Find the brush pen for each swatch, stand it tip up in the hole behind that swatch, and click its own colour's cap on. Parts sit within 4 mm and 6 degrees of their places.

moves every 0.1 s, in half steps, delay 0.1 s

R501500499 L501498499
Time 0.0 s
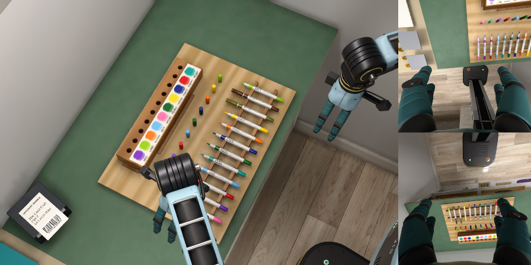C566 R577773383500600500445500417112t519434631i519566631m481566631r481434631e652719401 L488775326500600500555500583112t519566631i519434631m481434631r481566631e518733256

B504499502
B513495509
L500502500 B524490518
B535486525
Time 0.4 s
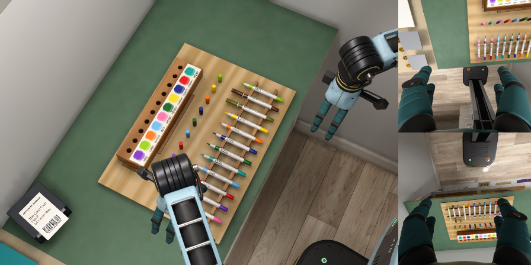C566 R574772385500600500446500416112t519434631i519566631m481566631r481434631e649719403 L486775326500600500554500584112t519566631i519434631m481434631r481566631e517733258

B543483530
B548482533
B548482533
B544483531
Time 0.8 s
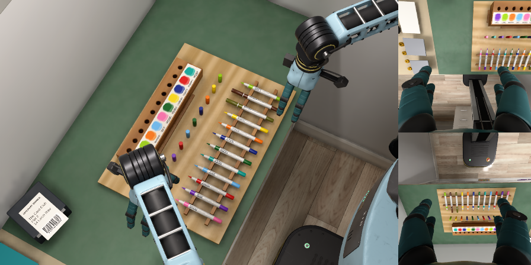C566 R553773397500600500454500411112t519434631i519566631m481566631r481434631e628719420 L470776331500600500546500589112t519566631i519434631m481434631r481566631e509733264

B537486527
B528490520
B516494511
hold
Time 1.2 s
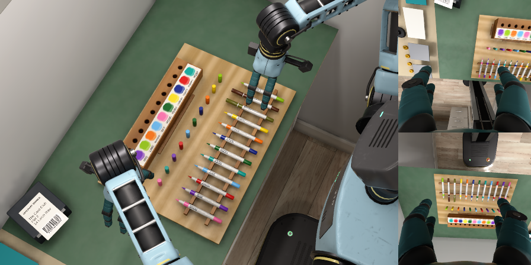C566 R536773404500600500461500408112t519434631i519566631m481566631r481434631e608719434 L459776332500600500539500592112t519566631i519434631m481434631r481566631e502732268

hold
L506496495
hold
hold
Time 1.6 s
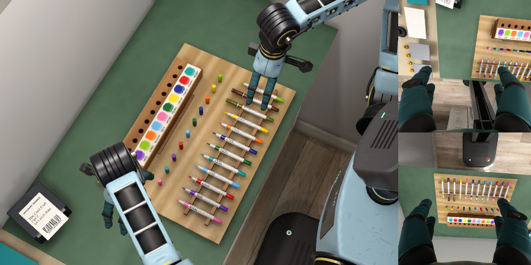C566 R537773403500600500461500408112t519434631i519566631m481566631r481434631e607719435 L460775331500600500539500592112t519566631i519434631m481434631r481566631e501732268

hold
hold
hold
R504496496t500504500i500496500m500496500r500504500 L509500492500494500500
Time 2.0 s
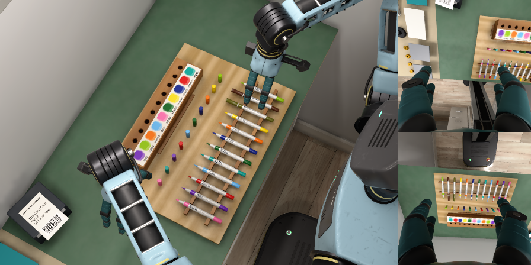C566 R536773404500600500461500408112t519434631i519566631m481566631r481434631e606719435 L459775332500600500539500592112t519566631i519434631m481434631r481566631e501733269

R501496499t500512500i500488500m500488500r500512500 L512504489500484497500
R500494500t500512500 L516510482497468494500
R500494500t500511500i500489500m500489500r500511500 L522512477498452491500
R501494499t500511500i500490500m500490500r500510500 L527514470499432487500
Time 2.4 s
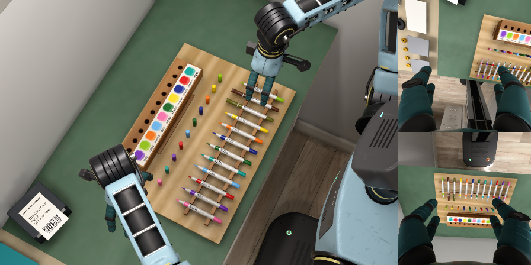C566 R536772404500600500461500408093t519446631i519555632m481555632r481445632e606719435 L461776330502600499528500596112t519566631i519434631m481434631r481566631e501733267

R503494497t500511500i500489500m500489500r500511500 L533514465499414484500
R503492497t500511500i500489500m500489500r500511500 L536516462504398480500e509502454
R503492497t500511500i500490500m500490500r500510500 L536518462505386479500
Rt500511500i500490500m500490500r500510500 L534518460509380478500
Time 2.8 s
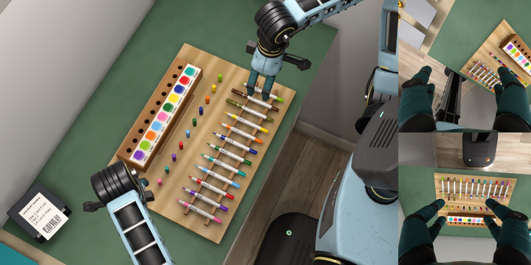C566 R536771404500600500461500408068t519459631i519543632m481543632r481457632e606719435 L466779324511599504475499597112t519566631i519434631m481434631r481566631e502733260

R503494500t500512500i500489500m500489500r500511500 L536518459514376479500
R503494500t500512499i500489499m500489499r500511499 L537518458516378482500e538522403
R501492499t500513499i500488499m500488499r500512499 L539518459518382487500e547528400
R503492497t500508500i500488500m500488500r500512500 L540516464517394489500e547542406
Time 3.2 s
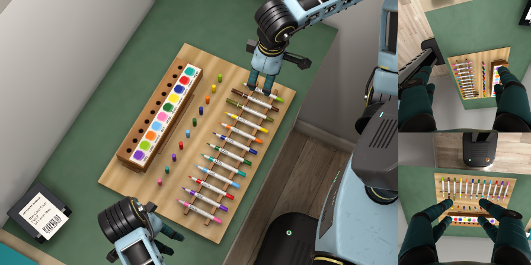C566 R536770404500600500461500408041t519474631i519531631m481531631r481469631e607719435 L472783317512597521416498555112t519566631i519434631m481434631r481566631e507736245

Ri500488500m500488500r500512500 L537516466517408492500e542556416
R503494500t500501500i500499500m500499500r500501500 L531514472514424495500
R501494501t500510497i500489496m500489496r500511496 L528512474511440498500
R501494501t500503500i500497500m500497500r500503500 L522510480509458498500
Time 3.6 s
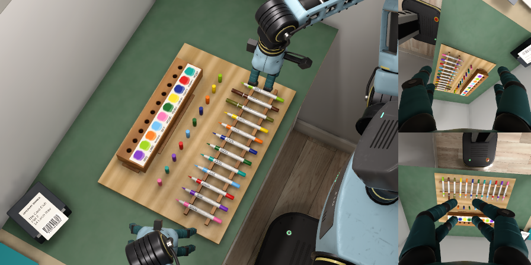C566 R536769404500600500461500408025t519480631i519521631m481521631r481479631e607718434 L477786312500594535400499503112t519566631i519434631m481434631r481566631e516744229

R503494500t500506498i500488497m500488497r500512497 L518506487506472497500
Rt500497501i500501501m500501501r500499501 L512504492
Ri500502501m500502501r500498501 L507502496500494500500
hold
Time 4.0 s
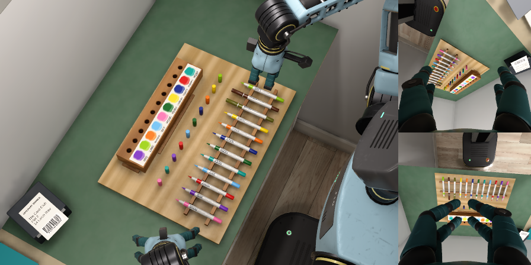C566 R536769404500600500461500408014t519485630i519514630m481514630r481486630e607718434 L480787310495592538401500487112t519566631i519434631m481434631r481566631e520750223

L503498500
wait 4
R506498500 L504498499
hold
hold
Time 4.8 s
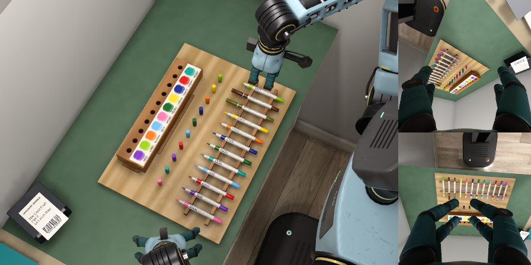C566 R536769404500600500461500408018t519483631i519517631m481517631r481483631e607718434 L480787309495593537401500486112t519566631i519434631m481434631r481566631e520750223

hold
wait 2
R501498501499498501500
R504492507497496503500
R505486514494492508500e519512509
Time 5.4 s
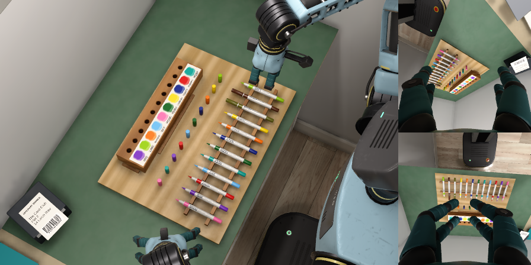C566 R537768404500600500461500408018t519483631i519517631m481517631r481483631e607718434 L480787309495593537401500486112t519566631i519434631m481434631r481566631e520750223

R507476526488486514500e533518513
R510470534485478519500e546526518
R512462543480472526500e556536522
R515458546479464533500e562548527
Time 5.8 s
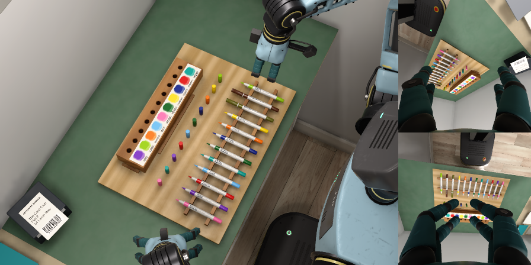C566 R537765407493600493469492405019t519483631i519517631m481517631r481483631e612721437 L480787309495593537401500486112t519566631i519434631m481434631r481566631e520750223

R518454549478456541500e567564531
R519454550478446550500e565578533
R519454550479438560500e558594534
R518456546480430570500e548612535
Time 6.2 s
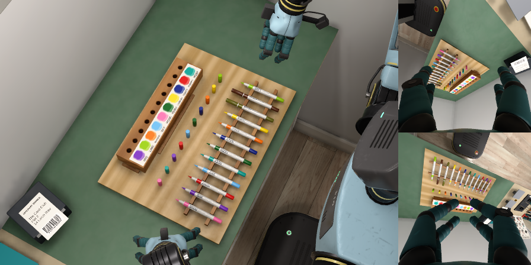C566 R539757416474594476497474403019t519483631i519517631m481517631r481483631e624732442 L480787309495593538401500486112t519566631i519434631m481434631r481566631e520750223

R515460537485424581500e533624533
R507462526490418593500e506636533
R497460508495412605500e479640530 Le499500501
R485458489500410616500e449638525
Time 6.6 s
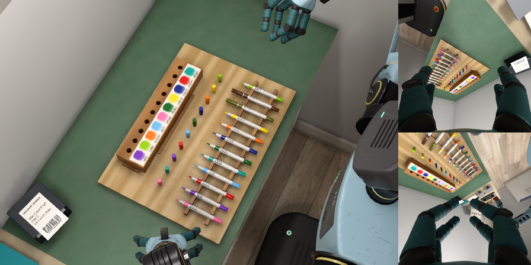C566 R541749422452571450551476417019t519483631i519517631m481517631r481483631e631753448 L480787310495593537401500486112t519566631i519434631m481434631r481566631e520750223

R476452468506408628500e416632517
R467444443508408636500e379616510
R453446419507408638500e344598499
R421474399499416612500e322572483
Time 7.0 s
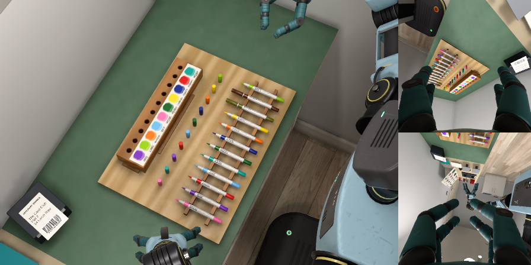C566 R537740418449534421585532458019t519483631i519517631m481517631r481483631e618776452 L480786310494593537401500486112t519566631i519434631m481434631r481566631e520750223

R388526386493426563500e323544469
R368576374495436518500e336520457
R372612354505442490500e352502448
R391630337516446480500e367488440
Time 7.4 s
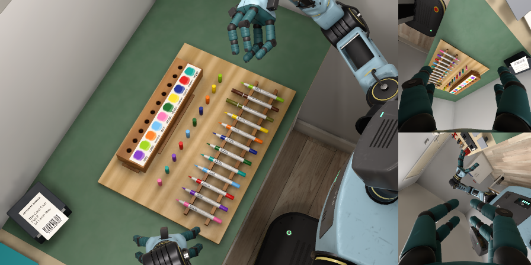C566 R521741400481513403571570496019t519483631i519517631m481517631r481483631e588786448 L480787310494593537401500486112t519566631i519434631m481434631r481566631e520750223

R417640326528448480500e374472433
R441646329538452482500e384462427
R463650344547456484500e397456423
R481650366554458488500e410450419
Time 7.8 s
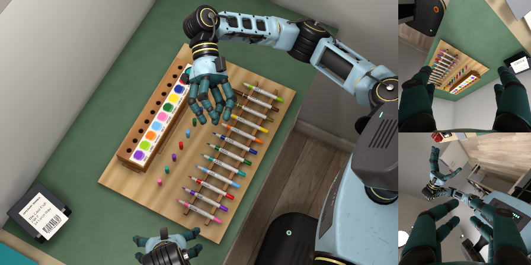C566 R505765371517525405574560529019t519483631i519517631m481517631r481483631e564782436 L480787309494593537401500486112t519566631i519434631m481434631r481566631e520750223

R493648395558462493500e422444420
R502640425560466497500e434446422
R505628458559470500500e445446425
R504612483559474503500e459448432
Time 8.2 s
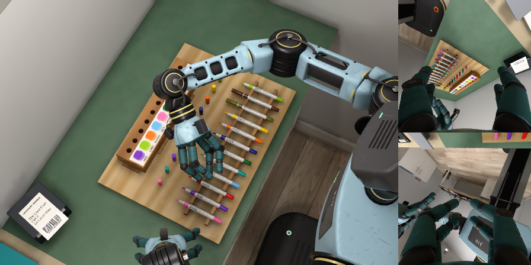C566 R503791350541551425565541564019t519483631i519517631m481517631r481483631e550773422 L480787309495593537401500486112t519566631i519434631m481434631r481566631e520750223

R501592501556476505500e466452436
R498574515552480507500e473458441 Le500498500
R496558522545484508500e481462450
R495542527538486506500e486472456
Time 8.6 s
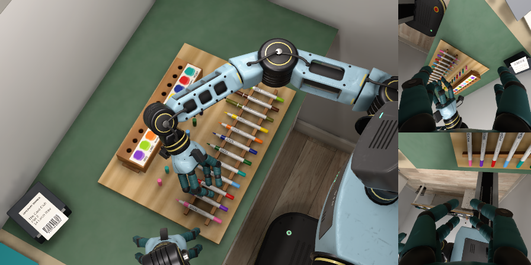C566 R503809349550572453553517583019t519483631i519517631m481517631r481483631e543765410 L480787309495593537401500486112t519566631i519434631m481434631r481566631e520750223

R495528524529490506500e489480464
R496518520521492505500e491486473
R498510513514496503500e497488481
hold
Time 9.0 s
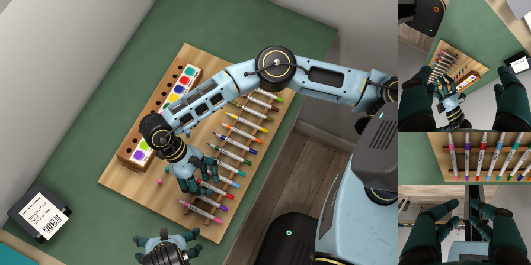C566 R501816353551581471547502588019t519483631i519517631m481517631r481483631e541761404 L480787309495593537401500486112t519566631i519434631m481434631r481566631e520750223

R503500503
hold
hold
R504500502 L504500502
R503508500e500512497 L503508500e499504501
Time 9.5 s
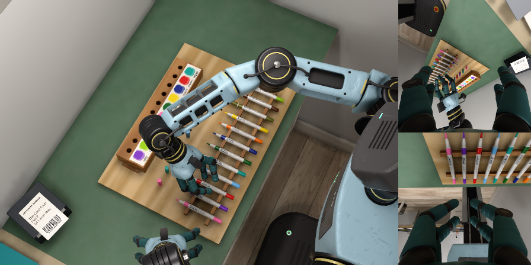C566 R501816354550582474546500589019t519483631i519517631m481517631r481483631e541760403 L480787309495593537401500486112t519566631i519434631m481434631r481566631e520750223

R503524500e499526496 L503524500e499518501
R503542500e499542496 L503540500e499534501
R504552502e499550496 L503550500e499544501
R504554502e500552497 L501552501e499548501
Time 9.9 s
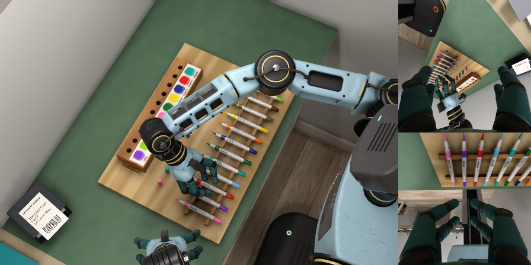C566 R501821354550582474546500589019t519483631i519517631m481517631r481483631e541764403 L480792309495593537401500486112t519566631i519434631m481434631r481566631e520753223

R504552502e500554497 L504552502e499550501
R503548500e500552497 L504550502e499550501
R503546500e499550496 L504548502e499548501
R503546500e499550496 L503546500e497546503
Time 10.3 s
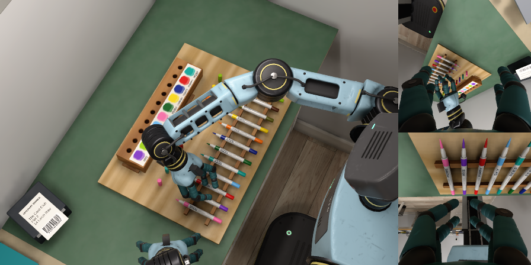C566 R501830354550582474546500589019t519483631i519517631m481517631r481483631e541773403 L480801309495593537401500486112t519566631i519434631m481434631r481566631e520762223

R503544500e500546497 L503542500e497544503
R504542502e500546497 L503540500e499542501
R503538503e500544497 L503538500e498542504
R503530503e500540497 L501530501e498538504
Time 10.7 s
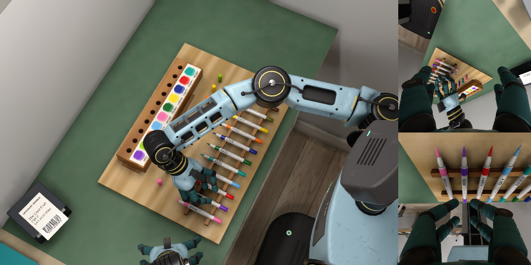C566 R501838354550582474546500589019t519483631i519517631m481517631r481483631e541781403 L480809309495593537401500486112t519566631i519434631m481434631r481566631e520770223

hold
hold
L504500502
hold
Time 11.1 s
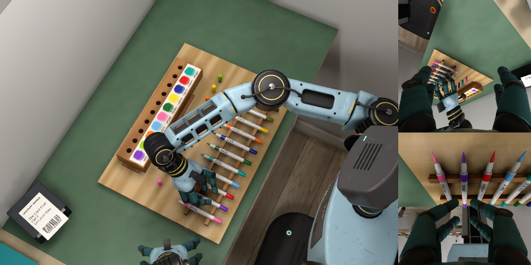C566 R501841354550582474547500589019t519483631i519517631m481517631r481483631e541785403 L480812309495593537401500486112t519566631i519434631m481434631r481566631e520775223

hold
R503500500
R503504500
R501514501
R501526501500500503500
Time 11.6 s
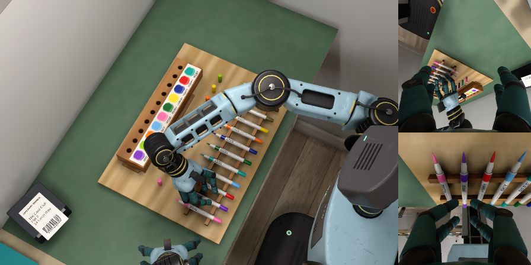C566 R501842354550582474546500589019t519483631i519517631m481517631r481483631e541785403 L480812309495593537401500486112t519566631i519434631m481434631r481566631e520775223

R501534501
R501536501
R501530501
R503522500t500504500i500496500m500496500r500504500
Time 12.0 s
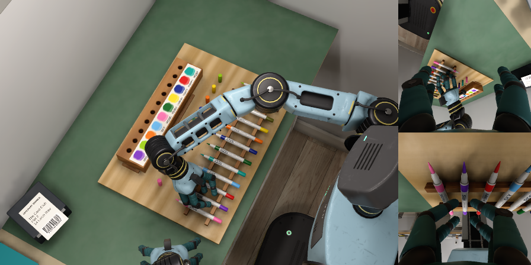C566 R501847354550583474546500589019t519483631i519517631m481517631r481483631e541788403 L480812309495593537401500486112t519566631i519434631m481434631r481566631e520775223

R503512500
R503506500t500504500i500496500m500496500r500504500
Rt500504500i500496500m500496500r500504500
Rt500504500i500496500m500496500r500504500
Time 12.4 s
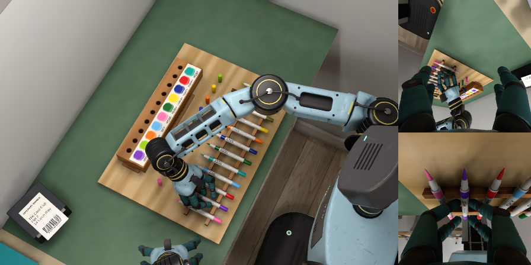C566 R500850354550583474546500589011t519487631i519514631m481514631r481486631e541790402 L480812309495593537401500486112t519566631i519434631m481434631r481566631e520775223

Rt500501499i500497499m500497499r500503499
R504494502t500503498i500492497m500494497r500506497
R504482502t500507497i500487494m500490495r500510495
R501462504500498503500i500488495
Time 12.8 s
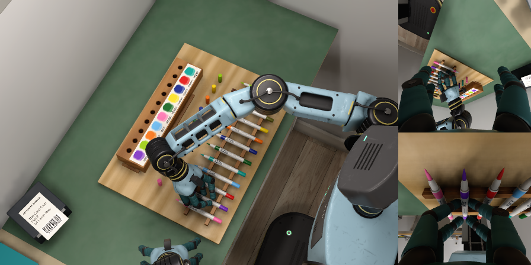C566 R501849354550583474546500589008t519488630i519512631m481508629r481492629e541789403 L480812309495593537401500486112t519566631i519434631m481434631r481566631e520775223

R497438508501496510500t500508497i500488495m500493497r500507497
R486422518505492523500
R472416534506484546500
R457420553510476567500
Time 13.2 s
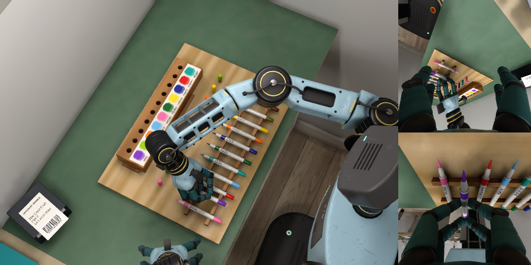C566 R499839356543587477544503590007t519489630i519512630m481506628r481494628e542784405 L480812309495593537401500486112t519566631i519434631m481434631r481566631e520775223

R443432565512470587500
R436446572514466598500
R429460573514462604500e574450590
R423470576514462607500
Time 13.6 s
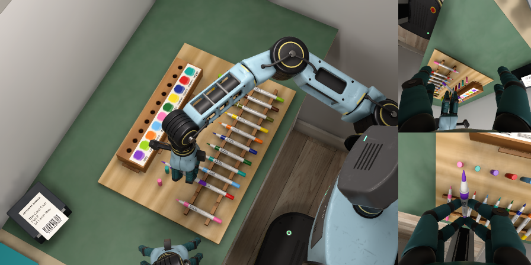C566 R487829367497599487522513597007t519489630i519512630m481506628r481494628e550771417 L480812309495593538401500486112t519566631i519434631m481434631r481566631e520775223

R414478575514462607500
R409484572512464602500
R406488567511466593500
R410494558511472577500
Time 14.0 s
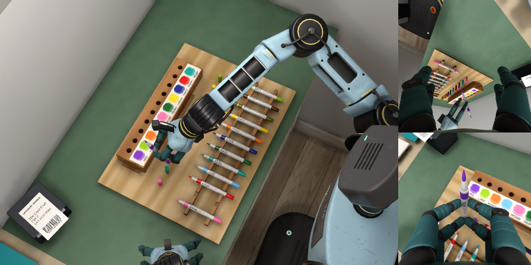C566 R470824380442580488492509599007t519489630i519512630m481506628r481494628e562768431 L480812309495593538401500486112t519566631i519434631m481434631r481566631e520775223

R416500547509480557500
R423504535505488538500
R438506521502494523500e477522486
R456508511e475512482
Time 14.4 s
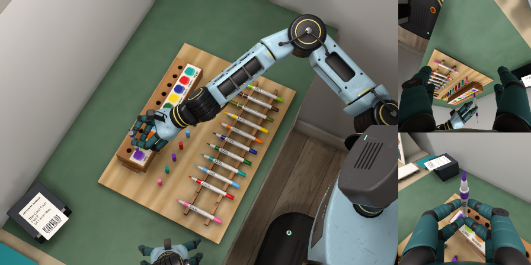C566 R455823388421558483479500598007t519489630i519512630m481506628r481494628e564775436 L480812309495593537401500486112t519566631i519434631m481434631r481566631e520775223

R477506505e482508486
hold
R499502501500500500500
R501500501
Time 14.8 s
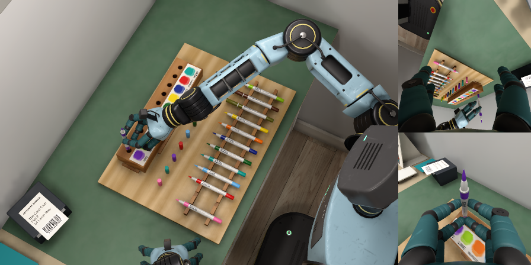C566 R450824388419556482478500598007t519489630i519512630m481506628r481494628e561776434 L480812309495593537401500486112t519566631i519434631m481434631r481566631e520775223

hold
hold
R501506501500500497500
R501514501
R501522501500500497500
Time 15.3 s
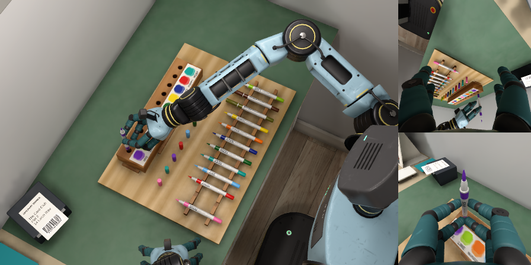C566 R450825388420557482478500598007t519489630i519512630m481506628r481494628e561776433 L480812309495593537401500486112t519566631i519434631m481434631r481566631e520775223

R501526501
R501534501
R504540502
R504540502
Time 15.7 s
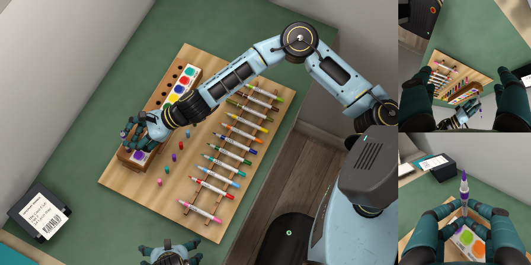C566 R450829389420558482478500598007t519489630i519512630m481506628r481494628e560779433 L480812309495593537401500486112t519566631i519434631m481434631r481566631e520775223

R504538502
R503528500
R503518500t500505498i500491496m500496498r500504498
R503508500t500502499i500497499m500499499r500502499
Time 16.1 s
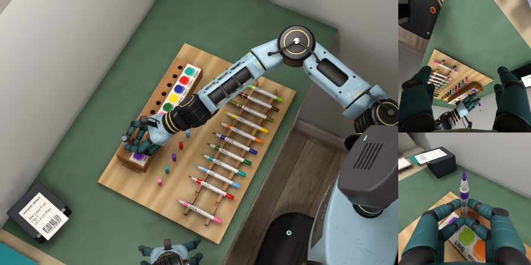C566 R450836389420558482478500598007t519489630i519512630m481506628r481494628e559783433 L480812309495593537401500486112t519566631i519434631m481434631r481566631e520775223

R503504500t500499500i500501500m500501500r500499500
R503502500t500497500i500503500m500503500r500497500
Rt500496500i500503500m500503500r500496500
hold
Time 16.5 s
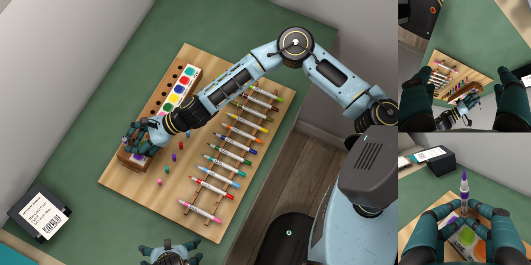C566 R450837389420558482478500598011t519487630i519514631m481508628r481492628e559784433 L480812309495593537401500486112t519566631i519434631m481434631r481566631e520775223

Ri500502500m500504501r500495501
Ri500502500m500506502r500495502
Rt500499500m500506502r500494502
Rt500499501m500505502
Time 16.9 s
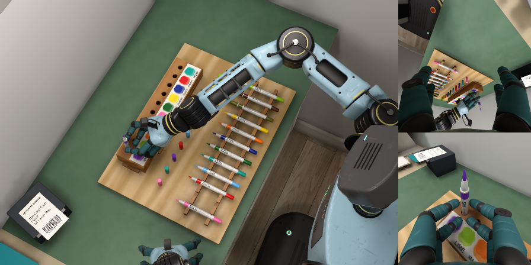C566 R450837389420558482478500598016t519484630i519516631m481512629r481488629e559784433 L480812309495593537401500486112t519566631i519434631m481434631r481566631e520775223

R504498502r500497501
R515494505r500498501
R531488510
R556484520500502497500m500501500
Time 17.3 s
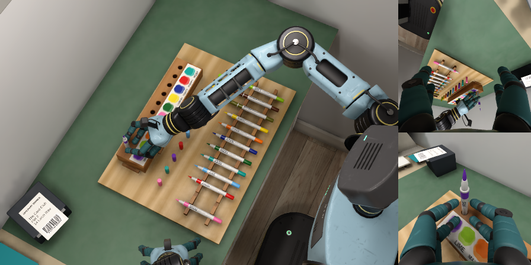C566 R450837389420558482478500598018t519483631i519517631m481516631r481483631e559784433 L480812309495593537401500486112t519566631i519434631m481434631r481566631e520775223

R579480530500502494500e559476544
R606478544498506480500e574456546
R623478558493514463500
R636480563491520443500
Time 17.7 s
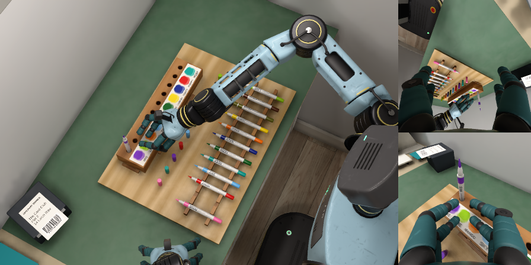C566 R462834394422561484480500598018t519483631i519517631m481517631r481483631e569780441 L480812309495593538401500486112t519566631i519434631m481434631r481566631e520775223

R641482566489524429500 L503498500
R640484564488526419500
R634486564488528413500
R629488564487528409500
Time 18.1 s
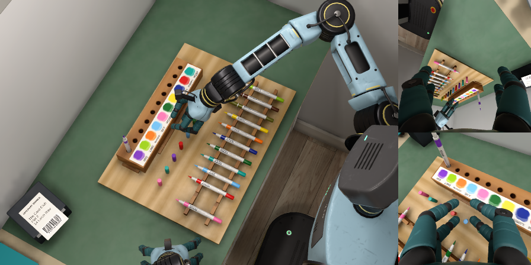C566 R486832406446584489496511599018t519483631i519517631m481517631r481483631e583772446 L480812309495593538401500486112t519566631i519434631m481434631r481566631e520775223

R626490564487530409500
R622494565487530409500e490488492
R620500569488530410500e485494492
R620506572488528413500e486504497
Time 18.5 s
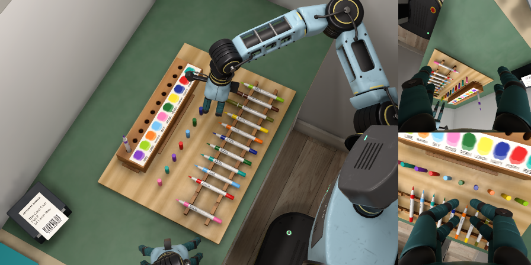C566 R509831417493599487520514597018t519483631i519517631m481517631r481483631e586770447 L480812309495593537401500486112t519566631i519434631m481434631r481566631e520775223

R618514573490526417500e490514501
R613522570490522430500
R605530564494518443500
R590538554496512463500
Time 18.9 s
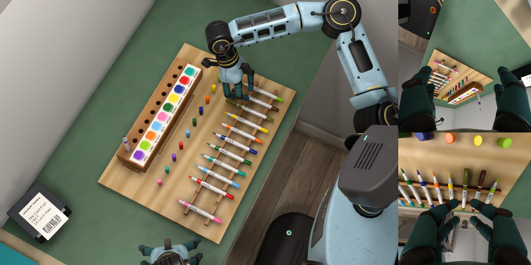C566 R530833429536591478541506591018t519483631i519517631m481517631r481483631e586772447 L480812309494593537401500486112t519566631i519434631m481434631r481566631e520775223

R575544543498506477500
R551542529
R529536517
R514524506
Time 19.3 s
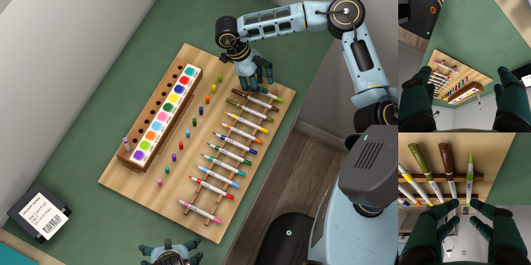C566 R543840437549583473547501589018t519483631i519517631m481517631r481483631e591777450 L480812310494593537401500486112t519566631i519434631m481434631r481566631e520775223

hold
hold
hold
hold
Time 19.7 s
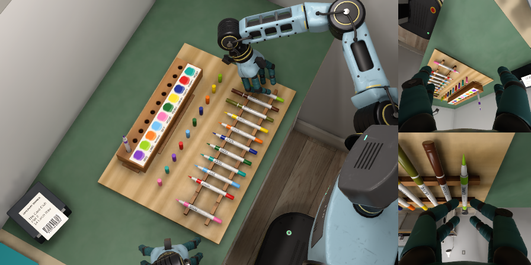C566 R545843438550583474546500589018t519483631i519517631m481517631r481483631e592778450 L480812309495593537401500486112t519566631i519434631m481434631r481566631e520775223

hold
hold
R499498499
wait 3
R501510501
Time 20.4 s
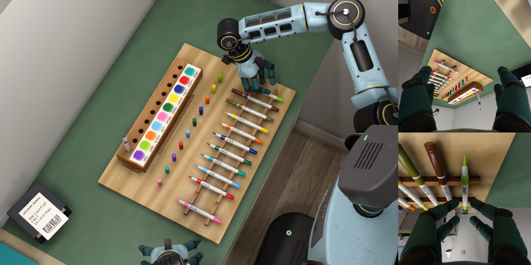C566 R544843438550583474546500589018t519483631i519517631m481517631r481483631e591778450 L480812309495593537401500486112t519566631i519434631m481434631r481566631e520775223

R501520501
R501528501
R503528500
R503524500
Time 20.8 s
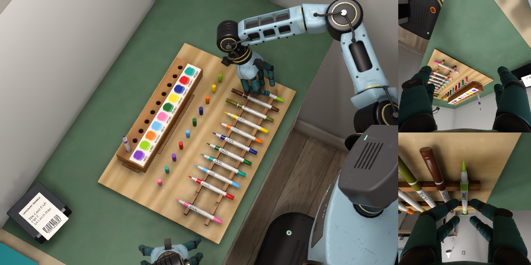C566 R544846439550582474546500589018t519483631i519517631m481517631r481483631e590779450 L480812310494593537401500486112t519566631i519434631m481434631r481566631e520775223

R501518499t500506500i500496500m500495500r500505500
R501510499501500501500
R501504499t500506500i500496500r500505500
Ri500496500m500495500r500505500
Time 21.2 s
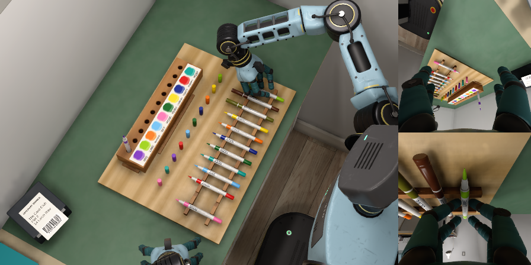C566 R544850439550583474546500589011t519488631i519514631m481514631r481486631e590780450 L480812310495593537401500486112t519566631i519434631m481434631r481566631e520775223

Rt500502499i500498499m500498499r500502499
Rt500505497i500493497m500494497r500506497
R503498500t500508496i500489495m500491495r500510495
R503486500t500508497i500487495m500490496r500510496
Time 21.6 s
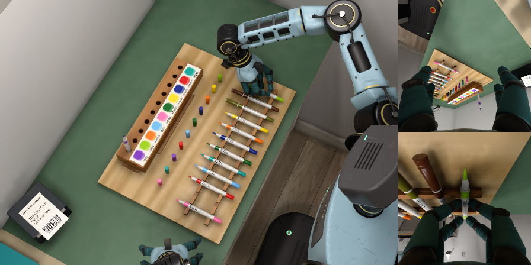C566 R544850439550583474546500589008t519489631i519513631m481509629r481491630e590780450 L480812309495593537401500486112t519566631i519434631m481434631r481566631e520775223

R499470499t500508497r500507497e500484497
R489446491
R474426483501498504500
R446420468503494519500
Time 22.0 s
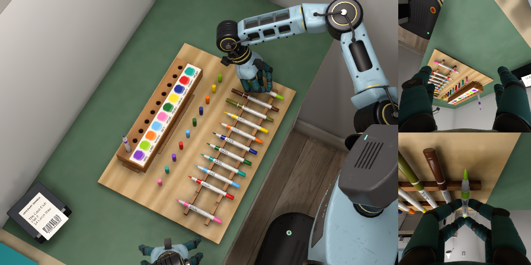C566 R543844438549583474546500589007t519490631i519513630m481506629r481494629e590778450 L480812310494593537401500486112t519566631i519434631m481434631r481566631e520775223

R420422451505488536500
R401434439507482556500
R390446433510476570500e495468488
R385460434511474580500e503474492
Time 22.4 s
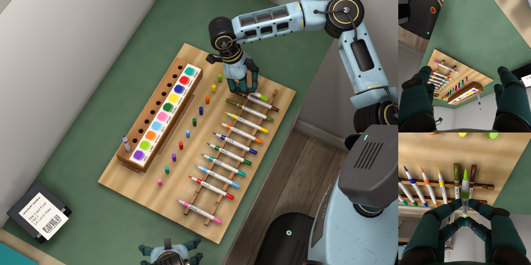C566 R529831430531593481538506592007t519490631i519513631m481506629r481494629e588772448 L480812309495593537401500486112t519566631i519434631m481434631r481566631e520775223

R385468434512472584500
R384474435512470587500
R383478437512470590500
R378484438512470590500
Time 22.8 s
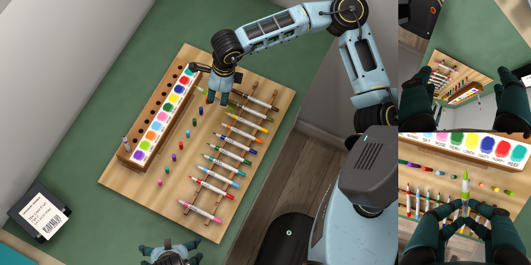C566 R507826419486598490517512598007t519490631i519513631m481506629r481494629e588769447 L480812309495593537401500486112t519566631i519434631m481434631r481566631e520775223

R374490439512470590500
R370492437510472585500e472514496
R367494437509472581500e454514488
R372496440508476571500
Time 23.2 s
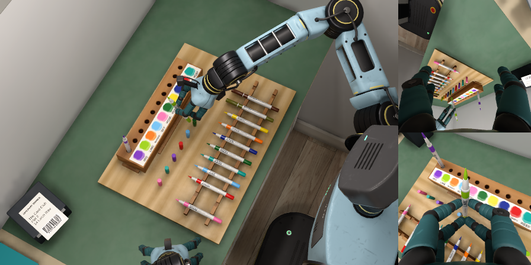C566 R483824409441581491495508600007t519490631i519513631m481506629r481494629e586771447 L480812309494593537401500486112t519566631i519434631m481434631r481566631e520775223

R381500444507480558500
R396502451504486540500
R413504461502490526500
R435504473
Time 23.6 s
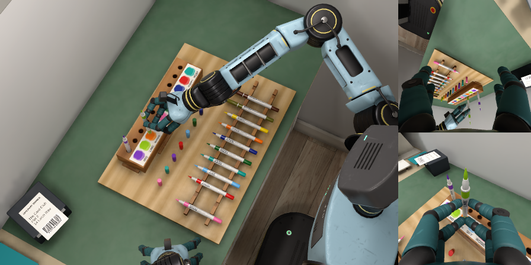C566 R462824399421560486482500598007t519490631i519513631m481506629r481494629e574774442 L480812309494593537401500486112t519566631i519434631m481434631r481566631e520775223

R454504482
R476504492
hold
hold
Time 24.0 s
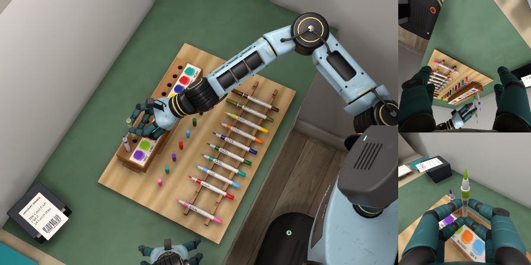C566 R454824396419557484481500598007t519490631i519513631m481506629r481494629e566776438 L480812309494593537401500486112t519566631i519434631m481434631r481566631e520775223

hold
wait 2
R503500503
hold
hold
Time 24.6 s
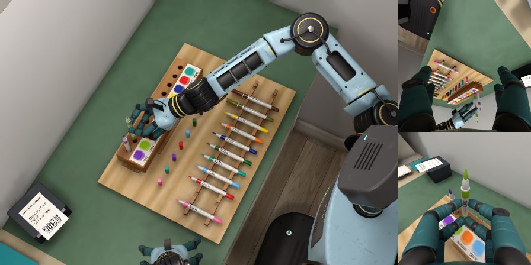C566 R454824396419557484481500598007t519490631i519513631m481506629r481494629e566776438 L480812309495593537401500486112t519566631i519434631m481434631r481566631e520775223

hold
hold
R503506497501500501500
R503514497
R503522497
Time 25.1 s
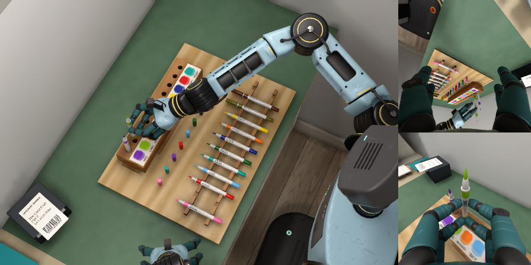C566 R454825396419556485481499598007t519490631i519513631m481506629r481494629e566776438 L480812309495593537401500486112t519566631i519434631m481434631r481566631e520775223

R503526497
R503532500
R503540500
R503540500
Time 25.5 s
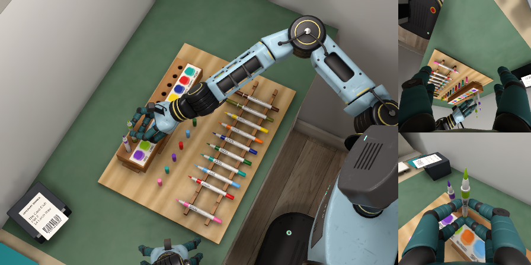C566 R454830396419556485481499598007t519490631i519513631m481506629r481494629e565779438 L480812309495593537401500486112t519566631i519434631m481434631r481566631e520775223

R503538500
R503528500
R503518500t500505498i500490496m500496498r500505498e494508497
R503510500t500502499i500497498m500499499r500502499e497498497
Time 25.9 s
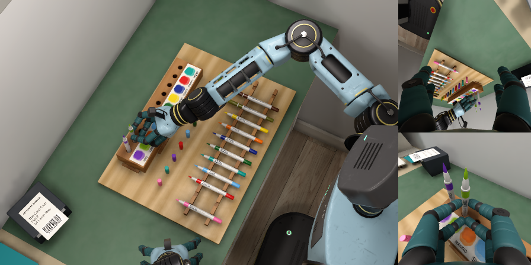C566 R454836396419556485481499598007t519490631i519513631m481506629r481494629e565784438 L480812309495593537401500486112t519566631i519434631m481434631r481566631e520775223

Rt500499500i500501500m500501500r500499500e497496497
Rt500497500i500503500m500503500r500497500
Rt500495500i500504500m500504500r500495500
Ri500504500m500504500
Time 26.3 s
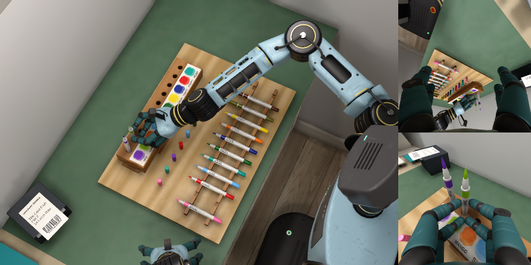C566 R454837396419556485481499598012t519487631i519515631m481508629r481492629e564784438 L480812309495593537401500486112t519566631i519434631m481434631r481566631e520775223

Rt500497500i500501500m500505501r500495501
Rt500498500m500505501r500495501
R504498502m500505502r500495502
R514494503i500500501r500496501
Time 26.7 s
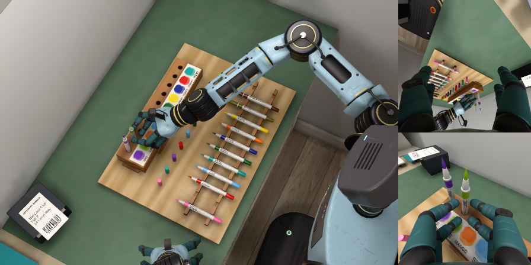C566 R454837396419556485481499598018t519483631i519517631m481514629r481487630e564783438 L480812309495593537401500486112t519566631i519434631m481434631r481566631e520775223

R528490504m500503501r500497501
R551484508500502494500
R573478512499504487500
R594474514496510471500
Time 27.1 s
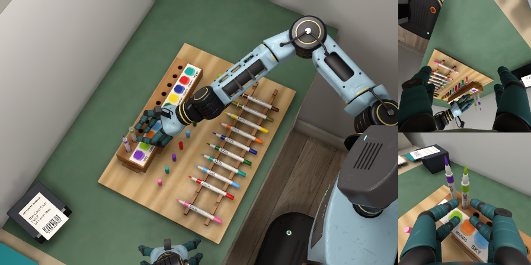C566 R459836397419557485482499598018t519483631i519517631m481517631r481483631e567783440 L480812309495593537401500486112t519566631i519434631m481434631r481566631e520775223

R610474513492516453500
R617478512490524430500
R621480511487528414500
R621484508485530403500
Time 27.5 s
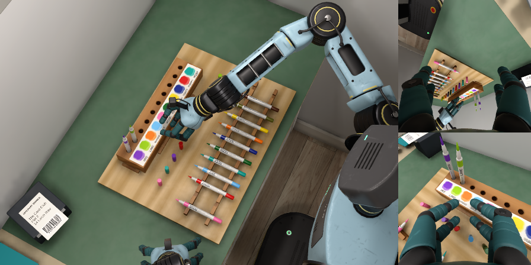C566 R478832400437577491494507600018t519483631i519517632m481517631r481483631e576774444 L480812309495593537401500486112t519566631i519434631m481434631r481566631e520775223

R617486507483530399500
R612488506483532399500
R607494508483532399500
R606502509485530403500e457502474
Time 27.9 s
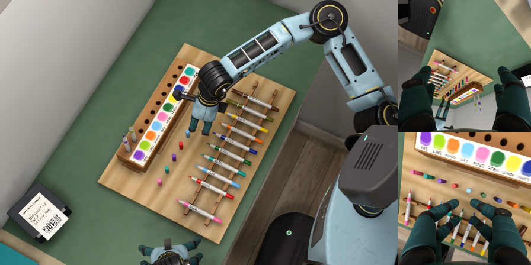C566 R499831402487599489519513597018t519483631i519517632m481517631r481483631e575769441 L480812309495593537401500486112t519566631i519434631m481434631r481566631e520775223

R603512512486528407500
R596522513488526419500
R587532512489522432500
R573542512494516452500
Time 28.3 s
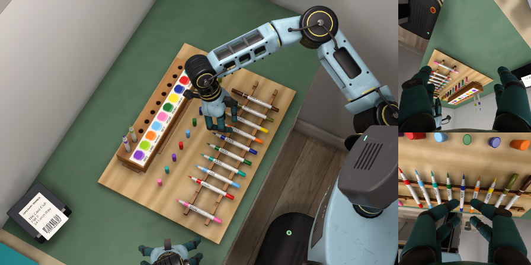C566 R517833404535591479541506591018t519483631i519517632m481517631r481483631e570770439 L480812309495593537401500486112t519566631i519434631m481434631r481566631e520775223

R559548508496510469500
R541544506
R524536502
R510522502
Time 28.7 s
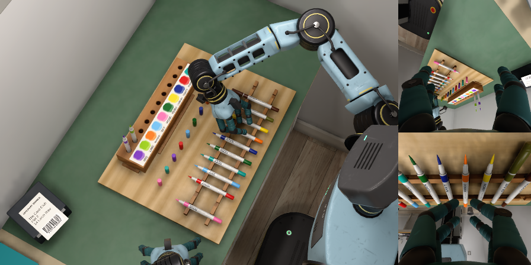C566 R526841405549583474546500589018t519483631i519517632m481517631r481483631e570776441 L480812309495593537401500486112t519566631i519434631m481434631r481566631e520775223

hold
hold
hold
hold
R503508500
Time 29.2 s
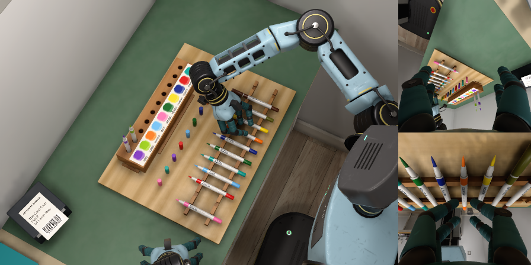C566 R527843405550583474546500589018t519483631i519517632m481517631r481483631e570777441 L480812309495593537401500486112t519566631i519434631m481434631r481566631e520775223

R501518499
R501528499
R501530499
R503524500e490506495
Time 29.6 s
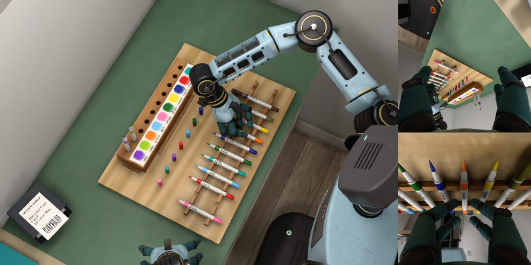C566 R527846405550583474546500589018t519483631i519517632m481517631r481483631e570778441 L480812309495593537401500486112t519566631i519434631m481434631r481566631e520775223

R503518500t500504500i500494499m500496500r500504500
R503510500
Rt500504500i500494499m500496500r500504500
Rt500504500i500496500m500496500r500504500
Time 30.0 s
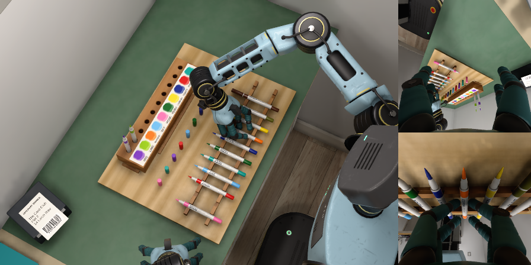C566 R527849405550583474546500589011t519486631i519513631m481514631r481486631e569779441 L480812309495593537401500486112t519566631i519434631m481434631r481566631e520775223

Rt500504500i500501500m500496500r500504500
Rt500502499i500496498m500496499r500503499
Rt500504498i500490496m500493497r500507497
R503488500t500506497i500485494m500490495r500510495
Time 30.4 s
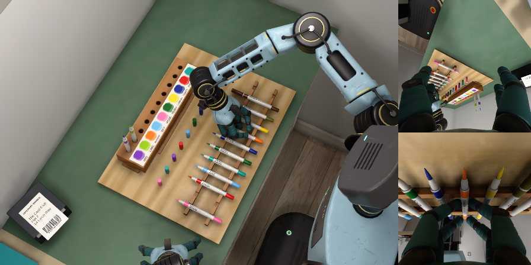C566 R527849405550583474546500589009t519488631i519513631m481510630r481490630e569779441 L480812309495593537401500486112t519566631i519434631m481434631r481566631e520775223

R500472500i500487495m500492496r500508496
R494448500501498504500t500508497i500487495m500493497r500507497
R486428499501496510500
R465418497504490529500
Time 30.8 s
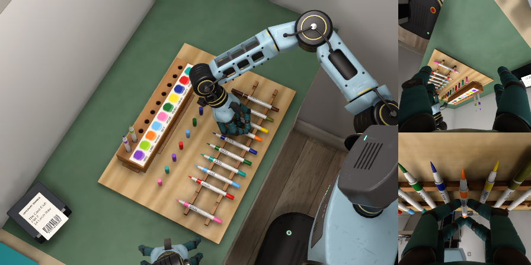C566 R526844405549584474546500589007t519488631i519511631m481506628r481494628e570777441 L480812309495593537401500486112t519566631i519434631m481434631r481566631e520775223

R443420497508484547500
R424432497511478568500e524454500
R411442497512474581500
R404456498514470590500
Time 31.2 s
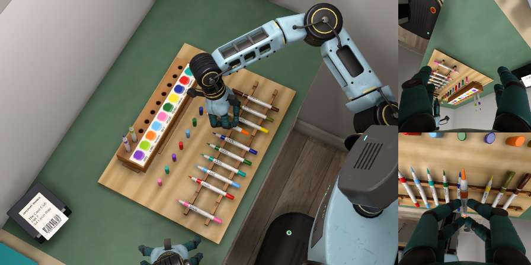C566 R515831405524596482536508593007t519488631i519511631m481506629r481494628e573770440 L480812309495593537401500486112t519566631i519434631m481434631r481566631e520775223

R400466500514468595500
R395476501514468598500
R392480501514468598500
R390486501514470595500e525522518
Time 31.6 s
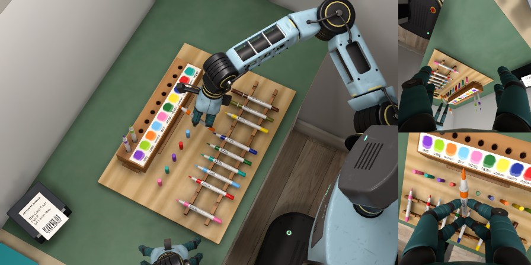C566 R496826405472595491511513599007t519488631i519511631m481506629r481494628e579768443 L480812309495593537401500486112t519566631i519434631m481434631r481566631e520775223

R385488499514470593500e509526513
R388494496512472581500
R393498495510476567500
R405504494506484548500
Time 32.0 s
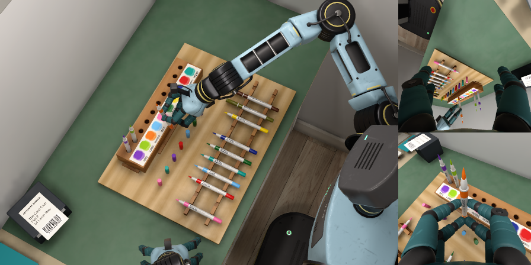C566 R474823405430571489489505599007t519488631i519511631m481506629r481494628e581772445 L480812309494593537401500486112t519566631i519434631m481434631r481566631e520775223

R418506493503490533500
R439506493
R458506495501498510500
R477504499
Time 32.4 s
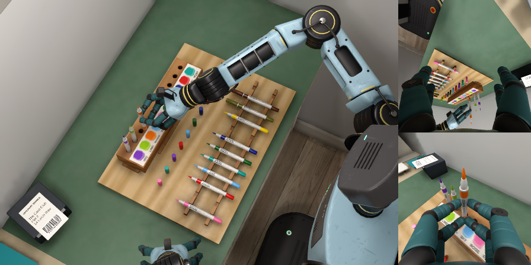C566 R460824404419558486483500598007t519488631i519511631m481506629r481494628e574776443 L480812309495593537401500486112t519566631i519434631m481434631r481566631e520775223

R492502500
hold
hold
R501510501
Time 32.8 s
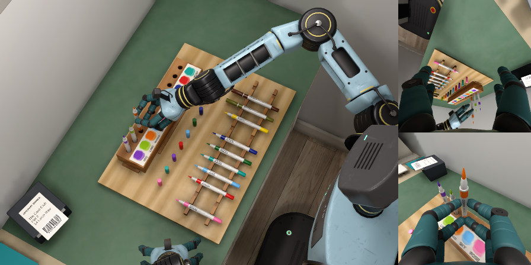C566 R458824403419556486483500598007t519488631i519511631m481506629r481494628e572777442 L480812309494593537401500486112t519566631i519434631m481434631r481566631e520775223

R503518503
R503526503
R503528503e494504497
R501534501e492512497
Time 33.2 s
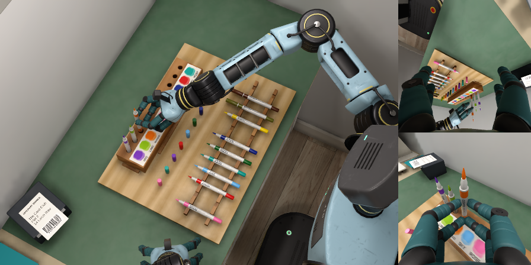C566 R458827404419556486483500598007t519488631i519511631m481506629r481494628e571779442 L480812309495593537401500486112t519566631i519434631m481434631r481566631e520775223

R503538500
R503540500
R503536500
R503528500
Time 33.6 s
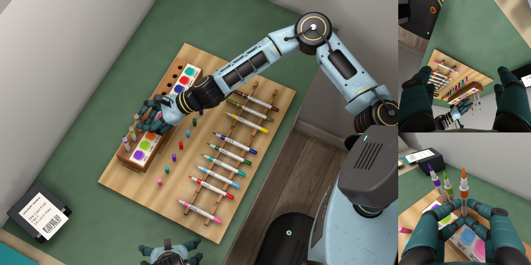C566 R458834404419556486483500598007t519488631i519511631m481506629r481494628e570782442 L480812309495593537401500486112t519566631i519434631m481434631r481566631e520775223

R503518500t500506498i500490496m500495498r500505498
R503510500t500502499i500497499m500498499r500502499
Rt500499500i500501500m500501500r500499500
R503502500t500497500i500503500m500503500r500497500
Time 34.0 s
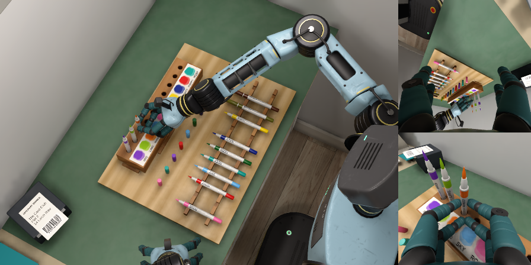C566 R458837404419556486483500598008t519488631i519512631m481507629r481494629e570784442 L480812309495593537401500486112t519566631i519434631m481434631r481566631e520775223

Rt500496500i500504500m500504500r500496500
hold
Ri500503500m500505501r500495501
Rm500505502r500494502
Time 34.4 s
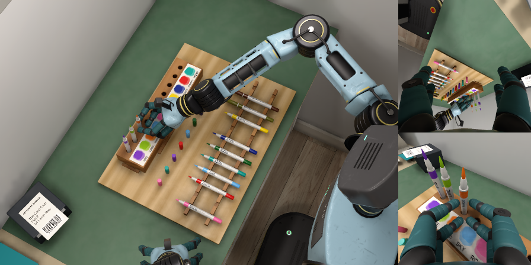C566 R458838404419556486483500598016t519484631i519515631m481510629r481490629e570785442 L480812309495593537401500486112t519566631i519434631m481434631r481566631e520775223

Rt500499500m500505502r500494502
Ri500501500m500504501
Rm500503501r500497501
hold
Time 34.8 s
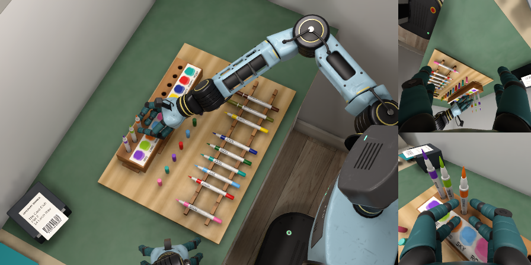C566 R458838404419556486483500598018t519483631i519517631m481516631r481484631e570785442 L480812309495593537401500486112t519566631i519434631m481434631r481566631e520775223

hold
R514494501m500501500
R530488500500500497500
R554480494499502490500
R573474485497506479500
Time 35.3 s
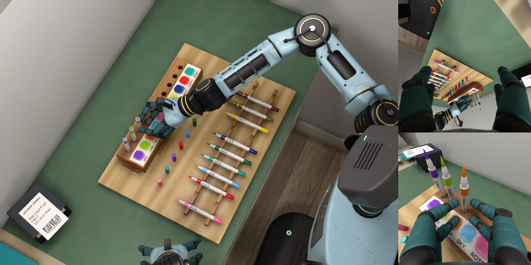C566 R460837404419557486483500598019t519483631i519517631m481517631r481483631e571784443 L480812309495593537401500486112t519566631i519434631m481434631r481566631e520775223

R589470470493514457500
R597472458490522436500
R602476445487528414500
R599480437485532400500e447440448
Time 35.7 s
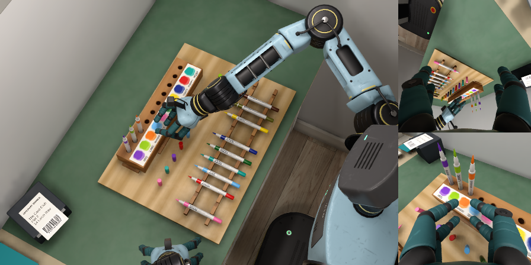C566 R474833400431572490491506599019t519483631i519517631m481517631r481483631e576777444 L480812309495593537401500486112t519566631i519434631m481434631r481566631e520775223

R594484431482532392500e425456433
R587490426481534387500
R580496424481534390500
R576506426482532394500
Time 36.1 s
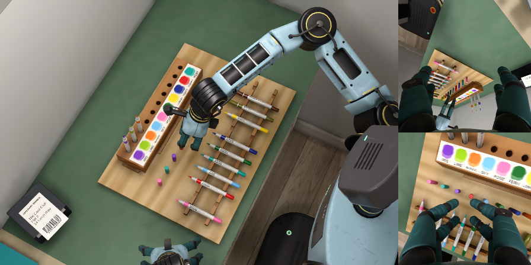C566 R491831390482598490517513598019t519483631i519517631m481517631r481483631e566768435 L480812309494593537401500486112t519566631i519434631m481434631r481566631e520775223

R567516431484528406500
R559528438487524417500
R550540448490518439500
R541550459493514460500
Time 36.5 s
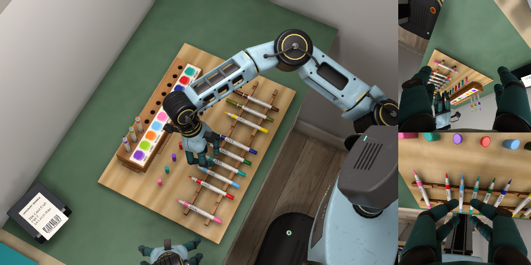C566 R503834377535591479540505591019t519483631i519517631m481517631r481483631e553774423 L480812309494593537401500486112t519566631i519434631m481434631r481566631e520775223

R528548474497508479500
R518540487
R509524495
hold
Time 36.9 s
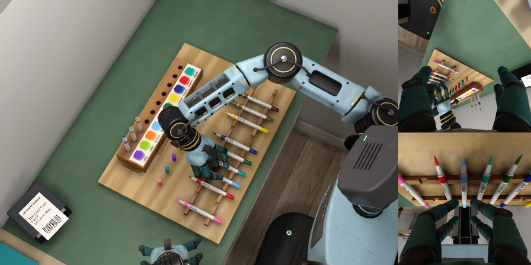C566 R509842371550583474546500589019t519483631i519517631m481517631r481483631e549781420 L480812309494593537401500486112t519566631i519434631m481434631r481566631e520775223

hold
hold
R504508502
R504518502
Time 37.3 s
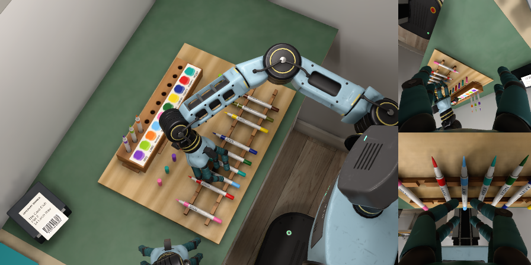C566 R509843371550583474546500589019t519483631i519517631m481517631r481483631e549782420 L480812309495593537401500486112t519566631i519434631m481434631r481566631e520775223

R504528502
R503530500e495512494
R503524500e493508493
R503516500t500504500i500495500m500495500r500505500
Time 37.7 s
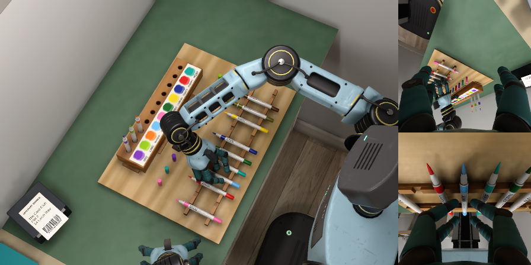C566 R509848371550583474546500589019t519483631i519517631m481517631r481483631e548784420 L480812309495593537401500486112t519566631i519434631m481434631r481566631e520775223

R503510500
Rt500504500i500495500m500495500r500505500
Rt500504500i500495500m500495500r500505500
R501500501t500502500i500498500m500499500r500501500
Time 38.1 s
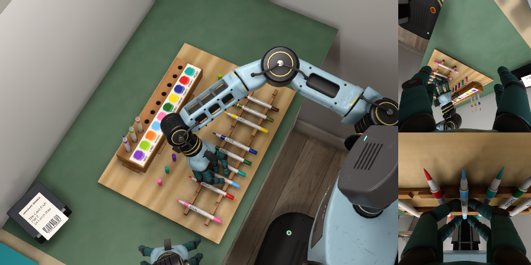C566 R509850371550583474546500589010t519487631i519513631m481513631r481488631e548784419 L480812309495593537401500486112t519566631i519434631m481434631r481566631e520775223

Rt500502499i500495498m500496498r500504498
R503498500t500505497i500490495m500492496r500508496
R503486500t500507497i500487494m500489495r500511495
R501468501
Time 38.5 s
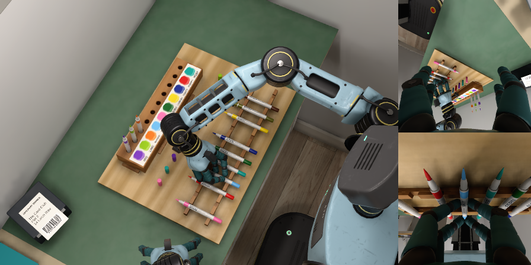C566 R509850371550583474546500589008t519488630i519511631m481507629r481493629e548784419 L480812309495593537401500486112t519566631i519434631m481434631r481566631e520775223

R497442508501498507500t500507497
R492422518502494520500r500507497
R478416539507486543500
R465418556511480563500i500488495
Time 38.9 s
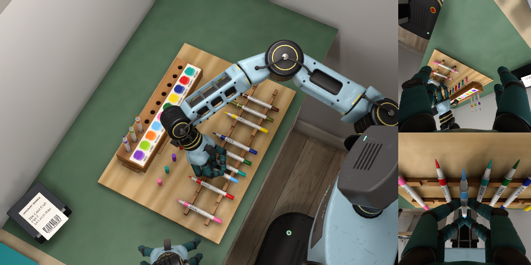C566 R508840373544586476544502590007t519488630i519511631m481506629r481494629e550780421 L480812309495593537401500486112t519566631i519434631m481434631r481566631e520775223

R450430570515474584500e571432557
R443444580517470596500e585446566
R435458583518466603500e596466572
R430470586518466606500e600490574
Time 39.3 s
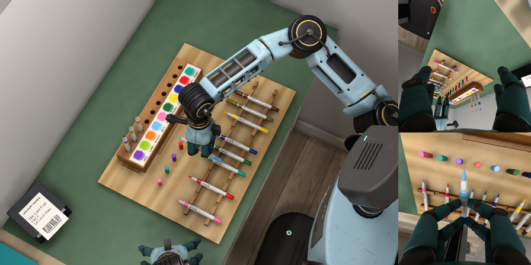C566 R498829385500599488526512596007t519488630i519511631m481506629r481494629e561768431 L480812309495593538401500486112t519566631i519434631m481434631r481566631e520775223

R423478584518466606500
R417482584517468604500
R413488580516470594500
R413494571513474580500
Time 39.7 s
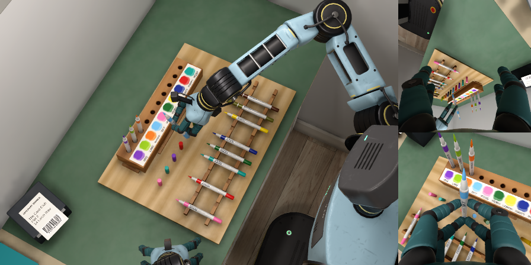C566 R482824400443582492499510600007t519488630i519511631m481506629r481494629e577769442 L480812309495593538401500486112t519566631i519434631m481434631r481566631e520775223

R418500559511480560500
R423504546507488543500
R438506530503494524500
R453508516
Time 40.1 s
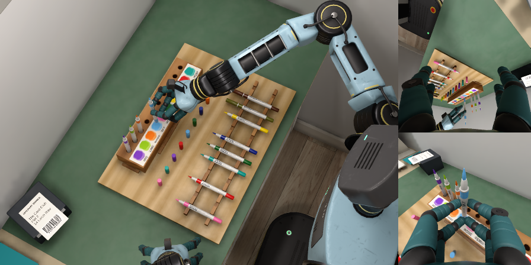C566 R467824410420559488486501599007t519488630i519511631m481506629r481494629e581776447 L480812309494593537401500486112t519566631i519434631m481434631r481566631e520775223

R474506507501500504500e476500489
R489504502
hold
hold
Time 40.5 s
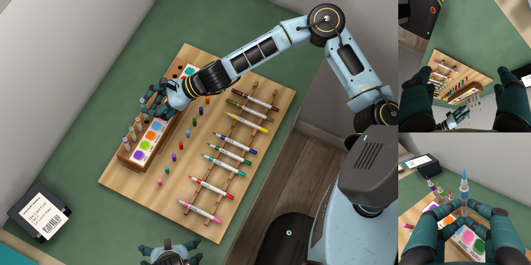C566 R462824411418557488485500599007t519488630i519511631m481506629r481494629e577777445 L480812309495593537401500486112t519566631i519434631m481434631r481566631e520775223

hold
R501510499
R500518500503500500500
R500524500
R500526500
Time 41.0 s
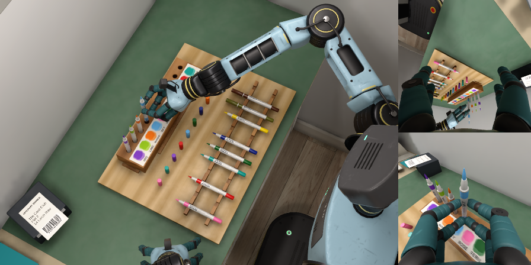C566 R462826411418557488485499599007t519488630i519511631m481506629r481494629e577778445 L480812309495593537401500486112t519566631i519434631m481434631r481566631e520775223

R503534500
R503540500
R503542500
R503538500
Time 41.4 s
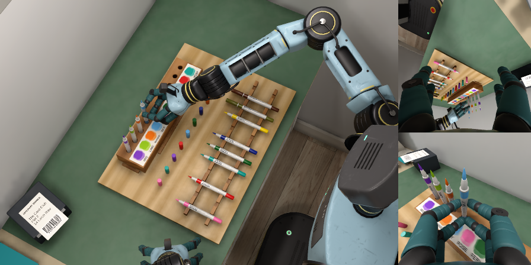C566 R462832411418557488485499599007t519488630i519511631m481506629r481494629e576781445 L480812309495593537401500486112t519566631i519434631m481434631r481566631e520775223

R503528500
R503516500t500505498i500491496m500495498r500505498
R501508499t500502500i500497499m500498500r500502500
R501504499t500499500i500501500m500501500r500499500
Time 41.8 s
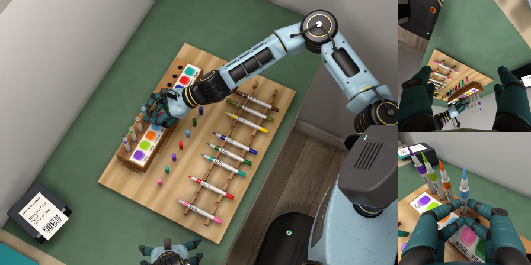C566 R462837411418557488485499599007t519488630i519511631m481506629r481494629e575784445 L480812309495593537401500486112t519566631i519434631m481434631r481566631e520775223

Rt500497500i500503500m500503500r500497500
Rt500496500i500503500m500504500r500496500
R503500500
Rt500499500i500503500m500505501r500495501
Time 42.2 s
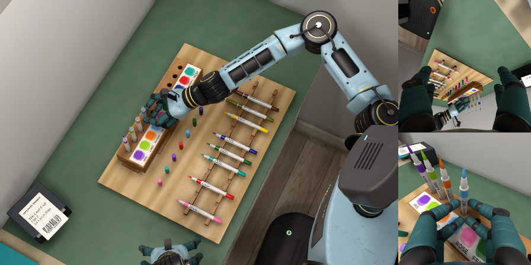C566 R462838411418557488485499599013t519485630i519514631m481509629r481491629e575785445 L480812309495593537401500486112t519566631i519434631m481434631r481566631e520775223

Rm500505501r500494501
Rt500499500i500502500m500505501r500494501
Rt500499501m500504501
Ri500501500m500503501r500497501
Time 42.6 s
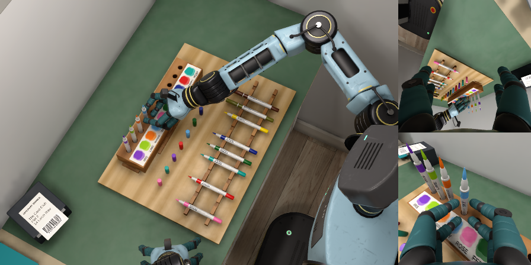C566 R462838411418557488485499599017t519484630i519516631m481514630r481486630e575785445 L480812309495593537401500486112t519566631i519434631m481434631r481566631e520775223

hold
hold
R514494498
R527488494500500497500m500501500
R546480482499502496500
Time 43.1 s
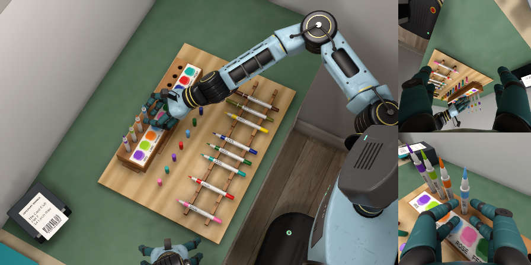C566 R462838411418557488485499599019t519483631i519517631m481517631r481483631e575785445 L480812309495593537401500486112t519566631i519434631m481434631r481566631e520775223

R561476463498504489500e524476508
R569474439494510473500
R572476418491516451500
R568478400488522430500
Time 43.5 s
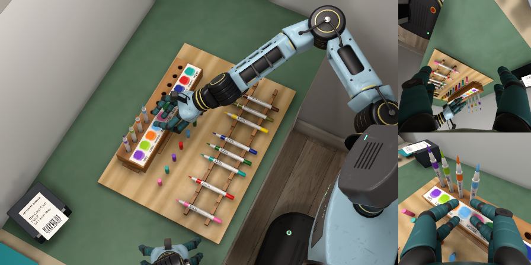C566 R471834406422562490488501599019t519483631i519517631m481517631r481483631e580781447 L480812310495593537401500486112t519566631i519434631m481434631r481566631e520775223

R563480388485526416500
R556484384484528406500
R551488383483528402500
R544490382482530400500
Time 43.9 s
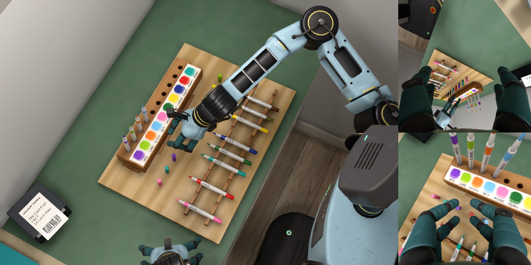C566 R482832389455589493506511599019t519483631i519517631m481517631r481483631e568772438 L480812309494593537401500486112t519566631i519434631m481434631r481566631e520775223

R538496381480530401500
R534504383480530404500
R529512384483528410500
R526522392486524423500
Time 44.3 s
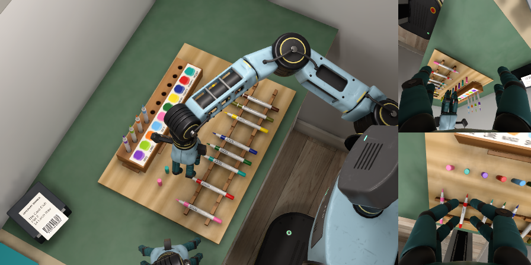C566 R490832369510599486531510595019t519483631i519517631m481517631r481483631e549773418 L480812309494593537401500486112t519566631i519434631m481434631r481566631e520775223

R524530402489518437500
R522538420491512457500
R520544439493508474500
R516542461
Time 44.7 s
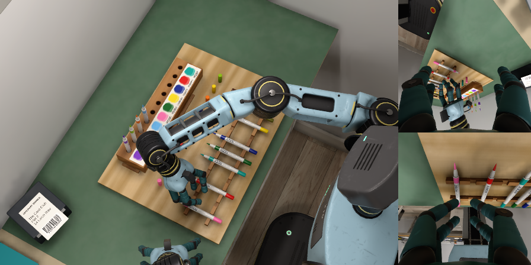C566 R494836351546585476544501590019t519483631i519517631m481517631r481483631e540785395 L480812309495593537401500486112t519566631i519434631m481434631r481566631e520775223

R511536479
R506522492
hold
hold
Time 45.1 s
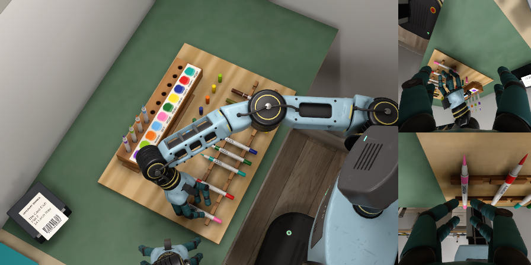C566 R496842346550582474546501589019t519483631i519517631m481517631r481483631e539789391 L480812309495593537401500486112t519566631i519434631m481434631r481566631e520775223

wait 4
R503500503
hold
hold
R504498502
hold
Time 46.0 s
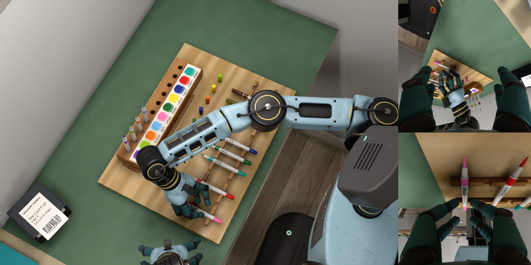C566 R496843346550583474546501589019t519483631i519517631m481517631r481483631e539790391 L480812309495593537401500486112t519566631i519434631m481434631r481566631e520775223

hold
R506508500501500499500
R506520500
R506528500
R506530500
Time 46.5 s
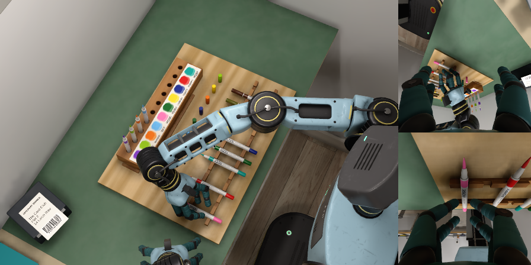C566 R496845346550583474546500589019t519483631i519517631m481517631r481483631e539790391 L480812309495593537401500486112t519566631i519434631m481434631r481566631e520775223

R504524502
R504518502t500506500i500495500m500496500r500505500
R504510502
Rt500506500m500496500r500505500
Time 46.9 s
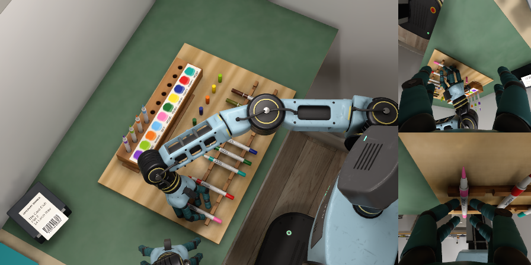C566 R496849346550582474546500589014t519486631i519515631m481516631r481485631e539793390 L480812309495593537401500486112t519566631i519434631m481434631r481566631e520775223

Ri500495500m500496500r500505500
R504500502t500501500i500501500m500496500
Rt500504498i500495498m500496498r500504498
R504498502t500507497i500490496m500493497r500508496
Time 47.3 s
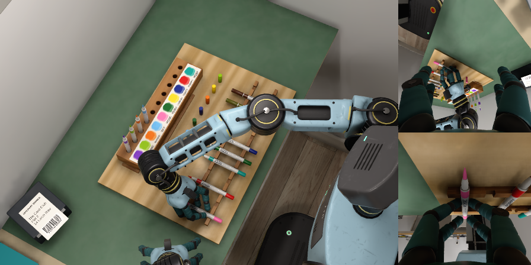C566 R496850346550583474546500589010t519488632i519514631m481511631r481490631e539793390 L480812309495593537401500486112t519566631i519434631m481434631r481566631e520775223

R504486502t500509496i500486494m500490495r500510495
R503470503
R501444513501500504500t500509496i500486494r500507497
R497426527502498511500
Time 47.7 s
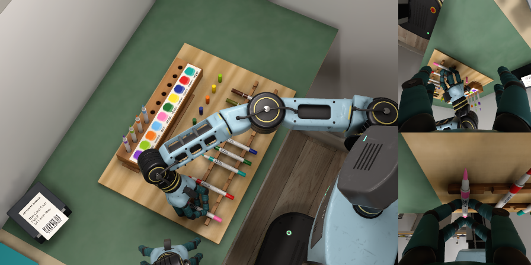C566 R496847346550583474546500589007t519490631i519513631m481507628r481495629e539792391 L480812309495593537401500486112t519566631i519434631m481434631r481566631e520775223

R495418556506492527500e518424567
R491422585508486547500e535410601
R487434607511480566500e557408624
R485444620513474580500e577420635
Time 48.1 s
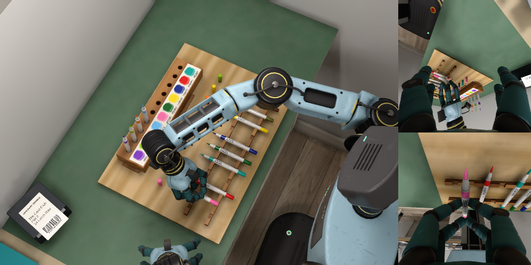C566 R494834356534592480541505591007t519490631i519513631m481507628r481495629e541780402 L480812309495593538401500486112t519566631i519434631m481434631r481566631e520775223

R482456625516472588500
R477466626517470593500
R473476625518470594500
R470482625518470594500
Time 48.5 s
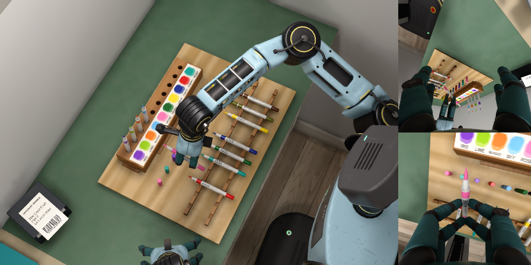C566 R489827379484598491520512597007t519490631i519513631m481507628r481495629e557768426 L480812309495592538401500486112t519566631i519434631m481434631r481566631e520775223

R463486626519470591500
R458488625517472587500
R453492621514476577500
R451496612513480564500
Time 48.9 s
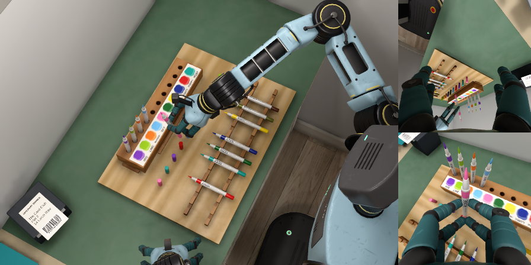C566 R480824401436577493497507600007t519490631i519513631m481507628r481495629e577771443 L480812309495593538401500486112t519566631i519434631m481434631r481566631e520775223

R449502595509486546500e536536521
R448504577506492530500
R452506552
R462506529
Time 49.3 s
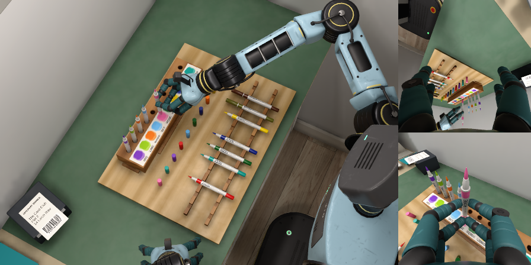C566 R471823416419558490488500599007t519490631i519513631m481507628r481495629e586778449 L480812310494593537401500486112t519566631i519434631m481434631r481566631e520775223

R477506513
hold
hold
hold
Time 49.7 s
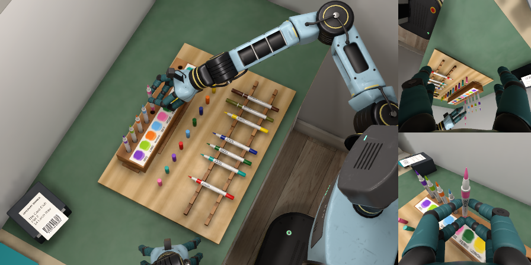C566 R467824419418557490488500599007t519490631i519513631m481507628r481495629e583779448 L480812309494593537401500486112t519566631i519434631m481434631r481566631e520775223

hold
hold
R501500499
R500500497
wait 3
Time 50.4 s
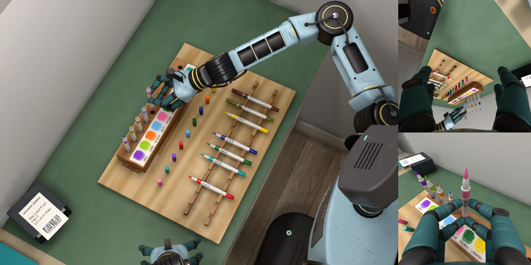C566 R466824418418557490488500599007t519490631i519513631m481507628r481495629e583779448 L480812309495593537401500486112t519566631i519434631m481434631r481566631e520775223

R501508499503500500500
R500516497t500508497
R500524497503500500500
R500528497
R501534499
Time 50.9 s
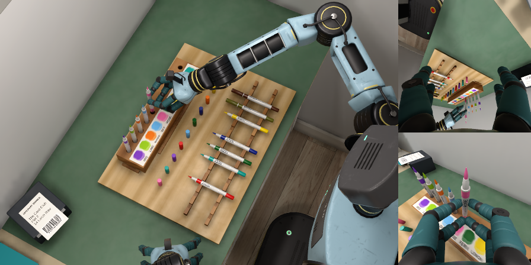C566 R466827418418557491488498599007t519490631i519513631m481507628r481495629e582780448 L480812309495593537401500486112t519566631i519434631m481434631r481566631e520775223

R503538500
R503540500
R503536500
R501528501
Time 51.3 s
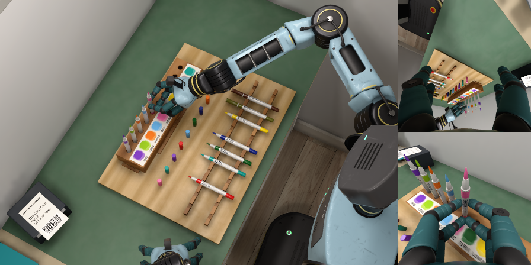C566 R466833418418557491488498599007t519490631i519513631m481507628r481495629e581783448 L480812309495593537401500486112t519566631i519434631m481434631r481566631e520775223

R501518501t500506498i500489496m500495498r500505498
R503510500t500502499i500496498m500498499r500502499
Rt500499500i500501500m500501500r500499500
R503502500t500497500i500503500m500503500r500497500
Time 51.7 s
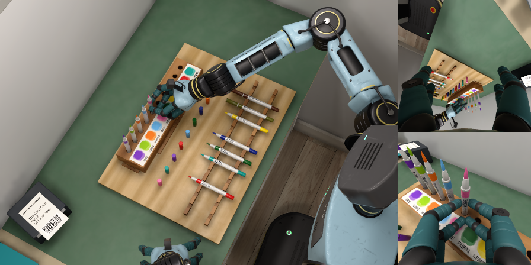C566 R466837418418557491488498599008t519489631i519513631m481507629r481495629e581786448 L480812309495593537401500486112t519566631i519434631m481434631r481566631e520775223

Rt500495500i500505500m500505500r500495500
Rm500503500
Rt500497500i500501500m500504501r500494501
Rt500498500m500504502r500494502
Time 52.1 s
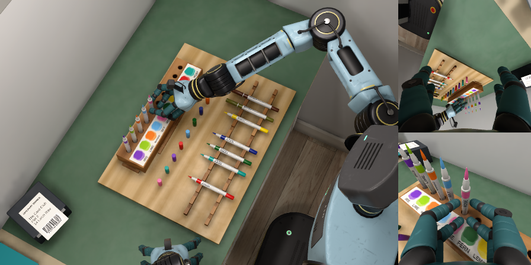C566 R466838418418557491488498599017t519485631i519517631m481511629r481490629e581786448 L480812309495593537401500486112t519566631i519434631m481434631r481566631e520775223

R504498499m500505502r500494502
R516494499i500501500
R528488498i500501500m500503501e520488507
R553480492499502493500r500498500e534478510
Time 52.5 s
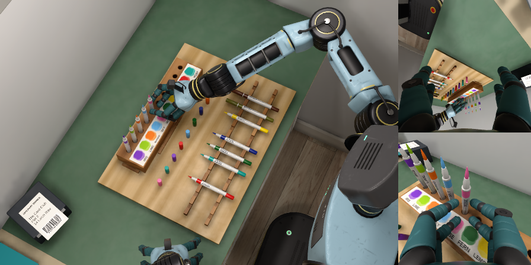C566 R466838418418557491488498599018t519483631i519517631m481516631r481484631e581786448 L480812309495593537401500486112t519566631i519434631m481434631r481566631e520775223

R573474485498506480500
R589472473492514459500r500499500
R598472459487520436500
R599476448484526414500
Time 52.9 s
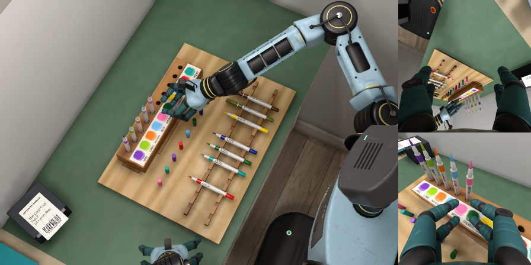C566 R477834416424565493492501600019t519483631i519518631m481517631r481483631e588781450 L480812309495593537401500486112t519566631i519434631m481434631r481566631e520775223

R599480439482528400500
R595484435479530391500
R589488432478532390500
R584494432478532390500e399482437
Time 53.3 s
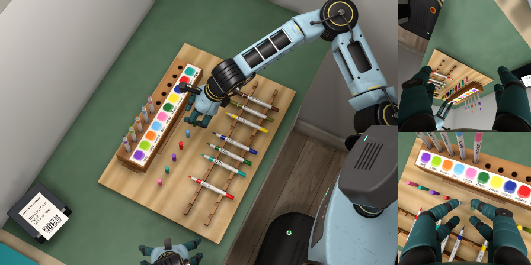C566 R495832408466594495513510599019t519483631i519518631m481517631r481483631e581772445 L480812309494593537401500486112t519566631i519434631m481434631r481566631e520775223

R578504431479530394500e402502438
R569516437482528406500e415520445
R562530443484524420500e431538457
R552542453489518440500e450540469
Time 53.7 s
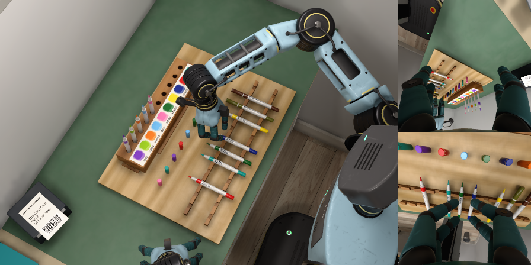C566 R509832396525595483537507593019t519483631i519518631m481517631r481483631e566771436 L480812309494593537401500486112t519566631i519434631m481434631r481566631e520775223

R543548464490512460500
R529546476494506478500
R519538488
R509524495
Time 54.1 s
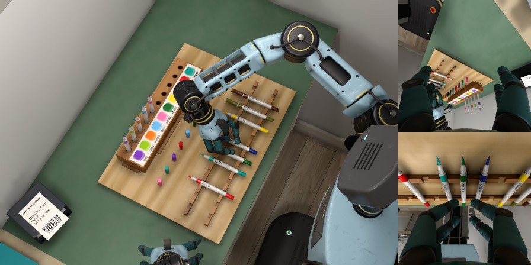C566 R517840389549583475546500589019t519483631i519518631m481517631r481483631e560777432 L480812309495593537401500486112t519566631i519434631m481434631r481566631e520775223

hold
hold
hold
hold
R501510501
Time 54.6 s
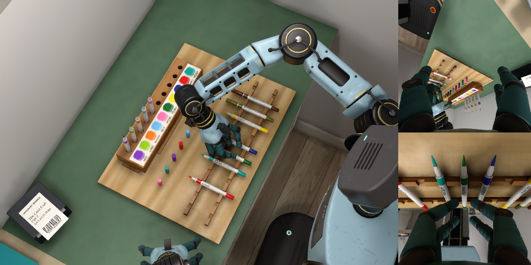C566 R518843388550583474546500589019t519483631i519518631m481517631r481483631e559779432 L480812309495593537401500486112t519566631i519434631m481434631r481566631e520775223

R501520501501500499500
R503528500
R503530500
R503524500
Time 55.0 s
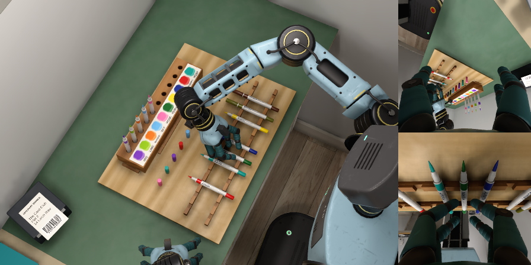C566 R518846388550583475546499589019t519483631i519518631m481517631r481483631e558780432 L480812309495593537401500486112t519566631i519434631m481434631r481566631e520775223

R501516501t500505500i500495500m500495500r500504500
R503510500
R503506500t500505500m500495500r500504500
Rt500504500i500495500m500495500r500504500
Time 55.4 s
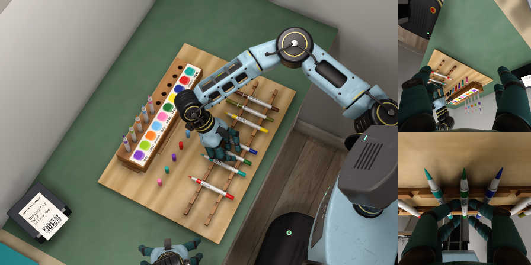C566 R518849388550583475546499589011t519487631i519514631m481513631r481486631e558782432 L480812309495593537401500486112t519566631i519434631m481434631r481566631e520775223

Rt500500501i500498500r500504500
Rt500502499i500496498m500496498r500503499
R501498501t500506497i500491496m500493496r500507497
R501486501t500509495i500488494m500489494r500510495
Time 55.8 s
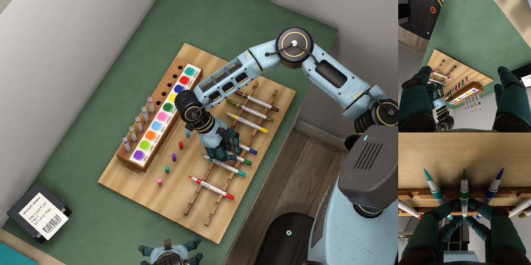C566 R518850388550583475546499589009t519488631i519513631m481509630r481490630e558782432 L480812309495593537401500486112t519566631i519434631m481434631r481566631e520775223

R501468501500500503500t500508496i500488495
R498442507500498508500t500508497i500487495m500493497r500507497
R492424515503494519500
R476414533507488540500e539442519
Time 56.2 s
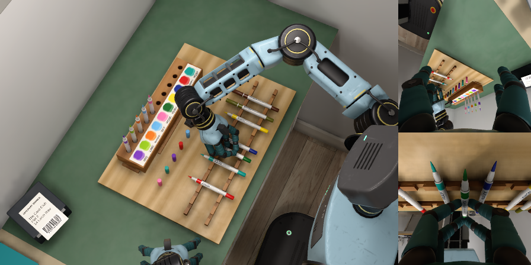C566 R518843389548584475545501589007t519489630i519512630m481505628r481493629e559780432 L480812309495593537401500486112t519566631i519434631m481434631r481566631e520775223

R462418551513482561500
R449430566516476583500
R441444575520472596500
R433458578521468603500
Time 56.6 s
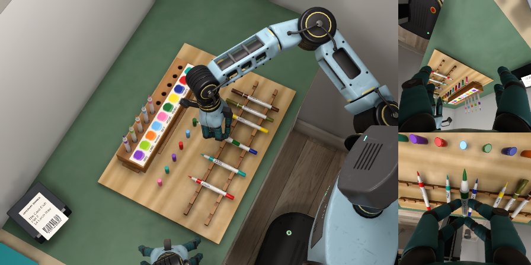C566 R509831398515598485533509594007t519489630i519512631m481505628r481493629e569770438 L480812309495593538401500486112t519566631i519434631m481434631r481566631e520775223

R427468580521468606500
R419476580521468606500e602530550
R414482581519470604500e589544541
R412488575518472594500e565548530
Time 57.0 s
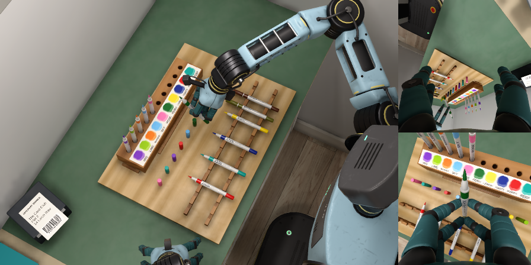C566 R494825412456590495508510599007t519489630i519512631m481505628r481493629e586771447 L480812309495593538401500486112t519566631i519434631m481434631r481566631e520775223

R411494568516476580500
R415500556511482560500
R423504543508488541500
R438506527505494526500
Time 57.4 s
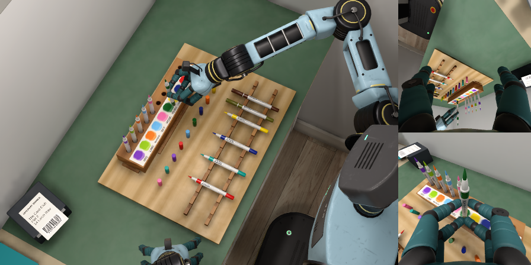C566 R478823423422563493492502600007t519489630i519512631m481505628r481493629e593779451 L480812310494593537401500486112t519566631i519434631m481434631r481566631e520775223

R454508515
R474506507
hold
R499502501500500500500
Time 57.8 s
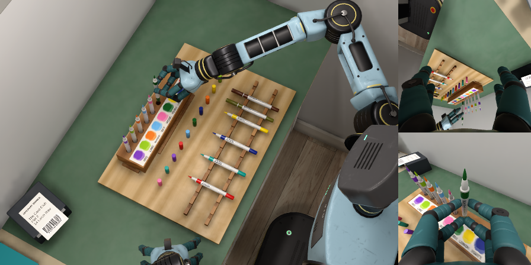C566 R470824426418556492490500599007t519489630i519512631m481505628r481493629e589781450 L480812309494593537401500486112t519566631i519434631m481434631r481566631e520775223

R501500499
R501500499
hold
R501500499
R501508499
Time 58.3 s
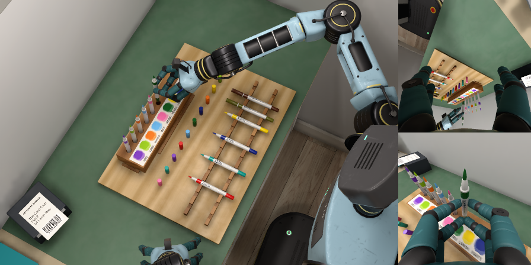C566 R470824426418556492490500599007t519489630i519512631m481505628r481493629e588781450 L480812309495593537401500486112t519566631i519434631m481434631r481566631e520775223

R500516497501500499500
R501524499
R501526499
R503532500
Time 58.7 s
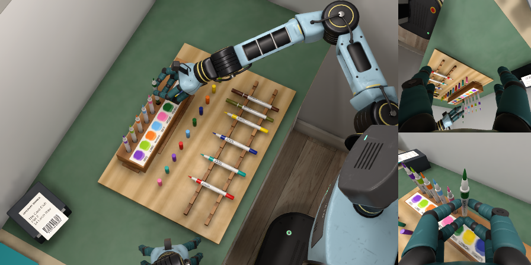C566 R470827426418557492490499599007t519489630i519512631m481505628r481493629e588782450 L480812309495593537401500486112t519566631i519434631m481434631r481566631e520775223

R503538500
R503542500e490512498
R501538499
R501528499
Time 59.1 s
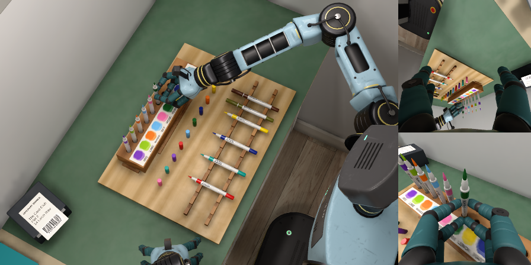C566 R470834426418557492490499599007t519489630i519512631m481505628r481493629e587784450 L480812309495593537401500486112t519566631i519434631m481434631r481566631e520775223

R503518500t500506498i500491496m500495498r500505498
R503508500t500502499i500497499m500498499r500502499
R503504500t500499500i500501500m500501500r500499500
Rt500497500i500503500m500503500r500497500
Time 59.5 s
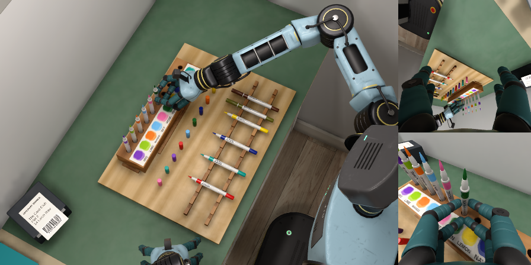C566 R470837426418557492490499599008t519488631i519513631m481506629r481492629e586785450 L480812309495593537401500486112t519566631i519434631m481434631r481566631e520775223

Rt500496500i500504500m500504500r500496500
hold
Rm500506501r500496501
Rt500498500m500506501r500495501
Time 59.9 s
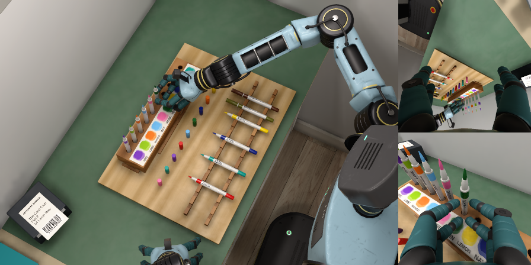C566 R470838426418557492490499599016t519484631i519516631m481509629r481489629e586785450 L480812309495593537401500486112t519566631i519434631m481434631r481566631e520775223

Ri500501500m500506502r500495502
Rm500505501
R504498499m500503501r500497501
R516494499m500502501
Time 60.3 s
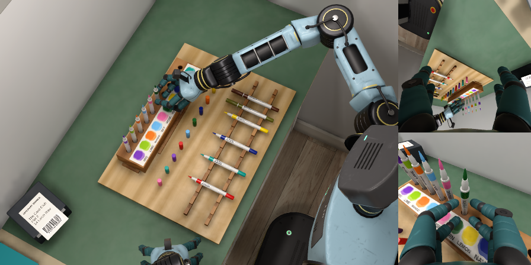C566 R470838426418557492490499599018t519483631i519517631m481516630r481484631e586785450 L480812309495593537401500486112t519566631i519434631m481434631r481566631e520775223

R530488500
R554480500499502493500
R575474496497506481500
R595472489492514459500
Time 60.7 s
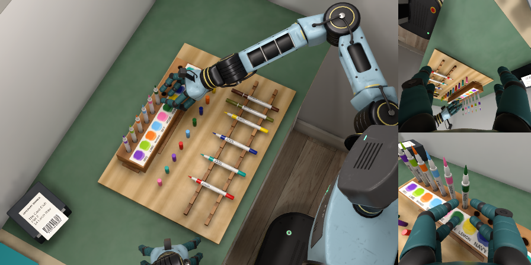C566 R476835426419559493491499600019t519483631i519517631m481517631r481483631e590785451 L480812309495593537401500486112t519566631i519434631m481434631r481566631e520775223

R608474482487520436500
R613476475481524414500e493446490
R615478471479526400500e464442481
R610482470478528393500e438444473
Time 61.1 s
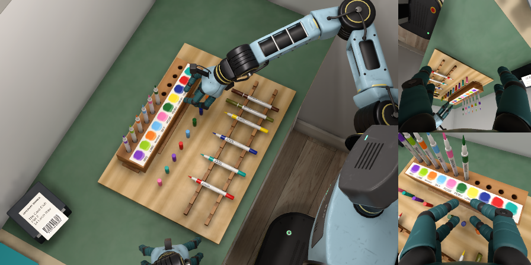C566 R494832424446584496505508600019t519483631i519517631m481517631r481483631e597779452 L480812309494593537401500486112t519566631i519434631m481434631r481566631e520775223

R606486468478530390500
R602494469478530390500
R598504470479530394500
R589518473482526403500
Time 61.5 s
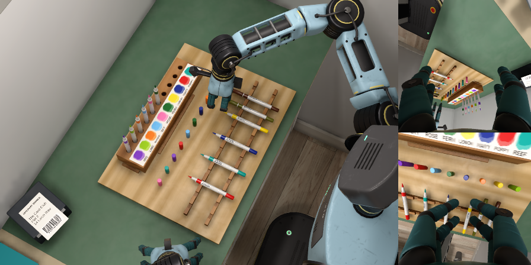C566 R514831419504599488529511595019t519483631i519517631m481517631r481483631e587772447 L480812309494593537401500486112t519566631i519434631m481434631r481566631e520775223

R580528475484522417500
R567542479489516440500
R556550484492512459500e480522496
R537548490
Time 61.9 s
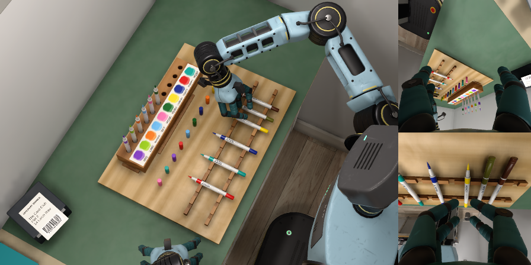C566 R528836414545586476544502590019t519483631i519517631m481517631r481483631e577775444 L480812309495593537401500486112t519566631i519434631m481434631r481566631e520775223

R523538495
R511524498
hold
R503502500500500500500
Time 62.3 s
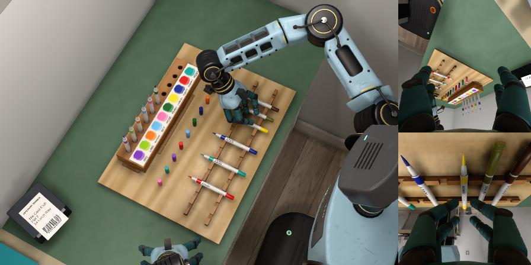C566 R531843413550583474546500589019t519483631i519517631m481517631r481483631e576777444 L480812309495593537401500486112t519566631i519434631m481434631r481566631e520775223

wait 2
R500510500
R500520500
R501530499
R501530499
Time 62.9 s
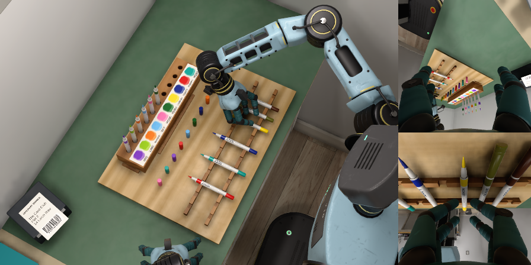C566 R531844413550583474546500589019t519483631i519517631m481517631r481483631e576778444 L480812309495593537401500486112t519566631i519434631m481434631r481566631e520775223

R501524499
R501518499t500504500i500495500m500495500r500505500
R501510499
R503506500t500504500m500495500r500505500
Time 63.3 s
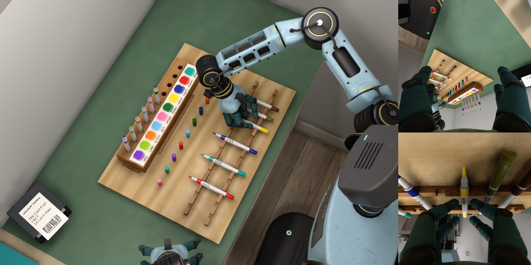C566 R531849413550583474546500589017t519483631i519517631m481516631r481483631e575780444 L480812309495593537401500486112t519566631i519434631m481434631r481566631e520775223

Rt500504500i500495500m500495500r500505500
Rt500501500i500499500m500499500r500501500
Rt500502499i500495498m500495498r500505498
R501498499t500505498i500490496m500491496r500508496
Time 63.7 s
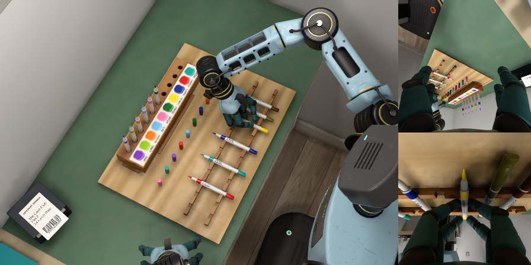C566 R531850413550583474546500589009t519487631i519513631m481511631r481489631e575780444 L480812309495593537401500486112t519566631i519434631m481434631r481566631e520775223

R501486499t500507497i500488495m500489495r500511495
R500468500r500508496
R494442503501498507500t500508497i500487495m500492497r500508497
R485424508503496519500
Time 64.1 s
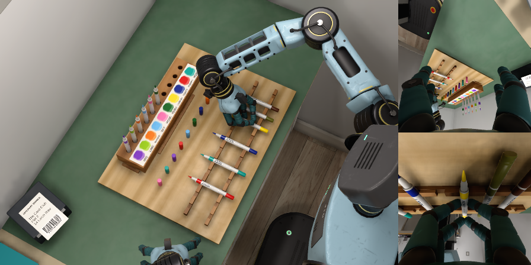C566 R531848413550583474546500589007t519488630i519512631m481506629r481494629e575779444 L480812310495593537401500486112t519566631i519434631m481434631r481566631e520775223

R467416517510488540500
R448418526513482561500e549456509
R431430534518476581500
R419444539520474596500
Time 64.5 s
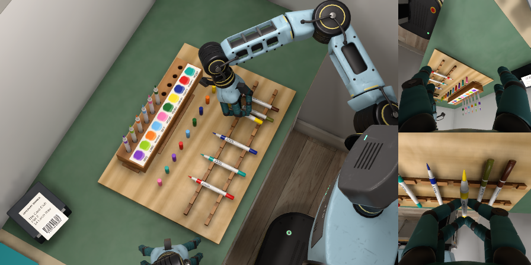C566 R525835416533592480540505591007t519488630i519511631m481506629r481494629e581773446 L480812309495593537401500486112t519566631i519434631m481434631r481566631e520775223

R412458543521472603500
R406468545522470607500
R399476544522470607500
R393482543522470604500e563542518
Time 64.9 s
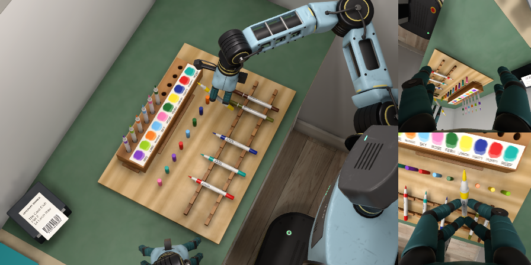C566 R509827423478597493519511597007t519488630i519511631m481506629r481494629e594773450 L480812309495593537401500486112t519566631i519434631m481434631r481566631e520775223

R392488539518474594500e535538511
R395494536516476580500e512532508
R404500528513482561500e483522502
R414506522509488543500
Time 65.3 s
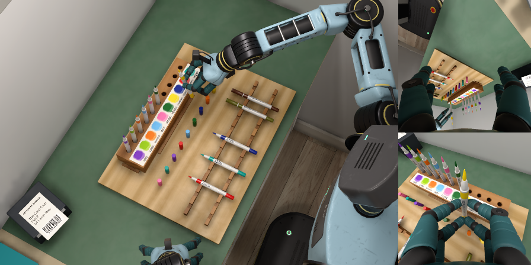C566 R488823430430571495498505600007t519488630i519511631m481506629r481494629e601779452 L480812309494593537401500486112t519566631i519434631m481434631r481566631e520775223

R433508513505494526500
R453508505
R474506502
hold
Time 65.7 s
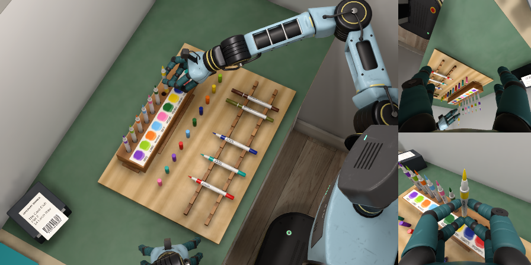C566 R475824433418557494492500600007t519488630i519511631m481506629r481494629e595781452 L480812310494593537401500486112t519566631i519434631m481434631r481566631e520775223

hold
hold
R501508501503500500500
R501516501
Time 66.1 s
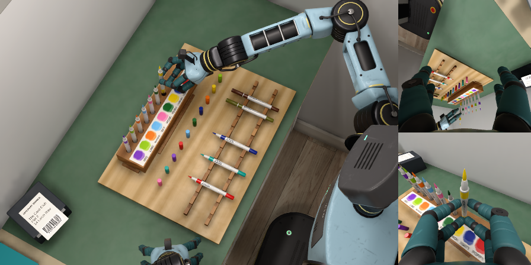C566 R474825433418557494492500600007t519488630i519511631m481506629r481494629e593781451 L480812309494593537401500486112t519566631i519434631m481434631r481566631e520775223

R503522500
R501526499501500499500
R501532499
R501538499
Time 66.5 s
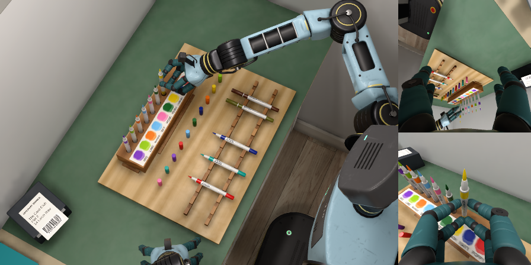C566 R474829434418557494492498600007t519488630i519511631m481506629r481494629e593782451 L480812309495593537401500486112t519566631i519434631m481434631r481566631e520775223

R503540500
R503536500
R503528500
R501518499t500505498i500490496m500495497r500506497
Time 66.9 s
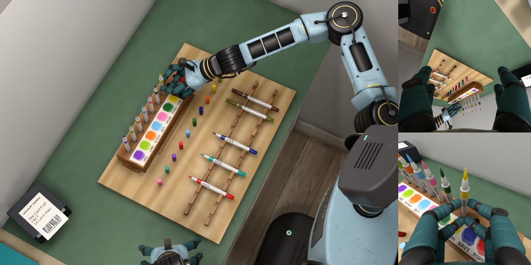C566 R474835434418557495492498600007t519488630i519511631m481506629r481494629e592785451 L480812309495593537401500486112t519566631i519434631m481434631r481566631e520775223

R501510499t500502499i500497499m500498499r500502499
R501504499t500499500i500501500m500501500r500499500
Rt500497500i500503500m500503500r500497500
Rt500496500i500505500m500504500r500495500
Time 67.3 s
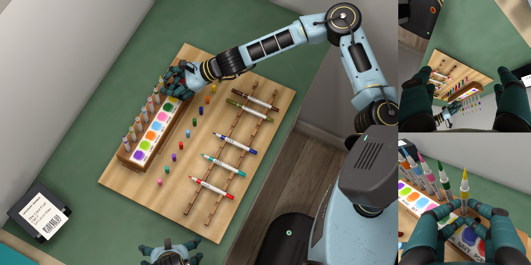C566 R473837434418557495492498600010t519487630i519513631m481507629r481492629e591786451 L480812309494593537401500486112t519566631i519434631m481434631r481566631e520775223

Rr500496500
R503500500m500506501r500495501
Rm500506501r500495501
Rm500506501r500495501
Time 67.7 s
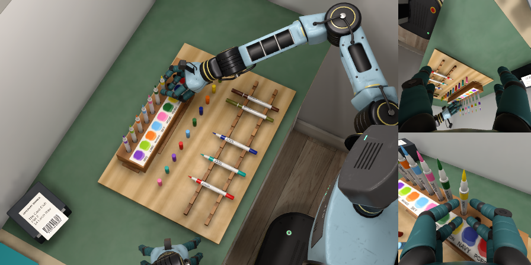C566 R473838434418557495492498600017t519484630i519517631m481512630r481488630e591786451 L480812309495593537401500486112t519566631i519434631m481434631r481566631e520775223

Rt500499501r500496501
R507496499m500503501
R520490498
R540484493499502496500
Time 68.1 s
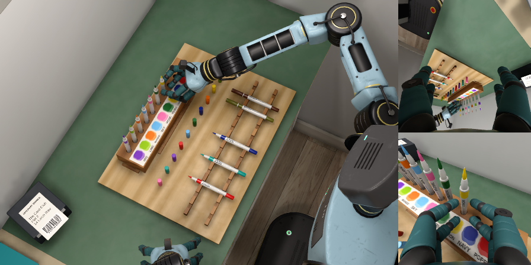C566 R474837434418557495492498600019t519483631i519517631m481517631r481483631e591786451 L480812309495593537401500486112t519566631i519434631m481434631r481566631e520775223

R563478483496504487500
R578472470493508471500e538474503
R591472455488514449500
R595474441484520426500
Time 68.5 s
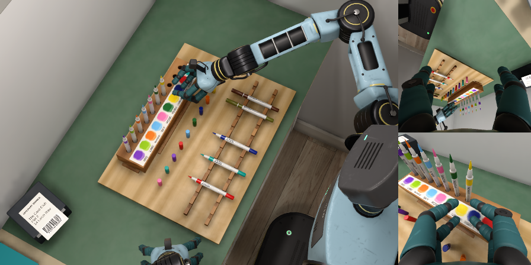C566 R485834431424565496496501600019t519482631i519517631m481517631r481483631e599784453 L480812310495593537401500486112t519566631i519434631m481434631r481566631e520775223

R595480429480526407500
R590482423478528396500
R583486422478530390500e393442457
R577492421478530390500e382456448
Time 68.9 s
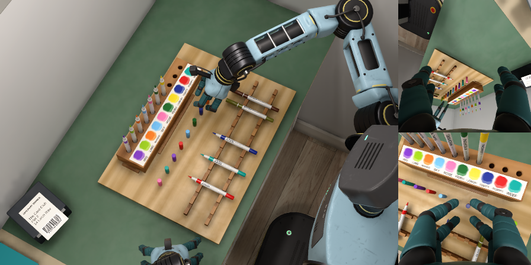C566 R501832419467594495515511598019t519482631i519517631m481517631r481483631e593776450 L480812309494593537401500486112t519566631i519434631m481434631r481566631e520775223

R573500420478528393500e381480444
R564512422478526401500e395502447
R558524428480524413500
R551536437485520430500
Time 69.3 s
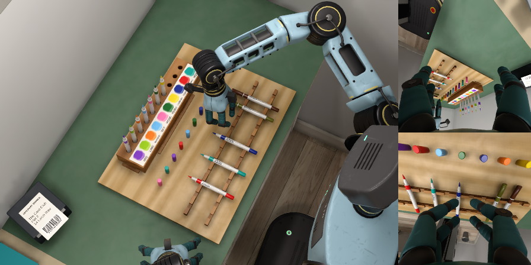C566 R515833406525595483537507592019t519482631i519517631m481517631r481483631e575771442 L480812309494593537401500486112t519566631i519434631m481434631r481566631e520775223

R542546448490514450500
R531548463494508470500
R521544478
R512530492
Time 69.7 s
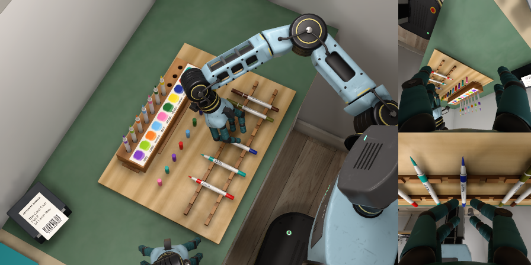C566 R522840397549583475546500589019t519482631i519517631m481517631r481483631e565776437 L480812309494593537401500486112t519566631i519434631m481434631r481566631e520775223

R506516497499500499500
R503506500
hold
hold
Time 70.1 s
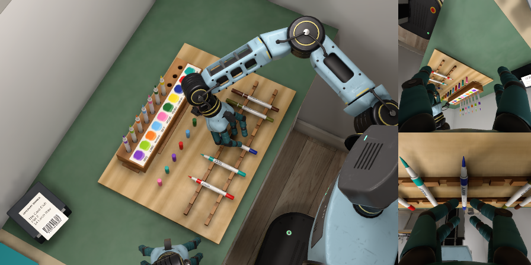C566 R522843397550583474546500589019t519482631i519517631m481517631r481483631e564778437 L480812309495593537401500486112t519566631i519434631m481434631r481566631e520775223

hold
R503508500
R503518500
R503528500500502500500
R503530500
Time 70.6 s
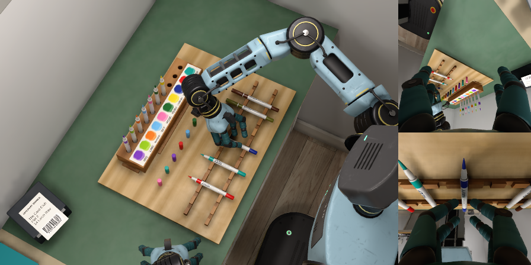C566 R522845397550583474546500589019t519482631i519517631m481517631r481483631e564779437 L480812309495593537401500486112t519566631i519434631m481434631r481566631e520775223

R501524499
R501518499t500506500i500495500m500495500r500504501
R503510500
Rt500506500i500495500m500495500r500505500
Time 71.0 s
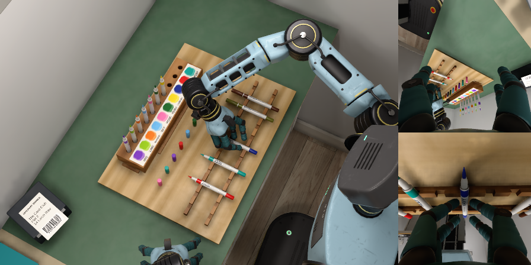C566 R522849396550582474547500588014t519485631i519515631m481515631r481485631e564781437 L480812309495593537401500486112t519566631i519434631m481434631r481566631e520775223

R503502500t500502499i500499499m500499499r500502499
Rt500504498i500494498m500495498r500506498
Rt500507497i500489496m500490496r500510496
R501498501t500508497i500487495m500488495r500512495
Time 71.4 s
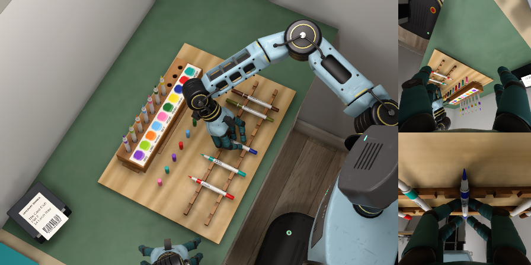C566 R522850396550583474547500588008t519488631i519513631m481511630r481490630e564782437 L480812309495593537401500486112t519566631i519434631m481434631r481566631e520775223

R501484501t500508497
R501468501500500503500t500509497i500487495
R498442507502498509500e514466503
R492422518503494519500e527452508
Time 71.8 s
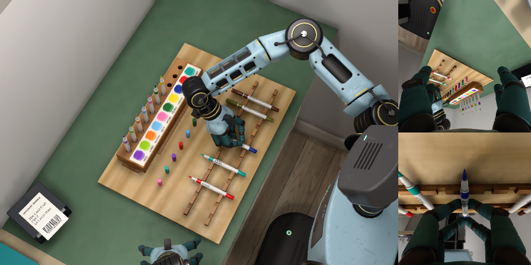C566 R522847397549583474547500589007t519489631i519512631m481506628r481494629e564781437 L480812309495593537401500486112t519566631i519434631m481434631r481566631e520775223

R480414540510488540500
R468418559513482561500
R456432576518478581500
R448446585521474594500
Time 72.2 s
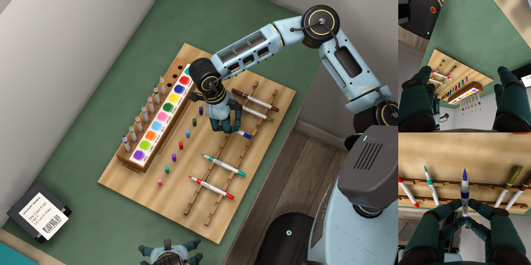C566 R517833404527595482539507592007t519489631i519512631m481506628r481494629e572772440 L480812309495593538401500486112t519566631i519434631m481434631r481566631e520775223

R442460591524472603500
R435468592524472606500
R428476593524472606500e614544536
R421482591524472603500
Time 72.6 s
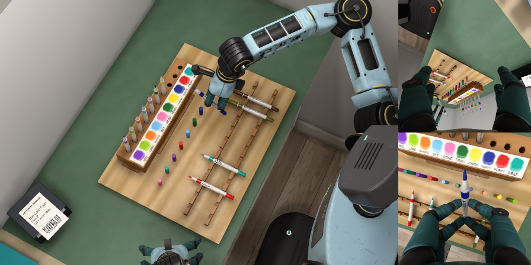C566 R505826420470595494517511598007t519489631i519512631m481506628r481494629e591772449 L480812309495593538401500486112t519566631i519434631m481434631r481566631e520775223

R418488588523474593500
R419494580519478580500
R421498567514484560500
R427502553509490543500
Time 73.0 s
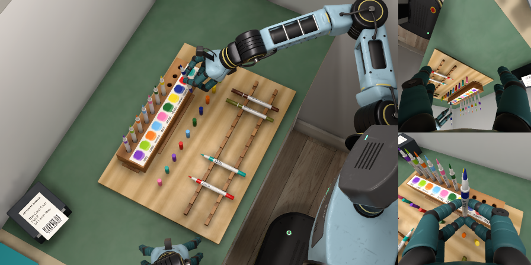C566 R489823435426567497498503600007t519490631i519512631m481506628r481494629e605781453 L480812310494593537401500486112t519566631i519434631m481434631r481566631e520775223

R440506536
R455508519502498511500
R474506507
R489504502
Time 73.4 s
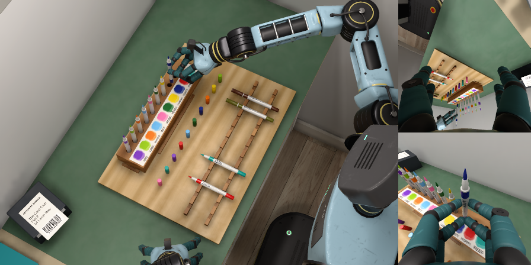C566 R479824441418557496494500600007t519490631i519512631m481506628r481494629e601783453 L480812310494593537401500486112t519566631i519434631m481434631r481566631e520775223

hold
hold
hold
R500508497
R499516496
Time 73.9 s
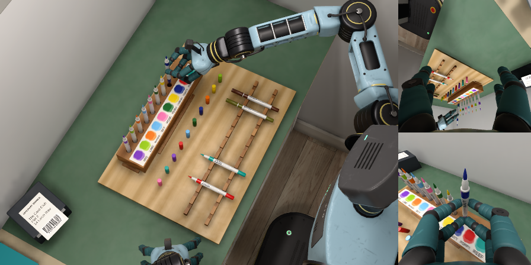C566 R478824441418556496495500600007t519490631i519512631m481506628r481494629e599783452 L480812309494593537401500486112t519566631i519434631m481434631r481566631e520775223

R499524496e490496498
R500528497e487500498
R501534499
R503540500
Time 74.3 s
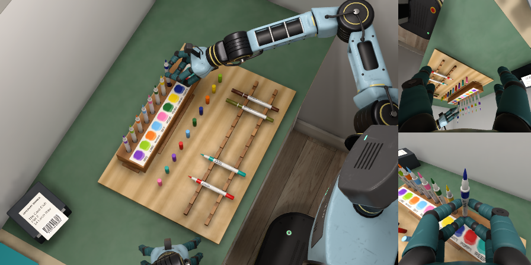C566 R477829441417556496495500600007t519490631i519512631m481506628r481494629e598783452 L480812309495593537401500486112t519566631i519434631m481434631r481566631e520775223

R503540500
R503536500
R501526499
R503518497t500506498i500489496m500495498r500505498
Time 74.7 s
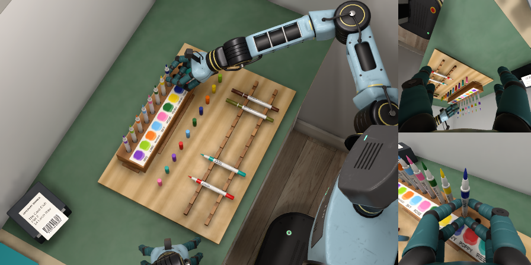C566 R477836441418556496495500600007t519490631i519512631m481506628r481494629e597785452 L480812310494593537401500486112t519566631i519434631m481434631r481566631e520775223

R501510499t500502499i500496498m500498499r500502499
Rt500499500i500501500m500501500r500499500
R501502499t500497500i500503500m500503500r500497500
Rt500495500i500505500m500505500r500495500
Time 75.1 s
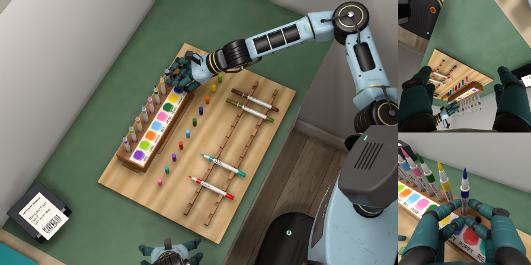C566 R477837441417556496495500600010t519488631i519514631m481507629r481493629e596786452 L480812309494593537401500486112t519566631i519434631m481434631r481566631e520775223

Rt500494500i500505500m500507501r500493501
Rt500496500i500502500m500507502r500493502
Rm500506502r500494502
hold
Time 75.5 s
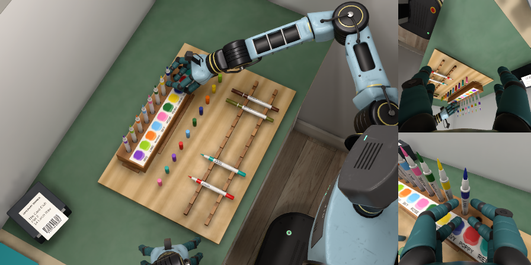C566 R477838441418556496495500600019t519482631i519518631m481514630r481486630e596786452 L480812310495593537401500486112t519566631i519434631m481434631r481566631e520775223

hold
hold
Rr500499500
R503498497
Rm500501500
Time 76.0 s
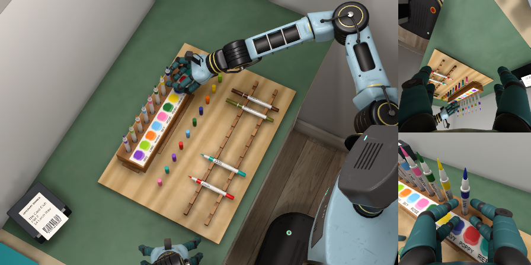C566 R477838441418556496495500600019t519482631i519518631m481517631r481483631e596786452 L480812309495593537401500486112t519566631i519434631m481434631r481566631e520775223

hold
R503498500
hold
R507496499
R519490497
R536484483500502497500
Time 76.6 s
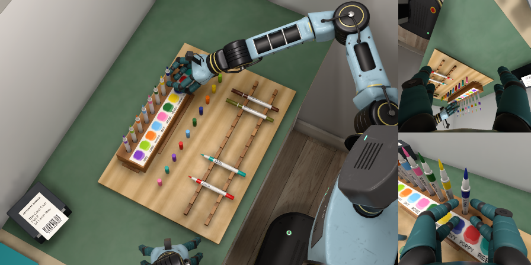C566 R478837440418556496495500600019t519482631i519518631m481518631r481483631e597786452 L480812309495593537401500486112t519566631i519434631m481434631r481566631e520775223

R553478463500502494500
R561474433495504483500
R564474407490510463500
R558476385486516443500e455450489
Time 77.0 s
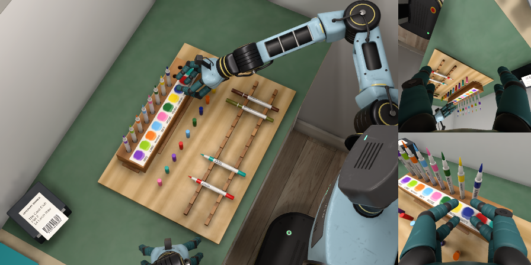C566 R487834433421561497497501600019t519482631i519518631m481518631r481483631e603786453 L480812310495593537401500486112t519566631i519434631m481434631r481566631e520775223

R551480372484520423500
R544482368481522411500
R540486366480524404500
R533488367478524401500
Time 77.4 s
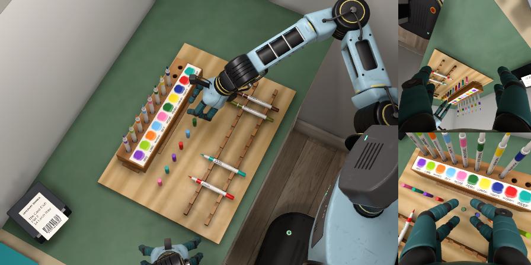C566 R496832412454589497512510599019t519482631i519517631m481518631r481483631e592777450 L480812309494593537401500486112t519566631i519434631m481434631r481566631e520775223

R527494367478526401500
R520500365477524404500
R517506365479524406500
R514516370480522416500
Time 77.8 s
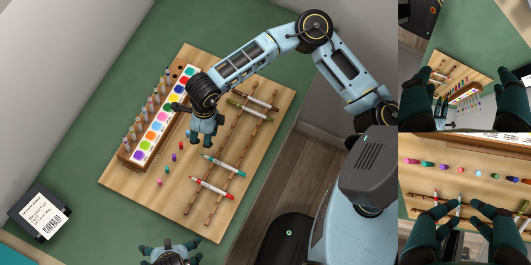C566 R501831390509599487533509594019t519482631i519517631m481518631r481483631e566771436 L480812309494593537401500486112t519566631i519434631m481434631r481566631e520775223

R512524380483518428500
R513534396487514447500e430548409
R512542416492510467500
R510544440495506483500
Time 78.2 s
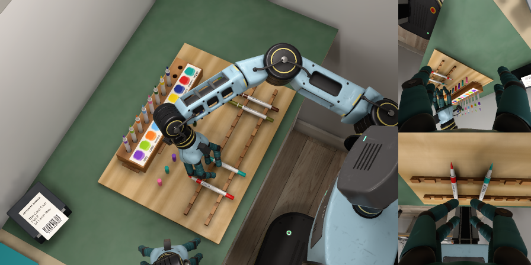C566 R504836369546585476545501589019t519482631i519517631m481518631r481483631e548779418 L480812309494593537401500486112t519566631i519434631m481434631r481566631e520775223

R507540464
R505530485
R503518494
R503506500
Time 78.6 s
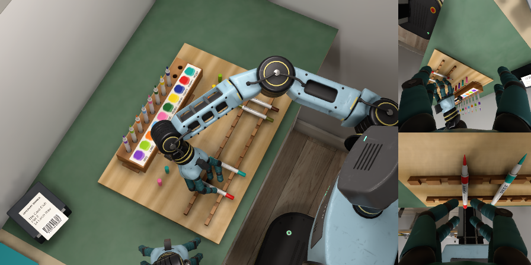C566 R505842363550582474547500589019t519482631i519517631m481518631r481483631e544784412 L480812309495593537401500486112t519566631i519434631m481434631r481566631e520775223

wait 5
R503500503
hold
hold
hold
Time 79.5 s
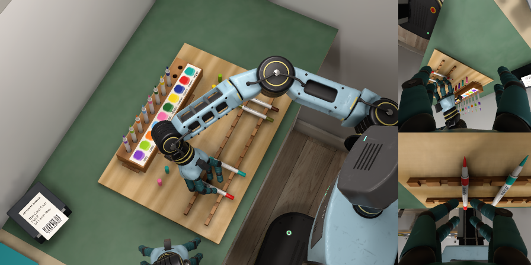C566 R505843363550583474547500589019t519482631i519517631m481518631r481483631e545784412 L480812309495593537401500486112t519566631i519434631m481434631r481566631e520775223

R504508502
R506520500500498500500
R507528502
R506530500
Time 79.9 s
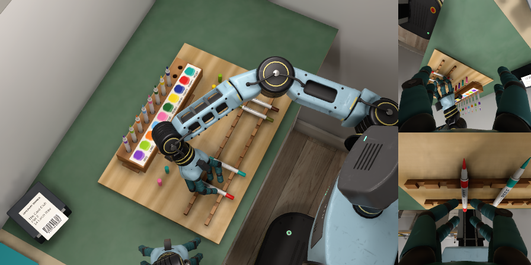C566 R505845363550583474546500589019t519482631i519517631m481518631r481483631e544785412 L480812309495593537401500486112t519566631i519434631m481434631r481566631e520775223

R504524502
R503518500t500505500i500495500m500496500r500505500
R503512500
Rt500505500i500495500m500496500
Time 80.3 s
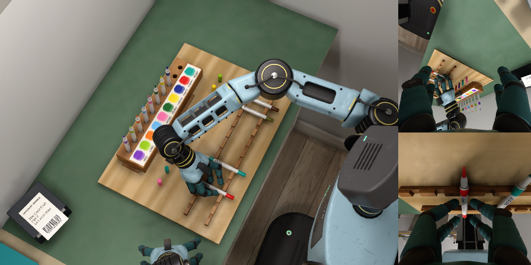C566 R505849363550583474546500589015t519485631i519515631m481516631r481485631e544787412 L480812309495593537401500486112t519566631i519434631m481434631r481566631e520775223

Rt500505500i500495500m500496500r500505500
R503500503i500499500m500496500
Rt500502499i500496498m500498499r500503499
R503498503t500505497i500491496m500494497r500506497
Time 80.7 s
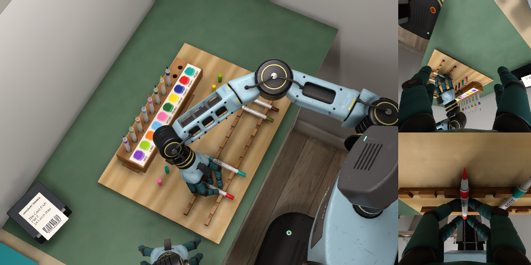C566 R505850363550583474546500589009t519488632i519513632m481511631r481490631e544787412 L480812309495593537401500486112t519566631i519434631m481434631r481566631e520775223

R503486500t500508496i500486494m500490495r500510495
R503468503
R501442516501500504500t500508497i500486494m500493497r500507497
R500422535501498510500
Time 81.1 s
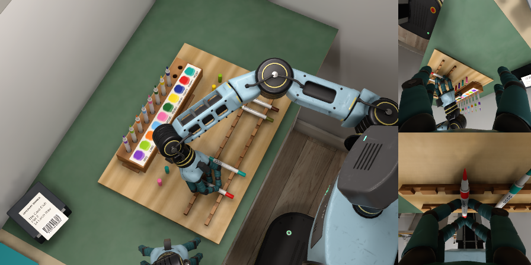C566 R505847363550583474546500589007t519489631i519512631m481507628r481494628e544786412 L480812309495593537401500486112t519566631i519434631m481434631r481566631e520775223

R498416569506494527500
R497422603511488547500
R494436627517482566500e592424598
R494448638518478579500
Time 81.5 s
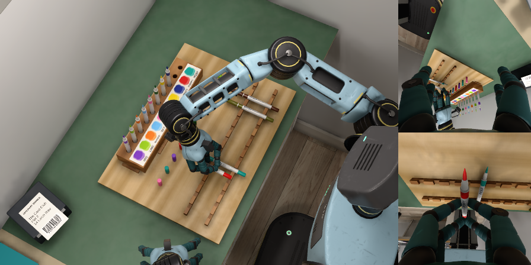C566 R504833376534592480542505591007t519489631i519512631m481507628r481495629e551777421 L480812309495593538401500486112t519566631i519434631m481434631r481566631e520775223

R492460643520476587500
R489470642521476592500
R485478641523476593500
R481482642523476593500
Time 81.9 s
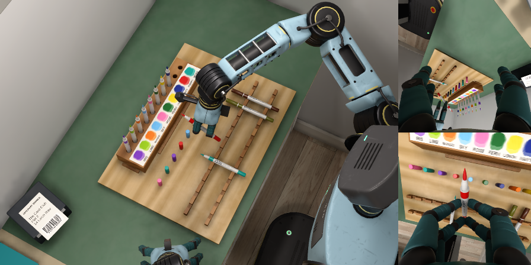C566 R500827401484598493524511596007t519489631i519512631m481507628r481495629e573769440 L480812309495592538401500486112t519566631i519434631m481434631r481566631e520775223

R475486645521476592500
R468490646520476587500
R464494641519480577500
R459496633515484564500
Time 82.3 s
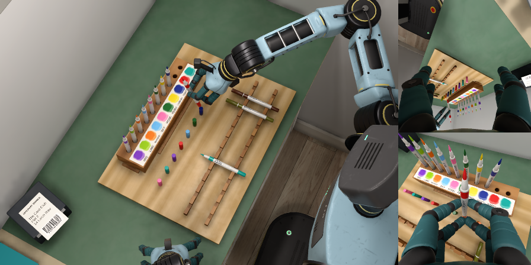C566 R494824426436577497504507600007t519489631i519512631m481507628r481495629e599778452 L480812309495593538401500486112t519566631i519434631m481434631r481566631e520775223

R457500616512490546500
R455502596509494530500e496510501
R459506565e475496499
R464508538e469494499
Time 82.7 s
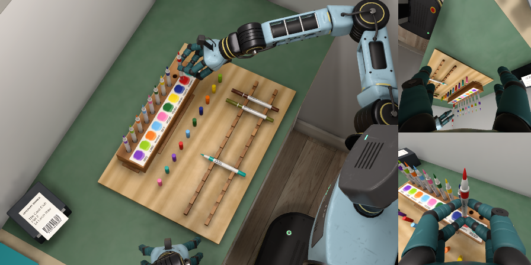C566 R486824445418558497496500600007t519489631i519512631m481507628r481495629e607785453 L480812310494593537401500486112t519566631i519434631m481434631r481566631e520775223

R478506517
R490502507
hold
hold
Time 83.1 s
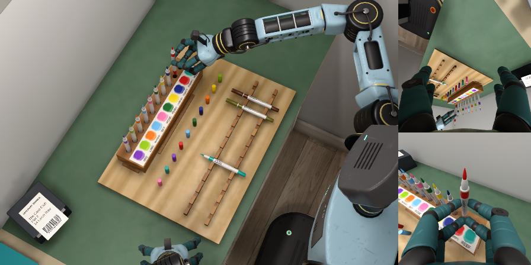C566 R482825449418556497496500600007t519489631i519512631m481507628r481495629e604784453 L480812310494593537401500486112t519566631i519434631m481434631r481566631e520775223

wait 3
R500498497
R502498496
hold
hold
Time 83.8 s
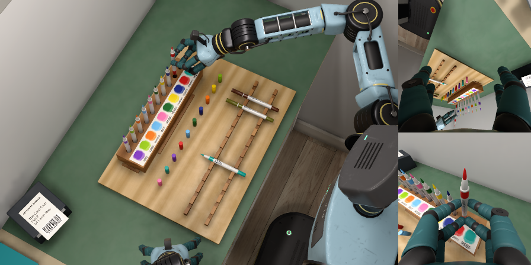C566 R482825448418557497497500600007t519489631i519512631m481507628r481495629e603784453 L480812310495593537401500486112t519566631i519434631m481434631r481566631e520775223

hold
R500508500
R499516499503500500500
R499524499
R501526499
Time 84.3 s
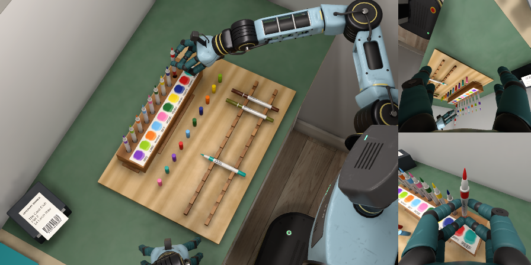C566 R481826448418556497497500600007t519489631i519512631m481507628r481495629e603784453 L480812309494593537401500486112t519566631i519434631m481434631r481566631e520775223

R501534499
R501540499
R501542499
R504538499
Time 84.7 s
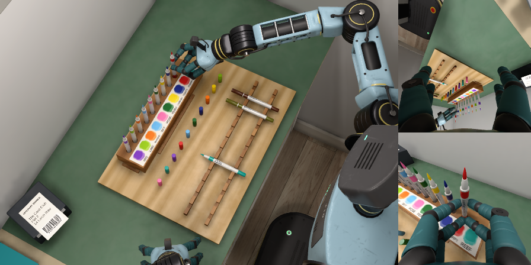C566 R481831448418557498496499600007t519489631i519512631m481507628r481495629e602786453 L480812309494593537401500486112t519566631i519434631m481434631r481566631e520775223

R503526500
R503516500t500506498i500490496m500495498r500505498
R501508499t500502499i500497498m500498499r500502499
R501506499t500499500i500501500m500501500r500499500
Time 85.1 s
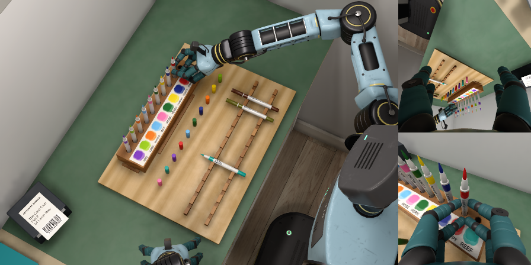C566 R481837448418557498496499600007t519489631i519512631m481507628r481495629e601787453 L480812310494593537401500486112t519566631i519434631m481434631r481566631e520775223

Rt500497500i500503500m500503500r500497500
Rt500495500i500504500m500504500r500495500
Rr500496500
Rm500504501r500494501
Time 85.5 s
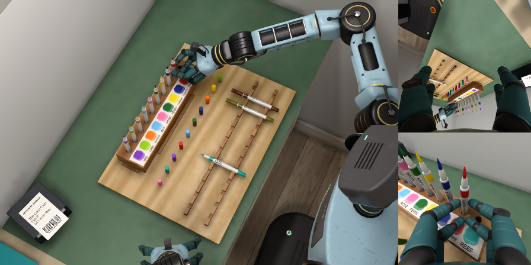C566 R481838448418557498497499600013t519486631i519515631m481509628r481492629e601788453 L480812309494593537401500486112t519566631i519434631m481434631r481566631e520775223

Rm500505502r500494502
Ri500501500m500505502r500495502
R504496499r500496501
R513492496m500503501
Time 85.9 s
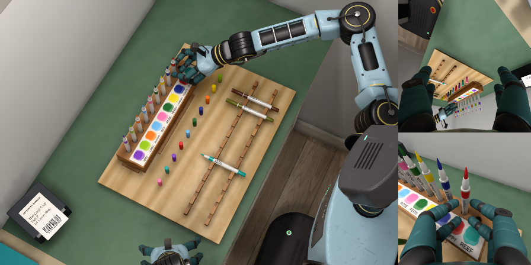C566 R481838448418557498496499600018t519483631i519517631m481514630r481486630e601788453 L480812310495593537401500486112t519566631i519434631m481434631r481566631e520775223

R526488493
R545482478499502496500r500499500
R559478457498504489500
R565474432493508471500
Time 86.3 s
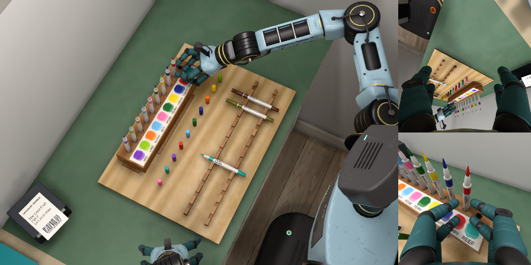C566 R485836447418557498497499600018t519483631i519517631m481517631r481483631e605788453 L480812310495593537401500486112t519566631i519434631m481434631r481566631e520775223

R568474411489512453500e497468497
R563476394483516431500e455452495
R559480384481520417500e413440488
R552484379479522408500e379432475
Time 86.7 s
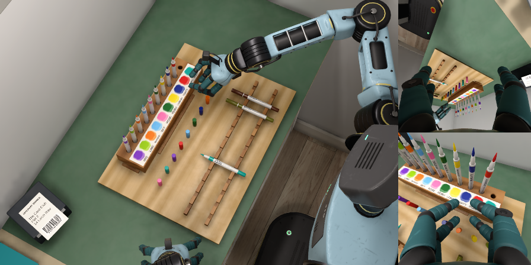C566 R496833434433574499504505600018t519483631i519517631m481517631r481483631e607784453 L480812310494593537401500486112t519566631i519434631m481434631r481566631e520775223

R545488380477524404500
R538490379478524401500
R532494378478524401500
R527502378477524404500
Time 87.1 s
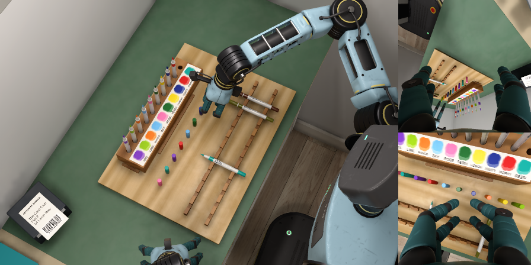C566 R505831414481598494523510597018t519483631i519517631m481517631r481483631e586773448 L480812309494593537401500486112t519566631i519434631m481434631r481566631e520775223

R524512381479522411500
R521522389481520423500
R519530399485516436500
R516540417489512456500e435536443
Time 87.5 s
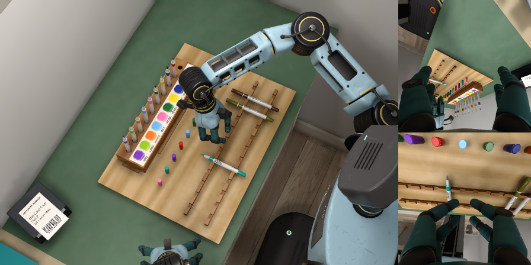C566 R510833393532593481541505591018t519483631i519517631m481517631r481483631e563774435 L480812309494593537401500486112t519566631i519434631m481434631r481566631e520775223

R514546436493508474500
R512542459
R509534478
R506520492
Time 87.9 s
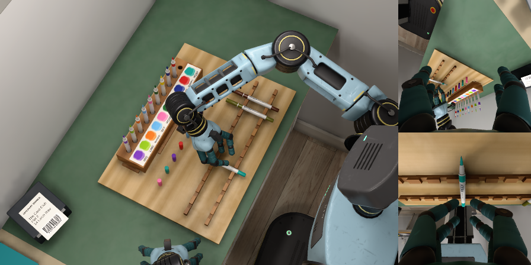C566 R513840381550583474546500589018t519483631i519517631m481517631r481483631e554780427 L480812309495593537401500486112t519566631i519434631m481434631r481566631e520775223

R504510499500500500500
hold
R501500501
hold
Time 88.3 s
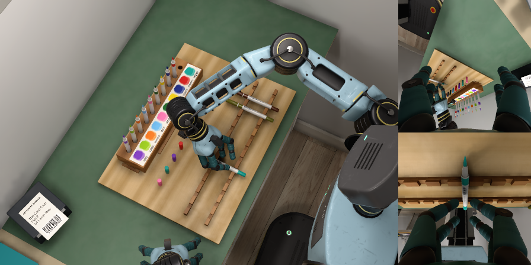C566 R513843379550583474546500589018t519483631i519517631m481517631r481483631e554781427 L480812309495593537401500486112t519566631i519434631m481434631r481566631e520775223

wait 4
R503498503
hold
hold
R504500502
hold
hold
R504510502
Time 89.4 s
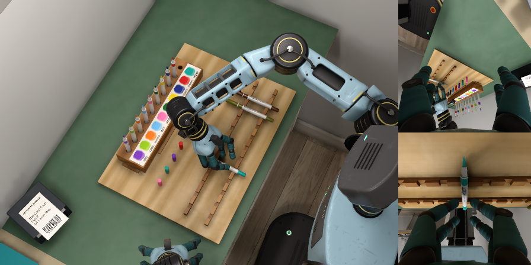C566 R513843380550583474546500589018t519483631i519517631m481517631r481483631e554781427 L480812309495593537401500486112t519566631i519434631m481434631r481566631e520775223

R506520500
R506528500
R506530500
R503526500
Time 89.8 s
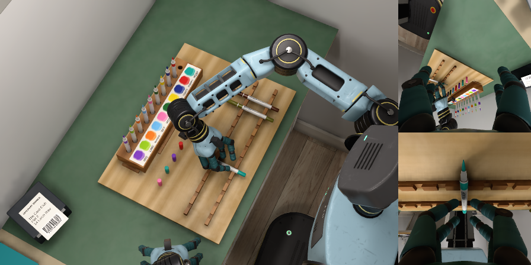C566 R514846380550583474546500589018t519483631i519517631m481517631r481483631e553782427 L480812309495593537401500486112t519566631i519434631m481434631r481566631e520775223

R503518500t500504500i500495500m500495500r500504500
R501510501
R503506500t500504500
Rt500504500i500495500m500495500r500504500
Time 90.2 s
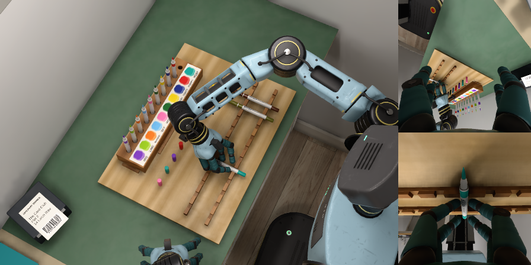C566 R514850380550583474546500589011t519486631i519514631m481513631r481486631e553784427 L480812309495593537401500486112t519566631i519434631m481434631r481566631e520775223

Rt500502500r500504500
Rt500502499i500497499m500497499r500502499
R504498502t500505498i500492496m500494497r500506497
R504486502t500508496i500487494m500490495r500510495
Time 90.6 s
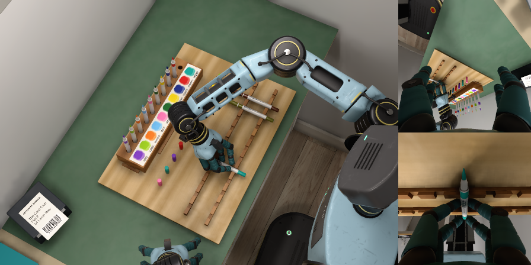C566 R514850380550583474546500589009t519487631i519512631m481509630r481489630e553784427 L480812309495593537401500486112t519566631i519434631m481434631r481566631e520775223

R503470503
R501444513500500503500t500508497m500493497r500507497
R497426530501498510500
R494418559506492527500
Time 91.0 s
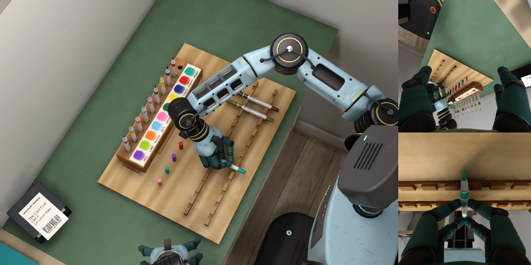C566 R514844381549583474546500589007t519488630i519511631m481506629r481493628e554782427 L480812309495593537401500486112t519566631i519434631m481434631r481566631e520775223

R490422587511488547500e568438551
R488434611517484566500
R486446624521480579500
R484460628523478587500
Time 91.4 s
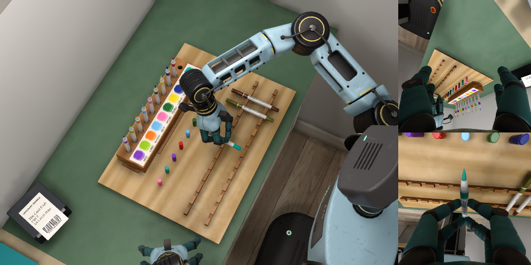C566 R511832396524596483539507592007t519488630i519511631m481505629r481493628e565773436 L480812309495593538401500486112t519566631i519434631m481434631r481566631e520775223

R480468629523476593500
R474476629523476593500
R470482630524476595500
R466488632524478592500
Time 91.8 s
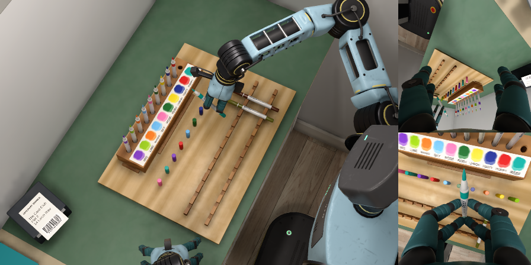C566 R505826419471595495520511597007t519488630i519511631m481505629r481493628e590773449 L480812309495593538401500486112t519566631i519434631m481434631r481566631e520775223

R460490631523478587500
R453494627519482577500
R451498618515484564500
R450502602512490546500
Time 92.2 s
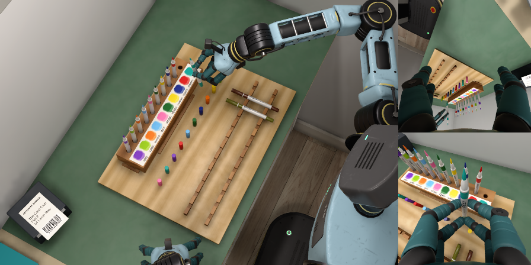C566 R497824441429570499503505600007t519488630i519511631m481505629r481493628e611784453 L480812310494593537401500486112t519566631i519434631m481434631r481566631e520775223

R452504584509494530500
R456506556e469496501
R463506531e465488500
R477504513e473492500
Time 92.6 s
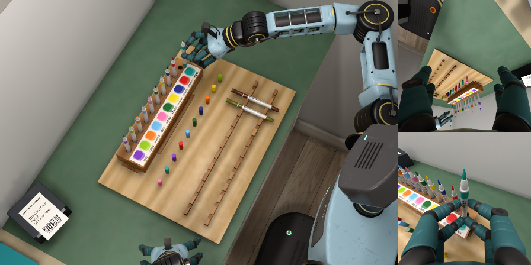C566 R488824455418557499498500600007t519488630i519511631m481505629r481493628e611787453 L480812310494593537401500486112t519566631i519434631m481434631r481566631e520775223

hold
hold
hold
hold
hold
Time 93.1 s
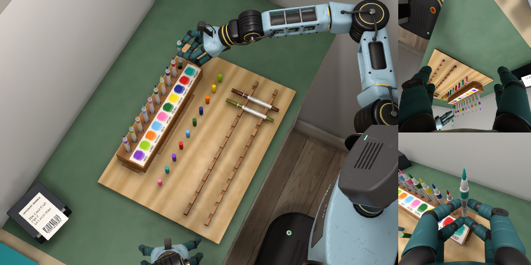C566 R486825456418557499499500600007t519488630i519511631m481505629r481493628e608786453 L480812310494593537401500486112t519566631i519434631m481434631r481566631e520775223

hold
hold
R500498497
hold
hold
R501500499
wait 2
R501506499
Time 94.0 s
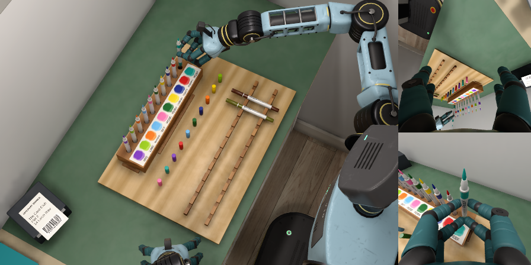C566 R486825456418557499499500600007t519488630i519511631m481505629r481493628e607786453 L480812310495593537401500486112t519566631i519434631m481434631r481566631e520775223

R499514499503500500500
R499522499
R499526499
R501532499
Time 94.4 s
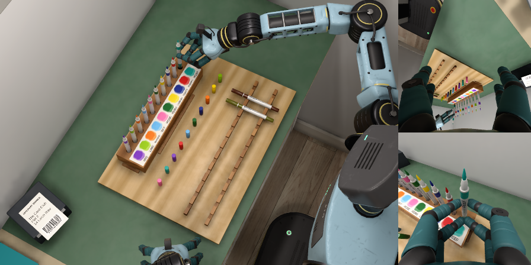C566 R485828456418557500499499600007t519488630i519511631m481505629r481493628e607786453 L480812310494593537401500486112t519566631i519434631m481434631r481566631e520775223

R501538499
R501540499
R503536497
R503526500
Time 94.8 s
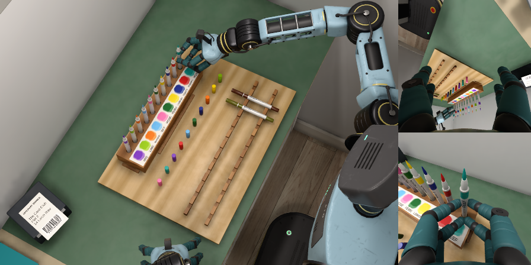C566 R485834456418557500499499600007t519488630i519511631m481505629r481493628e606787453 L480812310494593537401500486112t519566631i519434631m481434631r481566631e520775223

R503518500t500506498i500490496m500495498r500505498
R503510500t500502500i500497499m500498500r500502500
Rt500499500i500501500m500501500r500499500
R501502499t500497500i500503500m500503500r500497500
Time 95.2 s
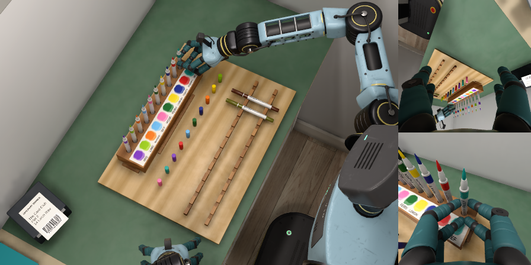C566 R485838456418557500499499600008t519488631i519512631m481506629r481493629e605788453 L480812310494593537401500486112t519566631i519434631m481434631r481566631e520775223

Rt500496500i500504500m500504500r500496500
Rt500497500
Rm500506501r500496501
Rt500499500i500502500m500506501r500495501
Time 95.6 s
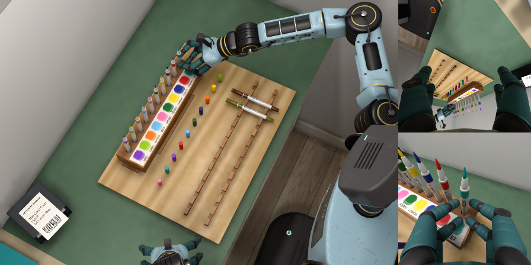C566 R485838456418557500499499600016t519484631i519516631m481510629r481489629e605788453 L480812310495593537401500486112t519566631i519434631m481434631r481566631e520775223

R504496499t500499500m500506501r500495501
R514492498r500496501
R527486497m500503501r500497501
R549476485r500498501
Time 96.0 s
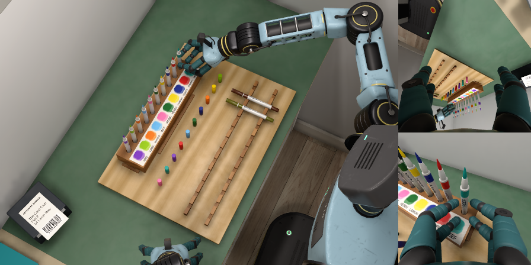C566 R486837456418557500499499600018t519483631i519517631m481516630r481484630e606788453 L480812310495593537401500486112t519566631i519434631m481434631r481566631e520775223

R564468466t500499500i500501500m500502501r500498501
R557464426499502499500
R535468387499506496500m500501500
R502474360498516491500e464482503
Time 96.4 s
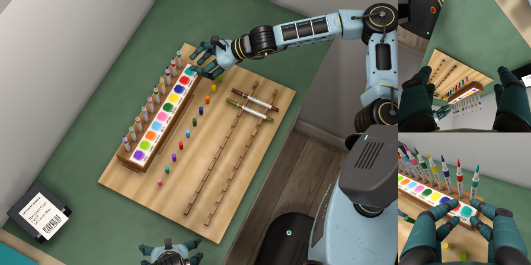C566 R496832448418557500500499600020t519482631i519518631m481518631r481482631e616789453 L480812310495593537401500486112t519566631i519434631m481434631r481566631e520775223

R476482352496526487500e408466503
R458486354495536483500e360456495
R451492358495542480500
R447498359494544478500
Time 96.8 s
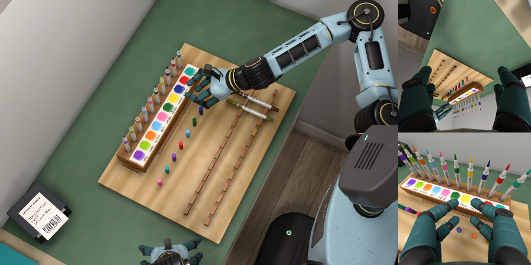C566 R492830424424564512516501599020t519482631i519518631m481518631r481482631e604785453 L480812310495593537401500486112t519566631i519434631m481434631r481566631e520775223

R445504360494542478500
R445510366494538481500e326474407
R448518374494532484500e350486398
R454526393496520490500
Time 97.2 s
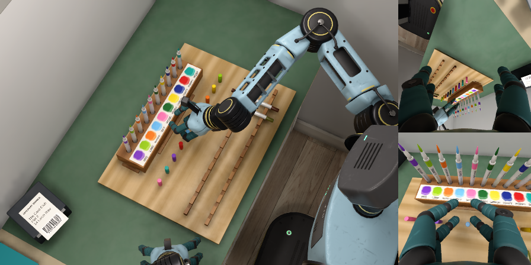C566 R482831401438574527540501592020t519482631i519518631m481518631r481482631e572779443 L480812309494593537401500486112t519566631i519434631m481434631r481566631e520775223

R464534416499510496500
R478534447
R490530471
R498520489
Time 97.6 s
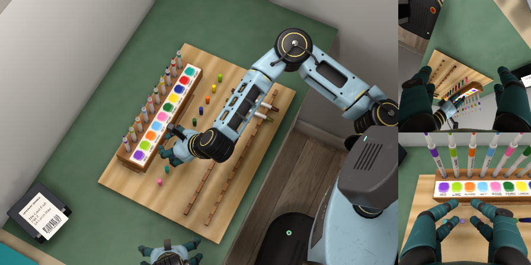C566 R476837387443576531547500588020t519482631i519518631m481518631r481482631e556780429 L480812309495593537401500486112t519566631i519434631m481434631r481566631e520775223

hold
hold
hold
hold
hold
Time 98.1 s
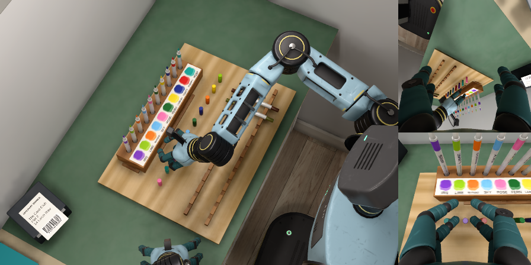C566 R475839386442576530546500589020t519482631i519518631m481518631r481482631e554781428 L480812309495593537401500486112t519566631i519434631m481434631r481566631e520775223

hold
R503498503
hold
R503498503
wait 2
R504508502499500499500
R504518502
R504526502
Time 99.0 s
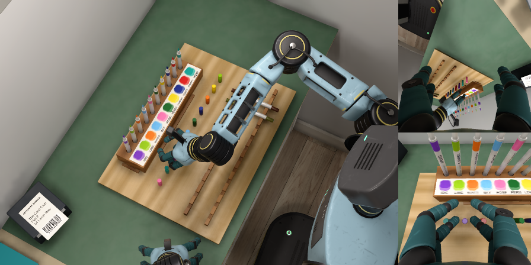C566 R475839386442576530546500589020t519482631i519518631m481518631r481482631e555781428 L480812309495593537401500486112t519566631i519434631m481434631r481566631e520775223

R504528502
R506524500
R503516500t500504500i500495500m500495500r500505500
R503508500
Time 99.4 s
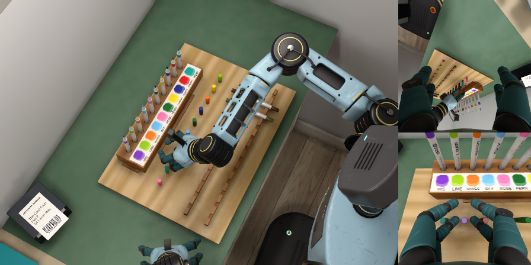C566 R476844386443577530546500589020t519482631i519518631m481518631r481482631e554783428 L480812309495593537401500486112t519566631i519434631m481434631r481566631e520775223

R503506500t500504500i500495500m500495500r500505500
Rt500505500i500495500m500495500r500505500
Ri500496500m500496500r500504500
Rt500501500i500497499m500497499r500503499
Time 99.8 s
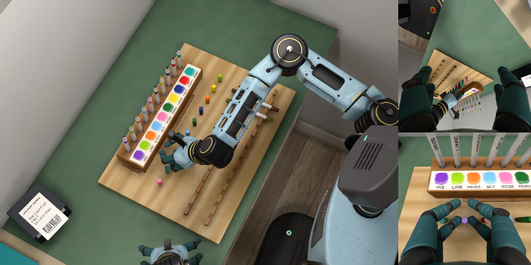C566 R476845386443576530546500589010t519487631i519513631m481513631r481487631e554784428 L480812309495593537401500486112t519566631i519434631m481434631r481566631e520775223

R501496501t500502498i500494497m500492496r500508496
R501486501t500505497i500490495m500488494r500513494
R501470501m500488494
R501444501m500488495
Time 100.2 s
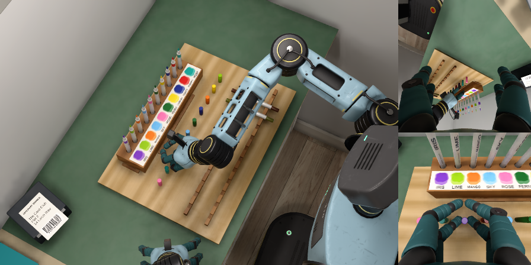C566 R476845386443577530546500589000t519491629i519506629m481512631r481488631e554784428 L480812309495593537401500486112t519566631i519434631m481434631r481566631e520775223

R497416500500498500500t500500501i500499500m500492497r500508497
R485390498500488500500t500497501i500504502m500497499r500504499
R468372497500476500500
R445368496500464500500t500499500i500501500m500494498r500506498
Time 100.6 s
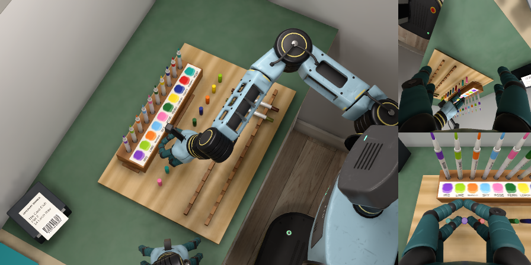C566 R475832386442577528544500590000t519491630i519506629m481512631r481488631e555778428 L480812309495593537401500486112t519566631i519434631m481434631r481566631e520775223

R425374495500458500500t500504498i500495497m500489495r500511495
R409392499499458501500t500505498i500493496m500488495r500513494
R399412505500462503500i500494497
R403440513500474503500t500500501i500499500m500492497r500508497
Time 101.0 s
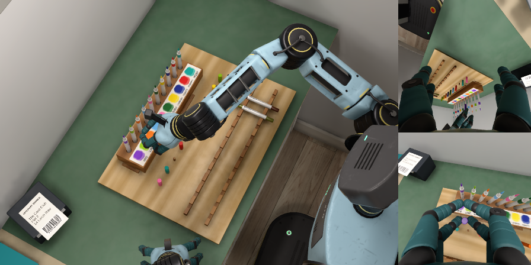C566 R463811385438577515523500597000t519492629i519505628m481512630r481489631e555772426 L480812309494593537401500486112t519566631i519434631m481434631r481566631e520775223

R414464519500484503500t500497501i500504502m500497499r500503499
R437484520500492503500
R457494518t500499500i500501501m500494498r500506498
R480500513t500504499i500495498m500489496r500511496
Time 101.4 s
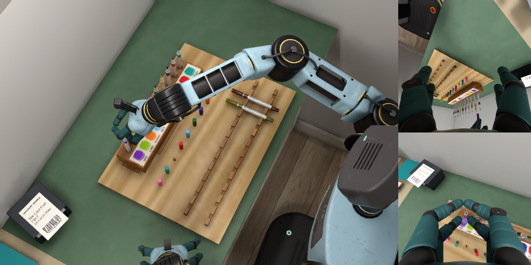C566 R447803387437578507510500599001t519490630i519507629m481512631r481488631e550773417 L480812309495593537401500486112t519566631i519434631m481434631r481566631e520775223

Rt500505498i500493497m500488495r500512495
Ri500494497m500488495
R501500501t500500499i500499500m500492497r500508497
Rt500497501i500504501m500497498r500503498
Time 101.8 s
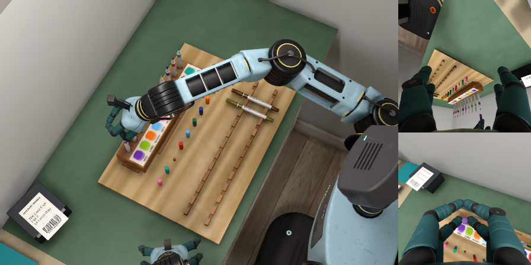C566 R444803389436577506510500600000t519492629i519505628m481512631r481489631e548773416 L480812309495593537401500486112t519566631i519434631m481434631r481566631e520775223

hold
Rt500500501i500501500m500494498r500506498
Rt500504499i500494498m500489496r500511496
Rt500505498i500493497m500488495r500512495
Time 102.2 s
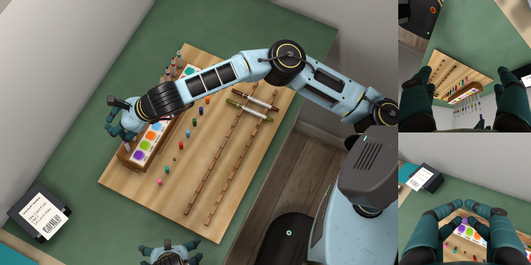C566 R444803388436577506510500600001t519490630i519507629m481512630r481488631e548773416 L480812309495593537401500486112t519566631i519434631m481434631r481566631e520775223

Rm500488495r500512495
R504500502t500499500i500501500m500493497r500507497
R503510500t500497501i500504502m500497499r500503499
R501520499
R501532499t500499500i500501500m500494498r500506498
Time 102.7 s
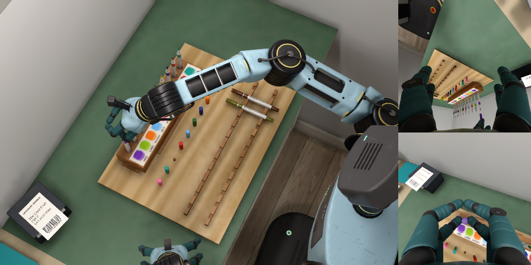C566 R444804388436577507510500599000t519490629i519507629m481512630r481488631e548774416 L480812309495593537401500486112t519566631i519434631m481434631r481566631e520775223

R501538499t500504499i500495498m500489496r500511496
R503538500t500505498i500493496m500488495r500512495
R503532500i500494497m500488495r500512495
R504524502t500500499i500499500m500492497r500508497
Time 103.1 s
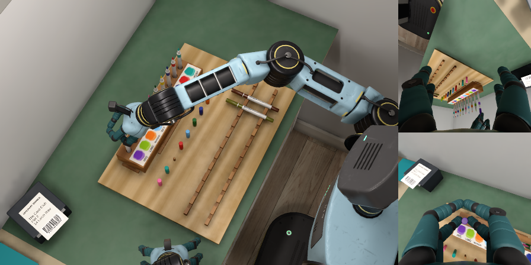C566 R443810388436577507510500599000t519492629i519505628m481512630r481489631e548776416 L480812309495593537401500486112t519566631i519434631m481434631r481566631e520775223

R504514502t500497501i500504502m500497499r500503499
Rt500496501i500506502m500499499r500501499
R503498500t500494502i500509502m500502500r500498500
R501488501t500494502i500509502m500504501r500496500
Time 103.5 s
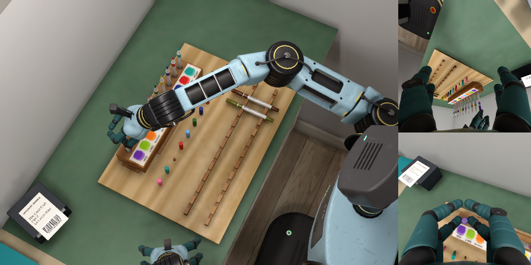C566 R443813388436577506510500599004t519489630i519509629m481513630r481487631e548777417 L480812309495593537401500486112t519566631i519434631m481434631r481566631e520775223

R503478500500498503500t500495501m500504500r500495500
R506472500501492510500i500504501
R508472500499486520500m500502500r500498500
R511478501497478527500
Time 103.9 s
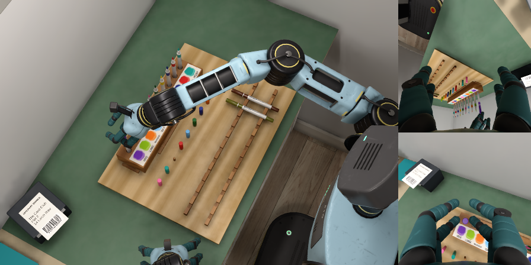C566 R443810388434575505508500600017t519483631i519516631m481516631r481483631e549777418 L480812309495593538401500486112t519566631i519434631m481434631r481566631e520775223

R513484502497474532500t500504500i500495500m500496500r500504500
R513490502497470535500
R511496501497470538500t500504500i500495500m500496500r500504500e539526554
R510502502497472532500t500504500i500495500m500496500r500504500
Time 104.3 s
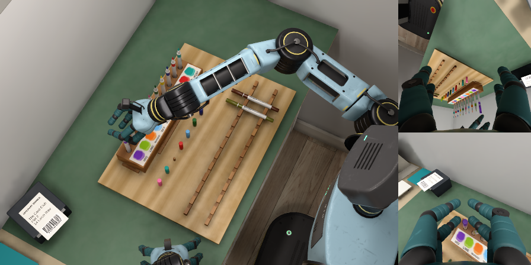C566 R445807388421560493492501600010t519486631i519513631m481514631r481486631e555779427 L480812309495593538401500486112t519566631i519434631m481434631r481566631e520775223

R508506500497476527500t500504500i500495500m500496500r500504500
R507508502498484518500t500504500i500495500m500496500r500504500
R504510502t500505500i500495500m500496500r500504500
R503516500t500505500m500496500r500504500
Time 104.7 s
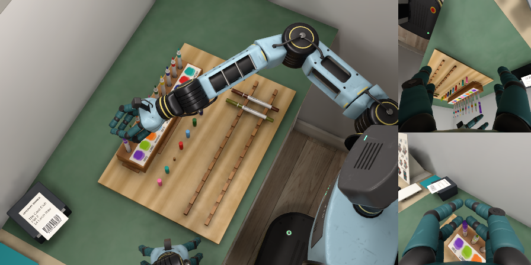C566 R445807388414548482479500598000t519491631i519507631m481510631r481490631e560783434 L480812309495593537401500486112t519566631i519434631m481434631r481566631e520775223

R501520501t500504500m500496500r500504500
R500522503t500502500m500498500
R498522504t500504498i500492497m500495498r500505498
R498522504
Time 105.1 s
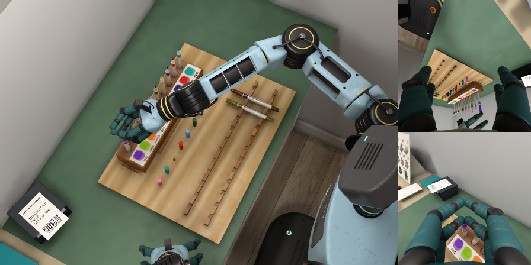C566 R445809388413546481478500598000t519493632i519507632m481507631r481492631e560785435 L480812309494593538401500486112t519566631i519434631m481434631r481566631e520775223

R501522504t500504498r500505498
R504522504
R507518505
R507500502i500494497
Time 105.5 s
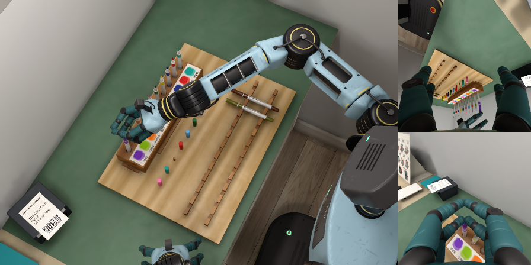C566 R446810388413546481478500598000t519494631i519506632m481507630r481493631e561785435 L480812309494593538401500486112t519566631i519434631m481434631r481566631e520775223

R506484500
R503482500t500503498
hold
R506490497
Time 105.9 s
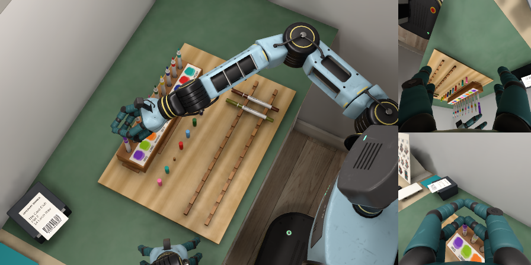C566 R446808388414547481479500598000t519493631i519506631m481506630r481493631e561784435 L480812309495593537401500486112t519566631i519434631m481434631r481566631e520775223

Rt500503499
Ri500495498
hold
hold
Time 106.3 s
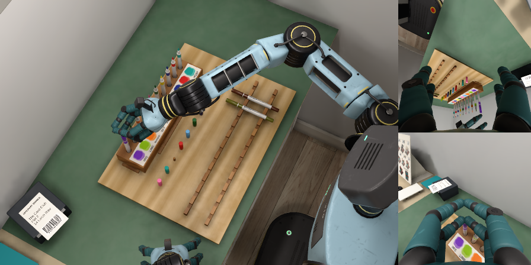C566 R447807388414547481479500598000t519493631i519505631m481506630r481493631e561784435 L480812309494593537401500486112t519566631i519434631m481434631r481566631e520775223

R514496495
R530494491
R560496494
R585502507499504499500t500502499i500496498
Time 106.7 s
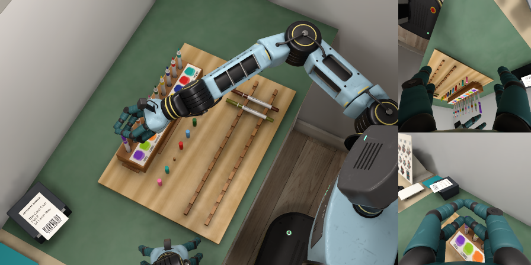C566 R449807387414547481479500598000t519493631i519506631m481506630r481493631e562784436 L480812309495593537401500486112t519566631i519434631m481434631r481566631e520775223

R605512534499512493500t500498499i500500498m500500499r500500499e573496550
R613520565499522487500t500492500i500509499m500507500r500493500
R612528590498530483500t500488500i500514500m500511500r500489500
R607534603497538479500m500511501
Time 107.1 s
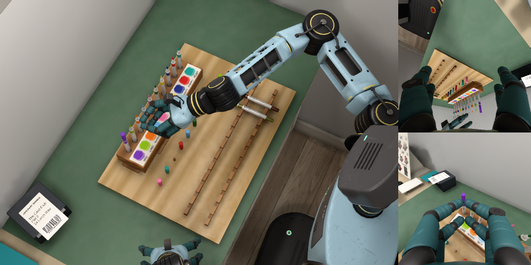C566 R467809393414550488487501599005t519488631i519509630m481509630r481490631e574784444 L480812309495593538401500486112t519566631i519434631m481434631r481566631e520775223

R600536609495542474500m500507501
R593538613496544471500i500503500
R590540616497546470500
R587542619498546472500t500501500e567502514
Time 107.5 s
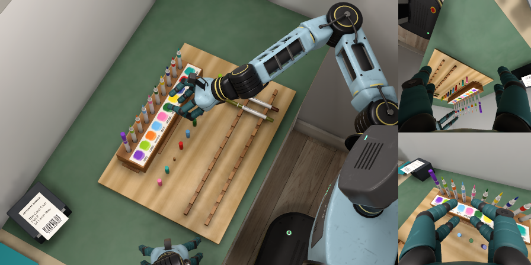C566 R484816413421561507511504599023t519480631i519519631m481518631r481482631e589785451 L480812309495593538401500486112t519566631i519434631m481434631r481566631e520775223

R585546620497546473500i500499500e567504512
R582550623497542476500e566506507
R580558620497536479500t500501500
R573560612498528483500
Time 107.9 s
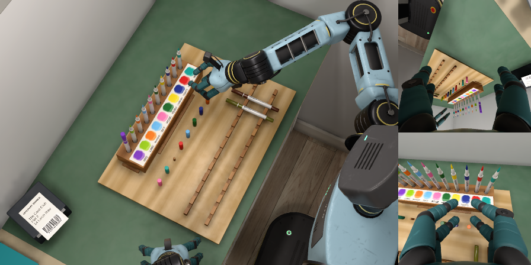C566 R498824434435572524536503593021t519481631i519519631m481518631r481482631e602786453 L480812309495593537401500486112t519566631i519434631m481434631r481566631e520775223

R564562593499518487500
R549560572
R533552545
R517542525
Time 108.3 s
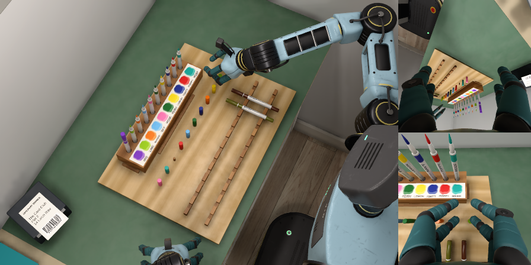C566 R508835449442576529546501589020t519482631i519518631m481518631r481482631e613789453 L480812310495593537401500486112t519566631i519434631m481434631r481566631e520775223

R508524509
hold
hold
hold
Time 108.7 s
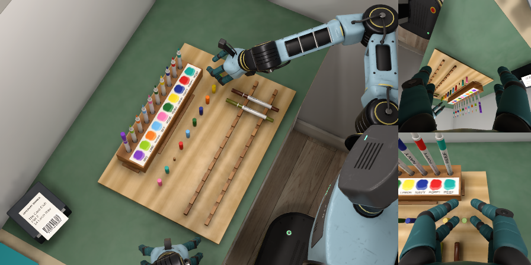C566 R510839452443577529546500589020t519482631i519518631m481518631r481482631e615791453 L480812310495593537401500486112t519566631i519434631m481434631r481566631e520775223

hold
hold
hold
R500498497
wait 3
R501510499501500501500
R501518499
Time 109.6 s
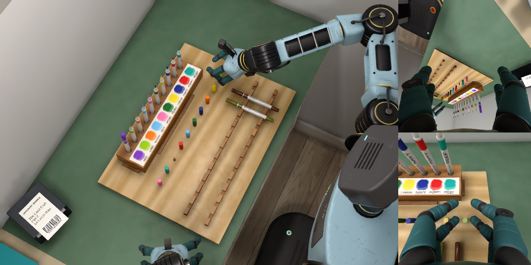C566 R509839451443577529546500589020t519482631i519518631m481518631r481482631e615791453 L480812310495593537401500486112t519566631i519434631m481434631r481566631e520775223

R501526499
R503526500
R503522500
R501516499t500504500i500495500m500495500r500504500
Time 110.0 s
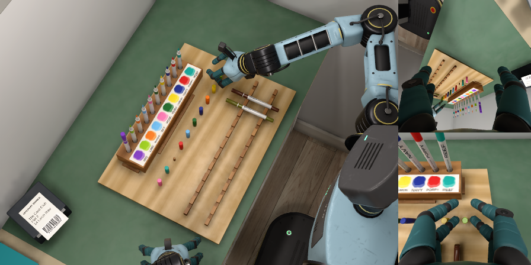C566 R509843451443576530546500589020t519482631i519518631m481518631r481482631e615792453 L480812310495593537401500486112t519566631i519434631m481434631r481566631e520775223

R501510499
Rt500504500i500495500m500494500r500504500
Rt500504500i500495500m500495500r500504500
Rt500504500i500495500m500496500r500504500
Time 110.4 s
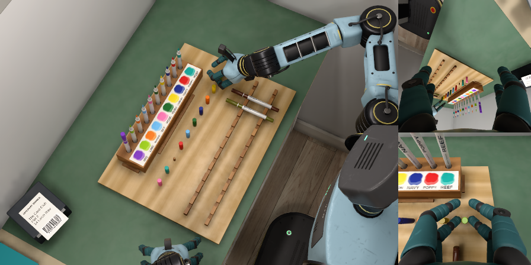C566 R509845451442576530546500589012t519486631i519514631m481514631r481486631e615792453 L480812310495593537401500486112t519566631i519434631m481434631r481566631e520775223

Rt500499500i500499500m500498499r500501500
Rt500502499i500496498m500494497r500505498
R501488499t500505498i500492496m500489495r500510496
R501472499t500507497i500490495m500487494r500512495
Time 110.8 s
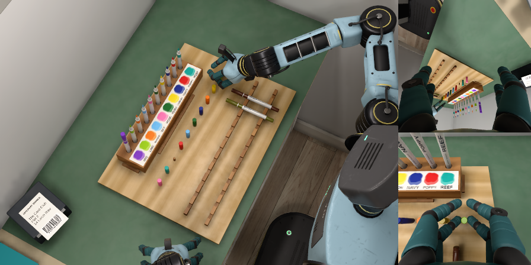C566 R509845451442576530546500589006t519488631i519510631m481512631r481487631e615792453 L480812310495593537401500486112t519566631i519434631m481434631r481566631e520775223

R499444496r500512495
R492420488
R473404465500498500500t500497501i500503502m500496499r500503499
R452398438500496500500e435468503
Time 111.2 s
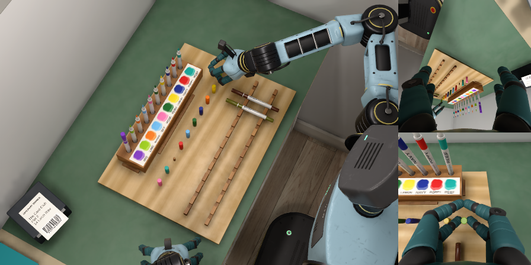C566 R509837451442576530546500589000t519492629i519505628m481511630r481488631e615791453 L480812310494593537401500486112t519566631i519434631m481434631r481566631e520775223

R432404413500488500500i500503501e405458497
R417414400500482500500t500502499i500497498m500491496r500508496
R409428391500476500500t500505498i500493496m500487494r500512495
R406436388500474500500r500512495
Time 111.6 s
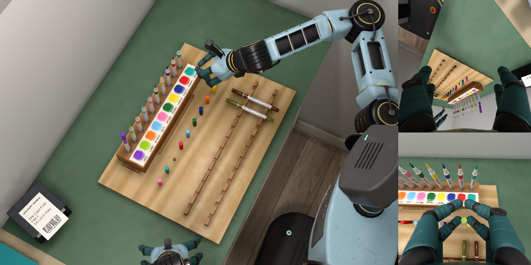C566 R498821438441576526541500591001t519490630i519507629m481511631r481487631e601785453 L480812310494593537401500486112t519566631i519434631m481434631r481566631e520775223

R403444388501472501500i500495498
R400448388501472501500t500497501i500504502m500496499r500503499
R395452390500472503500
R392458393500474503500t500498501e391474431
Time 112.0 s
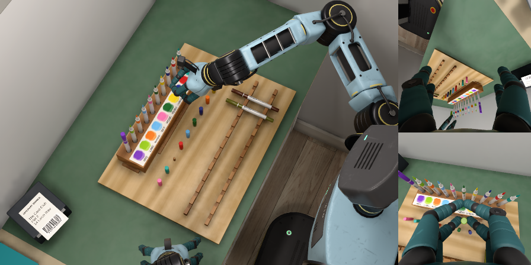C566 R481811419438577517526499597000t519492629i519505628m481511631r481487630e581779447 L480812309494593537401500486112t519566631i519434631m481434631r481566631e520775223

R391464402500478503500t500502499i500497499m500491496r500508497
R395470415500482503500t500505498i500492496m500487494r500512495
R404478436500488503500t500505498
R416486458r500512495
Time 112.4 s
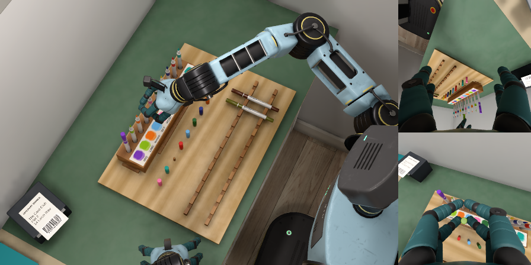C566 R462804401437577508512499599000t519491629i519505628m481510631r481487631e562775434 L480812309494593537401500486112t519566631i519434631m481434631r481566631e520775223

R437494482t500497501i500504502m500496499r500504499
R456498497
R477500505t500498501
Rt500502500i500497499m500491497r500509497
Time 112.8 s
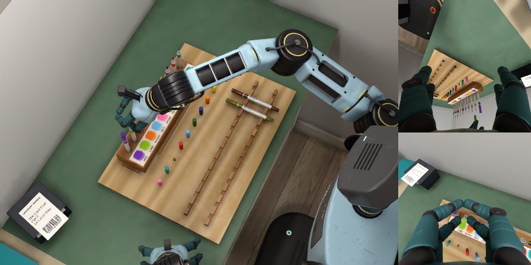C566 R449803395437577507510499600001t519490629i519507629m481511631r481487631e553774423 L480812309494593537401500486112t519566631i519434631m481434631r481566631e520775223

Rt500505498i500492496m500487494r500513495
Rt500505498
R503498503r500512495
Rt500497501i500504502m500496499r500504499
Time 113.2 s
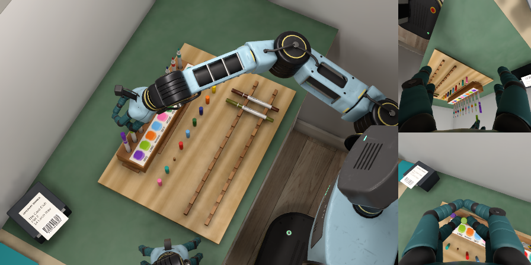C566 R447803395436576507510499600000t519492629i519505628m481510631r481487631e552775422 L480812309495593537401500486112t519566631i519434631m481434631r481566631e520775223

hold
R504498504t500498501i500503501
Rt500502499i500497498m500491496r500509496
Rt500505498i500492497m500487494r500513495
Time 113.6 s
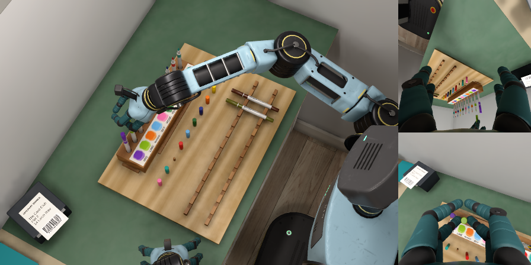C566 R447803396436576507510499600002t519489630i519508629m481511631r481487631e552775422 L480812309495593537401500486112t519566631i519434631m481434631r481566631e520775223

Rt500505498i500493497
Rr500512495
Rt500498501i500504501m500496498r500503498
hold
R504504502t500498501r500504499
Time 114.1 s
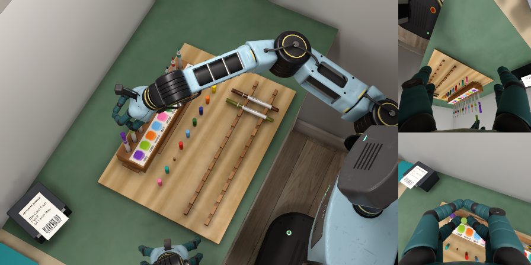C566 R448803396436576507510499600000t519491629i519505628m481510631r481487631e552775423 L480812309495593537401500486112t519566631i519434631m481434631r481566631e520775223

R503514503499500501500t500502499i500497499m500492496r500509497
R503528503t500505498i500493497m500488495r500513495
R503538503i500493497m500488495
R501540501
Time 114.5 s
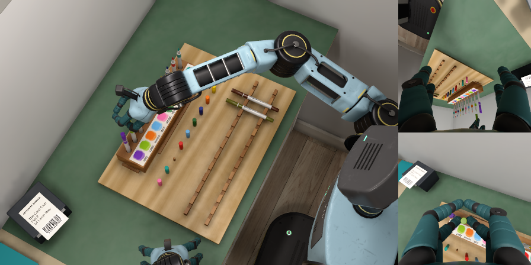C566 R447805396435576507510500600000t519492629i519506628m481510630r481487631e552776423 L480812309495593537401500486112t519566631i519434631m481434631r481566631e520775223

R503536500t500497501i500503501m500497499r500504499
R503528500
R504520502
Ri500503501m500497499r500504499
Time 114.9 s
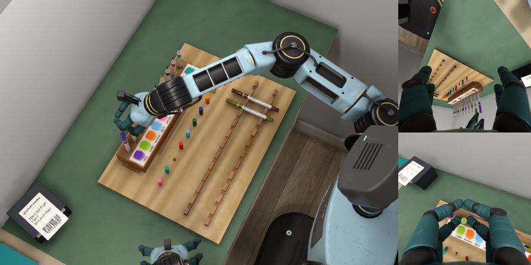C566 R447811396435576506510500600000t519490630i519507628m481511631r481487631e552779424 L480812309495593537401500486112t519566631i519434631m481434631r481566631e520775223

Rt500497501i500505502m500501500r500501500
R503494500t500494501i500508502m500505500r500498500
R503484500t500494501i500508502m500506500r500497500
R504474499498496504500m500505500r500497500
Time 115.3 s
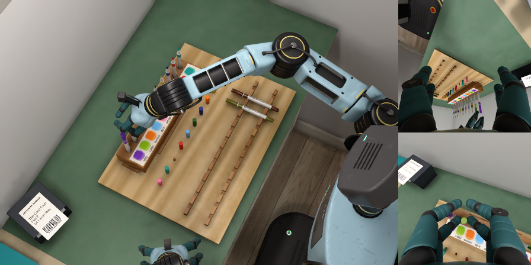C566 R447813396435576506510500600008t519487630i519511630m481513631r481486631e552779425 L480812309495593537401500486112t519566631i519434631m481434631r481566631e520775223

R507470499498490513500m500503500
R509474498499484523500m500501500
R511480498499478531500
R511488501498474534500t500505500i500495500m500495500r500505500
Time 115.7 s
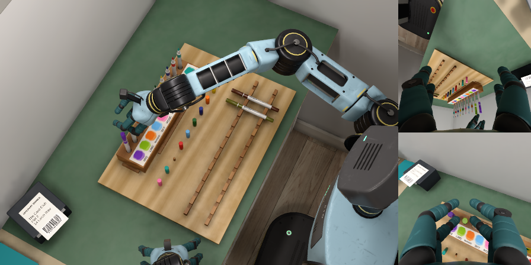C566 R448808396431572503505501600017t519483631i519517631m481517631r481483631e555779427 L480812309495593538401500486112t519566631i519434631m481434631r481566631e520775223

R511494501498470537500
R510500502497472535500t500505500i500494500m500495500r500505500
R510504502497476530500t500505500i500494500m500495500r500505500
R508506500499482523500t500505500i500494500m500495500r500505500
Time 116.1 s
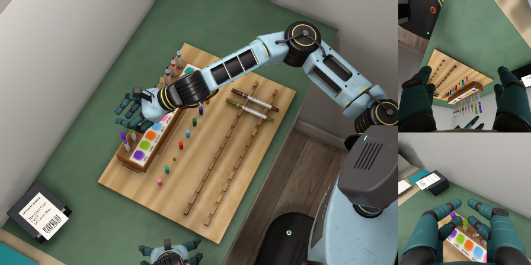C566 R449806395418556490489501599008t519488631i519512631m481513631r481487631e562783436 L480812309495593538401500486112t519566631i519434631m481434631r481566631e520775223

R506508500499490514500t500505500i500494500m500495500r500505500
R503512500498494507500t500505500i500495500m500495500r500505500
R501520501t500502500i500499500m500497500r500503500
R500524503t500504498i500493497m500494498r500506497
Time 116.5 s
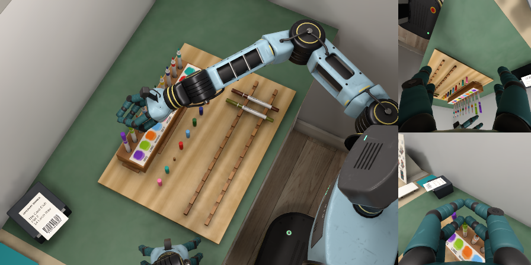C566 R449808395413547483481500598000t519493631i519507632m481508631r481493631e565787439 L480812309495593537401500486112t519566631i519434631m481434631r481566631e520775223

R498522504t500504498i500492497r500506497
R500524503
Rr500506498
R501522504i500493497
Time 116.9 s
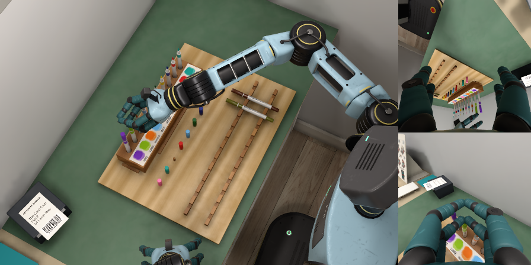C566 R449809395413546482480500598000t519494631i519506632m481506631r481493631e566789439 L481812309494593538401499486112t519566631i519434631m481434631r481566631e520775223

R504522504i500494497
R506510503
R506492500
R504482499
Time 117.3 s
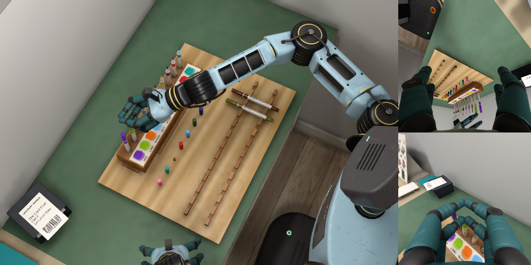C566 R450809395413546482480500598000t519494631i519506632m481506631r481493631e566789440 L481812309494593537401500486112t519566631i519434631m481434631r481566631e520775223

R504482499t500503498
hold
Ri500495498
Rt500503499
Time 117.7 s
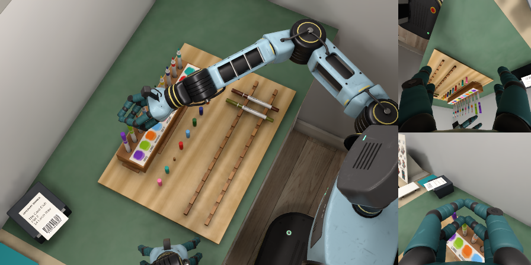C566 R450808395413547482480500598000t519493631i519506631m481507631r481494631e566787440 L480812309495593537401500486112t519566631i519434631m481434631r481566631e520775223

hold
Rt500502499r500505498
hold
R501500499
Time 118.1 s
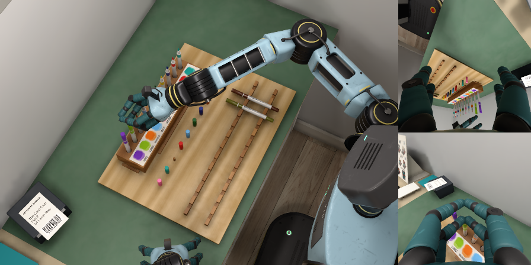C566 R450807395413547482480501598000t519493631i519506631m481507631r481494631e566787440 L480812309495593537401500486112t519566631i519434631m481434631r481566631e520775223

hold
Rm500496498
hold
Rr500504498
Ri500496498
R504498499
R514498495
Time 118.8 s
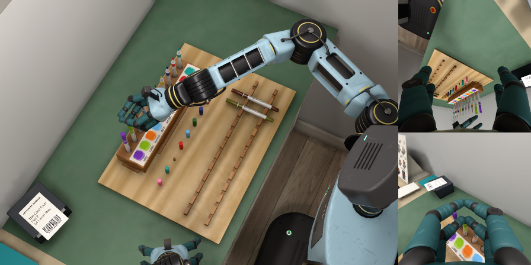C566 R450807395413547482480500598000t519493631i519506631m481507631r481494631e566787440 L480812309495593537401500486112t519566631i519434631m481434631r481566631e520775223

R527496491e514492509
R551498488500502500500t500502499i500496498
R574500492500506497500
R594512511499516490500t500498500i500501499m500500499r500500499
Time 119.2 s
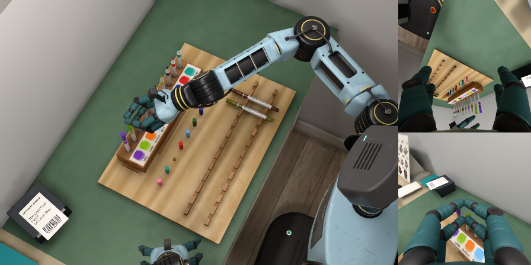C566 R456807394413547483481500598000t519493631i519506631m481507631r481494631e569787441 L480812309495593537401500486112t519566631i519434631m481434631r481566631e520775223

R605522534498528483500t500491500i500509500m500507500r500492500
R604534557495538477500t500487500i500514500m500512500r500487500
R599540572497544473500
R591546582497550470500t500495500r500493500
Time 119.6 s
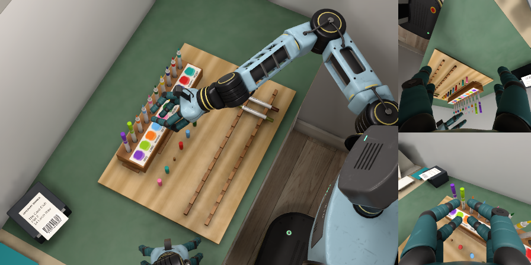C566 R473811400416554496498503600016t519483631i519515631m481514631r481486631e579787447 L480812309495593538401500486112t519566631i519434631m481434631r481566631e520775223

R585550587496552469500i500503500
R579554593496552469500t500501500e539498513
R576560595496548469500e536502510
R571564592497542473500i500499500e539506510
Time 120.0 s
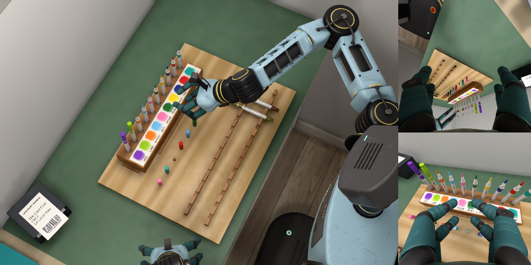C566 R487820416429568518527504596023t519480631i519520631m481519631r481481631e588787450 L480812309495593537401500486112t519566631i519434631m481434631r481566631e520775223

R563570584497534479500m500499500e542512510
R549570569498524486500t500501500r500501500
R539566551500512492500i500499500
R526554531
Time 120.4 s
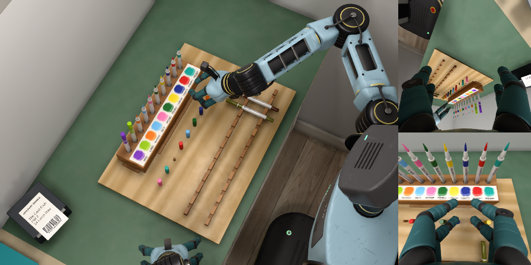C566 R498832430441576528545501589021t519481631i519519631m481518631r481481631e595789452 L480812309495593537401500486112t519566631i519434631m481434631r481566631e520775223

R513540515
R507522505
hold
R503502500
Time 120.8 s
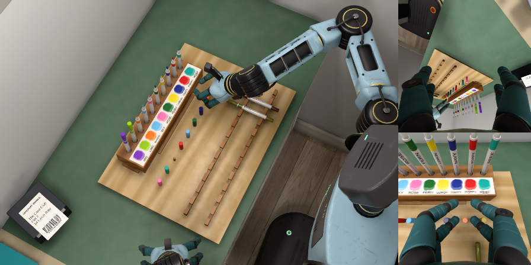C566 R500839433443576529546500589020t519482631i519518631m481518631r481482631e599791453 L480812309495593537401500486112t519566631i519434631m481434631r481566631e520775223

hold
hold
R500508500
R500518500
R501524499
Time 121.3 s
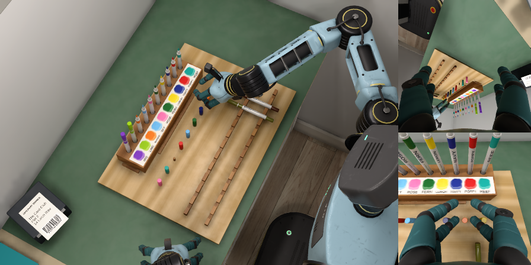C566 R500840433443577529546500589020t519482631i519518631m481518631r481482631e599792453 L480812309494593537401500486112t519566631i519434631m481434631r481566631e520775223

R503526500
R503522500500502500500
R503514500t500504500i500495500m500496500r500505500
R501508499
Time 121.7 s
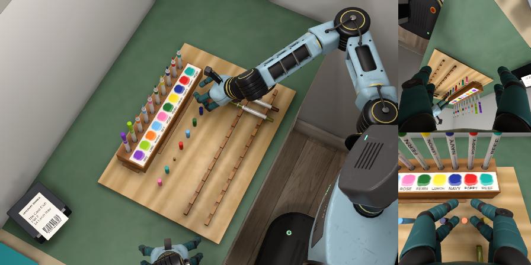C566 R500844433443576530546500589020t519482631i519518631m481518631r481482631e598793453 L480812309495593537401500486112t519566631i519434631m481434631r481566631e520775223

R501504499t500504500i500495500m500496500
Rt500504500i500495500m500496500r500505500
Rt500504500i500496500m500496500
R503500500t500502500i500499500m500498500r500501500
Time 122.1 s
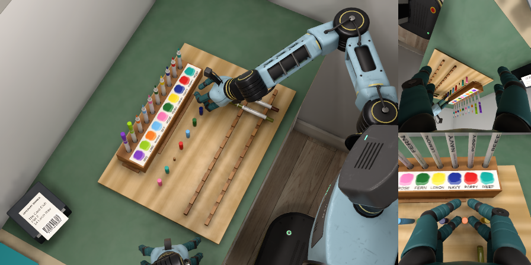C566 R500845433443577530547500588008t519487631i519512631m481514631r481487631e598794453 L480812309495593537401500486112t519566631i519434631m481434631r481566631e520775223

R503498500t500501499i500496498m500496498r500505498
R503486500t500503498i500492496m500491496r500510496
R501468499t500505497i500489495m500488495r500513494
R499440496
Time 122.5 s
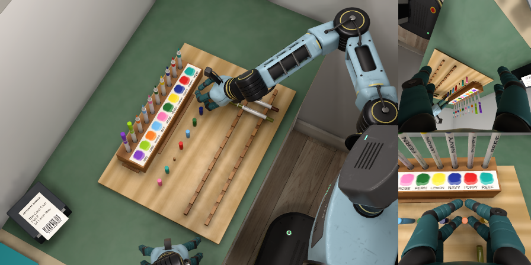C566 R500844433443577530547500588000t519490629i519506629m481512630r481489631e598793453 L480812309495593537401500486112t519566631i519434631m481434631r481566631e520775223

R491414490500498500500t500503499
R470392470500492500500t500497502i500504502m500497499r500503499
R447382448500484500500e438454486
R424386429500476500500t500498501i500503501e417454478
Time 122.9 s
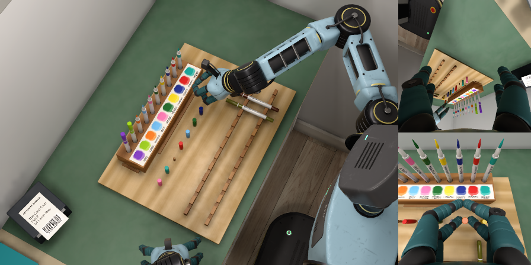C566 R497829430442577528544500590000t519490630i519506629m481513631r481489631e596790453 L480812310494593537401500486112t519566631i519434631m481434631r481566631e520775223

R409396418501468501500t500502499i500497499m500492497r500508497
R396410410501464501500t500506497i500492496m500488495r500512495
R389424411501464501500
R383436417501466501500i500495497
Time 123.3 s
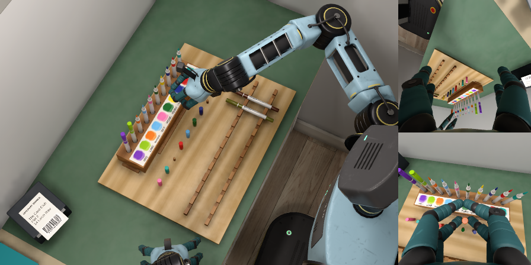C566 R480812416438577518527500596000t519491629i519504628m481512630r481489631e581782447 L480812309494593537401500486112t519566631i519434631m481434631r481566631e520775223

R383448428500470503500t500497501i500504501m500497499r500503499
R391462448500480503500
R404476469500488503500
R430488488t500502499i500497499m500492497r500508496
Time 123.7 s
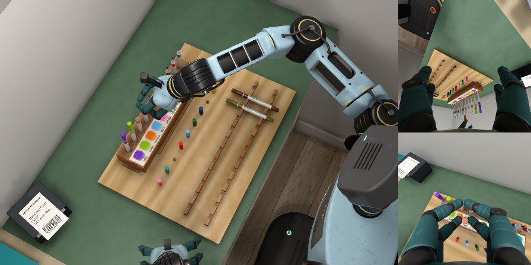C566 R460804404437577508511499599002t519489630i519507629m481513631r481488631e563778436 L480812309494593537401500486112t519566631i519434631m481434631r481566631e520775223

R453496502t500505498i500492497m500488495r500512495
R477500507
Ri500495498r500511495
Rt500498501i500504502m500497499r500503499
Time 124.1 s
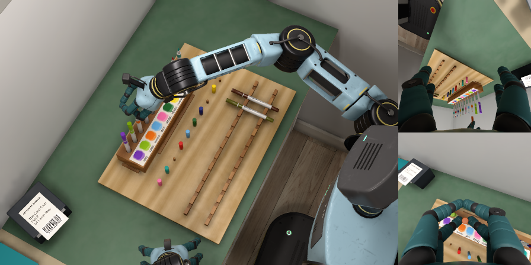C566 R452803403436577506510500600000t519491629i519504628m481512630r481489630e556778428 L480812309494593537401500486112t519566631i519434631m481434631r481566631e520775223

hold
Rt500498501i500503501r500503499
R501500501t500502500i500497499m500492497r500508497
Rt500505498i500492496m500488495r500512495
hold
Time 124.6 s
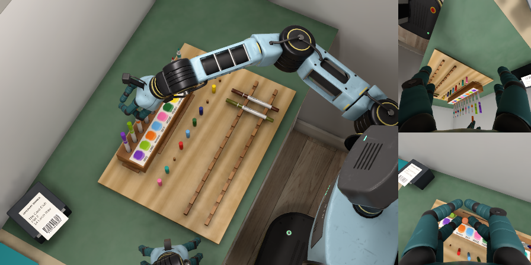C566 R451803403436577507510499600001t519490630i519507629m481513631r481489631e556778428 L480812309495593537401500486112t519566631i519434631m481434631r481566631e520775223

R504500502i500495497
R503510500499500501500t500497501i500504501m500497499r500503499
R503520500
R503532500i500503501
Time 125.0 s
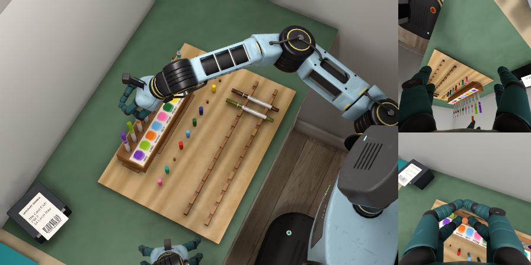C566 R451803403436576507510500600000t519491629i519505628m481512630r481489631e556778429 L480812309495593537401500486112t519566631i519434631m481434631r481566631e520775223

R503538500t500502499i500497499m500492497r500508497
R503538500t500505498i500492497m500488495r500512495
R503534500
R503524500i500495498
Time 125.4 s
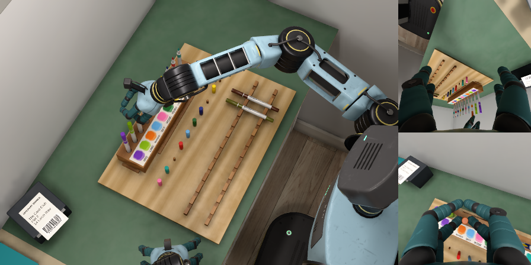C566 R451810403436576506510500600000t519491629i519505628m481512630r481489631e556781430 L480812309495593537401500486112t519566631i519434631m481434631r481566631e520775223

R504516502t500501500i500499500m500493497r500507497
Rt500498501i500503501m500495498r500504498
R501498501t500495501i500508502m500501499r500498499
R503486500t500493502i500512503m500504501r500495501
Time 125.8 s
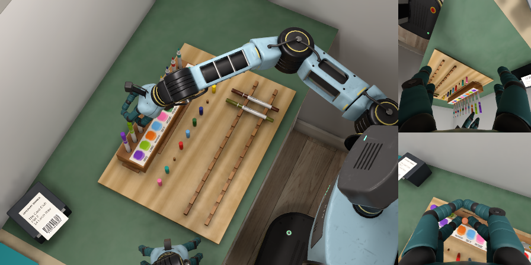C566 R451813403436576506510500600000t519491629i519505628m481512630r481489631e556783430 L480812309495593537401500486112t519566631i519434631m481434631r481566631e520775223

R503478500t500494501m500505501r500495500
R506472500500494508500t500496501r500495501
R508474500499488517500m500502500r500498500
R510478502499480528500
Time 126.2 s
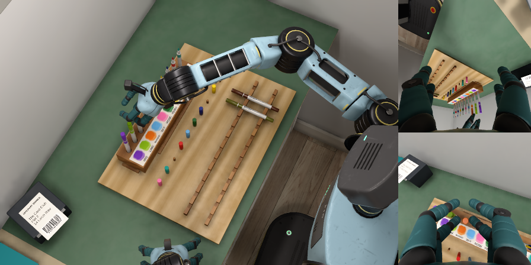C566 R451810403435576506509500600016t519484631i519516631m481517631r481484631e557782430 L480812309495593537401500486112t519566631i519434631m481434631r481566631e520775223

R510484502498476534500t500505500i500495500m500495500r500505500
R510490502498474537500
R511496501498474537500t500505500i500494500r500505500
R511502501498478534500t500505500i500494500m500495500r500505500
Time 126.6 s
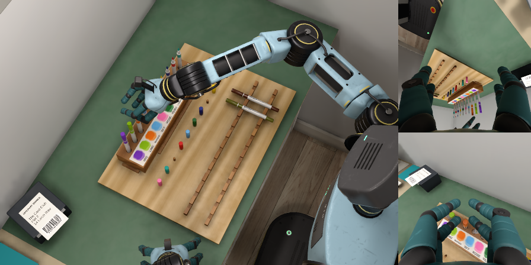C566 R452807403422562496496501600011t519487631i519514631m481514631r481486631e563785437 L480812309495593538401500486112t519566631i519434631m481434631r481566631e520775223

R510506502497482527500t500505500i500495500m500495500r500505500
R507508502498488518500t500505500i500494500m500495500r500505500
R504510502499492511500t500505500i500495500m500495500r500505500
R501516499t500502500i500498500m500497500r500503500e503506503
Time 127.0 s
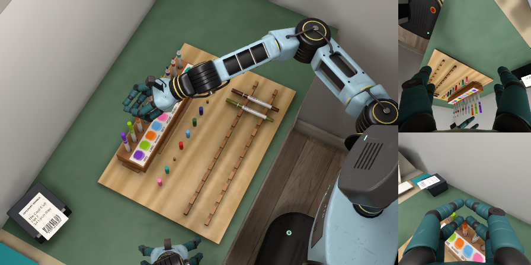C566 R453807403413548487485500599000t519492631i519508631m481509631r481491631e570790442 L480812309495593537401500486112t519566631i519434631m481434631r481566631e520775223

R499520501t500505498i500493497m500494498r500506498
R499522501i500492497
R500524503
Ri500493497
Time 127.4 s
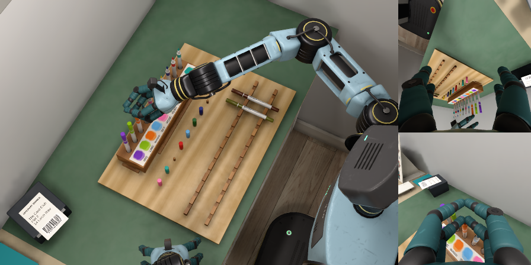C566 R453809403412546485483500599000t519494631i519506632m481507631r481494631e571791443 L480812309494593537401500486112t519566631i519434631m481434631r481566631e520775223

R500522506
R503522506i500494497
R505518506
R507502502t500503498m500495498
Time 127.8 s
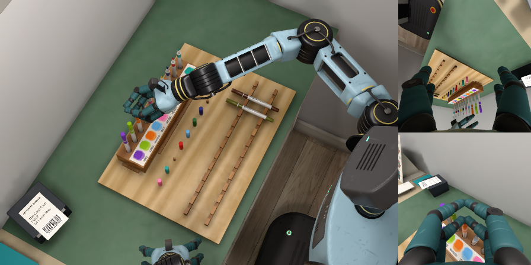C566 R453809403412545485483499598000t519494631i519506632m481507631r481494631e571792443 L480812309494593538401500486112t519566631i519434631m481434631r481566631e520775223

R506486500
R504482499
Ri500495497
hold
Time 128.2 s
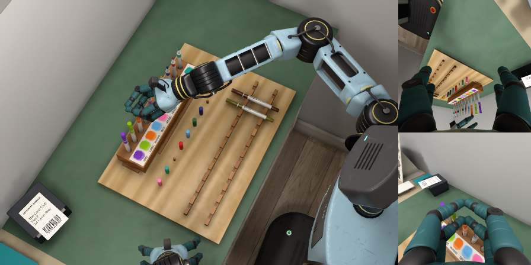C566 R454808403413546485483500599000t519494631i519506631m481506631r481494631e571791443 L480812310495593537401500486112t519566631i519434631m481434631r481566631e520775223

Rt500503499
Ri500495498
hold
hold
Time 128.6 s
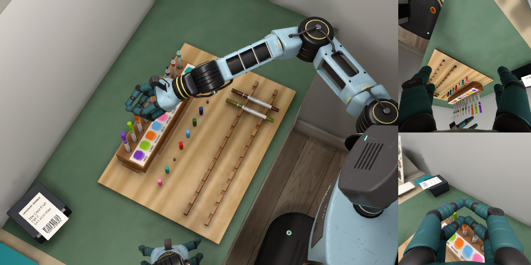C566 R454807403413546485483500599000t519494631i519506631m481507631r481494631e571790443 L480812309494593537401500486112t519566631i519434631m481434631r481566631e520775223

R514498495i500495498
R527496488t500502499
R549498480499508496500
R569504475498516489500i500496498m500496498r500504498
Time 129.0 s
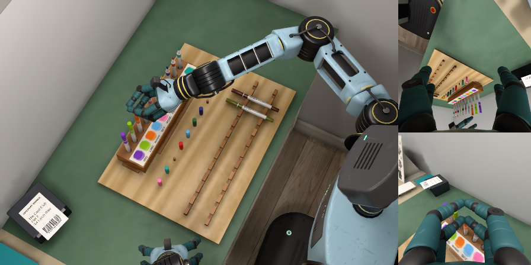C566 R456807402413546485483500599000t519494631i519506631m481507631r481494631e573790444 L480812309495593537401500486112t519566631i519434631m481434631r481566631e520775223

R586520476497532479500t500498499i500500499m500500499r500500499
R595536486496546471500t500491500i500508500m500507500r500493500
R591558501495560464500t500487500i500513500m500512500r500488500e489490494
R581574515495564462500e479492489
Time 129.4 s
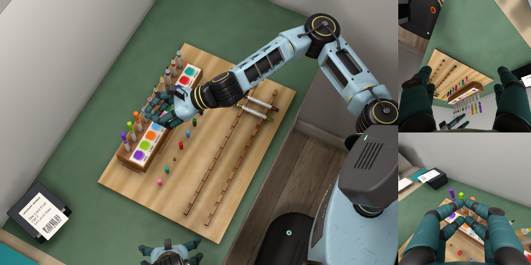C566 R469810398416555497499503600001t519491630i519508631m481508631r481492631e576790446 L480812309495593537401500486112t519566631i519434631m481434631r481566631e520775223

R567588523495562462500
R553592525496556466500t500499500
R539592524497542473500i500501500m500501500
R527584518498528483500
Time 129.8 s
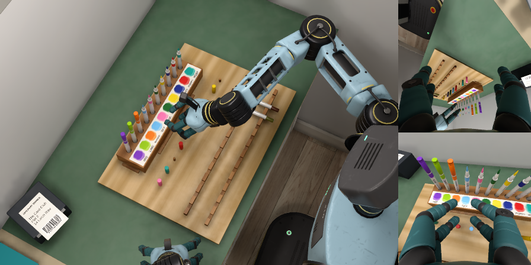C566 R482825402434571522535503594023t519480631i519519631m481518631r481482631e572790444 L480812309495593537401500486112t519566631i519434631m481434631r481566631e520775223

R516568512
R510548505t500501500i500499500
R504526502
hold
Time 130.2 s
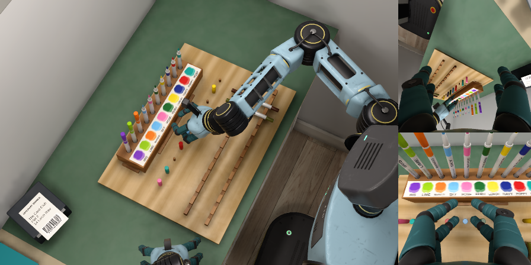C566 R485838405442576529546501589022t519481631i519519631m481519631r481482631e571794443 L480812309495593537401500486112t519566631i519434631m481434631r481566631e520775223

R503502500
hold
hold
R503508500501500499500
R504518502
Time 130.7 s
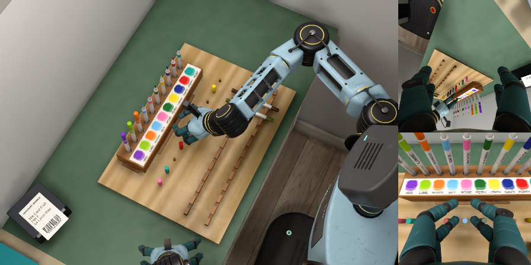C566 R485839405442576529546501589021t519482631i519518631m481519631r481482631e571795443 L480812309495593537401500486112t519566631i519434631m481434631r481566631e520775223

R504526502
R504528502
R503522500
R503516500t500504500i500496500m500496500r500505500
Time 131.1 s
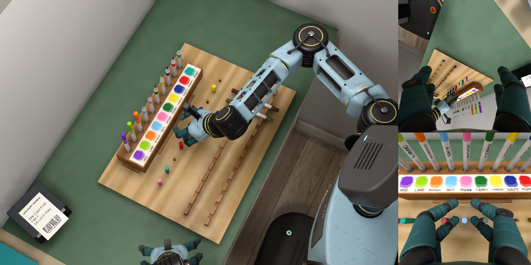C566 R485843405443576530546500589021t519482631i519518631m481519631r481482631e571796443 L480812309495593537401500486112t519566631i519434631m481434631r481566631e520775223

hold
R503504500t500504500i500495500m500496500
R503502500t500504500i500495500m500496500r500505500
Rt500504500i500496500m500496500r500505500
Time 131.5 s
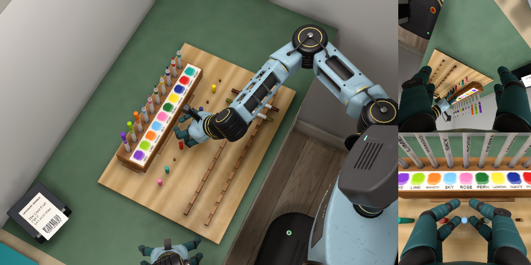C566 R485845405443576530546500589013t519485631i519515631m481515631r481486631e571797443 L480812309495593537401500486112t519566631i519434631m481434631r481566631e520775223

Rt500504500i500496500m500496500
R503498500t500501500i500498499m500497499r500503499
R501486501t500502498i500494497m500493497r500508496
R501472501t500505497i500490495m500488495r500512494
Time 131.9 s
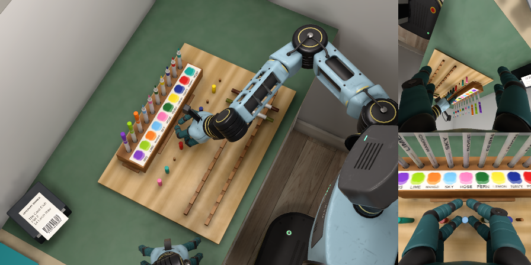C566 R486845405443576530546500589005t519490631i519510631m481513631r481488632e571798443 L480812309495593537401500486112t519566631i519434631m481434631r481566631e520775223

R500444500r500512494
R497418500500498500500m500488495
R486390499500488500500t500497501i500503501m500497498r500503499
R472372502500476500500
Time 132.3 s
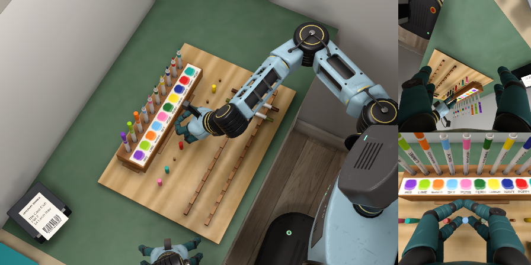C566 R485837405443576530546500589000t519492629i519505628m481513631r481490630e571794443 L480812309495593537401500486112t519566631i519434631m481434631r481566631e520775223

R450368505500464500500t500498501
R433374507500458500500t500502499i500497499m500492497r500508497
R414390513500458500500t500505498i500493497m500487495r500512495
R406410518499462501500t500505498
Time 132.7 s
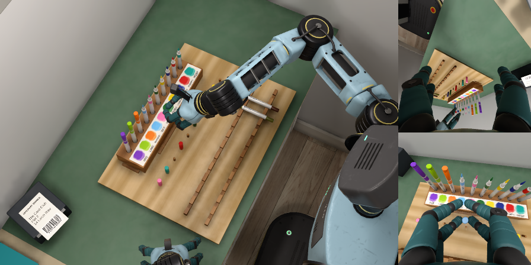C566 R477816405439577519529499596001t519490630i519507629m481513630r481489631e570786442 L480812309494593537401500486112t519566631i519434631m481434631r481566631e520775223

R408438524500474503500
R418464526500484503500t500498501i500503501m500497499r500503498
R438484524
R460496518t500498501i500503501r500503499
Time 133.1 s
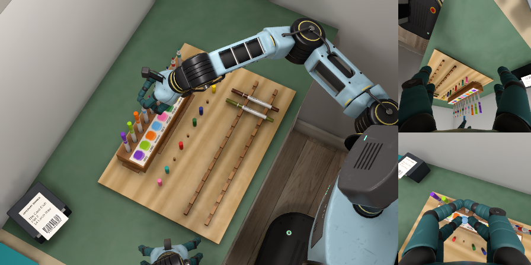C566 R461803408437577507511500599000t519492629i519505628m481512630r481489631e562782436 L480812309494593537401500486112t519566631i519434631m481434631r481566631e520775223

R478500512t500502499i500497499m500492497r500508497
Rt500505498i500493497m500488495r500512495
R500500503r500512495
Rt500503499
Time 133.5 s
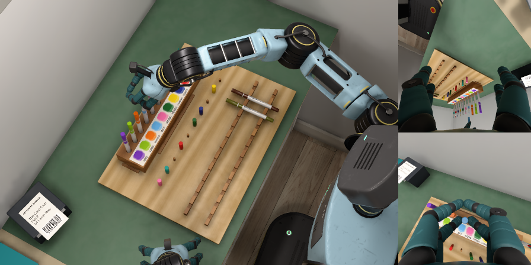C566 R455803411437577507510500599000t519492629i519505628m481512630r481489630e559782433 L480812309494593537401500486112t519566631i519434631m481434631r481566631e520775223

Rt500497501i500503501m500497499r500503499
hold
Rt500498501
Rt500502499i500497499m500492497r500509497
Rt500505498i500493497m500488495r500512495
Rr500512495
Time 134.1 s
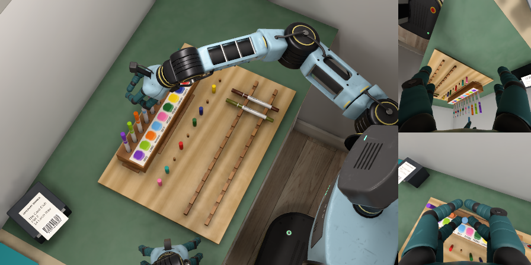C566 R455803411436577507510500599001t519490630i519507629m481513630r481489631e559782433 L480812309495593537401500486112t519566631i519434631m481434631r481566631e520775223

hold
Rt500498501i500504502m500497499r500503499
hold
Rt500498501i500503501
Rt500502499i500497498m500492497r500509496
Rt500505498i500492496m500488495r500512495
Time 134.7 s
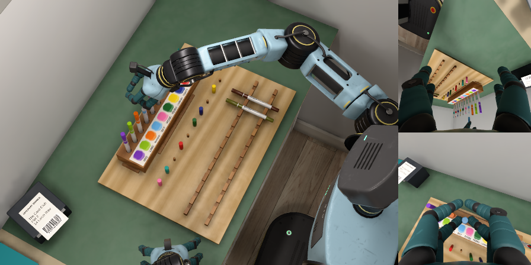C566 R455803411436577507510500599002t519490630i519508629m481513630r481488631e559782433 L480812309495593537401500486112t519566631i519434631m481434631r481566631e520775223

hold
Ri500495498
Rt500498501i500503502m500497499r500503499
Rt500497501
hold
Rt500501499i500498499m500492497r500508497
Rt500505498i500493496m500488495r500512495
hold
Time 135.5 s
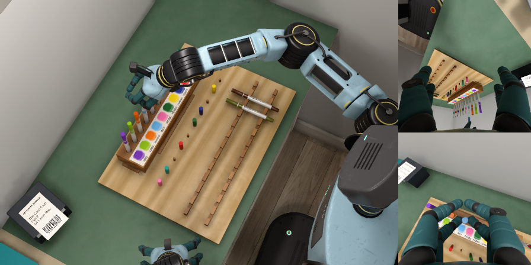C566 R455803411436577507510500599001t519490630i519507629m481513630r481489631e559782433 L480812309495593537401500486112t519566631i519434631m481434631r481566631e520775223

hold
Rt500499501i500501501m500495499r500506498
Rt500497501i500504502m500497499r500503499
Rt500498501
Rt500501500i500499500m500493498r500506498
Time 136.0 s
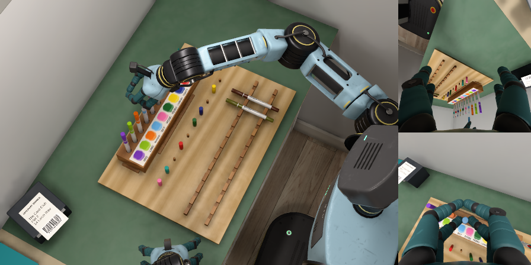C566 R455803411436577507510500599000t519491630i519506629m481513631r481489631e559782433 L480812309495593537401500486112t519566631i519434631m481434631r481566631e520775223

Rt500505498i500493497m500488495r500511495
Rr500512495
R503500500i500494497
R503508500t500498501i500503501m500497499r500504499
R504520499499498501500t500497501r500503499
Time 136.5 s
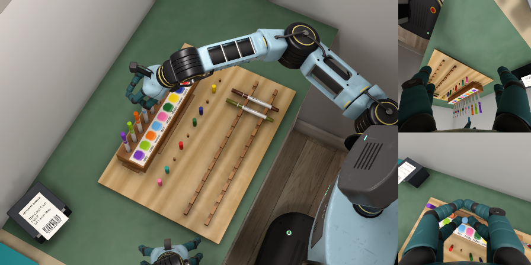C566 R455803411436577507510500599000t519492629i519505628m481512630r481489631e559782433 L480812309495593537401500486112t519566631i519434631m481434631r481566631e520775223

R504532499
R504538499t500501499i500498499m500493497r500508497
R503538500t500505498i500493497m500488495r500512495
R503534500
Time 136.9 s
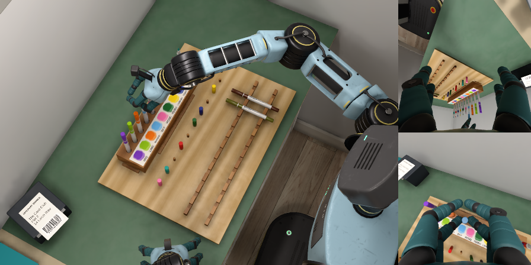C566 R456808410436576506509500600001t519490630i519507629m481513631r481489631e560784434 L480812309495593537401500486112t519566631i519434631m481434631r481566631e520775223

R503526500
R503516500t500501500i500499499m500493497r500508496
Rt500498500i500502500m500495498r500505497
R503498500t500495502i500507502m500500499r500499500
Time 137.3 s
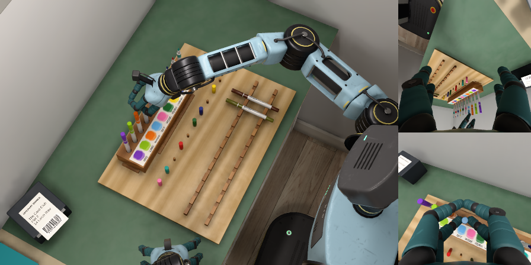C566 R455813410436576506509500600000t519492629i519505628m481512630r481489631e561787435 L480812309495593537401500486112t519566631i519434631m481434631r481566631e520775223

R503490500t500492502i500511503m500504501r500495501
R503480500501500501500m500504501r500494501
R504474502500496508500m500504501
R506472500499490517500t500498500
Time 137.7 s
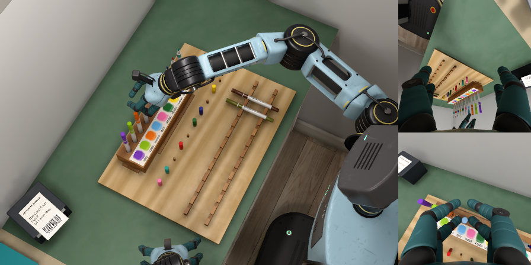C566 R456812410436576506509500600013t519485631i519514631m481515631r481485631e561786435 L480812309495593537401500486112t519566631i519434631m481434631r481566631e520775223

R507476502500484527500m500501500r500499500
R508482503500478533500t500505500i500495500m500495500r500506500
R510490502498476537500t500505500e552526539
R511496501498476537500t500505500i500495500m500495500r500506500
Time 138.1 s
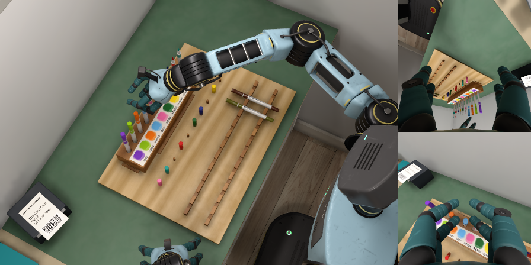C566 R456807410426567501501501600015t519484631i519516631m481516631r481484631e566788439 L480812309495593537401500486112t519566631i519434631m481434631r481566631e520775223

R511500501498478534500t500505500i500495500m500495500r500506500
R508504500499482528500t500505500i500495500m500495500r500506500
R506508500499488520500t500505500i500495500m500495500r500506500
R504510499499492511500t500505500i500495500m500495500r500505500
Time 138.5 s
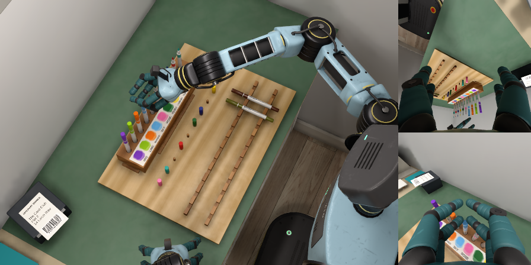C566 R457807410414551490488500599002t519491631i519509631m481510631r481491632e574792445 L480812309495593537401500486112t519566631i519434631m481434631r481566631e520775223

R503516500t500502499i500497498m500497498r500504498
R501522501t500506497i500491496m500491496r500509495
R500522503t500504498i500493497m500493497r500507497
R498524504m500494498
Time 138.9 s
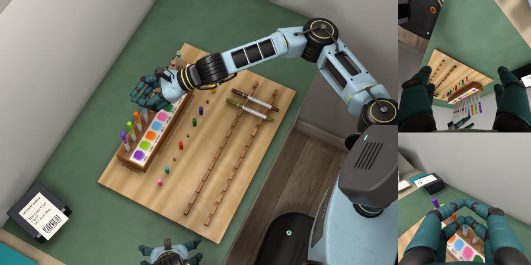C566 R457809410412546487485500599000t519494631i519507631m481507631r481495631e576795446 L480812309495593537401500486112t519566631i519434631m481434631r481566631e520775223

R498524504
R498522504
R501522504t500503499i500495498
R504520504r500506498
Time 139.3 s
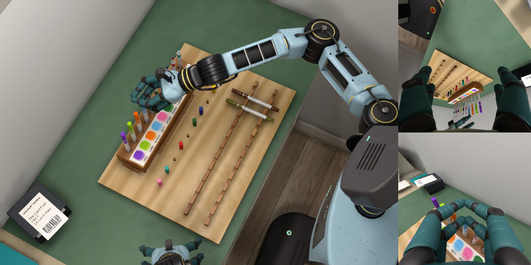C566 R457809410412545486484499599000t519494631i519506631m481507631r481495631e576795446 L481812309494593538401499486112t519566631i519434631m481434631r481566631e520775223

R506504503
R507486502m500495498
R504482502r500505498
hold
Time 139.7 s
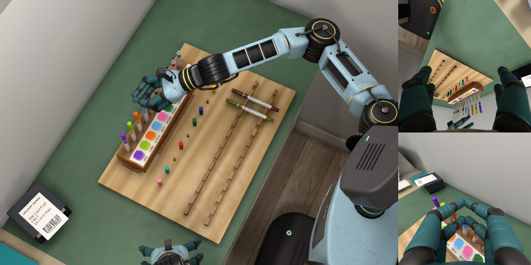C566 R458809410412546487485499599000t519494631i519506631m481507631r481495631e576795446 L480812309495593537401500486112t519566631i519434631m481434631r481566631e520775223

hold
Rt500503499m500495498
Rt500502499i500496498
hold
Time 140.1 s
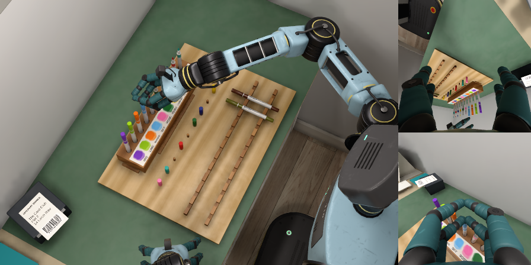C566 R458807410413547487485500599000t519494631i519506631m481507631r481495631e577794446 L480812309494593537401500486112t519566631i519434631m481434631r481566631e520775223

hold
R513498494m500496498
R526496487
R544496471499504499500r500504498
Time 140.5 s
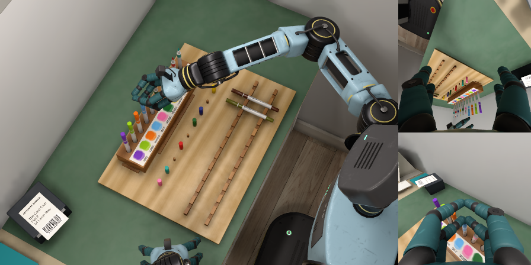C566 R458807410413547487485500599000t519493631i519506631m481507631r481495631e577794446 L480812309495593537401500486112t519566631i519434631m481434631r481566631e520775223

R555502453497510494500
R554514429498522486500t500498500i500500499m500500499r500499499
R545528407497532479500t500492500i500508500m500507500r500491500e445490472
R527540394496544471500t500488500i500513500m500512500r500486500e409492448
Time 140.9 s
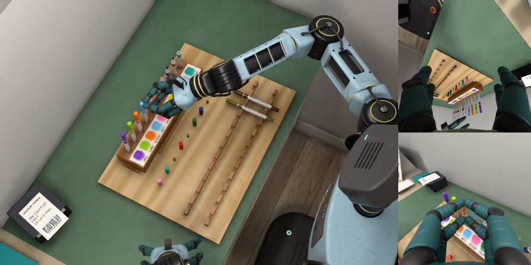C566 R467808403413549491490501600000t519493631i519507631m481508631r481494631e579794447 L480812309495593537401500486112t519566631i519434631m481434631r481566631e520775223

R511550390494552467500e382488421
R498558391494556467500e373492397
R491568395496554466500i500503500r500497500e379502380
R487572406497548470500m500501500
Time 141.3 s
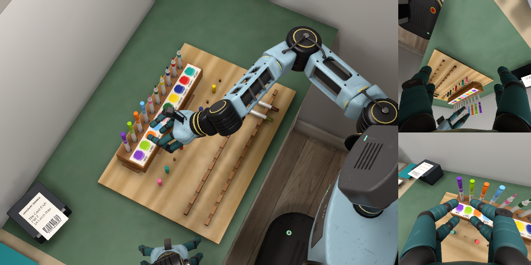C566 R469817386424564512519504598021t519482631i519518631m481518631r481482631e561793436 L480812309495593537401500486112t519566631i519434631m481434631r481566631e520775223

R487578417497540476500
R490578436498528483500i500499500m500499500r500501500
R494572454499516490500t500501500
R497558473
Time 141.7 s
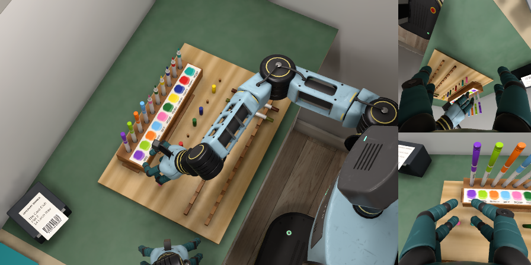C566 R467830371440575528543501590022t519481631i519519631m481519631r481481631e546795416 L480812309495593537401500486112t519566631i519434631m481434631r481566631e520775223

R499542487
R502522496
hold
R503502500
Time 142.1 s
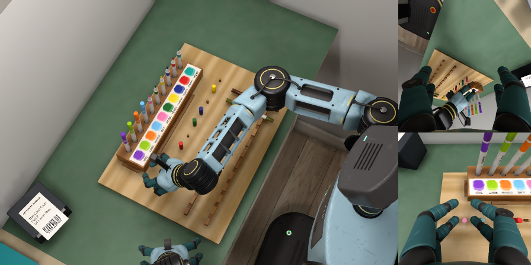C566 R466838368443576530546500589020t519482631i519518631m481519631r481482631e545799412 L480812309495593537401500486112t519566631i519434631m481434631r481566631e520775223

hold
hold
R501510501
R503520500500502500500
R503526500
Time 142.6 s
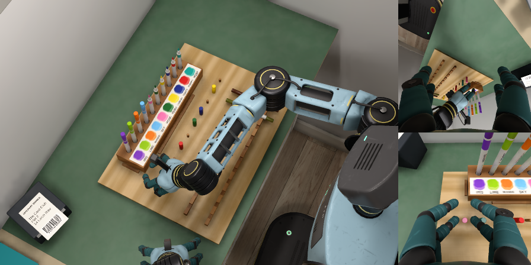C566 R466839367443576529546500589020t519482631i519518631m481519631r481482631e545799412 L480812309495593537401500486112t519566631i519434631m481434631r481566631e520775223

R503526500
R501522501
R501516501t500505500i500496500m500496500r500505500
R503510500
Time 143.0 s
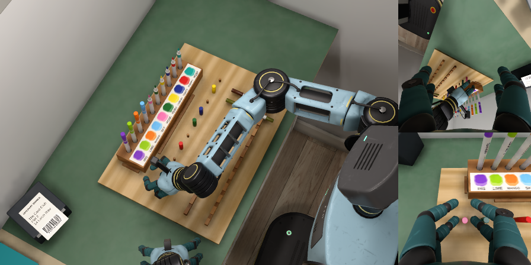C566 R466844367443576530546500589020t519482631i519518631m481519631r481482631e545801411 L480812309495593537401500486112t519566631i519434631m481434631r481566631e520775223

Rt500505500i500496500m500496500r500505500
Rt500505500i500496500m500496500r500505500
Ri500496500m500496500r500504500
Ri500496500m500496500
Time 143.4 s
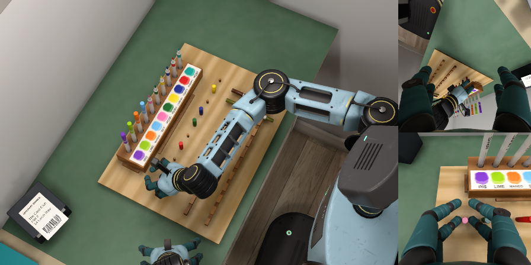C566 R466845367443576530546500589010t519488631i519514631m481514631r481487631e545802411 L480812309495593537401500486112t519566631i519434631m481434631r481566631e520775223

R503498503t500501499i500498499m500497499r500504498
R503486503t500504498i500494497m500493497r500509496
R503470503t500507497i500490495m500488495r500513494
R504442504m500488495
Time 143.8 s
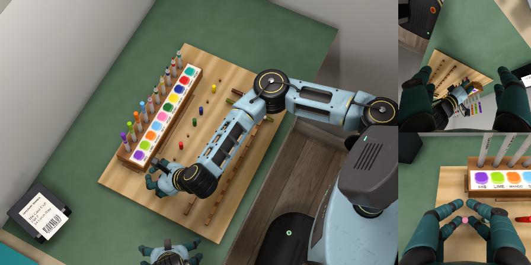C566 R466845367443576530546500589002t519491630i519510630m481513631r481489631e545801411 L480812309495593537401500486112t519566631i519434631m481434631r481566631e520775223

R505416512
R505394536500494500500t500498501i500502501m500497499r500504499
R510384564500484500500
R511386595500474500500i500502501
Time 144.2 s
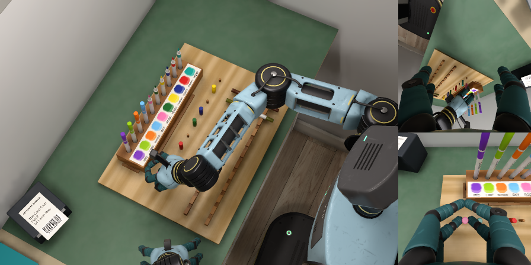C566 R466832369443576529545500589000t519494629i519507628m481513631r481489631e545796414 L480812309495593538401500486112t519566631i519434631m481434631r481566631e520775223

R510394615500468500500t500501500i500499500m500494498r500506498
R507408629500464500500t500504498i500494497m500489495r500511495
R502420636500464500500t500505497i500492496m500488494r500513494
R495436637500468500500i500493497m500488495
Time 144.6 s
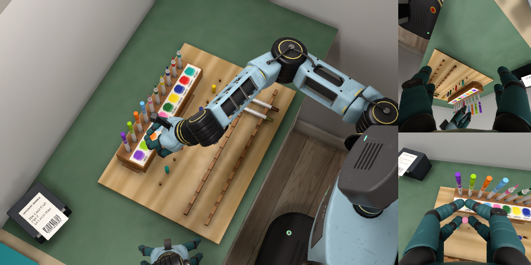C566 R467814387438577519529500596000t519493630i519507629m481513631r481489631e555789429 L480812309495593538401500486112t519566631i519434631m481434631r481566631e520775223

R487446631501472501500t500498501i500502501m500497499r500504499
R476462614501480501500
R469476591
R467488562t500501500i500499500m500494498r500506498
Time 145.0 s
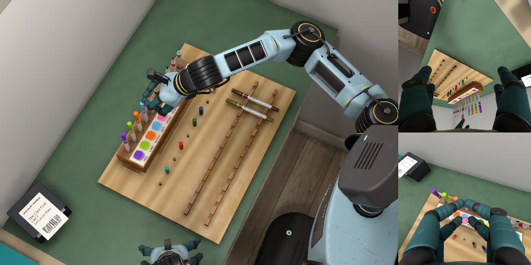C566 R465804410436577508512500599000t519492630i519508629m481513631r481489631e565787439 L480812309495593537401500486112t519566631i519434631m481434631r481566631e520775223

R473496538t500504498i500494498m500489496r500511495
R484498518t500505497i500493496m500488495r500513494
R495500507t500504498i500494497
Rt500498501i500503501m500497499r500504499
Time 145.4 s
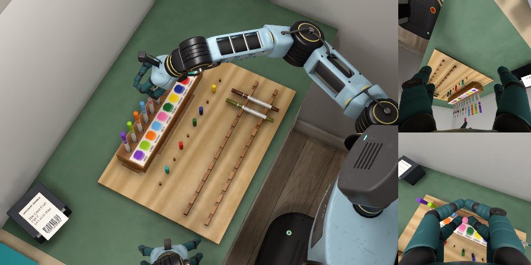C566 R460803418436577506510500600000t519494629i519506629m481513631r481490631e564786438 L480812309495593537401500486112t519566631i519434631m481434631r481566631e520775223

Ri500503501
hold
Rt500502499i500497499m500492497r500509496
R503500500t500505498i500492497m500488495r500513494
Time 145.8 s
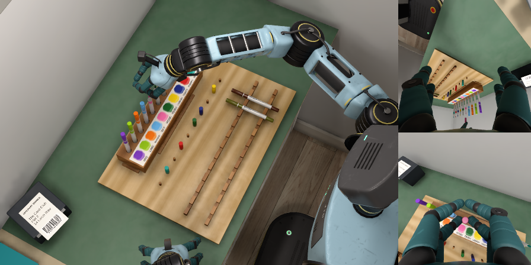C566 R460803418436576507510500599000t519492630i519509629m481513631r481489631e564787438 L480812309495593537401500486112t519566631i519434631m481434631r481566631e520775223

R501510499t500505498
R501520499t500504498m500488495
R501532499t500498501i500503501m500496499r500503499
R501538499
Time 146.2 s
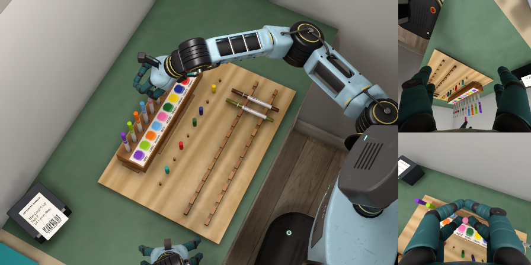C566 R460804418436576507510500599000t519494629i519506629m481513631r481490631e564787438 L480812309495593537401500486112t519566631i519434631m481434631r481566631e520775223

R503538500
R503534500t500501500i500499500m500494498r500506498
R503524500t500504498i500494497m500489496r500511495
R503516500t500505498i500492497m500488495r500512495
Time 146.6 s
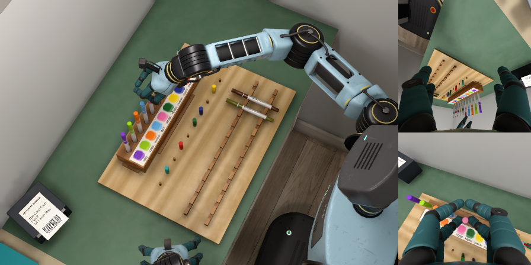C566 R459811418436576507510500599000t519492630i519508629m481513631r481489631e565790439 L480812309495593537401500486112t519566631i519434631m481434631r481566631e520775223

Rt500501498i500497498m500492496r500508496
R503498500t500494501i500505501m500499499r500499499
R503488500t500490501i500510502m500504500r500494500
R503478500499498501500t500491502i500510503m500504501r500493501
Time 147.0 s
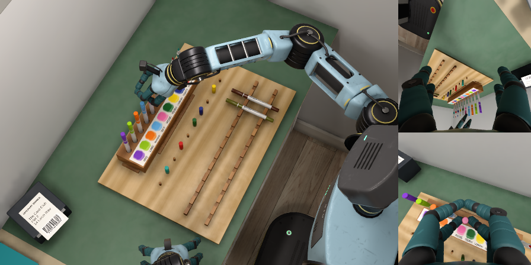C566 R459813418436576507510500599000t519492629i519507628m481513630r481489631e565791439 L480812309495593537401500486112t519566631i519434631m481434631r481566631e520775223

R503472500500494508500i500507502m500504501r500494501
R506472500499490517500r500497501
R507478502499484528500m500501500r500499500
R508484500498480534500t500505500i500495500m500495500r500506500
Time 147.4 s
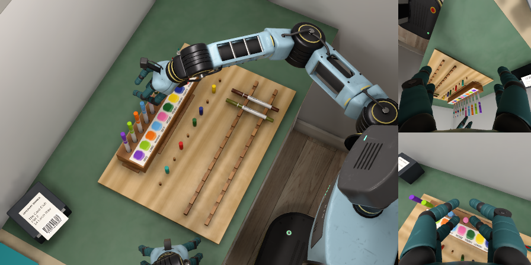C566 R459809418432574505507500600017t519483631i519516631m481517631r481482631e566791440 L480812309495593537401500486112t519566631i519434631m481434631r481566631e520775223

R510490502498478537500i500495500
R511496501498478537500t500505500i500495500m500495500r500506500
R510502499500480533500t500505500i500495500m500495500r500506500
R508506500500484527500t500505500i500495500m500495500r500506500
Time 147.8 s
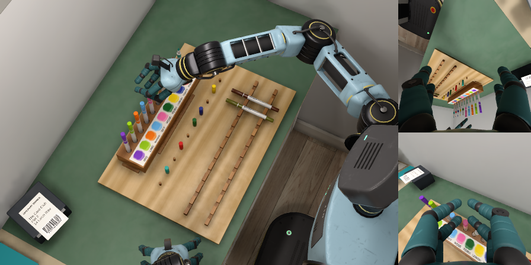C566 R460807418419558495495501600008t519488631i519512631m481513631r481488631e575795445 L480812309495593537401500486112t519566631i519434631m481434631r481566631e520775223

R506508500499490517500t500505500i500495500m500495500r500506500
R503510500498494510500t500505500i500495500m500495500r500505500
R503514500t500502499i500497499m500497499r500503499
R500520500500498503500t500505497i500492496m500492496r500509496
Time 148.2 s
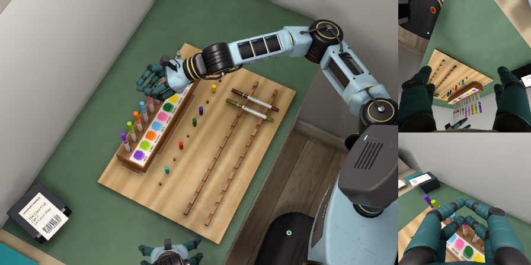C566 R461808418413548489488500599000t519493631i519508631m481508631r481493632e580799447 L480812309495593537401500486112t519566631i519434631m481434631r481566631e520775223

R499522501t500504498i500493497m500493497r500507497
R499524501i500494498m500494498
R500524503
R501522504
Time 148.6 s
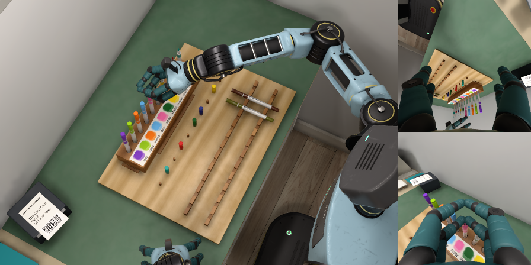C566 R461809418412546488487500599000t519494631i519506631m481507631r481494631e580800447 L481812309494593538401500486112t519566631i519434631m481434631r481566631e520775223

R503522506i500495498
R504520504t500503499
R507502502
R506486500m500495498
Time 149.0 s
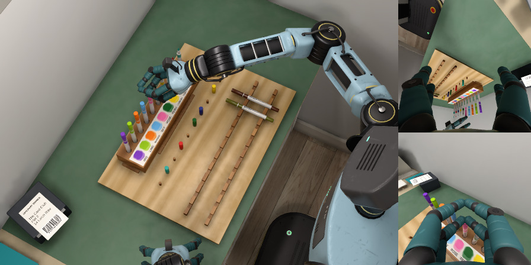C566 R461809418412545488487499599000t519494631i519507631m481507631r481494631e581800448 L481812309494593538401500486112t519566631i519434631m481434631r481566631e520775223

R503484500r500506498
hold
R506490497
Ri500496498
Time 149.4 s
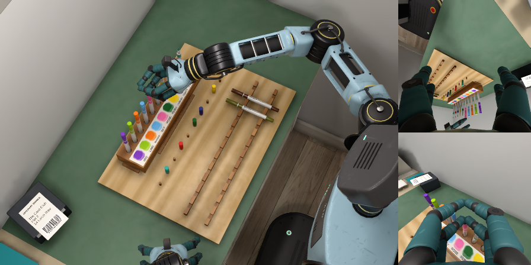C566 R461808418412547488487500599000t519494631i519506631m481507631r481495631e581799448 L480812310495593537401500486112t519566631i519434631m481434631r481566631e520775223

Rr500505498
Rt500503499
Rm500496498
R504498499t500502499
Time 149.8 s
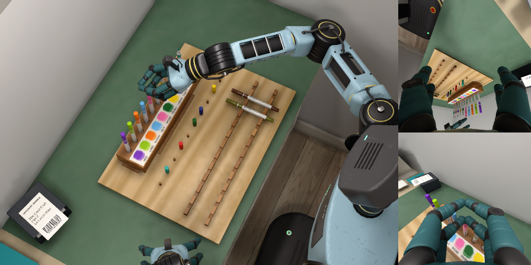C566 R462807418412547488487500599000t519494631i519507631m481507631r481495632e581799448 L480812309494593537401500486112t519566631i519434631m481434631r481566631e520775223

R514496495
R527496488500502500500
R546498479499508496500r500504498
R564502472498516489500i500496498
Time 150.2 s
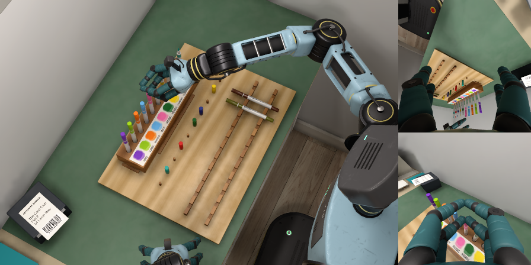C566 R464807417412547489487500599000t519494631i519507631m481507631r481495632e582799448 L480812309495593537401500486112t519566631i519434631m481434631r481566631e520775223

R581518470497530479500t500498499i500500499m500500499r500499498
R586536473496542471500t500491500i500508500m500507500r500491500
R584560483493554466500t500487500i500513500m500512500r500487500
R574576495493560463500r500488500
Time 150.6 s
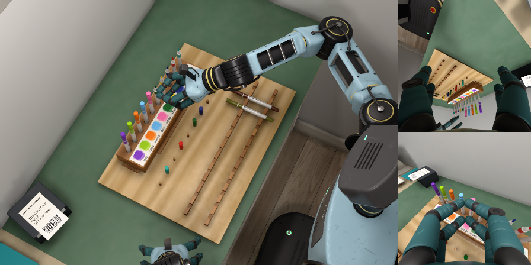C566 R476810412417555501502502600001t519491631i519508631m481509631r481492631e586799450 L480812309495593537401500486112t519566631i519434631m481434631r481566631e520775223

R559590503493558463500i500507500
R543596509495552464500t500499500r500497500
R532594509497538473500m500501500
R522584507498524483500i500499500
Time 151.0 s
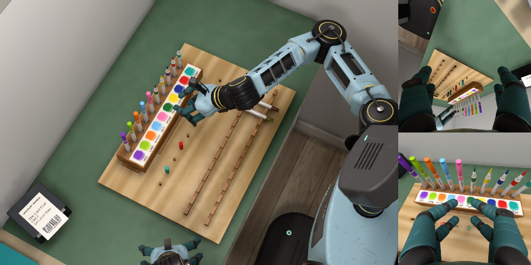C566 R487825413434571523536503593022t519481631i519519631m481519631r481481631e582801448 L480812309495593537401500486112t519566631i519434631m481434631r481566631e520775223

R513564505500512492500i500499500m500499500
R507546502t500501500r500501500
R503524500
R503512500
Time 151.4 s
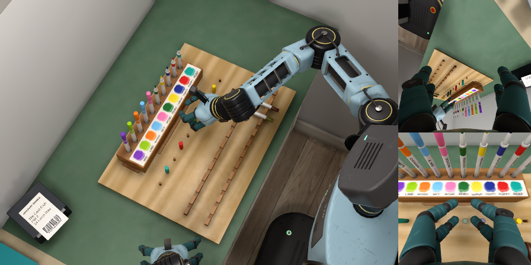C566 R490837414442576529545500589021t519481631i519518631m481519631r481481631e580805446 L480812309494593537401500486112t519566631i519434631m481434631r481566631e520775223

hold
hold
R503498500
hold
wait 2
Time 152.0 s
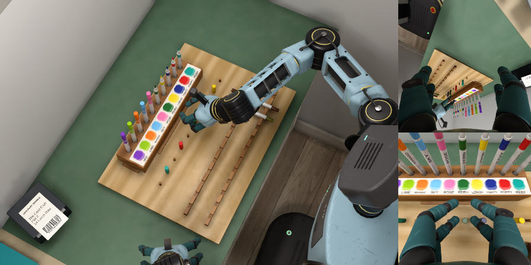C566 R490839414443576529545500589020t519482631i519518631m481518631r481482631e580805446 L480812309495593537401500486112t519566631i519434631m481434631r481566631e520775223

R503498500
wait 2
R503508500500502500500
R503518500
R503526500
R503528500
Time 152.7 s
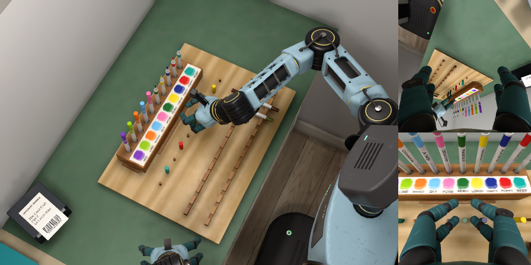C566 R490841414443576530546500589020t519482631i519518631m481518631r481482631e580806446 L480812309495593537401500486112t519566631i519434631m481434631r481566631e520775223

R503522500
R503516500t500504500i500496500m500496500r500505500
R503508500
R503506500t500504500i500495500m500496500r500505500
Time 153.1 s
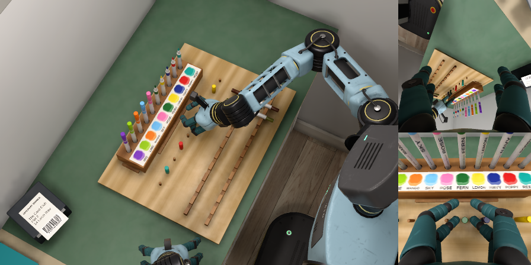C566 R490845414443576530546500589017t519484631i519517631m481517631r481484631e581807446 L480812309495593537401500486112t519566631i519434631m481434631r481566631e520775223

Rt500504500i500495500m500496500r500505500
Rt500504500i500495500m500496500r500504500
Rt500504500m500496500
R501496501t500501499i500497498m500496498r500505498
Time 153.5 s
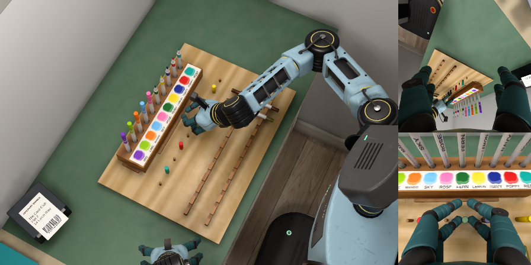C566 R490845414443576530546500589006t519489631i519511631m481513631r481488631e581808446 L480812309495593537401500486112t519566631i519434631m481434631r481566631e520775223

R501486501t500503498i500493497m500491496r500509496
R501472501t500505497i500490495m500488494r500513494
R501444499
R500418500499498501500m500489495
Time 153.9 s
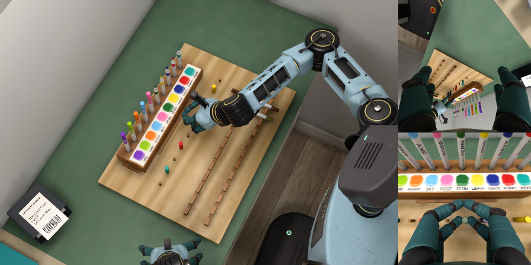C566 R490842414443576530546500589000t519492629i519505628m481512630r481489631e581807446 L480812309495593537401500486112t519566631i519434631m481434631r481566631e520775223

R490390504500488500500t500497501i500504501m500497499r500504498
R477374510500476500500
R458368519500464500500t500498501m500497499
R441372527500458500500t500502499i500497499m500492497r500508497
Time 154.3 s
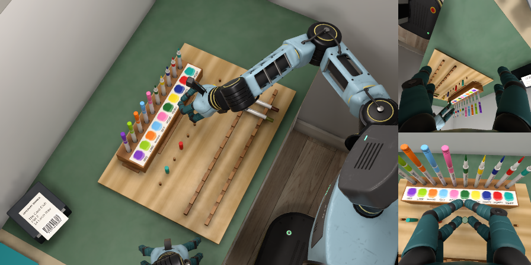C566 R487824415441577525538500592002t519490630i519508629m481513631r481488631e579801447 L480812309494593537401500486112t519566631i519434631m481434631r481566631e520775223

R426390535499458501500t500505498i500492497m500488495r500512495
R416410539499462501500t500505498
R416440542500472503500i500495498
R425464539500484503500t500498501i500504502m500497499r500503499
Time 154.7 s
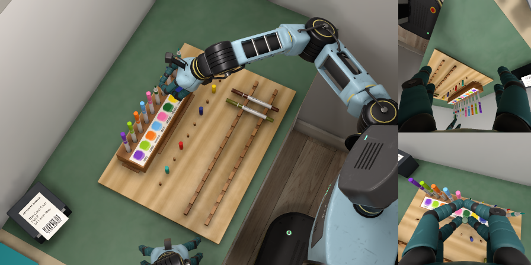C566 R474805421437577509515501599000t519492629i519505628m481512630r481489630e574793445 L480812309494593537401500486112t519566631i519434631m481434631r481566631e520775223

R442484531503492503500
R461494522t500498501i500503501
R481500512t500502499i500497498m500492497r500508496
R494502505t500505498i500492496m500488495r500512495
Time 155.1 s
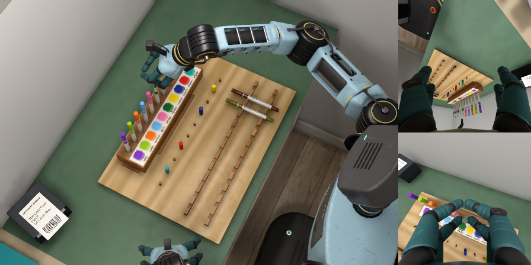C566 R464802426436577506509500600002t519490630i519508629m481513631r481488631e567790441 L480812309494593537401500486112t519566631i519434631m481434631r481566631e520775223

Ri500493497r500512495
hold
Rt500497501i500504502m500497499r500503499
hold
Ri500503501
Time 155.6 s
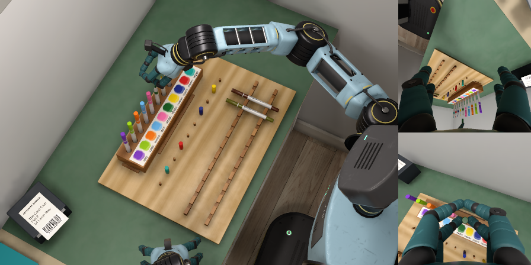C566 R463803426436576506510500600000t519492629i519506628m481513630r481489630e567791440 L480812309495593537401500486112t519566631i519434631m481434631r481566631e520775223

Rt500502499i500497498m500491497r500509497
Rt500505498i500492496m500488495r500512495
hold
Ri500495498
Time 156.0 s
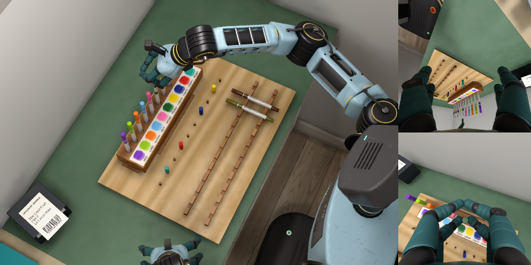C566 R463803426436576507510500600000t519492629i519505628m481512630r481489630e567791440 L480812309495593537401500486112t519566631i519434631m481434631r481566631e520775223

Rt500498501i500503502m500497499r500504499
Ri500504502r500503499
Rt500498501
Rt500501499i500498499m500492497r500508497
Rt500505498i500493497m500488495r500512495
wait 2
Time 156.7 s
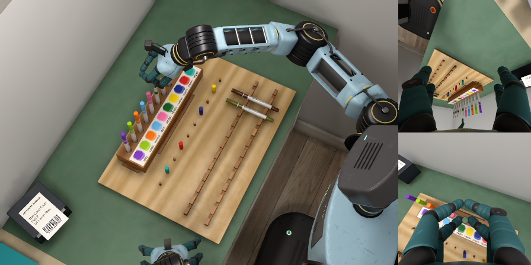C566 R463803426436576507510500600000t519492629i519506628m481513630r481489631e567791440 L480812309495593537401500486112t519566631i519434631m481434631r481566631e520775223

Rt500497501i500503501m500496499r500504498
R503502500m500497499r500503498
R501512499r500503499
R500524497t500501500i500499500m500493498r500507498
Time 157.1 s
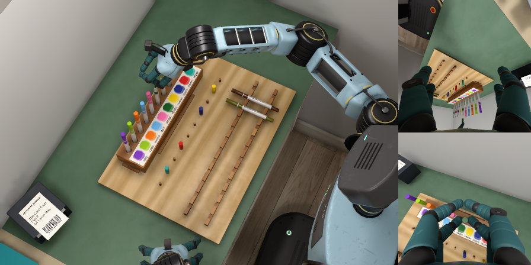C566 R463803426436576507510500600001t519490629i519507629m481513631r481489631e567791440 L480812309495593537401500486112t519566631i519434631m481434631r481566631e520775223

R500536497t500505498i500493497m500489495r500512495
R501540499m500488495
R503536500499500501500
R503532500t500499501i500501500m500495498r500506498
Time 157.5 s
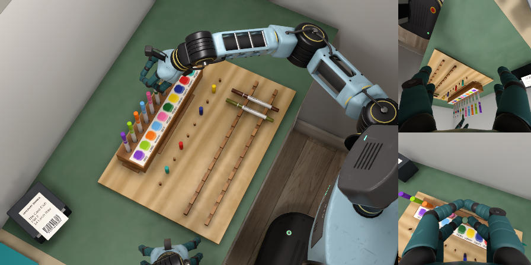C566 R463809425436576507510500600000t519492629i519505628m481512630r481489631e568793441 L480812309495593537401500486112t519566631i519434631m481434631r481566631e520775223

R503522500t500497501i500503501m500497499r500503499
R501514499i500504501
Rt500496501i500505501m500499499r500500499
R503496500t500495501i500508502m500502500r500497500
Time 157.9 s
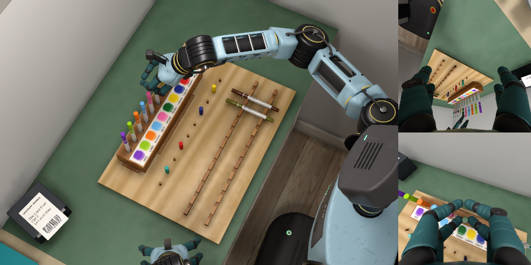C566 R463813425436576506510500600002t519490630i519508629m481513631r481489631e569795441 L480812309495593537401500486112t519566631i519434631m481434631r481566631e520775223

R503486500t500494501i500508502m500504500r500495500
R503476500500498503500m500504501r500495501
R506472500501496510500
R507472502501490518500m500501500r500498500
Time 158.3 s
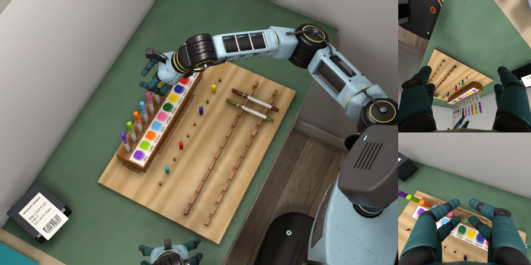C566 R463811425435576506509500600016t519484631i519516631m481517631r481484631e569795441 L480812309495593537401500486112t519566631i519434631m481434631r481566631e520775223

R508478503499486528500
R510486502498482534500t500504500i500495500m500495500r500506500
R510492502500480538500r500505500
R511498501500482538500t500504500i500495500r500505500
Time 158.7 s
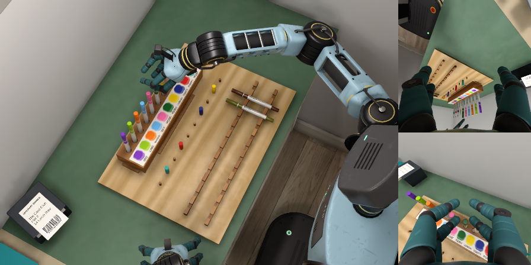C566 R464807426423564500501501600013t519485631i519515631m481515631r481485631e574797445 L480812309495593537401500486112t519566631i519434631m481434631r481566631e520775223

R510502499500484533500t500504500i500495500m500495500r500506500
R507504499499488525500t500504500i500495500m500495500
R504508499501490516500t500504500i500495500m500495500r500505500
R503512500500494508500t500505500i500495500m500495500r500505500
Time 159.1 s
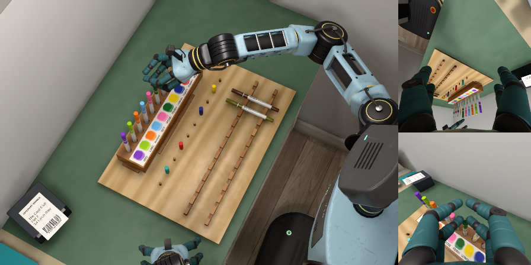C566 R465807425413549493492501600002t519490631i519509631m481510631r481491631e583802448 L480812309495593537401500486112t519566631i519434631m481434631r481566631e520775223

R503518500t500504500i500496500m500495500r500504500
R500520500t500501500i500498499m500498499r500503499
R499522501t500504498i500493497m500493497r500507497
R499524501
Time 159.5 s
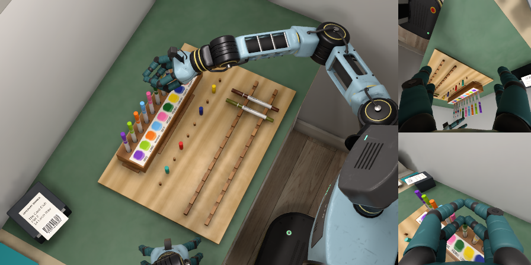C566 R465809425412546491490500599000t519493631i519506631m481507631r481494632e585803449 L480812309494593537401500486112t519566631i519434631m481434631r481566631e520775223

R500524503
hold
R504522504m500494498
R506516503
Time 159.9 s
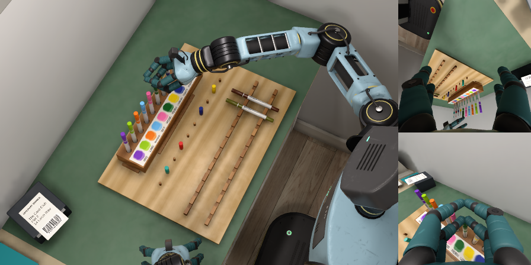C566 R465809425411545491490500599000t519493631i519506631m481507631r481494631e585804448 L481812309494593538401500486112t519566631i519434631m481434631r481566631e520775223

R507498502t500503499i500495498
R504484502
R503482500
Rt500502499
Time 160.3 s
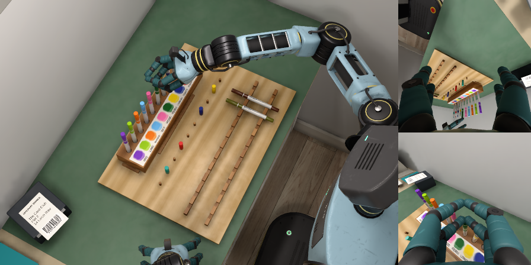C566 R466809426412547491490500599000t519493631i519506631m481507631r481494631e586803449 L480812310495593537401500486112t519566631i519434631m481434631r481566631e520775223

Rm500495498
Rr500506498
hold
Rr500505498
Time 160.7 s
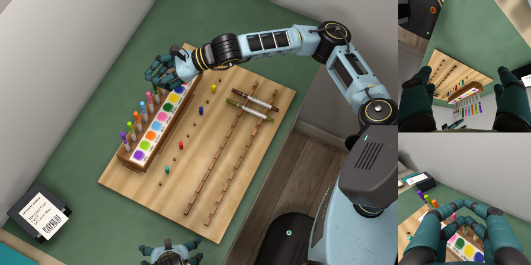C566 R466807425412547491490500599000t519493631i519506631m481507631r481494631e586803449 L480812309494593537401500486112t519566631i519434631m481434631r481566631e520775223

R504498499
R517496492
R536496486500502500500i500496498
R565500482499508496500
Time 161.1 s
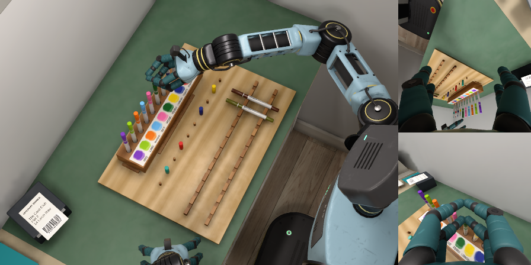C566 R467807425412547491490500599000t519493631i519506631m481507631r481494632e586803449 L480812309495593537401500486112t519566631i519434631m481434631r481566631e520775223

R587510486498518489500t500502499m500496498r500504498
R605528505495532477500t500497500i500502499m500502499r500499499
R611546526494544470500t500491500i500510500m500509499r500491499
R604562549493552463500t500489500i500513500m500513500r500487500
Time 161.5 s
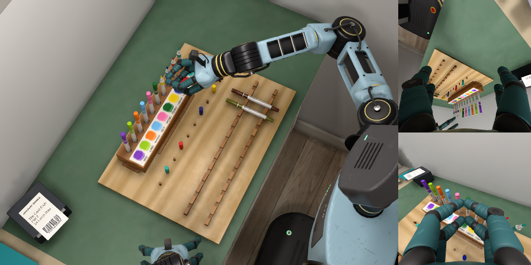C566 R482810424415553501503502600000t519491631i519507631m481508631r481493631e595801452 L480812309495593537401500486112t519566631i519434631m481434631r481566631e520775223

R594572561492556461500t500491500e535484506
R580584567492554461500m500506500e524492502
R569590567493548466500t500499500m500502500
R554592556495534474500r500499500
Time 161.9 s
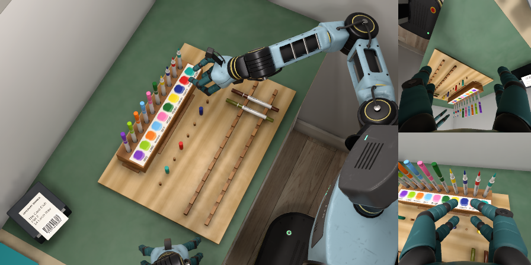C566 R498823435432570522534503594021t519481631i519518631m481519631r481481631e603799453 L480812309495593537401500486112t519566631i519434631m481434631r481566631e520775223

R539584543498522483500
R524566524m500499500
R512546510t500501500i500499500r500501499
R506524503
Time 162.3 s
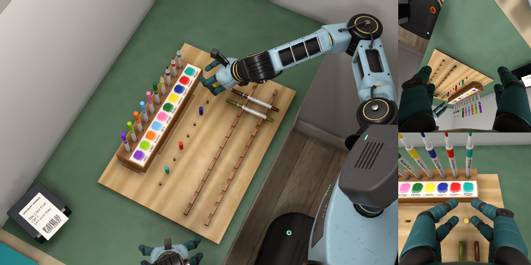C566 R504837442442576529546501589021t519481631i519519631m481519631r481481631e607800453 L480812310495593537401500486112t519566631i519434631m481434631r481566631e520775223

Rr500501500
hold
hold
R503508500501500501500
R503518500503500500500
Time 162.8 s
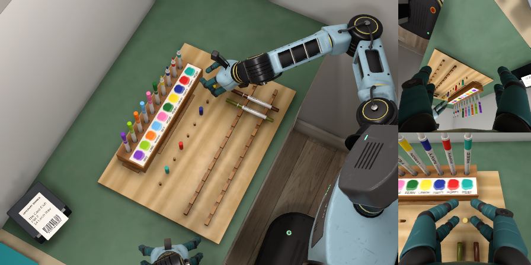C566 R505839442443577529546501589020t519482631i519518631m481518631r481482631e608801453 L480812309495593537401500486112t519566631i519434631m481434631r481566631e520775223

R503526500
R501528499
R501522499
R501516499t500504500i500496500m500496500r500505500
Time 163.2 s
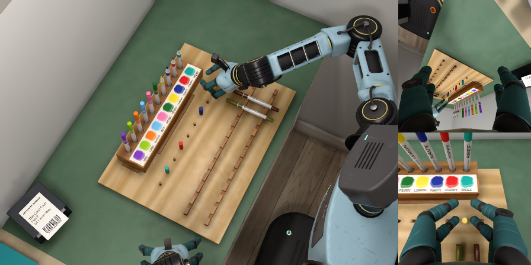C566 R505843442443576530546500589020t519482631i519518631m481518631r481482631e608802452 L480812309495593537401500486112t519566631i519434631m481434631r481566631e520775223

R503508500
R503506500t500504500i500496500m500496500r500505500
Rt500504500i500496500m500496500r500505500
Rt500504500i500496500m500496500r500504500
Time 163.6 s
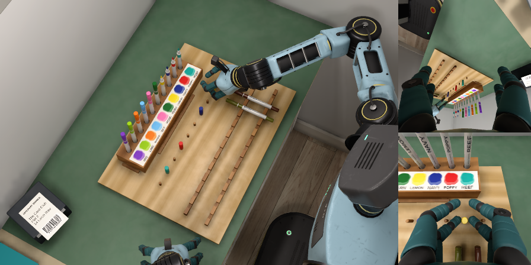C566 R505845442443576530546500589013t519486631i519514631m481515631r481486631e608803452 L480812309495593537401500486112t519566631i519434631m481434631r481566631e520775223

Ri500496500m500496500r500501500
R501496499t500501499i500497499m500496498r500505498
R501484499t500504498i500493497m500491496r500510495
R501468499t500506497i500490495m500488495r500514494
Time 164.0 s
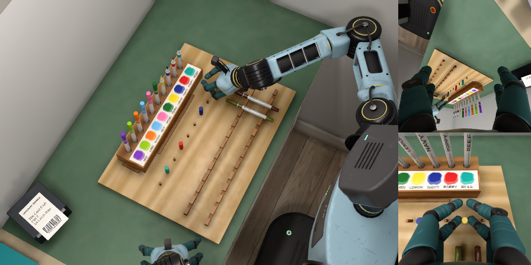C566 R505845442443576530546500589005t519490631i519510631m481513631r481488632e608803452 L480812309495593537401500486112t519566631i519434631m481434631r481566631e520775223

R500438497i500492496r500513494
R495412494500496500500m500489495
R475384485500486500500t500497501i500504501m500497499r500504498
R454370474500476500500
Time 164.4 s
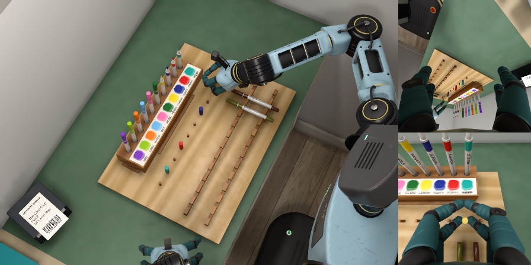C566 R504836442443576530546500589000t519493629i519505628m481512631r481489631e607801453 L480812310495593537401500486112t519566631i519434631m481434631r481566631e520775223

R428370463500466500500i500503501
R407380458500460500500t500502499i500497499m500492497r500509497
R393400460501458501500t500505498i500492497m500488495r500513495e386476476
R385418467500462503500e391470470
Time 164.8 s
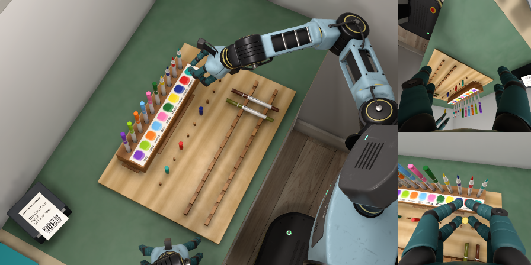C566 R493815436439577519529500596002t519491630i519508629m481513631r481489631e594798452 L480812310494593537401500486112t519566631i519434631m481434631r481566631e520775223

R392442480500472503500i500495498e398476463
R404462493500482503500t500497501i500504501m500496498r500503498e414480462
R429482505
R453496511m500496499r500504499
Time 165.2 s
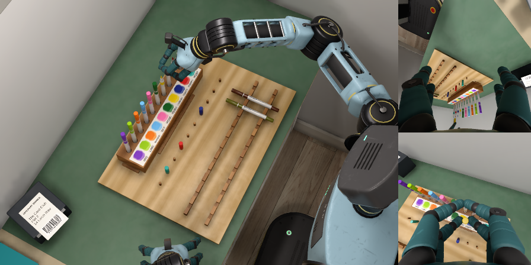C566 R474803432437577507511500599000t519492629i519506628m481513631r481490631e576793446 L480812309494593537401500486112t519566631i519434631m481434631r481566631e520775223

R476500509t500502499i500497499m500492497r500509497
Rt500505498i500492497m500488495r500513495
Rt500505498
Ri500495498
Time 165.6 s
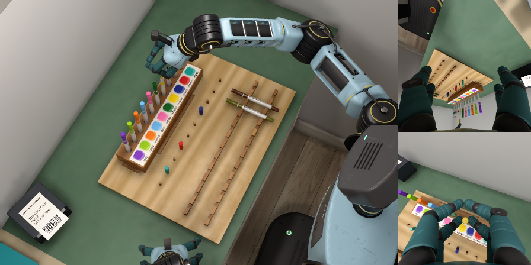C566 R467803433436577506509500600000t519492629i519506628m481513631r481490631e571792443 L480812309494593537401500486112t519566631i519434631m481434631r481566631e520775223

Rt500497501i500504502m500496499r500503499
hold
Rt500498501
Rt500503499i500497498m500491496r500509496
Rt500505498i500493496m500487495r500513494
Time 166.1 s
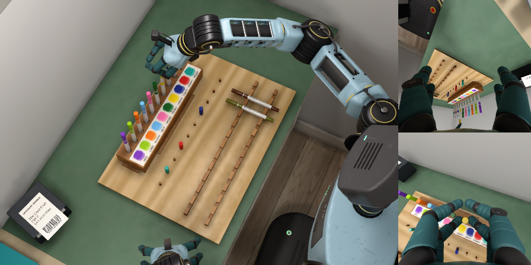C566 R467803433436576506510500600002t519490630i519508630m481513631r481489631e571792443 L480812309495593537401500486112t519566631i519434631m481434631r481566631e520775223

Rt500505498m500488495
Rt500503499i500495498r500512495
Rt500497502i500503502m500496499r500504499
Ri500504502m500497499
Rt500498501
R503500500t500502499i500498499m500492497r500508497
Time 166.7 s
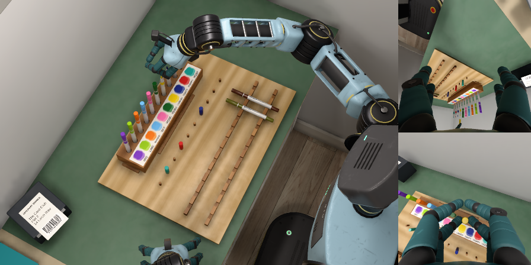C566 R467803433436576506510500600002t519490630i519508629m481513631r481489631e571793443 L480812309495593537401500486112t519566631i519434631m481434631r481566631e520775223

R501508501t500505497i500492496m500487494r500513494
R501518501m500488495
R501530501m500488495
R503538500t500498501i500502501m500495498r500505498
R503538500t500497502i500504502m500497499r500503499
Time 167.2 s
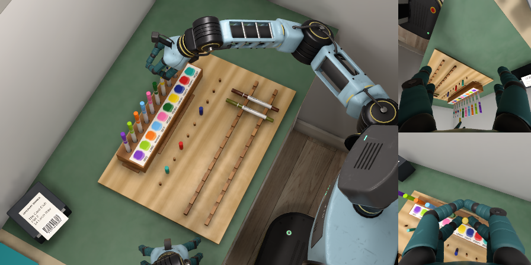C566 R467805433436576506510500600000t519493628i519505628m481513630r481490631e572794443 L480812309495593537401500486112t519566631i519434631m481434631r481566631e520775223

R501536499t500498501
R503526500t500501500i500499500m500493498r500507497
R503518500t500504498i500494497m500489496r500511495
Rt500502499i500497498m500492497r500508496
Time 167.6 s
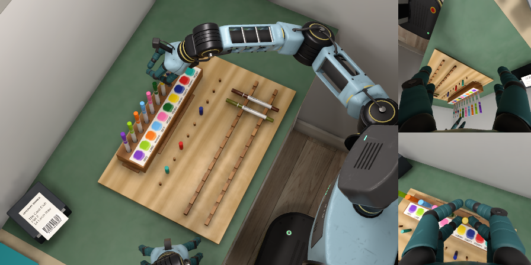C566 R467812433436576506510500600002t519491630i519508629m481513631r481489631e573796444 L480812309495593537401500486112t519566631i519434631m481434631r481566631e520775223

R503500500t500496501i500504501m500498499r500501499
R503490500t500492502i500510503m500503500r500495500
R503480500t500492502i500510503m500504501r500494501
R504472499501496507500m500504501r500494501
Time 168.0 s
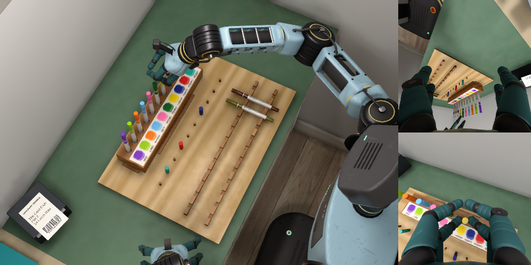C566 R467813433436576506510500600005t519488630i519510629m481514631r481488631e573797444 L480812309495593537401500486112t519566631i519434631m481434631r481566631e520775223

R504472499501492516500r500497501
R507476499499488525500t500499500m500501500r500499500
R508482500500486533500t500504500i500497500m500496500r500504500
R511490501500484535500t500505500i500495500m500494500r500506500
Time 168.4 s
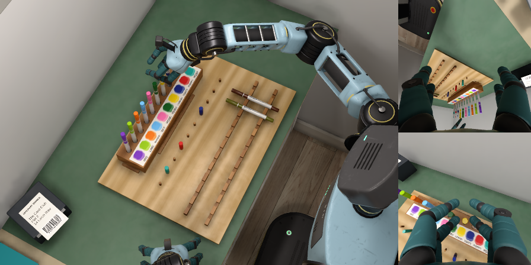C566 R467808433430571504506500600017t519483631i519516631m481517631r481483631e576797446 L480812309495593537401500486112t519566631i519434631m481434631r481566631e520775223

R511496501500484538500t500505500i500495500
R510500499500484535500t500505500i500495500m500494500r500506500
R508502500500486530500t500505500i500495500m500494500r500506500
R506506500501490518500t500505500i500495500m500494500r500506500
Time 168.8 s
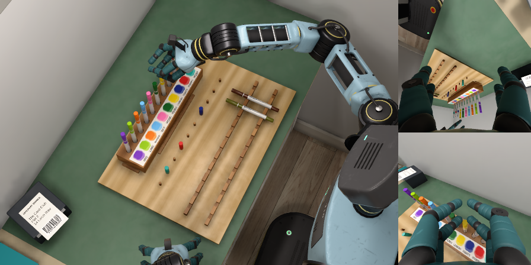C566 R468807433416555497497500600006t519489631i519511631m481511631r481489631e586801449 L480812309495593537401500486112t519566631i519434631m481434631r481566631e520775223

R504510499499494511500t500505500i500495500m500495500r500505500
R503514500t500502499i500497499m500497499r500503499
R500522500t500506498i500492497m500491496r500509496
R499522501t500504498i500494497m500493497r500507497
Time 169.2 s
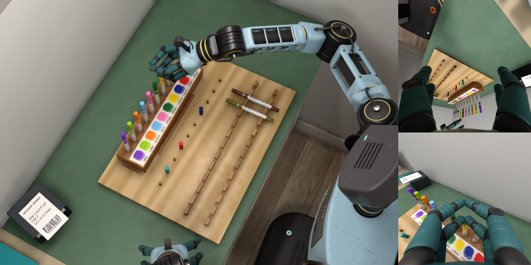C566 R469808433412547493492500600000t519494631i519507632m481507632r481493632e590804450 L480812309495593537401500486112t519566631i519434631m481434631r481566631e520775223

R499524501
R500524503
hold
R501522504
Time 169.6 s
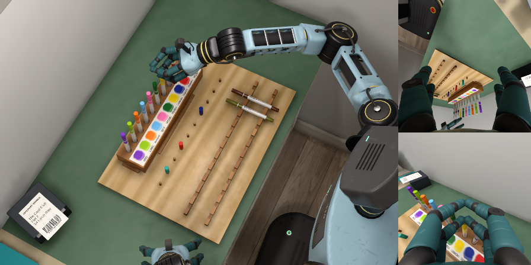C566 R469809433411545493492499600000t519494631i519507631m481506631r481494631e590804450 L481812309494593538401499486112t519566631i519434631m481434631r481566631e520775223

R504522504i500495498
R507506502
R506488500t500503499m500495498r500505498
R504484502
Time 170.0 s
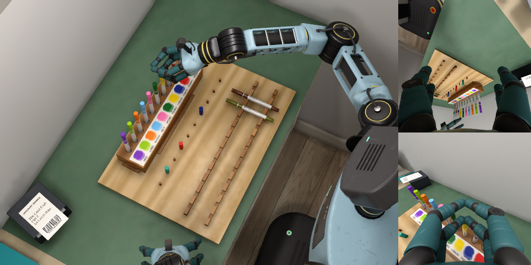C566 R470809433411546493492499600000t519494631i519507631m481506631r481494631e591804450 L480812309494593538401500486112t519566631i519434631m481434631r481566631e520775223

R503484500
Rt500502499i500496498
hold
hold
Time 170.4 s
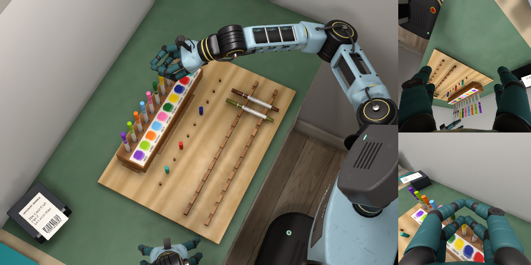C566 R470808433412547493492500600000t519494631i519507631m481506631r481494631e591804450 L480812310495593537401500486112t519566631i519434631m481434631r481566631e520775223

hold
Rm500496497r500504497
hold
R512496495
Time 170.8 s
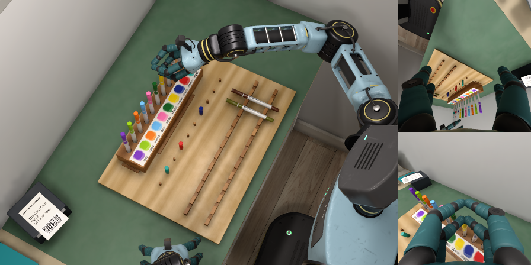C566 R470807433412547493492500600000t519494631i519507631m481506631r481494631e591803450 L480812310495593537401500486112t519566631i519434631m481434631r481566631e520775223

R522496488m500496498r500504498
R541498479500506497500
R558502469499512493500
R574516462497524481500t500499499i500499499m500499499r500501499
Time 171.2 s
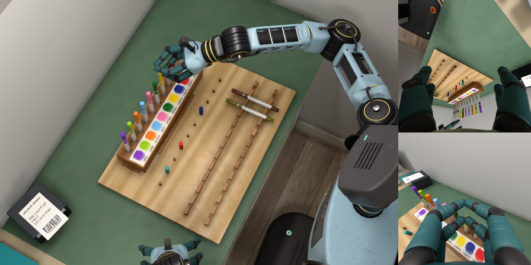C566 R473807432412547494493500600000t519494631i519507631m481506630r481494630e593803451 L480812309495593537401500486112t519566631i519434631m481434631r481566631e520775223

R583532460494536473500t500492500i500506500m500507500r500493500
R577556465492548464500t500487500i500512500m500513500r500487500
R568576473492556461500m500512501r500488501
R552590483493556463500
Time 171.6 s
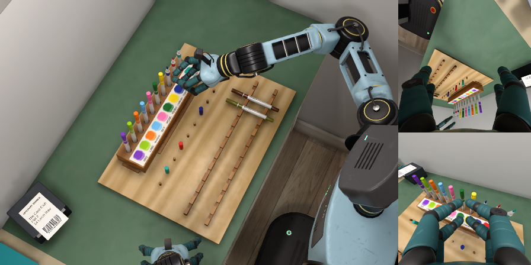C566 R486812425419558508512503599008t519487631i519512631m481512630r481488630e597802452 L480812309495593537401500486112t519566631i519434631m481434631r481566631e520775223

R539598489495550464500t500498500
R527594494495538474500m500501500r500499500
R519586497497526481500
R511566498
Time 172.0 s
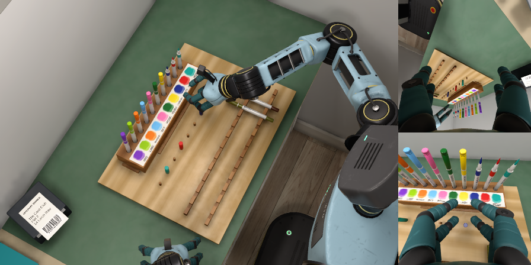C566 R494829424438573527541501591022t519481631i519519631m481519631r481481631e590806450 L480812309495593537401500486112t519566631i519434631m481434631r481566631e520775223

R507548499t500501500r500501500
R503528500i500499500m500499500
hold
hold
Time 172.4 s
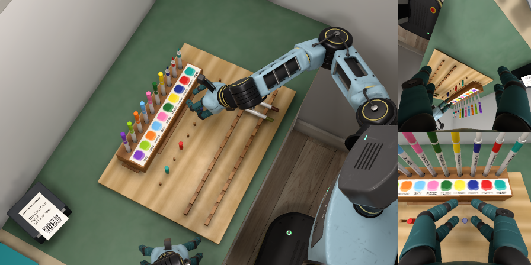C566 R495838424443576530546500589021t519482631i519519631m481519631r481481631e590809449 L480812309494593537401500486112t519566631i519434631m481434631r481566631e520775223

hold
R504508499
R504518499
R504526499
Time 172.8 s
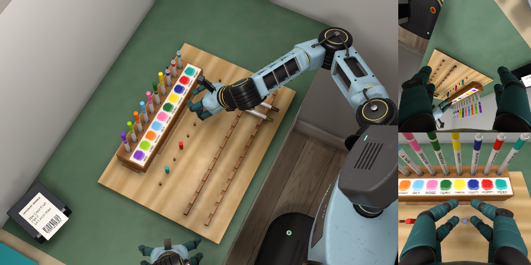C566 R495839423443576530546500589020t519482631i519518631m481518631r481482631e590809449 L480812309495593537401500486112t519566631i519434631m481434631r481566631e520775223

R503528500
R503522500
R503516500t500505500i500496500m500495500r500505500
hold
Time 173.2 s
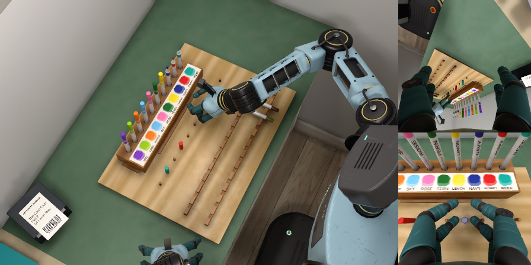C566 R495844423443576530546500589020t519482631i519518631m481518631r481482631e591811448 L480812309495593537401500486112t519566631i519434631m481434631r481566631e520775223

R501506499t500505500i500496500m500495500r500505500
Rt500505500i500496500m500495500r500505500
Ri500496500m500496500r500504500
Rt500501500i500498500m500499500r500501500
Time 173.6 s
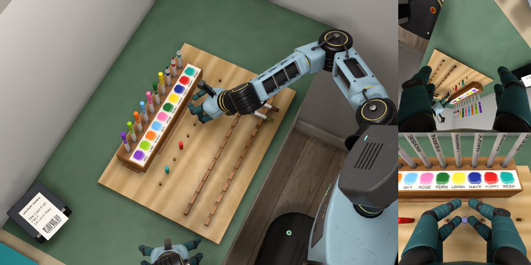C566 R495845423443576530546500589010t519488631i519514631m481513631r481487631e591811448 L480812309495593537401500486112t519566631i519434631m481434631r481566631e520775223

R503496500t500502499i500496499m500495498r500505498
R503486500t500505497i500492496m500490495r500510495
R501472501t500507497i500490495m500487494r500513494
R501446501
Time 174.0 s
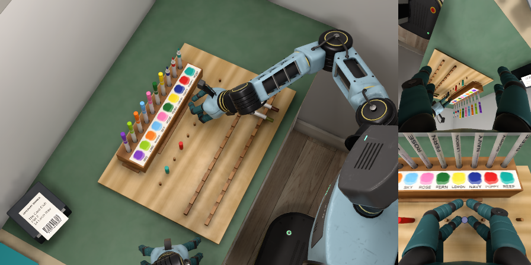C566 R495845423443576530546500589001t519491630i519509630m481512631r481488631e591811448 L480812309495593537401500486112t519566631i519434631m481434631r481566631e520775223

R500418503500498500500t500501500i500499500m500492497r500508497
R491390508500488500500t500497501i500503501m500496499r500504499
R481374518500476500500
R465368532500464500500
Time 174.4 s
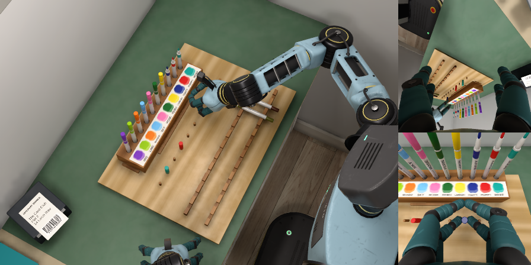C566 R495832424442576529544500590000t519493629i519507629m481512631r481488631e589807449 L480812309495593537401500486112t519566631i519434631m481434631r481566631e520775223

R451372545500458500500t500502499i500497499m500491496r500509496
R437390555500458500500t500505498i500492497m500487494r500513494
R427410559500462500500
R425440557501472501500
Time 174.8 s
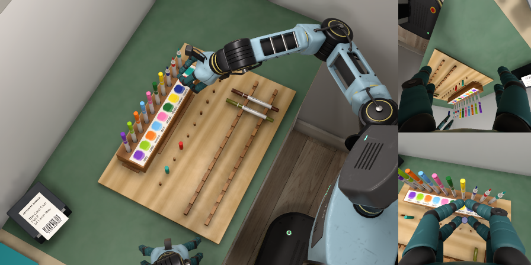C566 R486811430438577515523500597000t519493629i519507628m481512631r481488631e585800449 L480812309494593537401500486112t519566631i519434631m481434631r481566631e520775223

R431464549500484503500t500498501i500503501m500496499r500504499
R446484536
R462494524i500503501
R480500513503500503500t500502499i500497499m500491496r500509496
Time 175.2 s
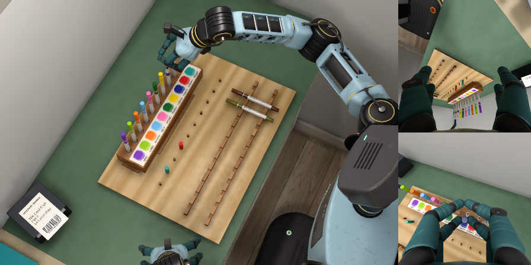C566 R474803439437577506510501600000t519492630i519508629m481512631r481488631e576796446 L480812309494593537401500486112t519566631i519434631m481434631r481566631e520775223

Rt500505498i500493497m500487494r500513494
hold
hold
R503500500500500500500t500497501i500503501m500496499r500504499
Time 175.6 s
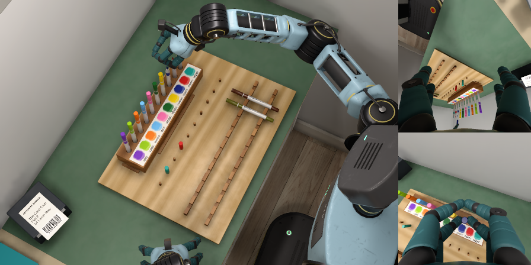C566 R471803441436577506509500600000t519494629i519506628m481511631r481489631e574795445 L480812309494593537401500486112t519566631i519434631m481434631r481566631e520775223

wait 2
Rt500502499i500497499m500491496r500509496
R501500499t500505498i500493497m500487495r500513495
R501508499t500505498i500493497
R501520499m500488495r500512495
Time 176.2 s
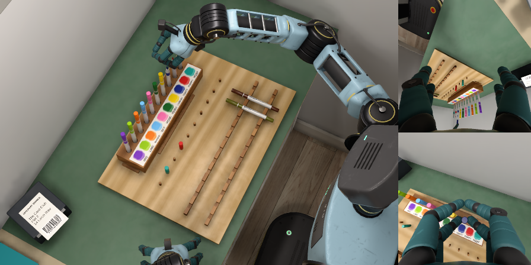C566 R471803441436577506509500600000t519493629i519507628m481512631r481488631e574795445 L480812309495593537401500486112t519566631i519434631m481434631r481566631e520775223

R503532500t500498501i500503501m500496498r500504498
R503538500
R503540500i500503501
R503534500t500502499i500497499m500491497r500509497
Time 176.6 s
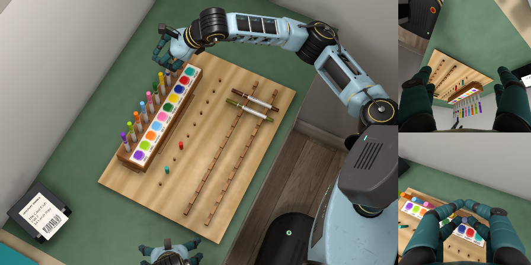C566 R471808441436577506510500600000t519492630i519508629m481512631r481488631e576797445 L480812309495593537401500486112t519566631i519434631m481434631r481566631e520775223

R503524500t500505498i500493497m500487495r500513495
R503514500m500488495
Rt500500499i500498499m500492496r500508496
R503498500t500494501i500505501m500500499r500500499
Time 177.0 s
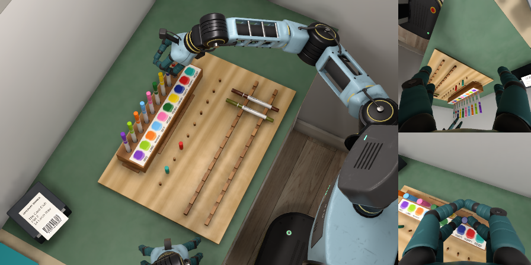C566 R471813441436577506509500600000t519494629i519506628m481511631r481489631e577800446 L480812309495593537401500486112t519566631i519434631m481434631r481566631e520775223

R501488499t500490502i500510503m500505500r500495500
R501478499500500503500i500510503m500505501r500495501
R503472497501496510500m500505501r500495501
R506472497501494518500m500502501r500497501
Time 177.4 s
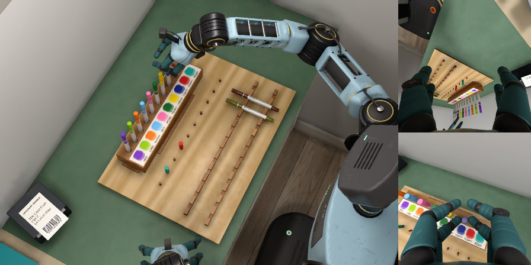C566 R471811441436576506509500600012t519485631i519514630m481515631r481485631e577799446 L480812309495593537401500486112t519566631i519434631m481434631r481566631e520775223

R507478499500490527500m500501500r500499500
R510484502500488533500t500504500i500495500m500494500r500506500
R510490502501486537500
R511496501500484538500t500505500i500494500
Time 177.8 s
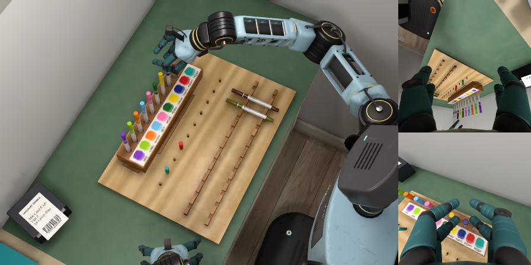C566 R471807440426567503505500600016t519484631i519516631m481516631r481484631e582801448 L480812309495593537401500486112t519566631i519434631m481434631r481566631e520775223

R510502499500486533500t500505500i500495500m500494500r500506500
R507506499500490527500t500505500i500495500m500494500r500506500
R504508499501494518500t500505500i500495500m500494500r500506500
R504510499499496511500t500505500i500495500m500495500r500505500
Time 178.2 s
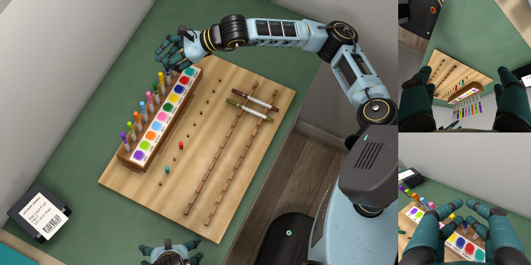C566 R472807440414551497497500600002t519491631i519509631m481509631r481491631e592805450 L480812309495593537401500486112t519566631i519434631m481434631r481566631e520775223

R503516500t500502499i500496498m500496498r500504498
R501520501t500505498i500491496m500490496r500510496
R499522501t500504498i500493497m500493497r500507497
R499522501
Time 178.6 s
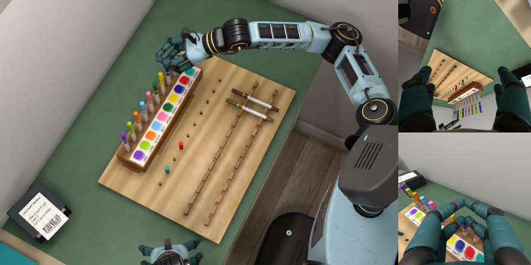C566 R473809440411546495495500600000t519493631i519506631m481506631r481494631e594806450 L480812309495593537401500486112t519566631i519434631m481434631r481566631e520775223

R499522501
R501522504
R504522504
R507518505t500503499i500495498
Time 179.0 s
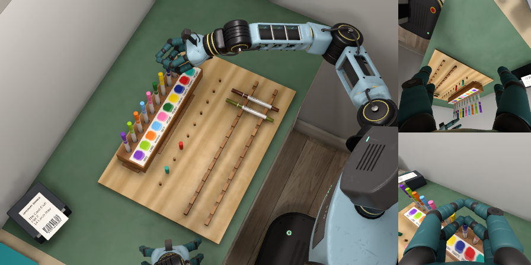C566 R473809440411545496495500600000t519494631i519506631m481506631r481494631e594807450 L481812309494592538401500486112t519566631i519434631m481434631r481566631e520775223

R507502502
R506484500m500495498
R503482500t500503499r500506498
hold
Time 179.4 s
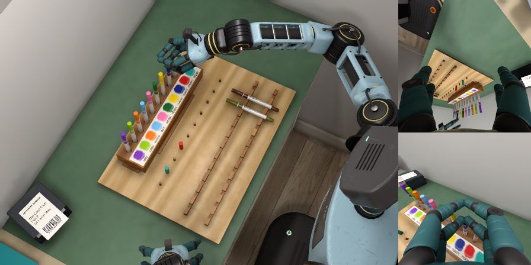C566 R474809440412546496495500600000t519493631i519506631m481506631r481494631e595806451 L480812309495593537401500486112t519566631i519434631m481434631r481566631e520775223

hold
Rr500505497
hold
Rt500502498
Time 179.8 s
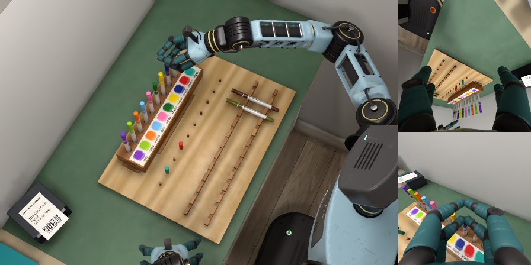C566 R474807440412546495495500600000t519493631i519506631m481506631r481494632e595806451 L480812309494593537401500486112t519566631i519434631m481434631r481566631e520775223

Rt500502499
Rt500502499i500496498m500496498
R501500499r500505498
R501500499
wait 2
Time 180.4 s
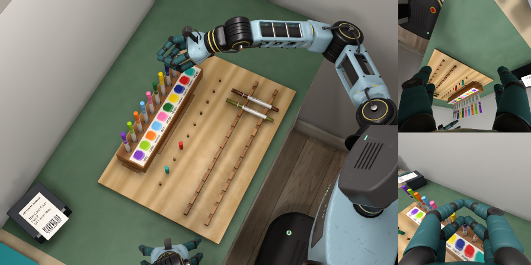C566 R474807440412547495495500600000t519493631i519506631m481506631r481493631e595806451 L480812309494593537401500486112t519566631i519434631m481434631r481566631e520775223

R513498494r500504498
R525496486m500496498
R542496469500502497500
R553502451500506494500t500502499
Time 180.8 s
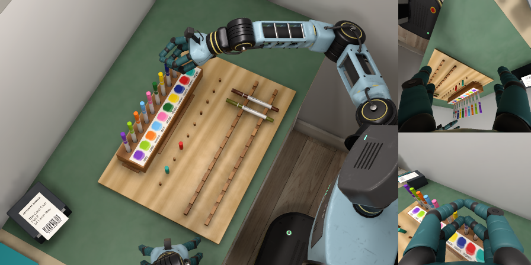C566 R476807439412547496495500600000t519493631i519506631m481506631r481493631e596805451 L480812310495593537401500486112t519566631i519434631m481434631r481566631e520775223

R553514425498516486500t500498500i500501499m500501499r500500499
R543528404494528478500t500492500i500508500m500509500r500492500
R523542389493538471500t500488500i500513500m500514500r500486500
R507552386493546469500
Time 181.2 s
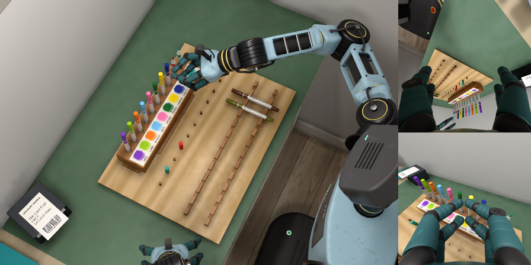C566 R484811426416554504506502600005t519488631i519510631m481510631r481490631e599805451 L480812310494593537401500486112t519566631i519434631m481434631r481566631e520775223

R492560385493548466500m500507500r500493500
R485566389494548467500t500499500
R482570397494542470500
R483574410497534476500m500499500r500501500e397516426
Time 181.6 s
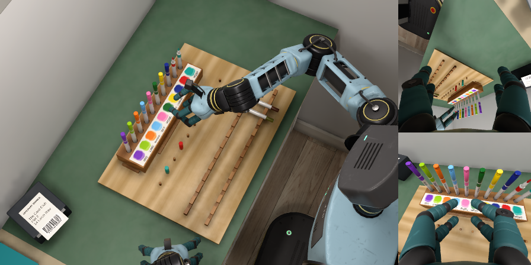C566 R483822408432570522534502594022t519481631i519519631m481520631r481480631e578810444 L480812309495593537401500486112t519566631i519434631m481434631r481566631e520775223

R486574431496522484500e433504447
R489570453498512491500i500499500e463502469
R495556474e484502485
R499540487t500501500m500499500r500501500
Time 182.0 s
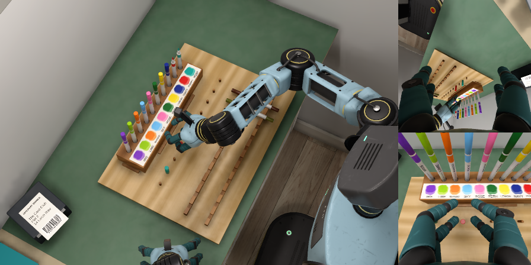C566 R480835396442576530546500589021t519481631i519519631m481519631r481481631e564811434 L480812309495593537401500486112t519566631i519434631m481434631r481566631e520775223

R502522496500500500500
R501510499
hold
hold
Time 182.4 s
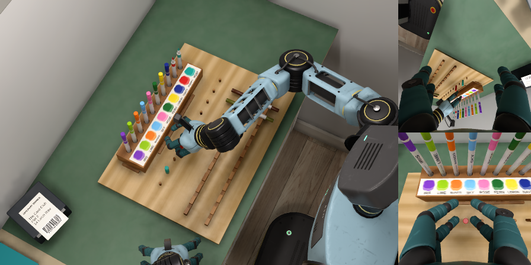C566 R480839395443576530546500589020t519482631i519518631m481518631r481482631e563812433 L480812309495593537401500486112t519566631i519434631m481434631r481566631e520775223

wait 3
R504498502
hold
hold
R503498503
hold
hold
R504508502
R504518502
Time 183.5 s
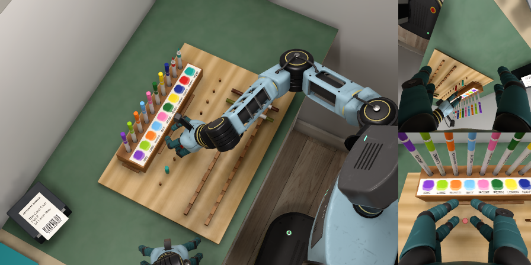C566 R480839395443576530546500589020t519482631i519518631m481518631r481482631e563812433 L480812309495593537401500486112t519566631i519434631m481434631r481566631e520775223

R504526502
R504528502
R503522500
R503516500t500504500i500496500m500496500r500504500
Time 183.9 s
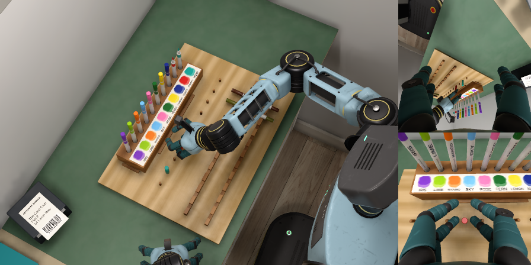C566 R480843396443576530546500589020t519482631i519518631m481518631r481482631e564814433 L480812309495593537401500486112t519566631i519434631m481434631r481566631e520775223

R503510500
Rt500504500i500496500m500496500r500504500
Rt500504500i500496500m500495500r500504500
Rt500504500i500496500r500504500
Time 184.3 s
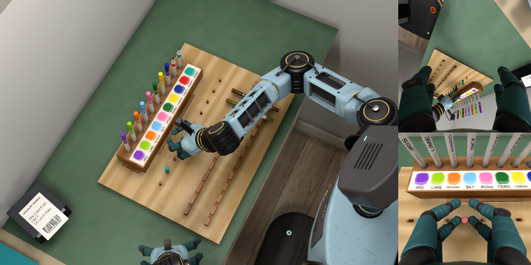C566 R480845395443576530546500589012t519486631i519514631m481514631r481486631e565815433 L480812309495593537401500486112t519566631i519434631m481434631r481566631e520775223

Rt500502500i500498500m500498500r500502500
Rt500501499i500496498m500496498r500504498
R501486501t500504498i500492497m500491496r500509496
R501470501t500506497i500490495m500488494r500512494
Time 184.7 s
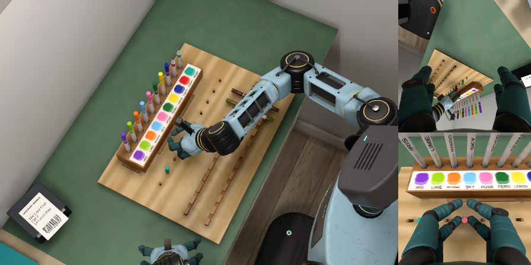C566 R481845395443576530546500589005t519490630i519510630m481512631r481487631e565815433 L480812309495593537401500486112t519566631i519434631m481434631r481566631e520775223

R504440504
R505414512
R508392539500492500500t500497501i500504501m500497499r500503499
R511384568500484500500i500504502
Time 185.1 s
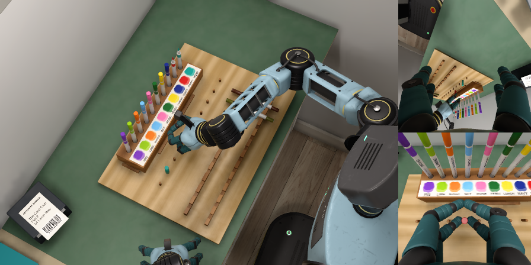C566 R481834397443576529546500589000t519493629i519506628m481511630r481488630e564811434 L480812309495593537401500486112t519566631i519434631m481434631r481566631e520775223

R514386598500476500500m500497499r500503499
R514396620500468500500t500501499i500498499m500492497r500508497
R510410632500464500500t500505498i500493497m500488495r500512495
R505422639500464500500
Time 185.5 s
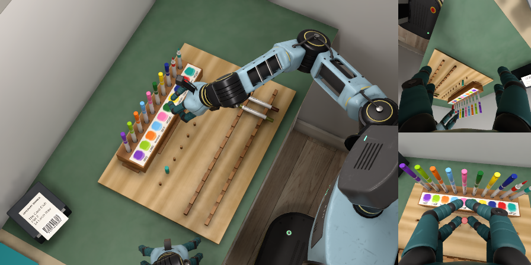C566 R482815413439577520532500595001t519491629i519508629m481512630r481488630e572803442 L480812309495593538401500486112t519566631i519434631m481434631r481566631e520775223

R498434640501468501500t500503499
R490446634501472501500t500500501i500499500m500493497r500507497
R479462617501480501500t500497501i500504501m500497499r500503499
R470476595t500497501
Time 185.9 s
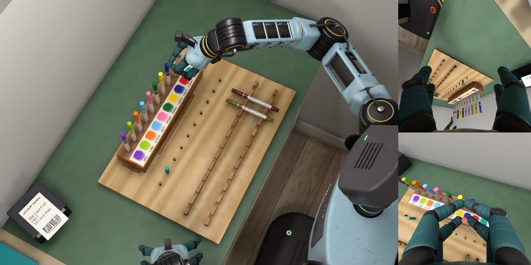C566 R481805437436577508513500599000t519492629i519506628m481512630r481488630e582798448 L480812309494593537401500486112t519566631i519434631m481434631r481566631e520775223

R469490564501496501500t500499500i500501500m500495498r500505498
R473496538t500503499i500495498m500490496r500510496
R484500518t500505498i500493497m500488495r500512495
hold
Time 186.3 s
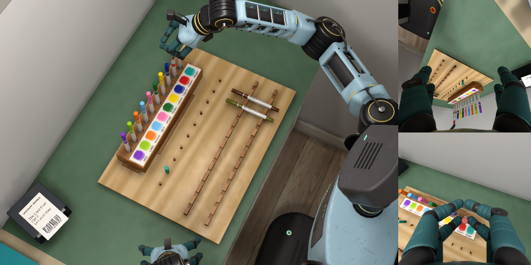C566 R476802448436577506509500600000t519492629i519506628m481512630r481488630e580796447 L480812310494593537401500486112t519566631i519434631m481434631r481566631e520775223

Rr500511496
Rt500497501i500504502m500497499r500502499
hold
Rr500503499
R501498499t500502499i500498499m500493497r500508497
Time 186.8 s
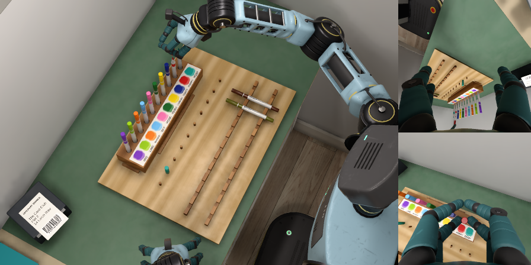C566 R475803449436576507510500600001t519491629i519508629m481512630r481487630e579796447 L480812309494593537401500486112t519566631i519434631m481434631r481566631e520775223

Rt500505498i500493497m500489495r500512495
R500496497
hold
Rt500497501i500504501m500498499r500503499
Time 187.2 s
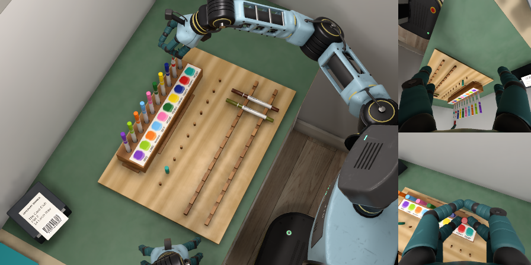C566 R475802448436576507510500600000t519493628i519506628m481511630r481488630e579796447 L480812309495593537401500486112t519566631i519434631m481434631r481566631e520775223

hold
Rt500497501m500497499
Rt500502499i500497499m500492497r500507497
Rt500505498i500493497m500488495r500511495
hold
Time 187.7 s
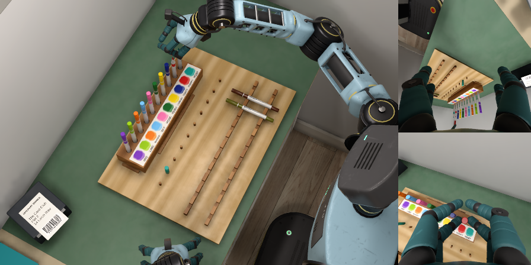C566 R475802448436576507510500600002t519490629i519509629m481512630r481488630e578796447 L480812309495593537401500486112t519566631i519434631m481434631r481566631e520775223

Ri500495498r500511496
Rt500499501i500501501m500494498r500506498
Rt500497502i500504502m500497500r500502500
Rm500497499
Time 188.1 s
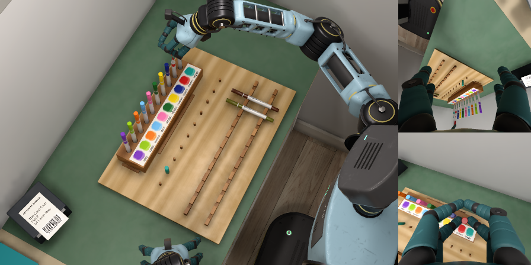C566 R475802448436576507510500600000t519492628i519506628m481512630r481488630e578796447 L480812309495593537401500486112t519566631i519434631m481434631r481566631e520775223

Rt500501499i500498499m500492497r500507497
Rt500505498i500493497m500488495r500512495
hold
Rt500503499
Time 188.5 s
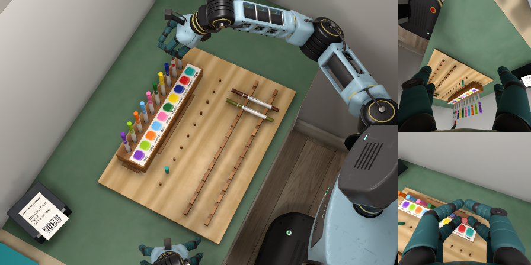C566 R475802448436576507510500600000t519492629i519506628m481511630r481488630e578796447 L480812309495593537401500486112t519566631i519434631m481434631r481566631e520775223

Rt500497501i500504501m500497499r500503499
hold
Rm500497499
Rt500502499i500497499m500492497r500508497
Rt500505498i500493497m500488495r500512495
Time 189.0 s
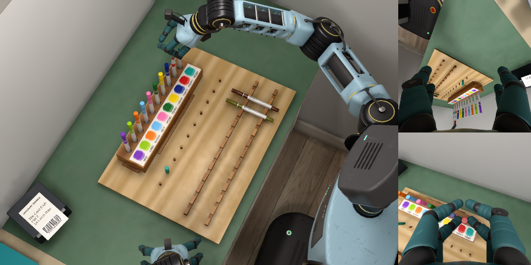C566 R475802448436576507510500600003t519490630i519509629m481512631r481488630e578796447 L480812309495593537401500486112t519566631i519434631m481434631r481566631e520775223

hold
Ri500495498m500489495
Rt500497501i500504502m500497499r500503499
hold
Ri500503501
Rt500502500i500496499m500491497r500509497
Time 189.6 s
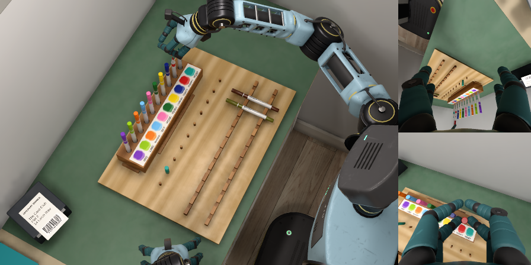C566 R475802448436576507510500600002t519490629i519509629m481512631r481488630e578796447 L480812309495593537401500486112t519566631i519434631m481434631r481566631e520775223

Rt500505498i500492497m500488495r500512495
Ri500493497
Rt500502499i500496498m500490496r500510496
R501508499t500497501i500504501m500497499r500503499
R503518500
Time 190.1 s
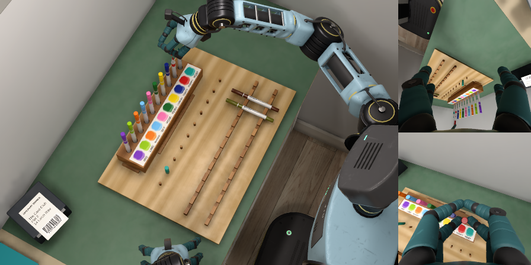C566 R475802448436576507510500600000t519492629i519505628m481511630r481488630e578796447 L480812309495593537401500486112t519566631i519434631m481434631r481566631e520775223

R501532501m500497499
R501540501t500502499i500497499m500492497r500508497
R503540500t500505498i500493497m500488495r500512495
R503536500
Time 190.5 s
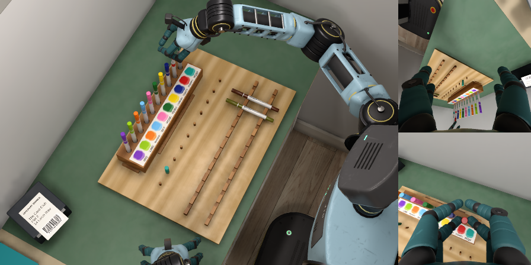C566 R475808449436576507510500599000t519491629i519507628m481512631r481488631e580797447 L480812309495593537401500486112t519566631i519434631m481434631r481566631e520775223

R504528499m500489495
R501520499t500497502i500504502m500497499r500503499
Rt500496502i500505502m500498499r500502499
R501500499t500494502i500507503m500501500r500499500
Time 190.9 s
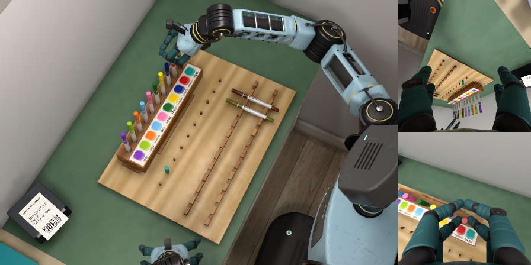C566 R475813448436576507510500600000t519491630i519507629m481512631r481488631e581800448 L480812309495593537401500486112t519566631i519434631m481434631r481566631e520775223

R503490500t500493501i500508502m500504500r500496500
R503480500i500507501m500505500r500496500
R504474499500498506500
R506472497499494514500
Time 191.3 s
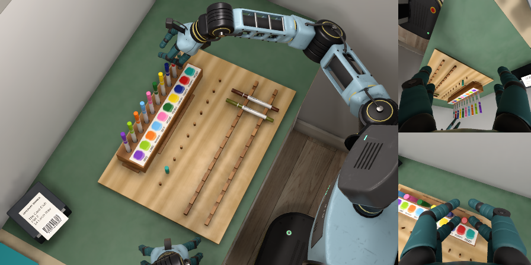C566 R475811449436576507510500600015t519484631i519515631m481516631r481484631e581799448 L480812309495593537401500486112t519566631i519434631m481434631r481566631e520775223

R509476498499492523500
R510482499501490531500t500501500i500500501m500499500
R510488499501488537500t500505500i500496500m500496500r500504500
R510494499501486537500
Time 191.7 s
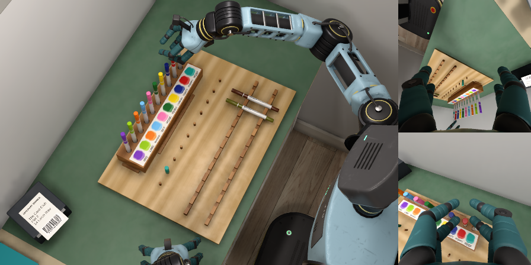C566 R476807448425566504505500600016t519484631i519516631m481517631r481483631e586800449 L480812309495593537401500486112t519566631i519434631m481434631r481566631e520775223

R510500499500488535500t500505500i500495500m500496500
R508504500500490530500t500505500i500495500m500496500r500504500
R507506499500492521500t500505500i500495500m500496500r500504500
R504508499501494513500t500505500i500495500m500496500r500504500
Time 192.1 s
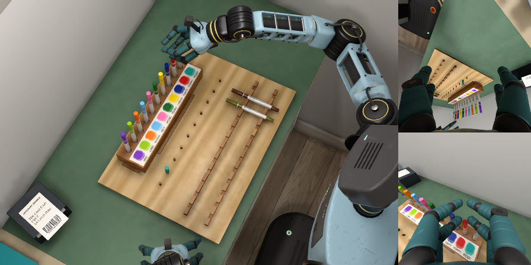C566 R477807448414550498498500600004t519491631i519511631m481512631r481488631e596804451 L480812310495593537401500486112t519566631i519434631m481434631r481566631e520775223

R501512499t500505500i500495500m500496500r500504500
R500520500500500503500t500503500i500496500m500496500r500504500
R499522501i500496500m500496501r500504501
R499522501i500498499m500499500r500501500
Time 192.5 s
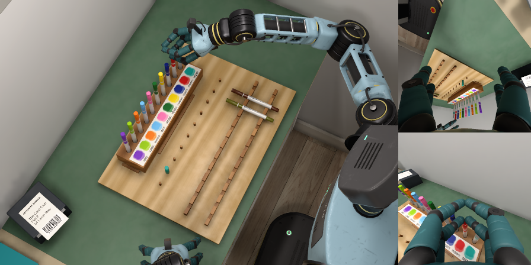C566 R476809448412547497497500600000t519494632i519508632m481508631r481492631e599805451 L480812309495593537401500486112t519566631i519434631m481434631r481566631e520775223

R499524501t500505498i500493497m500495498r500505498
R500522503
R503522503i500493497
R506522503
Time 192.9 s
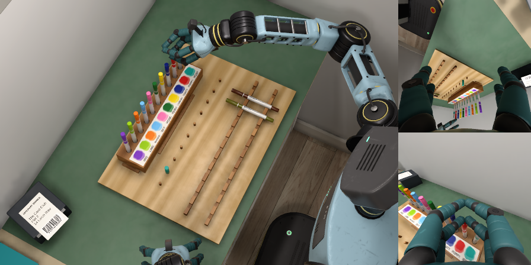C566 R477810448411546497497499600000t519495632i519507632m481508631r481493631e599806451 L481812309494592538401500486112t519566631i519434631m481434631r481566631e520775223

R507510502
R506490500t500504498m500495498
R503482500
Ri500494497
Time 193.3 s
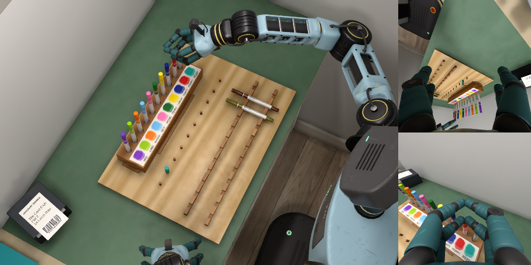C566 R478809448412547497497500600000t519495631i519507632m481507631r481493631e600805451 L480812309495593537401500486112t519566631i519434631m481434631r481566631e520775223

Rt500503498
hold
hold
Ri500495498
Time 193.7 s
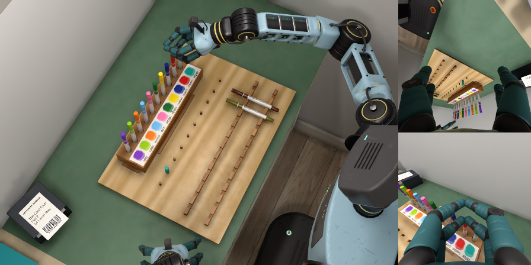C566 R478807448412547497497500600000t519494631i519507631m481507630r481494631e600805452 L480812309494593537401500486112t519566631i519434631m481434631r481566631e520775223

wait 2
Rt500503499
R503500500
Ri500496498
hold
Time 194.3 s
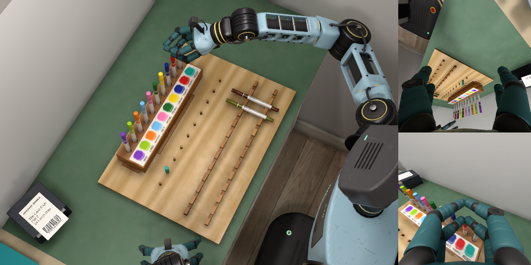C566 R478807448412547497497500600000t519494631i519507631m481507630r481494631e600805452 L480812309494593537401500486112t519566631i519434631m481434631r481566631e520775223

hold
R513498491t500502499
R526496481
R541496459
R548502437499504496500i500496498
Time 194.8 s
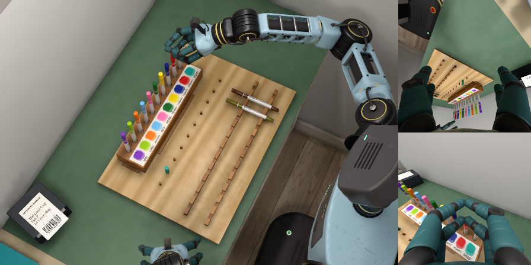C566 R479808447412547497497500600000t519494631i519507631m481507630r481494631e601804452 L480812310495593537401500486112t519566631i519434631m481434631r481566631e520775223

R538514403498512489500t500498499i500500499m500500499r500500499
R521524375495520483500t500491500i500508500m500506500r500493500
R499532360494528478500t500486500i500513500m500511500r500489500
R484536358494534476500m500510501r500490501
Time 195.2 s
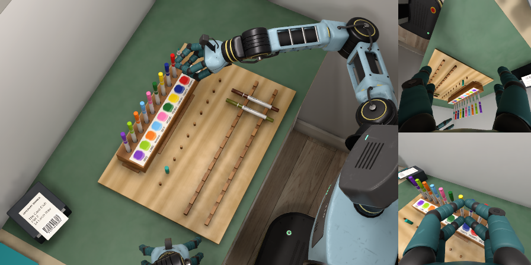C566 R486810433414551502503501600001t519491631i519508631m481508630r481492630e603804452 L480812310494593537401500486112t519566631i519434631m481434631r481566631e520775223

R471538359494538473500t500494500
R467542360494538473500i500503500
R462546361494538473500
R459554364494536473500t500501500i500499500e353490399
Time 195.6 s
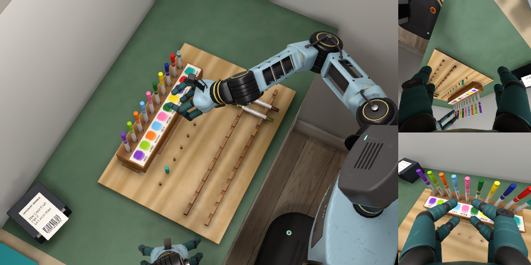C566 R482817409425564517524503597023t519480631i519520631m481517631r481483631e578810444 L480812310494593537401500486112t519566631i519434631m481434631r481566631e520775223

R458558371497530476500e374466401
R461564384497524481500e399456408
R470566408498516489500t500501500i500499500e433472426
R478564434
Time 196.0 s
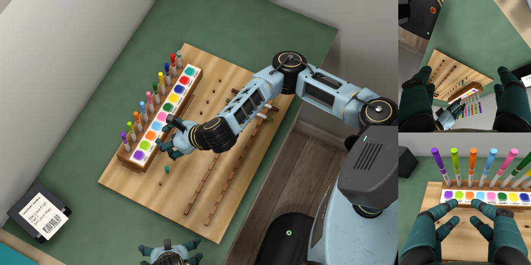C566 R474828386440575528543501590022t519481631i519519631m481518631r481482631e555807427 L480812309495593537401500486112t519566631i519434631m481434631r481566631e520775223

R488554460
R494542478
R499524493
R501512499
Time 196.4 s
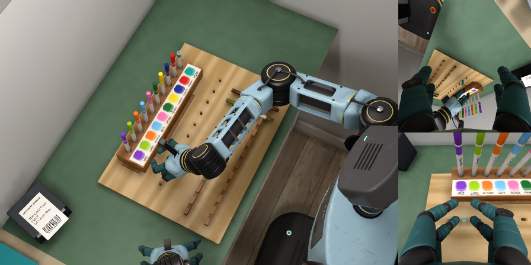C566 R471838377443576530547500588021t519482631i519518631m481518631r481482631e550807419 L480812309494593537401500486112t519566631i519434631m481434631r481566631e520775223

hold
hold
hold
hold
hold
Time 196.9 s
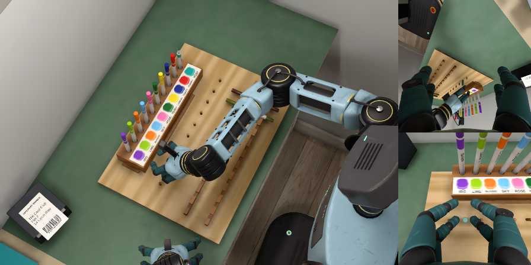C566 R471839377443577529546500589020t519482631i519518631m481518631r481482631e550807419 L480812309495593537401500486112t519566631i519434631m481434631r481566631e520775223

hold
R503498503
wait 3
R503508500
R503518500503500500500
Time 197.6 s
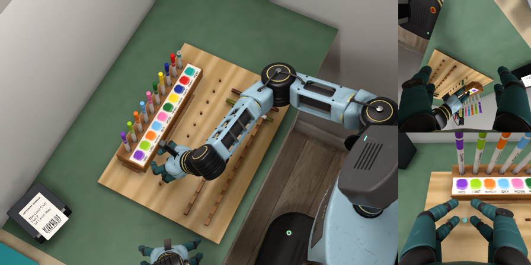C566 R471839377443577529546500589020t519482631i519518631m481518631r481482631e550807420 L480812309495593537401500486112t519566631i519434631m481434631r481566631e520775223

R503524500
R503526500
R504520502
R504516502t500504500i500496500m500495500r500505500
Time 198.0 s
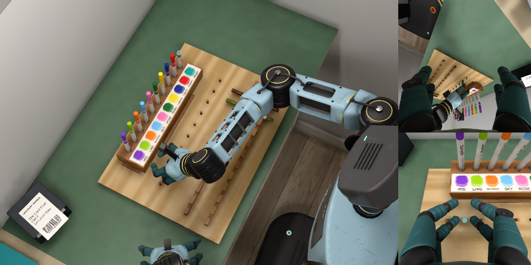C566 R471843377443576530546499589020t519482631i519518631m481518631r481482631e550809419 L480812309495593537401500486112t519566631i519434631m481434631r481566631e520775223

hold
R501504501t500505500i500496500m500495500r500505500
Rt500505500i500496500m500495500r500505500
Rt500505500i500496500
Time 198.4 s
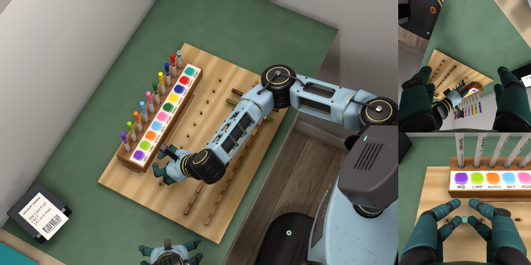C566 R471845377443576530546499589012t519486631i519514631m481513631r481487631e551810419 L480812309495593537401500486112t519566631i519434631m481434631r481566631e520775223

R503500500t500501500i500498500m500499499r500501499
R503498500t500501499i500496498m500494497r500506497
R503488500t500504497i500492496m500489495r500511495
R501472501t500506497i500490495m500486494r500514494
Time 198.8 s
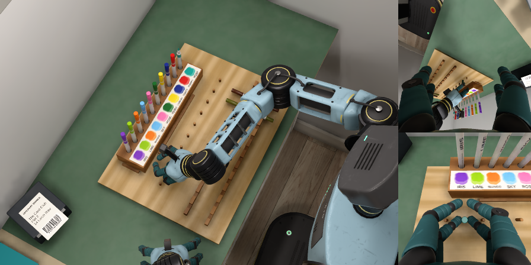C566 R471845377443576530546499589005t519490630i519511630m481512631r481488631e551810419 L480812309495593537401500486112t519566631i519434631m481434631r481566631e520775223

R504444504t500505498
R506422513i500495498
R514406542500498500500t500497502i500504502m500496499r500505499
R522398575500494500500
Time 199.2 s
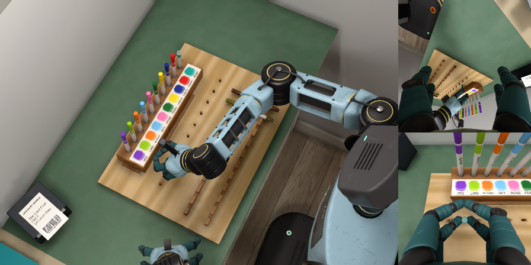C566 R471835378443576530546499589000t519493629i519506628m481511631r481488631e550806420 L480812309495593537401500486112t519566631i519434631m481434631r481566631e520775223

R531404605500488500500r500505498
R534414623500484500500t500502499i500497499m500490496r500510496e570472585
R535426636500478500500t500505497i500492497m500486494r500514494e588484588
R535434642500474500500
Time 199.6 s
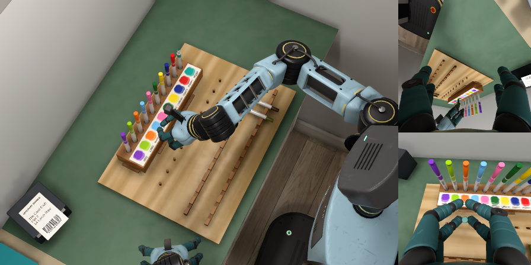C566 R476819395440576525539500592000t519491630i519508629m481512631r481488631e558800432 L480812309495593538401500486112t519566631i519434631m481434631r481566631e520775223

R533442646500472500500
R530448646500472500500t500497501i500504501m500495498r500505498
R527452648500474500500
R524458648500476500500t500498501m500495498
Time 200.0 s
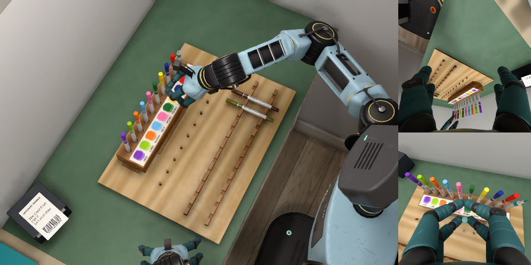C566 R481809420437576515523500597000t519491629i519507629m481512631r481488631e575797445 L480812309495593538401500486112t519566631i519434631m481434631r481566631e520775223

R516464642500478500500t500502499i500498499m500490496r500509496
R508470633500482500500t500505498i500493497m500486494r500513494
R496478614t500505498
R487484593
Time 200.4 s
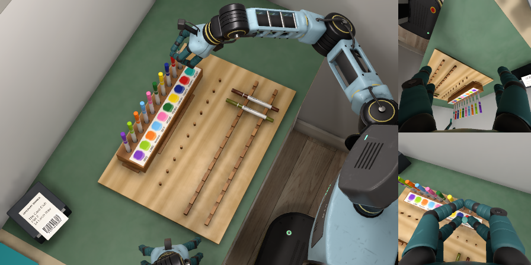C566 R483803445436577506510500599000t519493629i519506628m481512631r481489631e586795450 L480812310494593537401500486112t519566631i519434631m481434631r481566631e520775223

R482492563503500500500t500497501i500504501m500495498r500504498
R480498537
R486500518
Rt500502499i500497499m500491496r500510496
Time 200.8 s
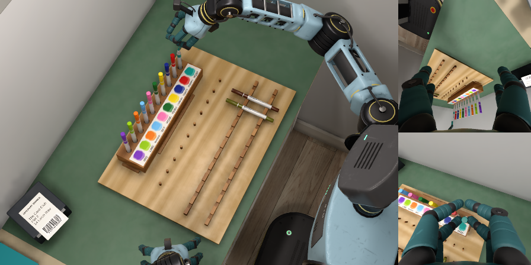C566 R480802456436577506509500600002t519491629i519509629m481512631r481488631e584794449 L480812310494593537401500486112t519566631i519434631m481434631r481566631e520775223

Rt500505498i500492497m500487494r500514494
hold
Ri500495498r500513495
Rt500497502i500504502m500496499r500505499
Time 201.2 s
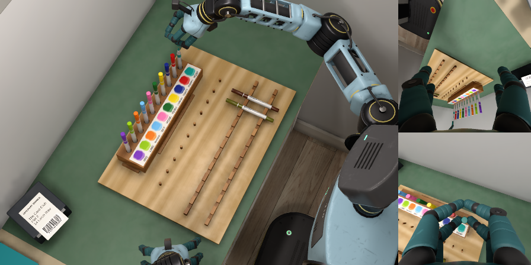C566 R479802456436577507509499600000t519493628i519505628m481511630r481488631e583794449 L480812309494593537401500486112t519566631i519434631m481434631r481566631e520775223

hold
R500498497t500498501
Rt500502499i500497499m500491496r500510496
Rt500505497i500492496m500487494r500514494
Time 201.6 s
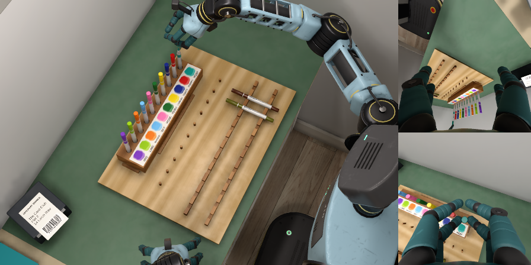C566 R479802456436577507510499600002t519490630i519509629m481512631r481488631e583794449 L480812309495593537401500486112t519566631i519434631m481434631r481566631e520775223

Rt500505498
Ri500495498
Rt500497501i500504501m500496498r500505498
hold
R503506500t500498501i500503501
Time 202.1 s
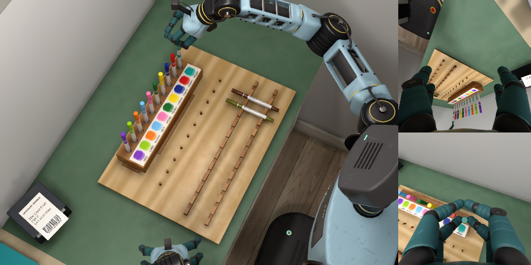C566 R479802456436577507510499600000t519492629i519507628m481512631r481488631e583794449 L480812309495593537401500486112t519566631i519434631m481434631r481566631e520775223

R503518500499500501500t500502499i500497499m500490496r500509496
R503530500t500505498i500493497m500486495r500513494
R503538500t500505498i500493497
R501540499i500495498
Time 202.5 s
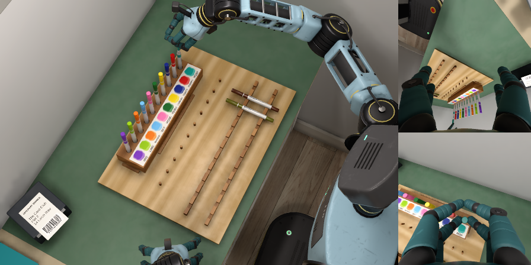C566 R479806456436576506510500600000t519493629i519506628m481512631r481489631e584795449 L480812309495593537401500486112t519566631i519434631m481434631r481566631e520775223

R501538499t500497502i500504502m500495499r500504499
R503530500t500497501m500495498
R503520500t500498501m500495498
Rt500499500m500496498r500504498
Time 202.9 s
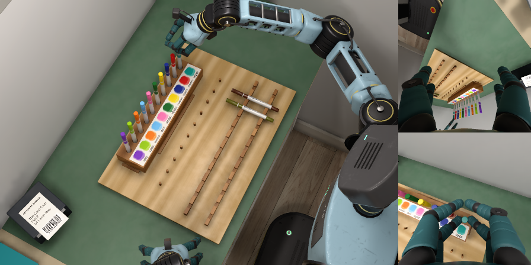C566 R479812456436576506510500600002t519491630i519508629m481512631r481488631e586798450 L480812309495593537401500486112t519566631i519434631m481434631r481566631e520775223

Rt500496501i500504501m500500499r500501499
R501492499t500494501i500507501m500504499r500497499
R501482499t500494501i500507501m500505500r500495500
R503474497501498504500i500505501r500495500
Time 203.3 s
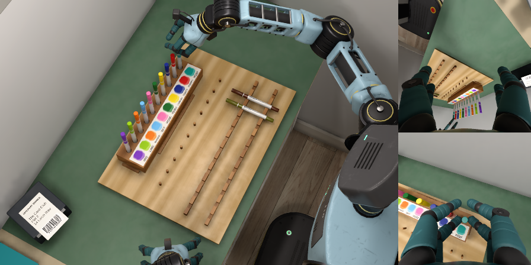C566 R479812456436576506510500600011t519486631i519513630m481514631r481486631e586798450 L480812309495593537401500486112t519566631i519434631m481434631r481566631e520775223

R503472497501496513500r500497500
R506474497502494523500t500499500r500499500
R507480499501492531500
R510488499501490537500t500505500i500495500m500496500r500504500
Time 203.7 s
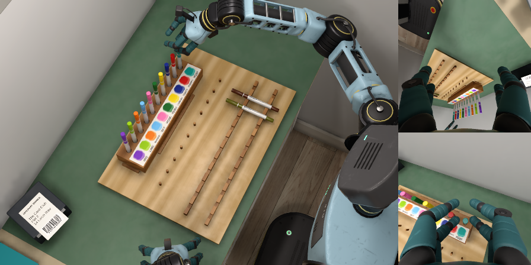C566 R479808456429571505507500600017t519483631i519516631m481517631r481483631e588798450 L480812309495593537401500486112t519566631i519434631m481434631r481566631e520775223

R511494501500490538500t500505500
R510500499500490535500t500505500i500495500m500495500r500504500
R508504500500492530500t500505500i500495500m500495500r500504500
R507506499502494523500t500505500i500495500m500496500r500504500
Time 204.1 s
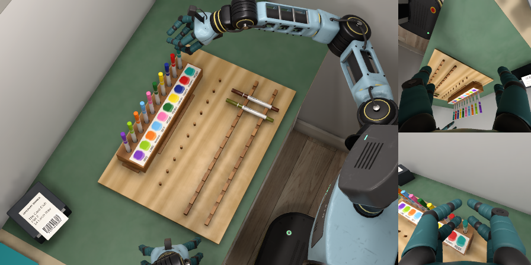C566 R480807456416554501501501600007t519488631i519512631m481513631r481487631e598801452 L480812310495593537401500486112t519566631i519434631m481434631r481566631e520775223

R504508499501496513500t500505500i500495500m500495500r500504500
R503512497501498507500t500505500i500495500m500495500r500504500
R500518500i500496500m500495500r500504500
R499522501m500496500r500504500
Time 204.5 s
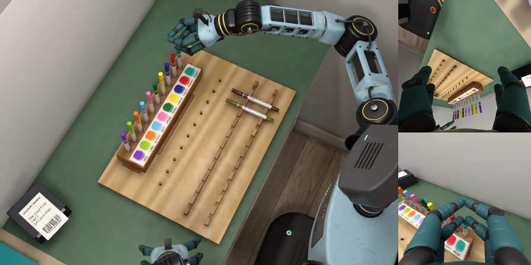C566 R480808455412547499499500600000t519494631i519507632m481507631r481491631e603802452 L480812310495593537401500486112t519566631i519434631m481434631r481566631e520775223

R499522501i500497499m500499500r500501500
R499522501t500505498i500493497m500495498r500505498
R500522503
R503522503i500493497
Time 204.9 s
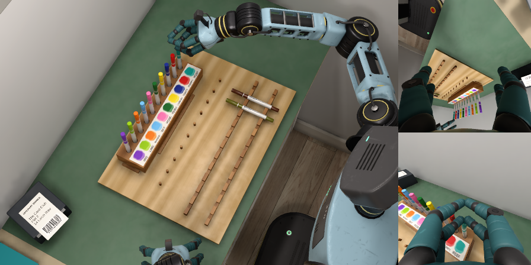C566 R480809455411545500499499600000t519495632i519507632m481506631r481492631e604802452 L481812309494593538401500486112t519566631i519434631m481434631r481566631e520775223

R506522503
R507510502
R506492500t500504498
R504482499
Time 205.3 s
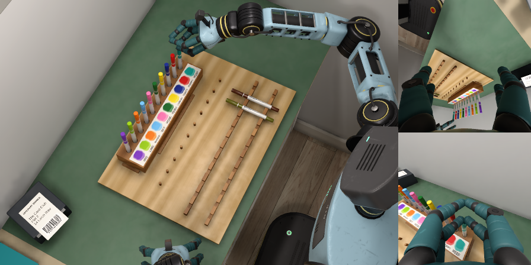C566 R481809455411546500499499600000t519495632i519507632m481506631r481492631e604802452 L480812309494593538401500486112t519566631i519434631m481434631r481566631e520775223

Ri500494497
Rt500503498
R506492497
hold
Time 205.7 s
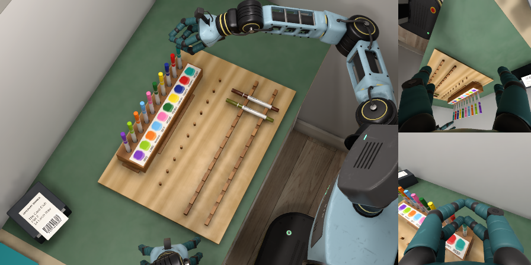C566 R482808456412547500499500600000t519494631i519507631m481505631r481493631e604802453 L480812310495593537401500486112t519566631i519434631m481434631r481566631e520775223

hold
Ri500495497
hold
Rt500503499i500495498
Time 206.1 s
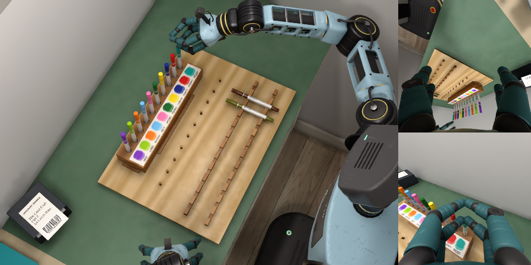C566 R482807456411547499499500600000t519494631i519507631m481505631r481493631e604801453 L480812310495593537401500486112t519566631i519434631m481434631r481566631e520775223

R500500500i500495498
R497504500
R494510500m500496498
R494518500t500502498i500496498
R497520500
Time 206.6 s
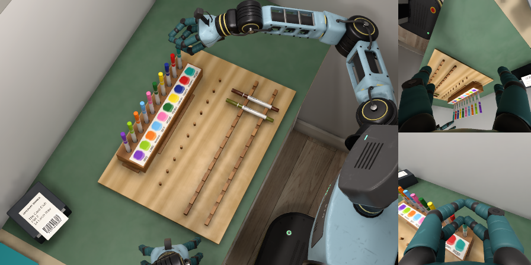C566 R481808456411547499499500600000t519494631i519507631m481505631r481493631e604802452 L480812310494593537401500486112t519566631i519434631m481434631r481566631e520775223

R499522501t500502499
R500524503
R500522503499500499500
R501522501m500497499
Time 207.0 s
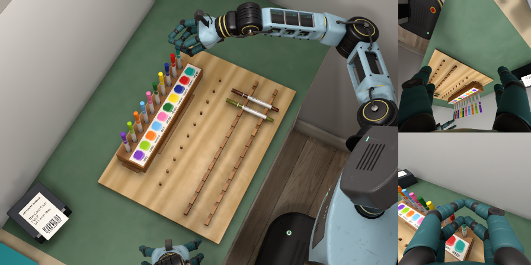C566 R481809456411545500499499600000t519494631i519507631m481505630r481493631e604803452 L481812309494592538401499486112t519566631i519434631m481434631r481566631e520775223

R504522502
R507512502r500503499
R507492502
R503482500
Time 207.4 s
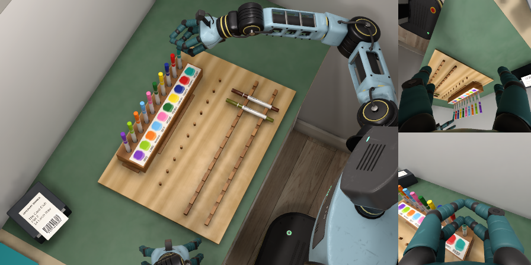C566 R482809455411546500499499600000t519494631i519507631m481506630r481493630e605802452 L480812309494593538401500486112t519566631i519434631m481434631r481566631e520775223

hold
R503488497
hold
hold
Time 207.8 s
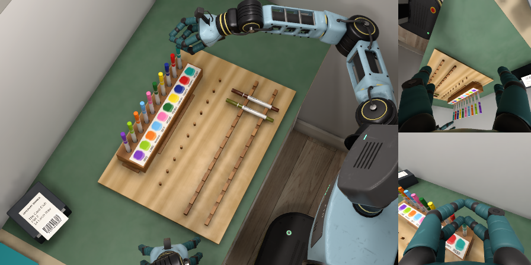C566 R482807456412547499499500600000t519494631i519507631m481506631r481493631e604802452 L480812310495593537401500486112t519566631i519434631m481434631r481566631e520775223

Rt500502499
R497498500499502493500t500500499i500498499m500498499r500502499
R490494501499504482500t500494500i500505500m500504500r500497500
R487492501499508469500t500488500i500512500m500510500r500491500
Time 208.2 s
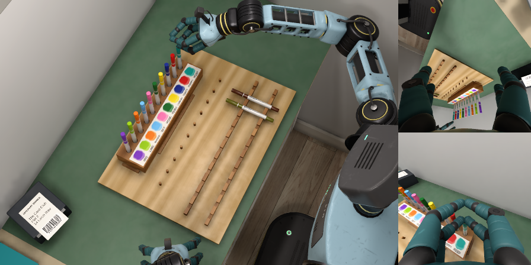C566 R481807456413548500500500600000t519493630i519507631m481506631r481492631e604802452 L480812310494593537401500486112t519566631i519434631m481434631r481566631e520775223

R487494498499510460500t500488501i500513501m500512501r500490501
R490498498499512457500i500509500r500492500
R493502498499512460500t500497500i500504500m500505500r500496500
R496508498499510466500i500501500
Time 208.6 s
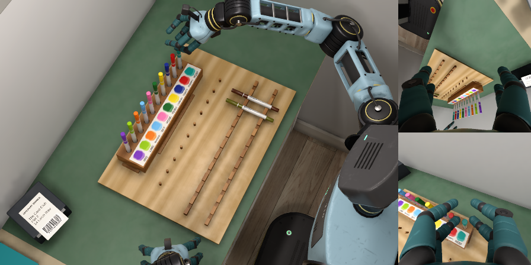C566 R479807456426567503505501600022t519481631i519519631m481517631r481483631e593800451 L480812310494593537401500486112t519566631i519434631m481434631r481566631e520775223

R499514499501506477500t500501500
R501520499501504489500i500499500
R501522499
R503520500
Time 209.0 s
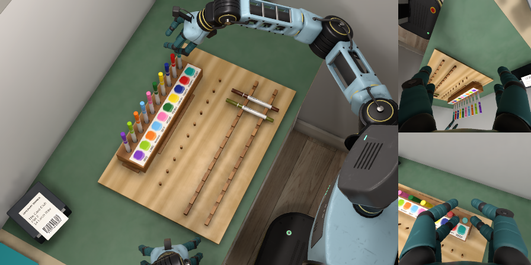C566 R479810456435576506509500600022t519481631i519519631m481518631r481482631e585798450 L480812309494593537401500486112t519566631i519434631m481434631r481566631e520775223

R503516500t500501500i500499500m500499500
Rt500505500i500495500m500496500r500505500
Rt500505500
R501498499t500505500i500495500m500496500r500505500
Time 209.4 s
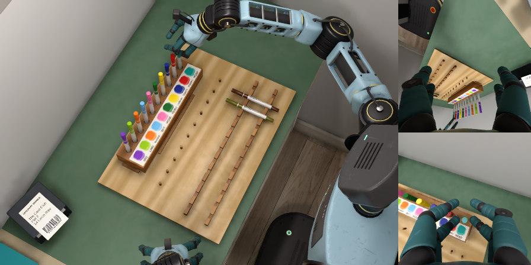C566 R479813456435576506510500600016t519484631i519516631m481516631r481484631e586799450 L480812309495593537401500486112t519566631i519434631m481434631r481566631e520775223

Rt500505500i500495500m500495500r500505500
R501494499i500495500
R501488499t500501499i500499499m500499499r500502499
R501480499t500503498i500495497m500494497r500506497
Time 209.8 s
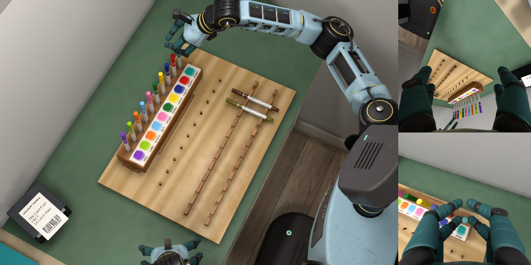C566 R479812456435576506510500600005t519490631i519511631m481513631r481488632e586799450 L480812309495593537401500486112t519566631i519434631m481434631r481566631e520775223

R503472500t500506497i500491496m500489495r500511495
R503474500t500506497i500490496m500488495r500512495
R503482500
Rt500501500i500498499m500493497r500508497
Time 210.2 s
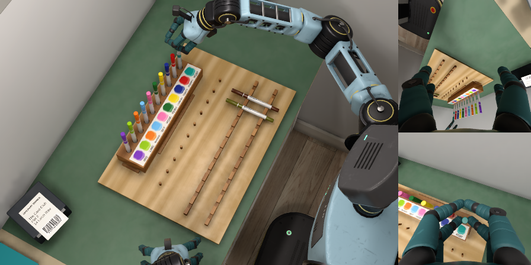C566 R479809456435576506509500600000t519493629i519506628m481512630r481489630e585797449 L480812309494593537401500486112t519566631i519434631m481434631r481566631e520775223

Rt500498501i500503501m500497499r500503499
hold
hold
R501488499t500503499i500496499m500491497r500508497
R501476499t500505498i500492497m500488495r500512495
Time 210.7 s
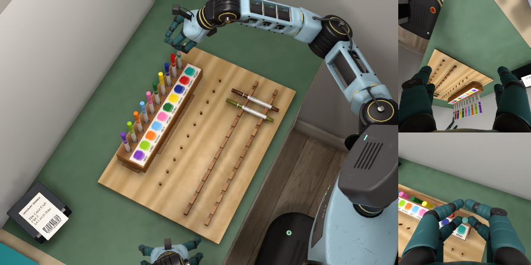C566 R479808456435576506510500600000t519491630i519508629m481513631r481489631e585797449 L480812309495593537401500486112t519566631i519434631m481434631r481566631e520775223

R501474499
R503482497t500501500i500498499m500493497r500508497
R503494497t500498501i500503501m500497499r500503499
R503508500
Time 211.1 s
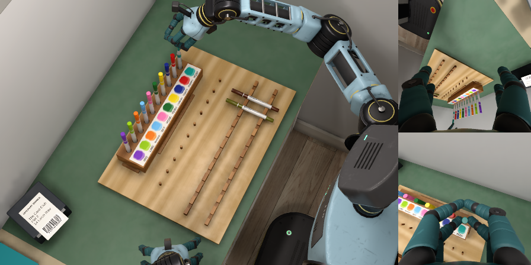C566 R479805456435576506510500600000t519493629i519506629m481512630r481489631e584796449 L480812309495593537401500486112t519566631i519434631m481434631r481566631e520775223

R503522500
R503534500t500502499i500497499m500492497r500508497
R501536499t500505497i500492496m500488495r500512494
R501534499
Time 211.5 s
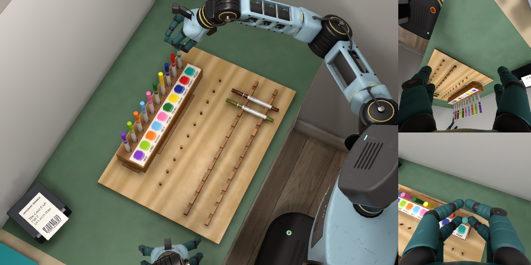C566 R479808456435576506510500600000t519492630i519508629m481513630r481489631e585797449 L480812309495593537401500486112t519566631i519434631m481434631r481566631e520775223

R501524499t500504498i500494497r500512495
R503516500t500501500i500499499m500493497r500507497
Rt500498501i500502501m500495499r500504499
R503498500t500494502i500507502m500501500r500498500
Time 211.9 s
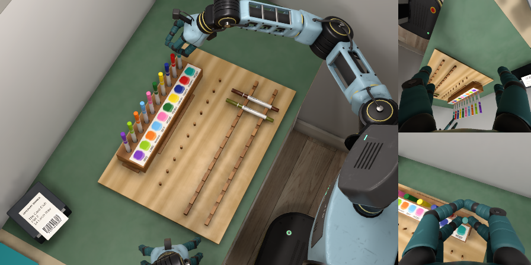C566 R479813456435576506510500600000t519493629i519506628m481512630r481489630e586799450 L480812309495593537401500486112t519566631i519434631m481434631r481566631e520775223

R501488499t500491502i500510503m500504501r500494501
R501478499i500509502m500504500
R503472497501498507500r500495500
R506472497501496516500t500498500r500498500
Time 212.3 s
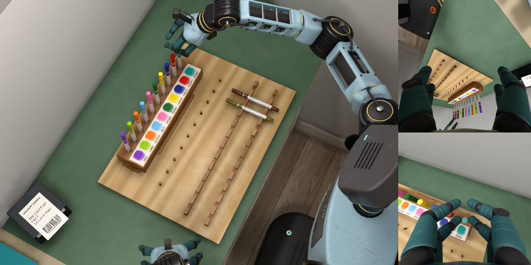C566 R479811456435576506510500600013t519485631i519514631m481515631r481485631e586798450 L480812310494593537401500486112t519566631i519434631m481434631r481566631e520775223

R509478498500492527500
R510484499501490534500t500505500i500495500m500496500r500505500
R511490501501490537500t500505500i500495500
R510496499501490537500t500505500i500495500m500496500r500505500
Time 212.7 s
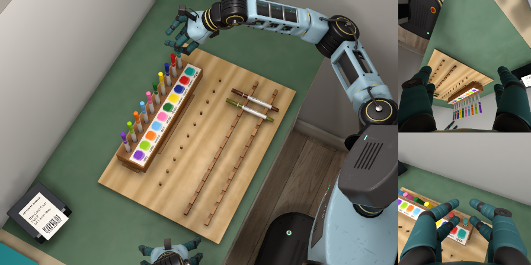C566 R479807456426567504506501600016t519484631i519516631m481516631r481484631e591799451 L480812309495593537401500486112t519566631i519434631m481434631r481566631e520775223

R509502498501490534500t500505500i500495500m500496500r500505500
R507506499500492527500t500505500i500495500m500496500r500505500
R507506499501494518500t500505500i500495500m500496500r500505500
R504510499t500505500i500495500m500496500r500505500
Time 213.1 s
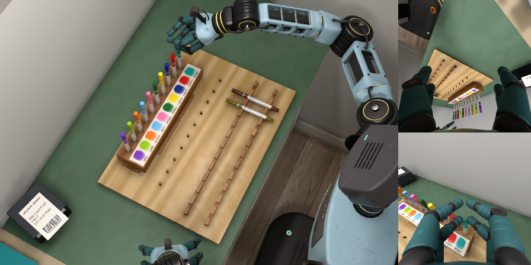C566 R480807456414551500500500600002t519491631i519510631m481511631r481490631e601802452 L480812310495593537401500486112t519566631i519434631m481434631r481566631e520775223

R501516499i500496500m500496500r500505500
R500522500500500503500m500496500
R499522501t500503499i500496498m500498499r500502499
R499522501500500500500t500505498i500492497m500495498r500506498
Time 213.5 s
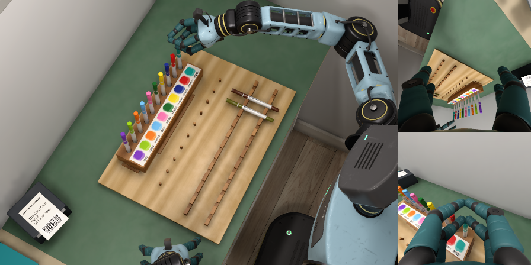C566 R480809456411546499499500600000t519494632i519507632m481508631r481494632e603803452 L480812309495593537401500486112t519566631i519434631m481434631r481566631e520775223

R499524501
R500522503t500505498i500493497m500495498r500506498
R503520503
R506518503r500505498
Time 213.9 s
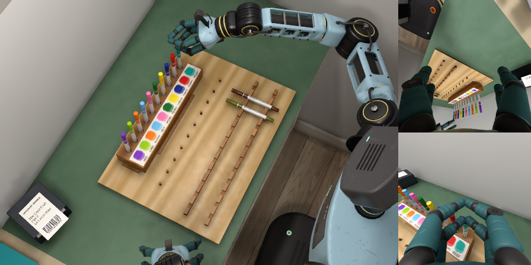C566 R481809455411545499499500600000t519494632i519507632m481508631r481495631e603803452 L481812309494593538401500486112t519566631i519434631m481434631r481566631e520775223

R507502502t500504498
R506484500i500494497
R503482500
hold
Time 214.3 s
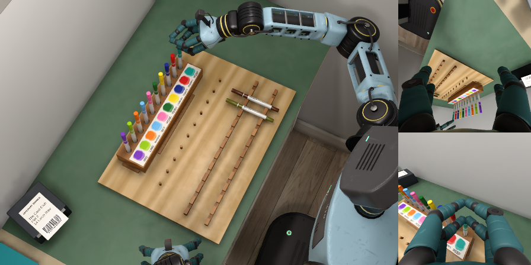C566 R482809456411546499499500600000t519495631i519507632m481508631r481495631e604803452 L480812309495593537401500486112t519566631i519434631m481434631r481566631e520775223

Rt500503498
Ri500494497
Ri500495497
hold
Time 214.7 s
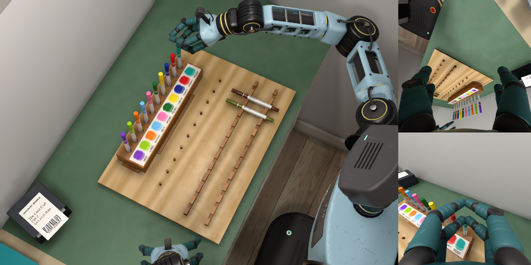C566 R482807455411546499499500600000t519494631i519507631m481508631r481495631e604802452 L480812309494593537401500486112t519566631i519434631m481434631r481566631e520775223

Ri500495498
Rt500503499i500495498
R504496499r500504498
R512492495i500495498
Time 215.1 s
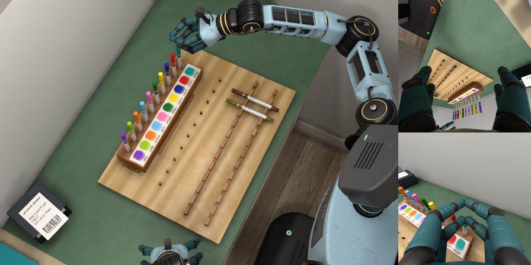C566 R482807456411547499499500600000t519494631i519507631m481508631r481495631e604802452 L480812310495593537401500486112t519566631i519434631m481434631r481566631e520775223

R520484490t500502499i500496498m500496499r500503498
R542476478t500487504i500511504m500510504r500489504
R562468467t500462505i500540505m500538505r500460505
R584464456t500444501i500558501m500556501r500442501
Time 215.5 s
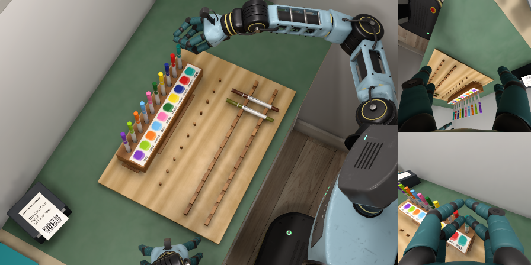C566 R486804453411546499499500600008t519487633i519511633m481512633r481490633e607801453 L480812310495593537401500486112t519566631i519434631m481434631r481566631e520775223

R597464449t500453496i500550496m500548496r500450496
R594470449t500473494i500529494m500529494
R581478456
R560486467
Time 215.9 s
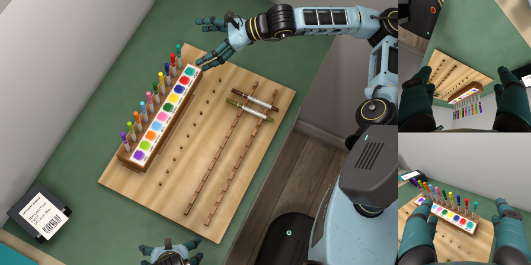C566 R502799445411546500500500600112t519434632i519565632m481563632r481437632e623792452 L480812309495593537401500486112t519566631i519434631m481434631r481566631e520775223

R539492478
R522496488t500501500
Ri500499500
hold
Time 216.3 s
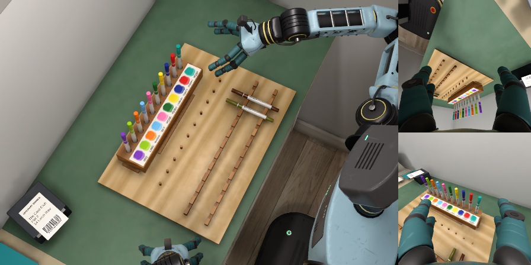C566 R508797442411546499499500600112t519433631i519567631m481566631r481434631e632786449 L480812309495593537401500486112t519566631i519434631m481434631r481566631e520775223

hold
hold
hold
hold
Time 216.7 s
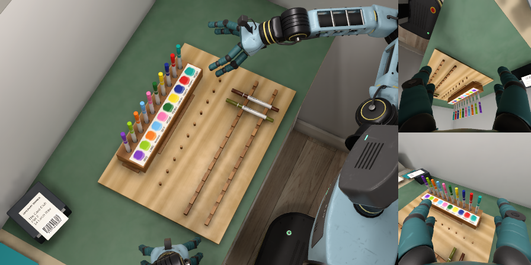C566 R508797442411547499499500600112t519434631i519565632m481566631r481434631e632786449 L480812310495593537401500486112t519566631i519434631m481434631r481566631e520775223

hold
hold
hold
hold
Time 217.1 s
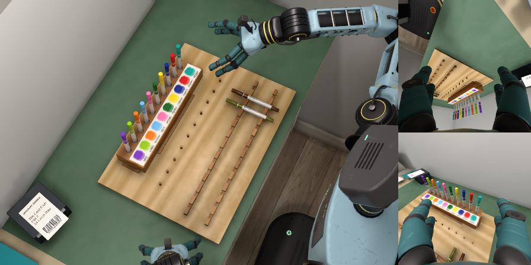C566 R508797442411547499499500600112t519434631i519565632m481566631r481434631e632786449 L480812310495593537401500486112t519566631i519434631m481434631r481566631e520775223

done
